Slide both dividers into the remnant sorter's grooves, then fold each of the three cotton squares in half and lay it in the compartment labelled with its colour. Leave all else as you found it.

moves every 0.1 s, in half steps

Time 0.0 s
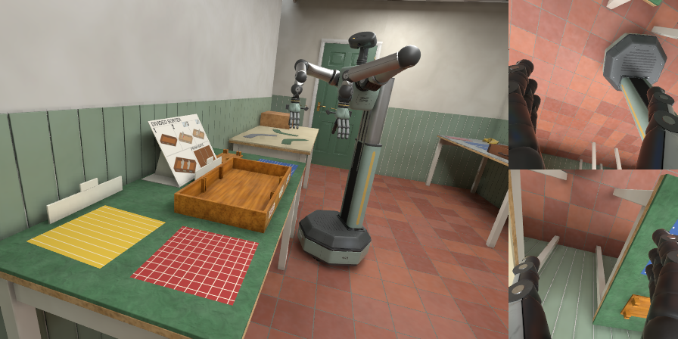C517 R572559705501600499506499400126t500425645i523574647m500574647r477574647e586460772 L628556624500600499493501600126t500576645i523426647m500426647r477426647e680452585

R503498502 L503498502
hold
L501498503500498500500
R501498503 L500500504502494501500
L498502503501492503500e506514494
L497502505502488504500
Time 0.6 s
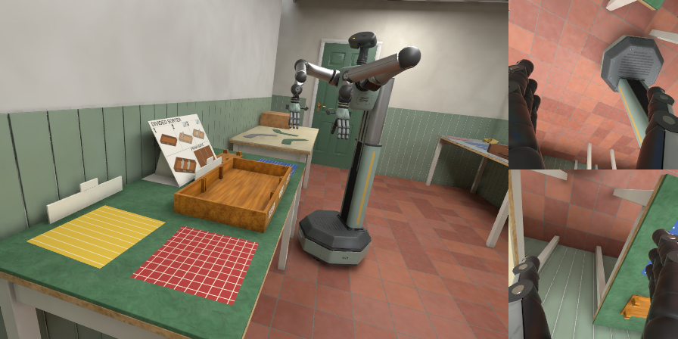C517 R572559705501600500506499400126t500425645i523574647m500574647r477574647e586460772 L627557625499600500489500599126t500576645i523426647m500426647r477426647e680453585

L495502509505484503500e505518496
L492502509505480503500e507524492
L490504510504480505500e508530491
L489506512507478504500e507532492
L487506515509474505500e506534494
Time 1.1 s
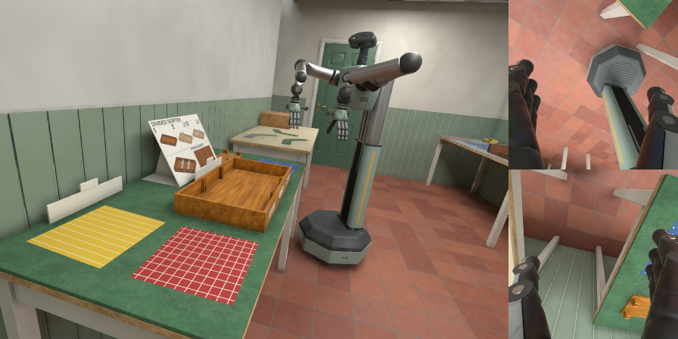C517 R572559705501600500506499400126t500425645i523574647m500574647r477574647e586460772 L624558627495600506470493595126t500576645i523426647m500426647r477426647e682459583

L485506519509470505500e501538494
L482506522510470503500e497540494
L479508525510470503500e492542493
L475508527511470504500e491542495
L473506531512468503500e487544495
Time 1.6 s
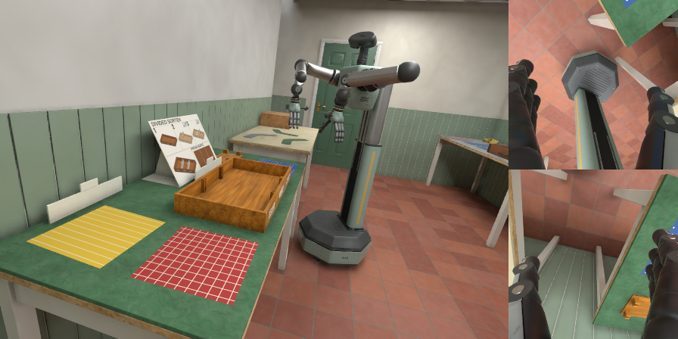C517 R572559705501600500506499400126t500425645i523574647m500574647r477574647e586460772 L618561633489598513444483581126t500576645i523426647m500426647r477426647e682469582

L469506533513468501500
L468504535513468501500
L466502538512468500500
L465500540512468500500
L464498542512470500500e461536500
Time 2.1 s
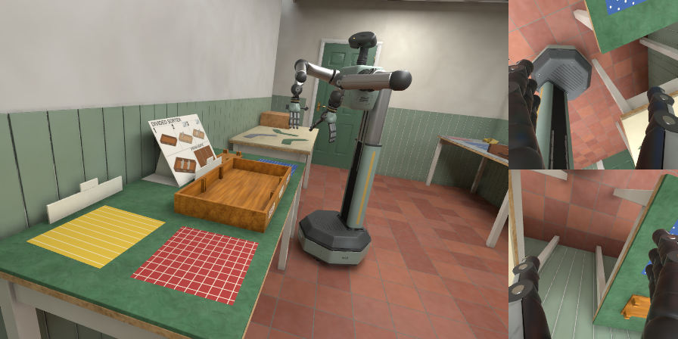C517 R572559705501600500506500400126t500425645i523574647m500574647r477574647e586460772 L609562642484597520425475561126t500576645i523426647m500426647r477426647e675479581

L463496541509470501500e455526502
L462494538507472500500e450512503
L461492535507472500500e450506506
L461490535505472499500e444504509
L463488532504474498500e443500511
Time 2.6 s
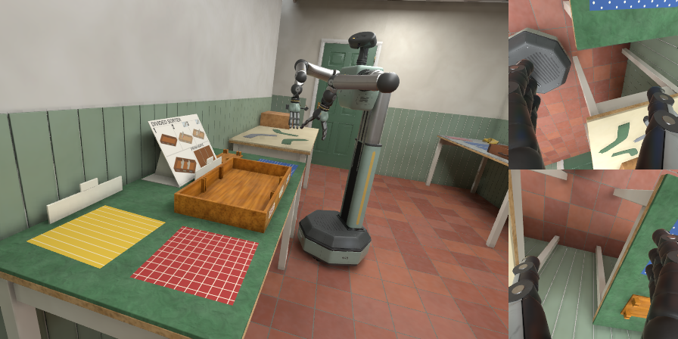C517 R572559705501600500506500400126t500425645i523574647m500574647r477574647e586460772 L598561651479595522411472536126t500576645i523426647m500426647r477426647e662483583

L464486526501474498500e445492512
L465484521500474500500e445482515
L465482517499474502500e451474513
L466480510496476502500e453470514
Re500500496 L467480504495476501500e456466516
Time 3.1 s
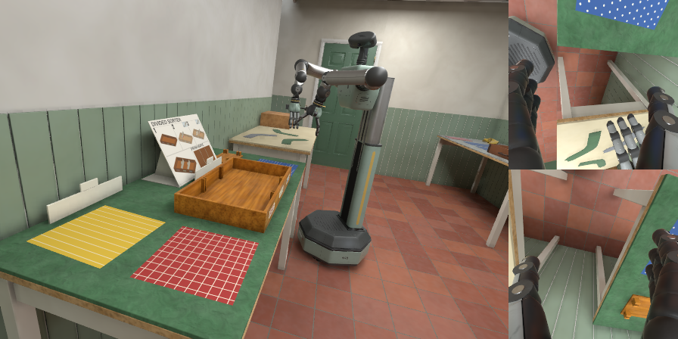C517 R572559705501600500506500400126t500425645i523574647m500574647r477574647e586460772 L587557656474595516405472512126t500576645i523426647m500426647r477426647e648478586

L468478500494474503500e457462519
L468476495494474503500e461460519
L470476492494476506500e472458516
L473474487493476508500e476456518
L475474483492476507500e476458518
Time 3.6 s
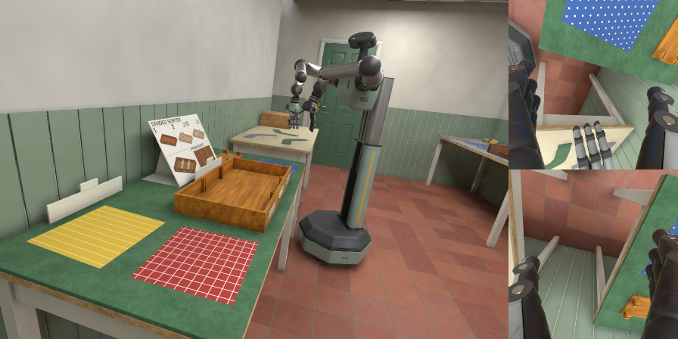C517 R572559705501600500506500400126t500425645i523574647m500574647r477574647e586460772 L578551653467594504406468491126t500576645i523426647m500426647r477426647e640467591

L476472481492478507500e477458519
L477474480493480508500e486458517
L479474481493482508500e489462515
L483474481493482508500e489468515
L485476482494484506500e493470512
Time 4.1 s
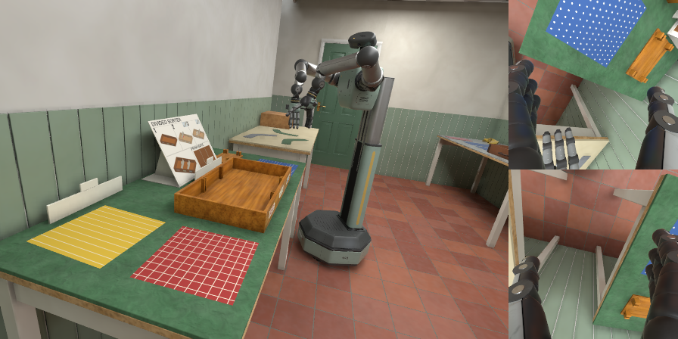C517 R572559705501600500506500400126t500425645i523574647m500574647r477574647e586460772 L572544647462592492411461477126t500576645i523426647m500426647r477426647e636456595

L488478484496486507500e496474511
L491482488496488507500e498476508
L493486492497492505500e494484510
L495488493498494503500e495490509
hold
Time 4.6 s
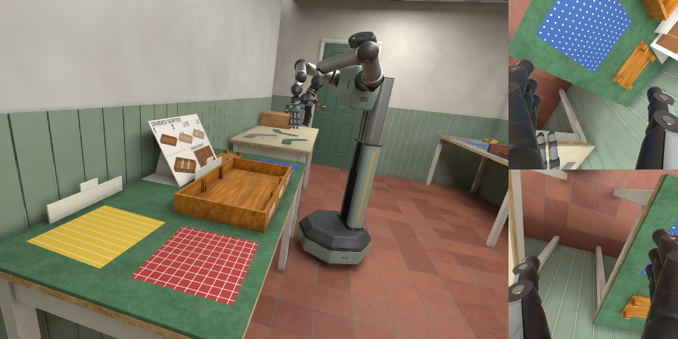C517 R572559705501600500506499400126t500425645i523574647m500574647r477574647e586460772 L569541643459590486415456470126t500576645i523426647m500426647r477426647e636451597

hold
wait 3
L504496505
hold
L503496502
L503496502
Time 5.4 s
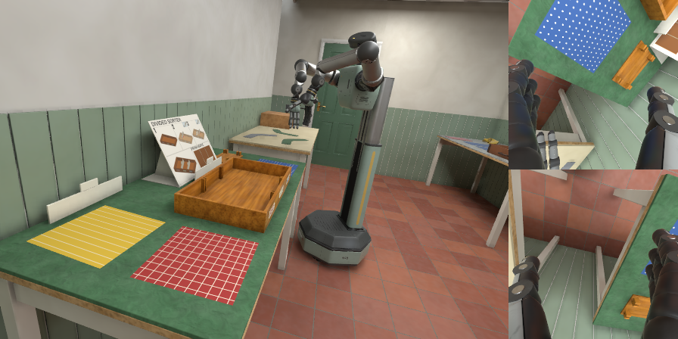C517 R572559705501600500506499400126t500425645i523574647m500574647r477574647e586460772 L569540643459590486415456470126t500576645i523426647m500426647r477426647e636450597

hold
Rt500501500i500499500m500499500r500499500 Lt500499500i500501500m500501500r500501500
R502496513500494500500t500504500i500496500m500496500r500496500 L497502501t500495500i500505500m500505500r500505500
R498494527500488500500t500507500i500493500m500493500r500493500 L494508499t500492500i500508500m500508500r500508500
R496490546500480500500t500510500i500491500m500491500r500491500 L492510498t500490500i500510500m500510500r500510500
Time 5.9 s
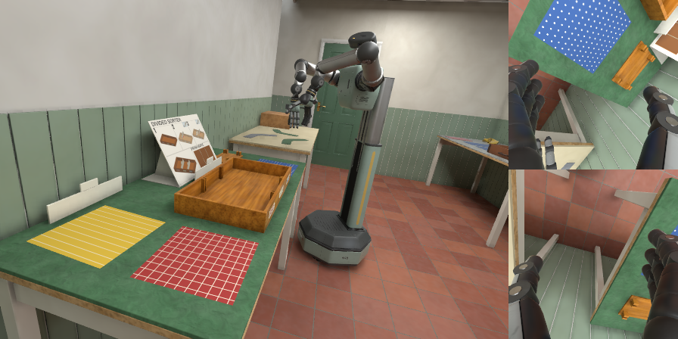C517 R572559708501600500513500401119t500430645i523568647m500568647r477568647e585459774 L568542642459590486415456470119t500569645i523433647m500433647r477433647e636451597

R493486563500472500500t500510500i500490500m500490500r500490500 L490512497t500490500i500510500m500510500r500510500
R493484572500466500500t500508499i500489499m500489499r500489499 L487516495t500492500i500510500m500510500r500510500
R494484575500464500500t500507499i500490499m500490499r500490499 L482520494t500493500i500510500m500510500r500510500
R494484575500464500500t500506500i500490500m500490500r500490500 L478524490t500494500i500511500m500511500r500511500
R492484574500466500500t500507500i500490500m500490500r500490500e512476560 L477528489t500493500i500511500m500511500r500511500
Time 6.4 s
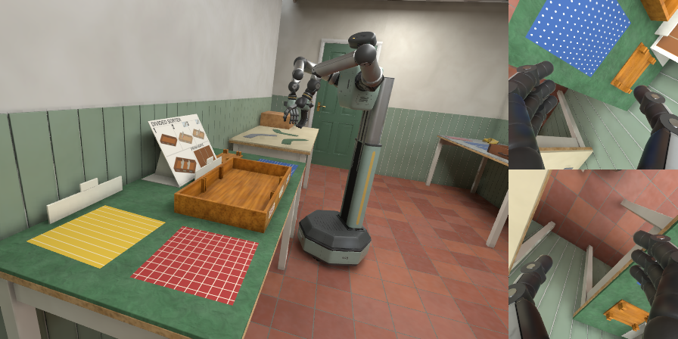C517 R569555727500600499543499410092t500442645i523551647m500551647r477551647e586454791 L563548640459590486415457470091t500558646i523449647m500449647r477449647e634454597

R492484574500466500500t500507500i500489500m500489500r500489500e514474559 L477528489t500493499i500511500m500511500r500511500e485528503
R494484575500466500500t500509500i500489500m500489500r500489500 L475528490t500492499i500511500m500511500r500511500e482532503
R494484575500466500500t500509500i500495500m500495500r500495500 L477528489t500491500i500511500m500511500r500511500
R494484575501464498500t500510500i500496500m500496500r500496500 L474528489t500491500i500512500m500512500r500512500
R493484577501464498500t500510500 L474530489t500490500i500512500m500512500r500512500
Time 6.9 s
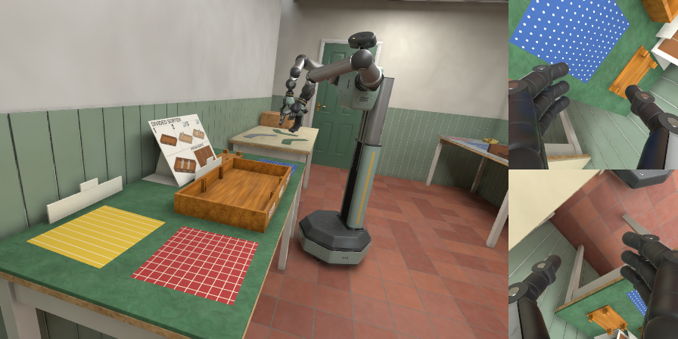C517 R566551747501600499570499429069t500453645i523540647m500540647r477540647e591448808 L555556636459590486415456470063t500547645i523466647m500466647r477466647e631460597

R491484576500464500500t500504500i500496500m500496500r500496500 L475530490t500490500i500512500m500512500r500512500
R492484574502466501500t500498499i500499500m500499500r500499500 L477528489t500490500i500507500m500507500r500507500e486530504
R494484575502466501500t500499499e528482547 L475528488t500490500i500506500m500506500r500506500e486532504
R494482575500464500500t500504500 L476530486t500489500i500504500m500504500r500504500e484524507
R492482574500464500500t500512499i500495499m500495499r500495499 L475528488t500488500
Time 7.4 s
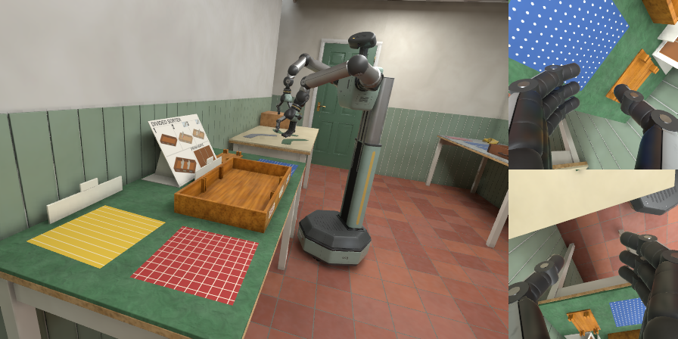C517 R564547767500600499590500456064t500457645i523539646m500539646r477539646e599444824 L548565632459590486415457470038t500533645i523477647m500477647r477477647e627466598

R493484572500466500500t500501500i500501500m500501500r500501500 L478528490t500497499i500502499m500502499r500502499
R492484574500464500500t500501500i500501500m500501500r500501500e526510547 L475526490t500489497i500507498m500507498r500507498
R492484574502464501500e524514546 L478526490t500497500i500501500m500501500r500501500
R494486575502466501500e526506538 L478526490t500496501i500499501m500499501r500499501
R493484572500466500500 L483520493t500492498i500502499m500502499r500502499
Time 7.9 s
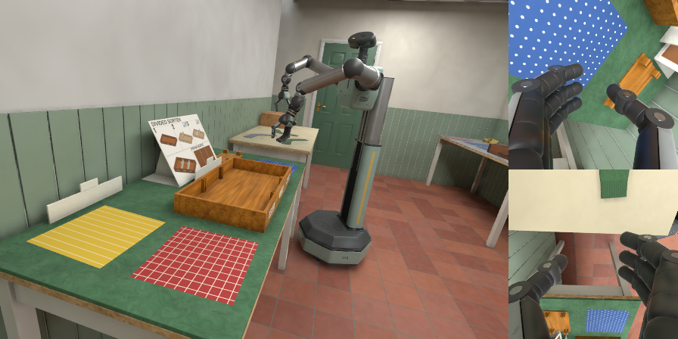C517 R561543785500600499599500484061t500460645i523538646m500538646r477538646e608444837 L542572629459590485415456470028t500525645i523480646m500480646r477480646e623470600

R494484570501466498500 L490514494t500499500i500498500m500498500r500498500
R496486558503472499500 L491510495
R498490540502480501500 L491510495t500502501
R498494520500488500500 L493506496
R500498507500496500500
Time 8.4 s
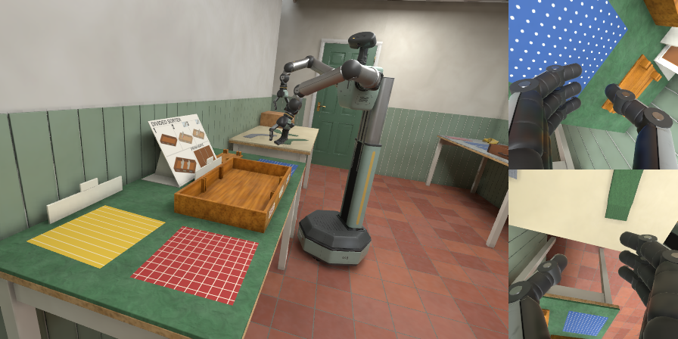C517 R559540798500600499600500506061t500460645i523538646m500538646r477538646e613444843 L539575628459590485415456470028t500523645i523478646m500478646r477478646e622472602

hold
hold
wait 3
R504496500
L503498499
hold
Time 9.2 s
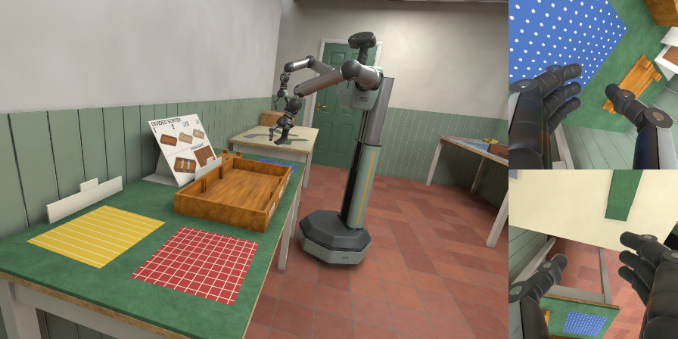C517 R559540798500600500600500506061t500460645i523538646m500538646r477538646e614444843 L539575628459590485415456470028t500524645i523478646m500478646r477478646e622472602

hold
hold
hold
B501503499
B501507498
B502512497
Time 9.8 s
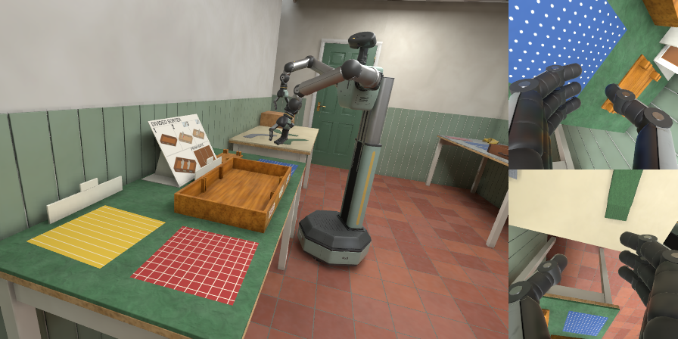C517 R560540798500600500600500506061t500460645i523538646m500538646r477538646e614444842 L539575627459590485415456471028t500524645i523478646m500478646r477478646e621472601

B503516496
B504519494
B505523493
B506528492
B507531492
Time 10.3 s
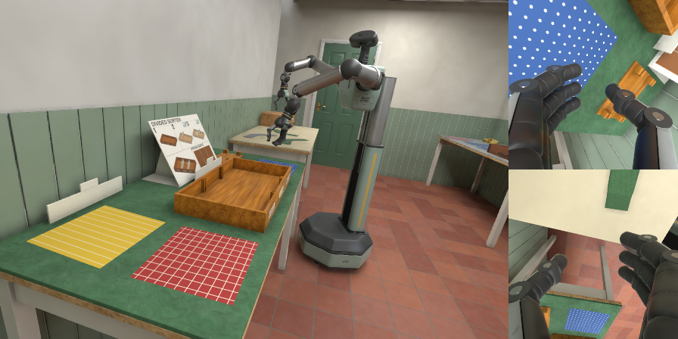C517 R559540789500600500600500504061t500460645i523538646m500538646r477538646e615444832 L535575619458590486414456473028t500523645i523478646m500478646r477478646e617472591

B507534491
B508538489
B509542488
B510546487
B510548487
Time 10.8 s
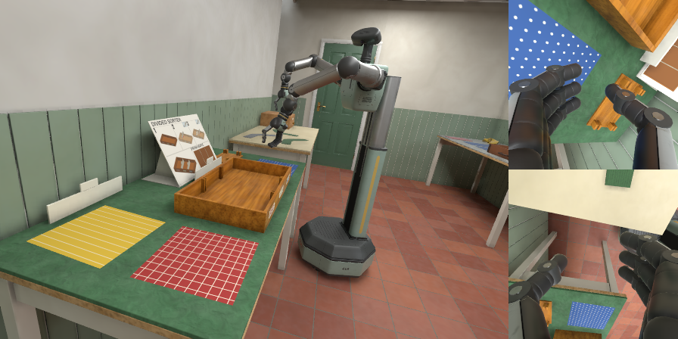C517 R559540773500600500600500500061t500460645i523538646m500538646r477538646e616444814 L527575604458590488413456476028t500523645i523478646m500478646r477478646e608472573

B511552485
B512555484
B512557484
B513559484
B514562482
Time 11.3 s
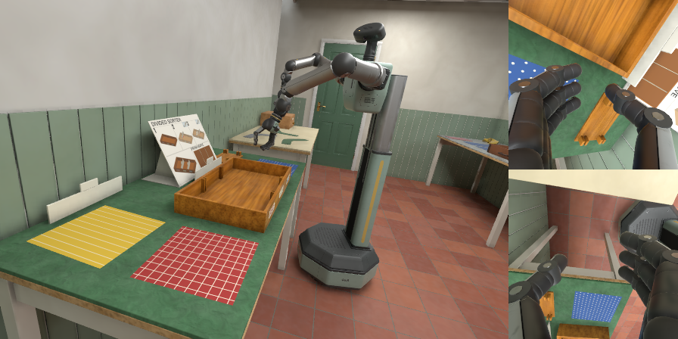C517 R557540753500600500600500494061t500460645i523538646m500538646r477538646e616444788 L516575586457590490412456481028t500523645i523478646m500478646r477478646e594472547

B514565481
B514566481
B515568481
B516570480
B516572480
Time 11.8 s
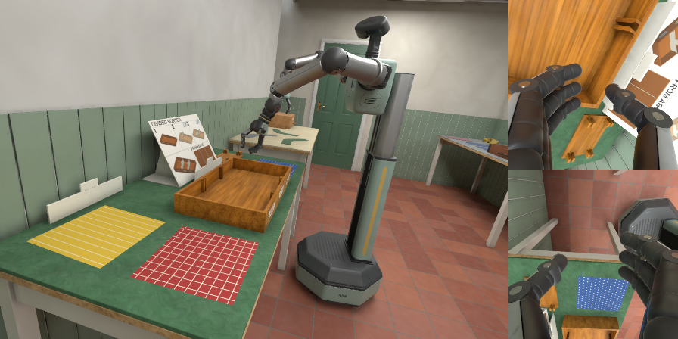C517 R553540726500600500599500487061t500460645i523538646m500538646r477538646e614444757 L501575563457590493411456487028t500523645i523478646m500478646r477478646e575472518

B516572480
B516573480
B516574479
B516574478
L501498498 B516573479
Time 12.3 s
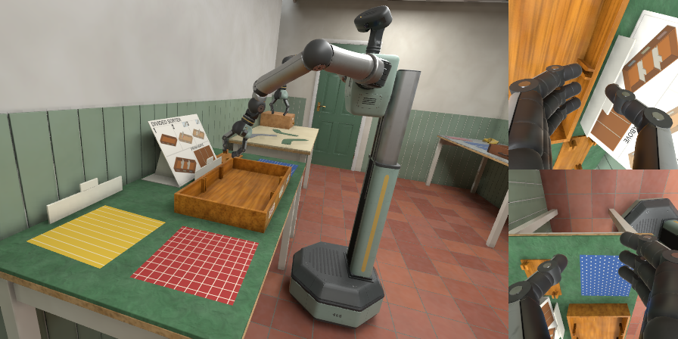C517 R546540697500600500598500480061t500460645i523538646m500538646r477538646e610444723 L481575538456590497410456494028t500523645i523478646m500478646r477478646e552472488

B516574479
B517575479
B516574479
B516572480
B516572480
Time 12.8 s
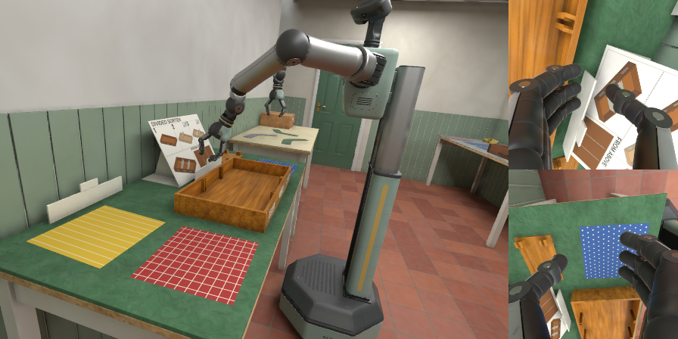C517 R536540665500600500596500471061t500460645i523538646m500538646r477538646e603444689 L457575512456590501410456502028t500523645i523478646m500478646r477478646e526472459

B516571480
B515570480
B515568481
B515568481
B514564481
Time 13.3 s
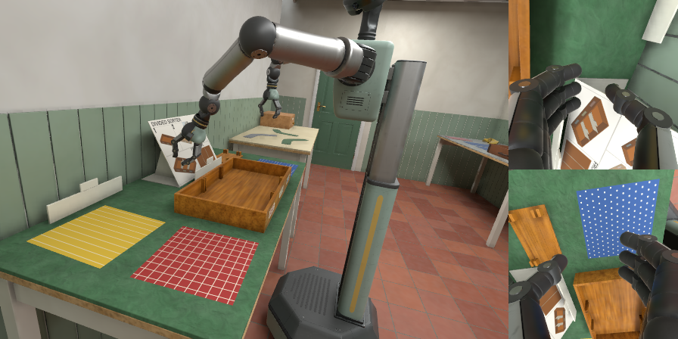C517 R525540639500600500593500464061t500460645i523538646m500538646r477538646e593444657 L435575492456590504411456508028t500523645i523478646m500478646r477478646e500472434

B513561482
B513559483
B512557484
B512555485
B511552486
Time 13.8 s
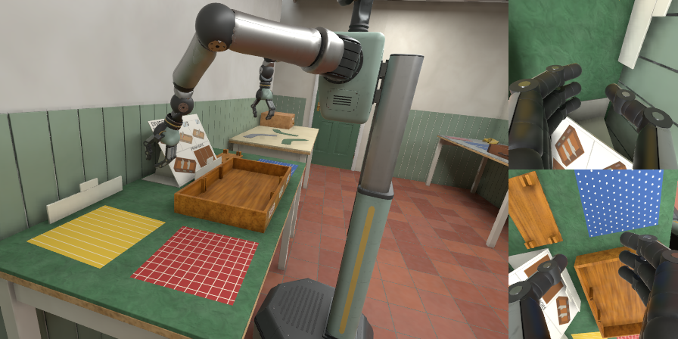C517 R515540617500600500591500458061t500460645i523538646m500538646r477538646e584444632 L416575477457590507411456514028t500523645i523478646m500478646r477478646e477472415

B511549486
B509545487
B509541488
B508538489
B507535490
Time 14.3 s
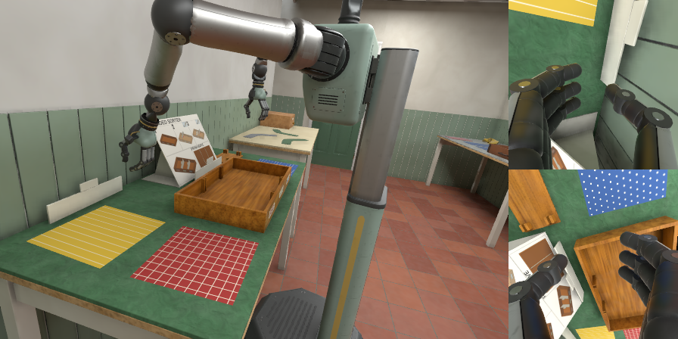C517 R506540603500600500589500454061t500460645i523538646m500538646r477538646e576444613 L402575467457590509412456518028t500523645i523478646m500478646r477478646e458472401

B506532491
B506527492
B505523494
B504519495
B503515496
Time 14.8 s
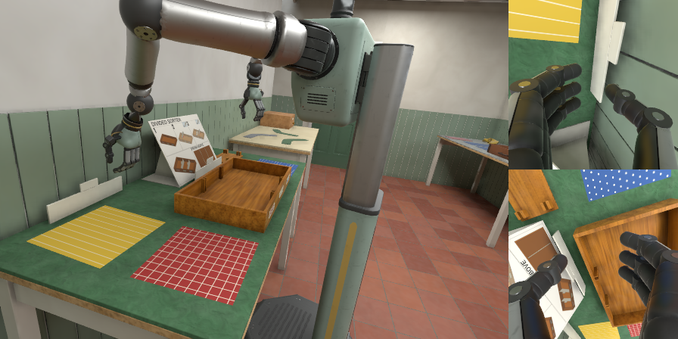C517 R500540592500600500588500452061t500460645i523538646m500538646r477538646e570444602 L391576460457590510412456521028t500523645i523478646m500478646r477478646e447472393

B503511496
B502507498
B500503499
hold
hold
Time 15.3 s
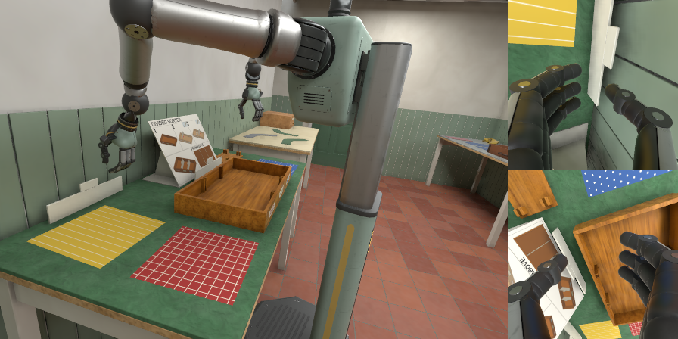C517 R499540590500600500587500451061t500460645i523538646m500538646r477538646e569444599 L389575459457590510413456521028t500523645i523478646m500478646r477478646e444472392

hold
hold
hold
hold
hold
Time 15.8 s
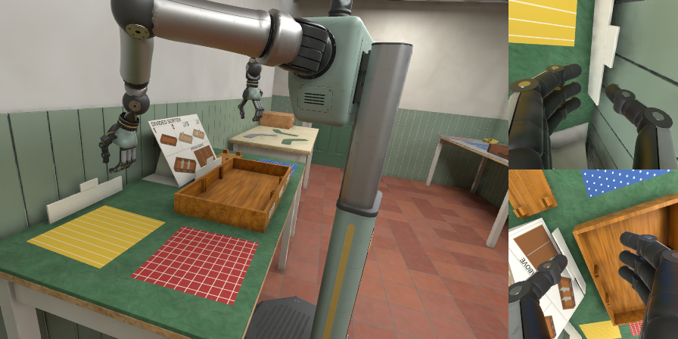C517 R499540590500600500587500451061t500460645i523538646m500538646r477538646e569444599 L389575459457590510413456521028t500523645i523478646m500478646r477478646e444472392

hold
L485504498502500504500
L463512497502502508500
L438522492504502514500
L422526492506504517500
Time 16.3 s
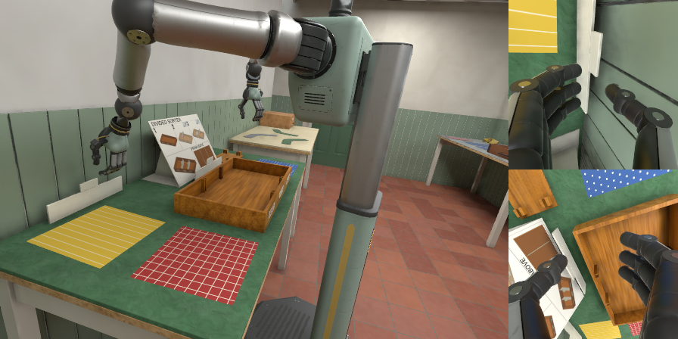C517 R499540590500600500587500451061t500460645i523538646m500538646r477538646e569444599 L379579458451586512416450521028t500523645i523478646m500478646r477478646e444475393

Re494500499 L432522493504504516500e499538506
L452514495503502511500e498534503
L477506496503500506500e499518502
L495500497
hold
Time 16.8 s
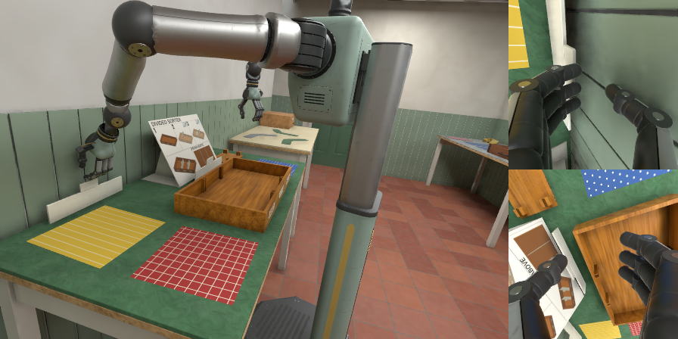C517 R499540590500600500587500451061t500460645i523538646m500538646r477538646e569444599 L369582457445582515420443521028t500523645i523478646m500478646r477478646e444480393

hold
L508512493
L513528489497498501500
L510544490
L505550499500500500500
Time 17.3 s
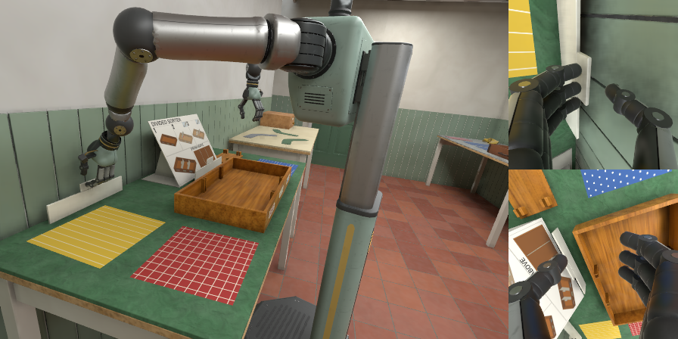C517 R499540590500600500587500451061t500460645i523538646m500538646r477538646e569444599 L371589455445583514420444521028t500523645i523478646m500478646r477478646e444483393

L503544499
L504530500t500499500i500501500m500501500r500501500
L514516496t500498499
L522504494t500490497i500505499m500505499r500505499
L528500491t500498500i500502500m500502500r500502500
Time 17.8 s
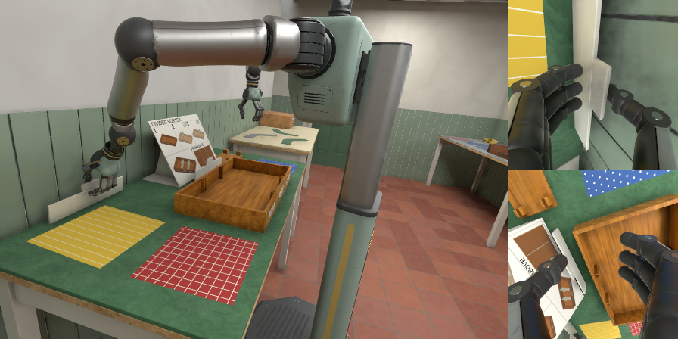C517 R499540590500600500587500451061t500460645i523538646m500538646r477538646e569444599 L373595455445583514420444521024t500521644i523480646m500480646r477480646e444487394

L528500491t500497501i500504500m500504500r500504500
L526504492t500498502i500503501m500503501r500503501
L525506493t500497501i500504501m500504501r500504501
L525508493t500496500i500505500m500505500r500505500
L522508494t500495500i500506500m500506500r500506500e500500500
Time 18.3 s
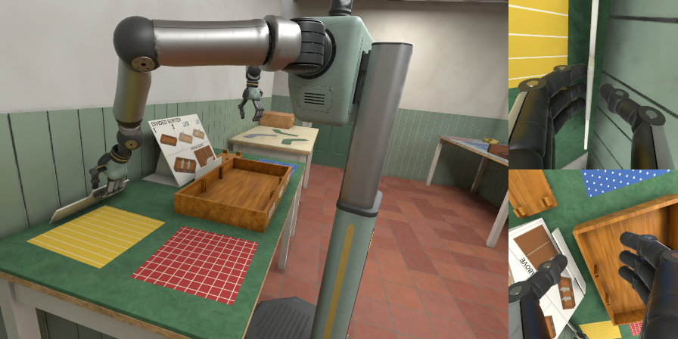C517 R499540590500600500587500451061t500460645i523538646m500538646r477538646e569444599 L380597453445583514420444521014t500517645i523485647m500485647r477485647e445488390

L515504495t500493497i500504498m500504498r500504498
Lt500484493i500509497m500508497r500508497
L501498498t500500501i500501500m500501500r500501500
Lt500493498i500504499m500505499r500504499
Lt500482491i500511496m500511496r500511496
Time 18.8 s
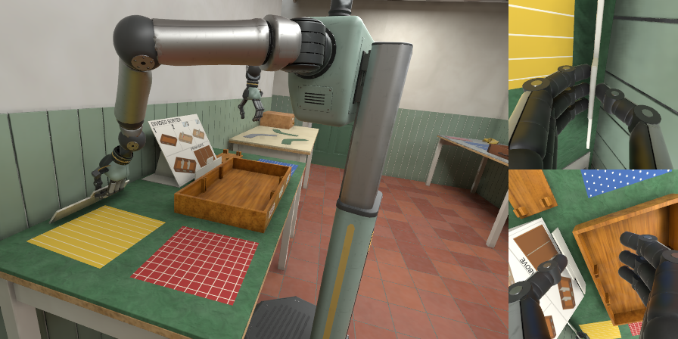C517 R499540590500600500587500451061t500460645i523538646m500538646r477538646e569444599 L381598452445583514420444521002t500510644i523490646m500490646r477490646e445487390

Lt500472482i500517492m500516492r500517492
hold
Lt500473483i500517493m500517493r500517493
hold
Lt500474483
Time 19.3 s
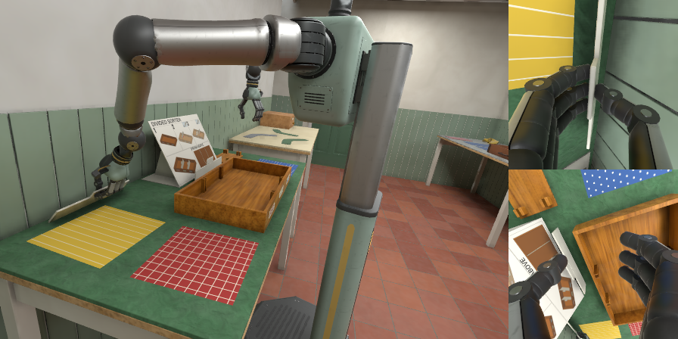C517 R499540590500600500587500451061t500460645i523538646m500538646r477538646e569444599 L381598452445583514420444521000t500508643i523491646m500491646r477491646e445487390

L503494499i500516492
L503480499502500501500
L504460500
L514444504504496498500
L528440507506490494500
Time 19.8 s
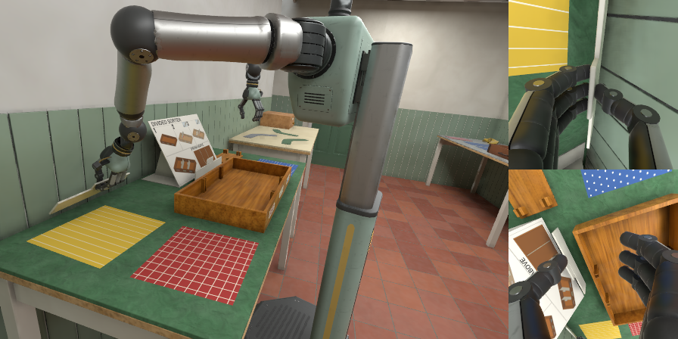C517 R499540590500600500587500451061t500460645i523538646m500538646r477538646e569444599 L383589453446583515419444518000t500508643i523491646m500491646r477491646e446484387

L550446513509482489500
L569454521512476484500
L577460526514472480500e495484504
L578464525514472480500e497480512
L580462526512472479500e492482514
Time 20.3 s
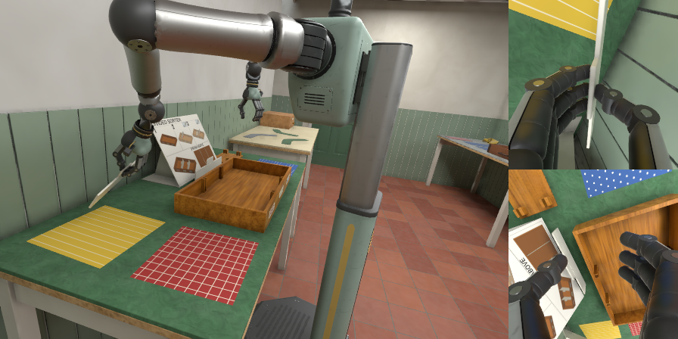C517 R499540590500600500587500451061t500460645i523538646m500538646r477538646e569444599 L402578459456589514410457492000t500508643i523491646m500491646r477491646e447479384

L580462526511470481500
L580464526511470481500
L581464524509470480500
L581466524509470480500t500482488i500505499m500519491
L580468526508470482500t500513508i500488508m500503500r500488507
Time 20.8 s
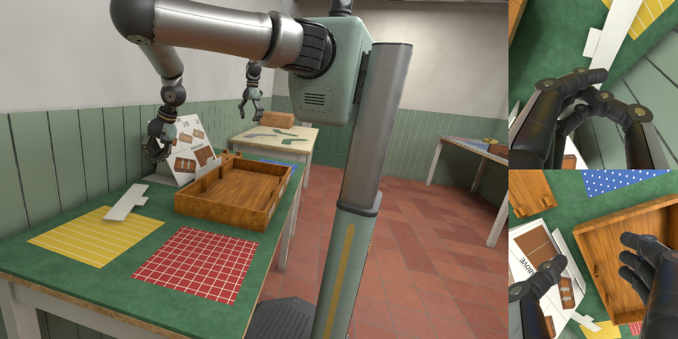C517 R499540590500600500587500451061t500460645i523538646m500538646r477538646e569444599 L423568467468594513410475463000t500496637i523506639m500488647r477507639e445475388

L553482517504482489500t500511508i500490508m500506500r500489508
L519494507500494496500t500508507m500507499
Lt500500501i500501500m500507497r500500501
Lt500486493i500509496m500513494r500509496
L497502501t500489494i500506497m500510495r500506497
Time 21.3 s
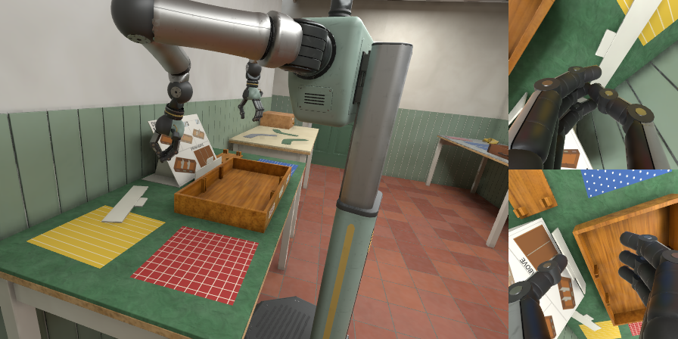C517 R499540590500600500587500451061t500460645i523538646m500538646r477538646e569444599 L428567468471595512412478458000t500502642i523502644m500490648r477501644e444474391

L485508510498504496500t500506500i500488502m500496499r500489501
L467518520493510492500t500528504i500466505m500477500r500466504
L448532534491516488500t500541503i500454502m500470500r500454502
L430542545488518484500t500540501i500465500
L424546548488520481500i500479498m500480498r500479498
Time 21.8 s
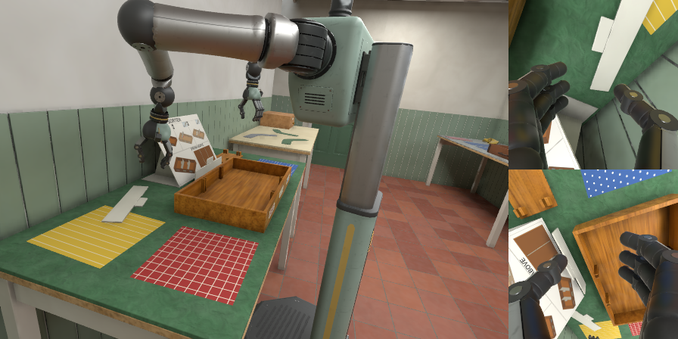C517 R499540590500600500587500451061t500460645i523538646m500538646r477538646e569444599 L414576476483598507405485471059t500539646i523459647m500462648r477458647e442477403

L425544546490520481500t500515499r500491499
L433542540491518483500e497514614
L438538536492518486500t500503500e505514623
L447528532494514490500
L458522524496510491500
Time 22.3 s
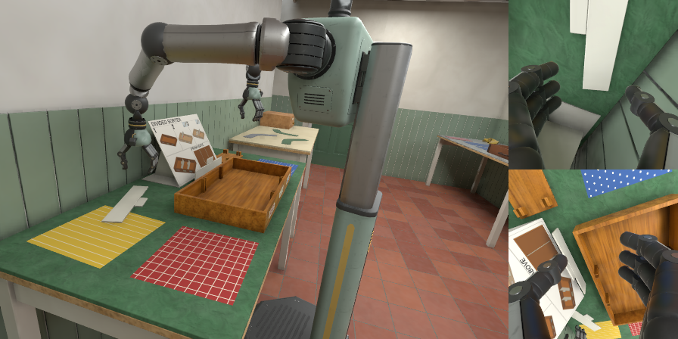C517 R499540591500600500587500451061t500460645i523538646m500538646r477538646e569444599 L398586486499600500401499487078t500548645i523453646m500453646r477453646e442482432

L475512511499506495500
L492504502
hold
hold
hold
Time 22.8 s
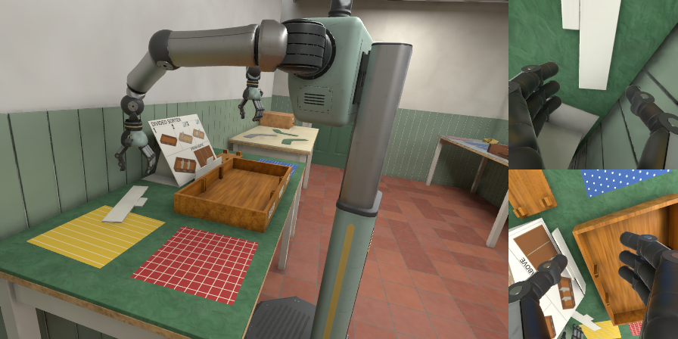C517 R499540590500600500587500451061t500460645i523538646m500538646r477538646e569444599 L395588487500600500401500489078t500548645i523453646m500453646r477453646e443484439

hold
L501498498
hold
L502498497
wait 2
L502516497
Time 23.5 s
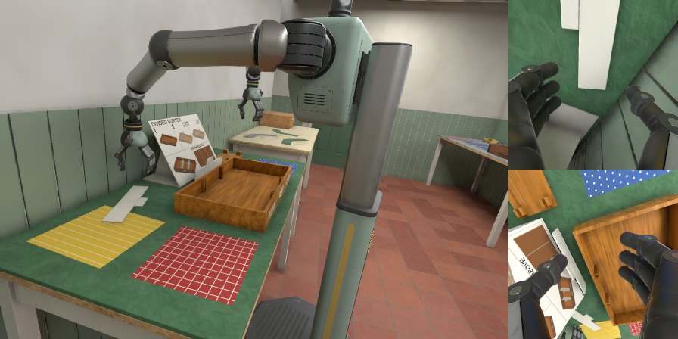C517 R499540591500600500587500451061t500460645i523538646m500538646r477538646e569444599 L395588488500600500401500489078t500548645i523453646m500453646r477453646e444484439

L502536497
L502556497
L502564497
L502554497501502503500
L502538497
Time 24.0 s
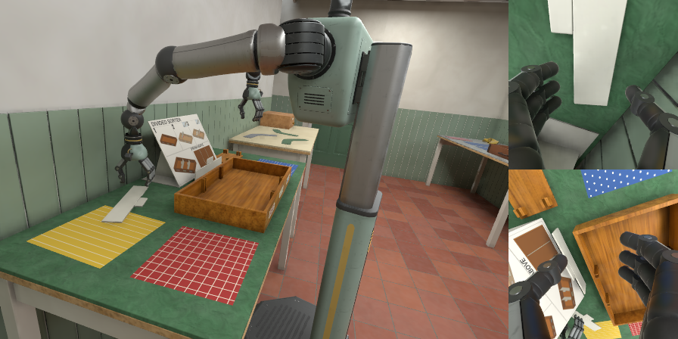C517 R499540591500600500587500451061t500460645i523538646m500538646r477538646e569444599 L395601487500600500401500490078t500548645i523453646m500453646r477453646e446494444

L502524497
L504522498500500500500
L504518498
L504518498
L504518498
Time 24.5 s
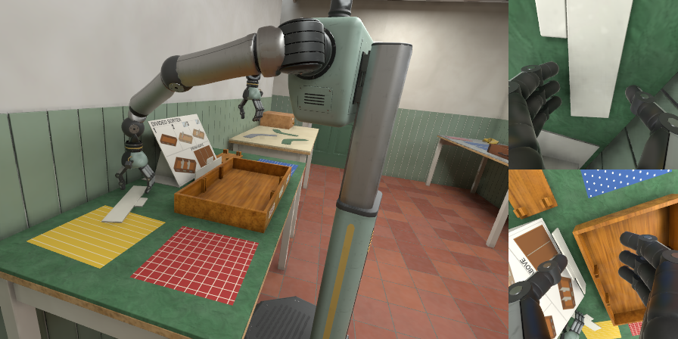C517 R499540591500600500587500451061t500460645i523538646m500538646r477538646e569444599 L395607487500600500401500490078t500548645i523453646m500453646r477453646e449499448

L504514498
L503506495
L505502496
hold
hold
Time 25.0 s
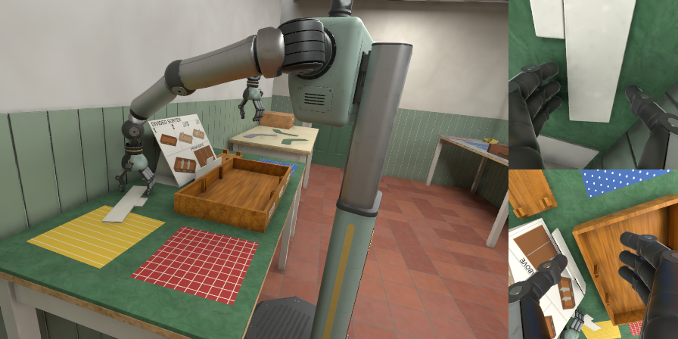C517 R499540591500600500587500451061t500460645i523538646m500538646r477538646e569444599 L395610487500600500401500490078t500548645i523453646m500453646r477453646e450501450

L505498496t500496500i500504500m500504500r500504500
L505494496t500495500i500506500m500506500r500505500
Lr500505500
L502494497t500497500i500505500m500505500r500505500
Lt500496500i500505500m500505500r500505500
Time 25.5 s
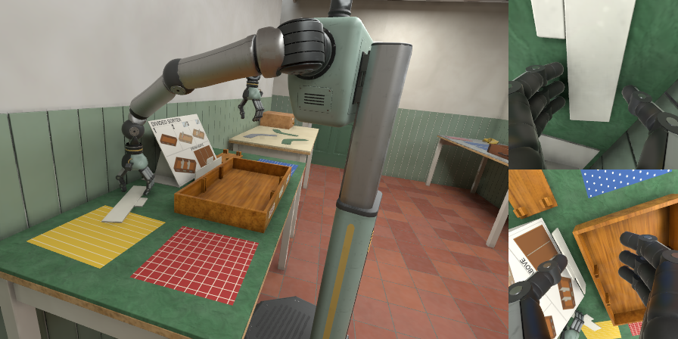C517 R499540591500600500587500451061t500460645i523538646m500538646r477538646e569444599 L395609487500600500401500490068t500544645i523459646m500458646r477458646e449501449

Lt500496500i500505500m500505500r500505500
Lt500495500i500505500m500505500r500505500
Lt500495500i500505500m500505500r500505500
Lt500495500i500505500m500505500r500505500
Lt500495500i500505500m500505500r500505500
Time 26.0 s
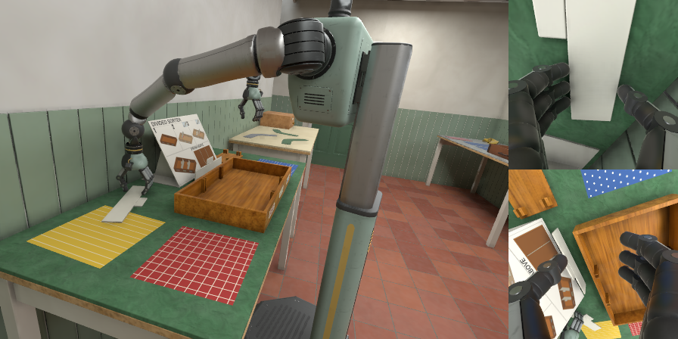C517 R499540591500600500587500451061t500460645i523538646m500538646r477538646e569444599 L394609487499600500401499490055t500538645i523466646m500466646r477466646e449500449

Lt500495500i500505500m500505500r500505500
Lt500500499i500499500m500499500r500505500
Lt500494499i500502500m500502500r500502500
Lm500502500
Li500503500m500503500r500502500
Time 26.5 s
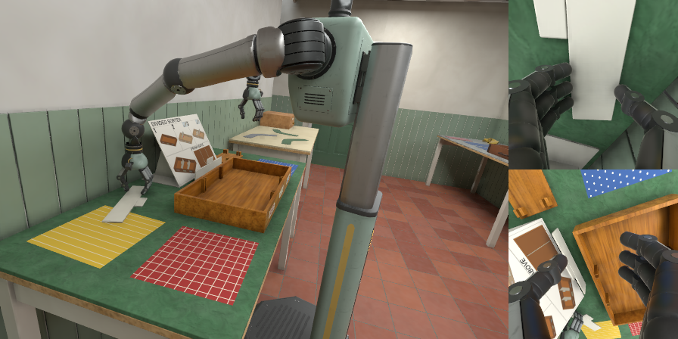C517 R499540591500600500587500451061t500460645i523538646m500538646r477538646e569444599 L395609487499600500401499490048t500534644i523468646m500468646r477469647e449500449

L505498496t500495500i500504500m500503500r500503500
Lm500504500
Lt500495499i500504499m500504499r500504499
L503498495t500494499i500505499m500505499r500505499
Lt500493499i500505500
L502498497t500493499i500505500m500504500r500504500
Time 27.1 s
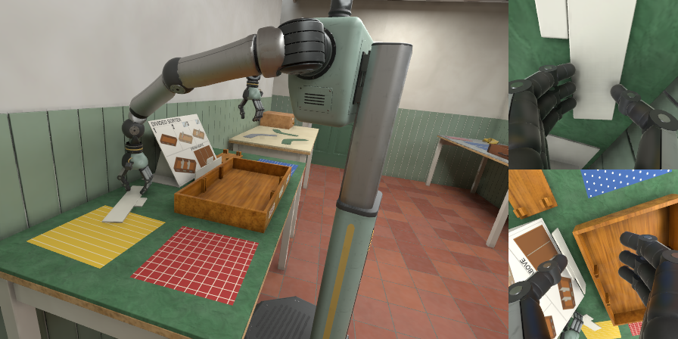C517 R499540591500600500587500451061t500460645i523538646m500538646r477538646e569444599 L395609487500600500400499490040t500530644i523471646m500472646r477473646e449500448

L502496497t500492498m500505499r500505499
Lt500491498i500505499m500505499
Lt500490498i500506499m500506499
L504496498t500489497r500506499
L505494496
Lt500488497i500507499m500507499r500507499
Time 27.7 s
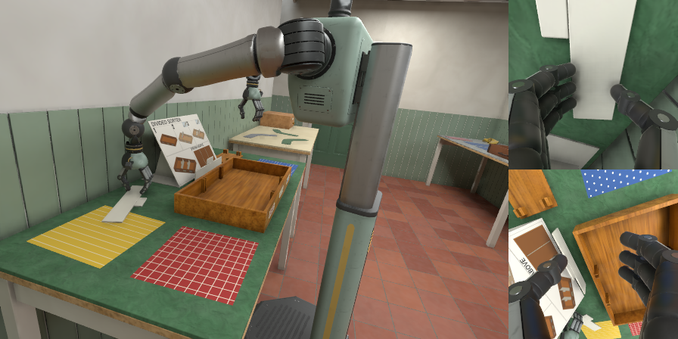C517 R499540591500600500587500451061t500460645i523538646m500538646r477538646e569444599 L395608487499600500401499490040t500530645i523472647m500472646r477473646e449500448

L504494498t500487496r500507498
hold
L504494498t500485496i500508498m500508498r500508498
hold
Lt500483495i500509498m500509498r500509498
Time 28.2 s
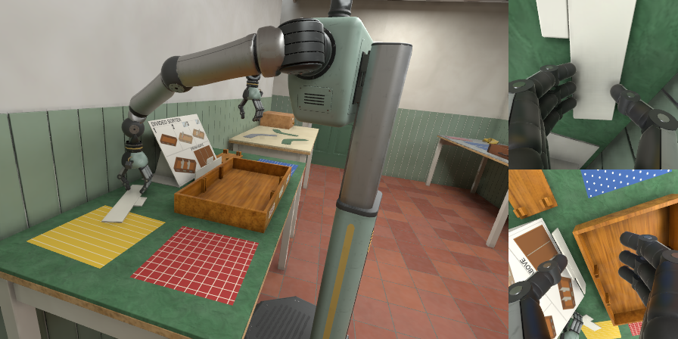C517 R499540591500600500587500451061t500460645i523538646m500538646r477538646e569444599 L395608487499600500401499490040t500530645i523472647m500472647r477473647e449499448

L505496496
Lt500481494i500510497m500510497r500510497
L502494497
Lt500480493i500511497m500511497r500511497
hold
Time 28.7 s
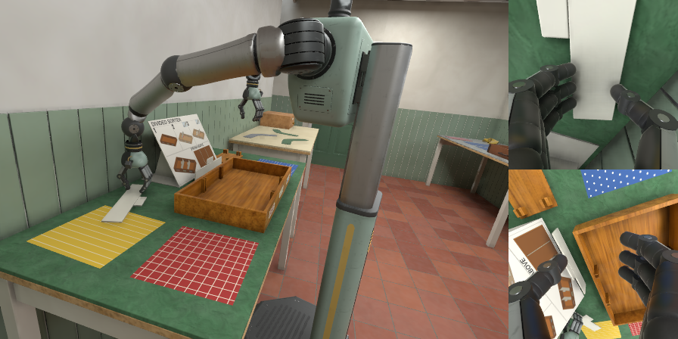C517 R499540591500600500587500451061t500460645i523538646m500538646r477538646e569444599 L394607487499600500401499490040t500530645i523472647m500472647r477473646e448499447

Lt500478493i500512497m500512497r500512497
hold
Lt500476492i500513497m500513497r500513497
L505498496
L507496495t500475491i500514496m500514496r500514496
hold
Lt500473490i500515496m500515496r500515496
hold
Lt500472489
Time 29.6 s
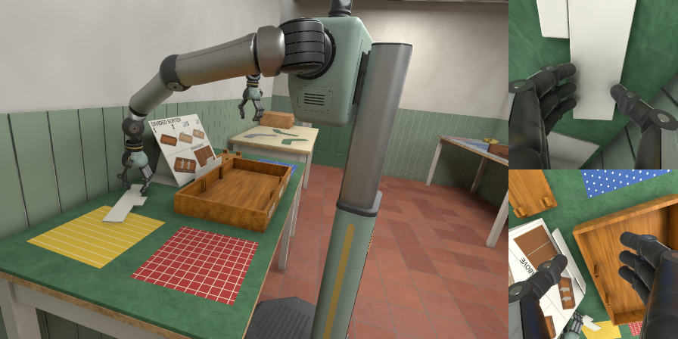C517 R499540591500600500587500451061t500460645i523538646m500538646r477538646e569444599 L395607487499600500401499490040t500530645i523472647m500472647r477473646e448498447

Rt500502500i500498500m500498500r500498500 L505496496t500471488i500516495m500516495r500516495
R501500494497506501500t500505500i500495500m500495500r500495500 L505480496
R502500489494512503500t500509500i500492500m500492500r500492500 L506462494500498500500t500470487i500517495m500517495r500517495
R500502484490522506500t500511500i500489500m500489500r500489500 L521446491501492498500
R500504479484528507500t500512500i500488500m500488500r500488500 L539436493501486498500t500468486i500518494m500518494
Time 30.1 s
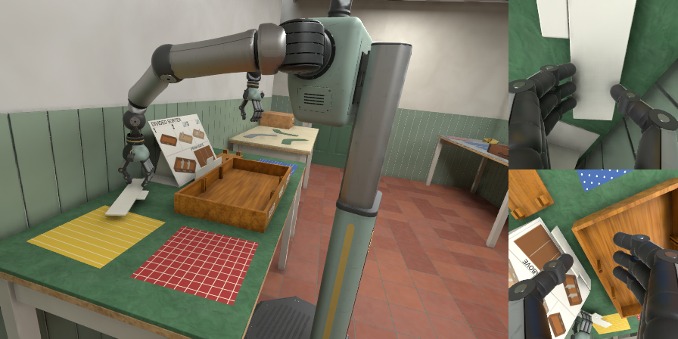C517 R499541589498600495582499443047t500467645i523531646m500531646r477531646e571446600 L397600487500600500401500487040t500529644i523472647m500472647r477473646e445493440

R500506477483532506500t500504499i500498500m500498500r500498500 L561432491501478498500
R501508478483532506500t500515496i500493499m500493499r500493499 L575432490502470497500
R500506477481530505500t500502500i500498500m500498500r500498500 L580432493503468495500e490466437
R500506477479532504500i500499500m500499500r500499500e520538514 L581434500506466494500e493470448
R499508478480532502500t500511497i500493499m500493499r500493499e518538513 L581442517508468491500
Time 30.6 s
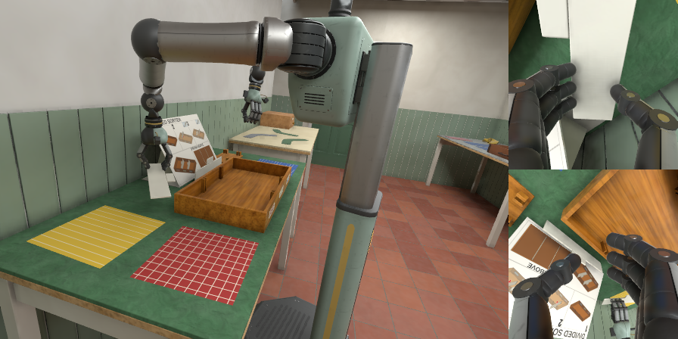C517 R498543583490597480562491422030t500476644i523524646m500524646r477524646e578454604 L415582486501600504408503462040t500529644i523472647m500472647r477473646e441482421

R500508479480530502500t500499501i500500501m500500501r500500501 L578450533511470488500
R499506478481530501500t500504500i500498500m500498500r500498500 L573462549515472486500
R500506477479530500500t500496502i500501501m500501501r500501501 L568472562519474483500
R500506477478530499500t500497501 L560480572520478482500
R499506478478528499500 L557484577521480480500
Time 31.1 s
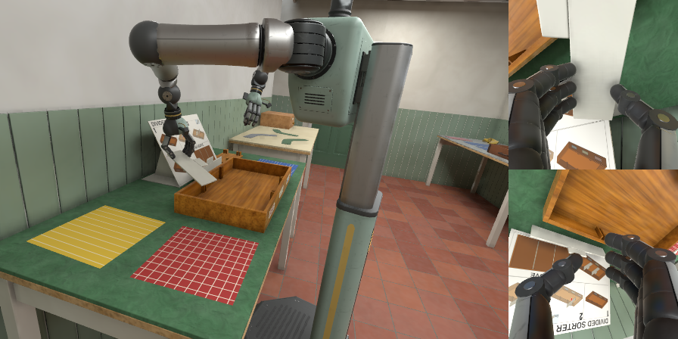C517 R497545577481591464535472411026t500478645i523522647m500522647r477522647e584461606 L435573504512597523423524440040t500529644i523472647m500472647r477473646e441484417

R499508478478528499500 L557488581522480478500
R500508477477528496500 L555488580522480478500e503530523
R500506477475528495500 L557488581520480477500e506528522
R500506477477528496500 L558486580520482477500e507532525
R500506477476528493500 L556488579520482477500e508538526
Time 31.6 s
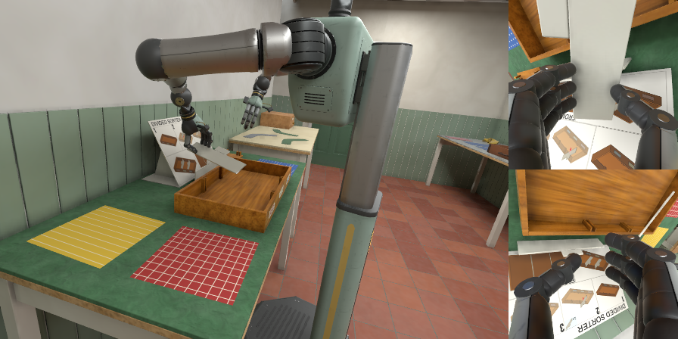C517 R497547572475584452513454412027t500477645i523522647m500522647r477522647e589467607 L449570525524588542441547435040t500529644i523472647m500472647r477473646e442492422

R500508477474526492500 L555486580521482475500e510542527
R498508476474524492500 L553488579520482474500e512542530
R498508476474524492500 L551488576519484476500
R500506477474526492500 L542490559514488480500
R500506477474524489500 L529492538510492487500
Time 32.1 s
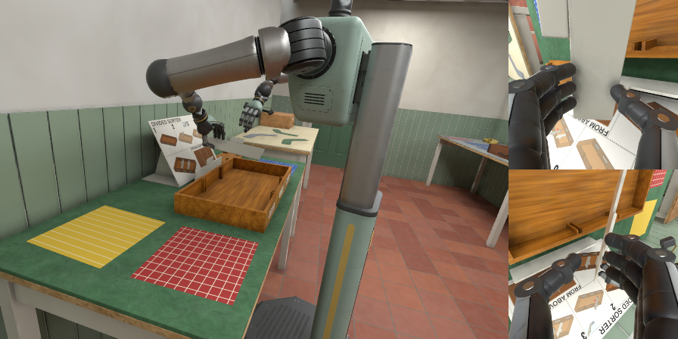C517 R496550565467572439486433427027t500477645i523522647m500522647r477522647e593472607 L463567547534573560464569437040t500529644i523472647m500472647r477473646e445503429

R498506476474522489500 L515494518507496492500
R498506476474520489500
R499506481479516492500
R501502487487512495500
R501500491493506496500 L502498497
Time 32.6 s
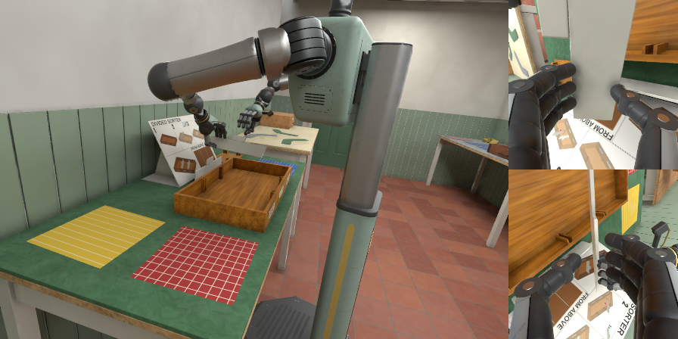C517 R496551561463563432471422444027t500477645i523522647m500522647r477522647e595477607 L464567549534571562466571438040t500529644i523472647m500472647r477473646e446505430

hold
hold
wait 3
R500498496 L499498497
hold
L499498497
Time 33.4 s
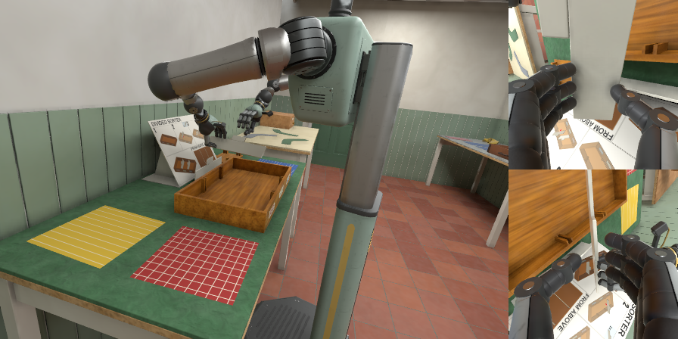C517 R495551560464563431470422444027t500477645i523522647m500522647r477522647e595477607 L464567549534571562466571438040t500529644i523472647m500472647r477473646e446505430

hold
hold
R495506488
R490514478500502500500
R486518469
R484520468
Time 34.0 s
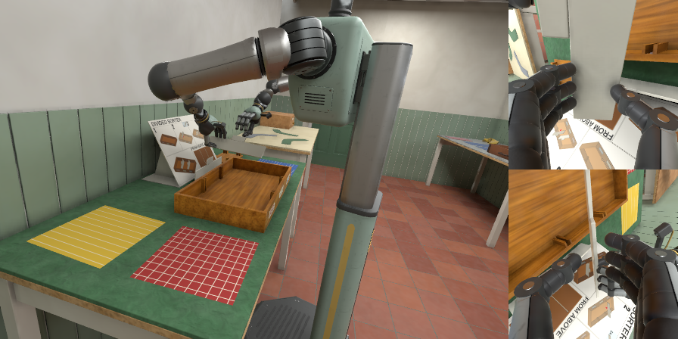C517 R494553558463563432470422445027t500477645i523522647m500522647r477522647e592478607 L464567549534571562466571438040t500529644i523472647m500472647r477473646e446505430

R486520469
R487520474502502501500e473500503
R489516475e477502500
R490514478e477504500
R493514480e479506500
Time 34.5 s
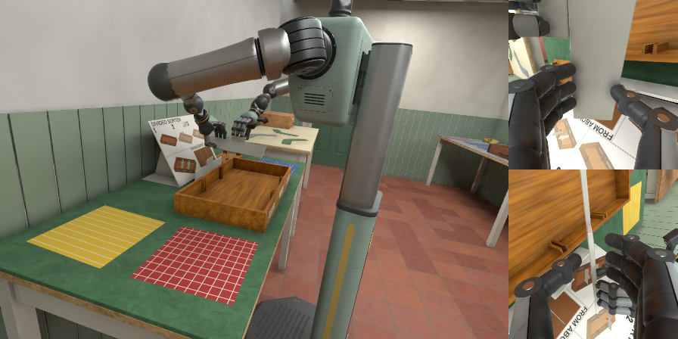C517 R490559550463563432470422445027t500477645i523522647m500522647r477522647e587479607 L464567548534571562466571438040t500529644i523472647m500472647r477473646e446505430

R493510484e480506502
R497506489
hold
hold
R501498498t500501501i500497500m500497500r500497500
Rt500504501i500494500m500494500r500494500
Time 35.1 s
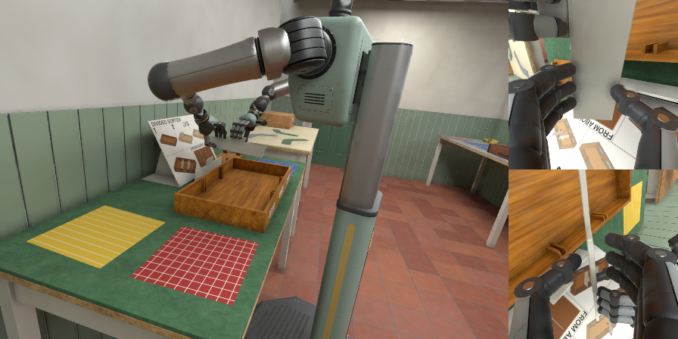C517 R489561548462563432470422445027t500477645i523522647m500522647r477522647e585480607 L464567549534571562466571438040t500529644i523472647m500472647r477473646e446505430

Rt500505500
Rt500506500i500494500m500494500r500494500
Rt500506500i500494500m500494500r500494500
Rt500506500i500494500m500494500r500494500
Rt500506500i500494500m500494500r500494500
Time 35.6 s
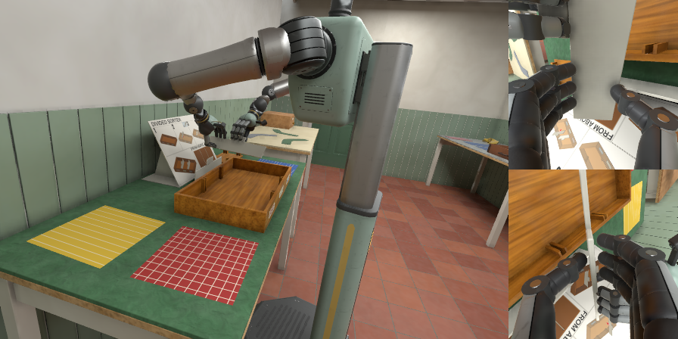C517 R488561549462563432470422445012t500483645i523513647m500513647r477513647e585480607 L464567549534571562466571438040t500529644i523472647m500472647r477473646e446505430

Rt500506500i500494500m500494500r500494500
Rt500506500i500494500m500494500r500494500
Rt500504498i500498499m500498499r500498499
Rt500516492i500492496m500492496r500492496
Rt500527483i500486492m500486492r500486492
Rt500531479i500483491m500483491r500483491
hold
Rt500531480i500483491m500483491r500483491
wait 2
Lt500471488i500516495m500516495r500516495
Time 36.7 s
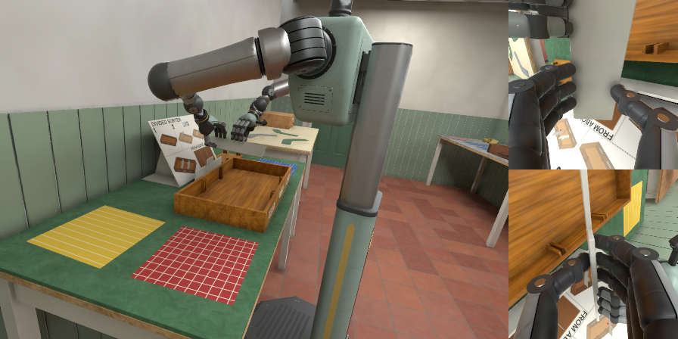C517 R488561549462563432470422445000t500490644i523507646m500507646r477507646e585480607 L464567549534571562466571438040t500529644i523472647m500472647r477473646e446505430

R501496498498500499500 L499498495t500482495i500509498m500509498r500509498
L495488485t500499500i500498500m500498500r500498500
L488474472t500509501i500491500m500491500r500491500
R504498498 L480458458501502503500t500515501i500486500m500486500r500486500
R504498493503500499500 L476448449500504504500t500517500i500486500m500485500r500485500
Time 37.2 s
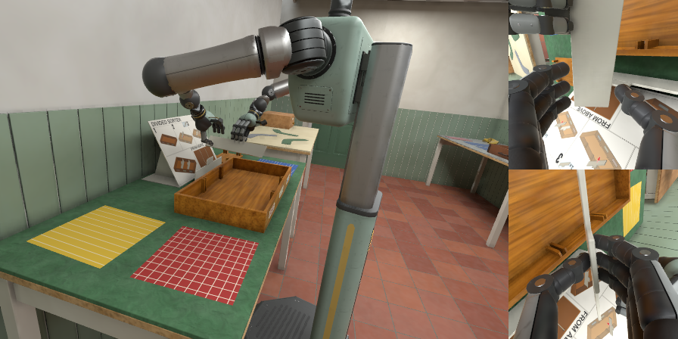C517 R489561549463563432469422445000t500490644i523507646m500507646r477508646e585480607 L460561542534571562465570438058t500538645i523462647m500462647r477463647e444502425

R503500479506498497500 L473450443499508509500t500514500i500488500m500488500r500487500
R502502460513496494500 L472460437498514515500r500493500
R503504435522494490500 L473472436497520521500
R505508415530492488500 L474482437496522523500
R506510406534490485500 L477488440496524523500e494458474
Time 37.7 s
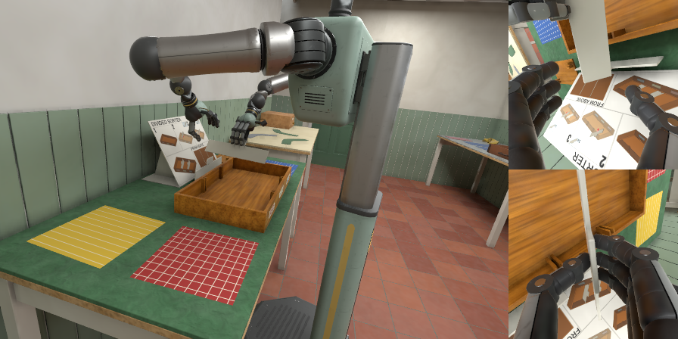C517 R490563536470575441467434433000t500490644i523507646m500507646r477508646e575478607 L454553528531577556448563442077t500548645i523453647m500453647r477454647e442493414

R505510404534490485500e374468473 L477488440497526526500
R504508405532488484500 L475488439495526525500
R504508405533488482500 L477490440493526524500
R505510404533490482500 L476488442493526524500
R506512402532488481500 L478488443494528522500
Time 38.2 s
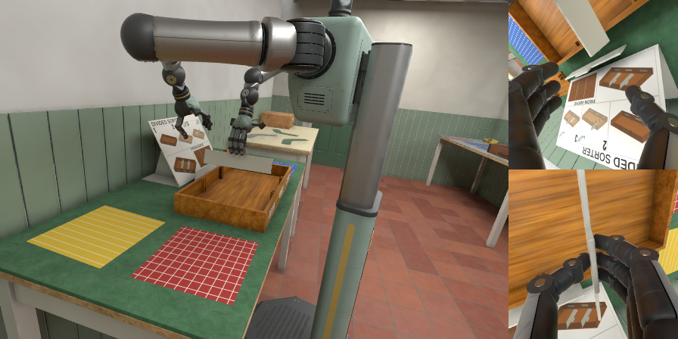C517 R491567509490594468467466412000t500490644i523507646m500507646r477508646e538470593 L446550510524586544421544458078t500548645i523453647m500453647r477454647e441483407

R507512405530488480500e358476374 L479488441494528522500
R506510411529490482500e379478365 L478488443492528521500
R505508427524490486500 L479488441491528520500
R507506448515492490500t500530481i500484492m500482491r500481491 L480488442492530518500
R505500475507496495500 L480486447492530518500e503470483
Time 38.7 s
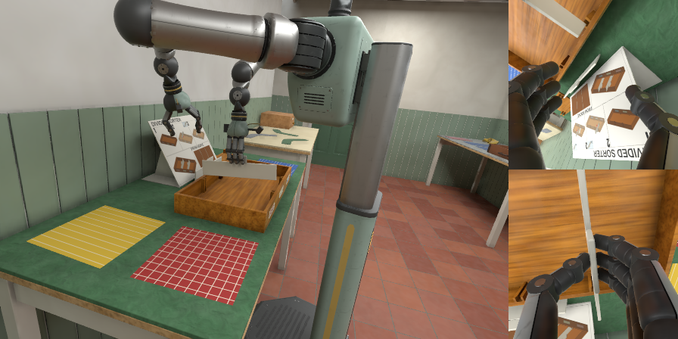C517 R492570490506599488472490404000t500490644i523507646m500507646r477508646e510466562 L439547494518593533406526480078t500548645i523453647m500453647r477454647e442475400

L479488449492530518500e506456485
R503498502 L478488446490530517500e507452483
L479488444488530516500e508452486
L479488444488530516500e509448492
L478490443489530515500e510452490
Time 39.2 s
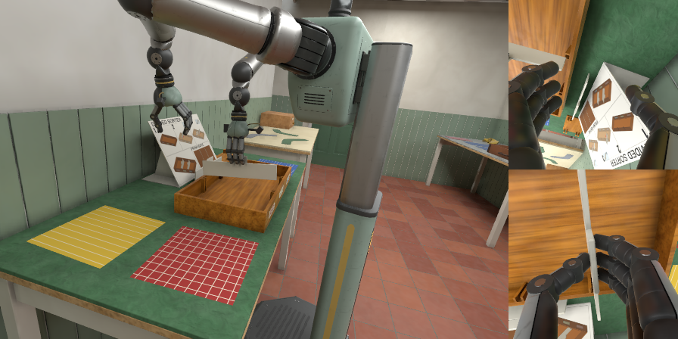C517 R492570490506599488472490404000t500490644i523507646m500507646r477507646e509466561 L433545479511597520401510506078t500548645i523453647m500453647r477454647e445463395

L479488444489530515500e512454491
L479488444488532514500e511460493
L478488446489532512500e511468493
L478488446487530511500e512464495
L479488444487530511500e512468495
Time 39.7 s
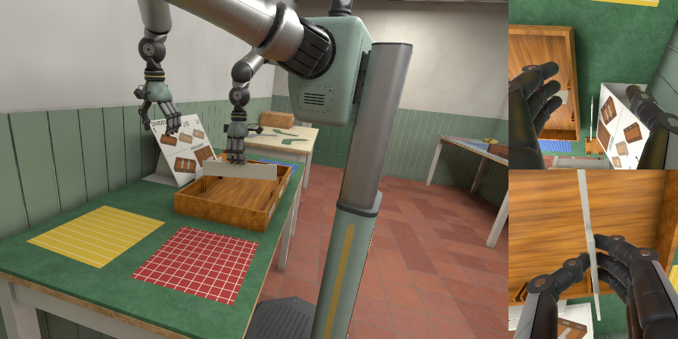C517 R492570490506599488472490404000t500490644i523507646m500507646r477507646e509466561 L427543465505599509405502531078t500548645i523453647m500453647r477454647e448452392

L480488447487530511500
L485492459489524507500
L491492472493516505500
L496496486
hold
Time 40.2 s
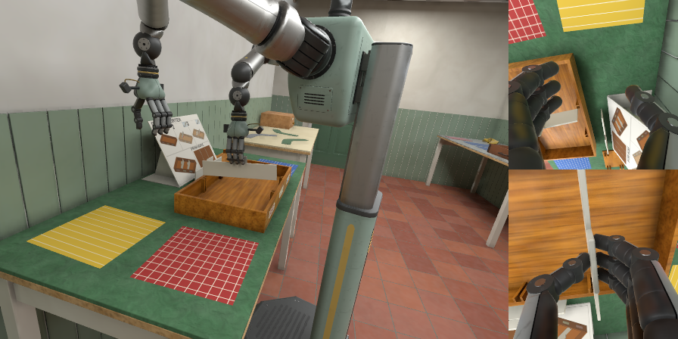C517 R492570490506599488472490404000t500490644i523507646m500507646r477507646e509466561 L423541454500600501412500548078t500548645i523453647m500453647r477454647e450449389

hold
hold
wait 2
R504498505 L505496503
L506496506
hold
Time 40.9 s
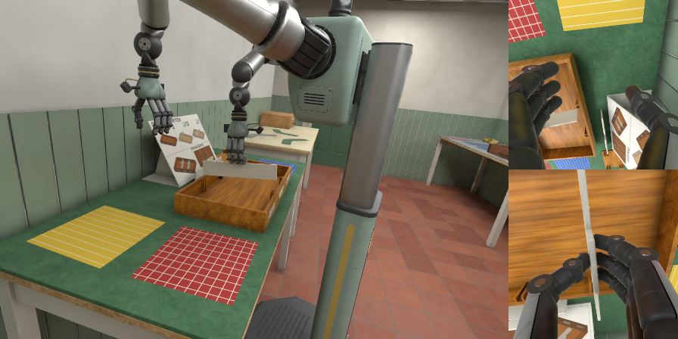C517 R492570490506599488472490404000t500490644i523507646m500507646r477507646e509466561 L423541455500600501412500548078t500548645i523453647m500453647r477454647e450449390

hold
hold
hold
R504502500499502502500
R504508500498502503500
R506510501498502503500
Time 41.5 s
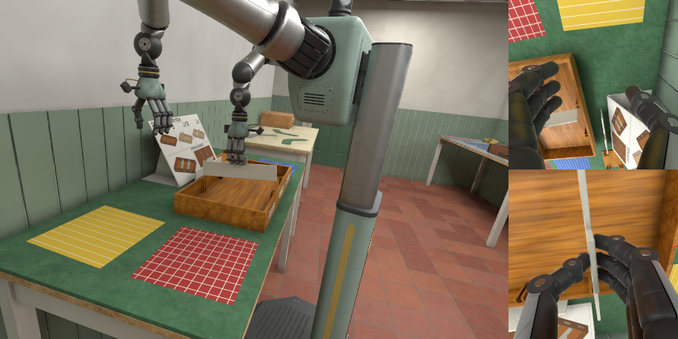C517 R493571490504599488471489405000t500490644i523507646m500507646r477507646e509467562 L423541455500600501412500548078t500548645i523453647m500453647r477454647e450449390

R505510503496502502500
R503510502
R503510502
R503510499
R503510499
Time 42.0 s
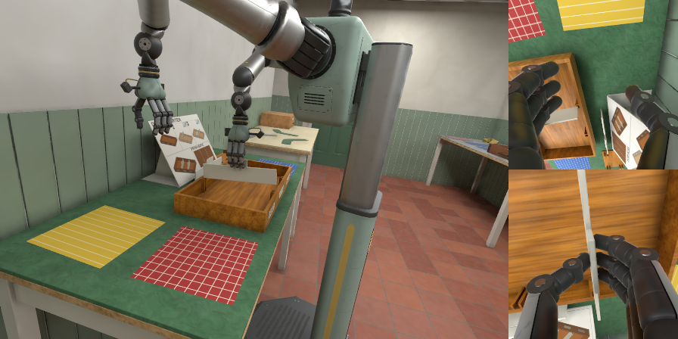C517 R493574490503599486471488405000t500490644i523507646m500507646r477507646e510469563 L423541455500600501412500548078t500548645i523453647m500453647r477454647e450449390

R502510501
R502508501
R500508500501500503500
R499508502r500481490
R501508503501500503500
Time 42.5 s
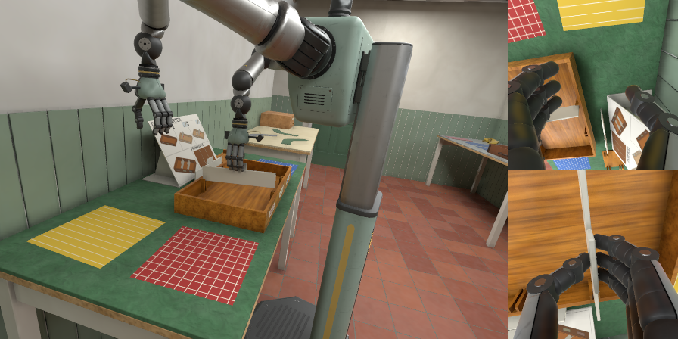C517 R492577490502599486471488405000t500490644i523507646m500507646r477507646e509471562 L423541455500600501412500548078t500548645i523453647m500453647r477454647e450449390

R503508502501500505500
R507508500500500507500
R505508499501500505500
R505510499501500505500
R505510499
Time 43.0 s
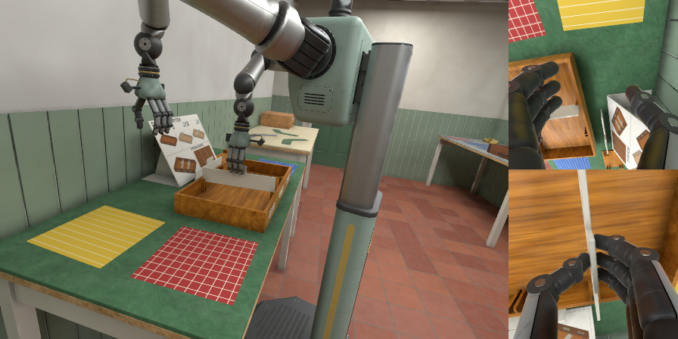C517 R493580490498599488471488405000t500490644i523507646m500507646r477507646e509473562 L423541455500600501412500548078t500548645i523453647m500453647r477454647e450449390

R504508500501502503500
R504508500501500503500
R506510501501500503500
R506510501501500503500
R504510500
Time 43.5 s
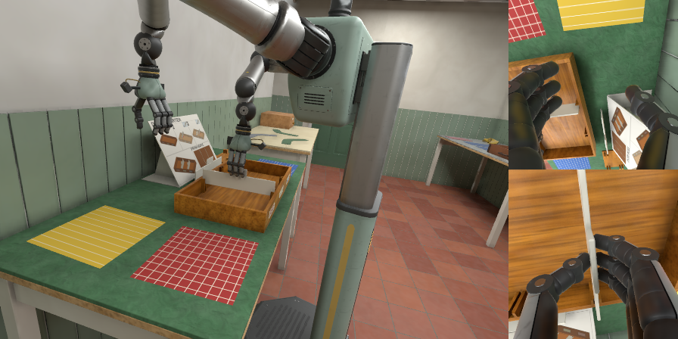C517 R493583490495599488471488405000t500490644i523507646m500507646r477507646e508475562 L423541455500600501412500548078t500548645i523453647m500453647r477454647e450449390

R504510500e497502494
R503510499
R503508499
R503510502
R503510502
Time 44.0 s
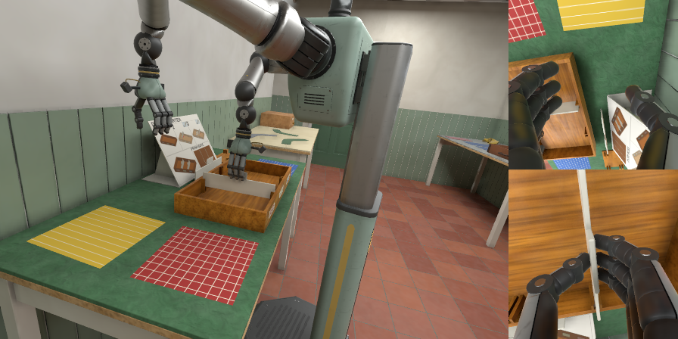C517 R494586490495599488471488405000t500490644i523507646m500507646r477507646e508477561 L423541455500600501412500548078t500548645i523453647m500453647r477454647e450449390

R502510501
R503510499
R503510499
R503508499
R502508501
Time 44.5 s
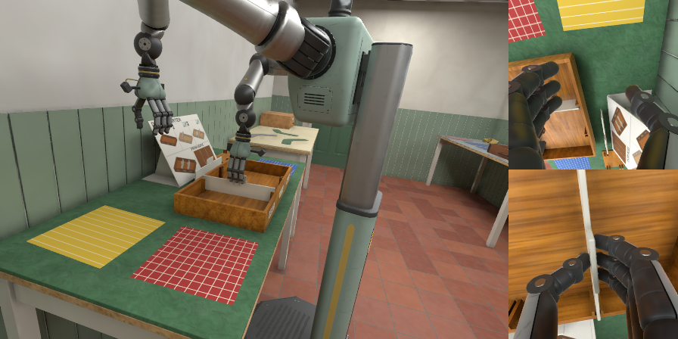C517 R494589490495599489471488405000t500490644i523507646m500507646r477507646e508479560 L423541455500600501412500548078t500548645i523453647m500453647r477454647e450449390

R503510502
R503510502
R502510501
R503510499
R503510499
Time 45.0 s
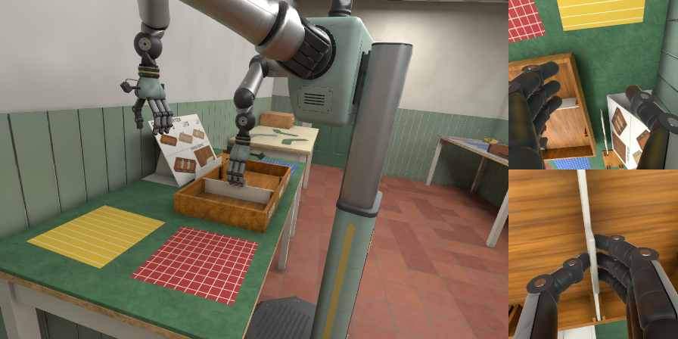C517 R493592490495599488471488405000t500490644i523507646m500507646r477507646e508481560 L423541455500600501412500548078t500548645i523453647m500453647r477454647e450449390

R503508499
R504508500
R502498501
R502498501500500500500t500529482i500484493r500480490
hold
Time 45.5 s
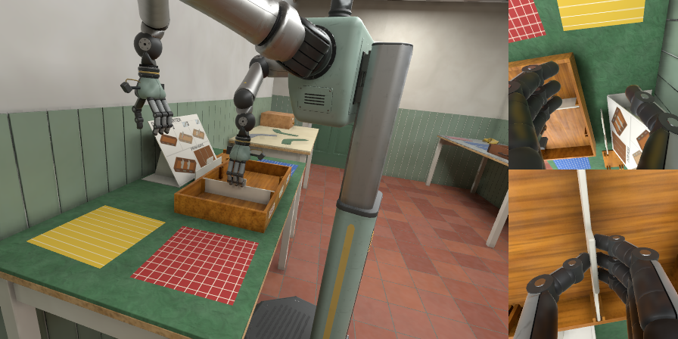C517 R493592490495599489471488405000t500490644i523507646m500507646r477507646e508482560 L423541455500600501412500548078t500548645i523453647m500453647r477454647e450449390

hold
hold
hold
R504500500t500517492i500491496m500489495r500489495 Lt500496500i500502500m500503500r500503500
Rt500502500i500499500m500499500r500499500 Lt500495500i500504500m500504500r500505500
Rt500499500i500501500m500501500r500501500 Lm500504500
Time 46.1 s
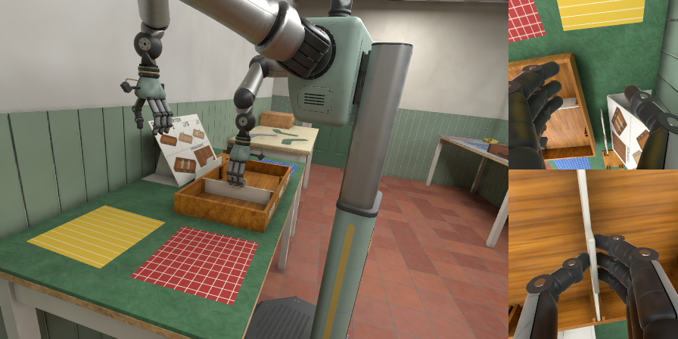C517 R493592490495599488472487405001t500489645i523507647m500508647r477508647e508482560 L423541455500600501412500548073t500546645i523454647m500455647r477456647e450449390

Li500504500m500505500r500505500
Rt500500499i500501499m500500499r500500499 Lt500496500i500504500m500505500
Rt500500499m500501500r500501500 Lt500501500i500500499m500500499r500500499
Rt500496500i500504500m500504500r500504500 Lt500492499i500504499m500503499r500504499
Rt500491500i500509500m500510500r500510500 Lt500499500i500501500m500501500r500501500
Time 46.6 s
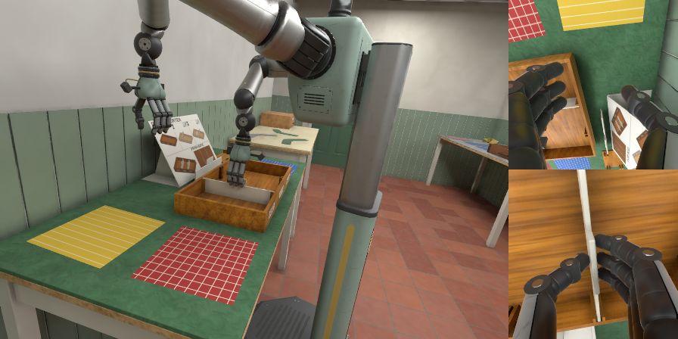C517 R494592490495599488471488405006t500487644i523510646m500510647r477510647e508482560 L423541455500600501412500548065t500542645i523459646m500460646r477460646e450449390

Rt500491500m500508500r500508500 Lt500497499i500502500m500502500r500502500
Rt500495500r500505500 Lt500501500r500499500
Rt500499500
hold
R502490501t500497500i500504500m500504500r500504500
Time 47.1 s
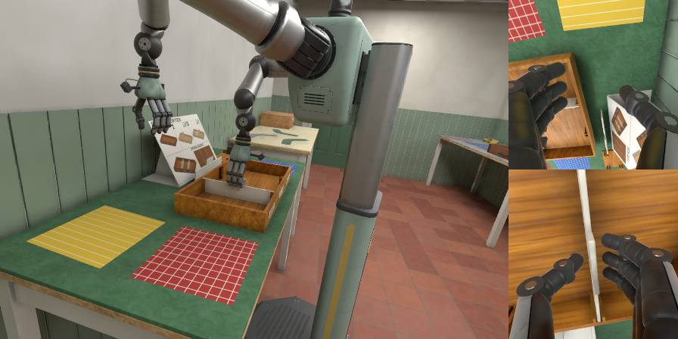C517 R494592490495599488471488405021t500480645i523518646m500518647r477518647e508482560 L423541455500600501412500548062t500541645i523460646m500461646r477461646e450449390

R502474501
R502456504500498500500
R499444509502494501500
R495446520502486501500
R490462538502476501500
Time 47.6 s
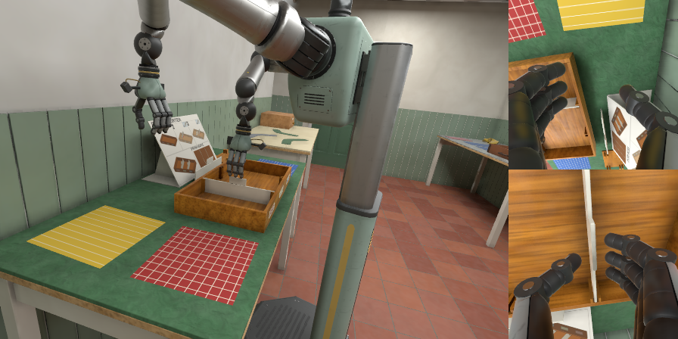C517 R493581492495599489477488403027t500477645i523522646m500522647r477522647e509474563 L423541455500600501412500548062t500541645i523460646m500461646r477461646e450449390

R484476551503468499500
R484482555504466500500e520464525
R482482554504464500500e519464523
R484482555503464499500e521470524
R485482554503464499500 L503498499
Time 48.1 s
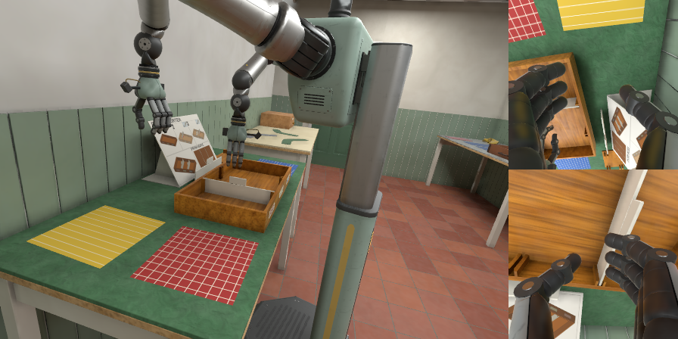C517 R488576506498600491508491401027t500477645i523522646m500522647r477522647e515465570 L423541455500600501412500548062t500541645i523460646m500461646r477461646e450449390

R484482555502464501500
R482482554502464501500
R482482554503464499500 L503498502
R484482555503464499500
R485482554503464499500
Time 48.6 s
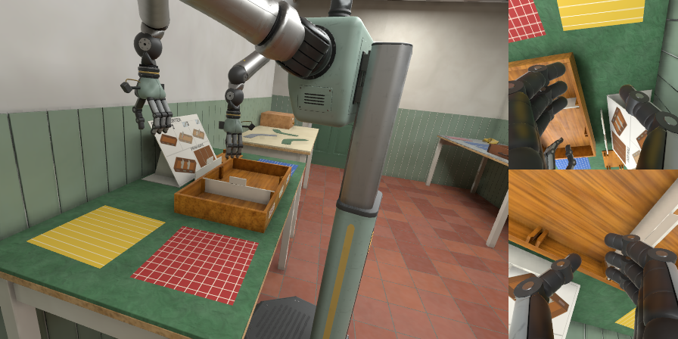C517 R483572521501600492541492409027t500477645i523522646m500522647r477522647e520458575 L423541455500600501412500548062t500541645i523460646m500461646r477461646e450449390

R482482554503464499500e513474505
R484484555501464498500e511474502
R481484556501464498500 L502498501
R479488557500464500500
R476498558500464500500e504512509
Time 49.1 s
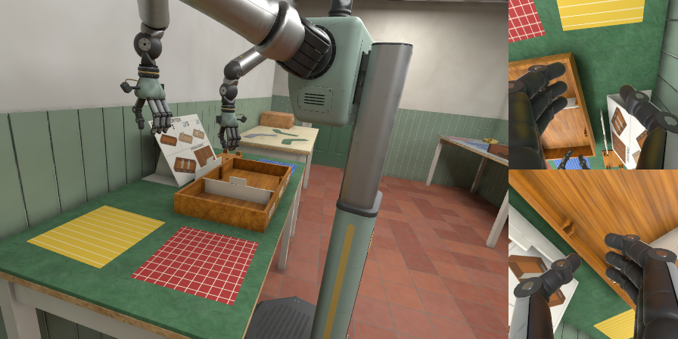C517 R477568536504600494569493428027t500477645i523522646m500522647r477522647e524452576 L423541455500600501412500548062t500541645i523460646m500461646r477461646e450449390

R469506558501464498500e496526507
R462520561501464498500e485538498
R452530562501464498500e477546491
R450540563500464500500e471556486
R445544563500464500500e468562479
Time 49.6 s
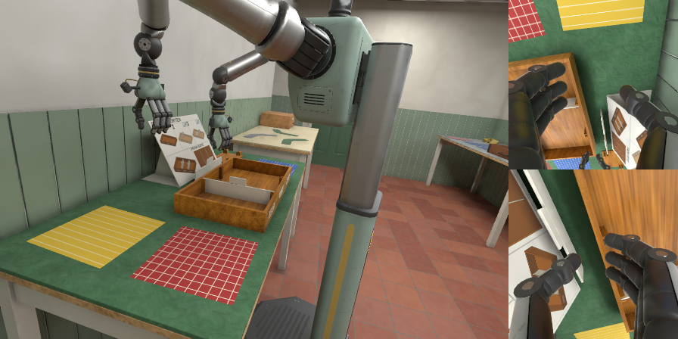C517 R467573551507600496587491452027t500477645i523522646m500522647r477522647e520462576 L423541455500600500412500548062t500541645i523460646m500461646r477461646e450449390

R452542555500468500500e468562475
R463532543500476500500e472550472
R479518527500484500500e482534480
R493506512
hold
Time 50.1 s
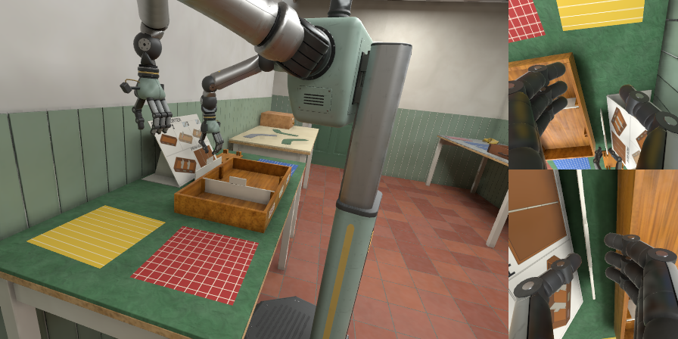C517 R456582563509600497596490472027t500477645i523522646m500522647r477522647e515473572 L423541455500600501412500548062t500541645i523460646m500461646r477461646e450449390

hold
hold
R501514503
R498530503502500501500
R499544502
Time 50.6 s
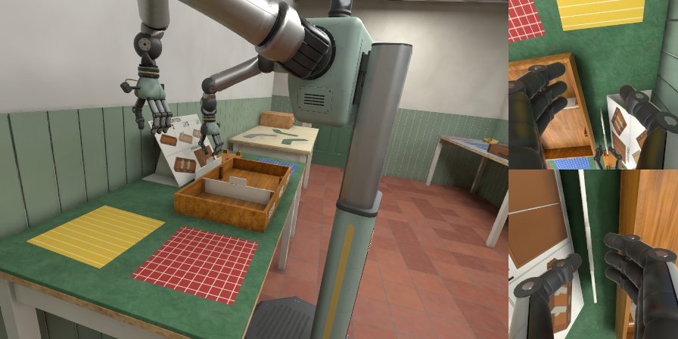C517 R456585563509600498596491472027t500477645i523522646m500522647r477522647e514475571 L423541455500600501412500548062t500541645i523460646m500461646r477461646e450449390

R501546498
R503538499e494544490
R504526500
R506514501
R504504500
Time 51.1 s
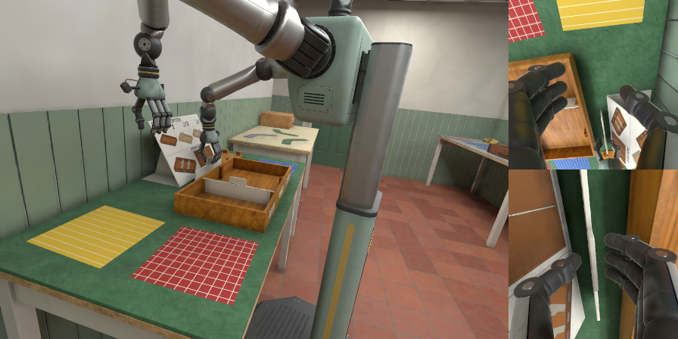C517 R455594563509600498596491472027t500477645i523522646m500522647r477522647e513483569 L423541455500600500412500548062t500541645i523460646m500461646r477461646e450449390

hold
Rt500501500i500499500m500498500r500498500
Rt500504500i500496500m500495500r500495500
Rr500495500
Rt500504500i500496500m500495500r500495500
Rt500504500i500496500m500495500r500495500
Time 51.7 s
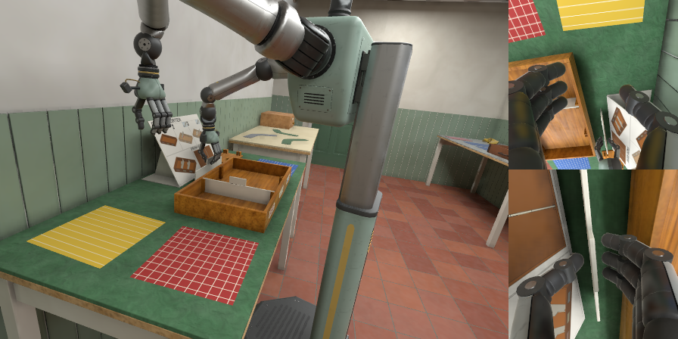C517 R455594563509600498596491472019t500480645i523518646m500517647r477517647e513483569 L423541455500600501412500548062t500541645i523460646m500461646r477461646e450449390

Rt500504500i500496500m500495500r500495500
Rt500504500i500496500m500495500r500495500
Rt500504500i500496500m500495500r500495500
Rt500504500i500496500m500495500r500495500
Rt500504500i500496500m500495500r500495500
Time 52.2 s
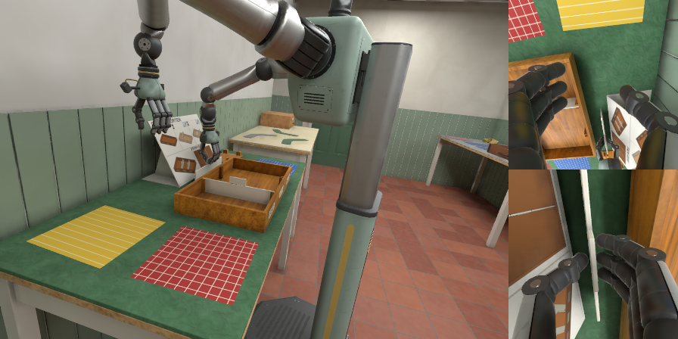C517 R455594563509600498596491472007t500485645i523512646m500510647r477510647e513483569 L423541455500600501412500548062t500541645i523460646m500461646r477461646e450449390

Rt500504500i500496500m500495500r500494500
Rt500499500i500496500
Rt500499500i500496500m500499499r500500499
Ri500495500m500500499
Rt500508497i500498499m500496498r500495498
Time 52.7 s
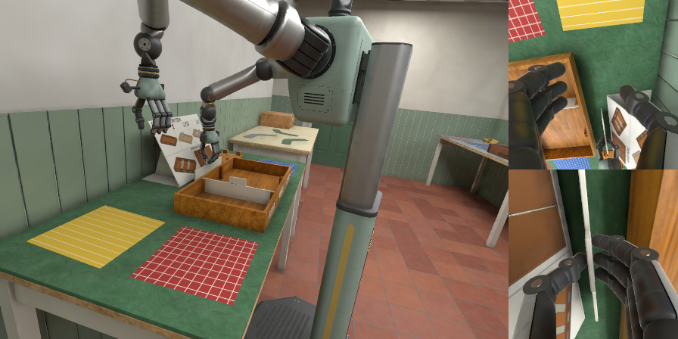C517 R455594563509600498596491472004t500485645i523507647m500507647r477507647e513483569 L423541455500600501412500548062t500541645i523460646m500461646r477461646e450449390

Rt500521490i500493496m500488495r500487495
Rt500530482i500487492m500483492r500482492
Rt500531481i500484492m500482491r500481491
Ri500484492r500482491
Rm500482491
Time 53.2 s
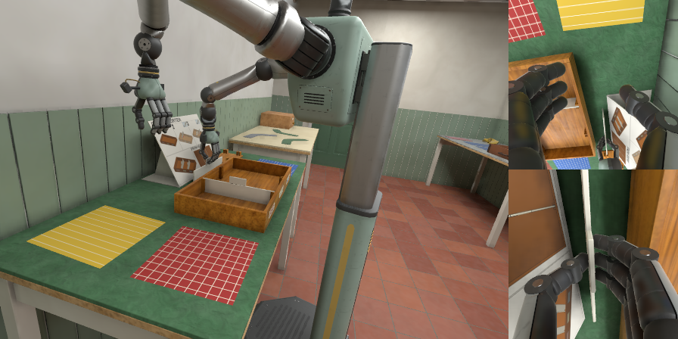C517 R455594563509600498596491472000t500488644i523506646m500505646r477504646e513483569 L423541455500600501412500548062t500541645i523460646m500461646r477461646e450449390

hold
hold
R502480501
R502460501498500499500
R504444500498506499500
R509440501500512500500
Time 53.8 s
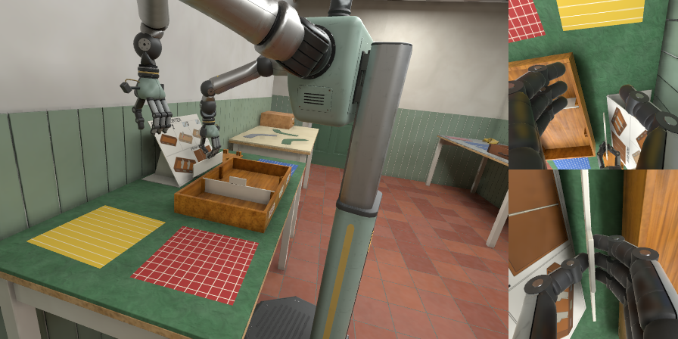C517 R455585563509600497595491469000t500488644i523506646m500505646r477504646e514478571 L423541455500600501412500548062t500541645i523460646m500461646r477461646e450449390

R511446502500522500500
R512454503500530500500
R515460502501536498500
R514462504503536499500
R513462501503536499500
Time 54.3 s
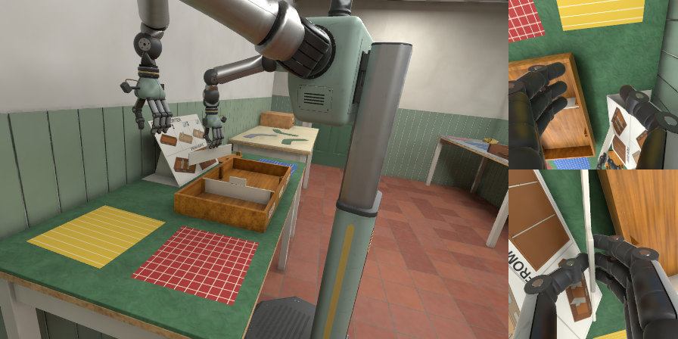C517 R458574564508600496582491443000t500488644i523506646m500505646r477504646e519472577 L423541455500600501412500548062t500541645i523460646m500461646r477461646e450449390

R515462502500536500500
R514462504500536500500e514482512
R514462504501534498500e509472505
R519466499501534498500e509476505
R522468494501536498500e515480511
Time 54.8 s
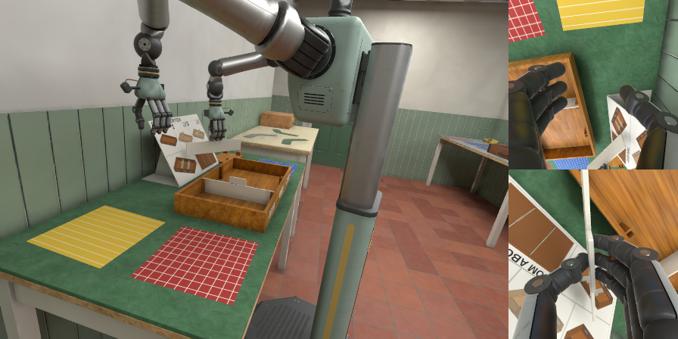C517 R462565564507600494559491420000t500488644i523506646m500505646r477504646e524466581 L423541455500600501412500548062t500541645i523460646m500461646r477461646e450449390

R528474488501536498500e518480513
R534480485499536497500e522484518
R543488478499534497500e525494521
R548492473500536500500e528496523
R554500467501536498500e527492521
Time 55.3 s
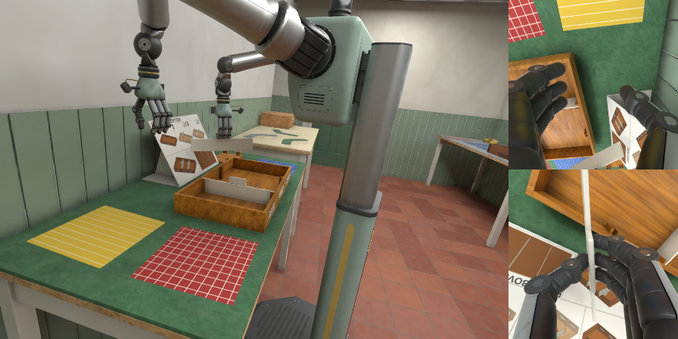C517 R472561558506599492529491405000t500488644i523506646m500505646r477504646e531463587 L423541455500600500412500548062t500541645i523460646m500461646r477461646e450449390

R560504461499536497500e527500521
R568510454499534497500e530512524
R571516449499534497500e526518522
R576520445499536497500
R578522446499536497500i500485492r500481490
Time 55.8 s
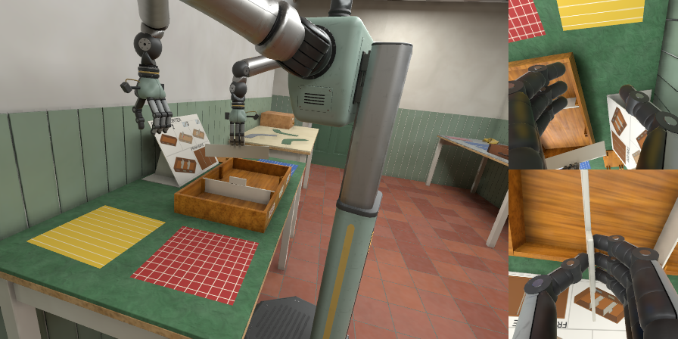C517 R490565545506599490496490401000t500488644i523506646m500505646r477504646e539465593 L423541455500600501412500548062t500541645i523460646m500461646r477461646e450449390

R578520446499536497500
R574520448499534497500
R559516458499526497500e506514506
R540510470499518497500
R521504484
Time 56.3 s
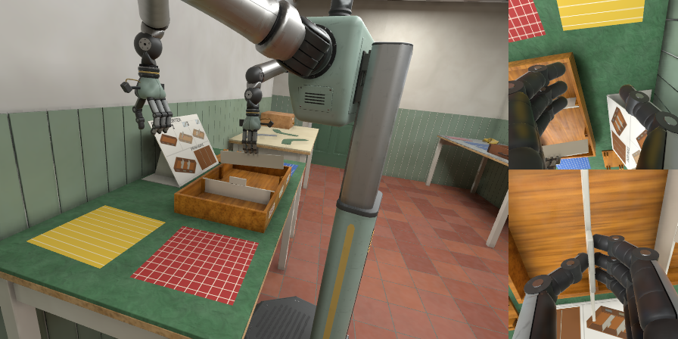C517 R505570534506599489472491404000t500488644i523506646m500505646r477504646e542470596 L423541455500600500412500548062t500541645i523460646m500461646r477461646e450449390

hold
hold
hold
hold
R504502500497496501500
R506508501497494501500
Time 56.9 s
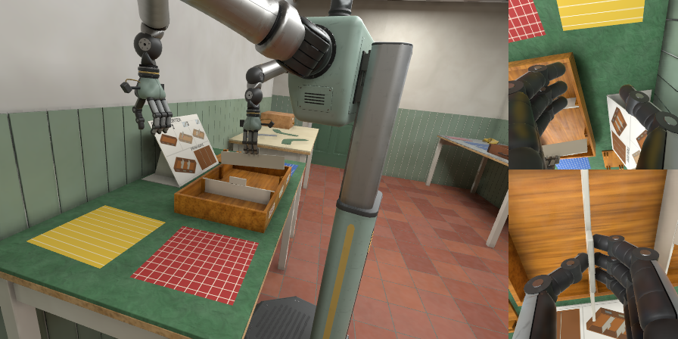C517 R505570534506599488473490404000t500488644i523506646m500505646r477504646e543471596 L423541455500600500412500548062t500541645i523460646m500461646r477461646e450449390

R506510501499494502500
R503510499
R503510499
R503510499
R502510501t500529483i500485493m500481491
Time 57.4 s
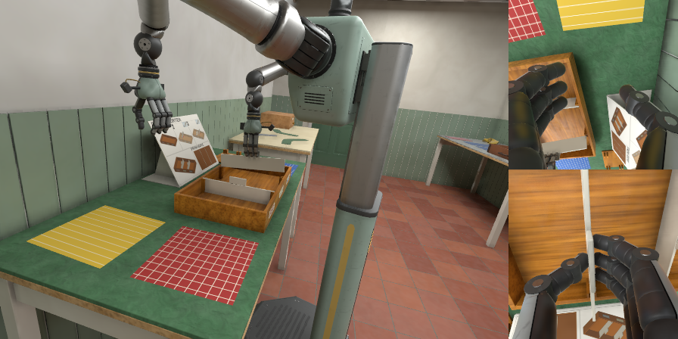C517 R506573534505599488476489404000t500488644i523506646m500505646r477504646e543473596 L423541455500600500412500548062t500541645i523460646m500461646r477461646e450449390

R502510501
R500508500
R498508499
R497508501501500503500
R502508501501500505500
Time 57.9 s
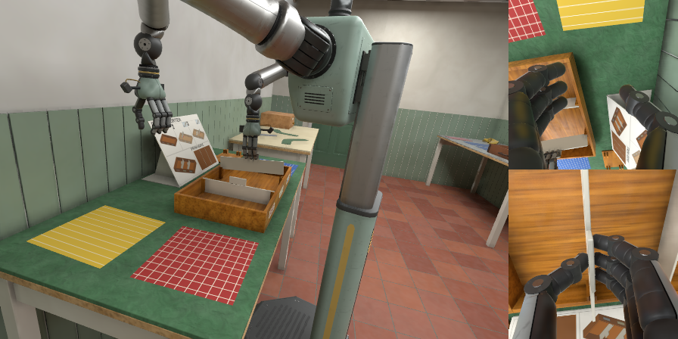C517 R505576534505599488476489404000t500488644i523506646m500505646r477504646e542475596 L423541455500600500412500548062t500541645i523460646m500461646r477461646e450449390

R505508499501502505500
R506508497500502507500
R505510499501500505500
R507510500502500504500
R505510499502500504500
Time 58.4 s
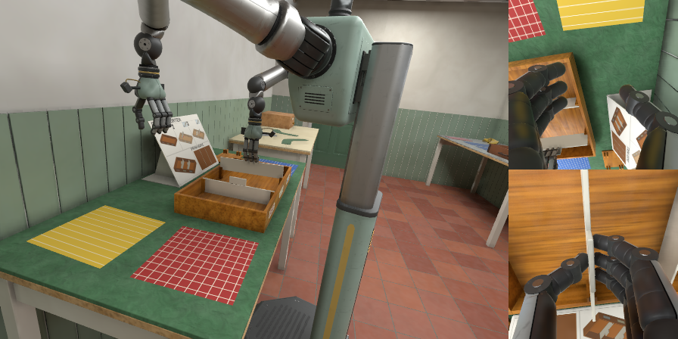C517 R506579534500599489476489404000t500488644i523506646m500505646r477504646e543477597 L423541456500600500412500548062t500541645i523460646m500461646r477461646e450449390

R505510499
R504510500501500503500
R504510500
R504510500501500503500
R504510500
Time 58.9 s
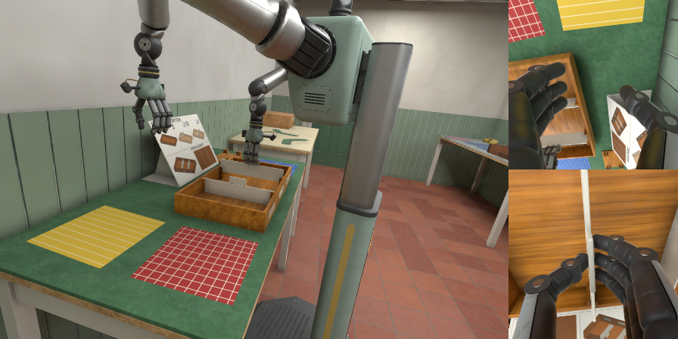C517 R506582533498599490476490403000t500488644i523506646m500505646r477504646e544480597 L423541455500600500412500548062t500541645i523460646m500461646r477461646e450449390

R503508499m500481490r500480489
R503510499
R503510499
R503510499
R502510501
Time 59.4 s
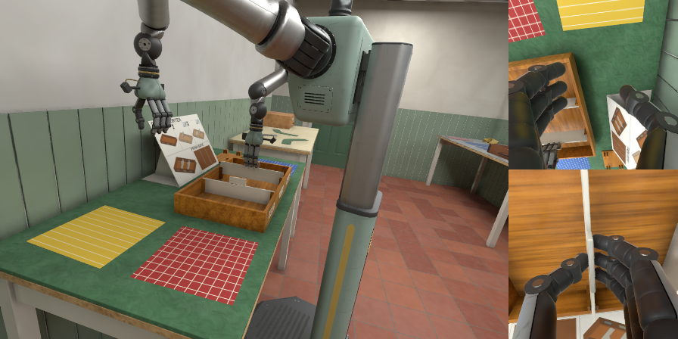C517 R507585533497599490476490403000t500488644i523506646m500505646r477504646e543482596 L423541455500600500412500548062t500541645i523460646m500461646r477461646e450449390

R502510501
R503510499
R503510499
R503510499
R503510499
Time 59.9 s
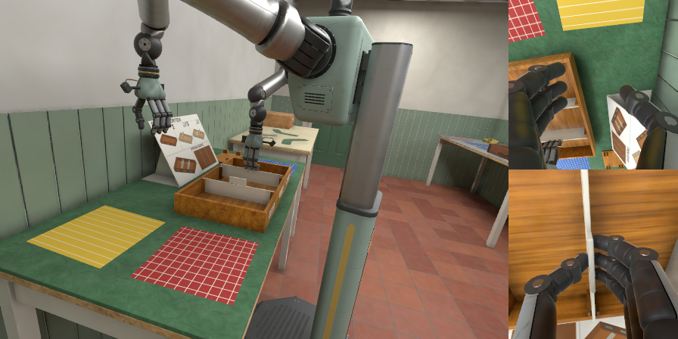C517 R507588533497599490476490403000t500488644i523506646m500505646r477504646e543484596 L423541455500600500412500548062t500541645i523460646m500461646r477461646e450449390

R502510501
R502510501
R503508499
R503510499
R503510499
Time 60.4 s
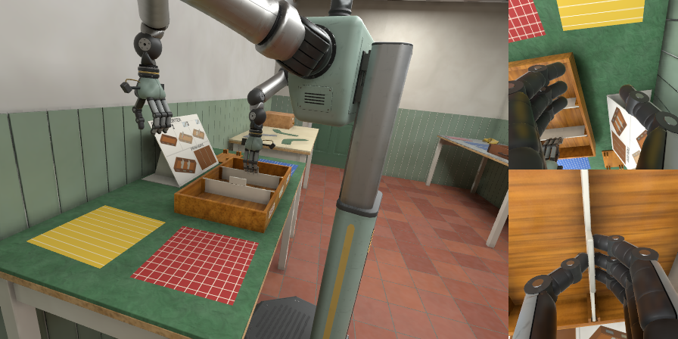C517 R507591533497599490476490403000t500488644i523506646m500505646r477504646e543486596 L423541455500600500412500548062t500541645i523460646m500461646r477461646e450449390

R503498499
R502498501
hold
hold
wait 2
Rt500527486i500488495m500481489
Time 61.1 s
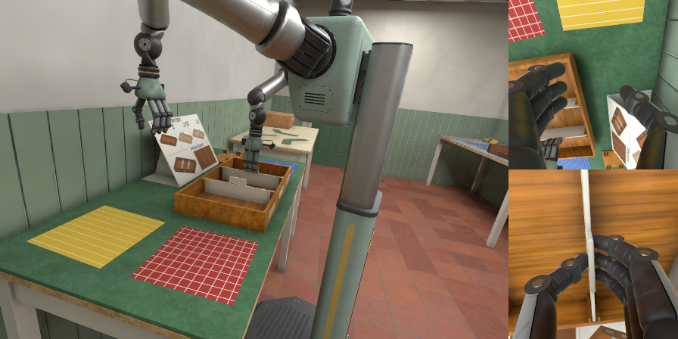C517 R507591533498599490476490403000t500488644i523506646m500505646r477504646e543486596 L423541455500600500412500548062t500541645i523460646m500461646r477461646e450449390

Rt500518493i500498500m500490495r500495498
Rt500494505i500530507m500517505r500525507
R503500499t500459507i500567501m500549506r500568501
Rt500443502i500585485m500556502r500585488
Rt500449498i500561481m500543498
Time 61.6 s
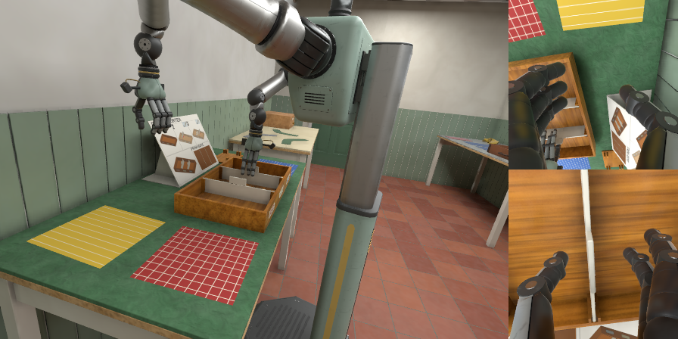C517 R507591533498599490476490403084t500450652i523579645m500552652r477575647e543486596 L423541456500600500412500548062t500541645i523460646m500461646r477461646e450449390

Rt500469494i500531484m500529493r500532484
Rt500483495i500512491r500513491
Rt500489496i500509492r500511491
Rt500492497i500504496r500509493 Lm500499500r500500501
Rt500496498i500507493 Lt500504501i500493501m500495501r500493501
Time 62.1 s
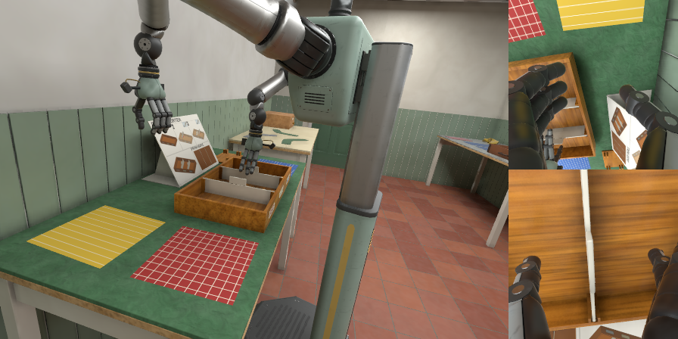C517 R507591533497599490476490403126t500425645i523597634m500573647r477601631e543486596 L423541455500600500412500548062t500541645i523460646m500461646r477460647e450449390

Rm500501500 Lt500514503i500477501m500485503r500475501
Rr500501499 Lt500523503i500457494m500474502r500457494
Ri500504496 Lt500527500i500449484m500472499r500450484
Ri500504496 Lt500524497i500466486m500480497r500467486
Li500482490r500482490
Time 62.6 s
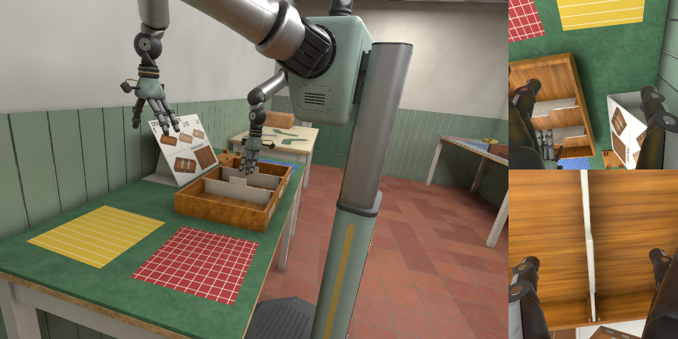C517 R507591533497599490476490403126t500425645i523599633m500574647r477602629e543486596 L423541455500600500412500548121t500569647i523407636m500430648r477408636e450449390

Ri500504496 Li500492494m500496499
Lt500503499i500494495r500495496
R502496501 Lt500499500m500502500r500496496
R502482501 L503504506t500495500m500506500r500496497
R502466501t500502500i500504496m500499500 L505510515t500492500m500509500
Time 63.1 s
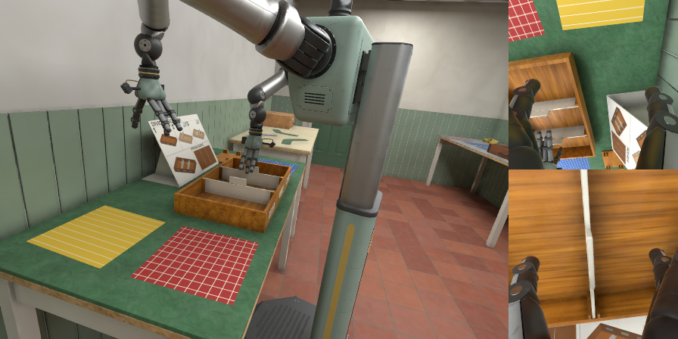C517 R506590533497599490476490403126t500425645i523598633m500574647r477603629e543485596 L423541456500600500412500548126t500573645i523398630m500429647r477398629e450449390

R499452502500496500500t500505500m500495500 L506512517t500490500m500510500
R490446506502490501500t500508500m500492500 L507514520t500490500m500510500
R473458510502480501500t500510500m500490500 L507520527t500491500m500510500
R459480515502472501500t500511500m500490500 L508528535t500493499m500510499
R451490520503466502500t500509500m500490500 L507532539t500494499m500511500
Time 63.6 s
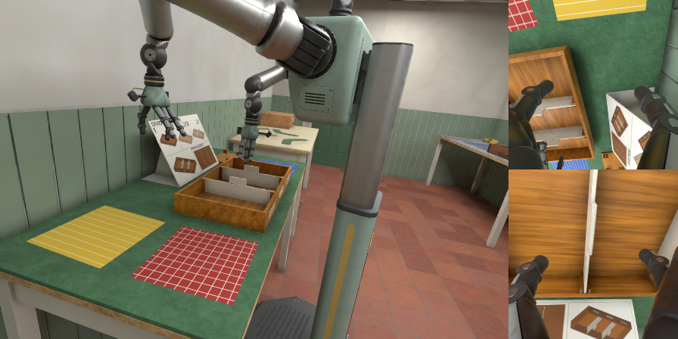C517 R500579536498600491493491401105t500438645i523598633m500560647r477603629e542478596 L424548464500600500412500548094t500559645i523398629m500447646r477397629e447451397

R450494522503464502500t500507500m500490500e477482489 L507532539t500494499m500511500
R451494520503464502500t500505500m500489500e474482485 L509530540t500493499m500511500
R451494520505464503500t500506500m500489500e474484485 L511530541t500492500m500505500
R451494520505464503500t500507500m500489500e473490482 L509532540t500491500m500505500
R450492519503464502500t500508500m500490500e473486482 L509532540t500491500m500504500
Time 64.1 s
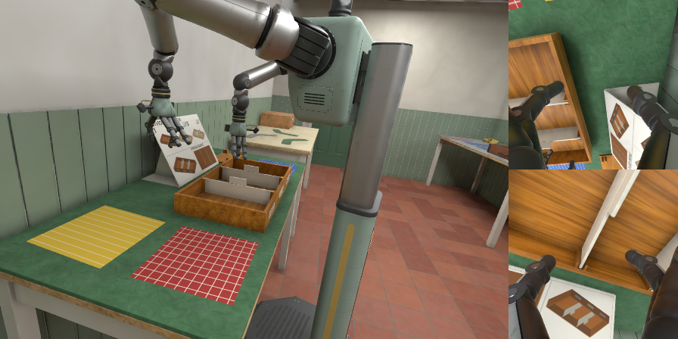C517 R487578541498600494523494403083t500445645i523598633m500546647r477603629e536474592 L425556474500600500412500548075t500550645i523398629m500458647r477397629e444455408

R450494519503466502500t500508500m500496500 L509532540t500491500
R450494519503466502500t500509500m500496500 L509530540t500496500i500501501m500511499r500501501
R451494520503464502500t500509499 L509532540t500503500i500499500m500501500r500501500
R451492520503464502500t500500499m500495499 L509532540t500501500
R451494520503464502500t500510499i500502498m500478496r500496503 L507532539t500497500r500499499
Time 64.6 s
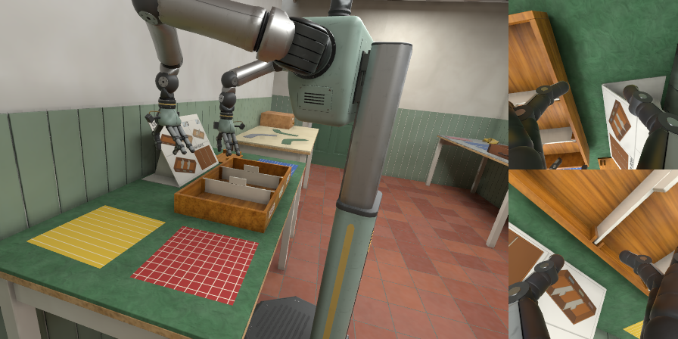C517 R472576547499600496557497418064t500455645i523598633m500537646r477602629e529471586 L427566486500600500412500548065t500545645i523397629m500463646r477401632e442460420

R451494520503464502500t500499500i500505496m500501500r500500501 L507532539t500495500r500498498
R451494520503464499500t500502500m500506501r500501499 L510530538
R452492519503466499500t500504500i500504496m500508501 L508528537500500500500r500496496
R452492519503466502500t500502500i500503497m500504500 L508524530r500496496
R452492519503466502500i500503497m500502500e468490463 L506516522
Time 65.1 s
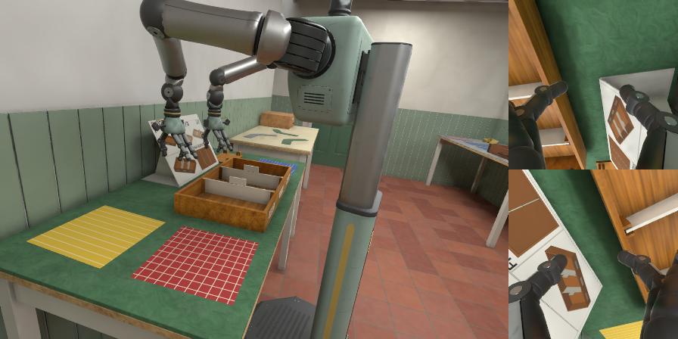C517 R458575553500600498580499441060t500460645i523599632m500537647r477602629e521469578 L428574495500600500412500548062t500541645i523397629m500462646r477401632e442466431

R464494514503472499500e470494464 L506512517
R474494508503480499500e478498474 L504512516
R491498504502490501500e489502487 L504508509
R498498503i500504496
hold
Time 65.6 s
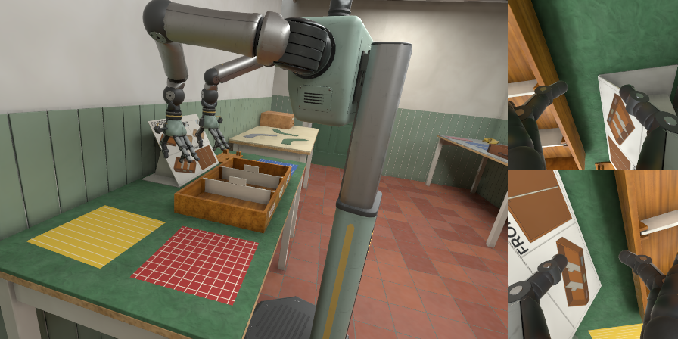C517 R453575555500600500587500451061t500460645i523600631m500538647r477602629e517467573 L429576498500600500412500548062t500541645i523397629m500462646r477401632e443468435

R503498499
hold
hold
R504500498 L501498498
L499498497
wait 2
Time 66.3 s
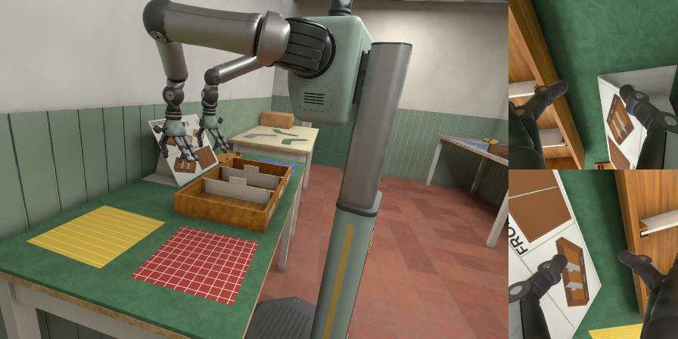C517 R453575555500600500587500451061t500460645i523600631m500538647r477602629e517467573 L428576498500600500412500548062t500541645i523397629m500462646r477401632e443468434

hold
B499501500
B495503501
B488507503
B481512505
B474516507
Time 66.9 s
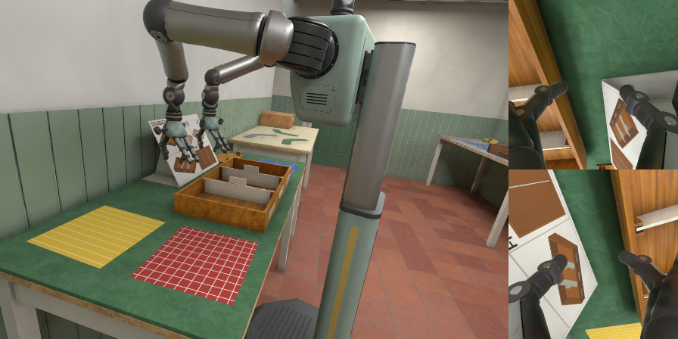C517 R454575550500600499588500452061t500460645i523600631m500538647r477602629e519467569 L430576493500600500412500547062t500541645i523397629m500462646r477401632e445468428

B468520509
B463523510
B458526511
B453528513
B449530514
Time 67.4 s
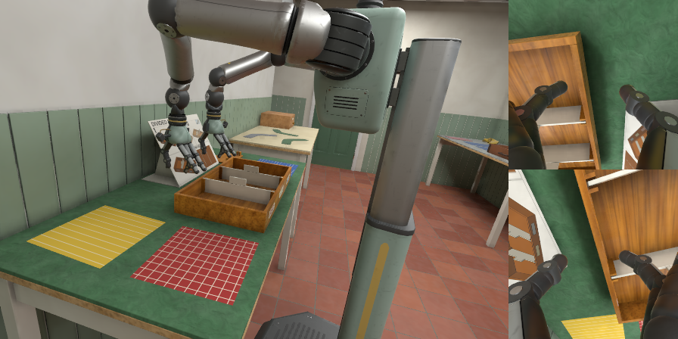C517 R463575523500600500589500455061t500460645i523600631m500538647r477602629e527467545 L442576465500600500410500544062t500541645i523397629m500462646r477401632e459468402

B445533515
B443535515
B440537516
B439537516
B439537516
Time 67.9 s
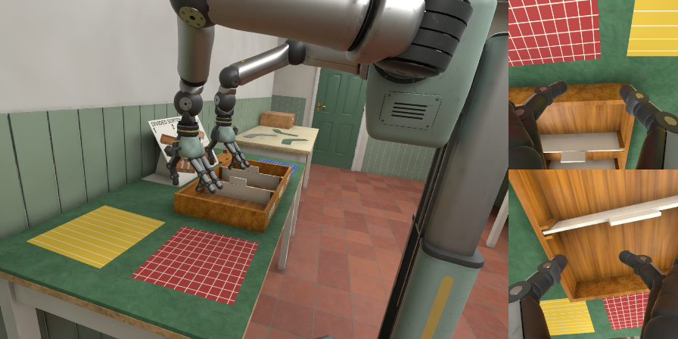C517 R479575485500600500592500461061t500460645i523600631m500538647r477602629e540467510 L460576426500600500408500538062t500541645i523397629m500462646r477401632e481468364

B439537516
B440536517
B441535516
B444534515
B448532514
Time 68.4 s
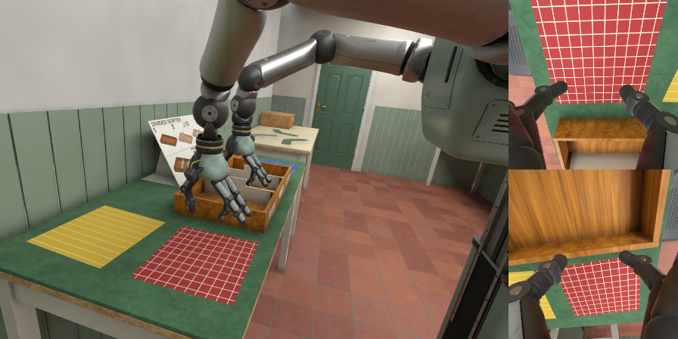C517 R496575447500600500594500466061t500460645i523600631m500538647r477602629e556467476 L482576387500600500406500533062t500541645i523397629m500462646r477401632e506468327

B451530513
B456527512
B460524511
B466520509
B472517507
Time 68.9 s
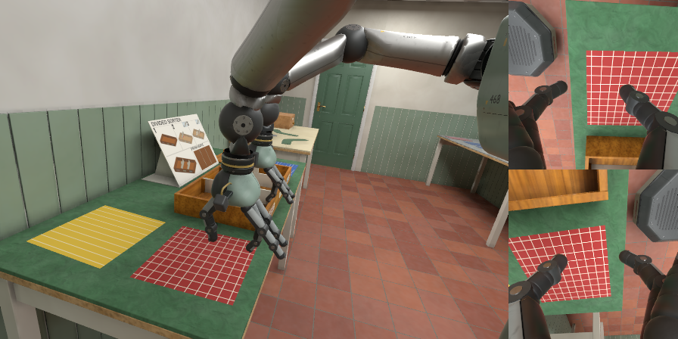C517 R511575420500600500596500470061t500460645i523600631m500538647r477602629e569467452 L499576359500600500404500529062t500541645i523397629m500462646r477401632e526468301

B478514506
B484510505
B491506503
hold
hold
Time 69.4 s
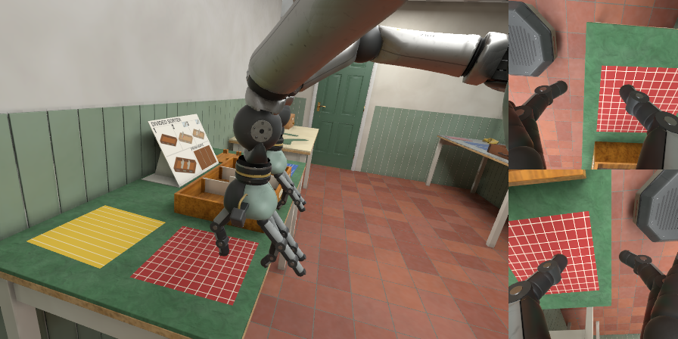C517 R515575411500600500596500472061t500460645i523600631m500538647r477602629e573467444 L504576350500600500404500527062t500541645i523397629m500462646r477401632e532468292

hold
hold
hold
hold
hold
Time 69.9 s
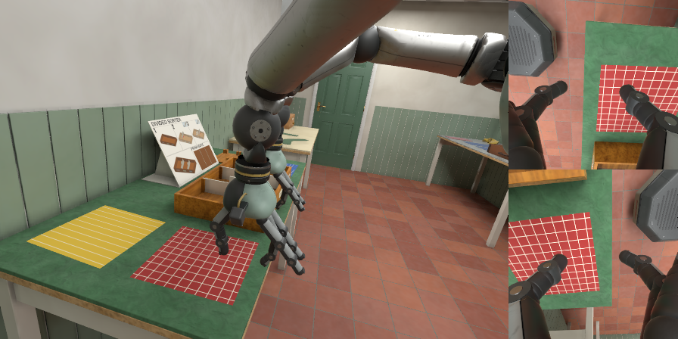C517 R515575412500600500596500472061t500460645i523600631m500538647r477602629e573467444 L504576351500600500404500527062t500541645i523397629m500462646r477401632e532468292

hold
hold
hold
R502514501 L500512507
R500532500499498497500 L500528516499498497500
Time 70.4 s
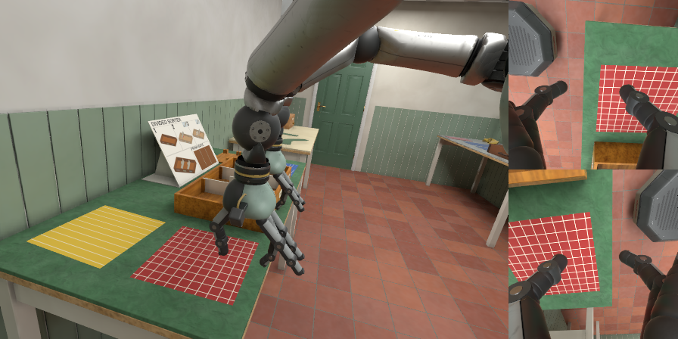C517 R515576412500600500596500472061t500460645i523600631m500538647r477603629e573468444 L504577351500600500404500527062t500541645i523397629m500462646r477401632e532469293

R497554501499496495500 L497550529499498495500
R495568501500496493500 L494566538500498493500
R496578502498498492500 L495578545498496492500
R497574501497498494500 L495578545497496494500
R499568502499496495500e492568458 L499572538499498495500
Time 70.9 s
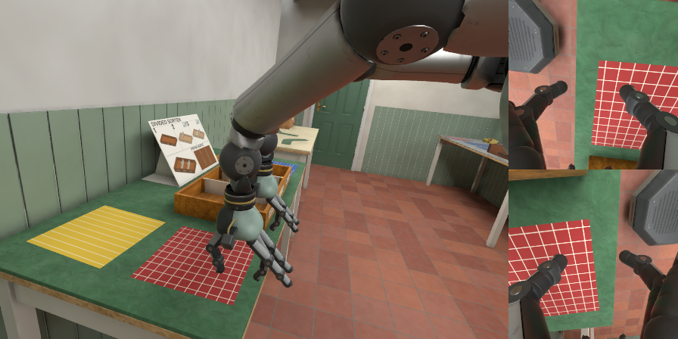C517 R514592412506600498596494474061t500460645i523600631m500538647r477603629e569482436 L502593360506600498403507525062t500541645i523397629m500462646r477401632e533483310

R500560500e493568461 L498560527499498497500
R501548498 L499550513
R503536499500500500500 L501538503
R503524499 L501526498
R504514498e500528484 L503516499
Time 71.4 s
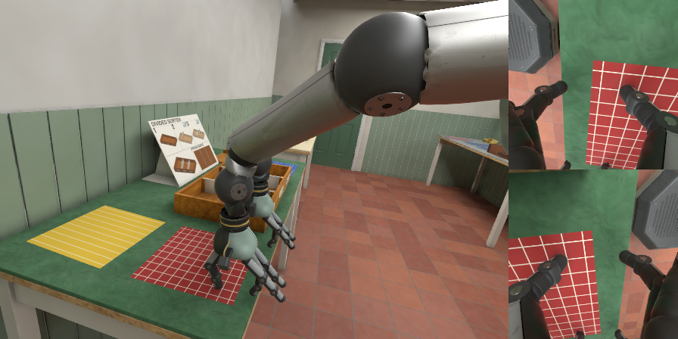C517 R513607412509600498597491476061t500460645i523600631m500538647r477603629e569493429 L501608365509600497403509524062t500541645i523397629m500462646r477401632e537494320

R504506500
hold
hold
Lt500501500
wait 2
R503496499
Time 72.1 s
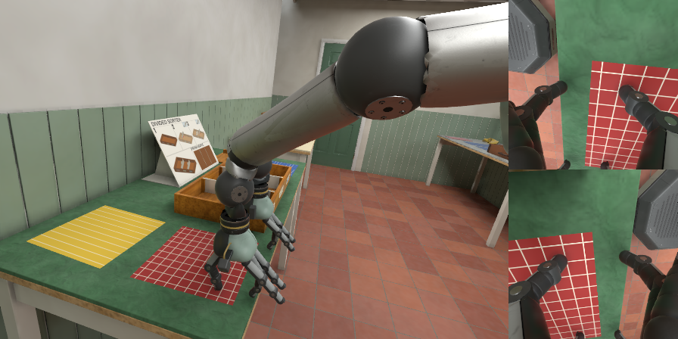C517 R513608412508600498597491476061t500460645i523600631m500538647r477603629e569495429 L501609365508600498403508524061t500540645i523397629m500462646r477401632e537494320

hold
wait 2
Lt500502501
R503500499 L505502499
R503502499
R503504499
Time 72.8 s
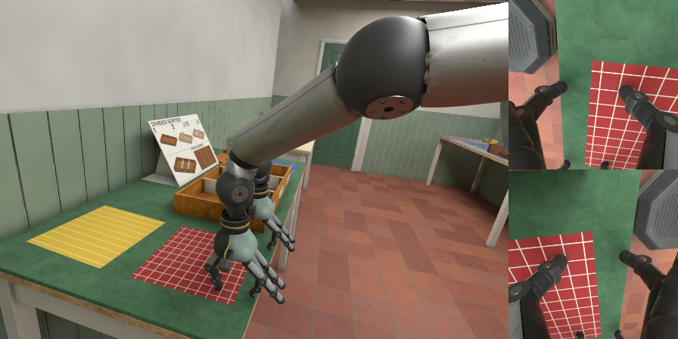C517 R513608412508600498597492476061t500460645i523600631m500538647r477603629e569495429 L501609365507600498403508524061t500540645i523397629m500462646r477401632e537494320

R507504500 L509502496
R514504496 L515500495t500502500
R525502493 L523502492
R538502490499502497500 L532502489
R546502488 L543500486500502496500t500497500
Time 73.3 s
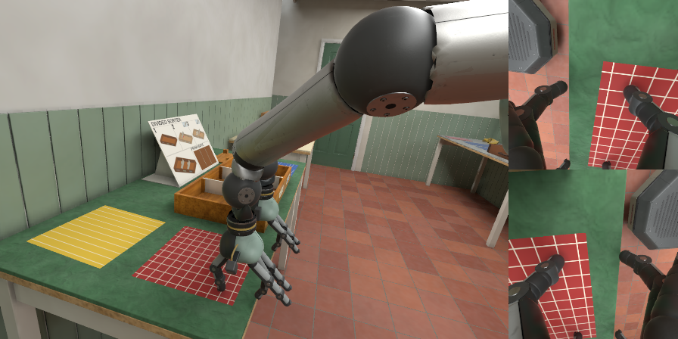C517 R517608411507600498596492475065t500456645i523600631m500538647r477603629e570494434 L505609364507600498403507524067t500546645i523397629m500462646r477401632e536493316

R547502486t500504500 L547500483t500495500
R547502486499502497500t500505500 L544500484499502497500t500494500
R547502486t500506500 L544502484499502497500t500493500
R546502488 L543502486499502497500
R544502488499502497500t500506500 L543502486499502497500t500494500
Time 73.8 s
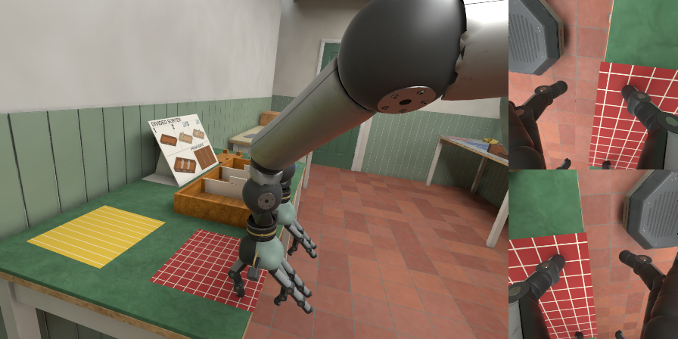C517 R528608408507600498596492473064t500457645i523600631m500538647r477603629e573493442 L516609361508600498404508526064t500543645i523397629m500462646r477401632e534492308

R539502488t500507500 L538502487t500493500
R533502491 L529502489
R522502494 L520502493499502497500
R513502498t500505500 Lt500494499
L507502495
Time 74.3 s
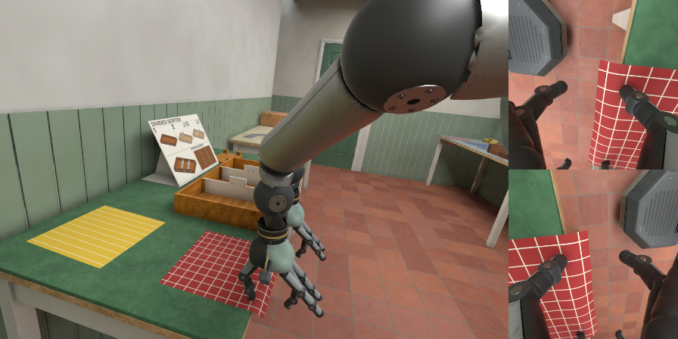C517 R533608406507600498596492473061t500459645i523600631m500538647r477603629e575493446 L520609360508600498404508527062t500541645i523397629m500462646r477401632e533492305

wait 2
L506500497
Lt500497500
hold
Lt500498500
Lt500499500
Lt500499501
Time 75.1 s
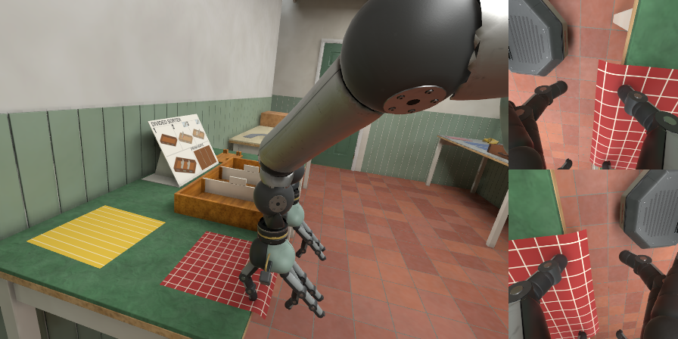C517 R533608406507600497596492473061t500460645i523600631m500538647r477603629e575493446 L520609359508600498404509527059t500539644i523397629m500462646r477401632e533492305

R505500499502500501500t500504499 L504498498501500503500
R505496499504500509500 L503496499501500510500t500500501
R505496499508500518500 L503496499504500521500
R505502499509500528500t500498500 L505502499508500530500t500502500
R508510498509500536500t500497501 L508510498509500536500
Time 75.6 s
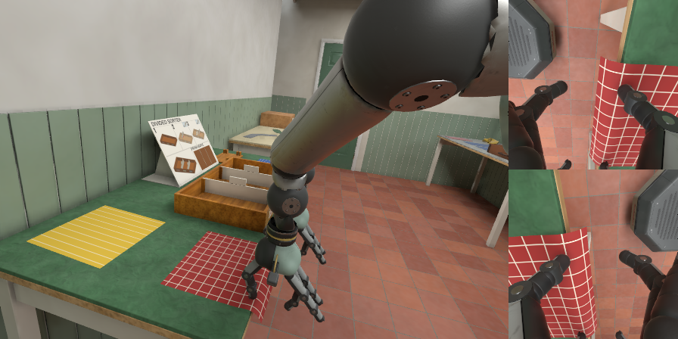C517 R533608406495600502596506473058t500463644i523600631m500538647r477603629e577492449 L520609359494600501404494527060t500539645i523397629m500462646r477401632e533491301

R508512498509500536500 L508512498511500537500
R506512497509500536500t500498500 L505512499511500537500
R505514499510500538500 L505514499510500538500
R504514498510498538500t500499500 L504514500510500538500e507538488
R504512498510498538500e511534504 L504514500513500538500e512544484
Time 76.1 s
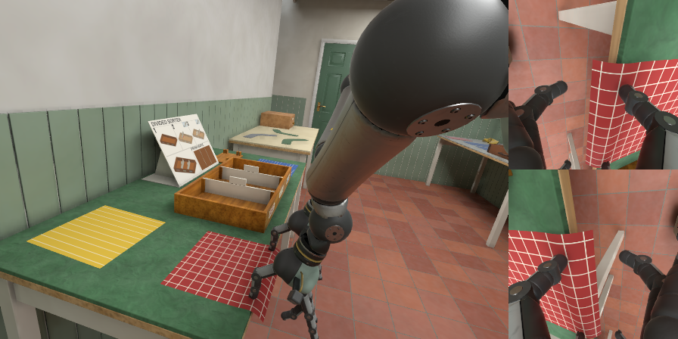C517 R534612406461592511588540475061t500460645i523600631m500539647r477603629e580497453 L521613359461591510412460525061t500540645i523397629m500462646r477401632e534497297

R503512499510500538500e516542505 L501512498513500538500e511542485
R503512499510500538500e511538497 L500512500510502538500e512542491
R500512500511500537500e506532490 L500512500509500536500
R497510501510500534500e494522478 L497510501510500534500
R490508506509500528500 L489508503509500528500
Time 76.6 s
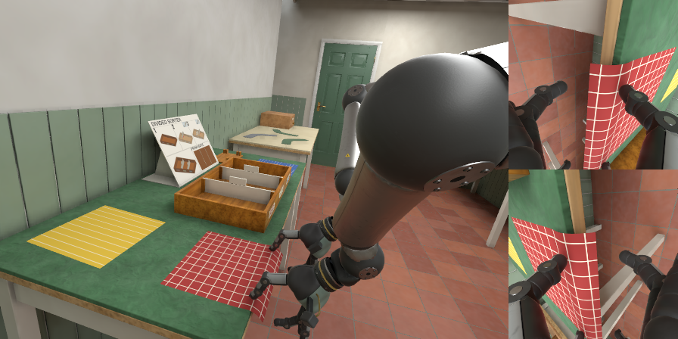C517 R533615406434572520569569480061t500459645i523600631m500539647r477603629e582506452 L520616359433572518430431520061t500540645i523397629m500462646r477401632e536505298

R477504508505500519500 L478504506505500519500
R470500508501500510500 L470500508503500511500
R470498508 L472498509
R478496506t500503500i500502498m500497500 L478496506t500497500m500503500r500496497
Rt500505500m500495500 L491496504t500495500m500505500
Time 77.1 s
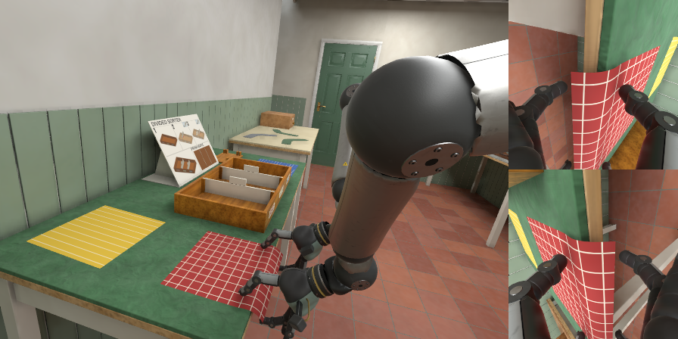C517 R526616408427565521563576482061t500460645i523600631m500538647r477603629e579505447 L513616361427565520437424518060t500540645i523397629m500462647r477401632e536505303

R500494500m500495500 L500496500m500505500
R505494499t500505500i500503497m500495500 L505494499t500495500m500505500
R505494499t500505500m500495500 L505494499t500495500m500505500
R505494499t500505500m500495500 L505494499t500494500m500505500
R505494499t500505500m500495500 L505494499t500494500m500505500
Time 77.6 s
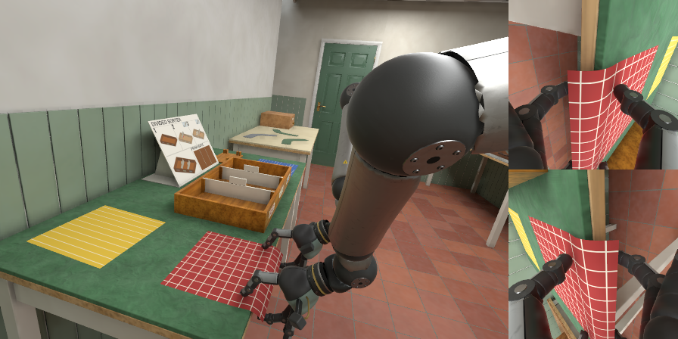C517 R526615408427566521563576482048t500466645i523599632m500531647r477603629e579504448 L513615361427565520437424518047t500534645i523397629m500469647r477398629e536504303

R505494499t500505500m500495500 L505494499t500494500m500505500
R506494497t500505500m500495500 L506494497t500494500m500505500
R506492497t500505500m500495500 L506494497t500494499m500505500
R506494497t500505500m500495500 L505494499t500494499m500505500
R505494499t500505500m500495500 L505494499t500494500m500505500
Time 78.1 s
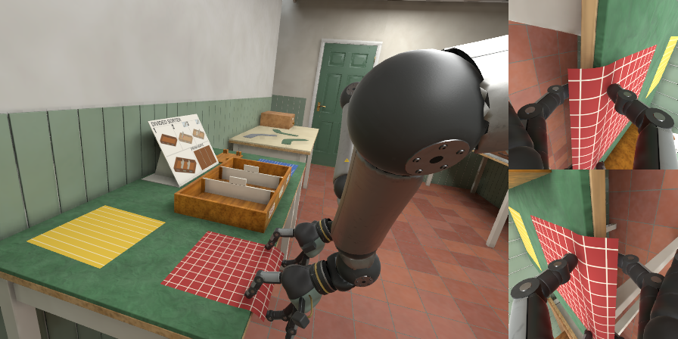C517 R527613408427566521563576482034t500472645i523599632m500524647r477603629e580504449 L514614361427565520437424518032t500526645i523397629m500476647r477397629e536504302

R505494499t500505500m500495500 L505492499t500495500m500505500
R505492499t500505500m500495500 L505492499t500495500m500505500
R505494499t500505500m500495500 L505494499t500495500m500505500
R505494499t500505500m500495500 L505494499t500495500m500505500
R505494499t500505500m500495500 L505494499t500495500m500505500
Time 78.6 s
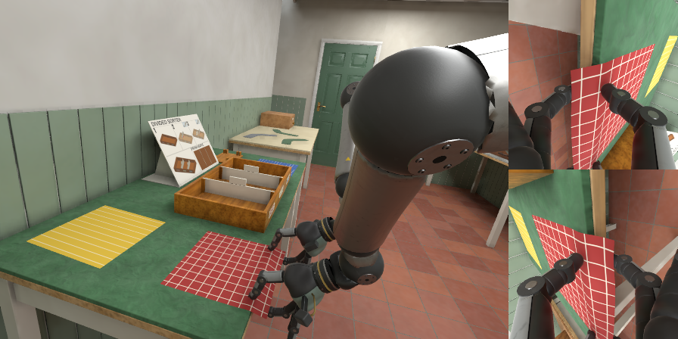C517 R529612407428566521563575482018t500480645i523599632m500516647r477603629e580503450 L516613361427565520437424518016t500518645i523397629m500484647r477397629e536504301

R505492499t500505500m500495500 L505494499t500495500m500505500
R505492499t500505500m500495500 L505494499t500495500m500505500
R505494499t500505500m500494500 L505492499t500495500m500505500
R505494499t500505500m500494500 L506492497t500495500m500505500
R505494499t500505500m500494500 L506494497t500495500m500505500
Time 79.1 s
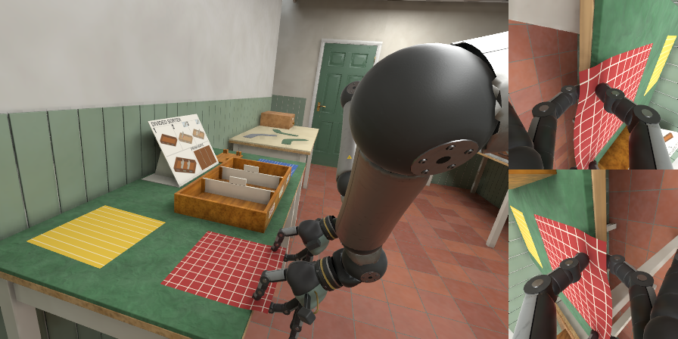C517 R530610407427566521563576482004t500487645i523599632m500508647r477603629e581503451 L517611360427565520437424518002t500511645i523397629m500491647r477397629e535503299

R505494499t500505500m500494500 Lt500495500m500505500
Rt500505500m500494500 L503496499t500495500m500506500
Rt500506499m500494499 Lt500494499m500507499
Rt500507499 Lt500496499m500505498
Rt500506498i500503497m500491496r500499501 Lt500492497i500503502m500511495r500502502
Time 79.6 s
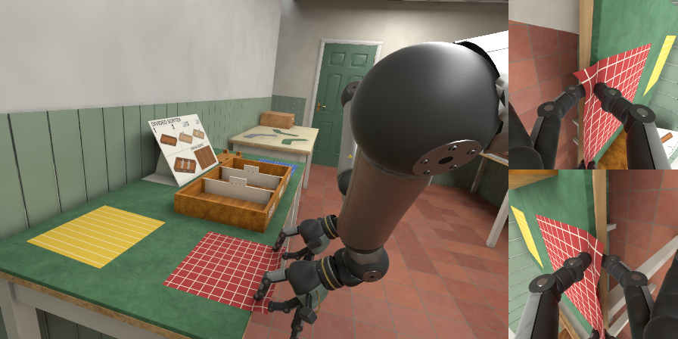C517 R530610407427566521563576482000t500489646i523599632m500506649r477603629e581503451 L517611360427565520437424518000t500509646i523397629m500492649r477397629e535503299

Rt500509496i500501499m500485493r500497503 Lt500489495i500506505m500516492r500505505
Rt500512494i500497502m500481490r500494505 Lt500488494i500506505m500518491r500506505
Ri500495504r500494505 Li500506505r500506505
Ri500495504m500482491r500494505 Li500506505r500506505
Ri500497502r500494505 Li500507505r500506505
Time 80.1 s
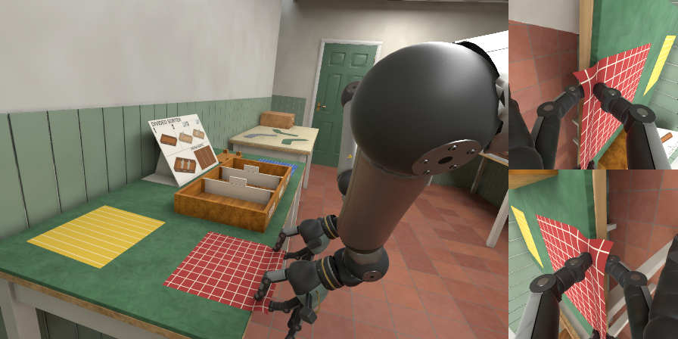C517 R530610407427565521563576482000t500491646i523593638m500505648r477597634e581503451 L517611360427565520437424518000t500508646i523404635m500493648r477404635e535503299

Ri500498501r500493505 Li500507504r500506504
Ri500498501r500493504 Li500507504r500504503
Ri500496502r500493504 Li500507504r500503502
Ri500495503r500493504 Li500507504r500503502
Ri500495503r500493504 Li500507504r500501501
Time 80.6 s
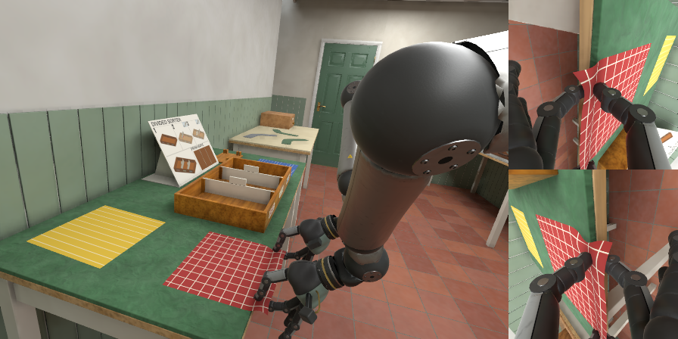C517 R530610407427565521563576482000t500491646i523587641m500505648r477587640e581503451 L517611360427565520437424518000t500508646i523415642m500493648r477411640e535503299

Ri500495503r500493504 Lr500501501
Li500503501
Rr500497501 Lr500500499
R500486500501498498500 L500486500501500498500i500502500r500499499
R497470501500498496500r500498500 L497470501501500494500r500501500
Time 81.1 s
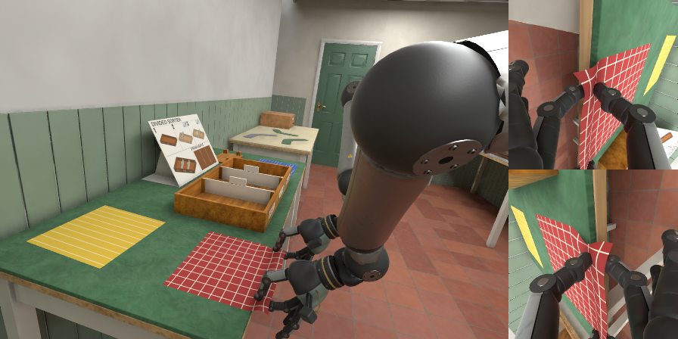C517 R530609407428566521563575483000t500491646i523582644m500505648r477579645e581502452 L517610360427566520437425518000t500508646i523422645m500493648r477412641e535503298

R496456500496500491500 L497454501499500490500r500505503
R496446500495500488500m500483492 L496446500496500486500
R494432499495500481500e536500546 L493430500493500480500t500489495r500505502
R493420500493500473500e527498537 L490418501492500474500r500502501
R492410502492502470500e504480516 L488410497489502471500r500502501
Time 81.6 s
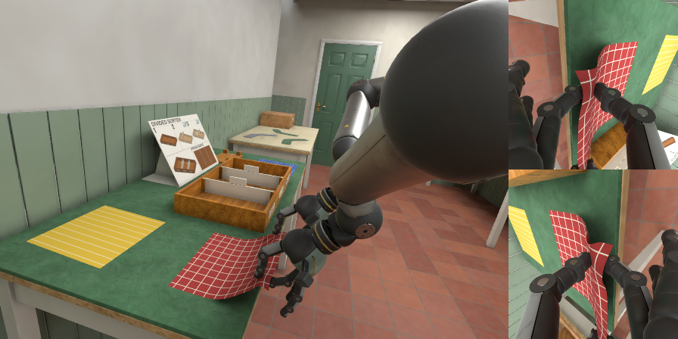C517 R528594407438577517574564480000t500491645i523582644m500504648r477577645e589501463 L515594361439577518426436520000t500508646i523423645m500494647r477418644e535499285

R496408500492504470500e482460494 L488408493490504469500r500503501
R502412485492512470500e458436473 L484410488489510471500r500502501
R510420471491520472500e447420456 L483420481490516473500r500502501
R516426461492526477500e445408443 L480428475491524479500r500502501
R522440455494530483500e453412433 L479440472491530483500e505462455
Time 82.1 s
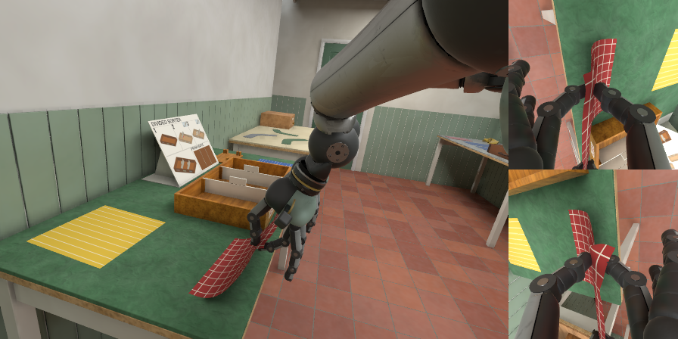C517 R530572403462591515584541465000t500491646i523582644m500504648r477577645e580484456 L511573357462591516416459535000t500508646i523423645m500494647r477421645e534484276

R523444449495532485500 L477444473492532486500
R523448449495532485500e467422433 L477448475492530486500
R523448449492532486500e475414435 L478446478492530486500
R520448449491532488500e486418444 L480448479491532488500
R521450448489532487500e492430447 L482448480490532490500e503456502
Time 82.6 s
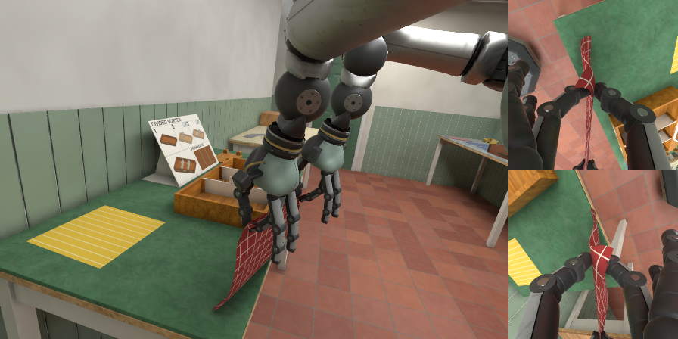C517 R536558388479596518574528439000t500491646i523582644m500504648r477577645e572462439 L505558350479596518426473561000t500508646i523423645m500494647r477422645e535474269

R519450447488532489500e497434450 L483450481488532489500e503446511
R518448446487532490500e504436454 L484446484487532490500e501440522
R518450446487532490500e507440456 L486448485487530490500e502438529
R517448443487532490500e510444459 L487448486486530492500e503436534
R515448442486532492500e512446463 L487448486486532492500e506438538
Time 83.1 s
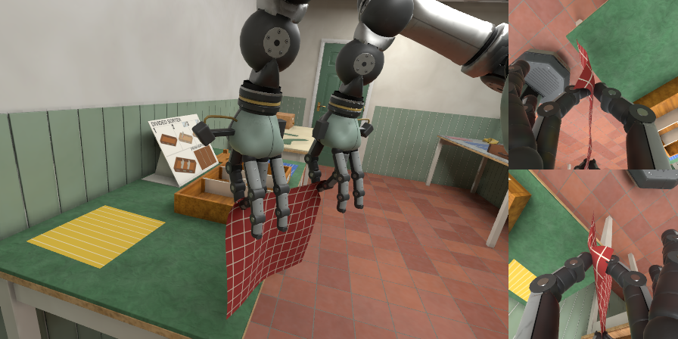C517 R540544373493599511554514417000t500491646i523582644m500504648r477577645e573445426 L501545345493599511445487583000t500508646i523423645m500494647r477422645e536458273

R514450444486530492500e514454469 L490448485485532494500e508440542
R513452445485530494500e509472480 L491450488485530494500e511440545
R511460453487524495500 L495458493489524496500e511450541
R509472468490516497500 L498470496492516498500e509466533
R505484484496510500500 L499484497496508500500e504484521
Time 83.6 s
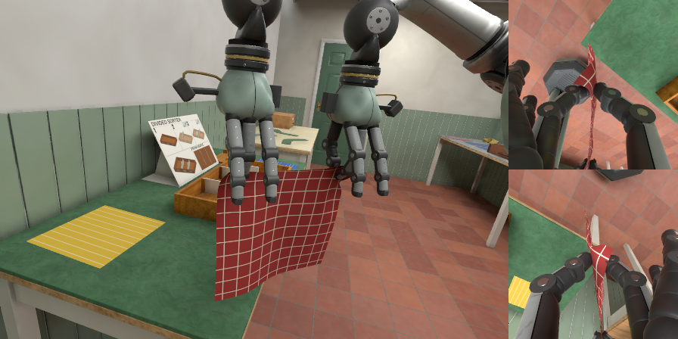C517 R543533359500600501533501406000t500491646i523582644m500504648r477577645e576438421 L498534342500600501467499594000t500508646i523423645m500494647r477422645e539444282

L501492498498504499500
hold
R504500500
L503500502
hold
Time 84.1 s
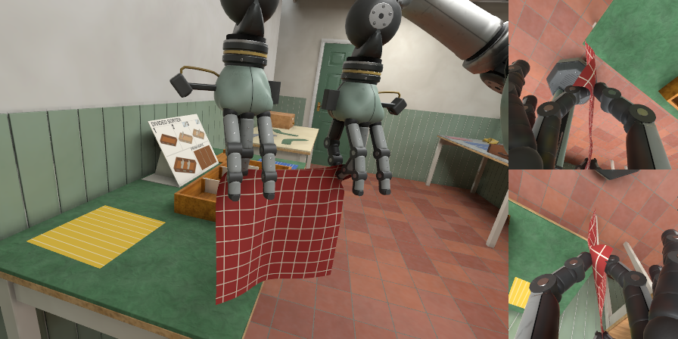C517 R543533358499600501532501405000t500491646i523582644m500504648r477577645e576437421 L498533341501600501468500595000t500508646i523423645m500494647r477422645e539443283

L504500505
R504500505 L504500505
hold
hold
hold
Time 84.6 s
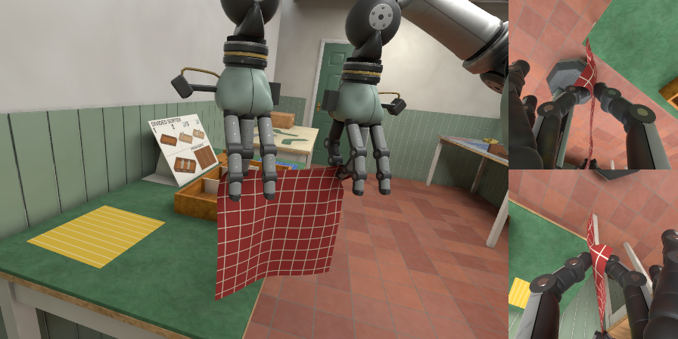C517 R543533359499600501532501405000t500491646i523582644m500504648r477577645e576438421 L498533342500600501468500595000t500508646i523423645m500494647r477422645e539443283

hold
hold
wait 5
B501500499
B505500494
B512501485
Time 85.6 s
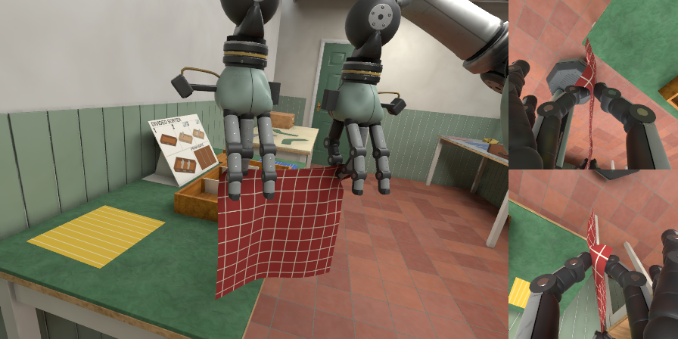C517 R543533359499600501531501405000t500491646i523582644m500504648r477577645e575438422 L498533343500600501469499595000t500508646i523423645m500494647r477422645e538443284

B520501476
B528501467
B535500459
R500500504498500499500 B540501452
B544501447
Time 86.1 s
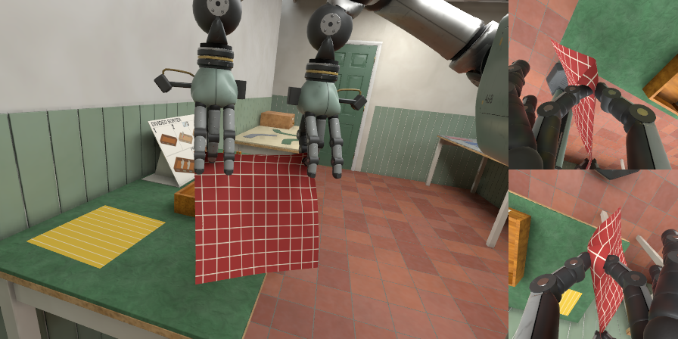C517 R530533378500600501518501402000t500491645i523582644m500504648r477577645e571438436 L483534368501600501482500598000t500508646i523423645m500494647r477422645e516444305

L507496500499500502500 B548500442
B550500440
B551500438
B551500438
B550500440
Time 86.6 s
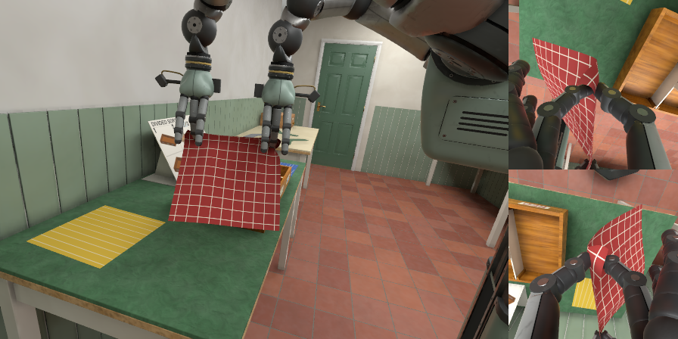C517 R516533410500600500498500400000t500491645i523582644m500504648r477577645e568438461 L468534410500600500502500600000t500508646i523423645m500494647r477422645e484443345

B547500444
B543500448
B538500454
B533501460
B526501468
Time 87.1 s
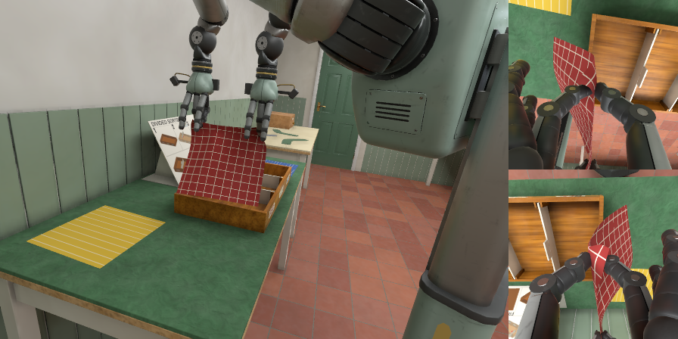C517 R509533443500600500478500402000t500491645i523582644m500504648r477577645e570438482 L462534452500600500522500598000t500508646i523423645m500494647r477422645e466443383

B519501477
B511500487
L505496496
hold
hold
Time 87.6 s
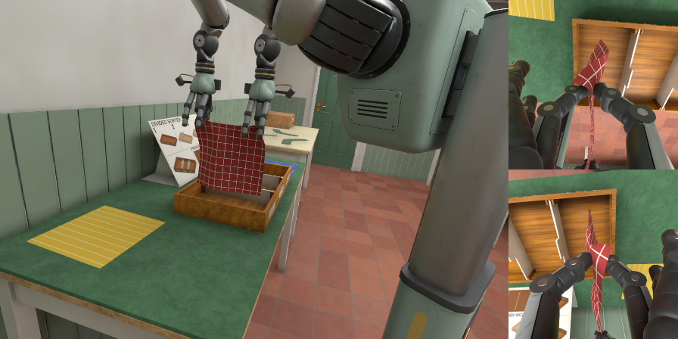C517 R509533453500600500473500404000t500491645i523582644m500504648r477577645e571438487 L462534465500600500527500596000t500508646i523423645m500494647r477422645e463443393

hold
hold
hold
hold
hold
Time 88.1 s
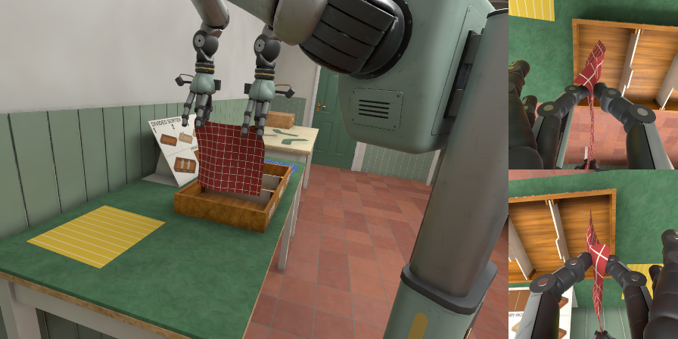C517 R509533453500600500473500404000t500491645i523582644m500504648r477577645e571438487 L462534465500600500527500596000t500508646i523423645m500494647r477422645e463443393

hold
hold
hold
hold
hold
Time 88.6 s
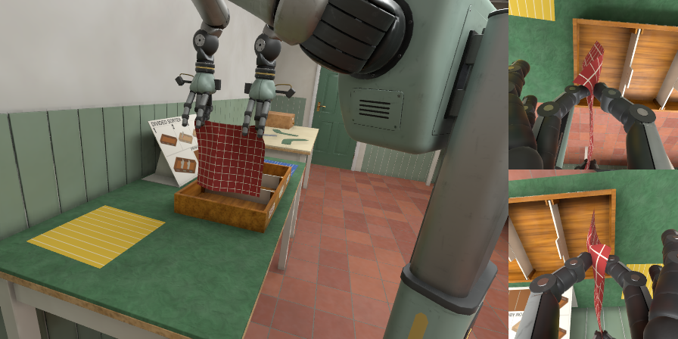C517 R509533453500600500473500404000t500491645i523582644m500504648r477577645e571438487 L462533465500600500527500596000t500508646i523423645m500494647r477422645e463443393

hold
hold
hold
hold
R501508494500496500500 L501508494500496500500
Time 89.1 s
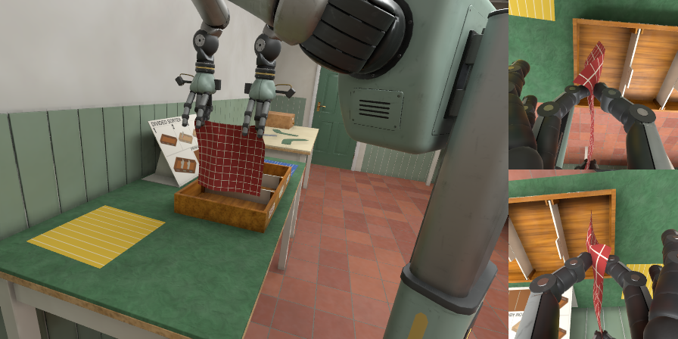C517 R509533453500600500473500404000t500491645i523582644m500504648r477577645e571438487 L462534465500600500527500596000t500508646i523423645m500494647r477422645e463443393

R497520485500494500500 L498520487500492500500e496504495
R494534474 L497532477
R491542467500502500500 L494540471501500503500
R492548463500504500500 L492548465500504500500
R491546464 L493546468500504500500
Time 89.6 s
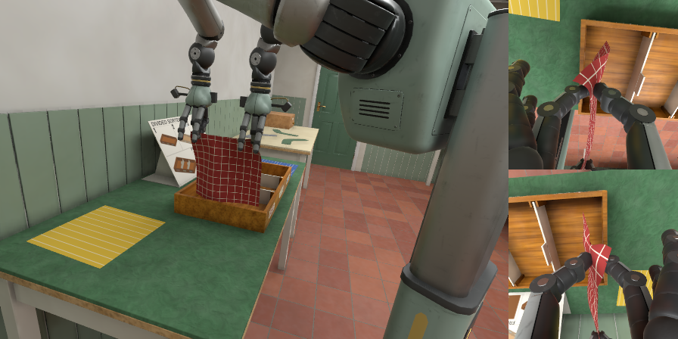C517 R506544445501600500474501404000t500491645i523582644m500504648r477577645e564444484 L460544458500600500525500597000t500508646i523423645m500494647r477422645e459447389

R494536471499502502500 L496536475
R498524480499502502500 L500524484500502500500
R502510492 L502510492
R504502498
hold
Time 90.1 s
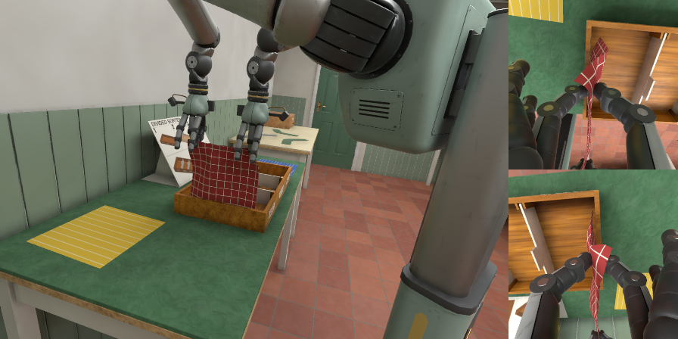C517 R505548442500600500473500404000t500491645i523582644m500504648r477577645e561448482 L459549455500600500527500596000t500508646i523423645m500494647r477422645e457450386

hold
hold
hold
L503496499
hold
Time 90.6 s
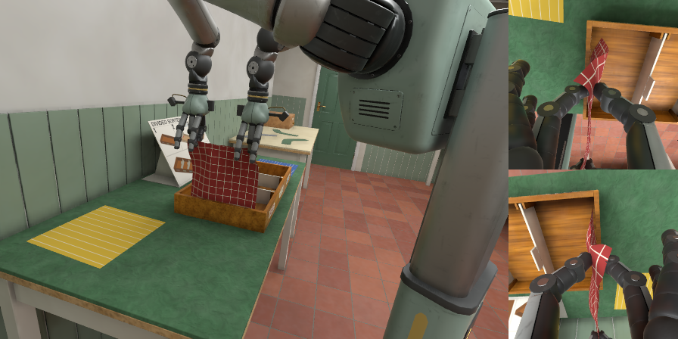C517 R505548442500600500473500404000t500491645i523582644m500504648r477577645e560448482 L459549455500600500526500596000t500508646i523423645m500494647r477422645e457450386

L503496499
R502498501
hold
R503498499
hold
hold
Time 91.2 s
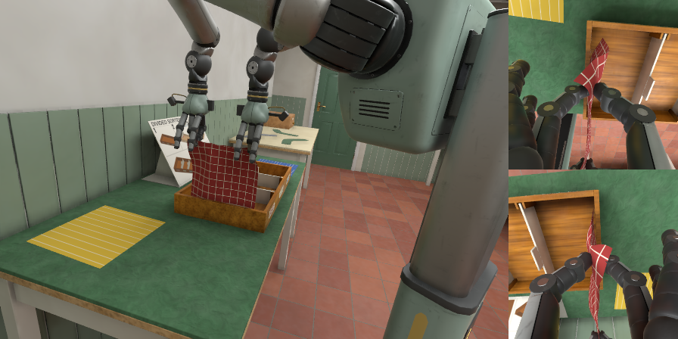C517 R505548442500600500473500404000t500491645i523582644m500504648r477577645e560448482 L459549455500600500526500596000t500508646i523423645m500494647r477422645e457450386

hold
hold
R507504508 L506504513
R510510519 L510510527
R513516533 L515516541
R517520542 L518522552
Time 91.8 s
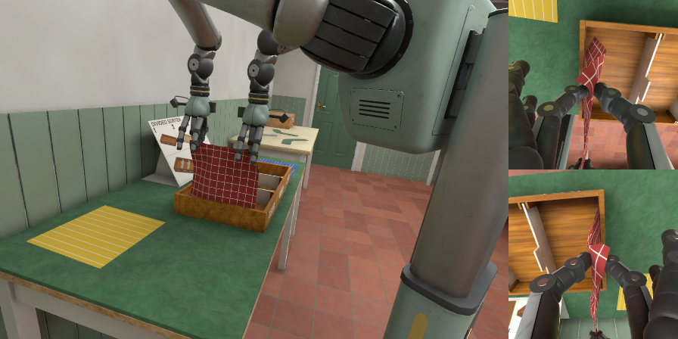C517 R505550444500600500473500404000t500491645i523582644m500504648r477577645e562449484 L460550459500600500526500596000t500508646i523423645m500494647r477422645e459451391

R517530547 L519530555
R518540545e511518520 L518540549
R518546545 L516546544
R516546544 L515546541
R515546546 L514546543
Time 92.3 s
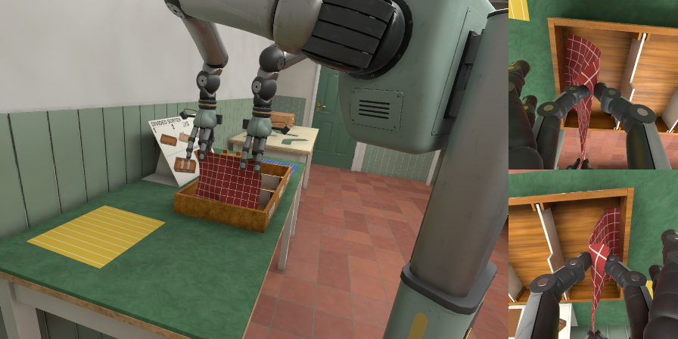C517 R510562458500600500473500404000t500491645i523582644m500504648r477577645e566454491 L464562474500600500527500596000t500508646i523423645m500494647r477422645e464459406

R517548547 L516548544
R519548548 L517548542
R517548547 L516548544
R515548546 L514548543
R518548545 L517548542
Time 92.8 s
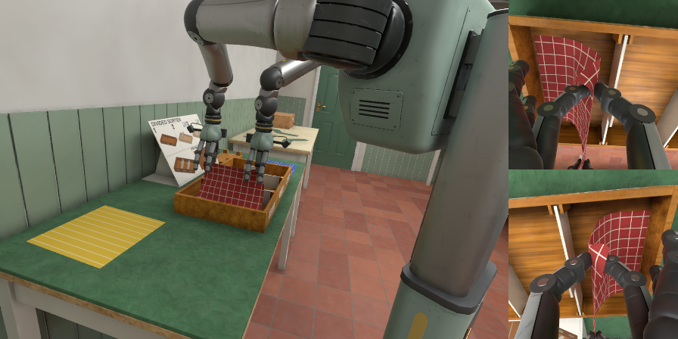C517 R513575471500600500473500404000t500491645i523582644m500504648r477577645e570462497 L467576486500600500527500596000t500508646i523423645m500494647r477422645e473470419

R518548545 L515548541
R514546543e509526512 L514546540
R512536535e505522507 L511534532
R509522524e502514504 L510522522
R507510508 L507510508
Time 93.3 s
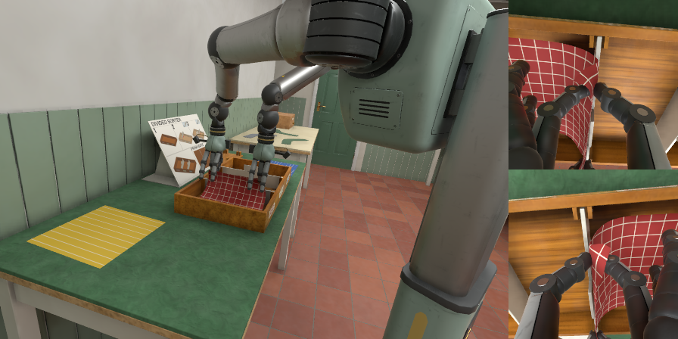C517 R516586482500600500473500404000t500491645i523582644m500504648r477577645e573468501 L470587496500600500527500596000t500508646i523423645m500494647r477422645e484481429

R503502499 L503502499502500501500
hold
hold
hold
L502498497
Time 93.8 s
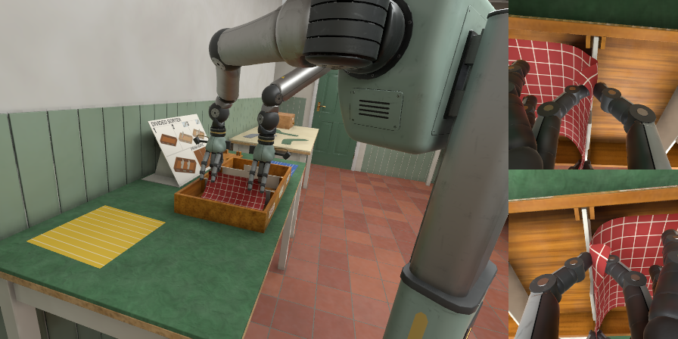C517 R516587482500600500473500404000t500491645i523582644m500504648r477577645e573469501 L470587496500600500527500596000t500508646i523423645m500494647r477422645e485481429

hold
R501498491500502500500 L500498488
R496498479 L495498476498502499500
R491500467497502501500 L492498463496502500500
R487500455 L488496449
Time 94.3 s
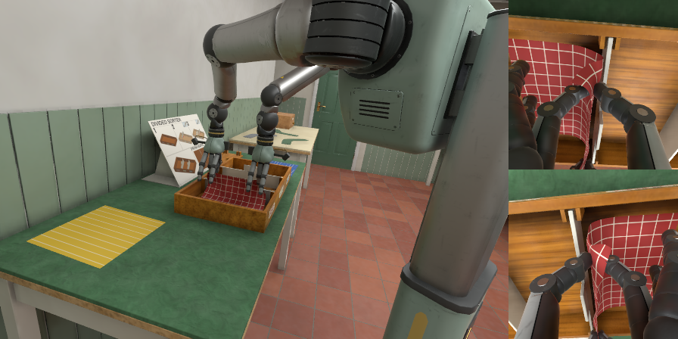C517 R515587477500600499471499404000t500491645i523582644m500504648r477577645e571469500 L469587491500600498527502596000t500508646i523423645m500494648r477422645e481480427

R486500448495500501500 L486498444495500501500
R485502445495498501500 L486502444495500501500
R486508448492498502500 L488508445492498502500
R487514451488500505500 L487514446489498503500
R488518454486500504500 L489520452486500504500
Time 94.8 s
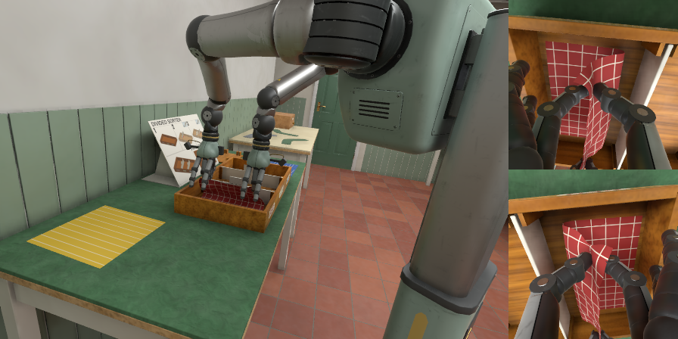C517 R511589464498600492472492404000t500491645i523582644m500504648r477577645e567474497 L465589477498600492526508596000t500508646i523423645m500494648r477422645e473478419

R492524458486500504500 L490524457486500504500e503532502
R492524463491500504500 L493526464489500503500e498534496
R491524467499500502500e480520479 L494526466497500501500e488524484
R494520471505500499500 L495520472505500499500
R495510481510500499500 L495510481511500497500
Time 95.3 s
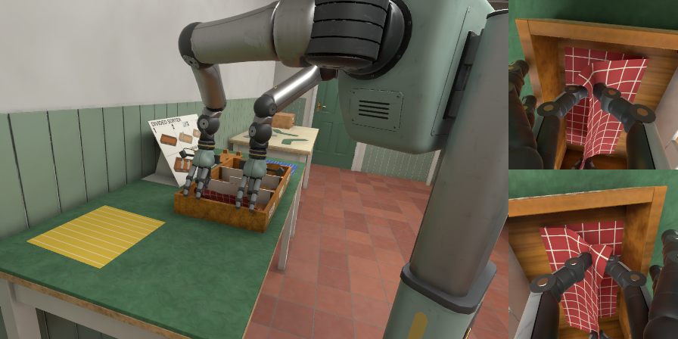C517 R508595454497599489472488405000t500491645i523582644m500504648r477578645e563479493 L462596467497599488526512596000t500508646i523421644m500494648r477421645e469482415

R500510488513500498500 L501512487511500497500
R500504496514500496500 L502506497514500496500i500501501
R502504497511500497500 L501504498514500496500
R502502497511500497500 L502502497511500497500
R502500497508500498500 L502500497508500498500
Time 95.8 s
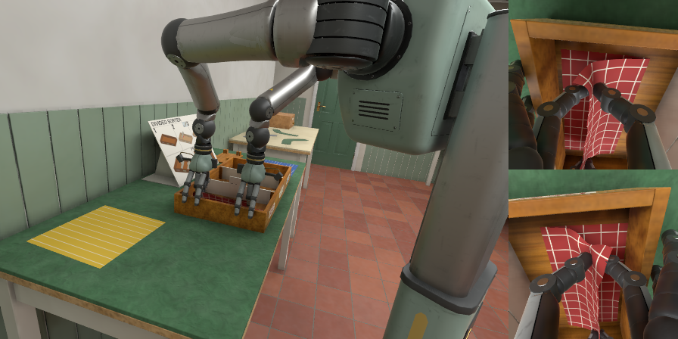C517 R508597453500600499472499404000t500491645i523582644m500504648r477578645e558480487 L462598466500600499527501596000t500508646i523421645m500494648r477421645e463483407

hold
hold
L503498502
hold
hold
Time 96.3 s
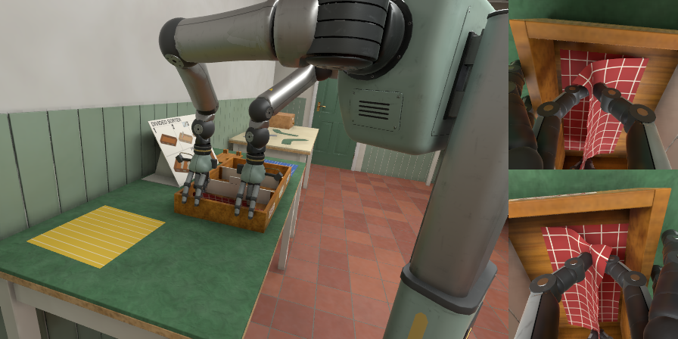C517 R508597453500600500472500404000t500491645i523582644m500504648r477578645e557480486 L462598466500600500526500596000t500508646i523421645m500494648r477421645e462483405

Rt500508496i500502499m500486493r500502499 L503496499t500491496i500499499m500514493r500499499
R503494499t500501498i500510494m500497496r500512494 L503494499t500499498i500492496m500504497r500491495
R502490501t500492499i500515490m500510498r500520488 L503490499t500508499i500485492m500493498r500481488
R503486502t500502500i500513491m500501499 L503484499t500500499i500482489m500500499
R504476500t500500501i500510493m500503500r500512492 L503474499t500502500i500487491m500498500r500487491
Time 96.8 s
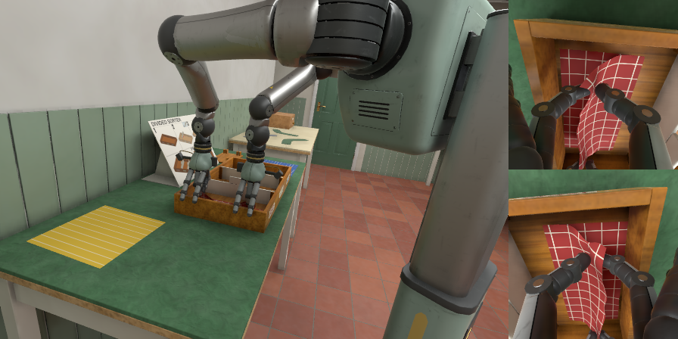C517 R508596453500600500472500404003t500488645i523595636m500509646r477594635e557479486 L462596466500600500527500596003t500511645i523408637m500491646r477406636e461482405

R503462499t500498500i500508493m500504500 L504462498t500502500i500490492m500497500r500492494
R502446501t500493500m500508500r500505496 L504448498t500507500m500493500r500495496
R503438506500498500500t500490500i500504496m500510500 L503438502500498500500t500509500m500491500
R505440524500488500500t500488500m500511500 L508444507500488500500t500511500m500489500
R507450543500480500500t500488500m500511500e520454516 L511456513499478502500t500512500i500499499m500489500
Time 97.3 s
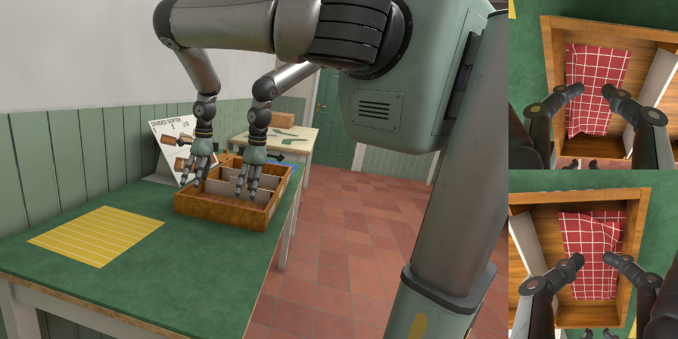C517 R508581457500600500478500402023t500479645i523599632m500520646r477602629e560470489 L463583467500600500521500598022t500520645i523398630m500480646r477398630e460475403

R506464561500472500500t500488500m500512501 L512474519499470502500t500512500m500488500
R506474570500466500500t500488500m500512501 L513486521500466500500t500513500m500488500
R506480573500464500500t500487500m500512500 L514492520500464500500t500513500m500488500
R505478572500464500500t500489500m500510500 L514490520500464500500t500512500m500489500
R506478573501464498500 L514492520500466500500t500508500m500493500
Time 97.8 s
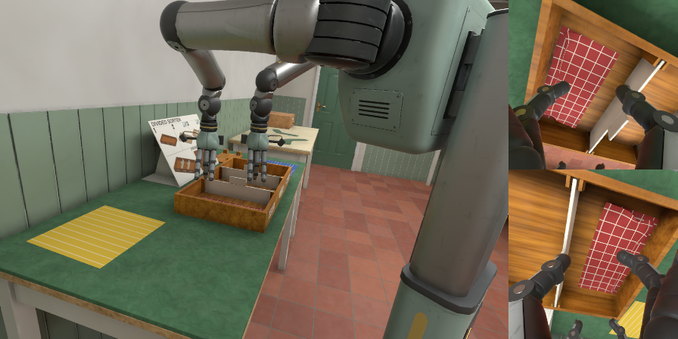C517 R509574476500600500510500400056t500462645i523599632m500537647r477602629e567460494 L466579473500600500489500599057t500538645i523398629m500463646r477398629e462475406

R505478572500466500500 L514492520500466500500
R505478575500466500500 L514492520500464500500
R505478575500464500500e518492513 L516492521500464500500
R506480573500464500500e519500515 L514492520500466500500
R506480573500464500500e518508517 L514490520500466500500
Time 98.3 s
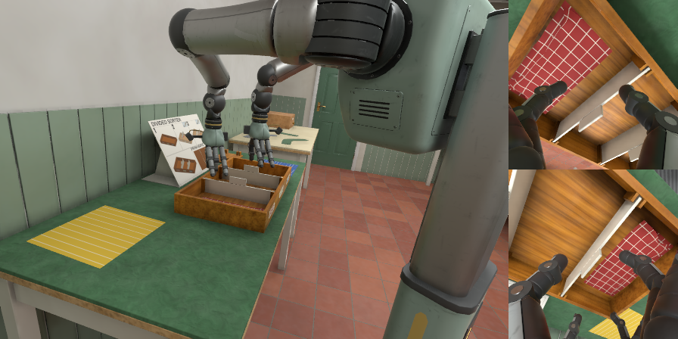C517 R509569496500600500542500409061t500460645i523599632m500538647r477602629e573456498 L469577479500600500457500590061t500540645i523398629m500461646r477398629e465477411

R506478570500466500500e514510515 L514492520500466500500e519498523
R506480566500468500500e510512510 L512492519500468500500e522490526
R505484551502474501500e505512507 L509492512499474502500
R504488533502482501500e501508503 L507494508499482502500
R503492515500490500500e496508500 L505496503
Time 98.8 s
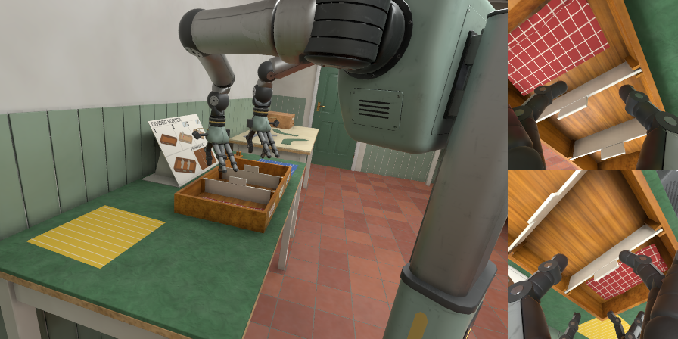C517 R510565510499600500562500422061t500460645i523599632m500538647r477602629e577458502 L471576483500600499437500577061t500540645i523398629m500461646r477398629e469476415

hold
hold
hold
hold
hold
B500500503
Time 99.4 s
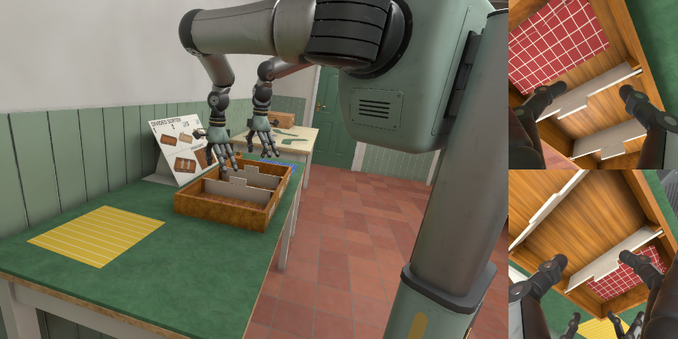C517 R510565510500600499563500422061t500460645i523599632m500538647r477602629e577458502 L471576483500600499437500578061t500540645i523398629m500461646r477398629e469476415

B501502512
B502505526
B503507540
B504509551
B505511561
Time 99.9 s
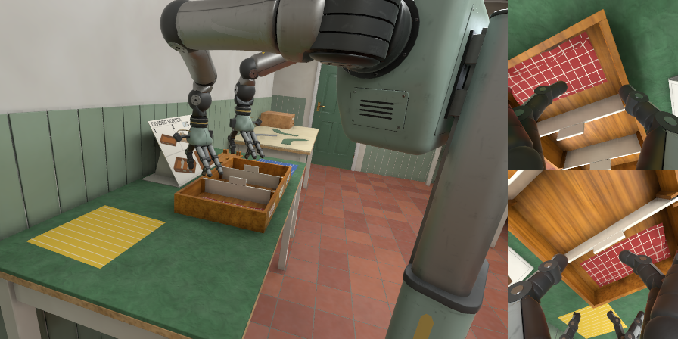C517 R490565497500600499573500431061t500460645i523599632m500538647r477602629e561458499 L455576465500600499427500568061t500540645i523398629m500461646r477398629e463476401

B506512567
B506513573
R503498499 B505513576
R503498499502500501500 B505513575
L504496498502500501500 B505513572
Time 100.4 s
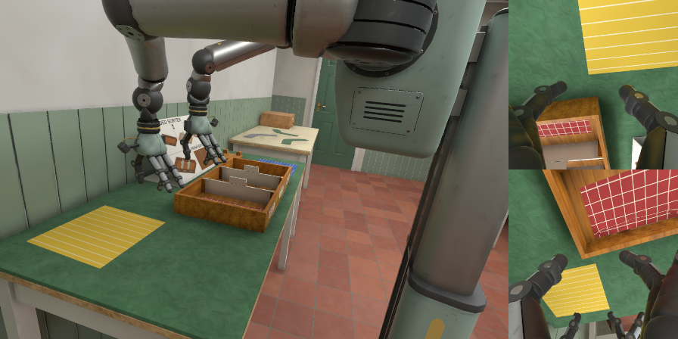C517 R455565463500600500589500454061t500460645i523599632m500538647r477602629e524458484 L430576422500600499411500546061t500540645i523398629m500461646r477398629e456476363

B505512567
B505510558
B504508548
B503506537
B502504522
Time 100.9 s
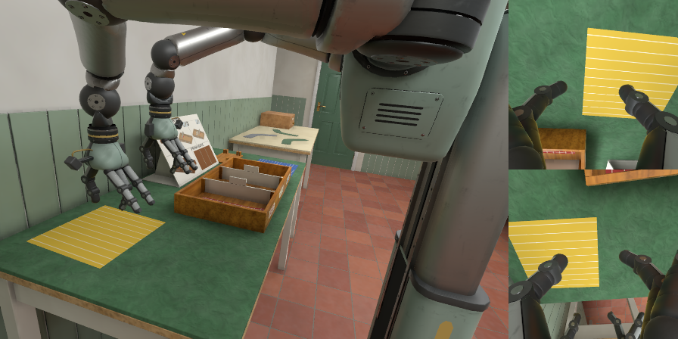C517 R437565435500600500596500471061t500460645i523599632m500538647r477602629e499458466 L420576390500600500404500529061t500540645i523398629m500461646r477398629e457476334

B501502510
hold
hold
hold
hold
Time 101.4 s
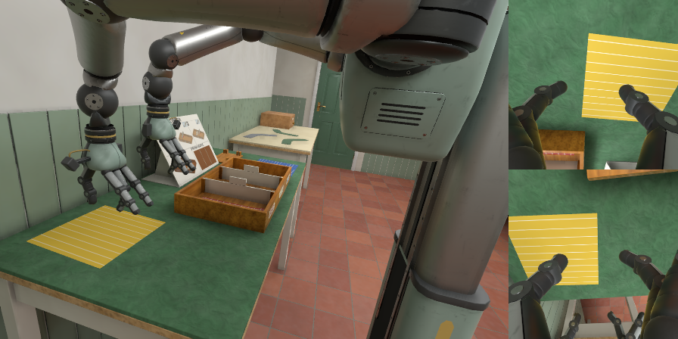C517 R437565434500600500596500471061t500460645i523599632m500538647r477602629e497458465 L420576389500600500404500528061t500540645i523398629m500461646r477398629e457476332

L502500497
hold
hold
hold
R503516499 L504514498
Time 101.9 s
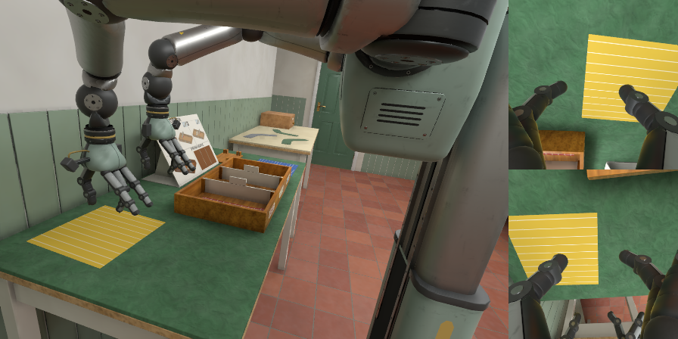C517 R437565433500600500596500472061t500460645i523599632m500538647r477602629e497458464 L420576389500600500404500528061t500540645i523398629m500461646r477398629e457476331

R504540498499502497500 L503534495499502497500
R503570495499502495500 L503554490499502495500
R501588494499502495500e481582477 L502568489498502492500
R502600492497504494500 L503576488498504492500
R504602493497504494500 L503576490499504495500
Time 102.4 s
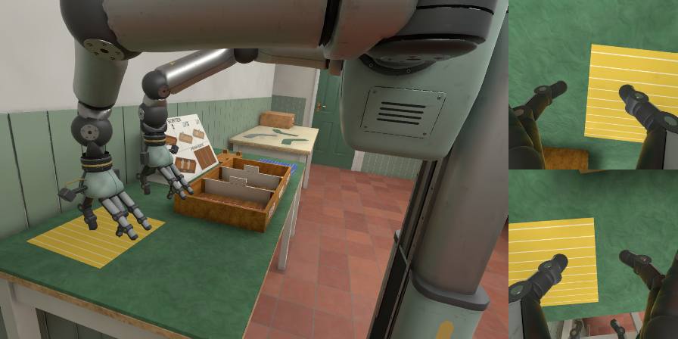C517 R437584432505600498595495469061t500460645i523599632m500539647r477602629e493474460 L420591386505600498405506530061t500540645i523398629m500461646r477398629e458485336

R504592493499502495500e491594460 L505570491499502495500
R504584493500502496500 L505562491
R503566495499502497500 L505546496
R502548497e503554467 L504534498500502500500
R504532500e503542479 L504524498
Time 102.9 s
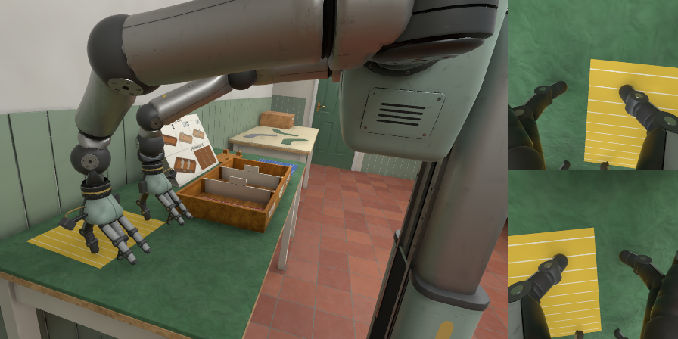C517 R437606431509600497594491468061t500460645i523599632m500539647r477602629e492493451 L421608385508600497406509532061t500540645i523398629m500461646r477398629e461496343

R504520500 L503516499
R502508501
hold
Rt500499500
L504502500
Rt500498500 L507502500
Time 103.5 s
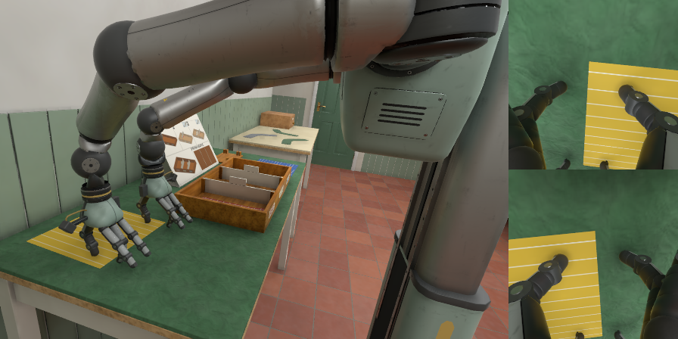C517 R437608431508600497594492468060t500461645i523599632m500539647r477602629e493496450 L420609385508600497406508532061t500540645i523398629m500461646r477398629e462498344

R510500499 L513502498t500502500
R518500497 L519502495501498498500
R526502494 L529500494
R532502493499498497500 L540500491499498497500t500498501
R539500493499496497500 L544500488
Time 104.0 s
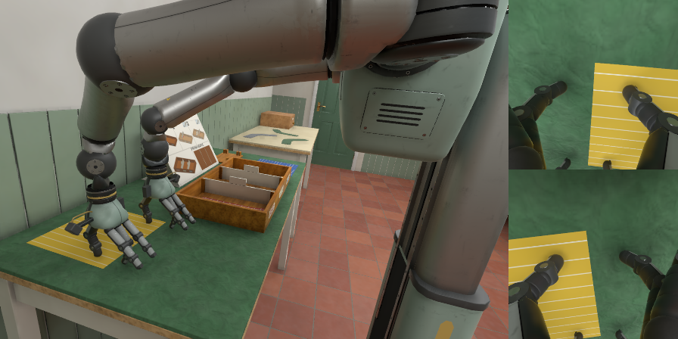C517 R440608430507600497595492468066t500455645i523599632m500539647r477602629e493494455 L425609384507600498405508530066t500545645i523398629m500461646r477398629e460496337

R542500492499496497500t500505500 L545502487499498497500t500495501
R540502491499496497500t500506500 L545502487499496497500t500494500
R538502490t500506500 L545502487498496496500t500492500
R537500492499498497500t500507500 L542502487t500492500
R536502493499498497500t500507500 L541502489499498497500t500491500
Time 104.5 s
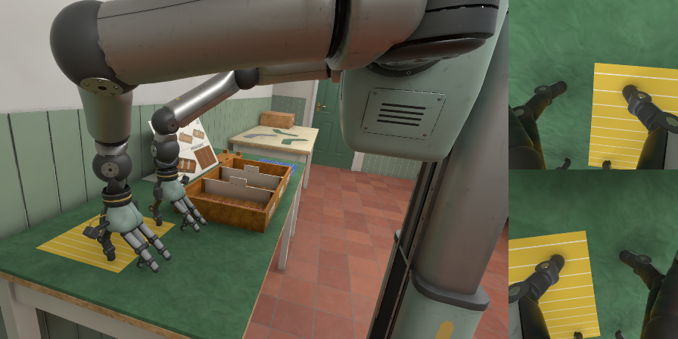C517 R449608428508600498595492471064t500457645i523599632m500539647r477602629e495493462 L435609381508600498404508528066t500544645i523398629m500461646r477398629e459496329

R528502495499498497500t500507500 L534502490499498497500
R524502495499498497500 L526502492499498497500t500491499
L517502494
R510502499t500506499
L505502499
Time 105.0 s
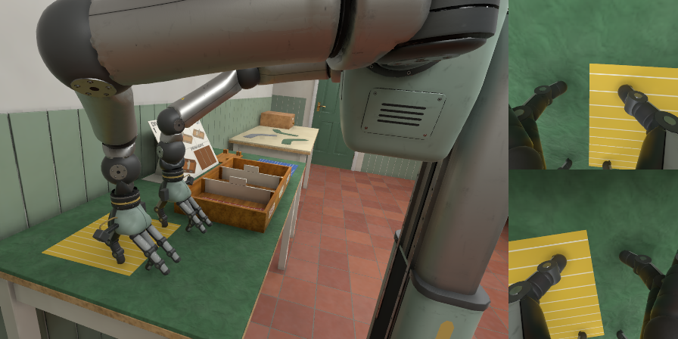C517 R452608427507600498596492472062t500459645i523599632m500539647r477602629e496492464 L439609380508600498404508527060t500539645i523398629m500461646r477398629e459496325

hold
Lt500497500
Rt500504500
Lt500498500 B494500500
B484500500
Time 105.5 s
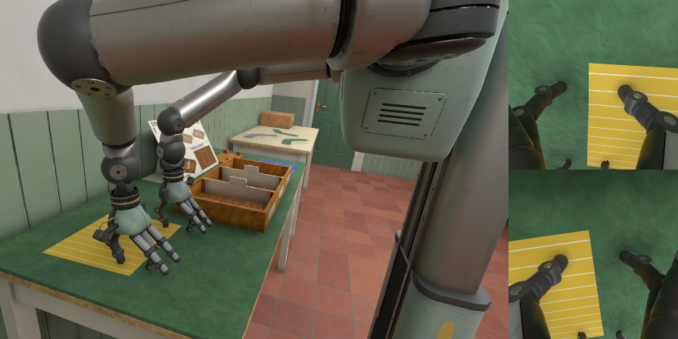C517 R453608427508600498596492472061t500460645i523599632m500539647r477602629e496492464 L440609380508600498404508526061t500540645i523398629m500461646r477398629e459496325

Rt500503500 Lt500499500 B473500500
B463499499
Rt500505500 Lt500495500 B452499499
B444499499
Lt500494500 B440500499
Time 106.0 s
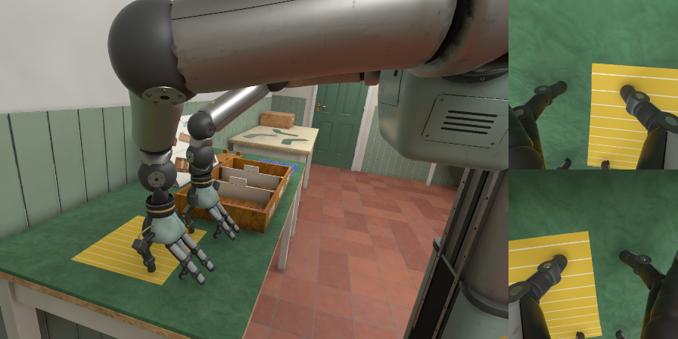C517 R474608422508600497596492472061t500460645i523599632m500539647r477602629e517492459 L460609375508600498404508527063t500542645i523398629m500461646r477398629e480496319

B436500499
B434500499
B433499499
B436499499
Rt500503501 Lt500496500 B439499500
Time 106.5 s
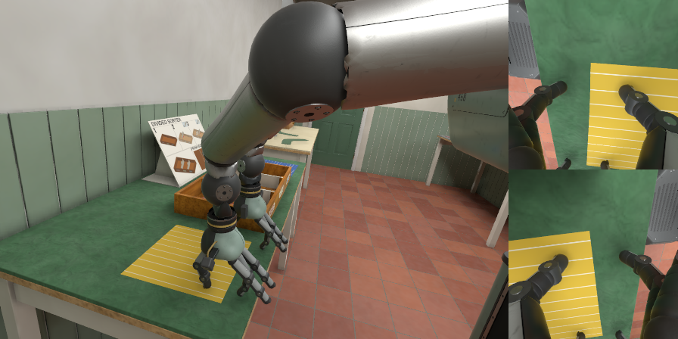C517 R511608411508600497596492472060t500461645i523599632m500539647r477602629e551492449 L498609365508600498404508527061t500540645i523398629m500461646r477398629e514496311

B444499500
B453500499
Rt500502500 Lt500497500 B461500499
Lt500500501 B471500500
Lt500501500 B481500500
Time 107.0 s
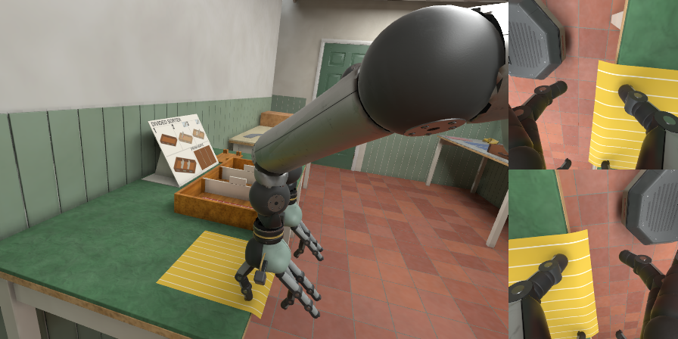C517 R532608405508600498596492472061t500460646i523599632m500539647r477602629e575492442 L519609359508600498404508527061t500540645i523398629m500461646r477398629e537496305

hold
Rt500502499
hold
Lt500498500
Rt500499500
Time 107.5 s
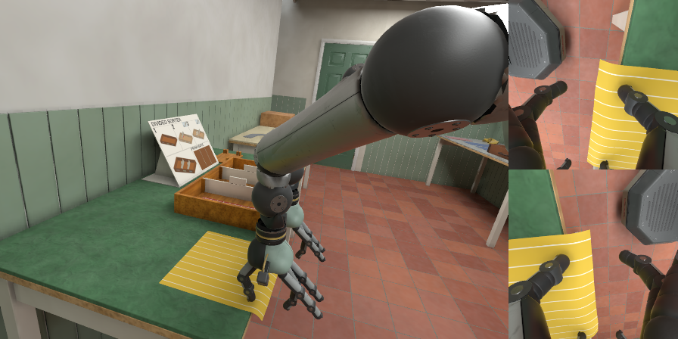C517 R533608405508600497595492472058t500462644i523599632m500539647r477602629e577492442 L519609359508600498404508527060t500539645i523398629m500461646r477398629e539496304

Lt500501500
Rt500498501
hold
Rt500498501
hold
R502498501501500503500 L503498499501500503500t500500501
R502496501502498508500t500498500 L503496499502498508500
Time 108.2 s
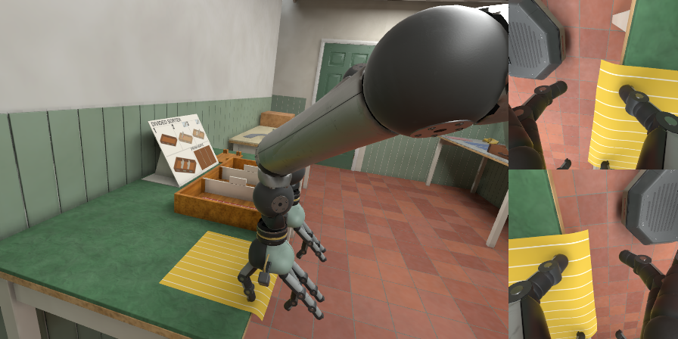C517 R533608405507600498596493472060t500460645i523599632m500539647r477602629e577492442 L520609358507600498404507527061t500540645i523398629m500461646r477398629e539496303

R502496501504496516500 L504496500504498516500
R505500499508498526500t500499500 L507500500507498527500
R510506499510500534500 L508506498509498536500
R509510496510500538500 L508510498511500537500t500500499
R507512500510500538500 L507512500511500537500
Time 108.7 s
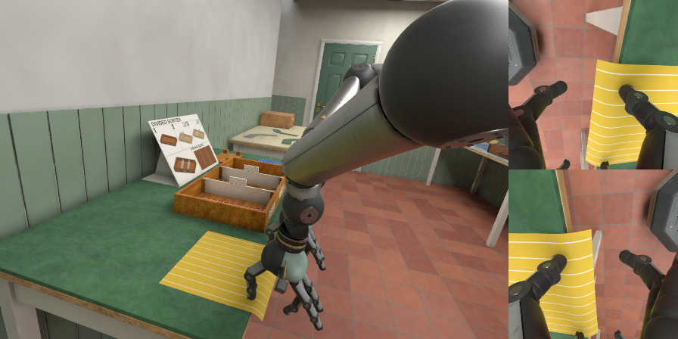C517 R534609405482598505595518473062t500459645i523599632m500539647r477602629e580492449 L520610358482598505405482526061t500540645i523398629m500461646r477398629e539497294

R505512499510500538500 L505514499510500538500
R505512499508500537500e513532510 L503514499510500538500
R503514499509498536500e516542512 L504514500511500537500
R503514499510498538500e514542504 L502512501511500537500
R503512499510500538500e515544502 L502512501510500538500
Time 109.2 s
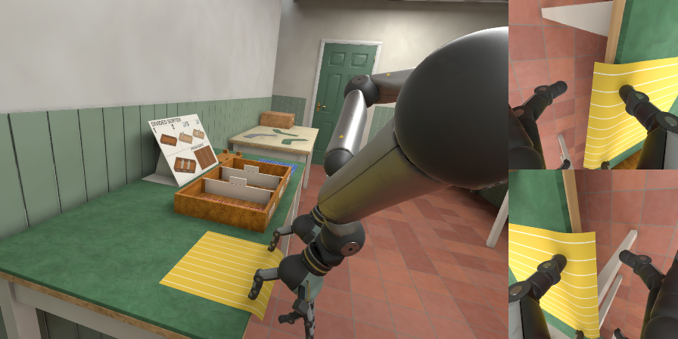C517 R533613405454588513584548477062t500459645i523599632m500539647r477602629e583500452 L520613359453587513416452523061t500540645i523398629m500461646r477398629e541502290

R502512501510500538500e512542495 L502514501512500539500
R498510503509500536500 L499512502510500534500e503516523
R494508503510500531500 L494508503508500530500e502510533
R481504505508500523500 L484506504508500523500e500504539
R473502507504500514500 L473502507505500515500
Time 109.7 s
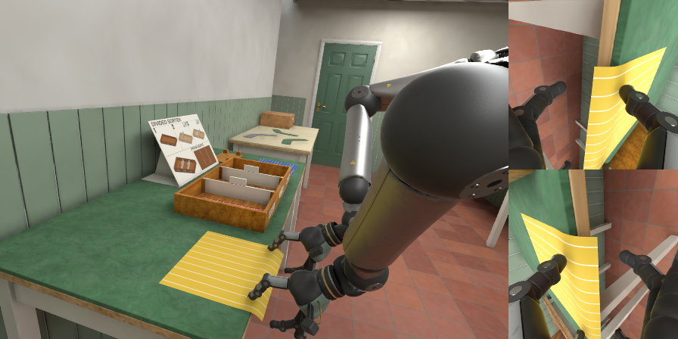C517 R531616406428566520564575482062t500459645i523599632m500539647r477602629e583506447 L518617359428566519436425517061t500540645i523398629m500461646r477398629e541506297

R470498508 L469498510
R475498507t500502500i500503497m500498500e501500503 L476496509t500498500m500502500e500504496
R486496504t500505500m500495500e503502506 L486496504t500495500m500505500e503506488
L497496501e503506488
R503494499t500505500m500495500 L503494499t500495500m500505500e501502494
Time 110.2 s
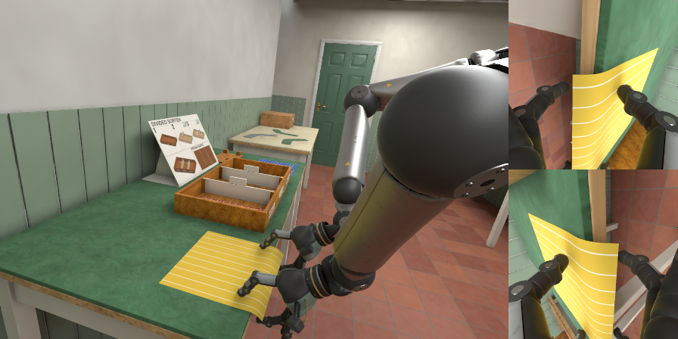C517 R525615407426564521562577483055t500462645i523599632m500535647r477602629e582506446 L512616361426564520438423516055t500537645i523398629m500465646r477398629e542507297

R507494500t500505500m500494500 L505494499t500495500m500505500e500500496
Rt500505500m500494500 L505494499m500505500e499500497
R505494499t500505500m500494500 L505494499t500496500m500505500e499500497
R505492499t500505500m500494500 L505492499t500496500m500505500e499498497
R505492499t500505500m500494500 L505492499t500496500m500505500e499496497
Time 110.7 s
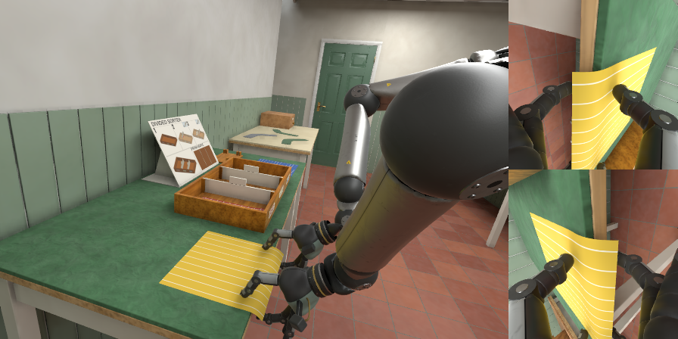C517 R526614407426564521562577483042t500468645i523599633m500528647r477602629e582505447 L513615360426564520438423516044t500532645i523398629m500471646r477398629e541506296

R507494500t500506500m500495500 L507494500t500495500m500505500e501500498
R507494500t500506500m500495500 L505494499t500494500m500505500e500500496
R505494499t500506500m500495500 L505494499m500505500
R505494499t500506500m500495500 L505494499t500495500m500505500
R505494499t500506500m500495500 L507494500t500496500m500505500
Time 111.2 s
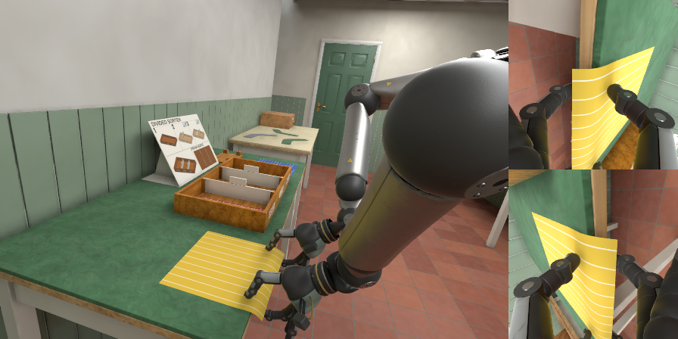C517 R528613407426564521562576483025t500476645i523599633m500519647r477602629e583505448 L514614360426564520438423516029t500525645i523398629m500479646r477398629e541506295

R505494499t500506500m500495500 L507492500t500494500m500505500
R505492499t500506500m500495500 L505492499t500496500m500505500
R505492499t500506500m500495500 L505494499t500495500m500505500
R505494499t500506500m500495500 L505494499t500496500m500505500
R507494500t500506500m500495500 L505494499t500496500m500505500
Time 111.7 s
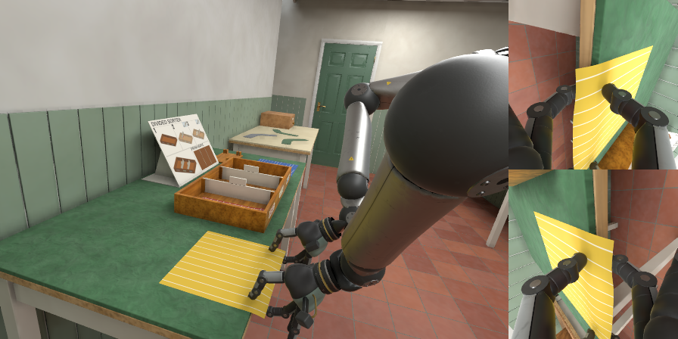C517 R528611407426564521562577483010t500484645i523599633m500512647r477602629e583504449 L516612360426564520438423516015t500519645i523398629m500486647r477398629e541505294

R507494500t500506500m500494500 L505494499t500496500m500505500
R505494499t500506500m500493500 L505494499t500496500m500505500
R505494499t500506499m500493499 L505492499t500496500m500505500
R507494500t500506500m500493499 L505492499t500496500m500505500
Rt500507499 Lt500496500m500505500
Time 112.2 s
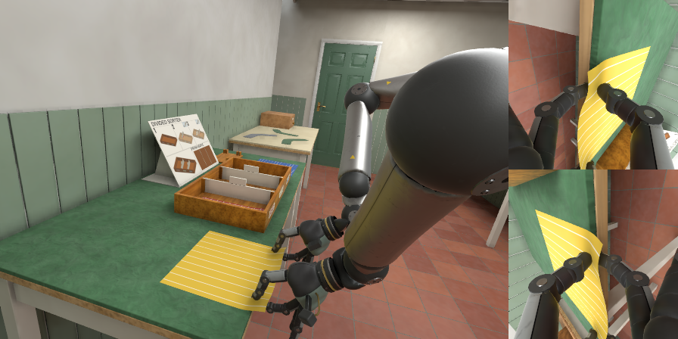C517 R530610406426564521562576483000t500490646i523599633m500507648r477602629e583504450 L517611359426564520438423516004t500514645i523398629m500493647r477398629e541504294

Rt500505498m500492497 Lt500496500m500505500
Rt500509496i500501499m500486494r500496503 Lt500496500m500505500
Rt500512494i500498502m500481490r500494505 Lt500495500
Ri500495504m500481491r500494505 Lt500494500
Ri500494504r500494505 Lt500496498m500507497
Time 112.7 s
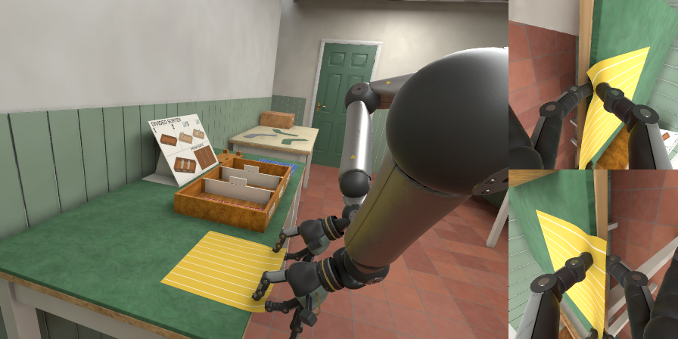C517 R530610406426564521562577483000t500492646i523596635m500506648r477597633e583504450 L517611359426564520438423516000t500512646i523398629m500495649r477398629e541504293

Ri500494504r500494505 Lt500492496i500503503m500513494r500503502
R501498498i500494504r500493505 Lt500489495i500506505m500518491r500506505
Ri500493504r500493504 Lt500488495i500506505m500519491r500506505
Ri500494504r500493504 Li500506505r500506505
Ri500495503r500493504 Li500506505r500506505
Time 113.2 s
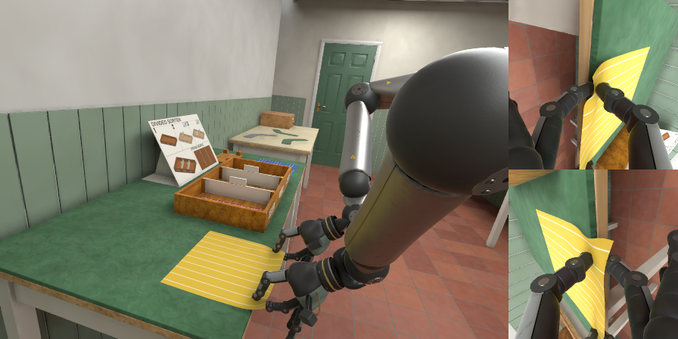C517 R530610406426564521562577483000t500492646i523586642m500506648r477587640e583504450 L517611359426564520438423516000t500512646i523403634m500495648r477404635e541504294

Ri500496502r500493504 Li500507505r500507505
Ri500498501r500493503 Li500506504r500507504
Ri500499501 Li500504503
Ri500498501r500497501 Li500505503r500506503
Ri500499500 Li500504502r500507504
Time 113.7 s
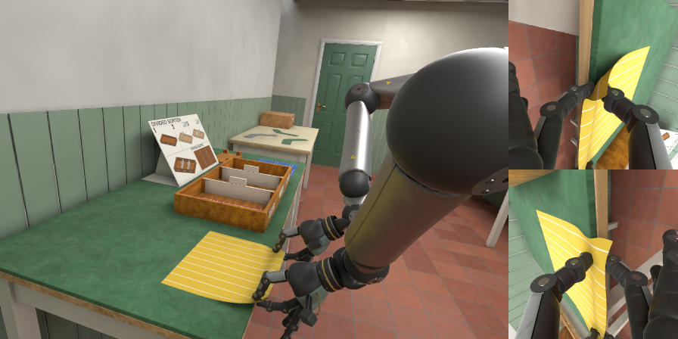C517 R530610406426564521562577483000t500492646i523582644m500506648r477578644e583504450 L517611359426564520438423516000t500512646i523411640m500495648r477414641e541504294

Ri500501499 Li500502501r500507504
R500494500i500499500 L500492500i500503501r500506503
R500478500499500497500i500498501 L498478499499502497500i500504502
R497462501497500494500i500497501 L497462501498502492500
R496450502495500488500 L496450502495500488500i500504502
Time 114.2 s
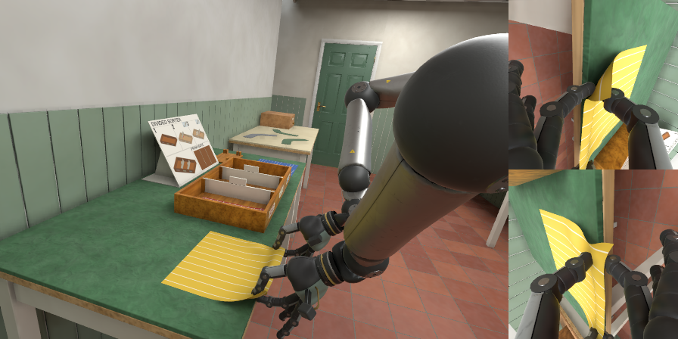C517 R529606406428566520564575482000t500492645i523580644m500505648r477578645e585503454 L516607360428566520436425517000t500512646i523417643m500495648r477421645e541502289

R495442501496498484500i500498501 L496440502496500484500r500501500
R495432501494498478500 L495430501494500478500i500503501
R493424500493500475500e510482522 L493422500492500474500i500502501
R495418501493504473500e493466505 L490416497491502472500i500502501
R499414497492506470500e482454492 L489412496489506471500
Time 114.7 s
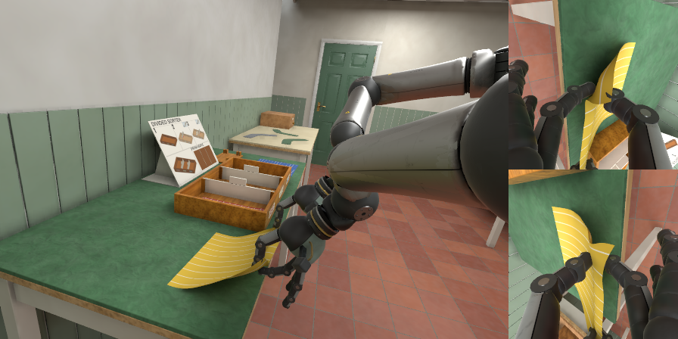C517 R528588406443581515578559478000t500492646i523578645m500505648r477578645e589498462 L515588360444581517422441522000t500512646i523421645m500495648r477422645e543503277

R506412490492512470500e467430476 L487410490488512472500
R516416480493520473500e459416460 L488414489489518475500
R527422469492528477500e460408449 L488422484490524478500e491432488
R533432463494532483500e465410445 L488430484492530482500e496434486
R534440462495532485500e472416445 L487436486492532486500e498440487
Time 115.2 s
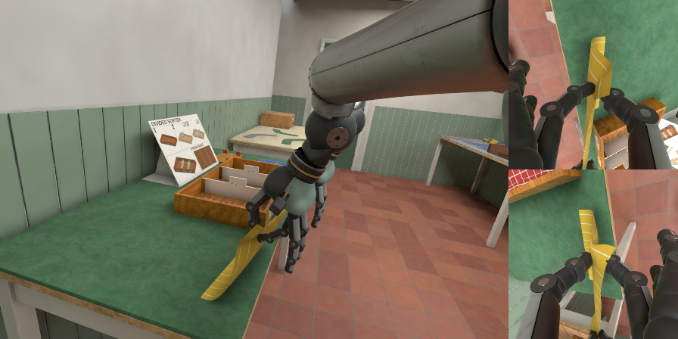C517 R532568402464592516583540461000t500492646i523578645m500505648r477578645e580476453 L511569357464592517417460539000t500512646i523422645m500495648r477422645e541486274

R534442462493532484500e482418448 L488438489492532486500e499434495
R532442461490532485500e489422452 L490440490489532487500e501424503
R530442460491532488500e497424457 L492440491488530489500e498430511
R531440458491532488500e502426460 L492438493488530489500e499432518
R531440458488532489500e508428463 L492440493488532489500e502426524
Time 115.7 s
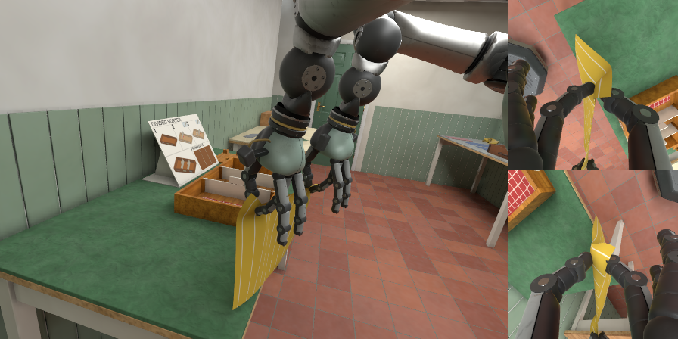C517 R541551389482597517570525433000t500492646i523578645m500505648r477578645e578455440 L508551354482597516430476567000t500512646i523422645m500495648r477422645e541468274

R528440456487532490500e514430469 L494438494488532489500e505420531
R528442456487532490500e517436471 L496440495487532490500e510420538
R529440454485532489500e521438473 L497438498486532492500e512420546
R526440455485532489500e523442476 L498438499486532492500e513430549
R524442454486532492500e522452483 L500440500486530492500e514438552
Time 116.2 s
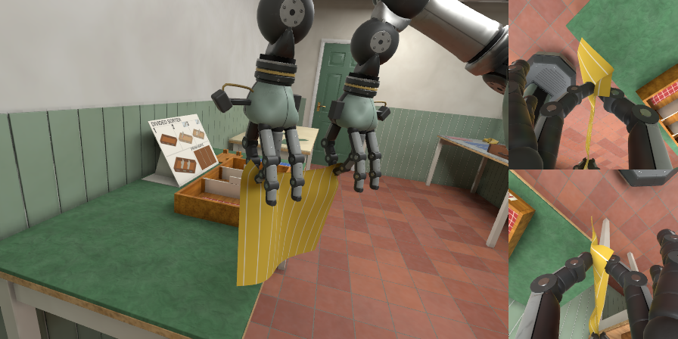C517 R549535376495600508548510413000t500492646i523578645m500505648r477578645e583436432 L506535352495600508452490587000t500512646i523422645m500495648r477422645e544446283

R523446456485530494500e513474494 L503446499485528494500e517442554
R517458466489522496500 L503456499489522496500e517452547
R512470479492516498500 L503470502492516498500e513468533
R507484488 L503484502
R503494495498502499500
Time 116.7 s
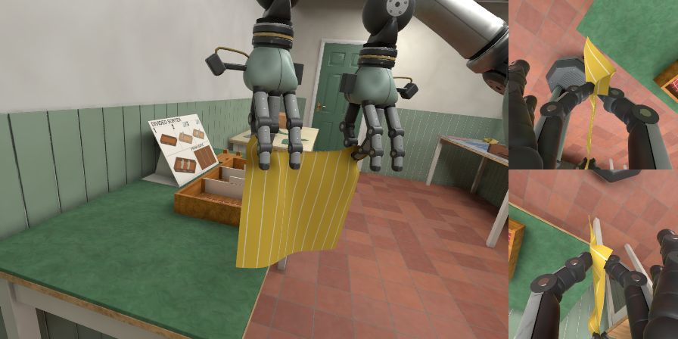C517 R552526368499600500531500405000t500492646i523578645m500505648r477578645e585432431 L506525352500600500468500595000t500512646i523422645m500495648r477422645e548435292

R503500499
hold
hold
hold
hold
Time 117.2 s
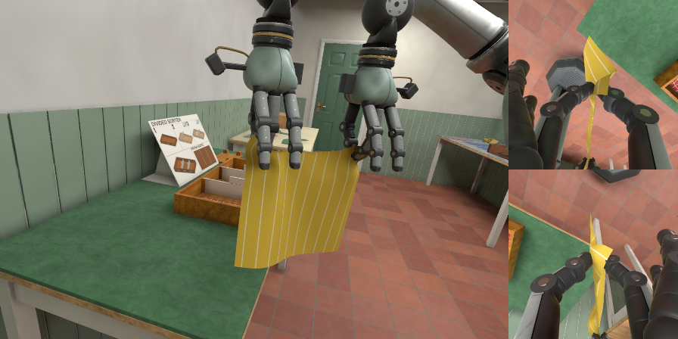C517 R552526368500600500531500405000t500492646i523578645m500505648r477578645e585432431 L506525352500600500468500595000t500512646i523422645m500495648r477422645e548435292

R503498502
hold
hold
R503500502
hold
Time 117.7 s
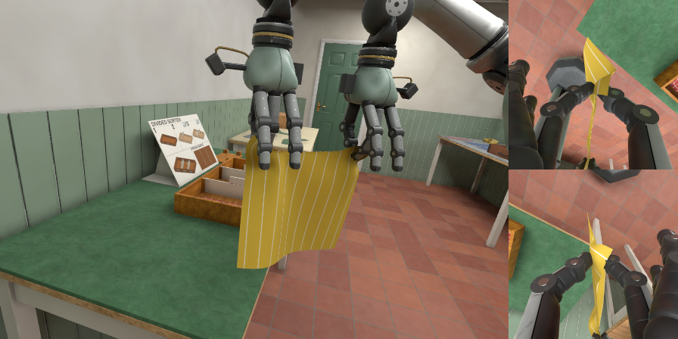C517 R552526368500600500531500405000t500492646i523578645m500505648r477578645e585432432 L506525352500600500468500595000t500512646i523422645m500495648r477422645e548435292

hold
hold
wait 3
B502499498
B507498494
B513496488
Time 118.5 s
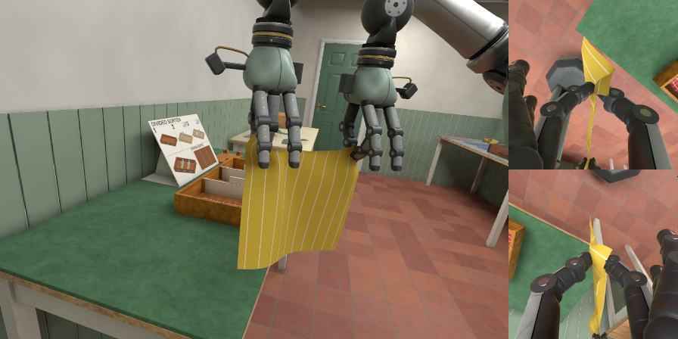C517 R552526369500600500531500405000t500492646i523578645m500505648r477578645e585432433 L506525352500600500468500595000t500512646i523422645m500495648r477422645e546435293

L500502504 B520494481
L499502506498502499500 B527491474
B532489469
B537487465
B542485461
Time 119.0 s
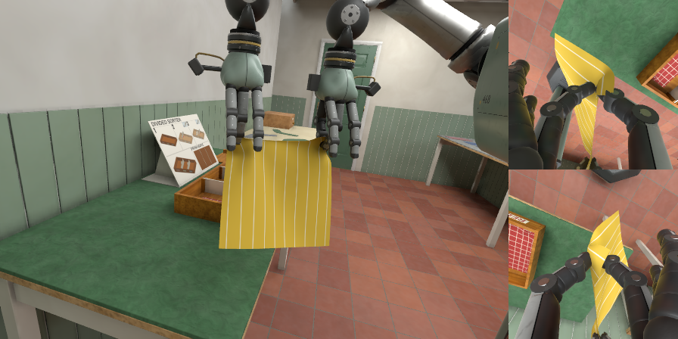C517 R542526387500600500522500403000t500492646i523578645m500505648r477578645e581433449 L495526375500600500478500598000t500512646i523422645m500495648r477422645e529435315

B545484457
B548483453
B550482452
B552481451
L504498500 B553481449
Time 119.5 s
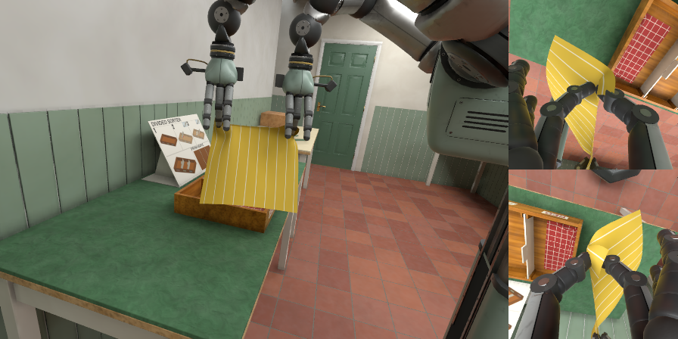C517 R528526427500600500504500400000t500492645i523578645m500505648r477578645e578432479 L479525424500600500497500600000t500512646i523422645m500495648r477422645e503435355

B552481450
B551481450
B549482453
B546484456
B543485459
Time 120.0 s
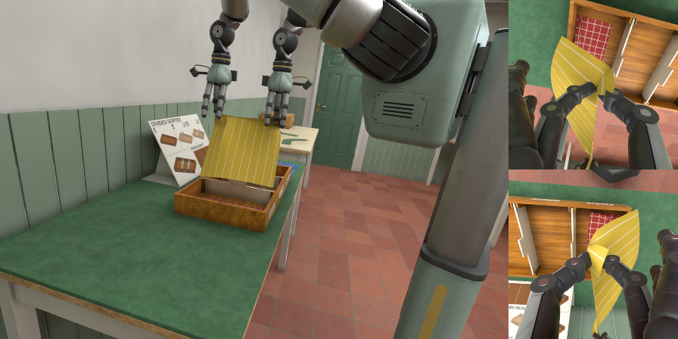C517 R522526467500600500485500401000t500492645i523578645m500505648r477578645e580432509 L473526473500600500515500599000t500512646i523422645m500495648r477422645e483435401

B538487463
B533489467
B527491473
B522492479
B515495486
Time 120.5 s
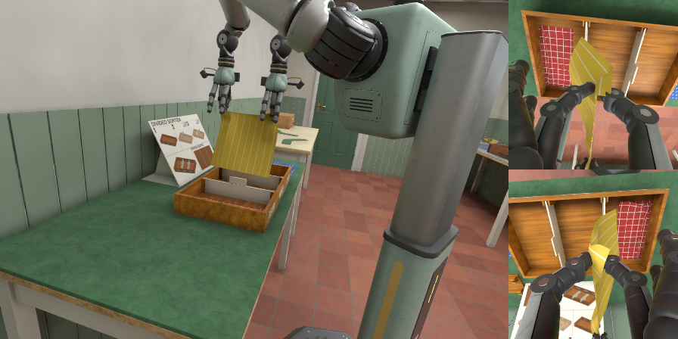C517 R521526491500600500475500403000t500492645i523578645m500505648r477578645e584432528 L474526503500600499525500597000t500512646i523422645m500495648r477422645e476435431

B509497491
hold
hold
hold
hold
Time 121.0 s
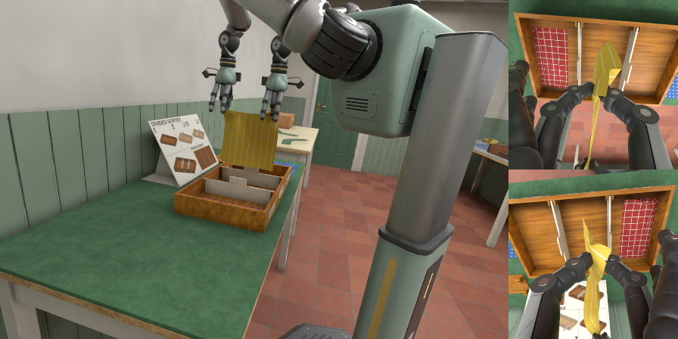C517 R522526496500600500473500404000t500492645i523578645m500505648r477578645e585432530 L475525508500600500527500596000t500512646i523422645m500495648r477422645e475435435

hold
hold
hold
hold
hold
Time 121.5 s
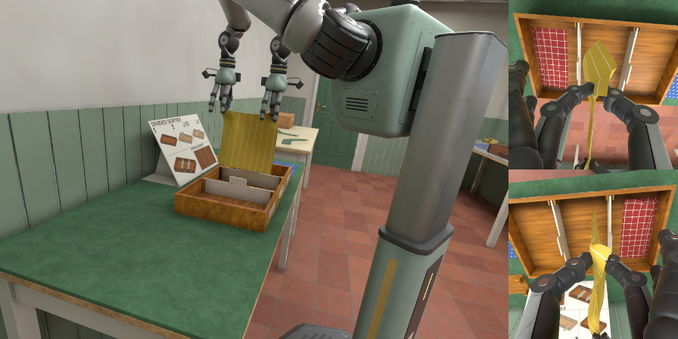C517 R522526496500600500473500404000t500492645i523578645m500505648r477578645e585432530 L475526508500600500527500596000t500512646i523422645m500495648r477422645e475435436

L504498498
hold
hold
hold
hold
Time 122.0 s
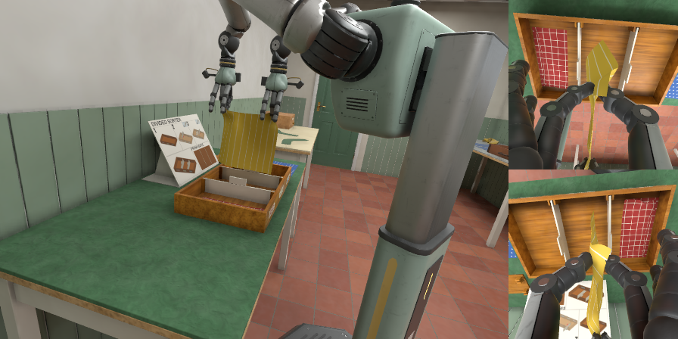C517 R522526496500600500473500404000t500492645i523578645m500505648r477578645e585432530 L475526508500600500527500596000t500512646i523422645m500495648r477422645e475435436

hold
hold
hold
R501508494500496500500 L502508497500496500500
R500520488500494500500 L501518491500492500500
R498534483 L498534483
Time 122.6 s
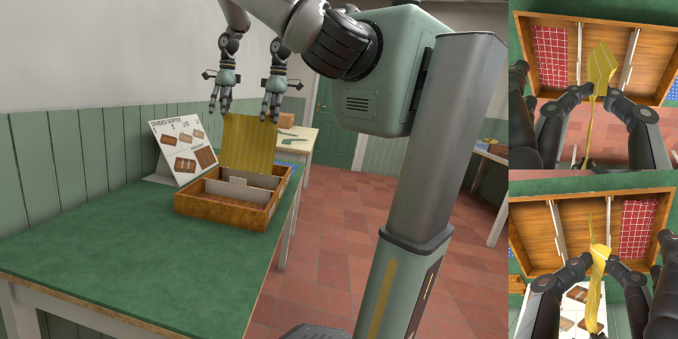C517 R521528495500600500475500403000t500492645i523578645m500505648r477578645e583434530 L475528507500600500525500597000t500512646i523422645m500495648r477422645e474436435

R497544477500500500500 L496544479
R494552474500502500500 L495552476502502501500
R494552471 L498552476502504501500
R495552472499504502500 L498552476
R496548475 L499546478500502500500
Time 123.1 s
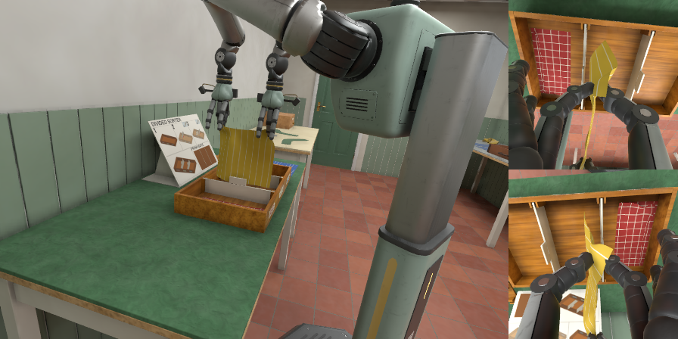C517 R519542488500600500474500404000t500492645i523578645m500505648r477578645e576442528 L473541501500600500526500597000t500512646i523422645m500495648r477422645e469443431

R499538481 L500538484
R500524488 L502524489
R501512494500502500500 L501512494
hold
hold
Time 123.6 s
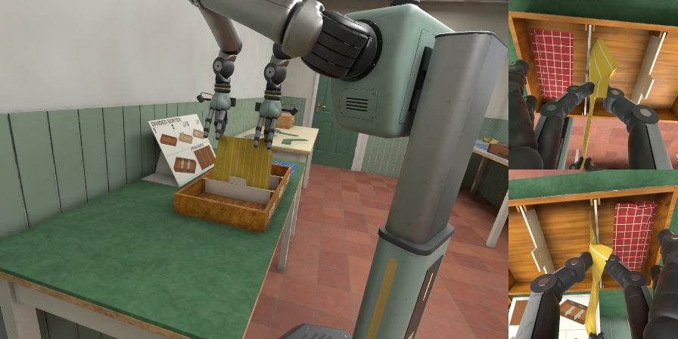C517 R518548485500600500472500404000t500492645i523578645m500505648r477578645e572446527 L472548499500600500526500597000t500512646i523422645m500495648r477422645e467447430

hold
hold
hold
hold
L503496499
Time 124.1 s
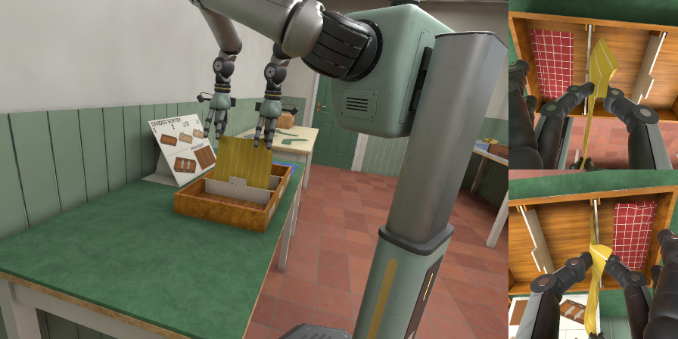C517 R518548485500600500472500404000t500492645i523578645m500505648r477578645e572446527 L472548499500600500526500597000t500512646i523422645m500495648r477422645e467447430

hold
hold
hold
hold
R507502508e503496502 L507502511499502502500
R510506519 L512508528
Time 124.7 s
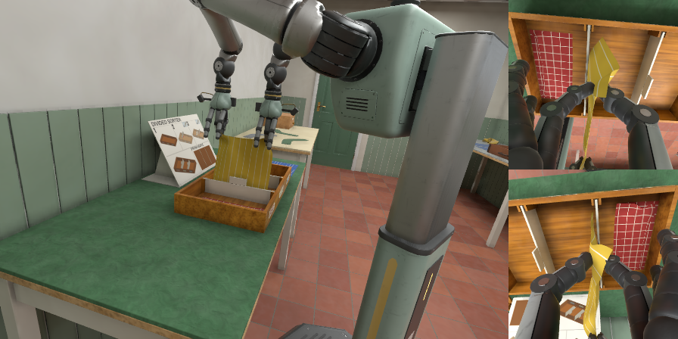C517 R519548486500600500472500404000t500492645i523578645m500505648r477578645e572446527 L473548500500600500527500596000t500512646i523422645m500495648r477422645e468446431

R514512536 L518514545
R518518545500500500500 L521518556
R516524548 L522526557
R516532548 L520534553
R515542546 L517542547
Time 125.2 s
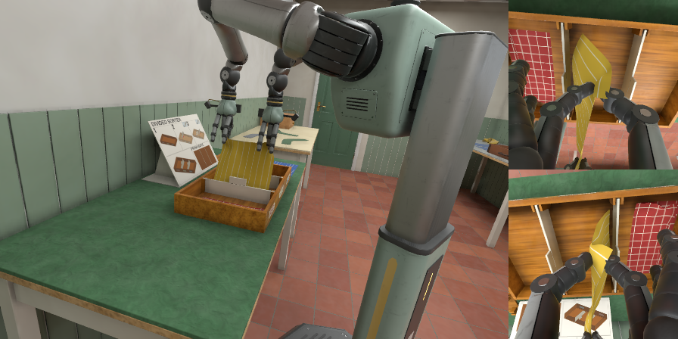C517 R522555499500600500473500404000t500492645i523578645m500505648r477578645e577449533 L477555515500600499527501596000t500512646i523422645m500495648r477422645e473452445

R518548545 L515548541
R516550544 L514550540
R515550546 L514550540
R517552547e511528518 L515550541
R518550545 L515550541503500499500
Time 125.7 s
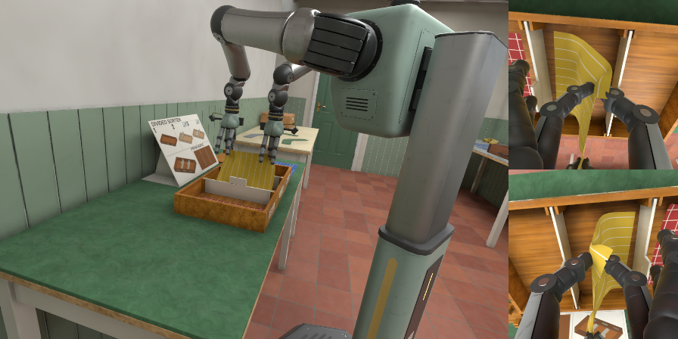C517 R526569511500600500472500404000t500492645i523578645m500505648r477578645e581456540 L480569526500600499527501596000t500512646i523422645m500495648r477422645e480462458

R516550544 L515550541
R516550544 L515550539
R515550546 L515550541
R514548543 L513548538
R512538535 L512538530
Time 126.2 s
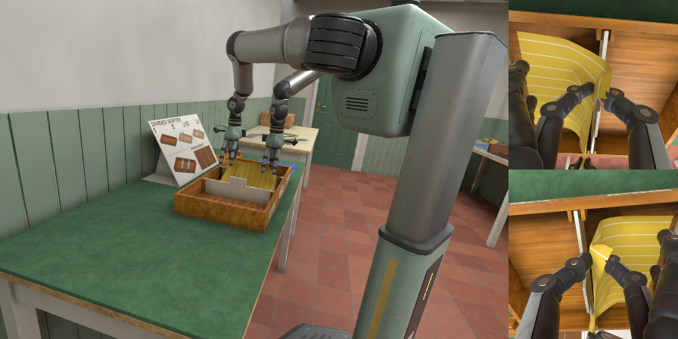C517 R529583523500600500472500404000t500492645i523578645m500505648r477578645e584465544 L483583537500600500527500596000t500512646i523422645m500495648r477422645e491475469

R508524523 L510524519
R506512510 L505512507
L501502498
hold
hold
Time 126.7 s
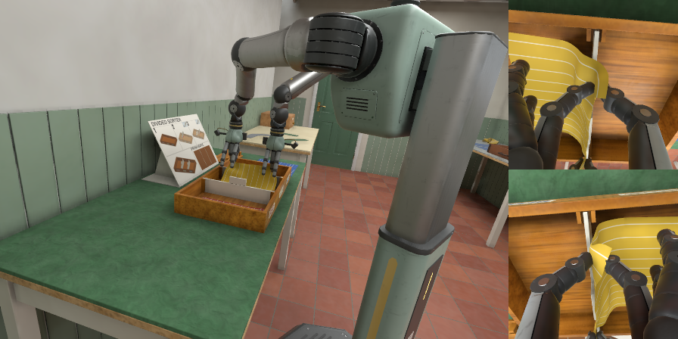C517 R530586526500600500472500404000t500492645i523578645m500505648r477578645e585467545 L484586539500600500527500596000t500512646i523422645m500495648r477422645e495479472

hold
hold
R499498497 L500498496
L500498493
hold
R499498497
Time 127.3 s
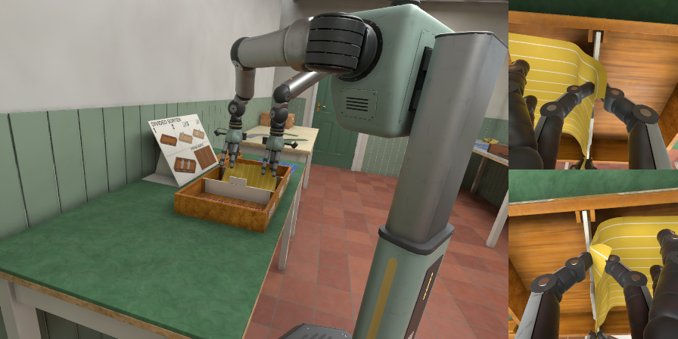C517 R530586526500600500472500404000t500492645i523578645m500505648r477578645e585467545 L484586539500600500527500596000t500512646i523422645m500495648r477422645e494479471

hold
hold
hold
hold
R499498486500498500500 L499498486498500499500
R494498471 L496498475497498501500
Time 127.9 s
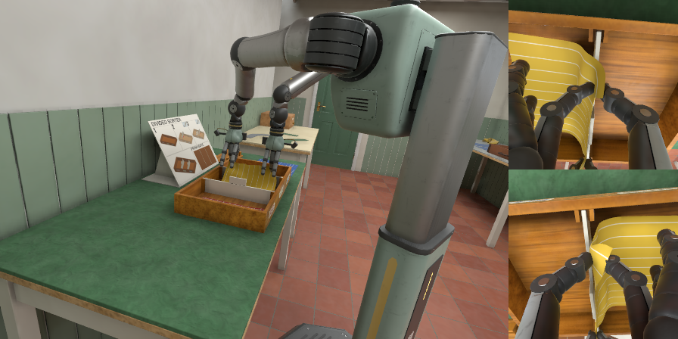C517 R529586525500600500473500404000t500492645i523578645m500505648r477578645e585468545 L484586538500600500527500596000t500512646i523422645m500495648r477422645e494479471

R488500456497500501500e480504486 L492498463497498501500e475504483
R486500448495500501500e479506488 L489498455495500501500e474502480
R485504445492500502500e480512486 L488502449492500502500e481500485
R485510445492500502500e483520490 L490508450492500502500e484498488
R488514449489500503500e488524493 L488514449489500503500e491508492
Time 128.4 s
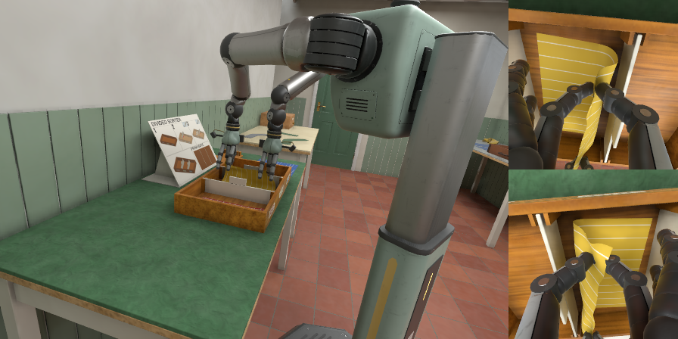C517 R525587512499600495473495404000t500492645i523578645m500505648r477578645e580470542 L481587527498600494526506596000t500512646i523422645m500495649r477422645e486477466

R488518454488500505500e492528498 L488518449486500504500e497520494
R492524458488500505500 L492526454486500504500e502530501
R492526463488500505500 L491528460489500503500
R493526468495500501500 L492528465497500501500
R493522473503500499500 L494526471504500500500
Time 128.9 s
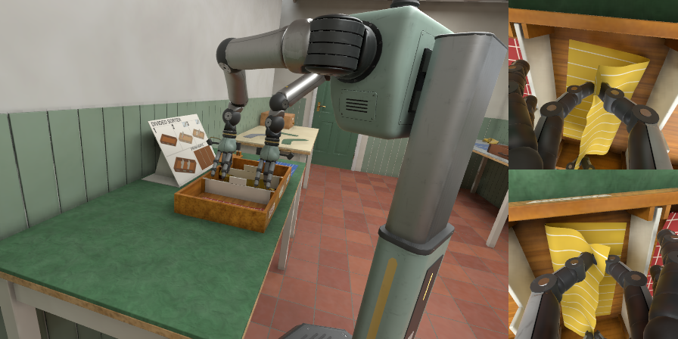C517 R522593501496599486474485405000t500492645i523578645m500505648r477578645e578477540 L478594515496599485526515595000t500512646i523422645m500495649r477422645e483482463

R496516479510500499500 L494520478508500498500
R498510487513500498500 L496512486512500495500
R500508493514500496500 L500514488514500496500
R500506496514500496500 L501512494515500495500
R500504496511500497500 L501504498514500496500
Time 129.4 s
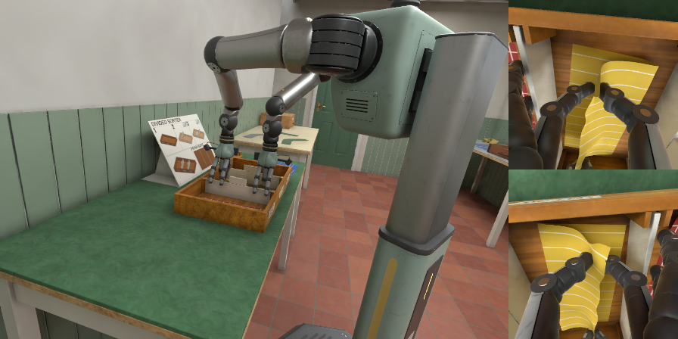C517 R521597498499600496473496404000t500492645i523578645m500505648r477578645e571479534 L477598512499600494526506596000t500512646i523420644m500495649r477420644e476483455

R502504497508500498500 L501502498511500497500
R503502499505500499500
hold
hold
hold
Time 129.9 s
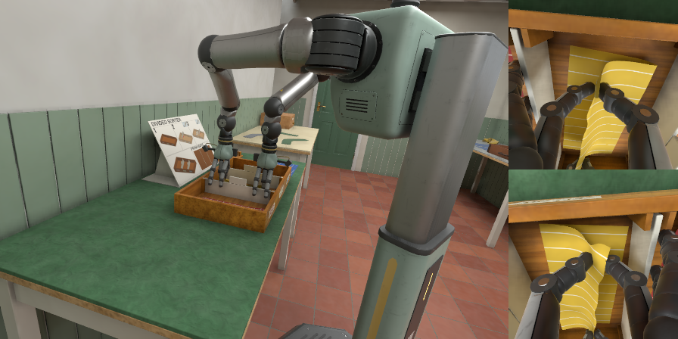C517 R521598497500600500473500404000t500492645i523578645m500505648r477578645e568479531 L477598512500600499526501596000t500512646i523420644m500495649r477420644e473483452

hold
Li500503501
hold
R504500500
hold
L504498500502500501500
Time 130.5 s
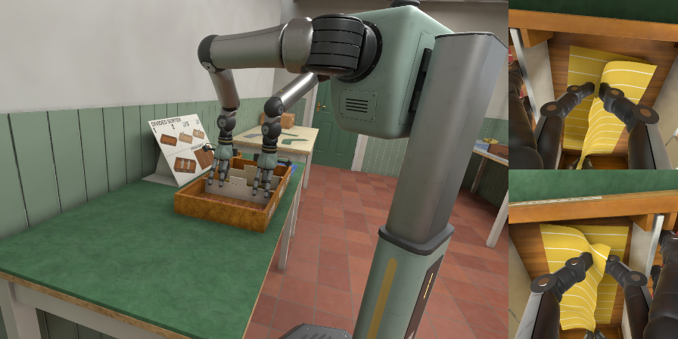C517 R522598498500600500473500404000t500492645i523578645m500505648r477578645e568479532 L477598512500600499526501596000t500512646i523420644m500495649r477420644e473483452

R503498499
hold
hold
hold
hold
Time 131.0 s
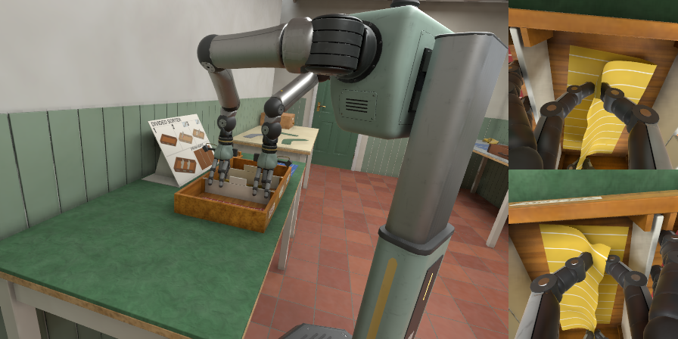C517 R522598498500600500473500404000t500492645i523578645m500505648r477578645e568479532 L477598511500600499527501596000t500512646i523420644m500495649r477420644e473482451

hold
hold
hold
hold
hold
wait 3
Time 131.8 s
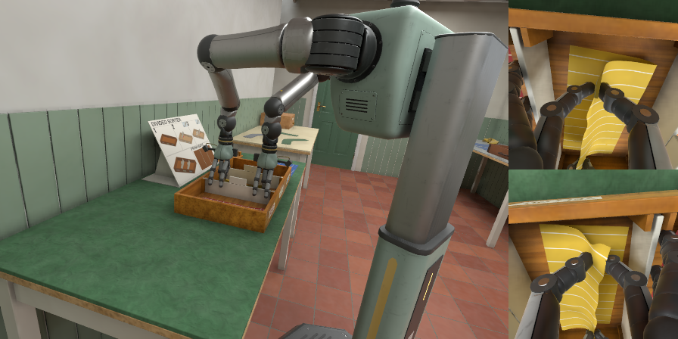C517 R522598498500600500473500404000t500492645i523578645m500505648r477578645e568479532 L477598511500600499527501596000t500512646i523420644m500495649r477420644e473482451

hold
hold
hold
hold
hold
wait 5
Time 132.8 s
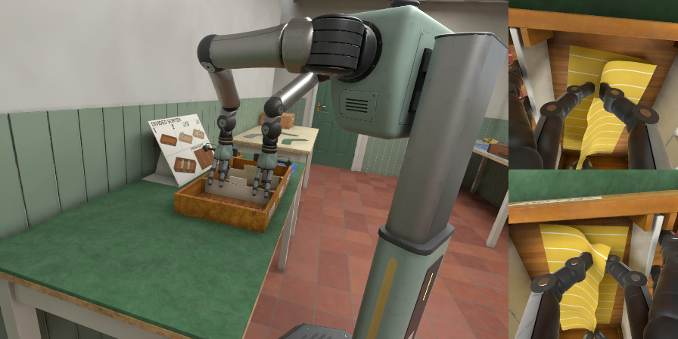C517 R522598498500600500473500404000t500492645i523578645m500505648r477578645e568479532 L477598511500600499527501596000t500512646i523420644m500495649r477420644e473482451

hold
hold
hold
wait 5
R503496499t500509496i500501499m500485493r500501500 L503496502t500489495i500501500m500516491r500500501
R503494499t500502498i500510494m500495496r500510495 L503494502t500496497i500493496m500506495r500492496
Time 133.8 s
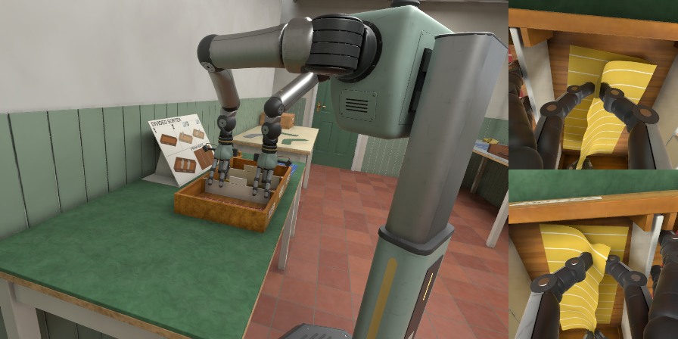C517 R522598498500600500473500404000t500492645i523578645m500505648r477579645e568479532 L477598512500600499527501596000t500512646i523420644m500495648r477419644e473482451

R503490499t500492499i500518489m500508498r500517491 L503490502t500504499i500487493m500492498r500484490
R504486500t500501500i500518489m500500499r500522486 L503484499500500500500t500496499i500484490m500499498r500487491
R502474501t500499500i500513491m500502499r500513491 L501474498t500499500i500487491m500496500r500487491
R502462501t500498500i500509493m500503500r500506495e504472505 L501462498t500501500i500490492m500497500r500492494
R503448499t500494500m500507500r500503497e505464503 L503446499t500506500i500493495m500493500r500494495
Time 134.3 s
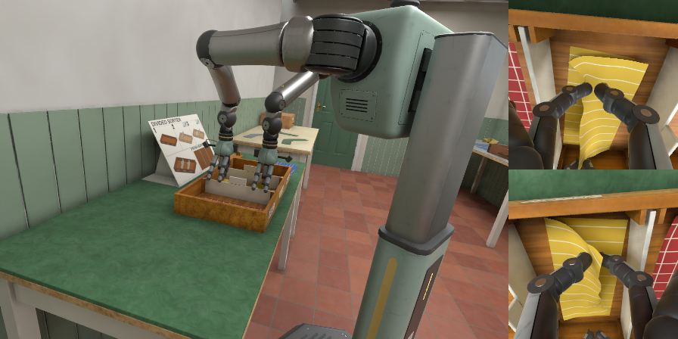C517 R522592498500600500473500404002t500489645i523599632m500509646r477600632e569475533 L477593512500600500527500596003t500511645i523402632m500491646r477401632e472479450

R504440505500498500500t500491500m500509500e509456505 L504438498500496500500t500509500m500491500r500496497
R505448524500488500500t500489500m500511500r500502498 L506442501500488500500t500511500m500489500
R503456543500480500500t500488500m500512500 L508448509500478500500t500512500m500489500
R505474559498472499500t500488500m500512500 L512462516500472500500t500512500m500488500
R507484569498466499500t500488500m500512500 L515474518500468500500t500513500m500488500
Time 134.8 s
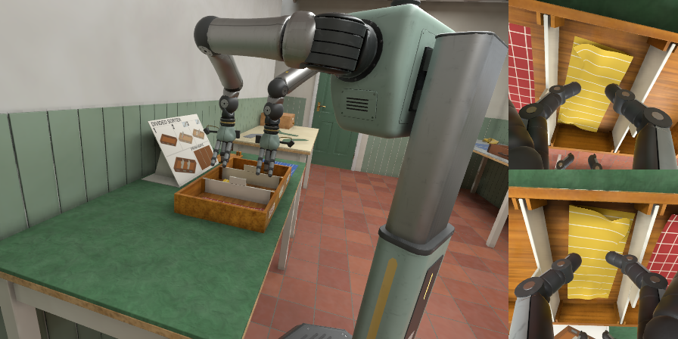C517 R522580506500600500487500401031t500475645i523602630m500524646r477602629e574465536 L478579514500600500512500599031t500525645i523397629m500476646r477397629e471472449

R508490574500464500500t500487500m500512500 L515478518500464500500t500513500m500488500
R507490571500466500500t500488500m500511500 L513478517500464500500t500512500m500489500
R507492571500466500500t500491500 L512478516500464500500
R504490569500464500500e522500518 L514478515500466500500
R506490570500464500500e525510521 L514480515500466500500
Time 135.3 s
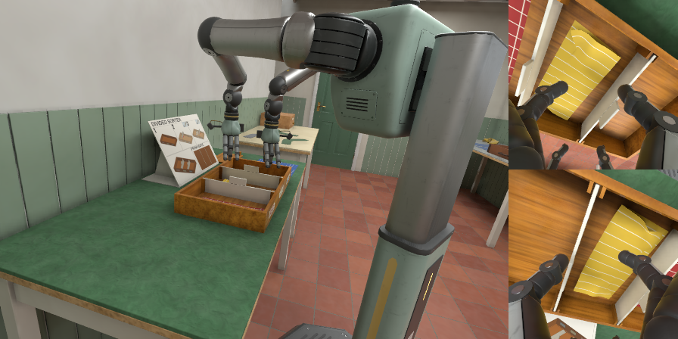C517 R523578526500600500520500402059t500461645i523602630m500538646r477602629e581461541 L481573519500600501479500598059t500539645i523398629m500462646r477397629e473472451

R507492571500466500500e525514521 L513478517500464500500
R507490571502466501500e520512516 L513480517500464500500
R506490570502464501500e519514515 L513478517500466500500e518494520
R505490568500466500500e511510509 L514478515500466500500e518482520
R505492563500468500500e508510507 L513478514500468500500
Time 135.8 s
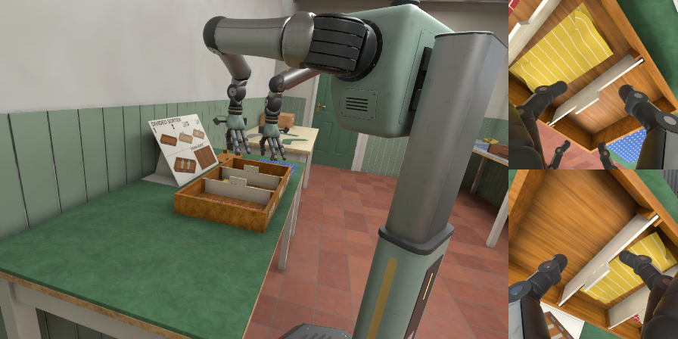C517 R524576545500600499550500414061t500460645i523602630m500538646r477602629e588463546 L484568524500600501448499586061t500540645i523398629m500462646r477397629e476469455

R504492549500474500500e506512506 L508484509500474500500
R503494534500482500500e501512503 L508488507500482500500
R502496517502490501500e496510500 L505494503500492500500
Re497502498
hold
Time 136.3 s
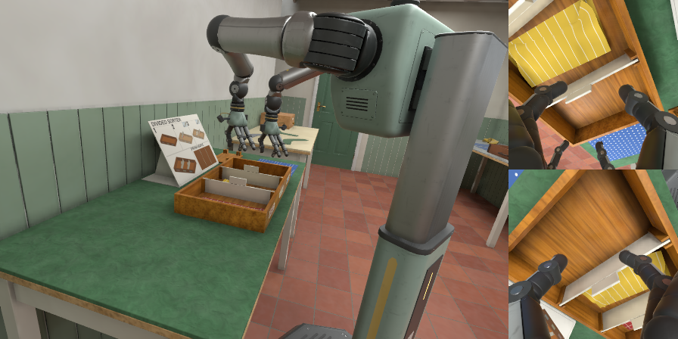C517 R524575554500600500563500422061t500460645i523602630m500538646r477602629e589464548 L485566526500600501437500578061t500540645i523398629m500462646r477397629e478469457

hold
hold
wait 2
R500498496
R500498496
hold
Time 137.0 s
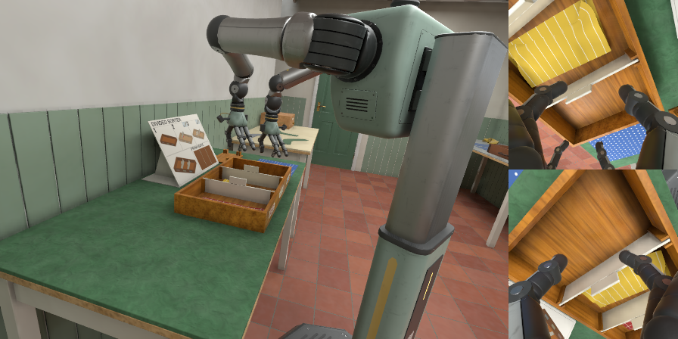C517 R524575553499600500563500422061t500460645i523602630m500538646r477602629e589464547 L485566526500600501437500578061t500540645i523398629m500462646r477397629e478469457

hold
L502498497 B500499501
B499494502
B499488505
B499482509
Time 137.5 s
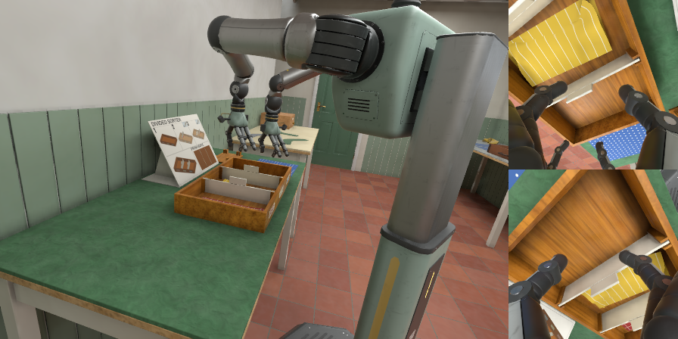C517 R525575554500600500563500423061t500460645i523602630m500538646r477602629e590464549 L487566526500600501436500577061t500540645i523398629m500462646r477397629e479469457

R506498501500500500500 B498475512
B497469513
B497464516
B498459519
B497453522
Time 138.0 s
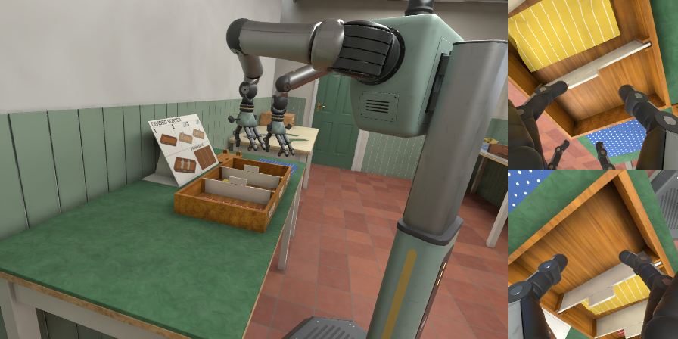C517 R533574561500600500568500427061t500460645i523602630m500538646r477602629e597464558 L496566531500600501432500573061t500540645i523398629m500462646r477397629e492469461

B497449524
B497445525
B497441527
B496437529
B496434531
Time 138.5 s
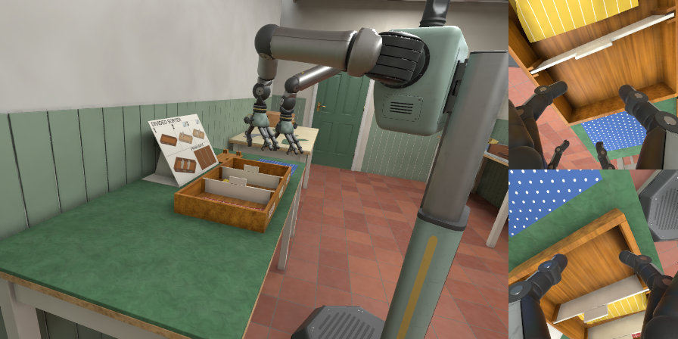C517 R544575572500600500575500434061t500460645i523602630m500538646r477602629e608464576 L511566539500600501424500566061t500540645i523398629m500462646r477397629e513469468

B496432531
B496430532
B496427534
B496427534
B496427533
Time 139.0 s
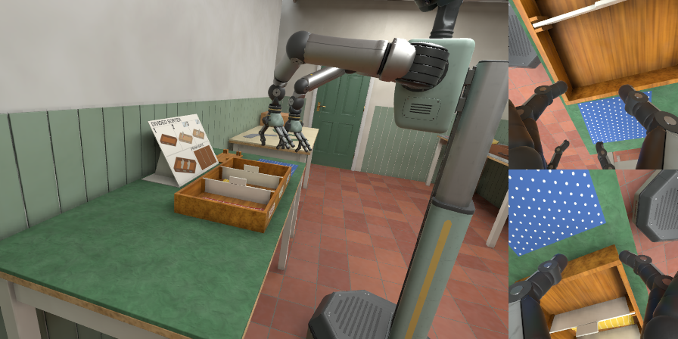C517 R557575589500600500583500444061t500460645i523602630m500538646r477602629e619464599 L528566551500600501417500556061t500540645i523398629m500462646r477397629e538469481

B496427533
B496428534
B496428533
B496430533
B496434531
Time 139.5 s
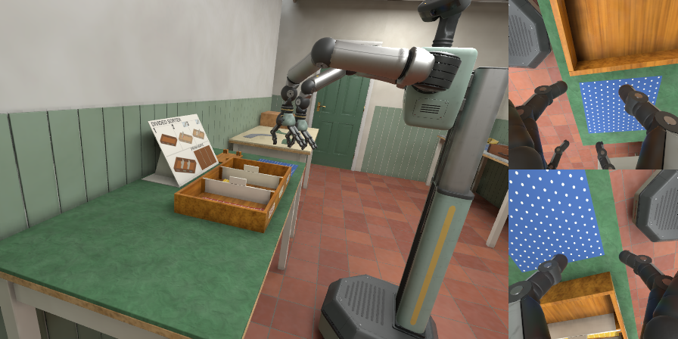C517 R567575606500600500589500455061t500460645i523602630m500538646r477602629e628464624 L543566565500600500411500545061t500540645i523398629m500462646r477397629e562469497

B496435530
B496439528
B497442527
B497446524
B497451522
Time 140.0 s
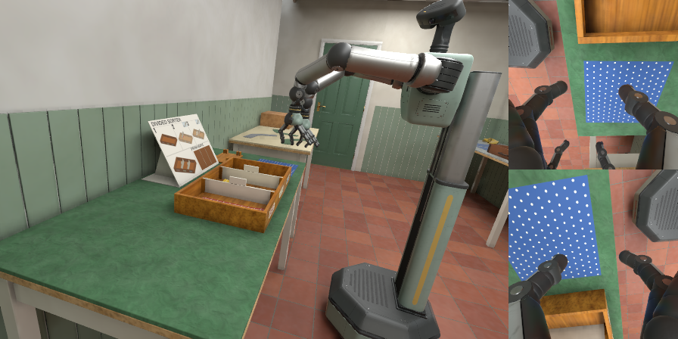C517 R574575621500600500593500464061t500460645i523602630m500538646r477602629e632464646 L554566579500600500407500536061t500540645i523398629m500462646r477397629e580469513

B497457520
B497462518
B497467515
R500498496 B498472513
B499479510
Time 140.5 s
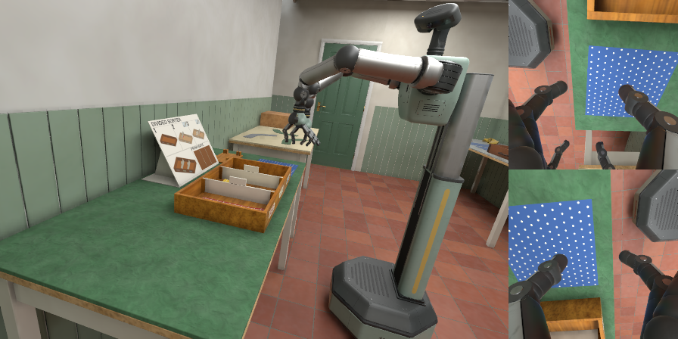C517 R577575630500600500595500469061t500460645i523602630m500538646r477602629e634464660 L559566586500600500405500530061t500540645i523398629m500462646r477397629e591469523

B499485507
B499491504
hold
hold
hold
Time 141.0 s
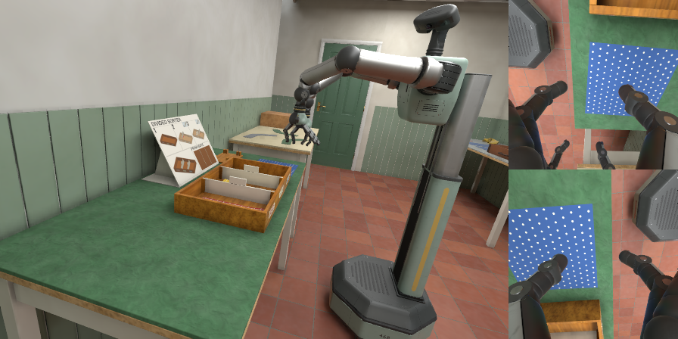C517 R577575632500600500596500470061t500460645i523602630m500538646r477602629e634464663 L561566587500600501404500529061t500540645i523398629m500462646r477397629e593469526

hold
hold
hold
hold
hold
hold
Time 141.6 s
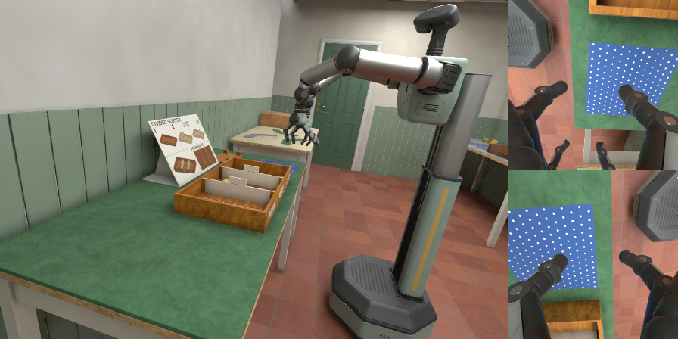C517 R577575632500600500596500470061t500460645i523602630m500538646r477602629e634464663 L561566588500600501404500529061t500540645i523398629m500462646r477397629e593469526

R503514502 L503518499
R504534505499500497500e493536496 L506540501499500497500
R503556506499500495500e489562491 L507570504499500495500
R504570509497502494500 L506588506499502495500
R505578512498502492500 L509600505497502494500
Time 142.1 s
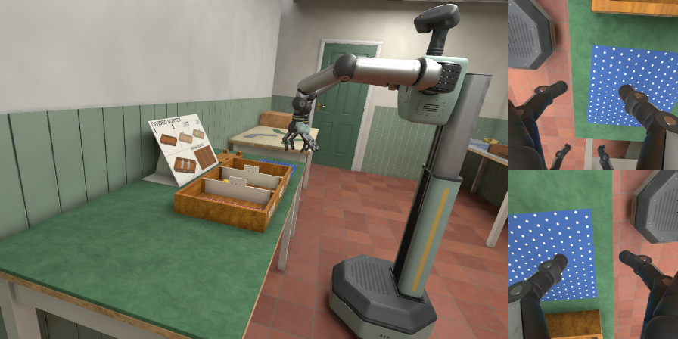C517 R578584633503600499595497470061t500460645i523602630m500538646r477602629e633474662 L561577588503600500404503529061t500540645i523398629m500462646r477397629e593477530

R504576509499500495500 L509600505497500494500
R505570507499500495500e494568474 L509596505499500495500
R506560506e496564479 L508586502500500496500
R505550503 L506568501
R504538500500500500500 L504552500
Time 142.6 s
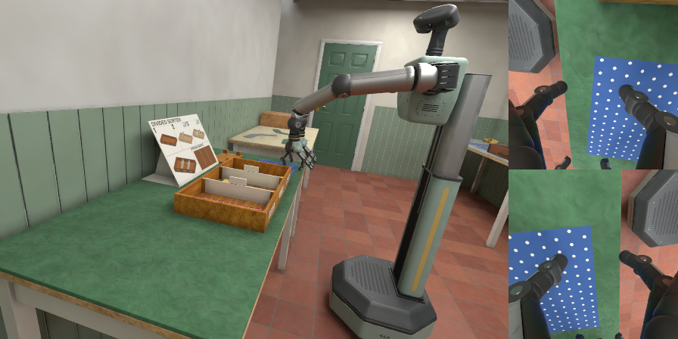C517 R578604635508600497595491470061t500460645i523602630m500538646r477602629e632489657 L563604589509600498405509530061t500540645i523398629m500462646r477397629e598494541

R503524499 L501532498
R503516499 L504518498
L503506499
Lt500501500
hold
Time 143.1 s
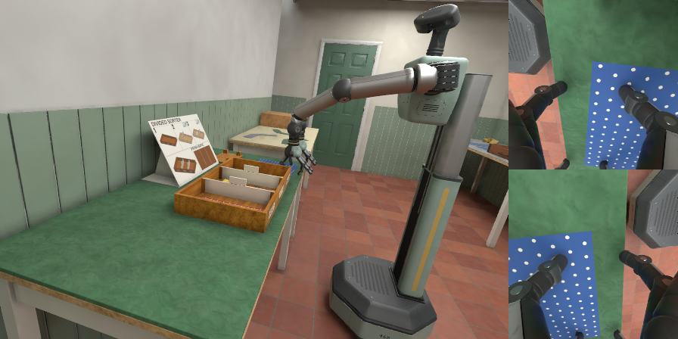C517 R578608636508600497595492470061t500460645i523602630m500538646r477602629e631492656 L563609589507600498405508530060t500540645i523398629m500462646r477397629e599498543

Rt500499500 L504502498t500502500
R504502498 L506502497
R509500496 L512502495
R517500494 L520502493
R527500493 L531500490499500497500
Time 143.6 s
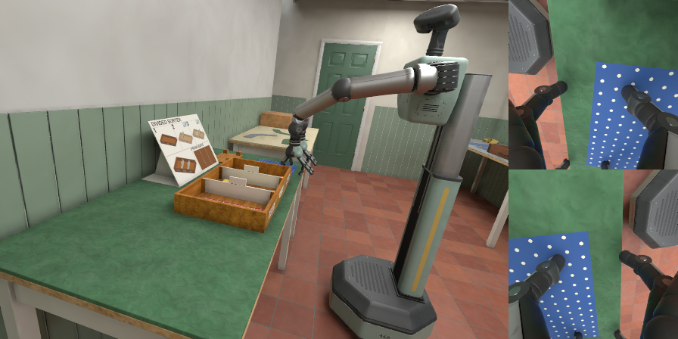C517 R580608635507600497595492469064t500457645i523602630m500538646r477602629e632492657 L564609589507600498405507530065t500544645i523398629m500462646r477397629e598497541

R536500491 L542500487
R541500489499498497500t500503500 L547500483498498496500
R544500488 L548500484t500496500
R545500487499498497500t500504500 L547500486t500495500
R544502488t500505500 L546502485t500494500
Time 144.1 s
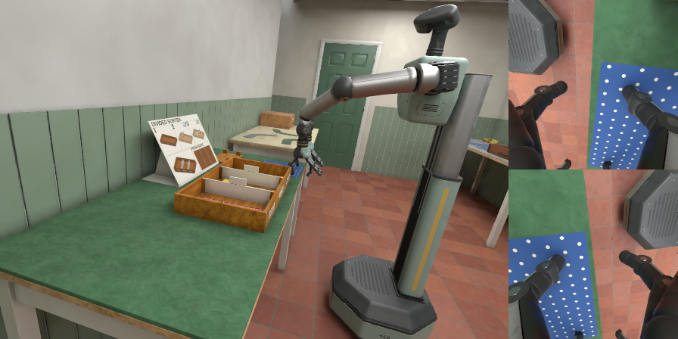C517 R588608633508600497595492471064t500457645i523602630m500538646r477602629e634490664 L574609586508600498405508529065t500544645i523398629m500462646r477397629e596496532

R541502489501498498500 L543502486499498497500
R540502491t500505500 L543500486t500493500
R533502491499498497500t500506500 L535500488
R526502494 L526502492t500494500
Rt500506500 L515502495
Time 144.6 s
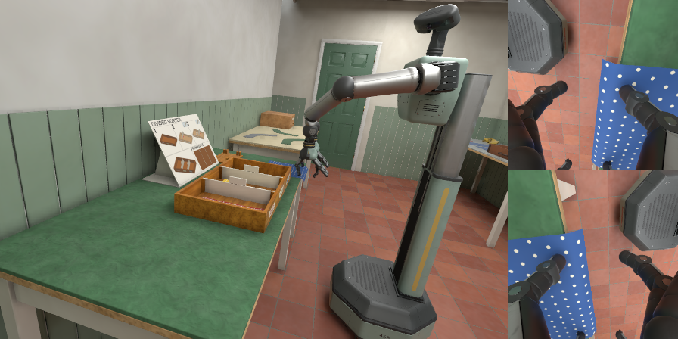C517 R596608630507600498596492472063t500458645i523602630m500538646r477602629e637489668 L583609584508600498404508528062t500541645i523398629m500462646r477397629e595496527

Rt500506500
hold
Rt500507499
hold
hold
Rt500505500
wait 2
Rt500504500
Rt500503500
hold
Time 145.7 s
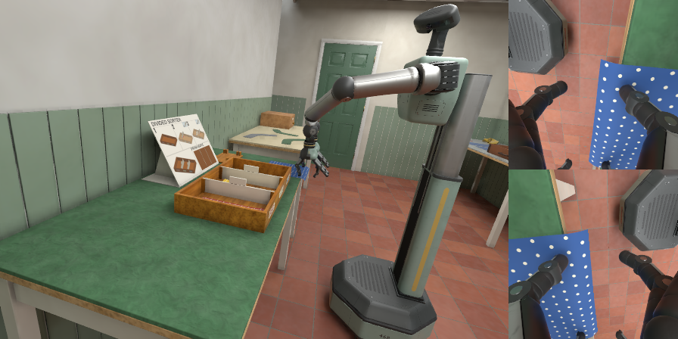C517 R596608630508600498596492472060t500461645i523602630m500538646r477602629e637489668 L583609584508600498404508528062t500541645i523398629m500462646r477397629e595496526

R505498499502498504500 L506498497500498504500
R506494497505498512500 L509496496504498514500
R505496496508500523500t500501500 L506498497507498525500t500498500
R506504497510500531500t500498500 L506504497509498533500t500502500
R508510498509498536500t500497500 L508510498509500536500t500503500
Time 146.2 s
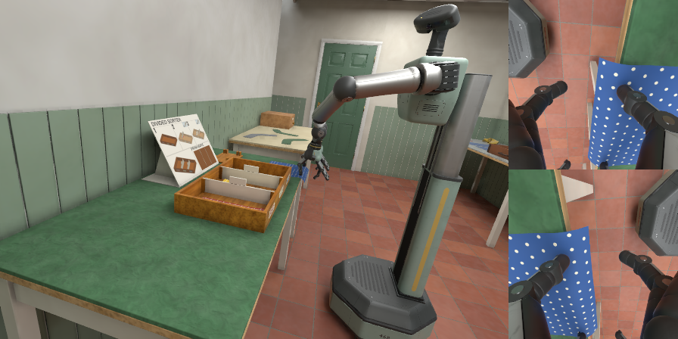C517 R597609630489599504596512473059t500462645i523602630m500538646r477602629e639489672 L584610583488599503404488526059t500538645i523398629m500462646r477397629e594496521

R507512500508500537500 L506512497511500537500
R506514497510500538500e522536522 L505512499511500537500
R505514499510500538500e522542518 L505514499510500538500
R504512498510500538500t500499500e523546516 L503514499510500538500
R501512498510500538500e524548514 L504514498510500538500
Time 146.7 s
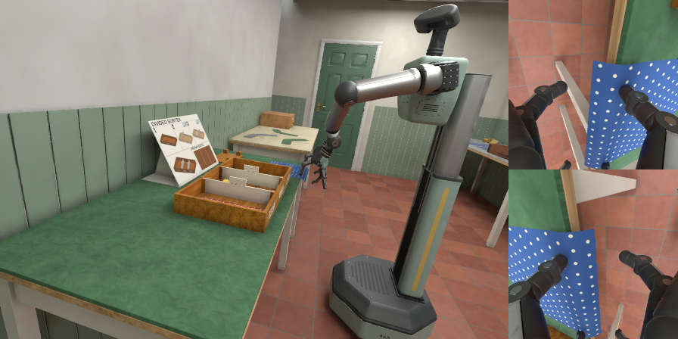C517 R597612630456589513585546476060t500460645i523602630m500538646r477602629e644497677 L584613583455589511415454523061t500540645i523398629m500462646r477397629e595501519

R502512497510500538500e526550511 L501514498512500539500
R500512500511500537500e514538499 L502512501511502537500
R502512501512500535500e492518482 L499512502510502534500
R496508502510500534500e470502460 L495510501509500533500
R484506504507498525500e469494461 L485506503507500525500
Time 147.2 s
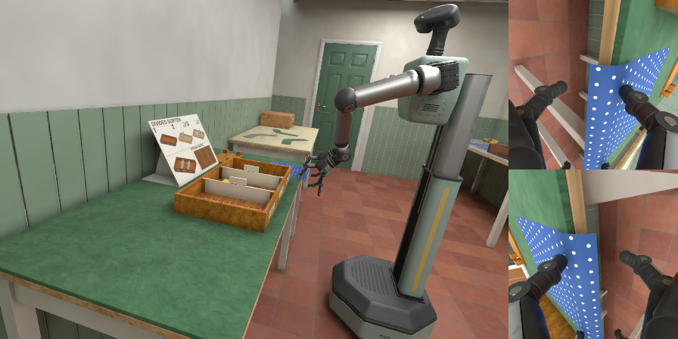C517 R596615631431569520567572481061t500460645i523602630m500538646r477602629e645505675 L583616584430569519434428519061t500540645i523398629m500462646r477397629e597507524

R473504507503498515500e478496471 L474504506505500515500
R470500508502500508500 L467498509
R474498506t500501500m500499500 L474498508501500503500t500499500m500501500
R484496504t500504500m500495500e508504509 L484496504t500496500m500504500
R495496501t500505500e513508514 L497496501t500495500m500505500
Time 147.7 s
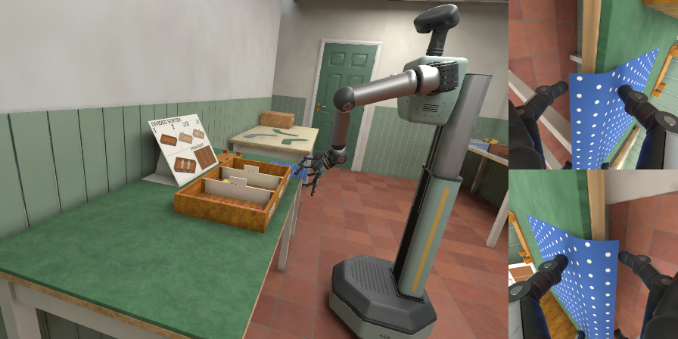C517 R589615632427565521563576483059t500461645i523602630m500537646r477602629e643505672 L576616586427565520437424517059t500539645i523398629m500463646r477397629e598506529

R503494499t500505500m500495500 L503494499t500495500m500505500
R505494499t500505500m500495500 L505494499t500495500m500505500
R504492498t500505500m500495500 L505494499t500495500m500505500
R506494497t500505500m500495500 L505494499t500495500m500505500
R506494497t500505500m500495500 L505494499t500495500m500505500
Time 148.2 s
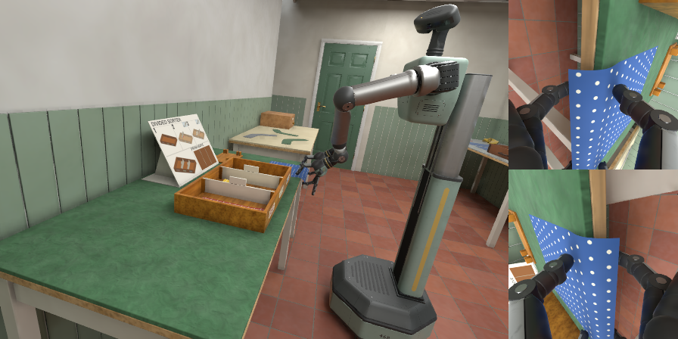C517 R590614632427565521563576483044t500467645i523602630m500530647r477602629e644505673 L577615586427565520437424518045t500532645i523398629m500470646r477397629e597506528

R505494499t500505500m500495500 L505494496t500495500m500505500
R505492499t500505500m500495500 L505494496t500495500m500505500
R505494499t500505500m500495500 L505492499t500495500m500505500
R505494499t500505500m500495500 L505492499t500495500m500505500
R505494499t500505500m500495500 L506494497t500495500m500505500
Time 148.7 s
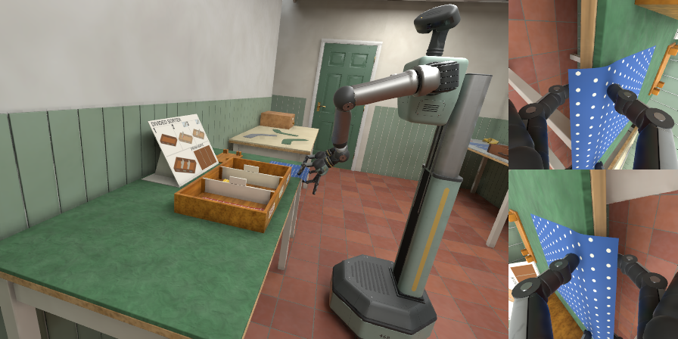C517 R591613632427565521563576483030t500474645i523602630m500522647r477602629e644504674 L578614585427565520437424518031t500526645i523398629m500477646r477397629e597505527

R505494499t500505500m500495500 L505494499t500495500m500505500
R505494499t500505500m500495500 L505494499t500495500m500505500
R505492499t500505500m500495500 L505494499t500495500m500505500
R506492497t500505500m500495500 L505494499t500495500m500505500
Rt500505500m500495500 L506494497t500495500m500505500
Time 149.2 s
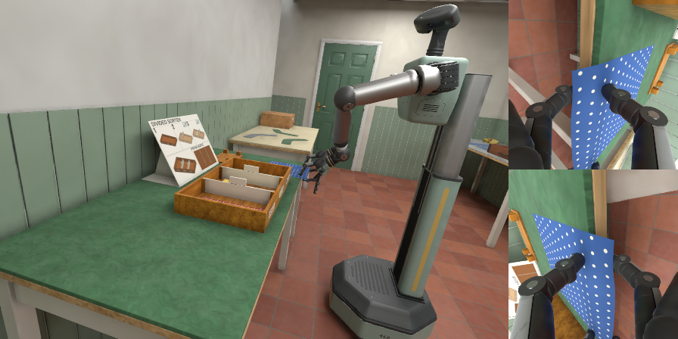C517 R592611632427565521563576483016t500481645i523602630m500515647r477602629e644503675 L579613585427565520437424518017t500519645i523398629m500485646r477397629e597505526

R504494498t500505500m500495500 L506494497t500495500m500505500
R505492499t500505500m500495500 L505492499t500495500m500505500
R506492497t500505500m500495500 L505492499t500495500m500505500
R506494497t500505500m500495500 L505494499t500495500m500505500
R505494499t500505500m500495500 L505494499t500495500m500505500
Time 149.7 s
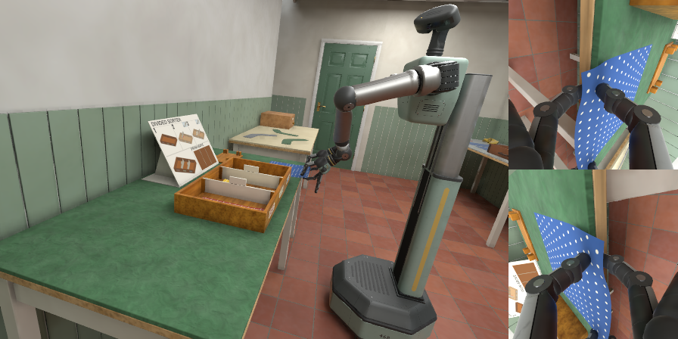C517 R593610631427565521563576483001t500489645i523602630m500507647r477602629e645503675 L580611585427565520437424518001t500511645i523398629m500492647r477397629e597505524

Rt500505500m500495500 Lt500495500m500505500
Rt500505500m500494500 Lt500495500m500505500
R501498498t500506499m500493499 Lt500494499m500507499
Rt500503499m500496498 Lt500497499m500505499
Rt500507497i500499501m500490495r500499501 Lt500493497m500509496r500501501
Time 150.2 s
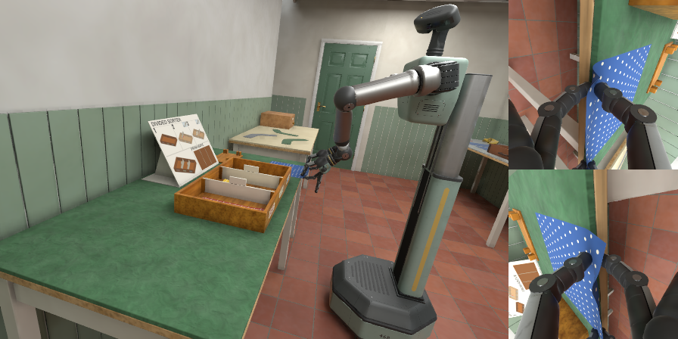C517 R593610631427565521563576483000t500490646i523602630m500507649r477602629e645503676 L580611585427565520437424518000t500510646i523398629m500493649r477397629e597505524

Rt500510496i500494505m500485493r500494505 Lt500490496i500503503m500515493r500504503
Rt500512495m500482491 Lt500488494i500506505m500518491r500507506
Ri500494505r500494505 Lt500488495i500507505r500506505
Rt500511495i500494505r500494505 Li500506505r500506505
Ri500493505r500493505 Li500506505m500517492r500506505
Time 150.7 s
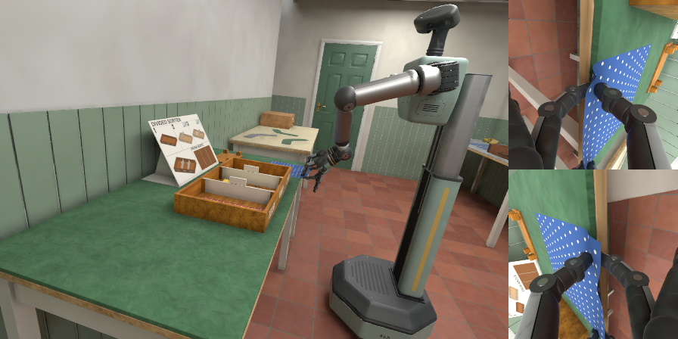C517 R593610631427565521563576483000t500490646i523595635m500507648r477595635e645503676 L580611585427565520437424518000t500509646i523404635m500494648r477404635e597505524

Ri500493505r500493505 Li500507505r500507505
R500486500498500499500r500494504 L501486498499500497500
R497470501496500495500i500495503r500494504 L498468499500500493500
R496454500496500491500i500497502 L496452500499500490500i500504502r500503502e491478464
R496442500495500485500i500497501 L495440501496500486500i500505503e492480458
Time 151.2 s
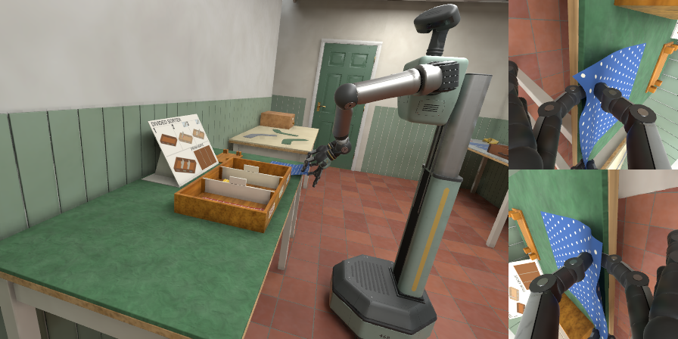C517 R592604631430568520566573481000t500490646i523587641m500507648r477586642e649501681 L580605585430568519434427518000t500509646i523412640m500494648r477411640e595503519

R496432500495500481500i500498501 L495432501493500480500i500505503e493482457
R494426503493500475500i500498501e536516530 L493426500493500475500i500504502e493476464
R492420507493498473500i500496502e509494512 L493420500493498473500e493464480
R490414510494494471500e490462506 L496412502491494472500i500502501e490450501
R489412515495490469500 L506410506492490470500i500502501e489426526
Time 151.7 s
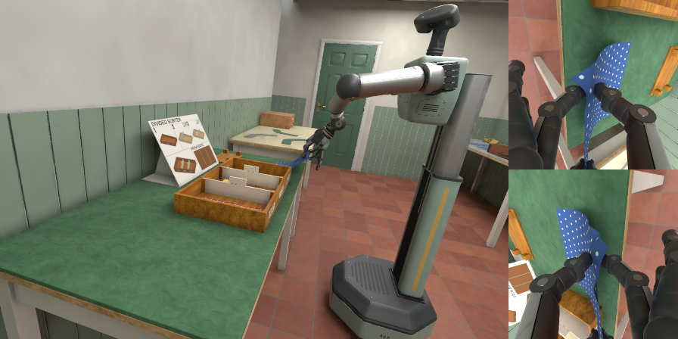C517 R591585632446583513581555479000t500490646i523582643m500507648r477585642e656500689 L578585585447584514419445521000t500509646i523418644m500494648r477413641e593494512

R490412525495484469500i500497501 L521414515493482473500i500503501e489408551
R494420531497476473500 L534422522493474475500i500502501e495406569
R494430534499470478500i500497501 L542430527494468478500i500502501
R493440533499468481500e513446517 L546438529497466482500e513418573
R491442532498468483500e507440511 L547442530498466483500e518408568
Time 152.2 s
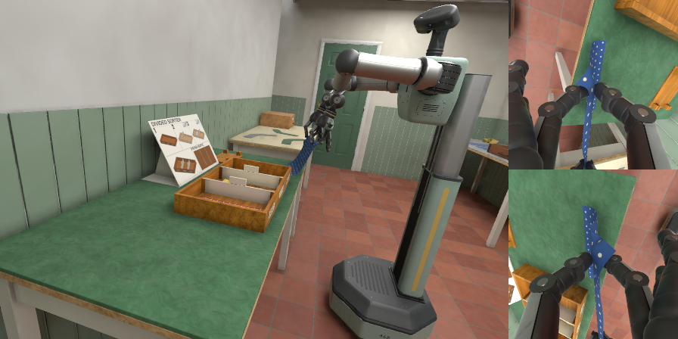C517 R589565640465594501594535498000t500490646i523578645m500507648r477585642e658484695 L587566591465594501406465501000t500509646i523421645m500494648r477413641e593472527

R490442529500468484500e502444504 L546442529498468483500e524412558
R492442526503466483500e494438494 L546444532501468482500e526426547
R491442523504466481500e487428486 L545444533503466483500e528432539
R491440523504468481500e484420477 L545442533504466481500e529436533
R492444521506468482500e483422469 L545444533506468482500e531440527
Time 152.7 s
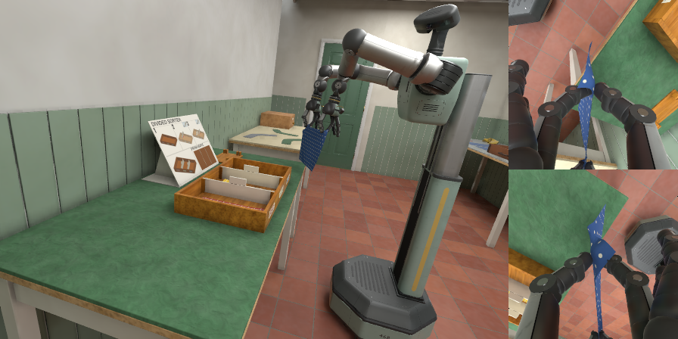C517 R586548648484598494594518531000t500491646i523578645m500507648r477585642e658465693 L600549602483598494407482469000t500509646i523422645m500494648r477413641e600451540

R493442519506468485500e480422463 L545442538507468483500e533442524
R494442518509468484500e479424456 L545442538507466483500e532446521
R495442516509468484500e477428448 L542444538507468483500e526460515
R496446514508470486500e478436446 L539448536508470486500
R497460510508476491500e483456458 L531460527506476490500
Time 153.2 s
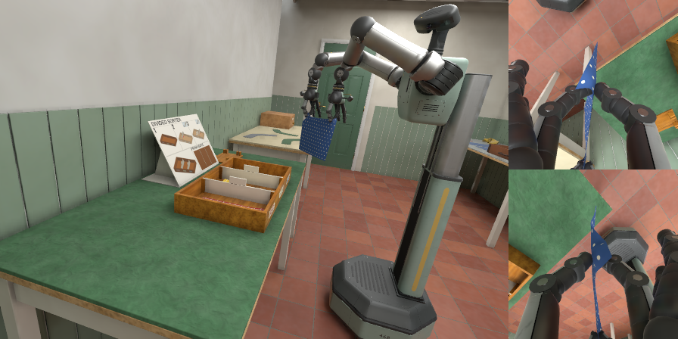C517 R585534653498600498582503557000t500491646i523578645m500507648r477585642e654445682 L611534613498600498419497442000t500509646i523422645m500494648r477413641e608438544

R497472505506484494500e487470467 L519472518506484494500
R500486500e490488481 L509488508
R503496499501498498500 L504496500501498498500
hold
R502498497
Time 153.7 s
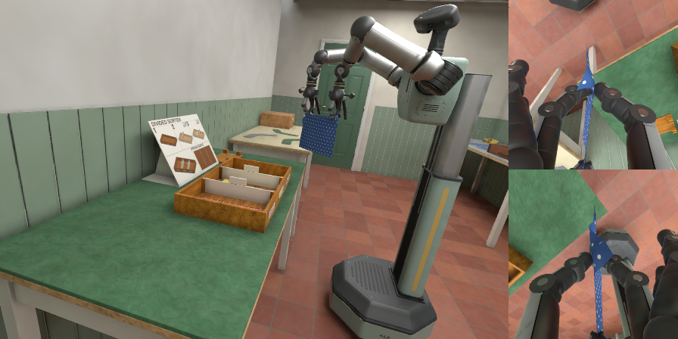C517 R585532654500600499579500562000t500491646i523578645m500507648r477585642e653441678 L613532615500600500422500438000t500509646i523422645m500494648r477413641e608438544

hold
hold
R500498496 L501500494
R501498494
L500498496
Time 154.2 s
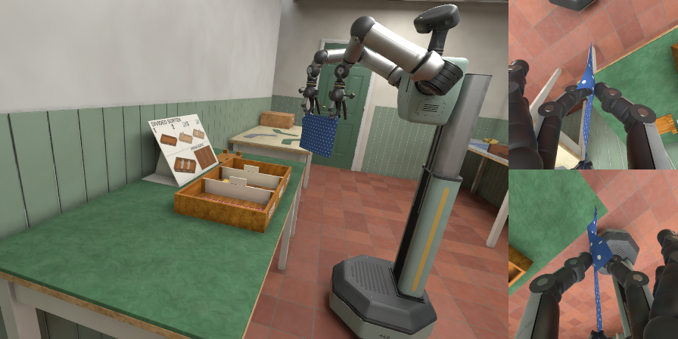C517 R585532653500600500579500561000t500491646i523578645m500507648r477585642e652441678 L613532615500600500422500438000t500509646i523422645m500494648r477413641e608438544

hold
hold
hold
hold
hold
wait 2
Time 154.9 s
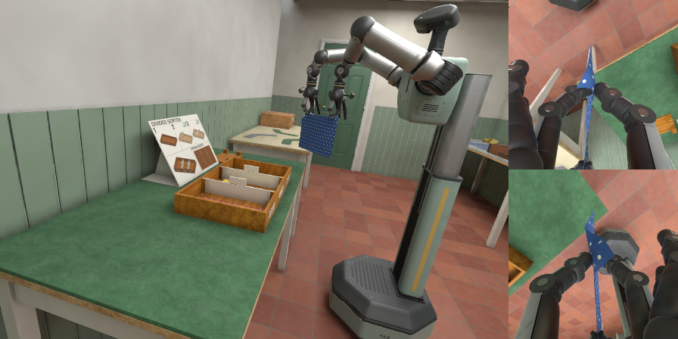C517 R585532653500600500579500561000t500491646i523578645m500507648r477585642e652441678 L613532615500600500422500438000t500509646i523422645m500494648r477413641e608438544

hold
hold
hold
hold
hold
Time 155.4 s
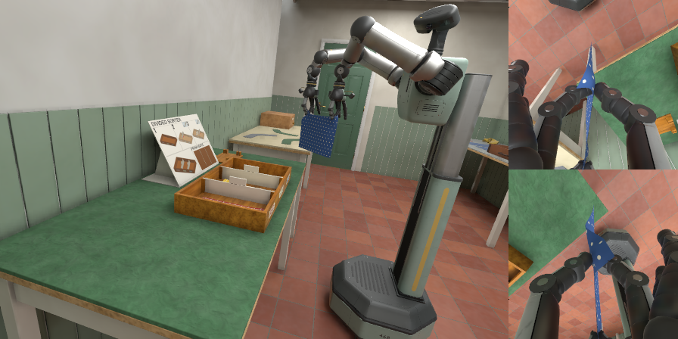C517 R585532653500600500579500561000t500491646i523578645m500507648r477585642e652441678 L613532615500600500422500438000t500509646i523422645m500494648r477413641e608438544

hold
hold
hold
hold
hold
hold
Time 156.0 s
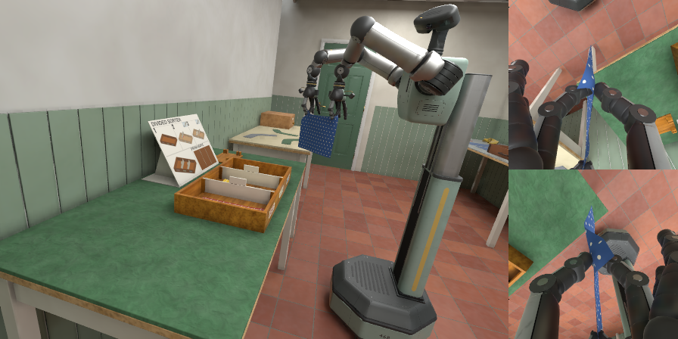C517 R585532653500600500579500561000t500491646i523578645m500507648r477585642e652441678 L613532615500600500422500438000t500509646i523422645m500494648r477413641e608438544

hold
hold
hold
hold
hold
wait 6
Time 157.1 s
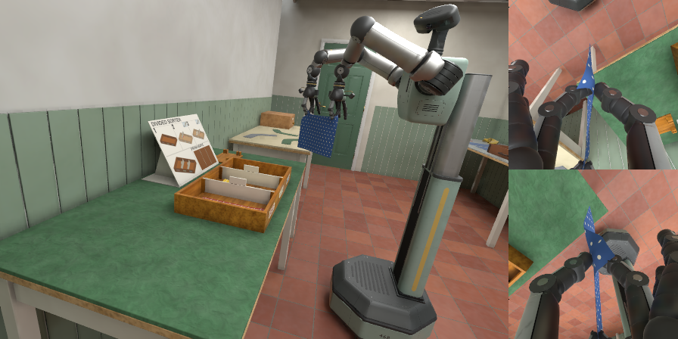C517 R585532653500600500579500561000t500491646i523578645m500507648r477585642e652441678 L613532615500600500422500438000t500509646i523422645m500494648r477413641e608438544

hold
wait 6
B501500502
B507499509
B515498520
R497500498 B523497531
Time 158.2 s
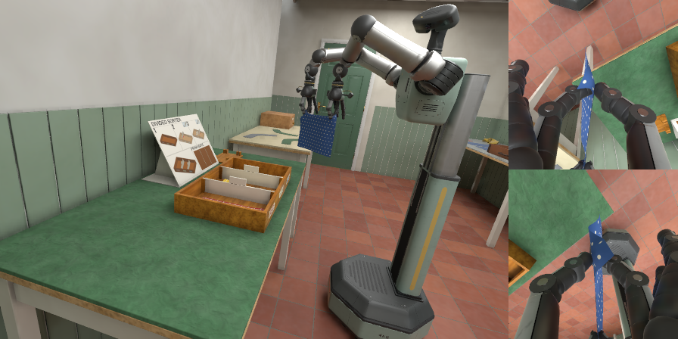C517 R578531650500600499576500565000t500491646i523578645m500507648r477585642e646441678 L608532612500600500424500435000t500509646i523422645m500494648r477413641e606438542

B530496541
B537496551
B542495558
B546495563
B549495567
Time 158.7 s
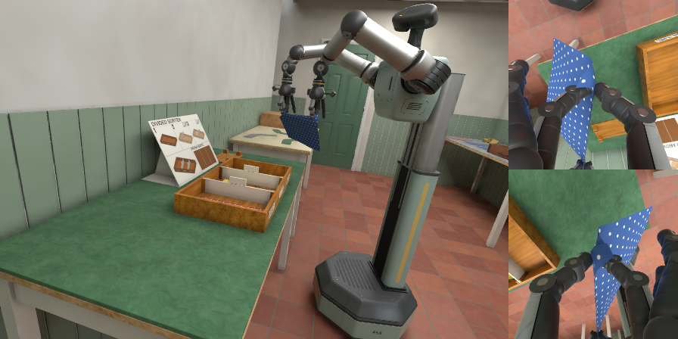C517 R542532628500600500561500579000t500491646i523578645m500507648r477585642e606441670 L579532597500600500440500420000t500509646i523422645m500494648r477413641e593438529

B550496570
B550496570
B549495569
B548495566
B543496559
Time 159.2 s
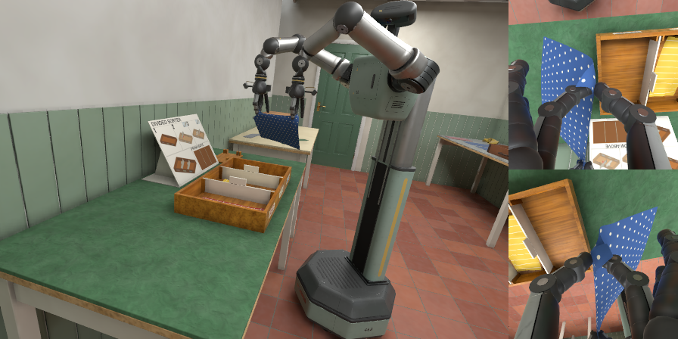C517 R509532594501600500541500591000t500491646i523578645m500507648r477585642e558441648 L552532573500600500460500409000t500509646i523422645m500494648r477413641e581438508

B539496553
B532496545
B525497535
B517498524
R506496501 B509498513
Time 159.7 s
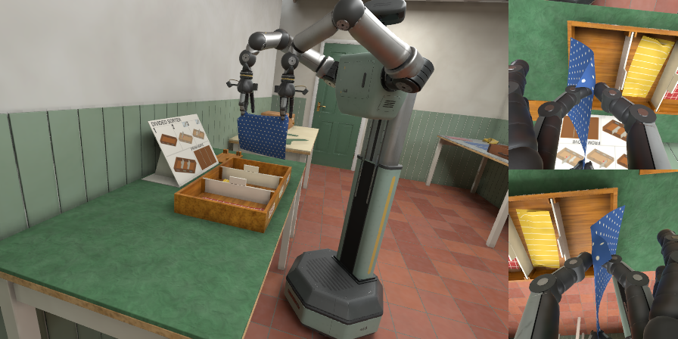C517 R492532568501600500527500596000t500491646i523578645m500507648r477585642e532441629 L538532554501600500474500403000t500509646i523422645m500494648r477413641e576438494

R506496501499500502500
hold
hold
hold
hold
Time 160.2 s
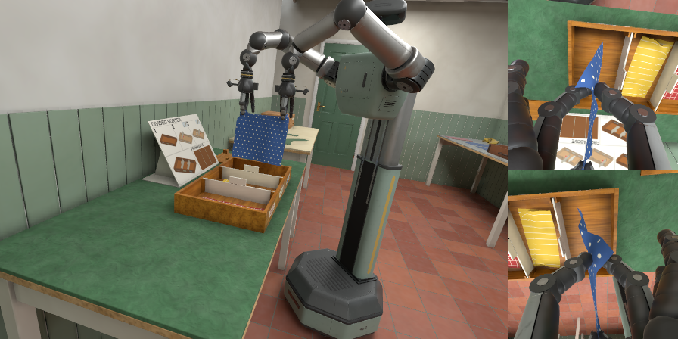C517 R492531568500600499526501597000t500491646i523578645m500507648r477585642e531441628 L538532554500600500475500403000t500509646i523422645m500494648r477413641e576438494

hold
hold
hold
hold
hold
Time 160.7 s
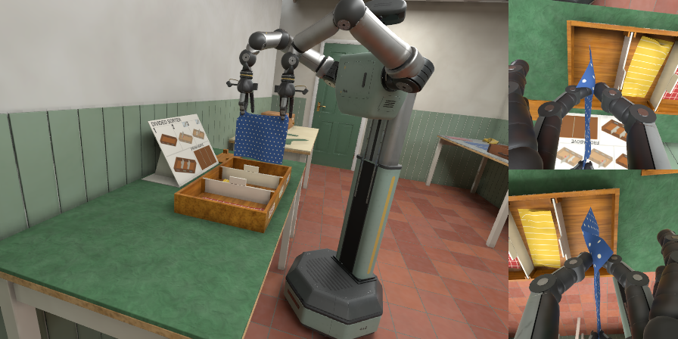C517 R492532567500600499526500597000t500491646i523578645m500507648r477585642e531441628 L538532553500600500475500403000t500509646i523422645m500494648r477413641e576438494

hold
hold
hold
hold
hold
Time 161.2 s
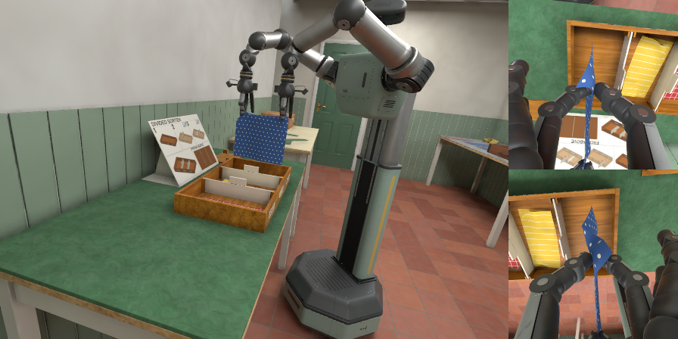C517 R492532567500600500526500597000t500491646i523578645m500507648r477585642e531441628 L537532553500600500475500403000t500509646i523422645m500494648r477413641e576438494

hold
hold
hold
hold
hold
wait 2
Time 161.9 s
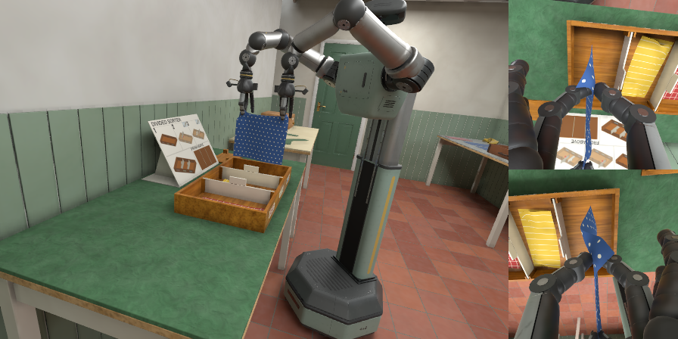C517 R492532567500600500526500597000t500491646i523578645m500507648r477585642e531441628 L537532553500600500475500403000t500509646i523422645m500494648r477413641e576438494

hold
hold
hold
hold
hold
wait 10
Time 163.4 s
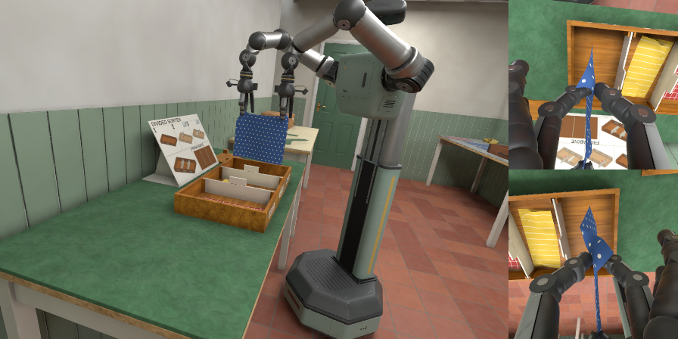C517 R492532567500600500526500597000t500491646i523578645m500507648r477585642e531441628 L537532553500600500475500403000t500509646i523422645m500494648r477413641e576438494

hold
hold
hold
hold
hold
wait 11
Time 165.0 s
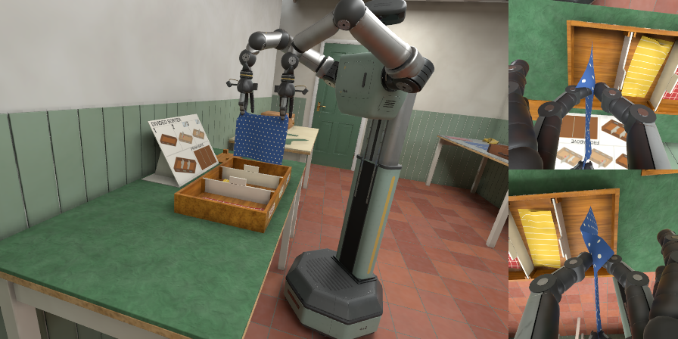C517 R492532567500600500526500597000t500491646i523578645m500507648r477585642e531441628 L537532553500600500475500403000t500509646i523422645m500494648r477413641e576438494

hold
R504506505500504500500 L504506505500504500500
R507514511502506501500 L505514512500506500500
R511524520 L508524523499504502500
R512532528 L509532533
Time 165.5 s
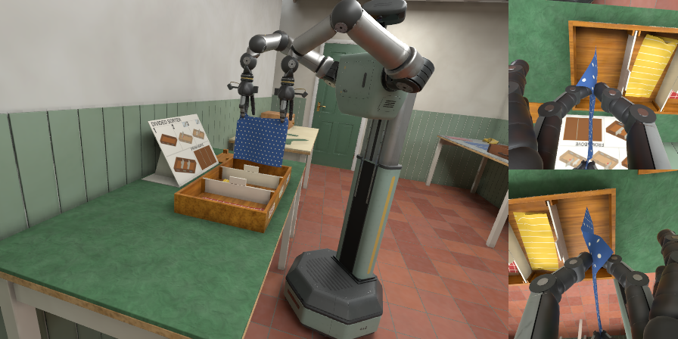C517 R493536570500600500529500596000t500491646i523578645m500507648r477585642e530443630 L538536557500600500472500404000t500509646i523422645m500494648r477413641e574439496

R512538535 L510538538
R514538536 L508540537500498500500
R513536533500498500500 L509538536
R513534529 L509536533502498501500
R512528523500498500500 L508528526
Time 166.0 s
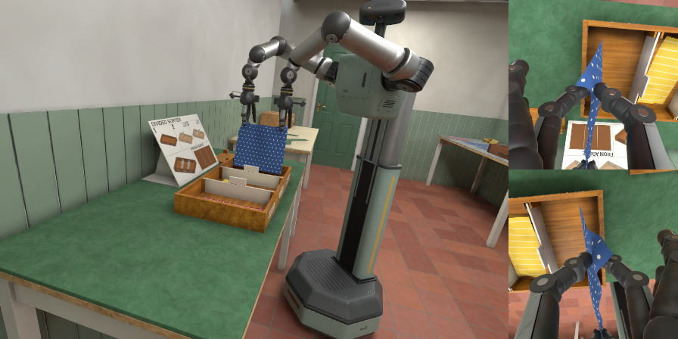C517 R495546579500600500528500596000t500490646i523578645m500507648r477585642e530448639 L539547567500600500473500404000t500509646i523422645m500494648r477413641e570447505

R508516514 L507518516
R506506506 L505508507
hold
L504498498
hold
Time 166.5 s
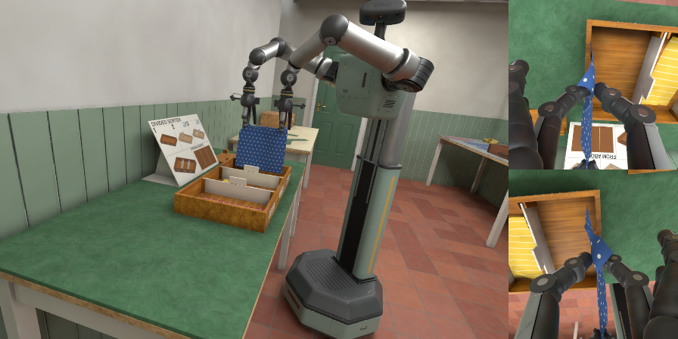C517 R496548581500600500527500596000t500490646i523578645m500507648r477585642e530449641 L540549568500600500473500404000t500509646i523422645m500494648r477413641e569449506

R503498499
hold
hold
hold
hold
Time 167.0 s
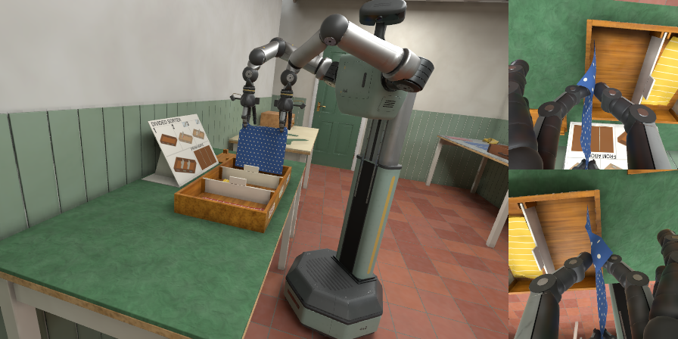C517 R496548581500600500527500596000t500490646i523578645m500507648r477585642e530449641 L540549568500600500473500404000t500509646i523422645m500494648r477413641e569449506

hold
hold
hold
hold
hold
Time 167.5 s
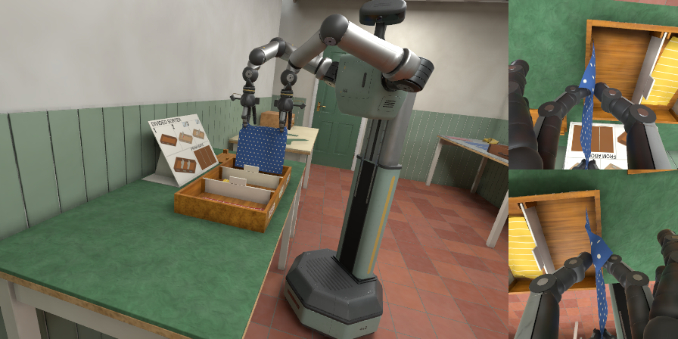C517 R496548581500600500527500596000t500490646i523578645m500507648r477585642e530449641 L540549568500600500473500404000t500509646i523422645m500494648r477413641e569449506

hold
hold
hold
hold
hold
hold
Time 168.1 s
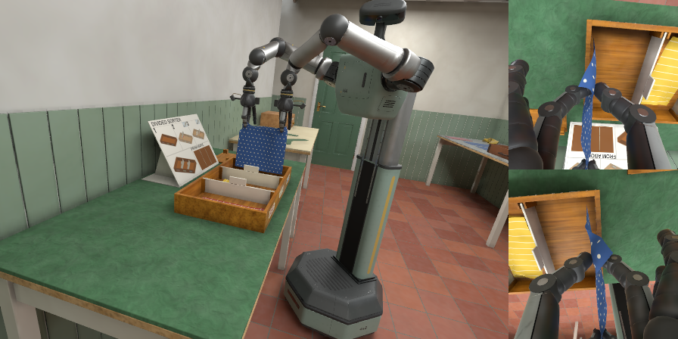C517 R496548581500600500527500596000t500490646i523578645m500507648r477585642e530449641 L540549568500600500473500404000t500509646i523422645m500494648r477413641e569449506

hold
hold
hold
hold
hold
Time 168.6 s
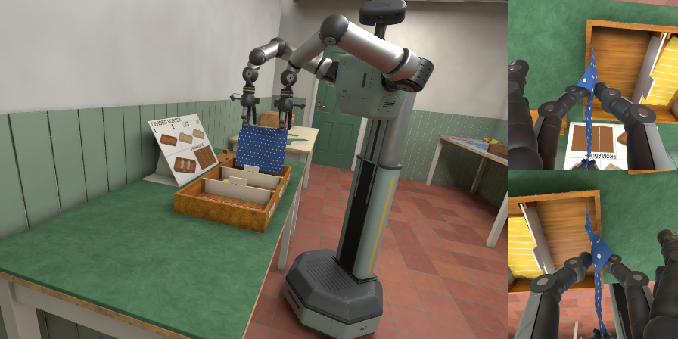C517 R496548581500600500527500596000t500490646i523578645m500507648r477585642e530449641 L540549568500600500473500404000t500509646i523422645m500494648r477413641e569449506

hold
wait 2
R502498497 L502500497
R500504488 L500504488
R496510475 L496508479
R491516460 L492516465
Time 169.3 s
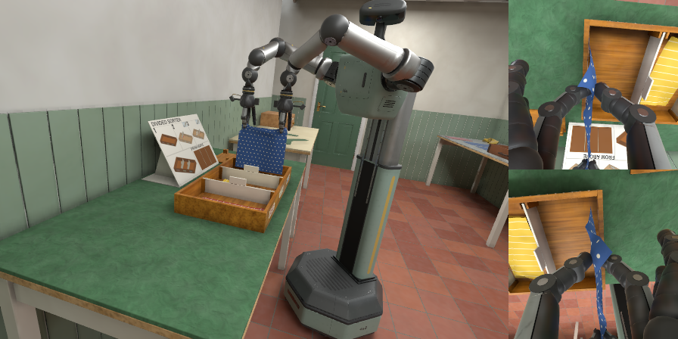C517 R495549579500600500527500596000t500490646i523578645m500507648r477585642e529450639 L539550566500600500473500404000t500509646i523422645m500494648r477413641e569449505

R486522448 L491522456
R487532446 L489532452
R490542450 L489542452e497520473
R489546455 L490546453e498522476
R488546456 L489546455500500500500e498524476
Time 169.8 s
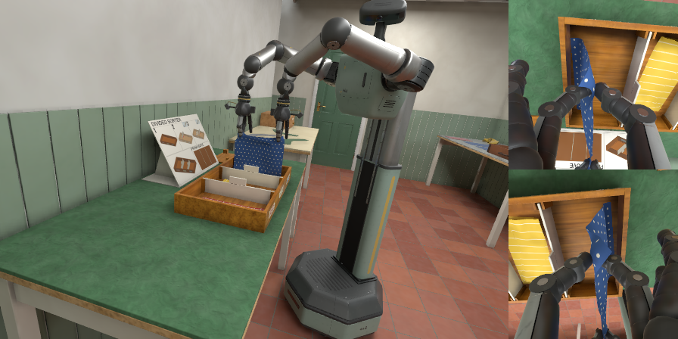C517 R491559565500600500527500596000t500490646i523578645m500507648r477585642e525456624 L536559554500600500473500404000t500509646i523422645m500494648r477413641e569454497

R491548456 L490548453
R490546453 L489546452
R490546453 L489546452
R489546455 L489546452
R491546456 L489546455
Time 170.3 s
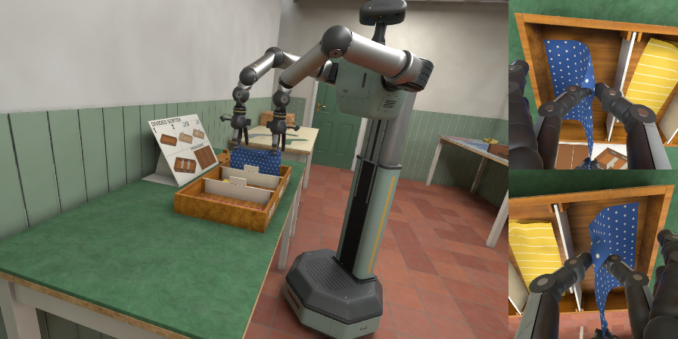C517 R487572553500600500527499596000t500490646i523578645m500507648r477585642e524467609 L532573541500600500473500404000t500509646i523422645m500494648r477413641e568461490

R491548456 L490548453
R491546456 L489548455
R490542457 L490542457
R492534465 L492534465
R497522477 L495522476
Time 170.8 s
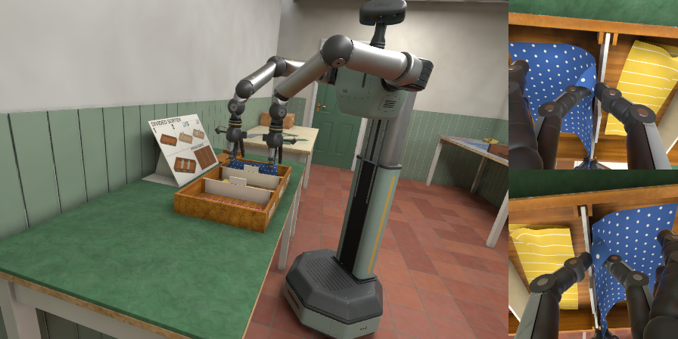C517 R484584542501600500527499596000t500490646i523578645m500507648r477585642e528478593 L529585530500600500473500404000t500509646i523422645m500494648r477413641e569469485

R501510491 L500510488
Re506518494 L501502498
R503498502
hold
hold
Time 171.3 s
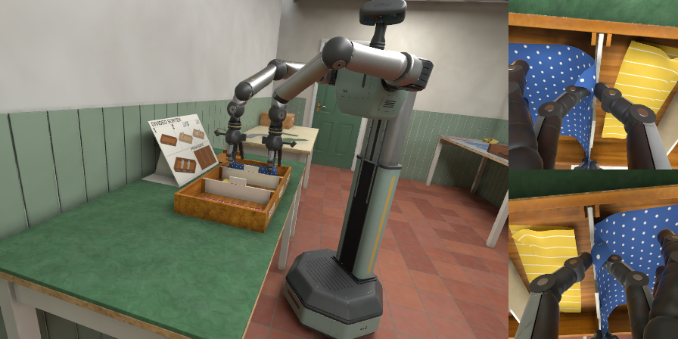C517 R484586540500600500527500596000t500490646i523578645m500507648r477585642e528481592 L529587528500600500473500404000t500509646i523422645m500494648r477413641e569470484

hold
hold
R502498504 L502496501
L501496503
R502498504
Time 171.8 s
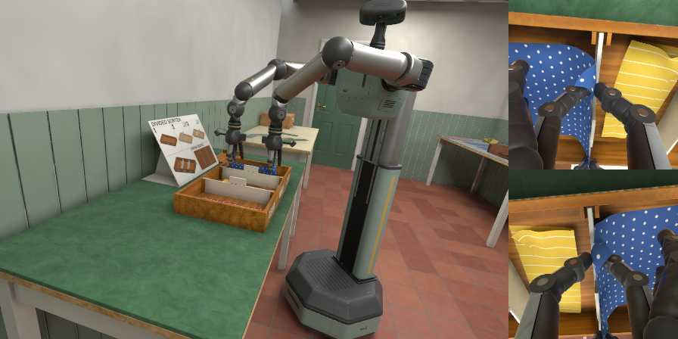C517 R484586540500600500527500596000t500490646i523578645m500507648r477585642e528481592 L528586528500600500473500404000t500509646i523422645m500494648r477413641e569470484

hold
hold
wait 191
R508498514 L506498513502500501500
R513498526500498500500 L512498528503498499500e496504511
R514496540503498499500 L516498544503500499500e493502519
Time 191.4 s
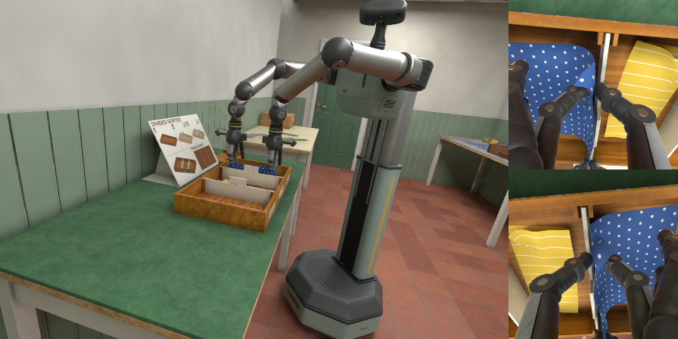C517 R484586542500600500527500596000t500490646i523578645m500507648r477585642e527480596 L529586530500600501474501404000t500509646i523422645m500494648r477413641e568470485

R516498548505500499500 L517500551504500500500e492506526
R518502552506500497500 L517504554505500499500
R519506550508500498500 L518508552508500498500
R518512549511502497500 L518514552511502497500
R517518547514502496500 L517518547514500496500
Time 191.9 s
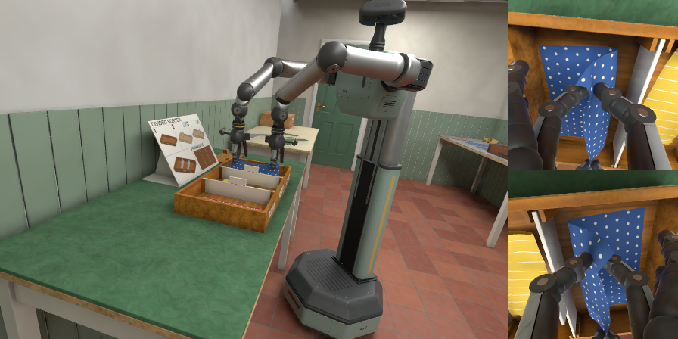C517 R488587556502600507527493596000t500490646i523578645m500507648r477585642e525478604 L533588545502600507473507404000t500509646i523422645m500494648r477413641e567473490

R515524541514500496500 L514524543514500496500
R513526538511498497500 L513528538511500497500
R512524535 L511526532
R515522534497500501500 L508524526497500501500
R511516525491500504500e493516552 L508518518491500504500
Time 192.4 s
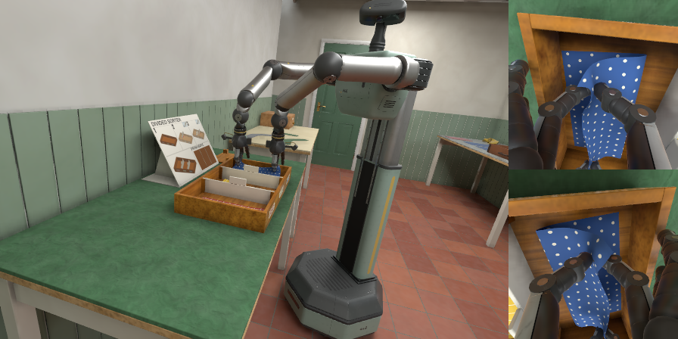C517 R492594566504599513527486595000t500490646i523578645m500507648r477585642e524481608 L536596555504599513474514405000t500509646i523421645m500494648r477413641e566481494

R507508516486500504500e492516551 L506508510488500505500
R506506510487500502500e499510546 L504504505488500505500
R502502504486500504500 L503504502488500505500
R504502500489500503500 L505504503489500503500
R503500499489500503500 L503502502492500502500
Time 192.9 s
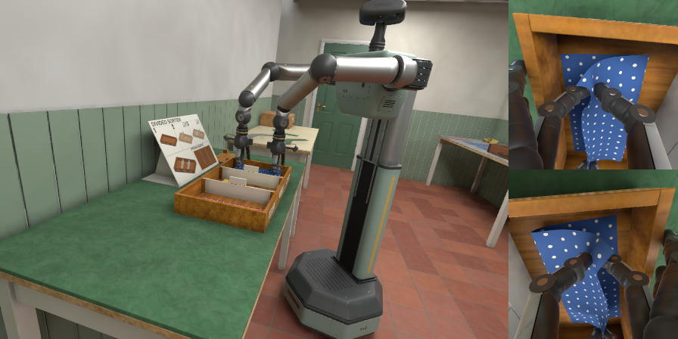C517 R492596569501600503527497596000t500490646i523580644m500507648r477585642e523482621 L537598557501600503473503404000t500509646i523421645m500494648r477413641e564481503

L502500501495500501500
R503498499
hold
hold
L504498498
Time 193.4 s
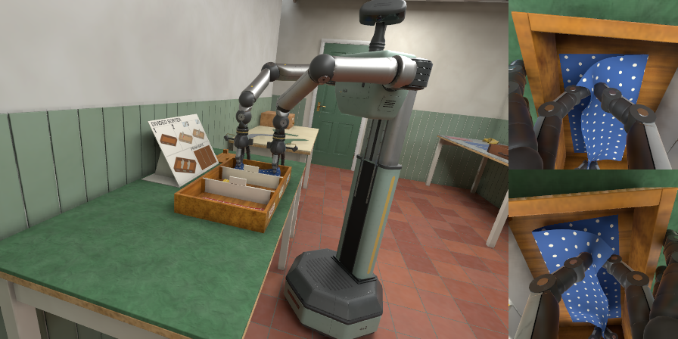C517 R492596569500600500527500596000t500490646i523580644m500507648r477585642e523482623 L536598557500600500473500404000t500509646i523421645m500494648r477413641e564481505

hold
hold
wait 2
R503496499t500509496i500501500m500484493r500502499 Lt500491496i500498499m500514493r500499499
R503494499t500502498i500505497m500495496r500508495 L503494499t500499497i500489494m500504496r500493495
R503490499t500493499i500512493m500507498r500512491 L503490499t500508499i500485491m500492499r500488491
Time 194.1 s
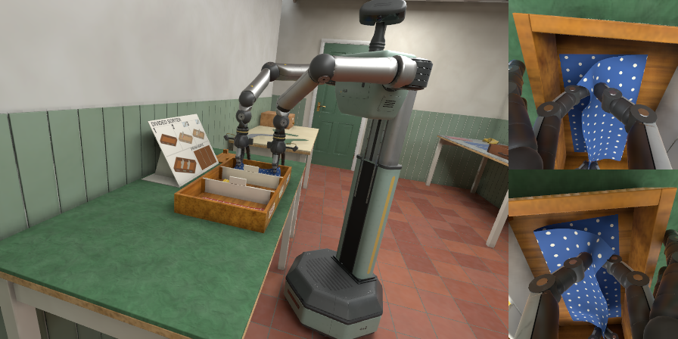C517 R492596569500600500527500596000t500490645i523583642m500507647r477590639e523482623 L537597557500600500473500404000t500510645i523415642m500493647r477409639e564481505

R503486499t500502500i500519487m500500499 L503486499t500499499i500481487m500500499r500487490
R503472499t500499500i500516489m500503500 L503474499t500501500i500485489m500498500r500491492
R503458499t500498500i500511492m500503500r500506496 L504458498t500502500i500490492m500497500r500494495
R504442500500502500500t500494500m500507500 L505444496t500506500m500493500e502458489
R509434505500504500500t500491500m500509500 L507434495500504500500t500509500m500491500
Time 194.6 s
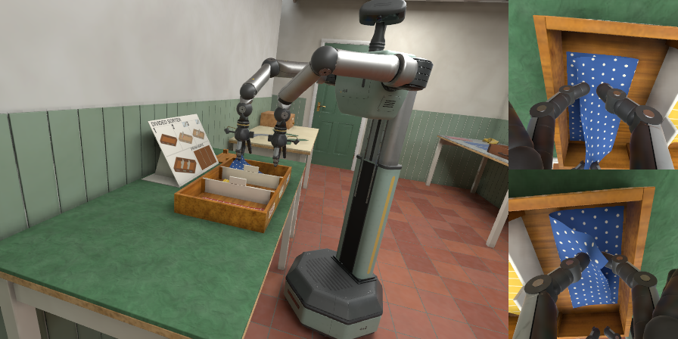C517 R492585569500600499528501596010t500486645i523603629m500513646r477597634e523477626 L537587557500600500473500404010t500514645i523398629m500487646r477397629e564475503

R519426511500510500500t500489500m500511500r500506494 L517428491500510500500t500511500m500489500
R532426521502520501500t500488500m500511500 L526426487500518500500t500512500m500488500
R544424532502528501500t500488500m500512500 L535422479500528500500t500512500m500488500
R553422540501534498500t500488500m500512500 L543420474498534499500t500512500m500488500
R557424542501536498500t500488500m500512500r500501500e518462561 L546422473498536499500t500513500m500489500e524432463
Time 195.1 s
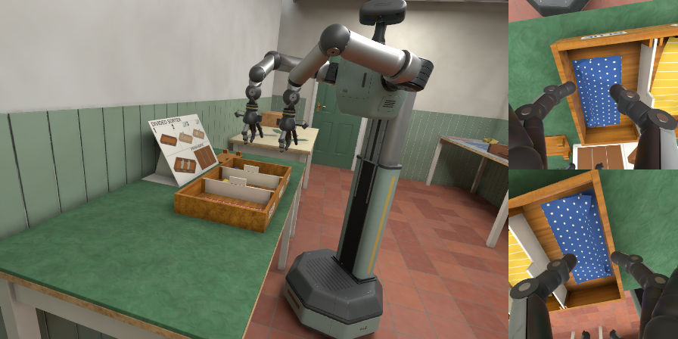C517 R502565577500600500549500587043t500469645i523603629m500530647r477602629e525467640 L545567552500600500452500413043t500531645i523397629m500470647r477397629e568459494

R555426541500536500500t500488500m500511500e521448551 L545424475500536500500t500512500m500489500e528434468
R544442532500528500500m500507500e520454537 L537440480500528500500
R532458521501520498500e514466520 L526460483499518497500
R516478509e507478504 L512480491499510497500
R503494502e501494498
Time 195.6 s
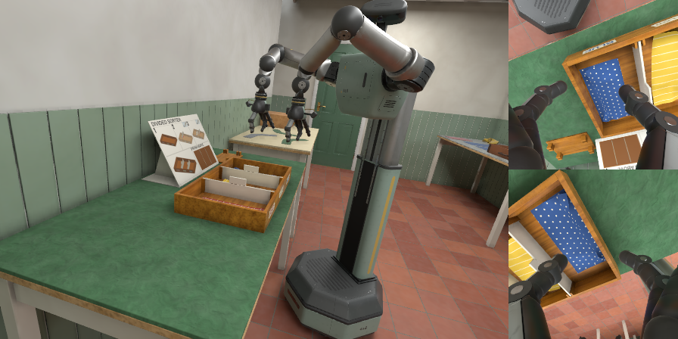C517 R511554584500600500565500576061t500460645i523603629m500538647r477603629e530456649 L552555549500600500436500424062t500540645i523397629m500461647r477397629e573447488

Re498504496 L501500498500500500500
hold
hold
hold
hold
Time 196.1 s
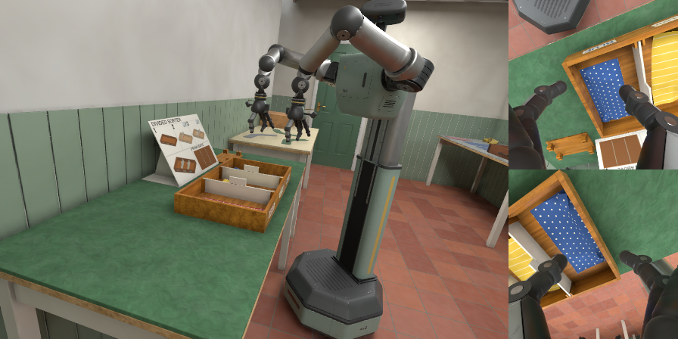C517 R510554584500600500565500576061t500459645i523603629m500539647r477602629e530456650 L552555549500600500436500423062t500540645i523397629m500461647r477397629e573447488

hold
R502498497
hold
L504498498
hold
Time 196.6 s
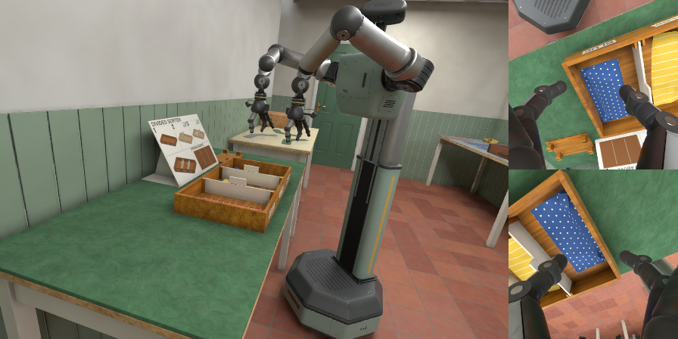C517 R510554584500600500565500576061t500459645i523603629m500539647r477602629e530456649 L551555549500600500436500423062t500540645i523397629m500461647r477397629e573447488

hold
hold
hold
hold
hold
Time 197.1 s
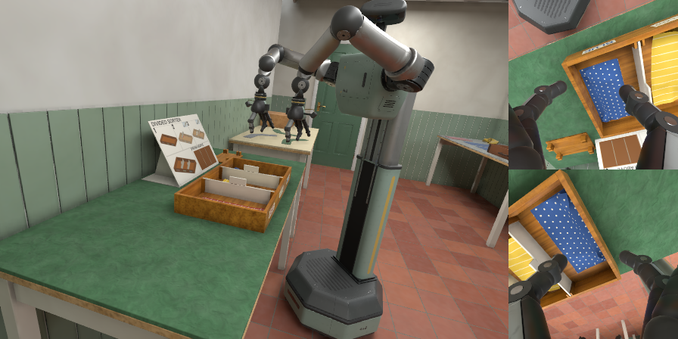C517 R510554584500600500565500576061t500459645i523603629m500539647r477602629e530456649 L551555549500600500436500423062t500540645i523397629m500461647r477397629e573447488

hold
hold
hold
hold
hold
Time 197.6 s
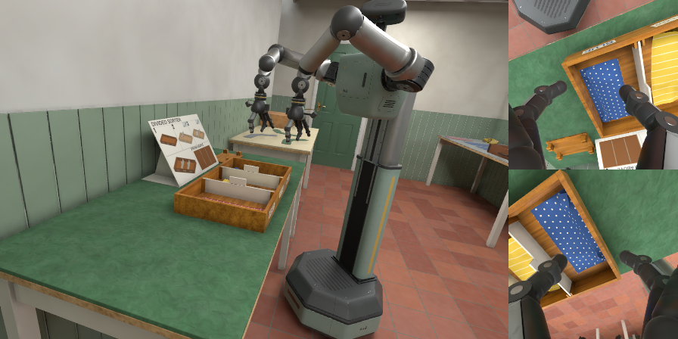C517 R510554584500600500565500576061t500459645i523603629m500539647r477602629e530456649 L551555548500600500436500423062t500540645i523397629m500461647r477397629e573447488

done
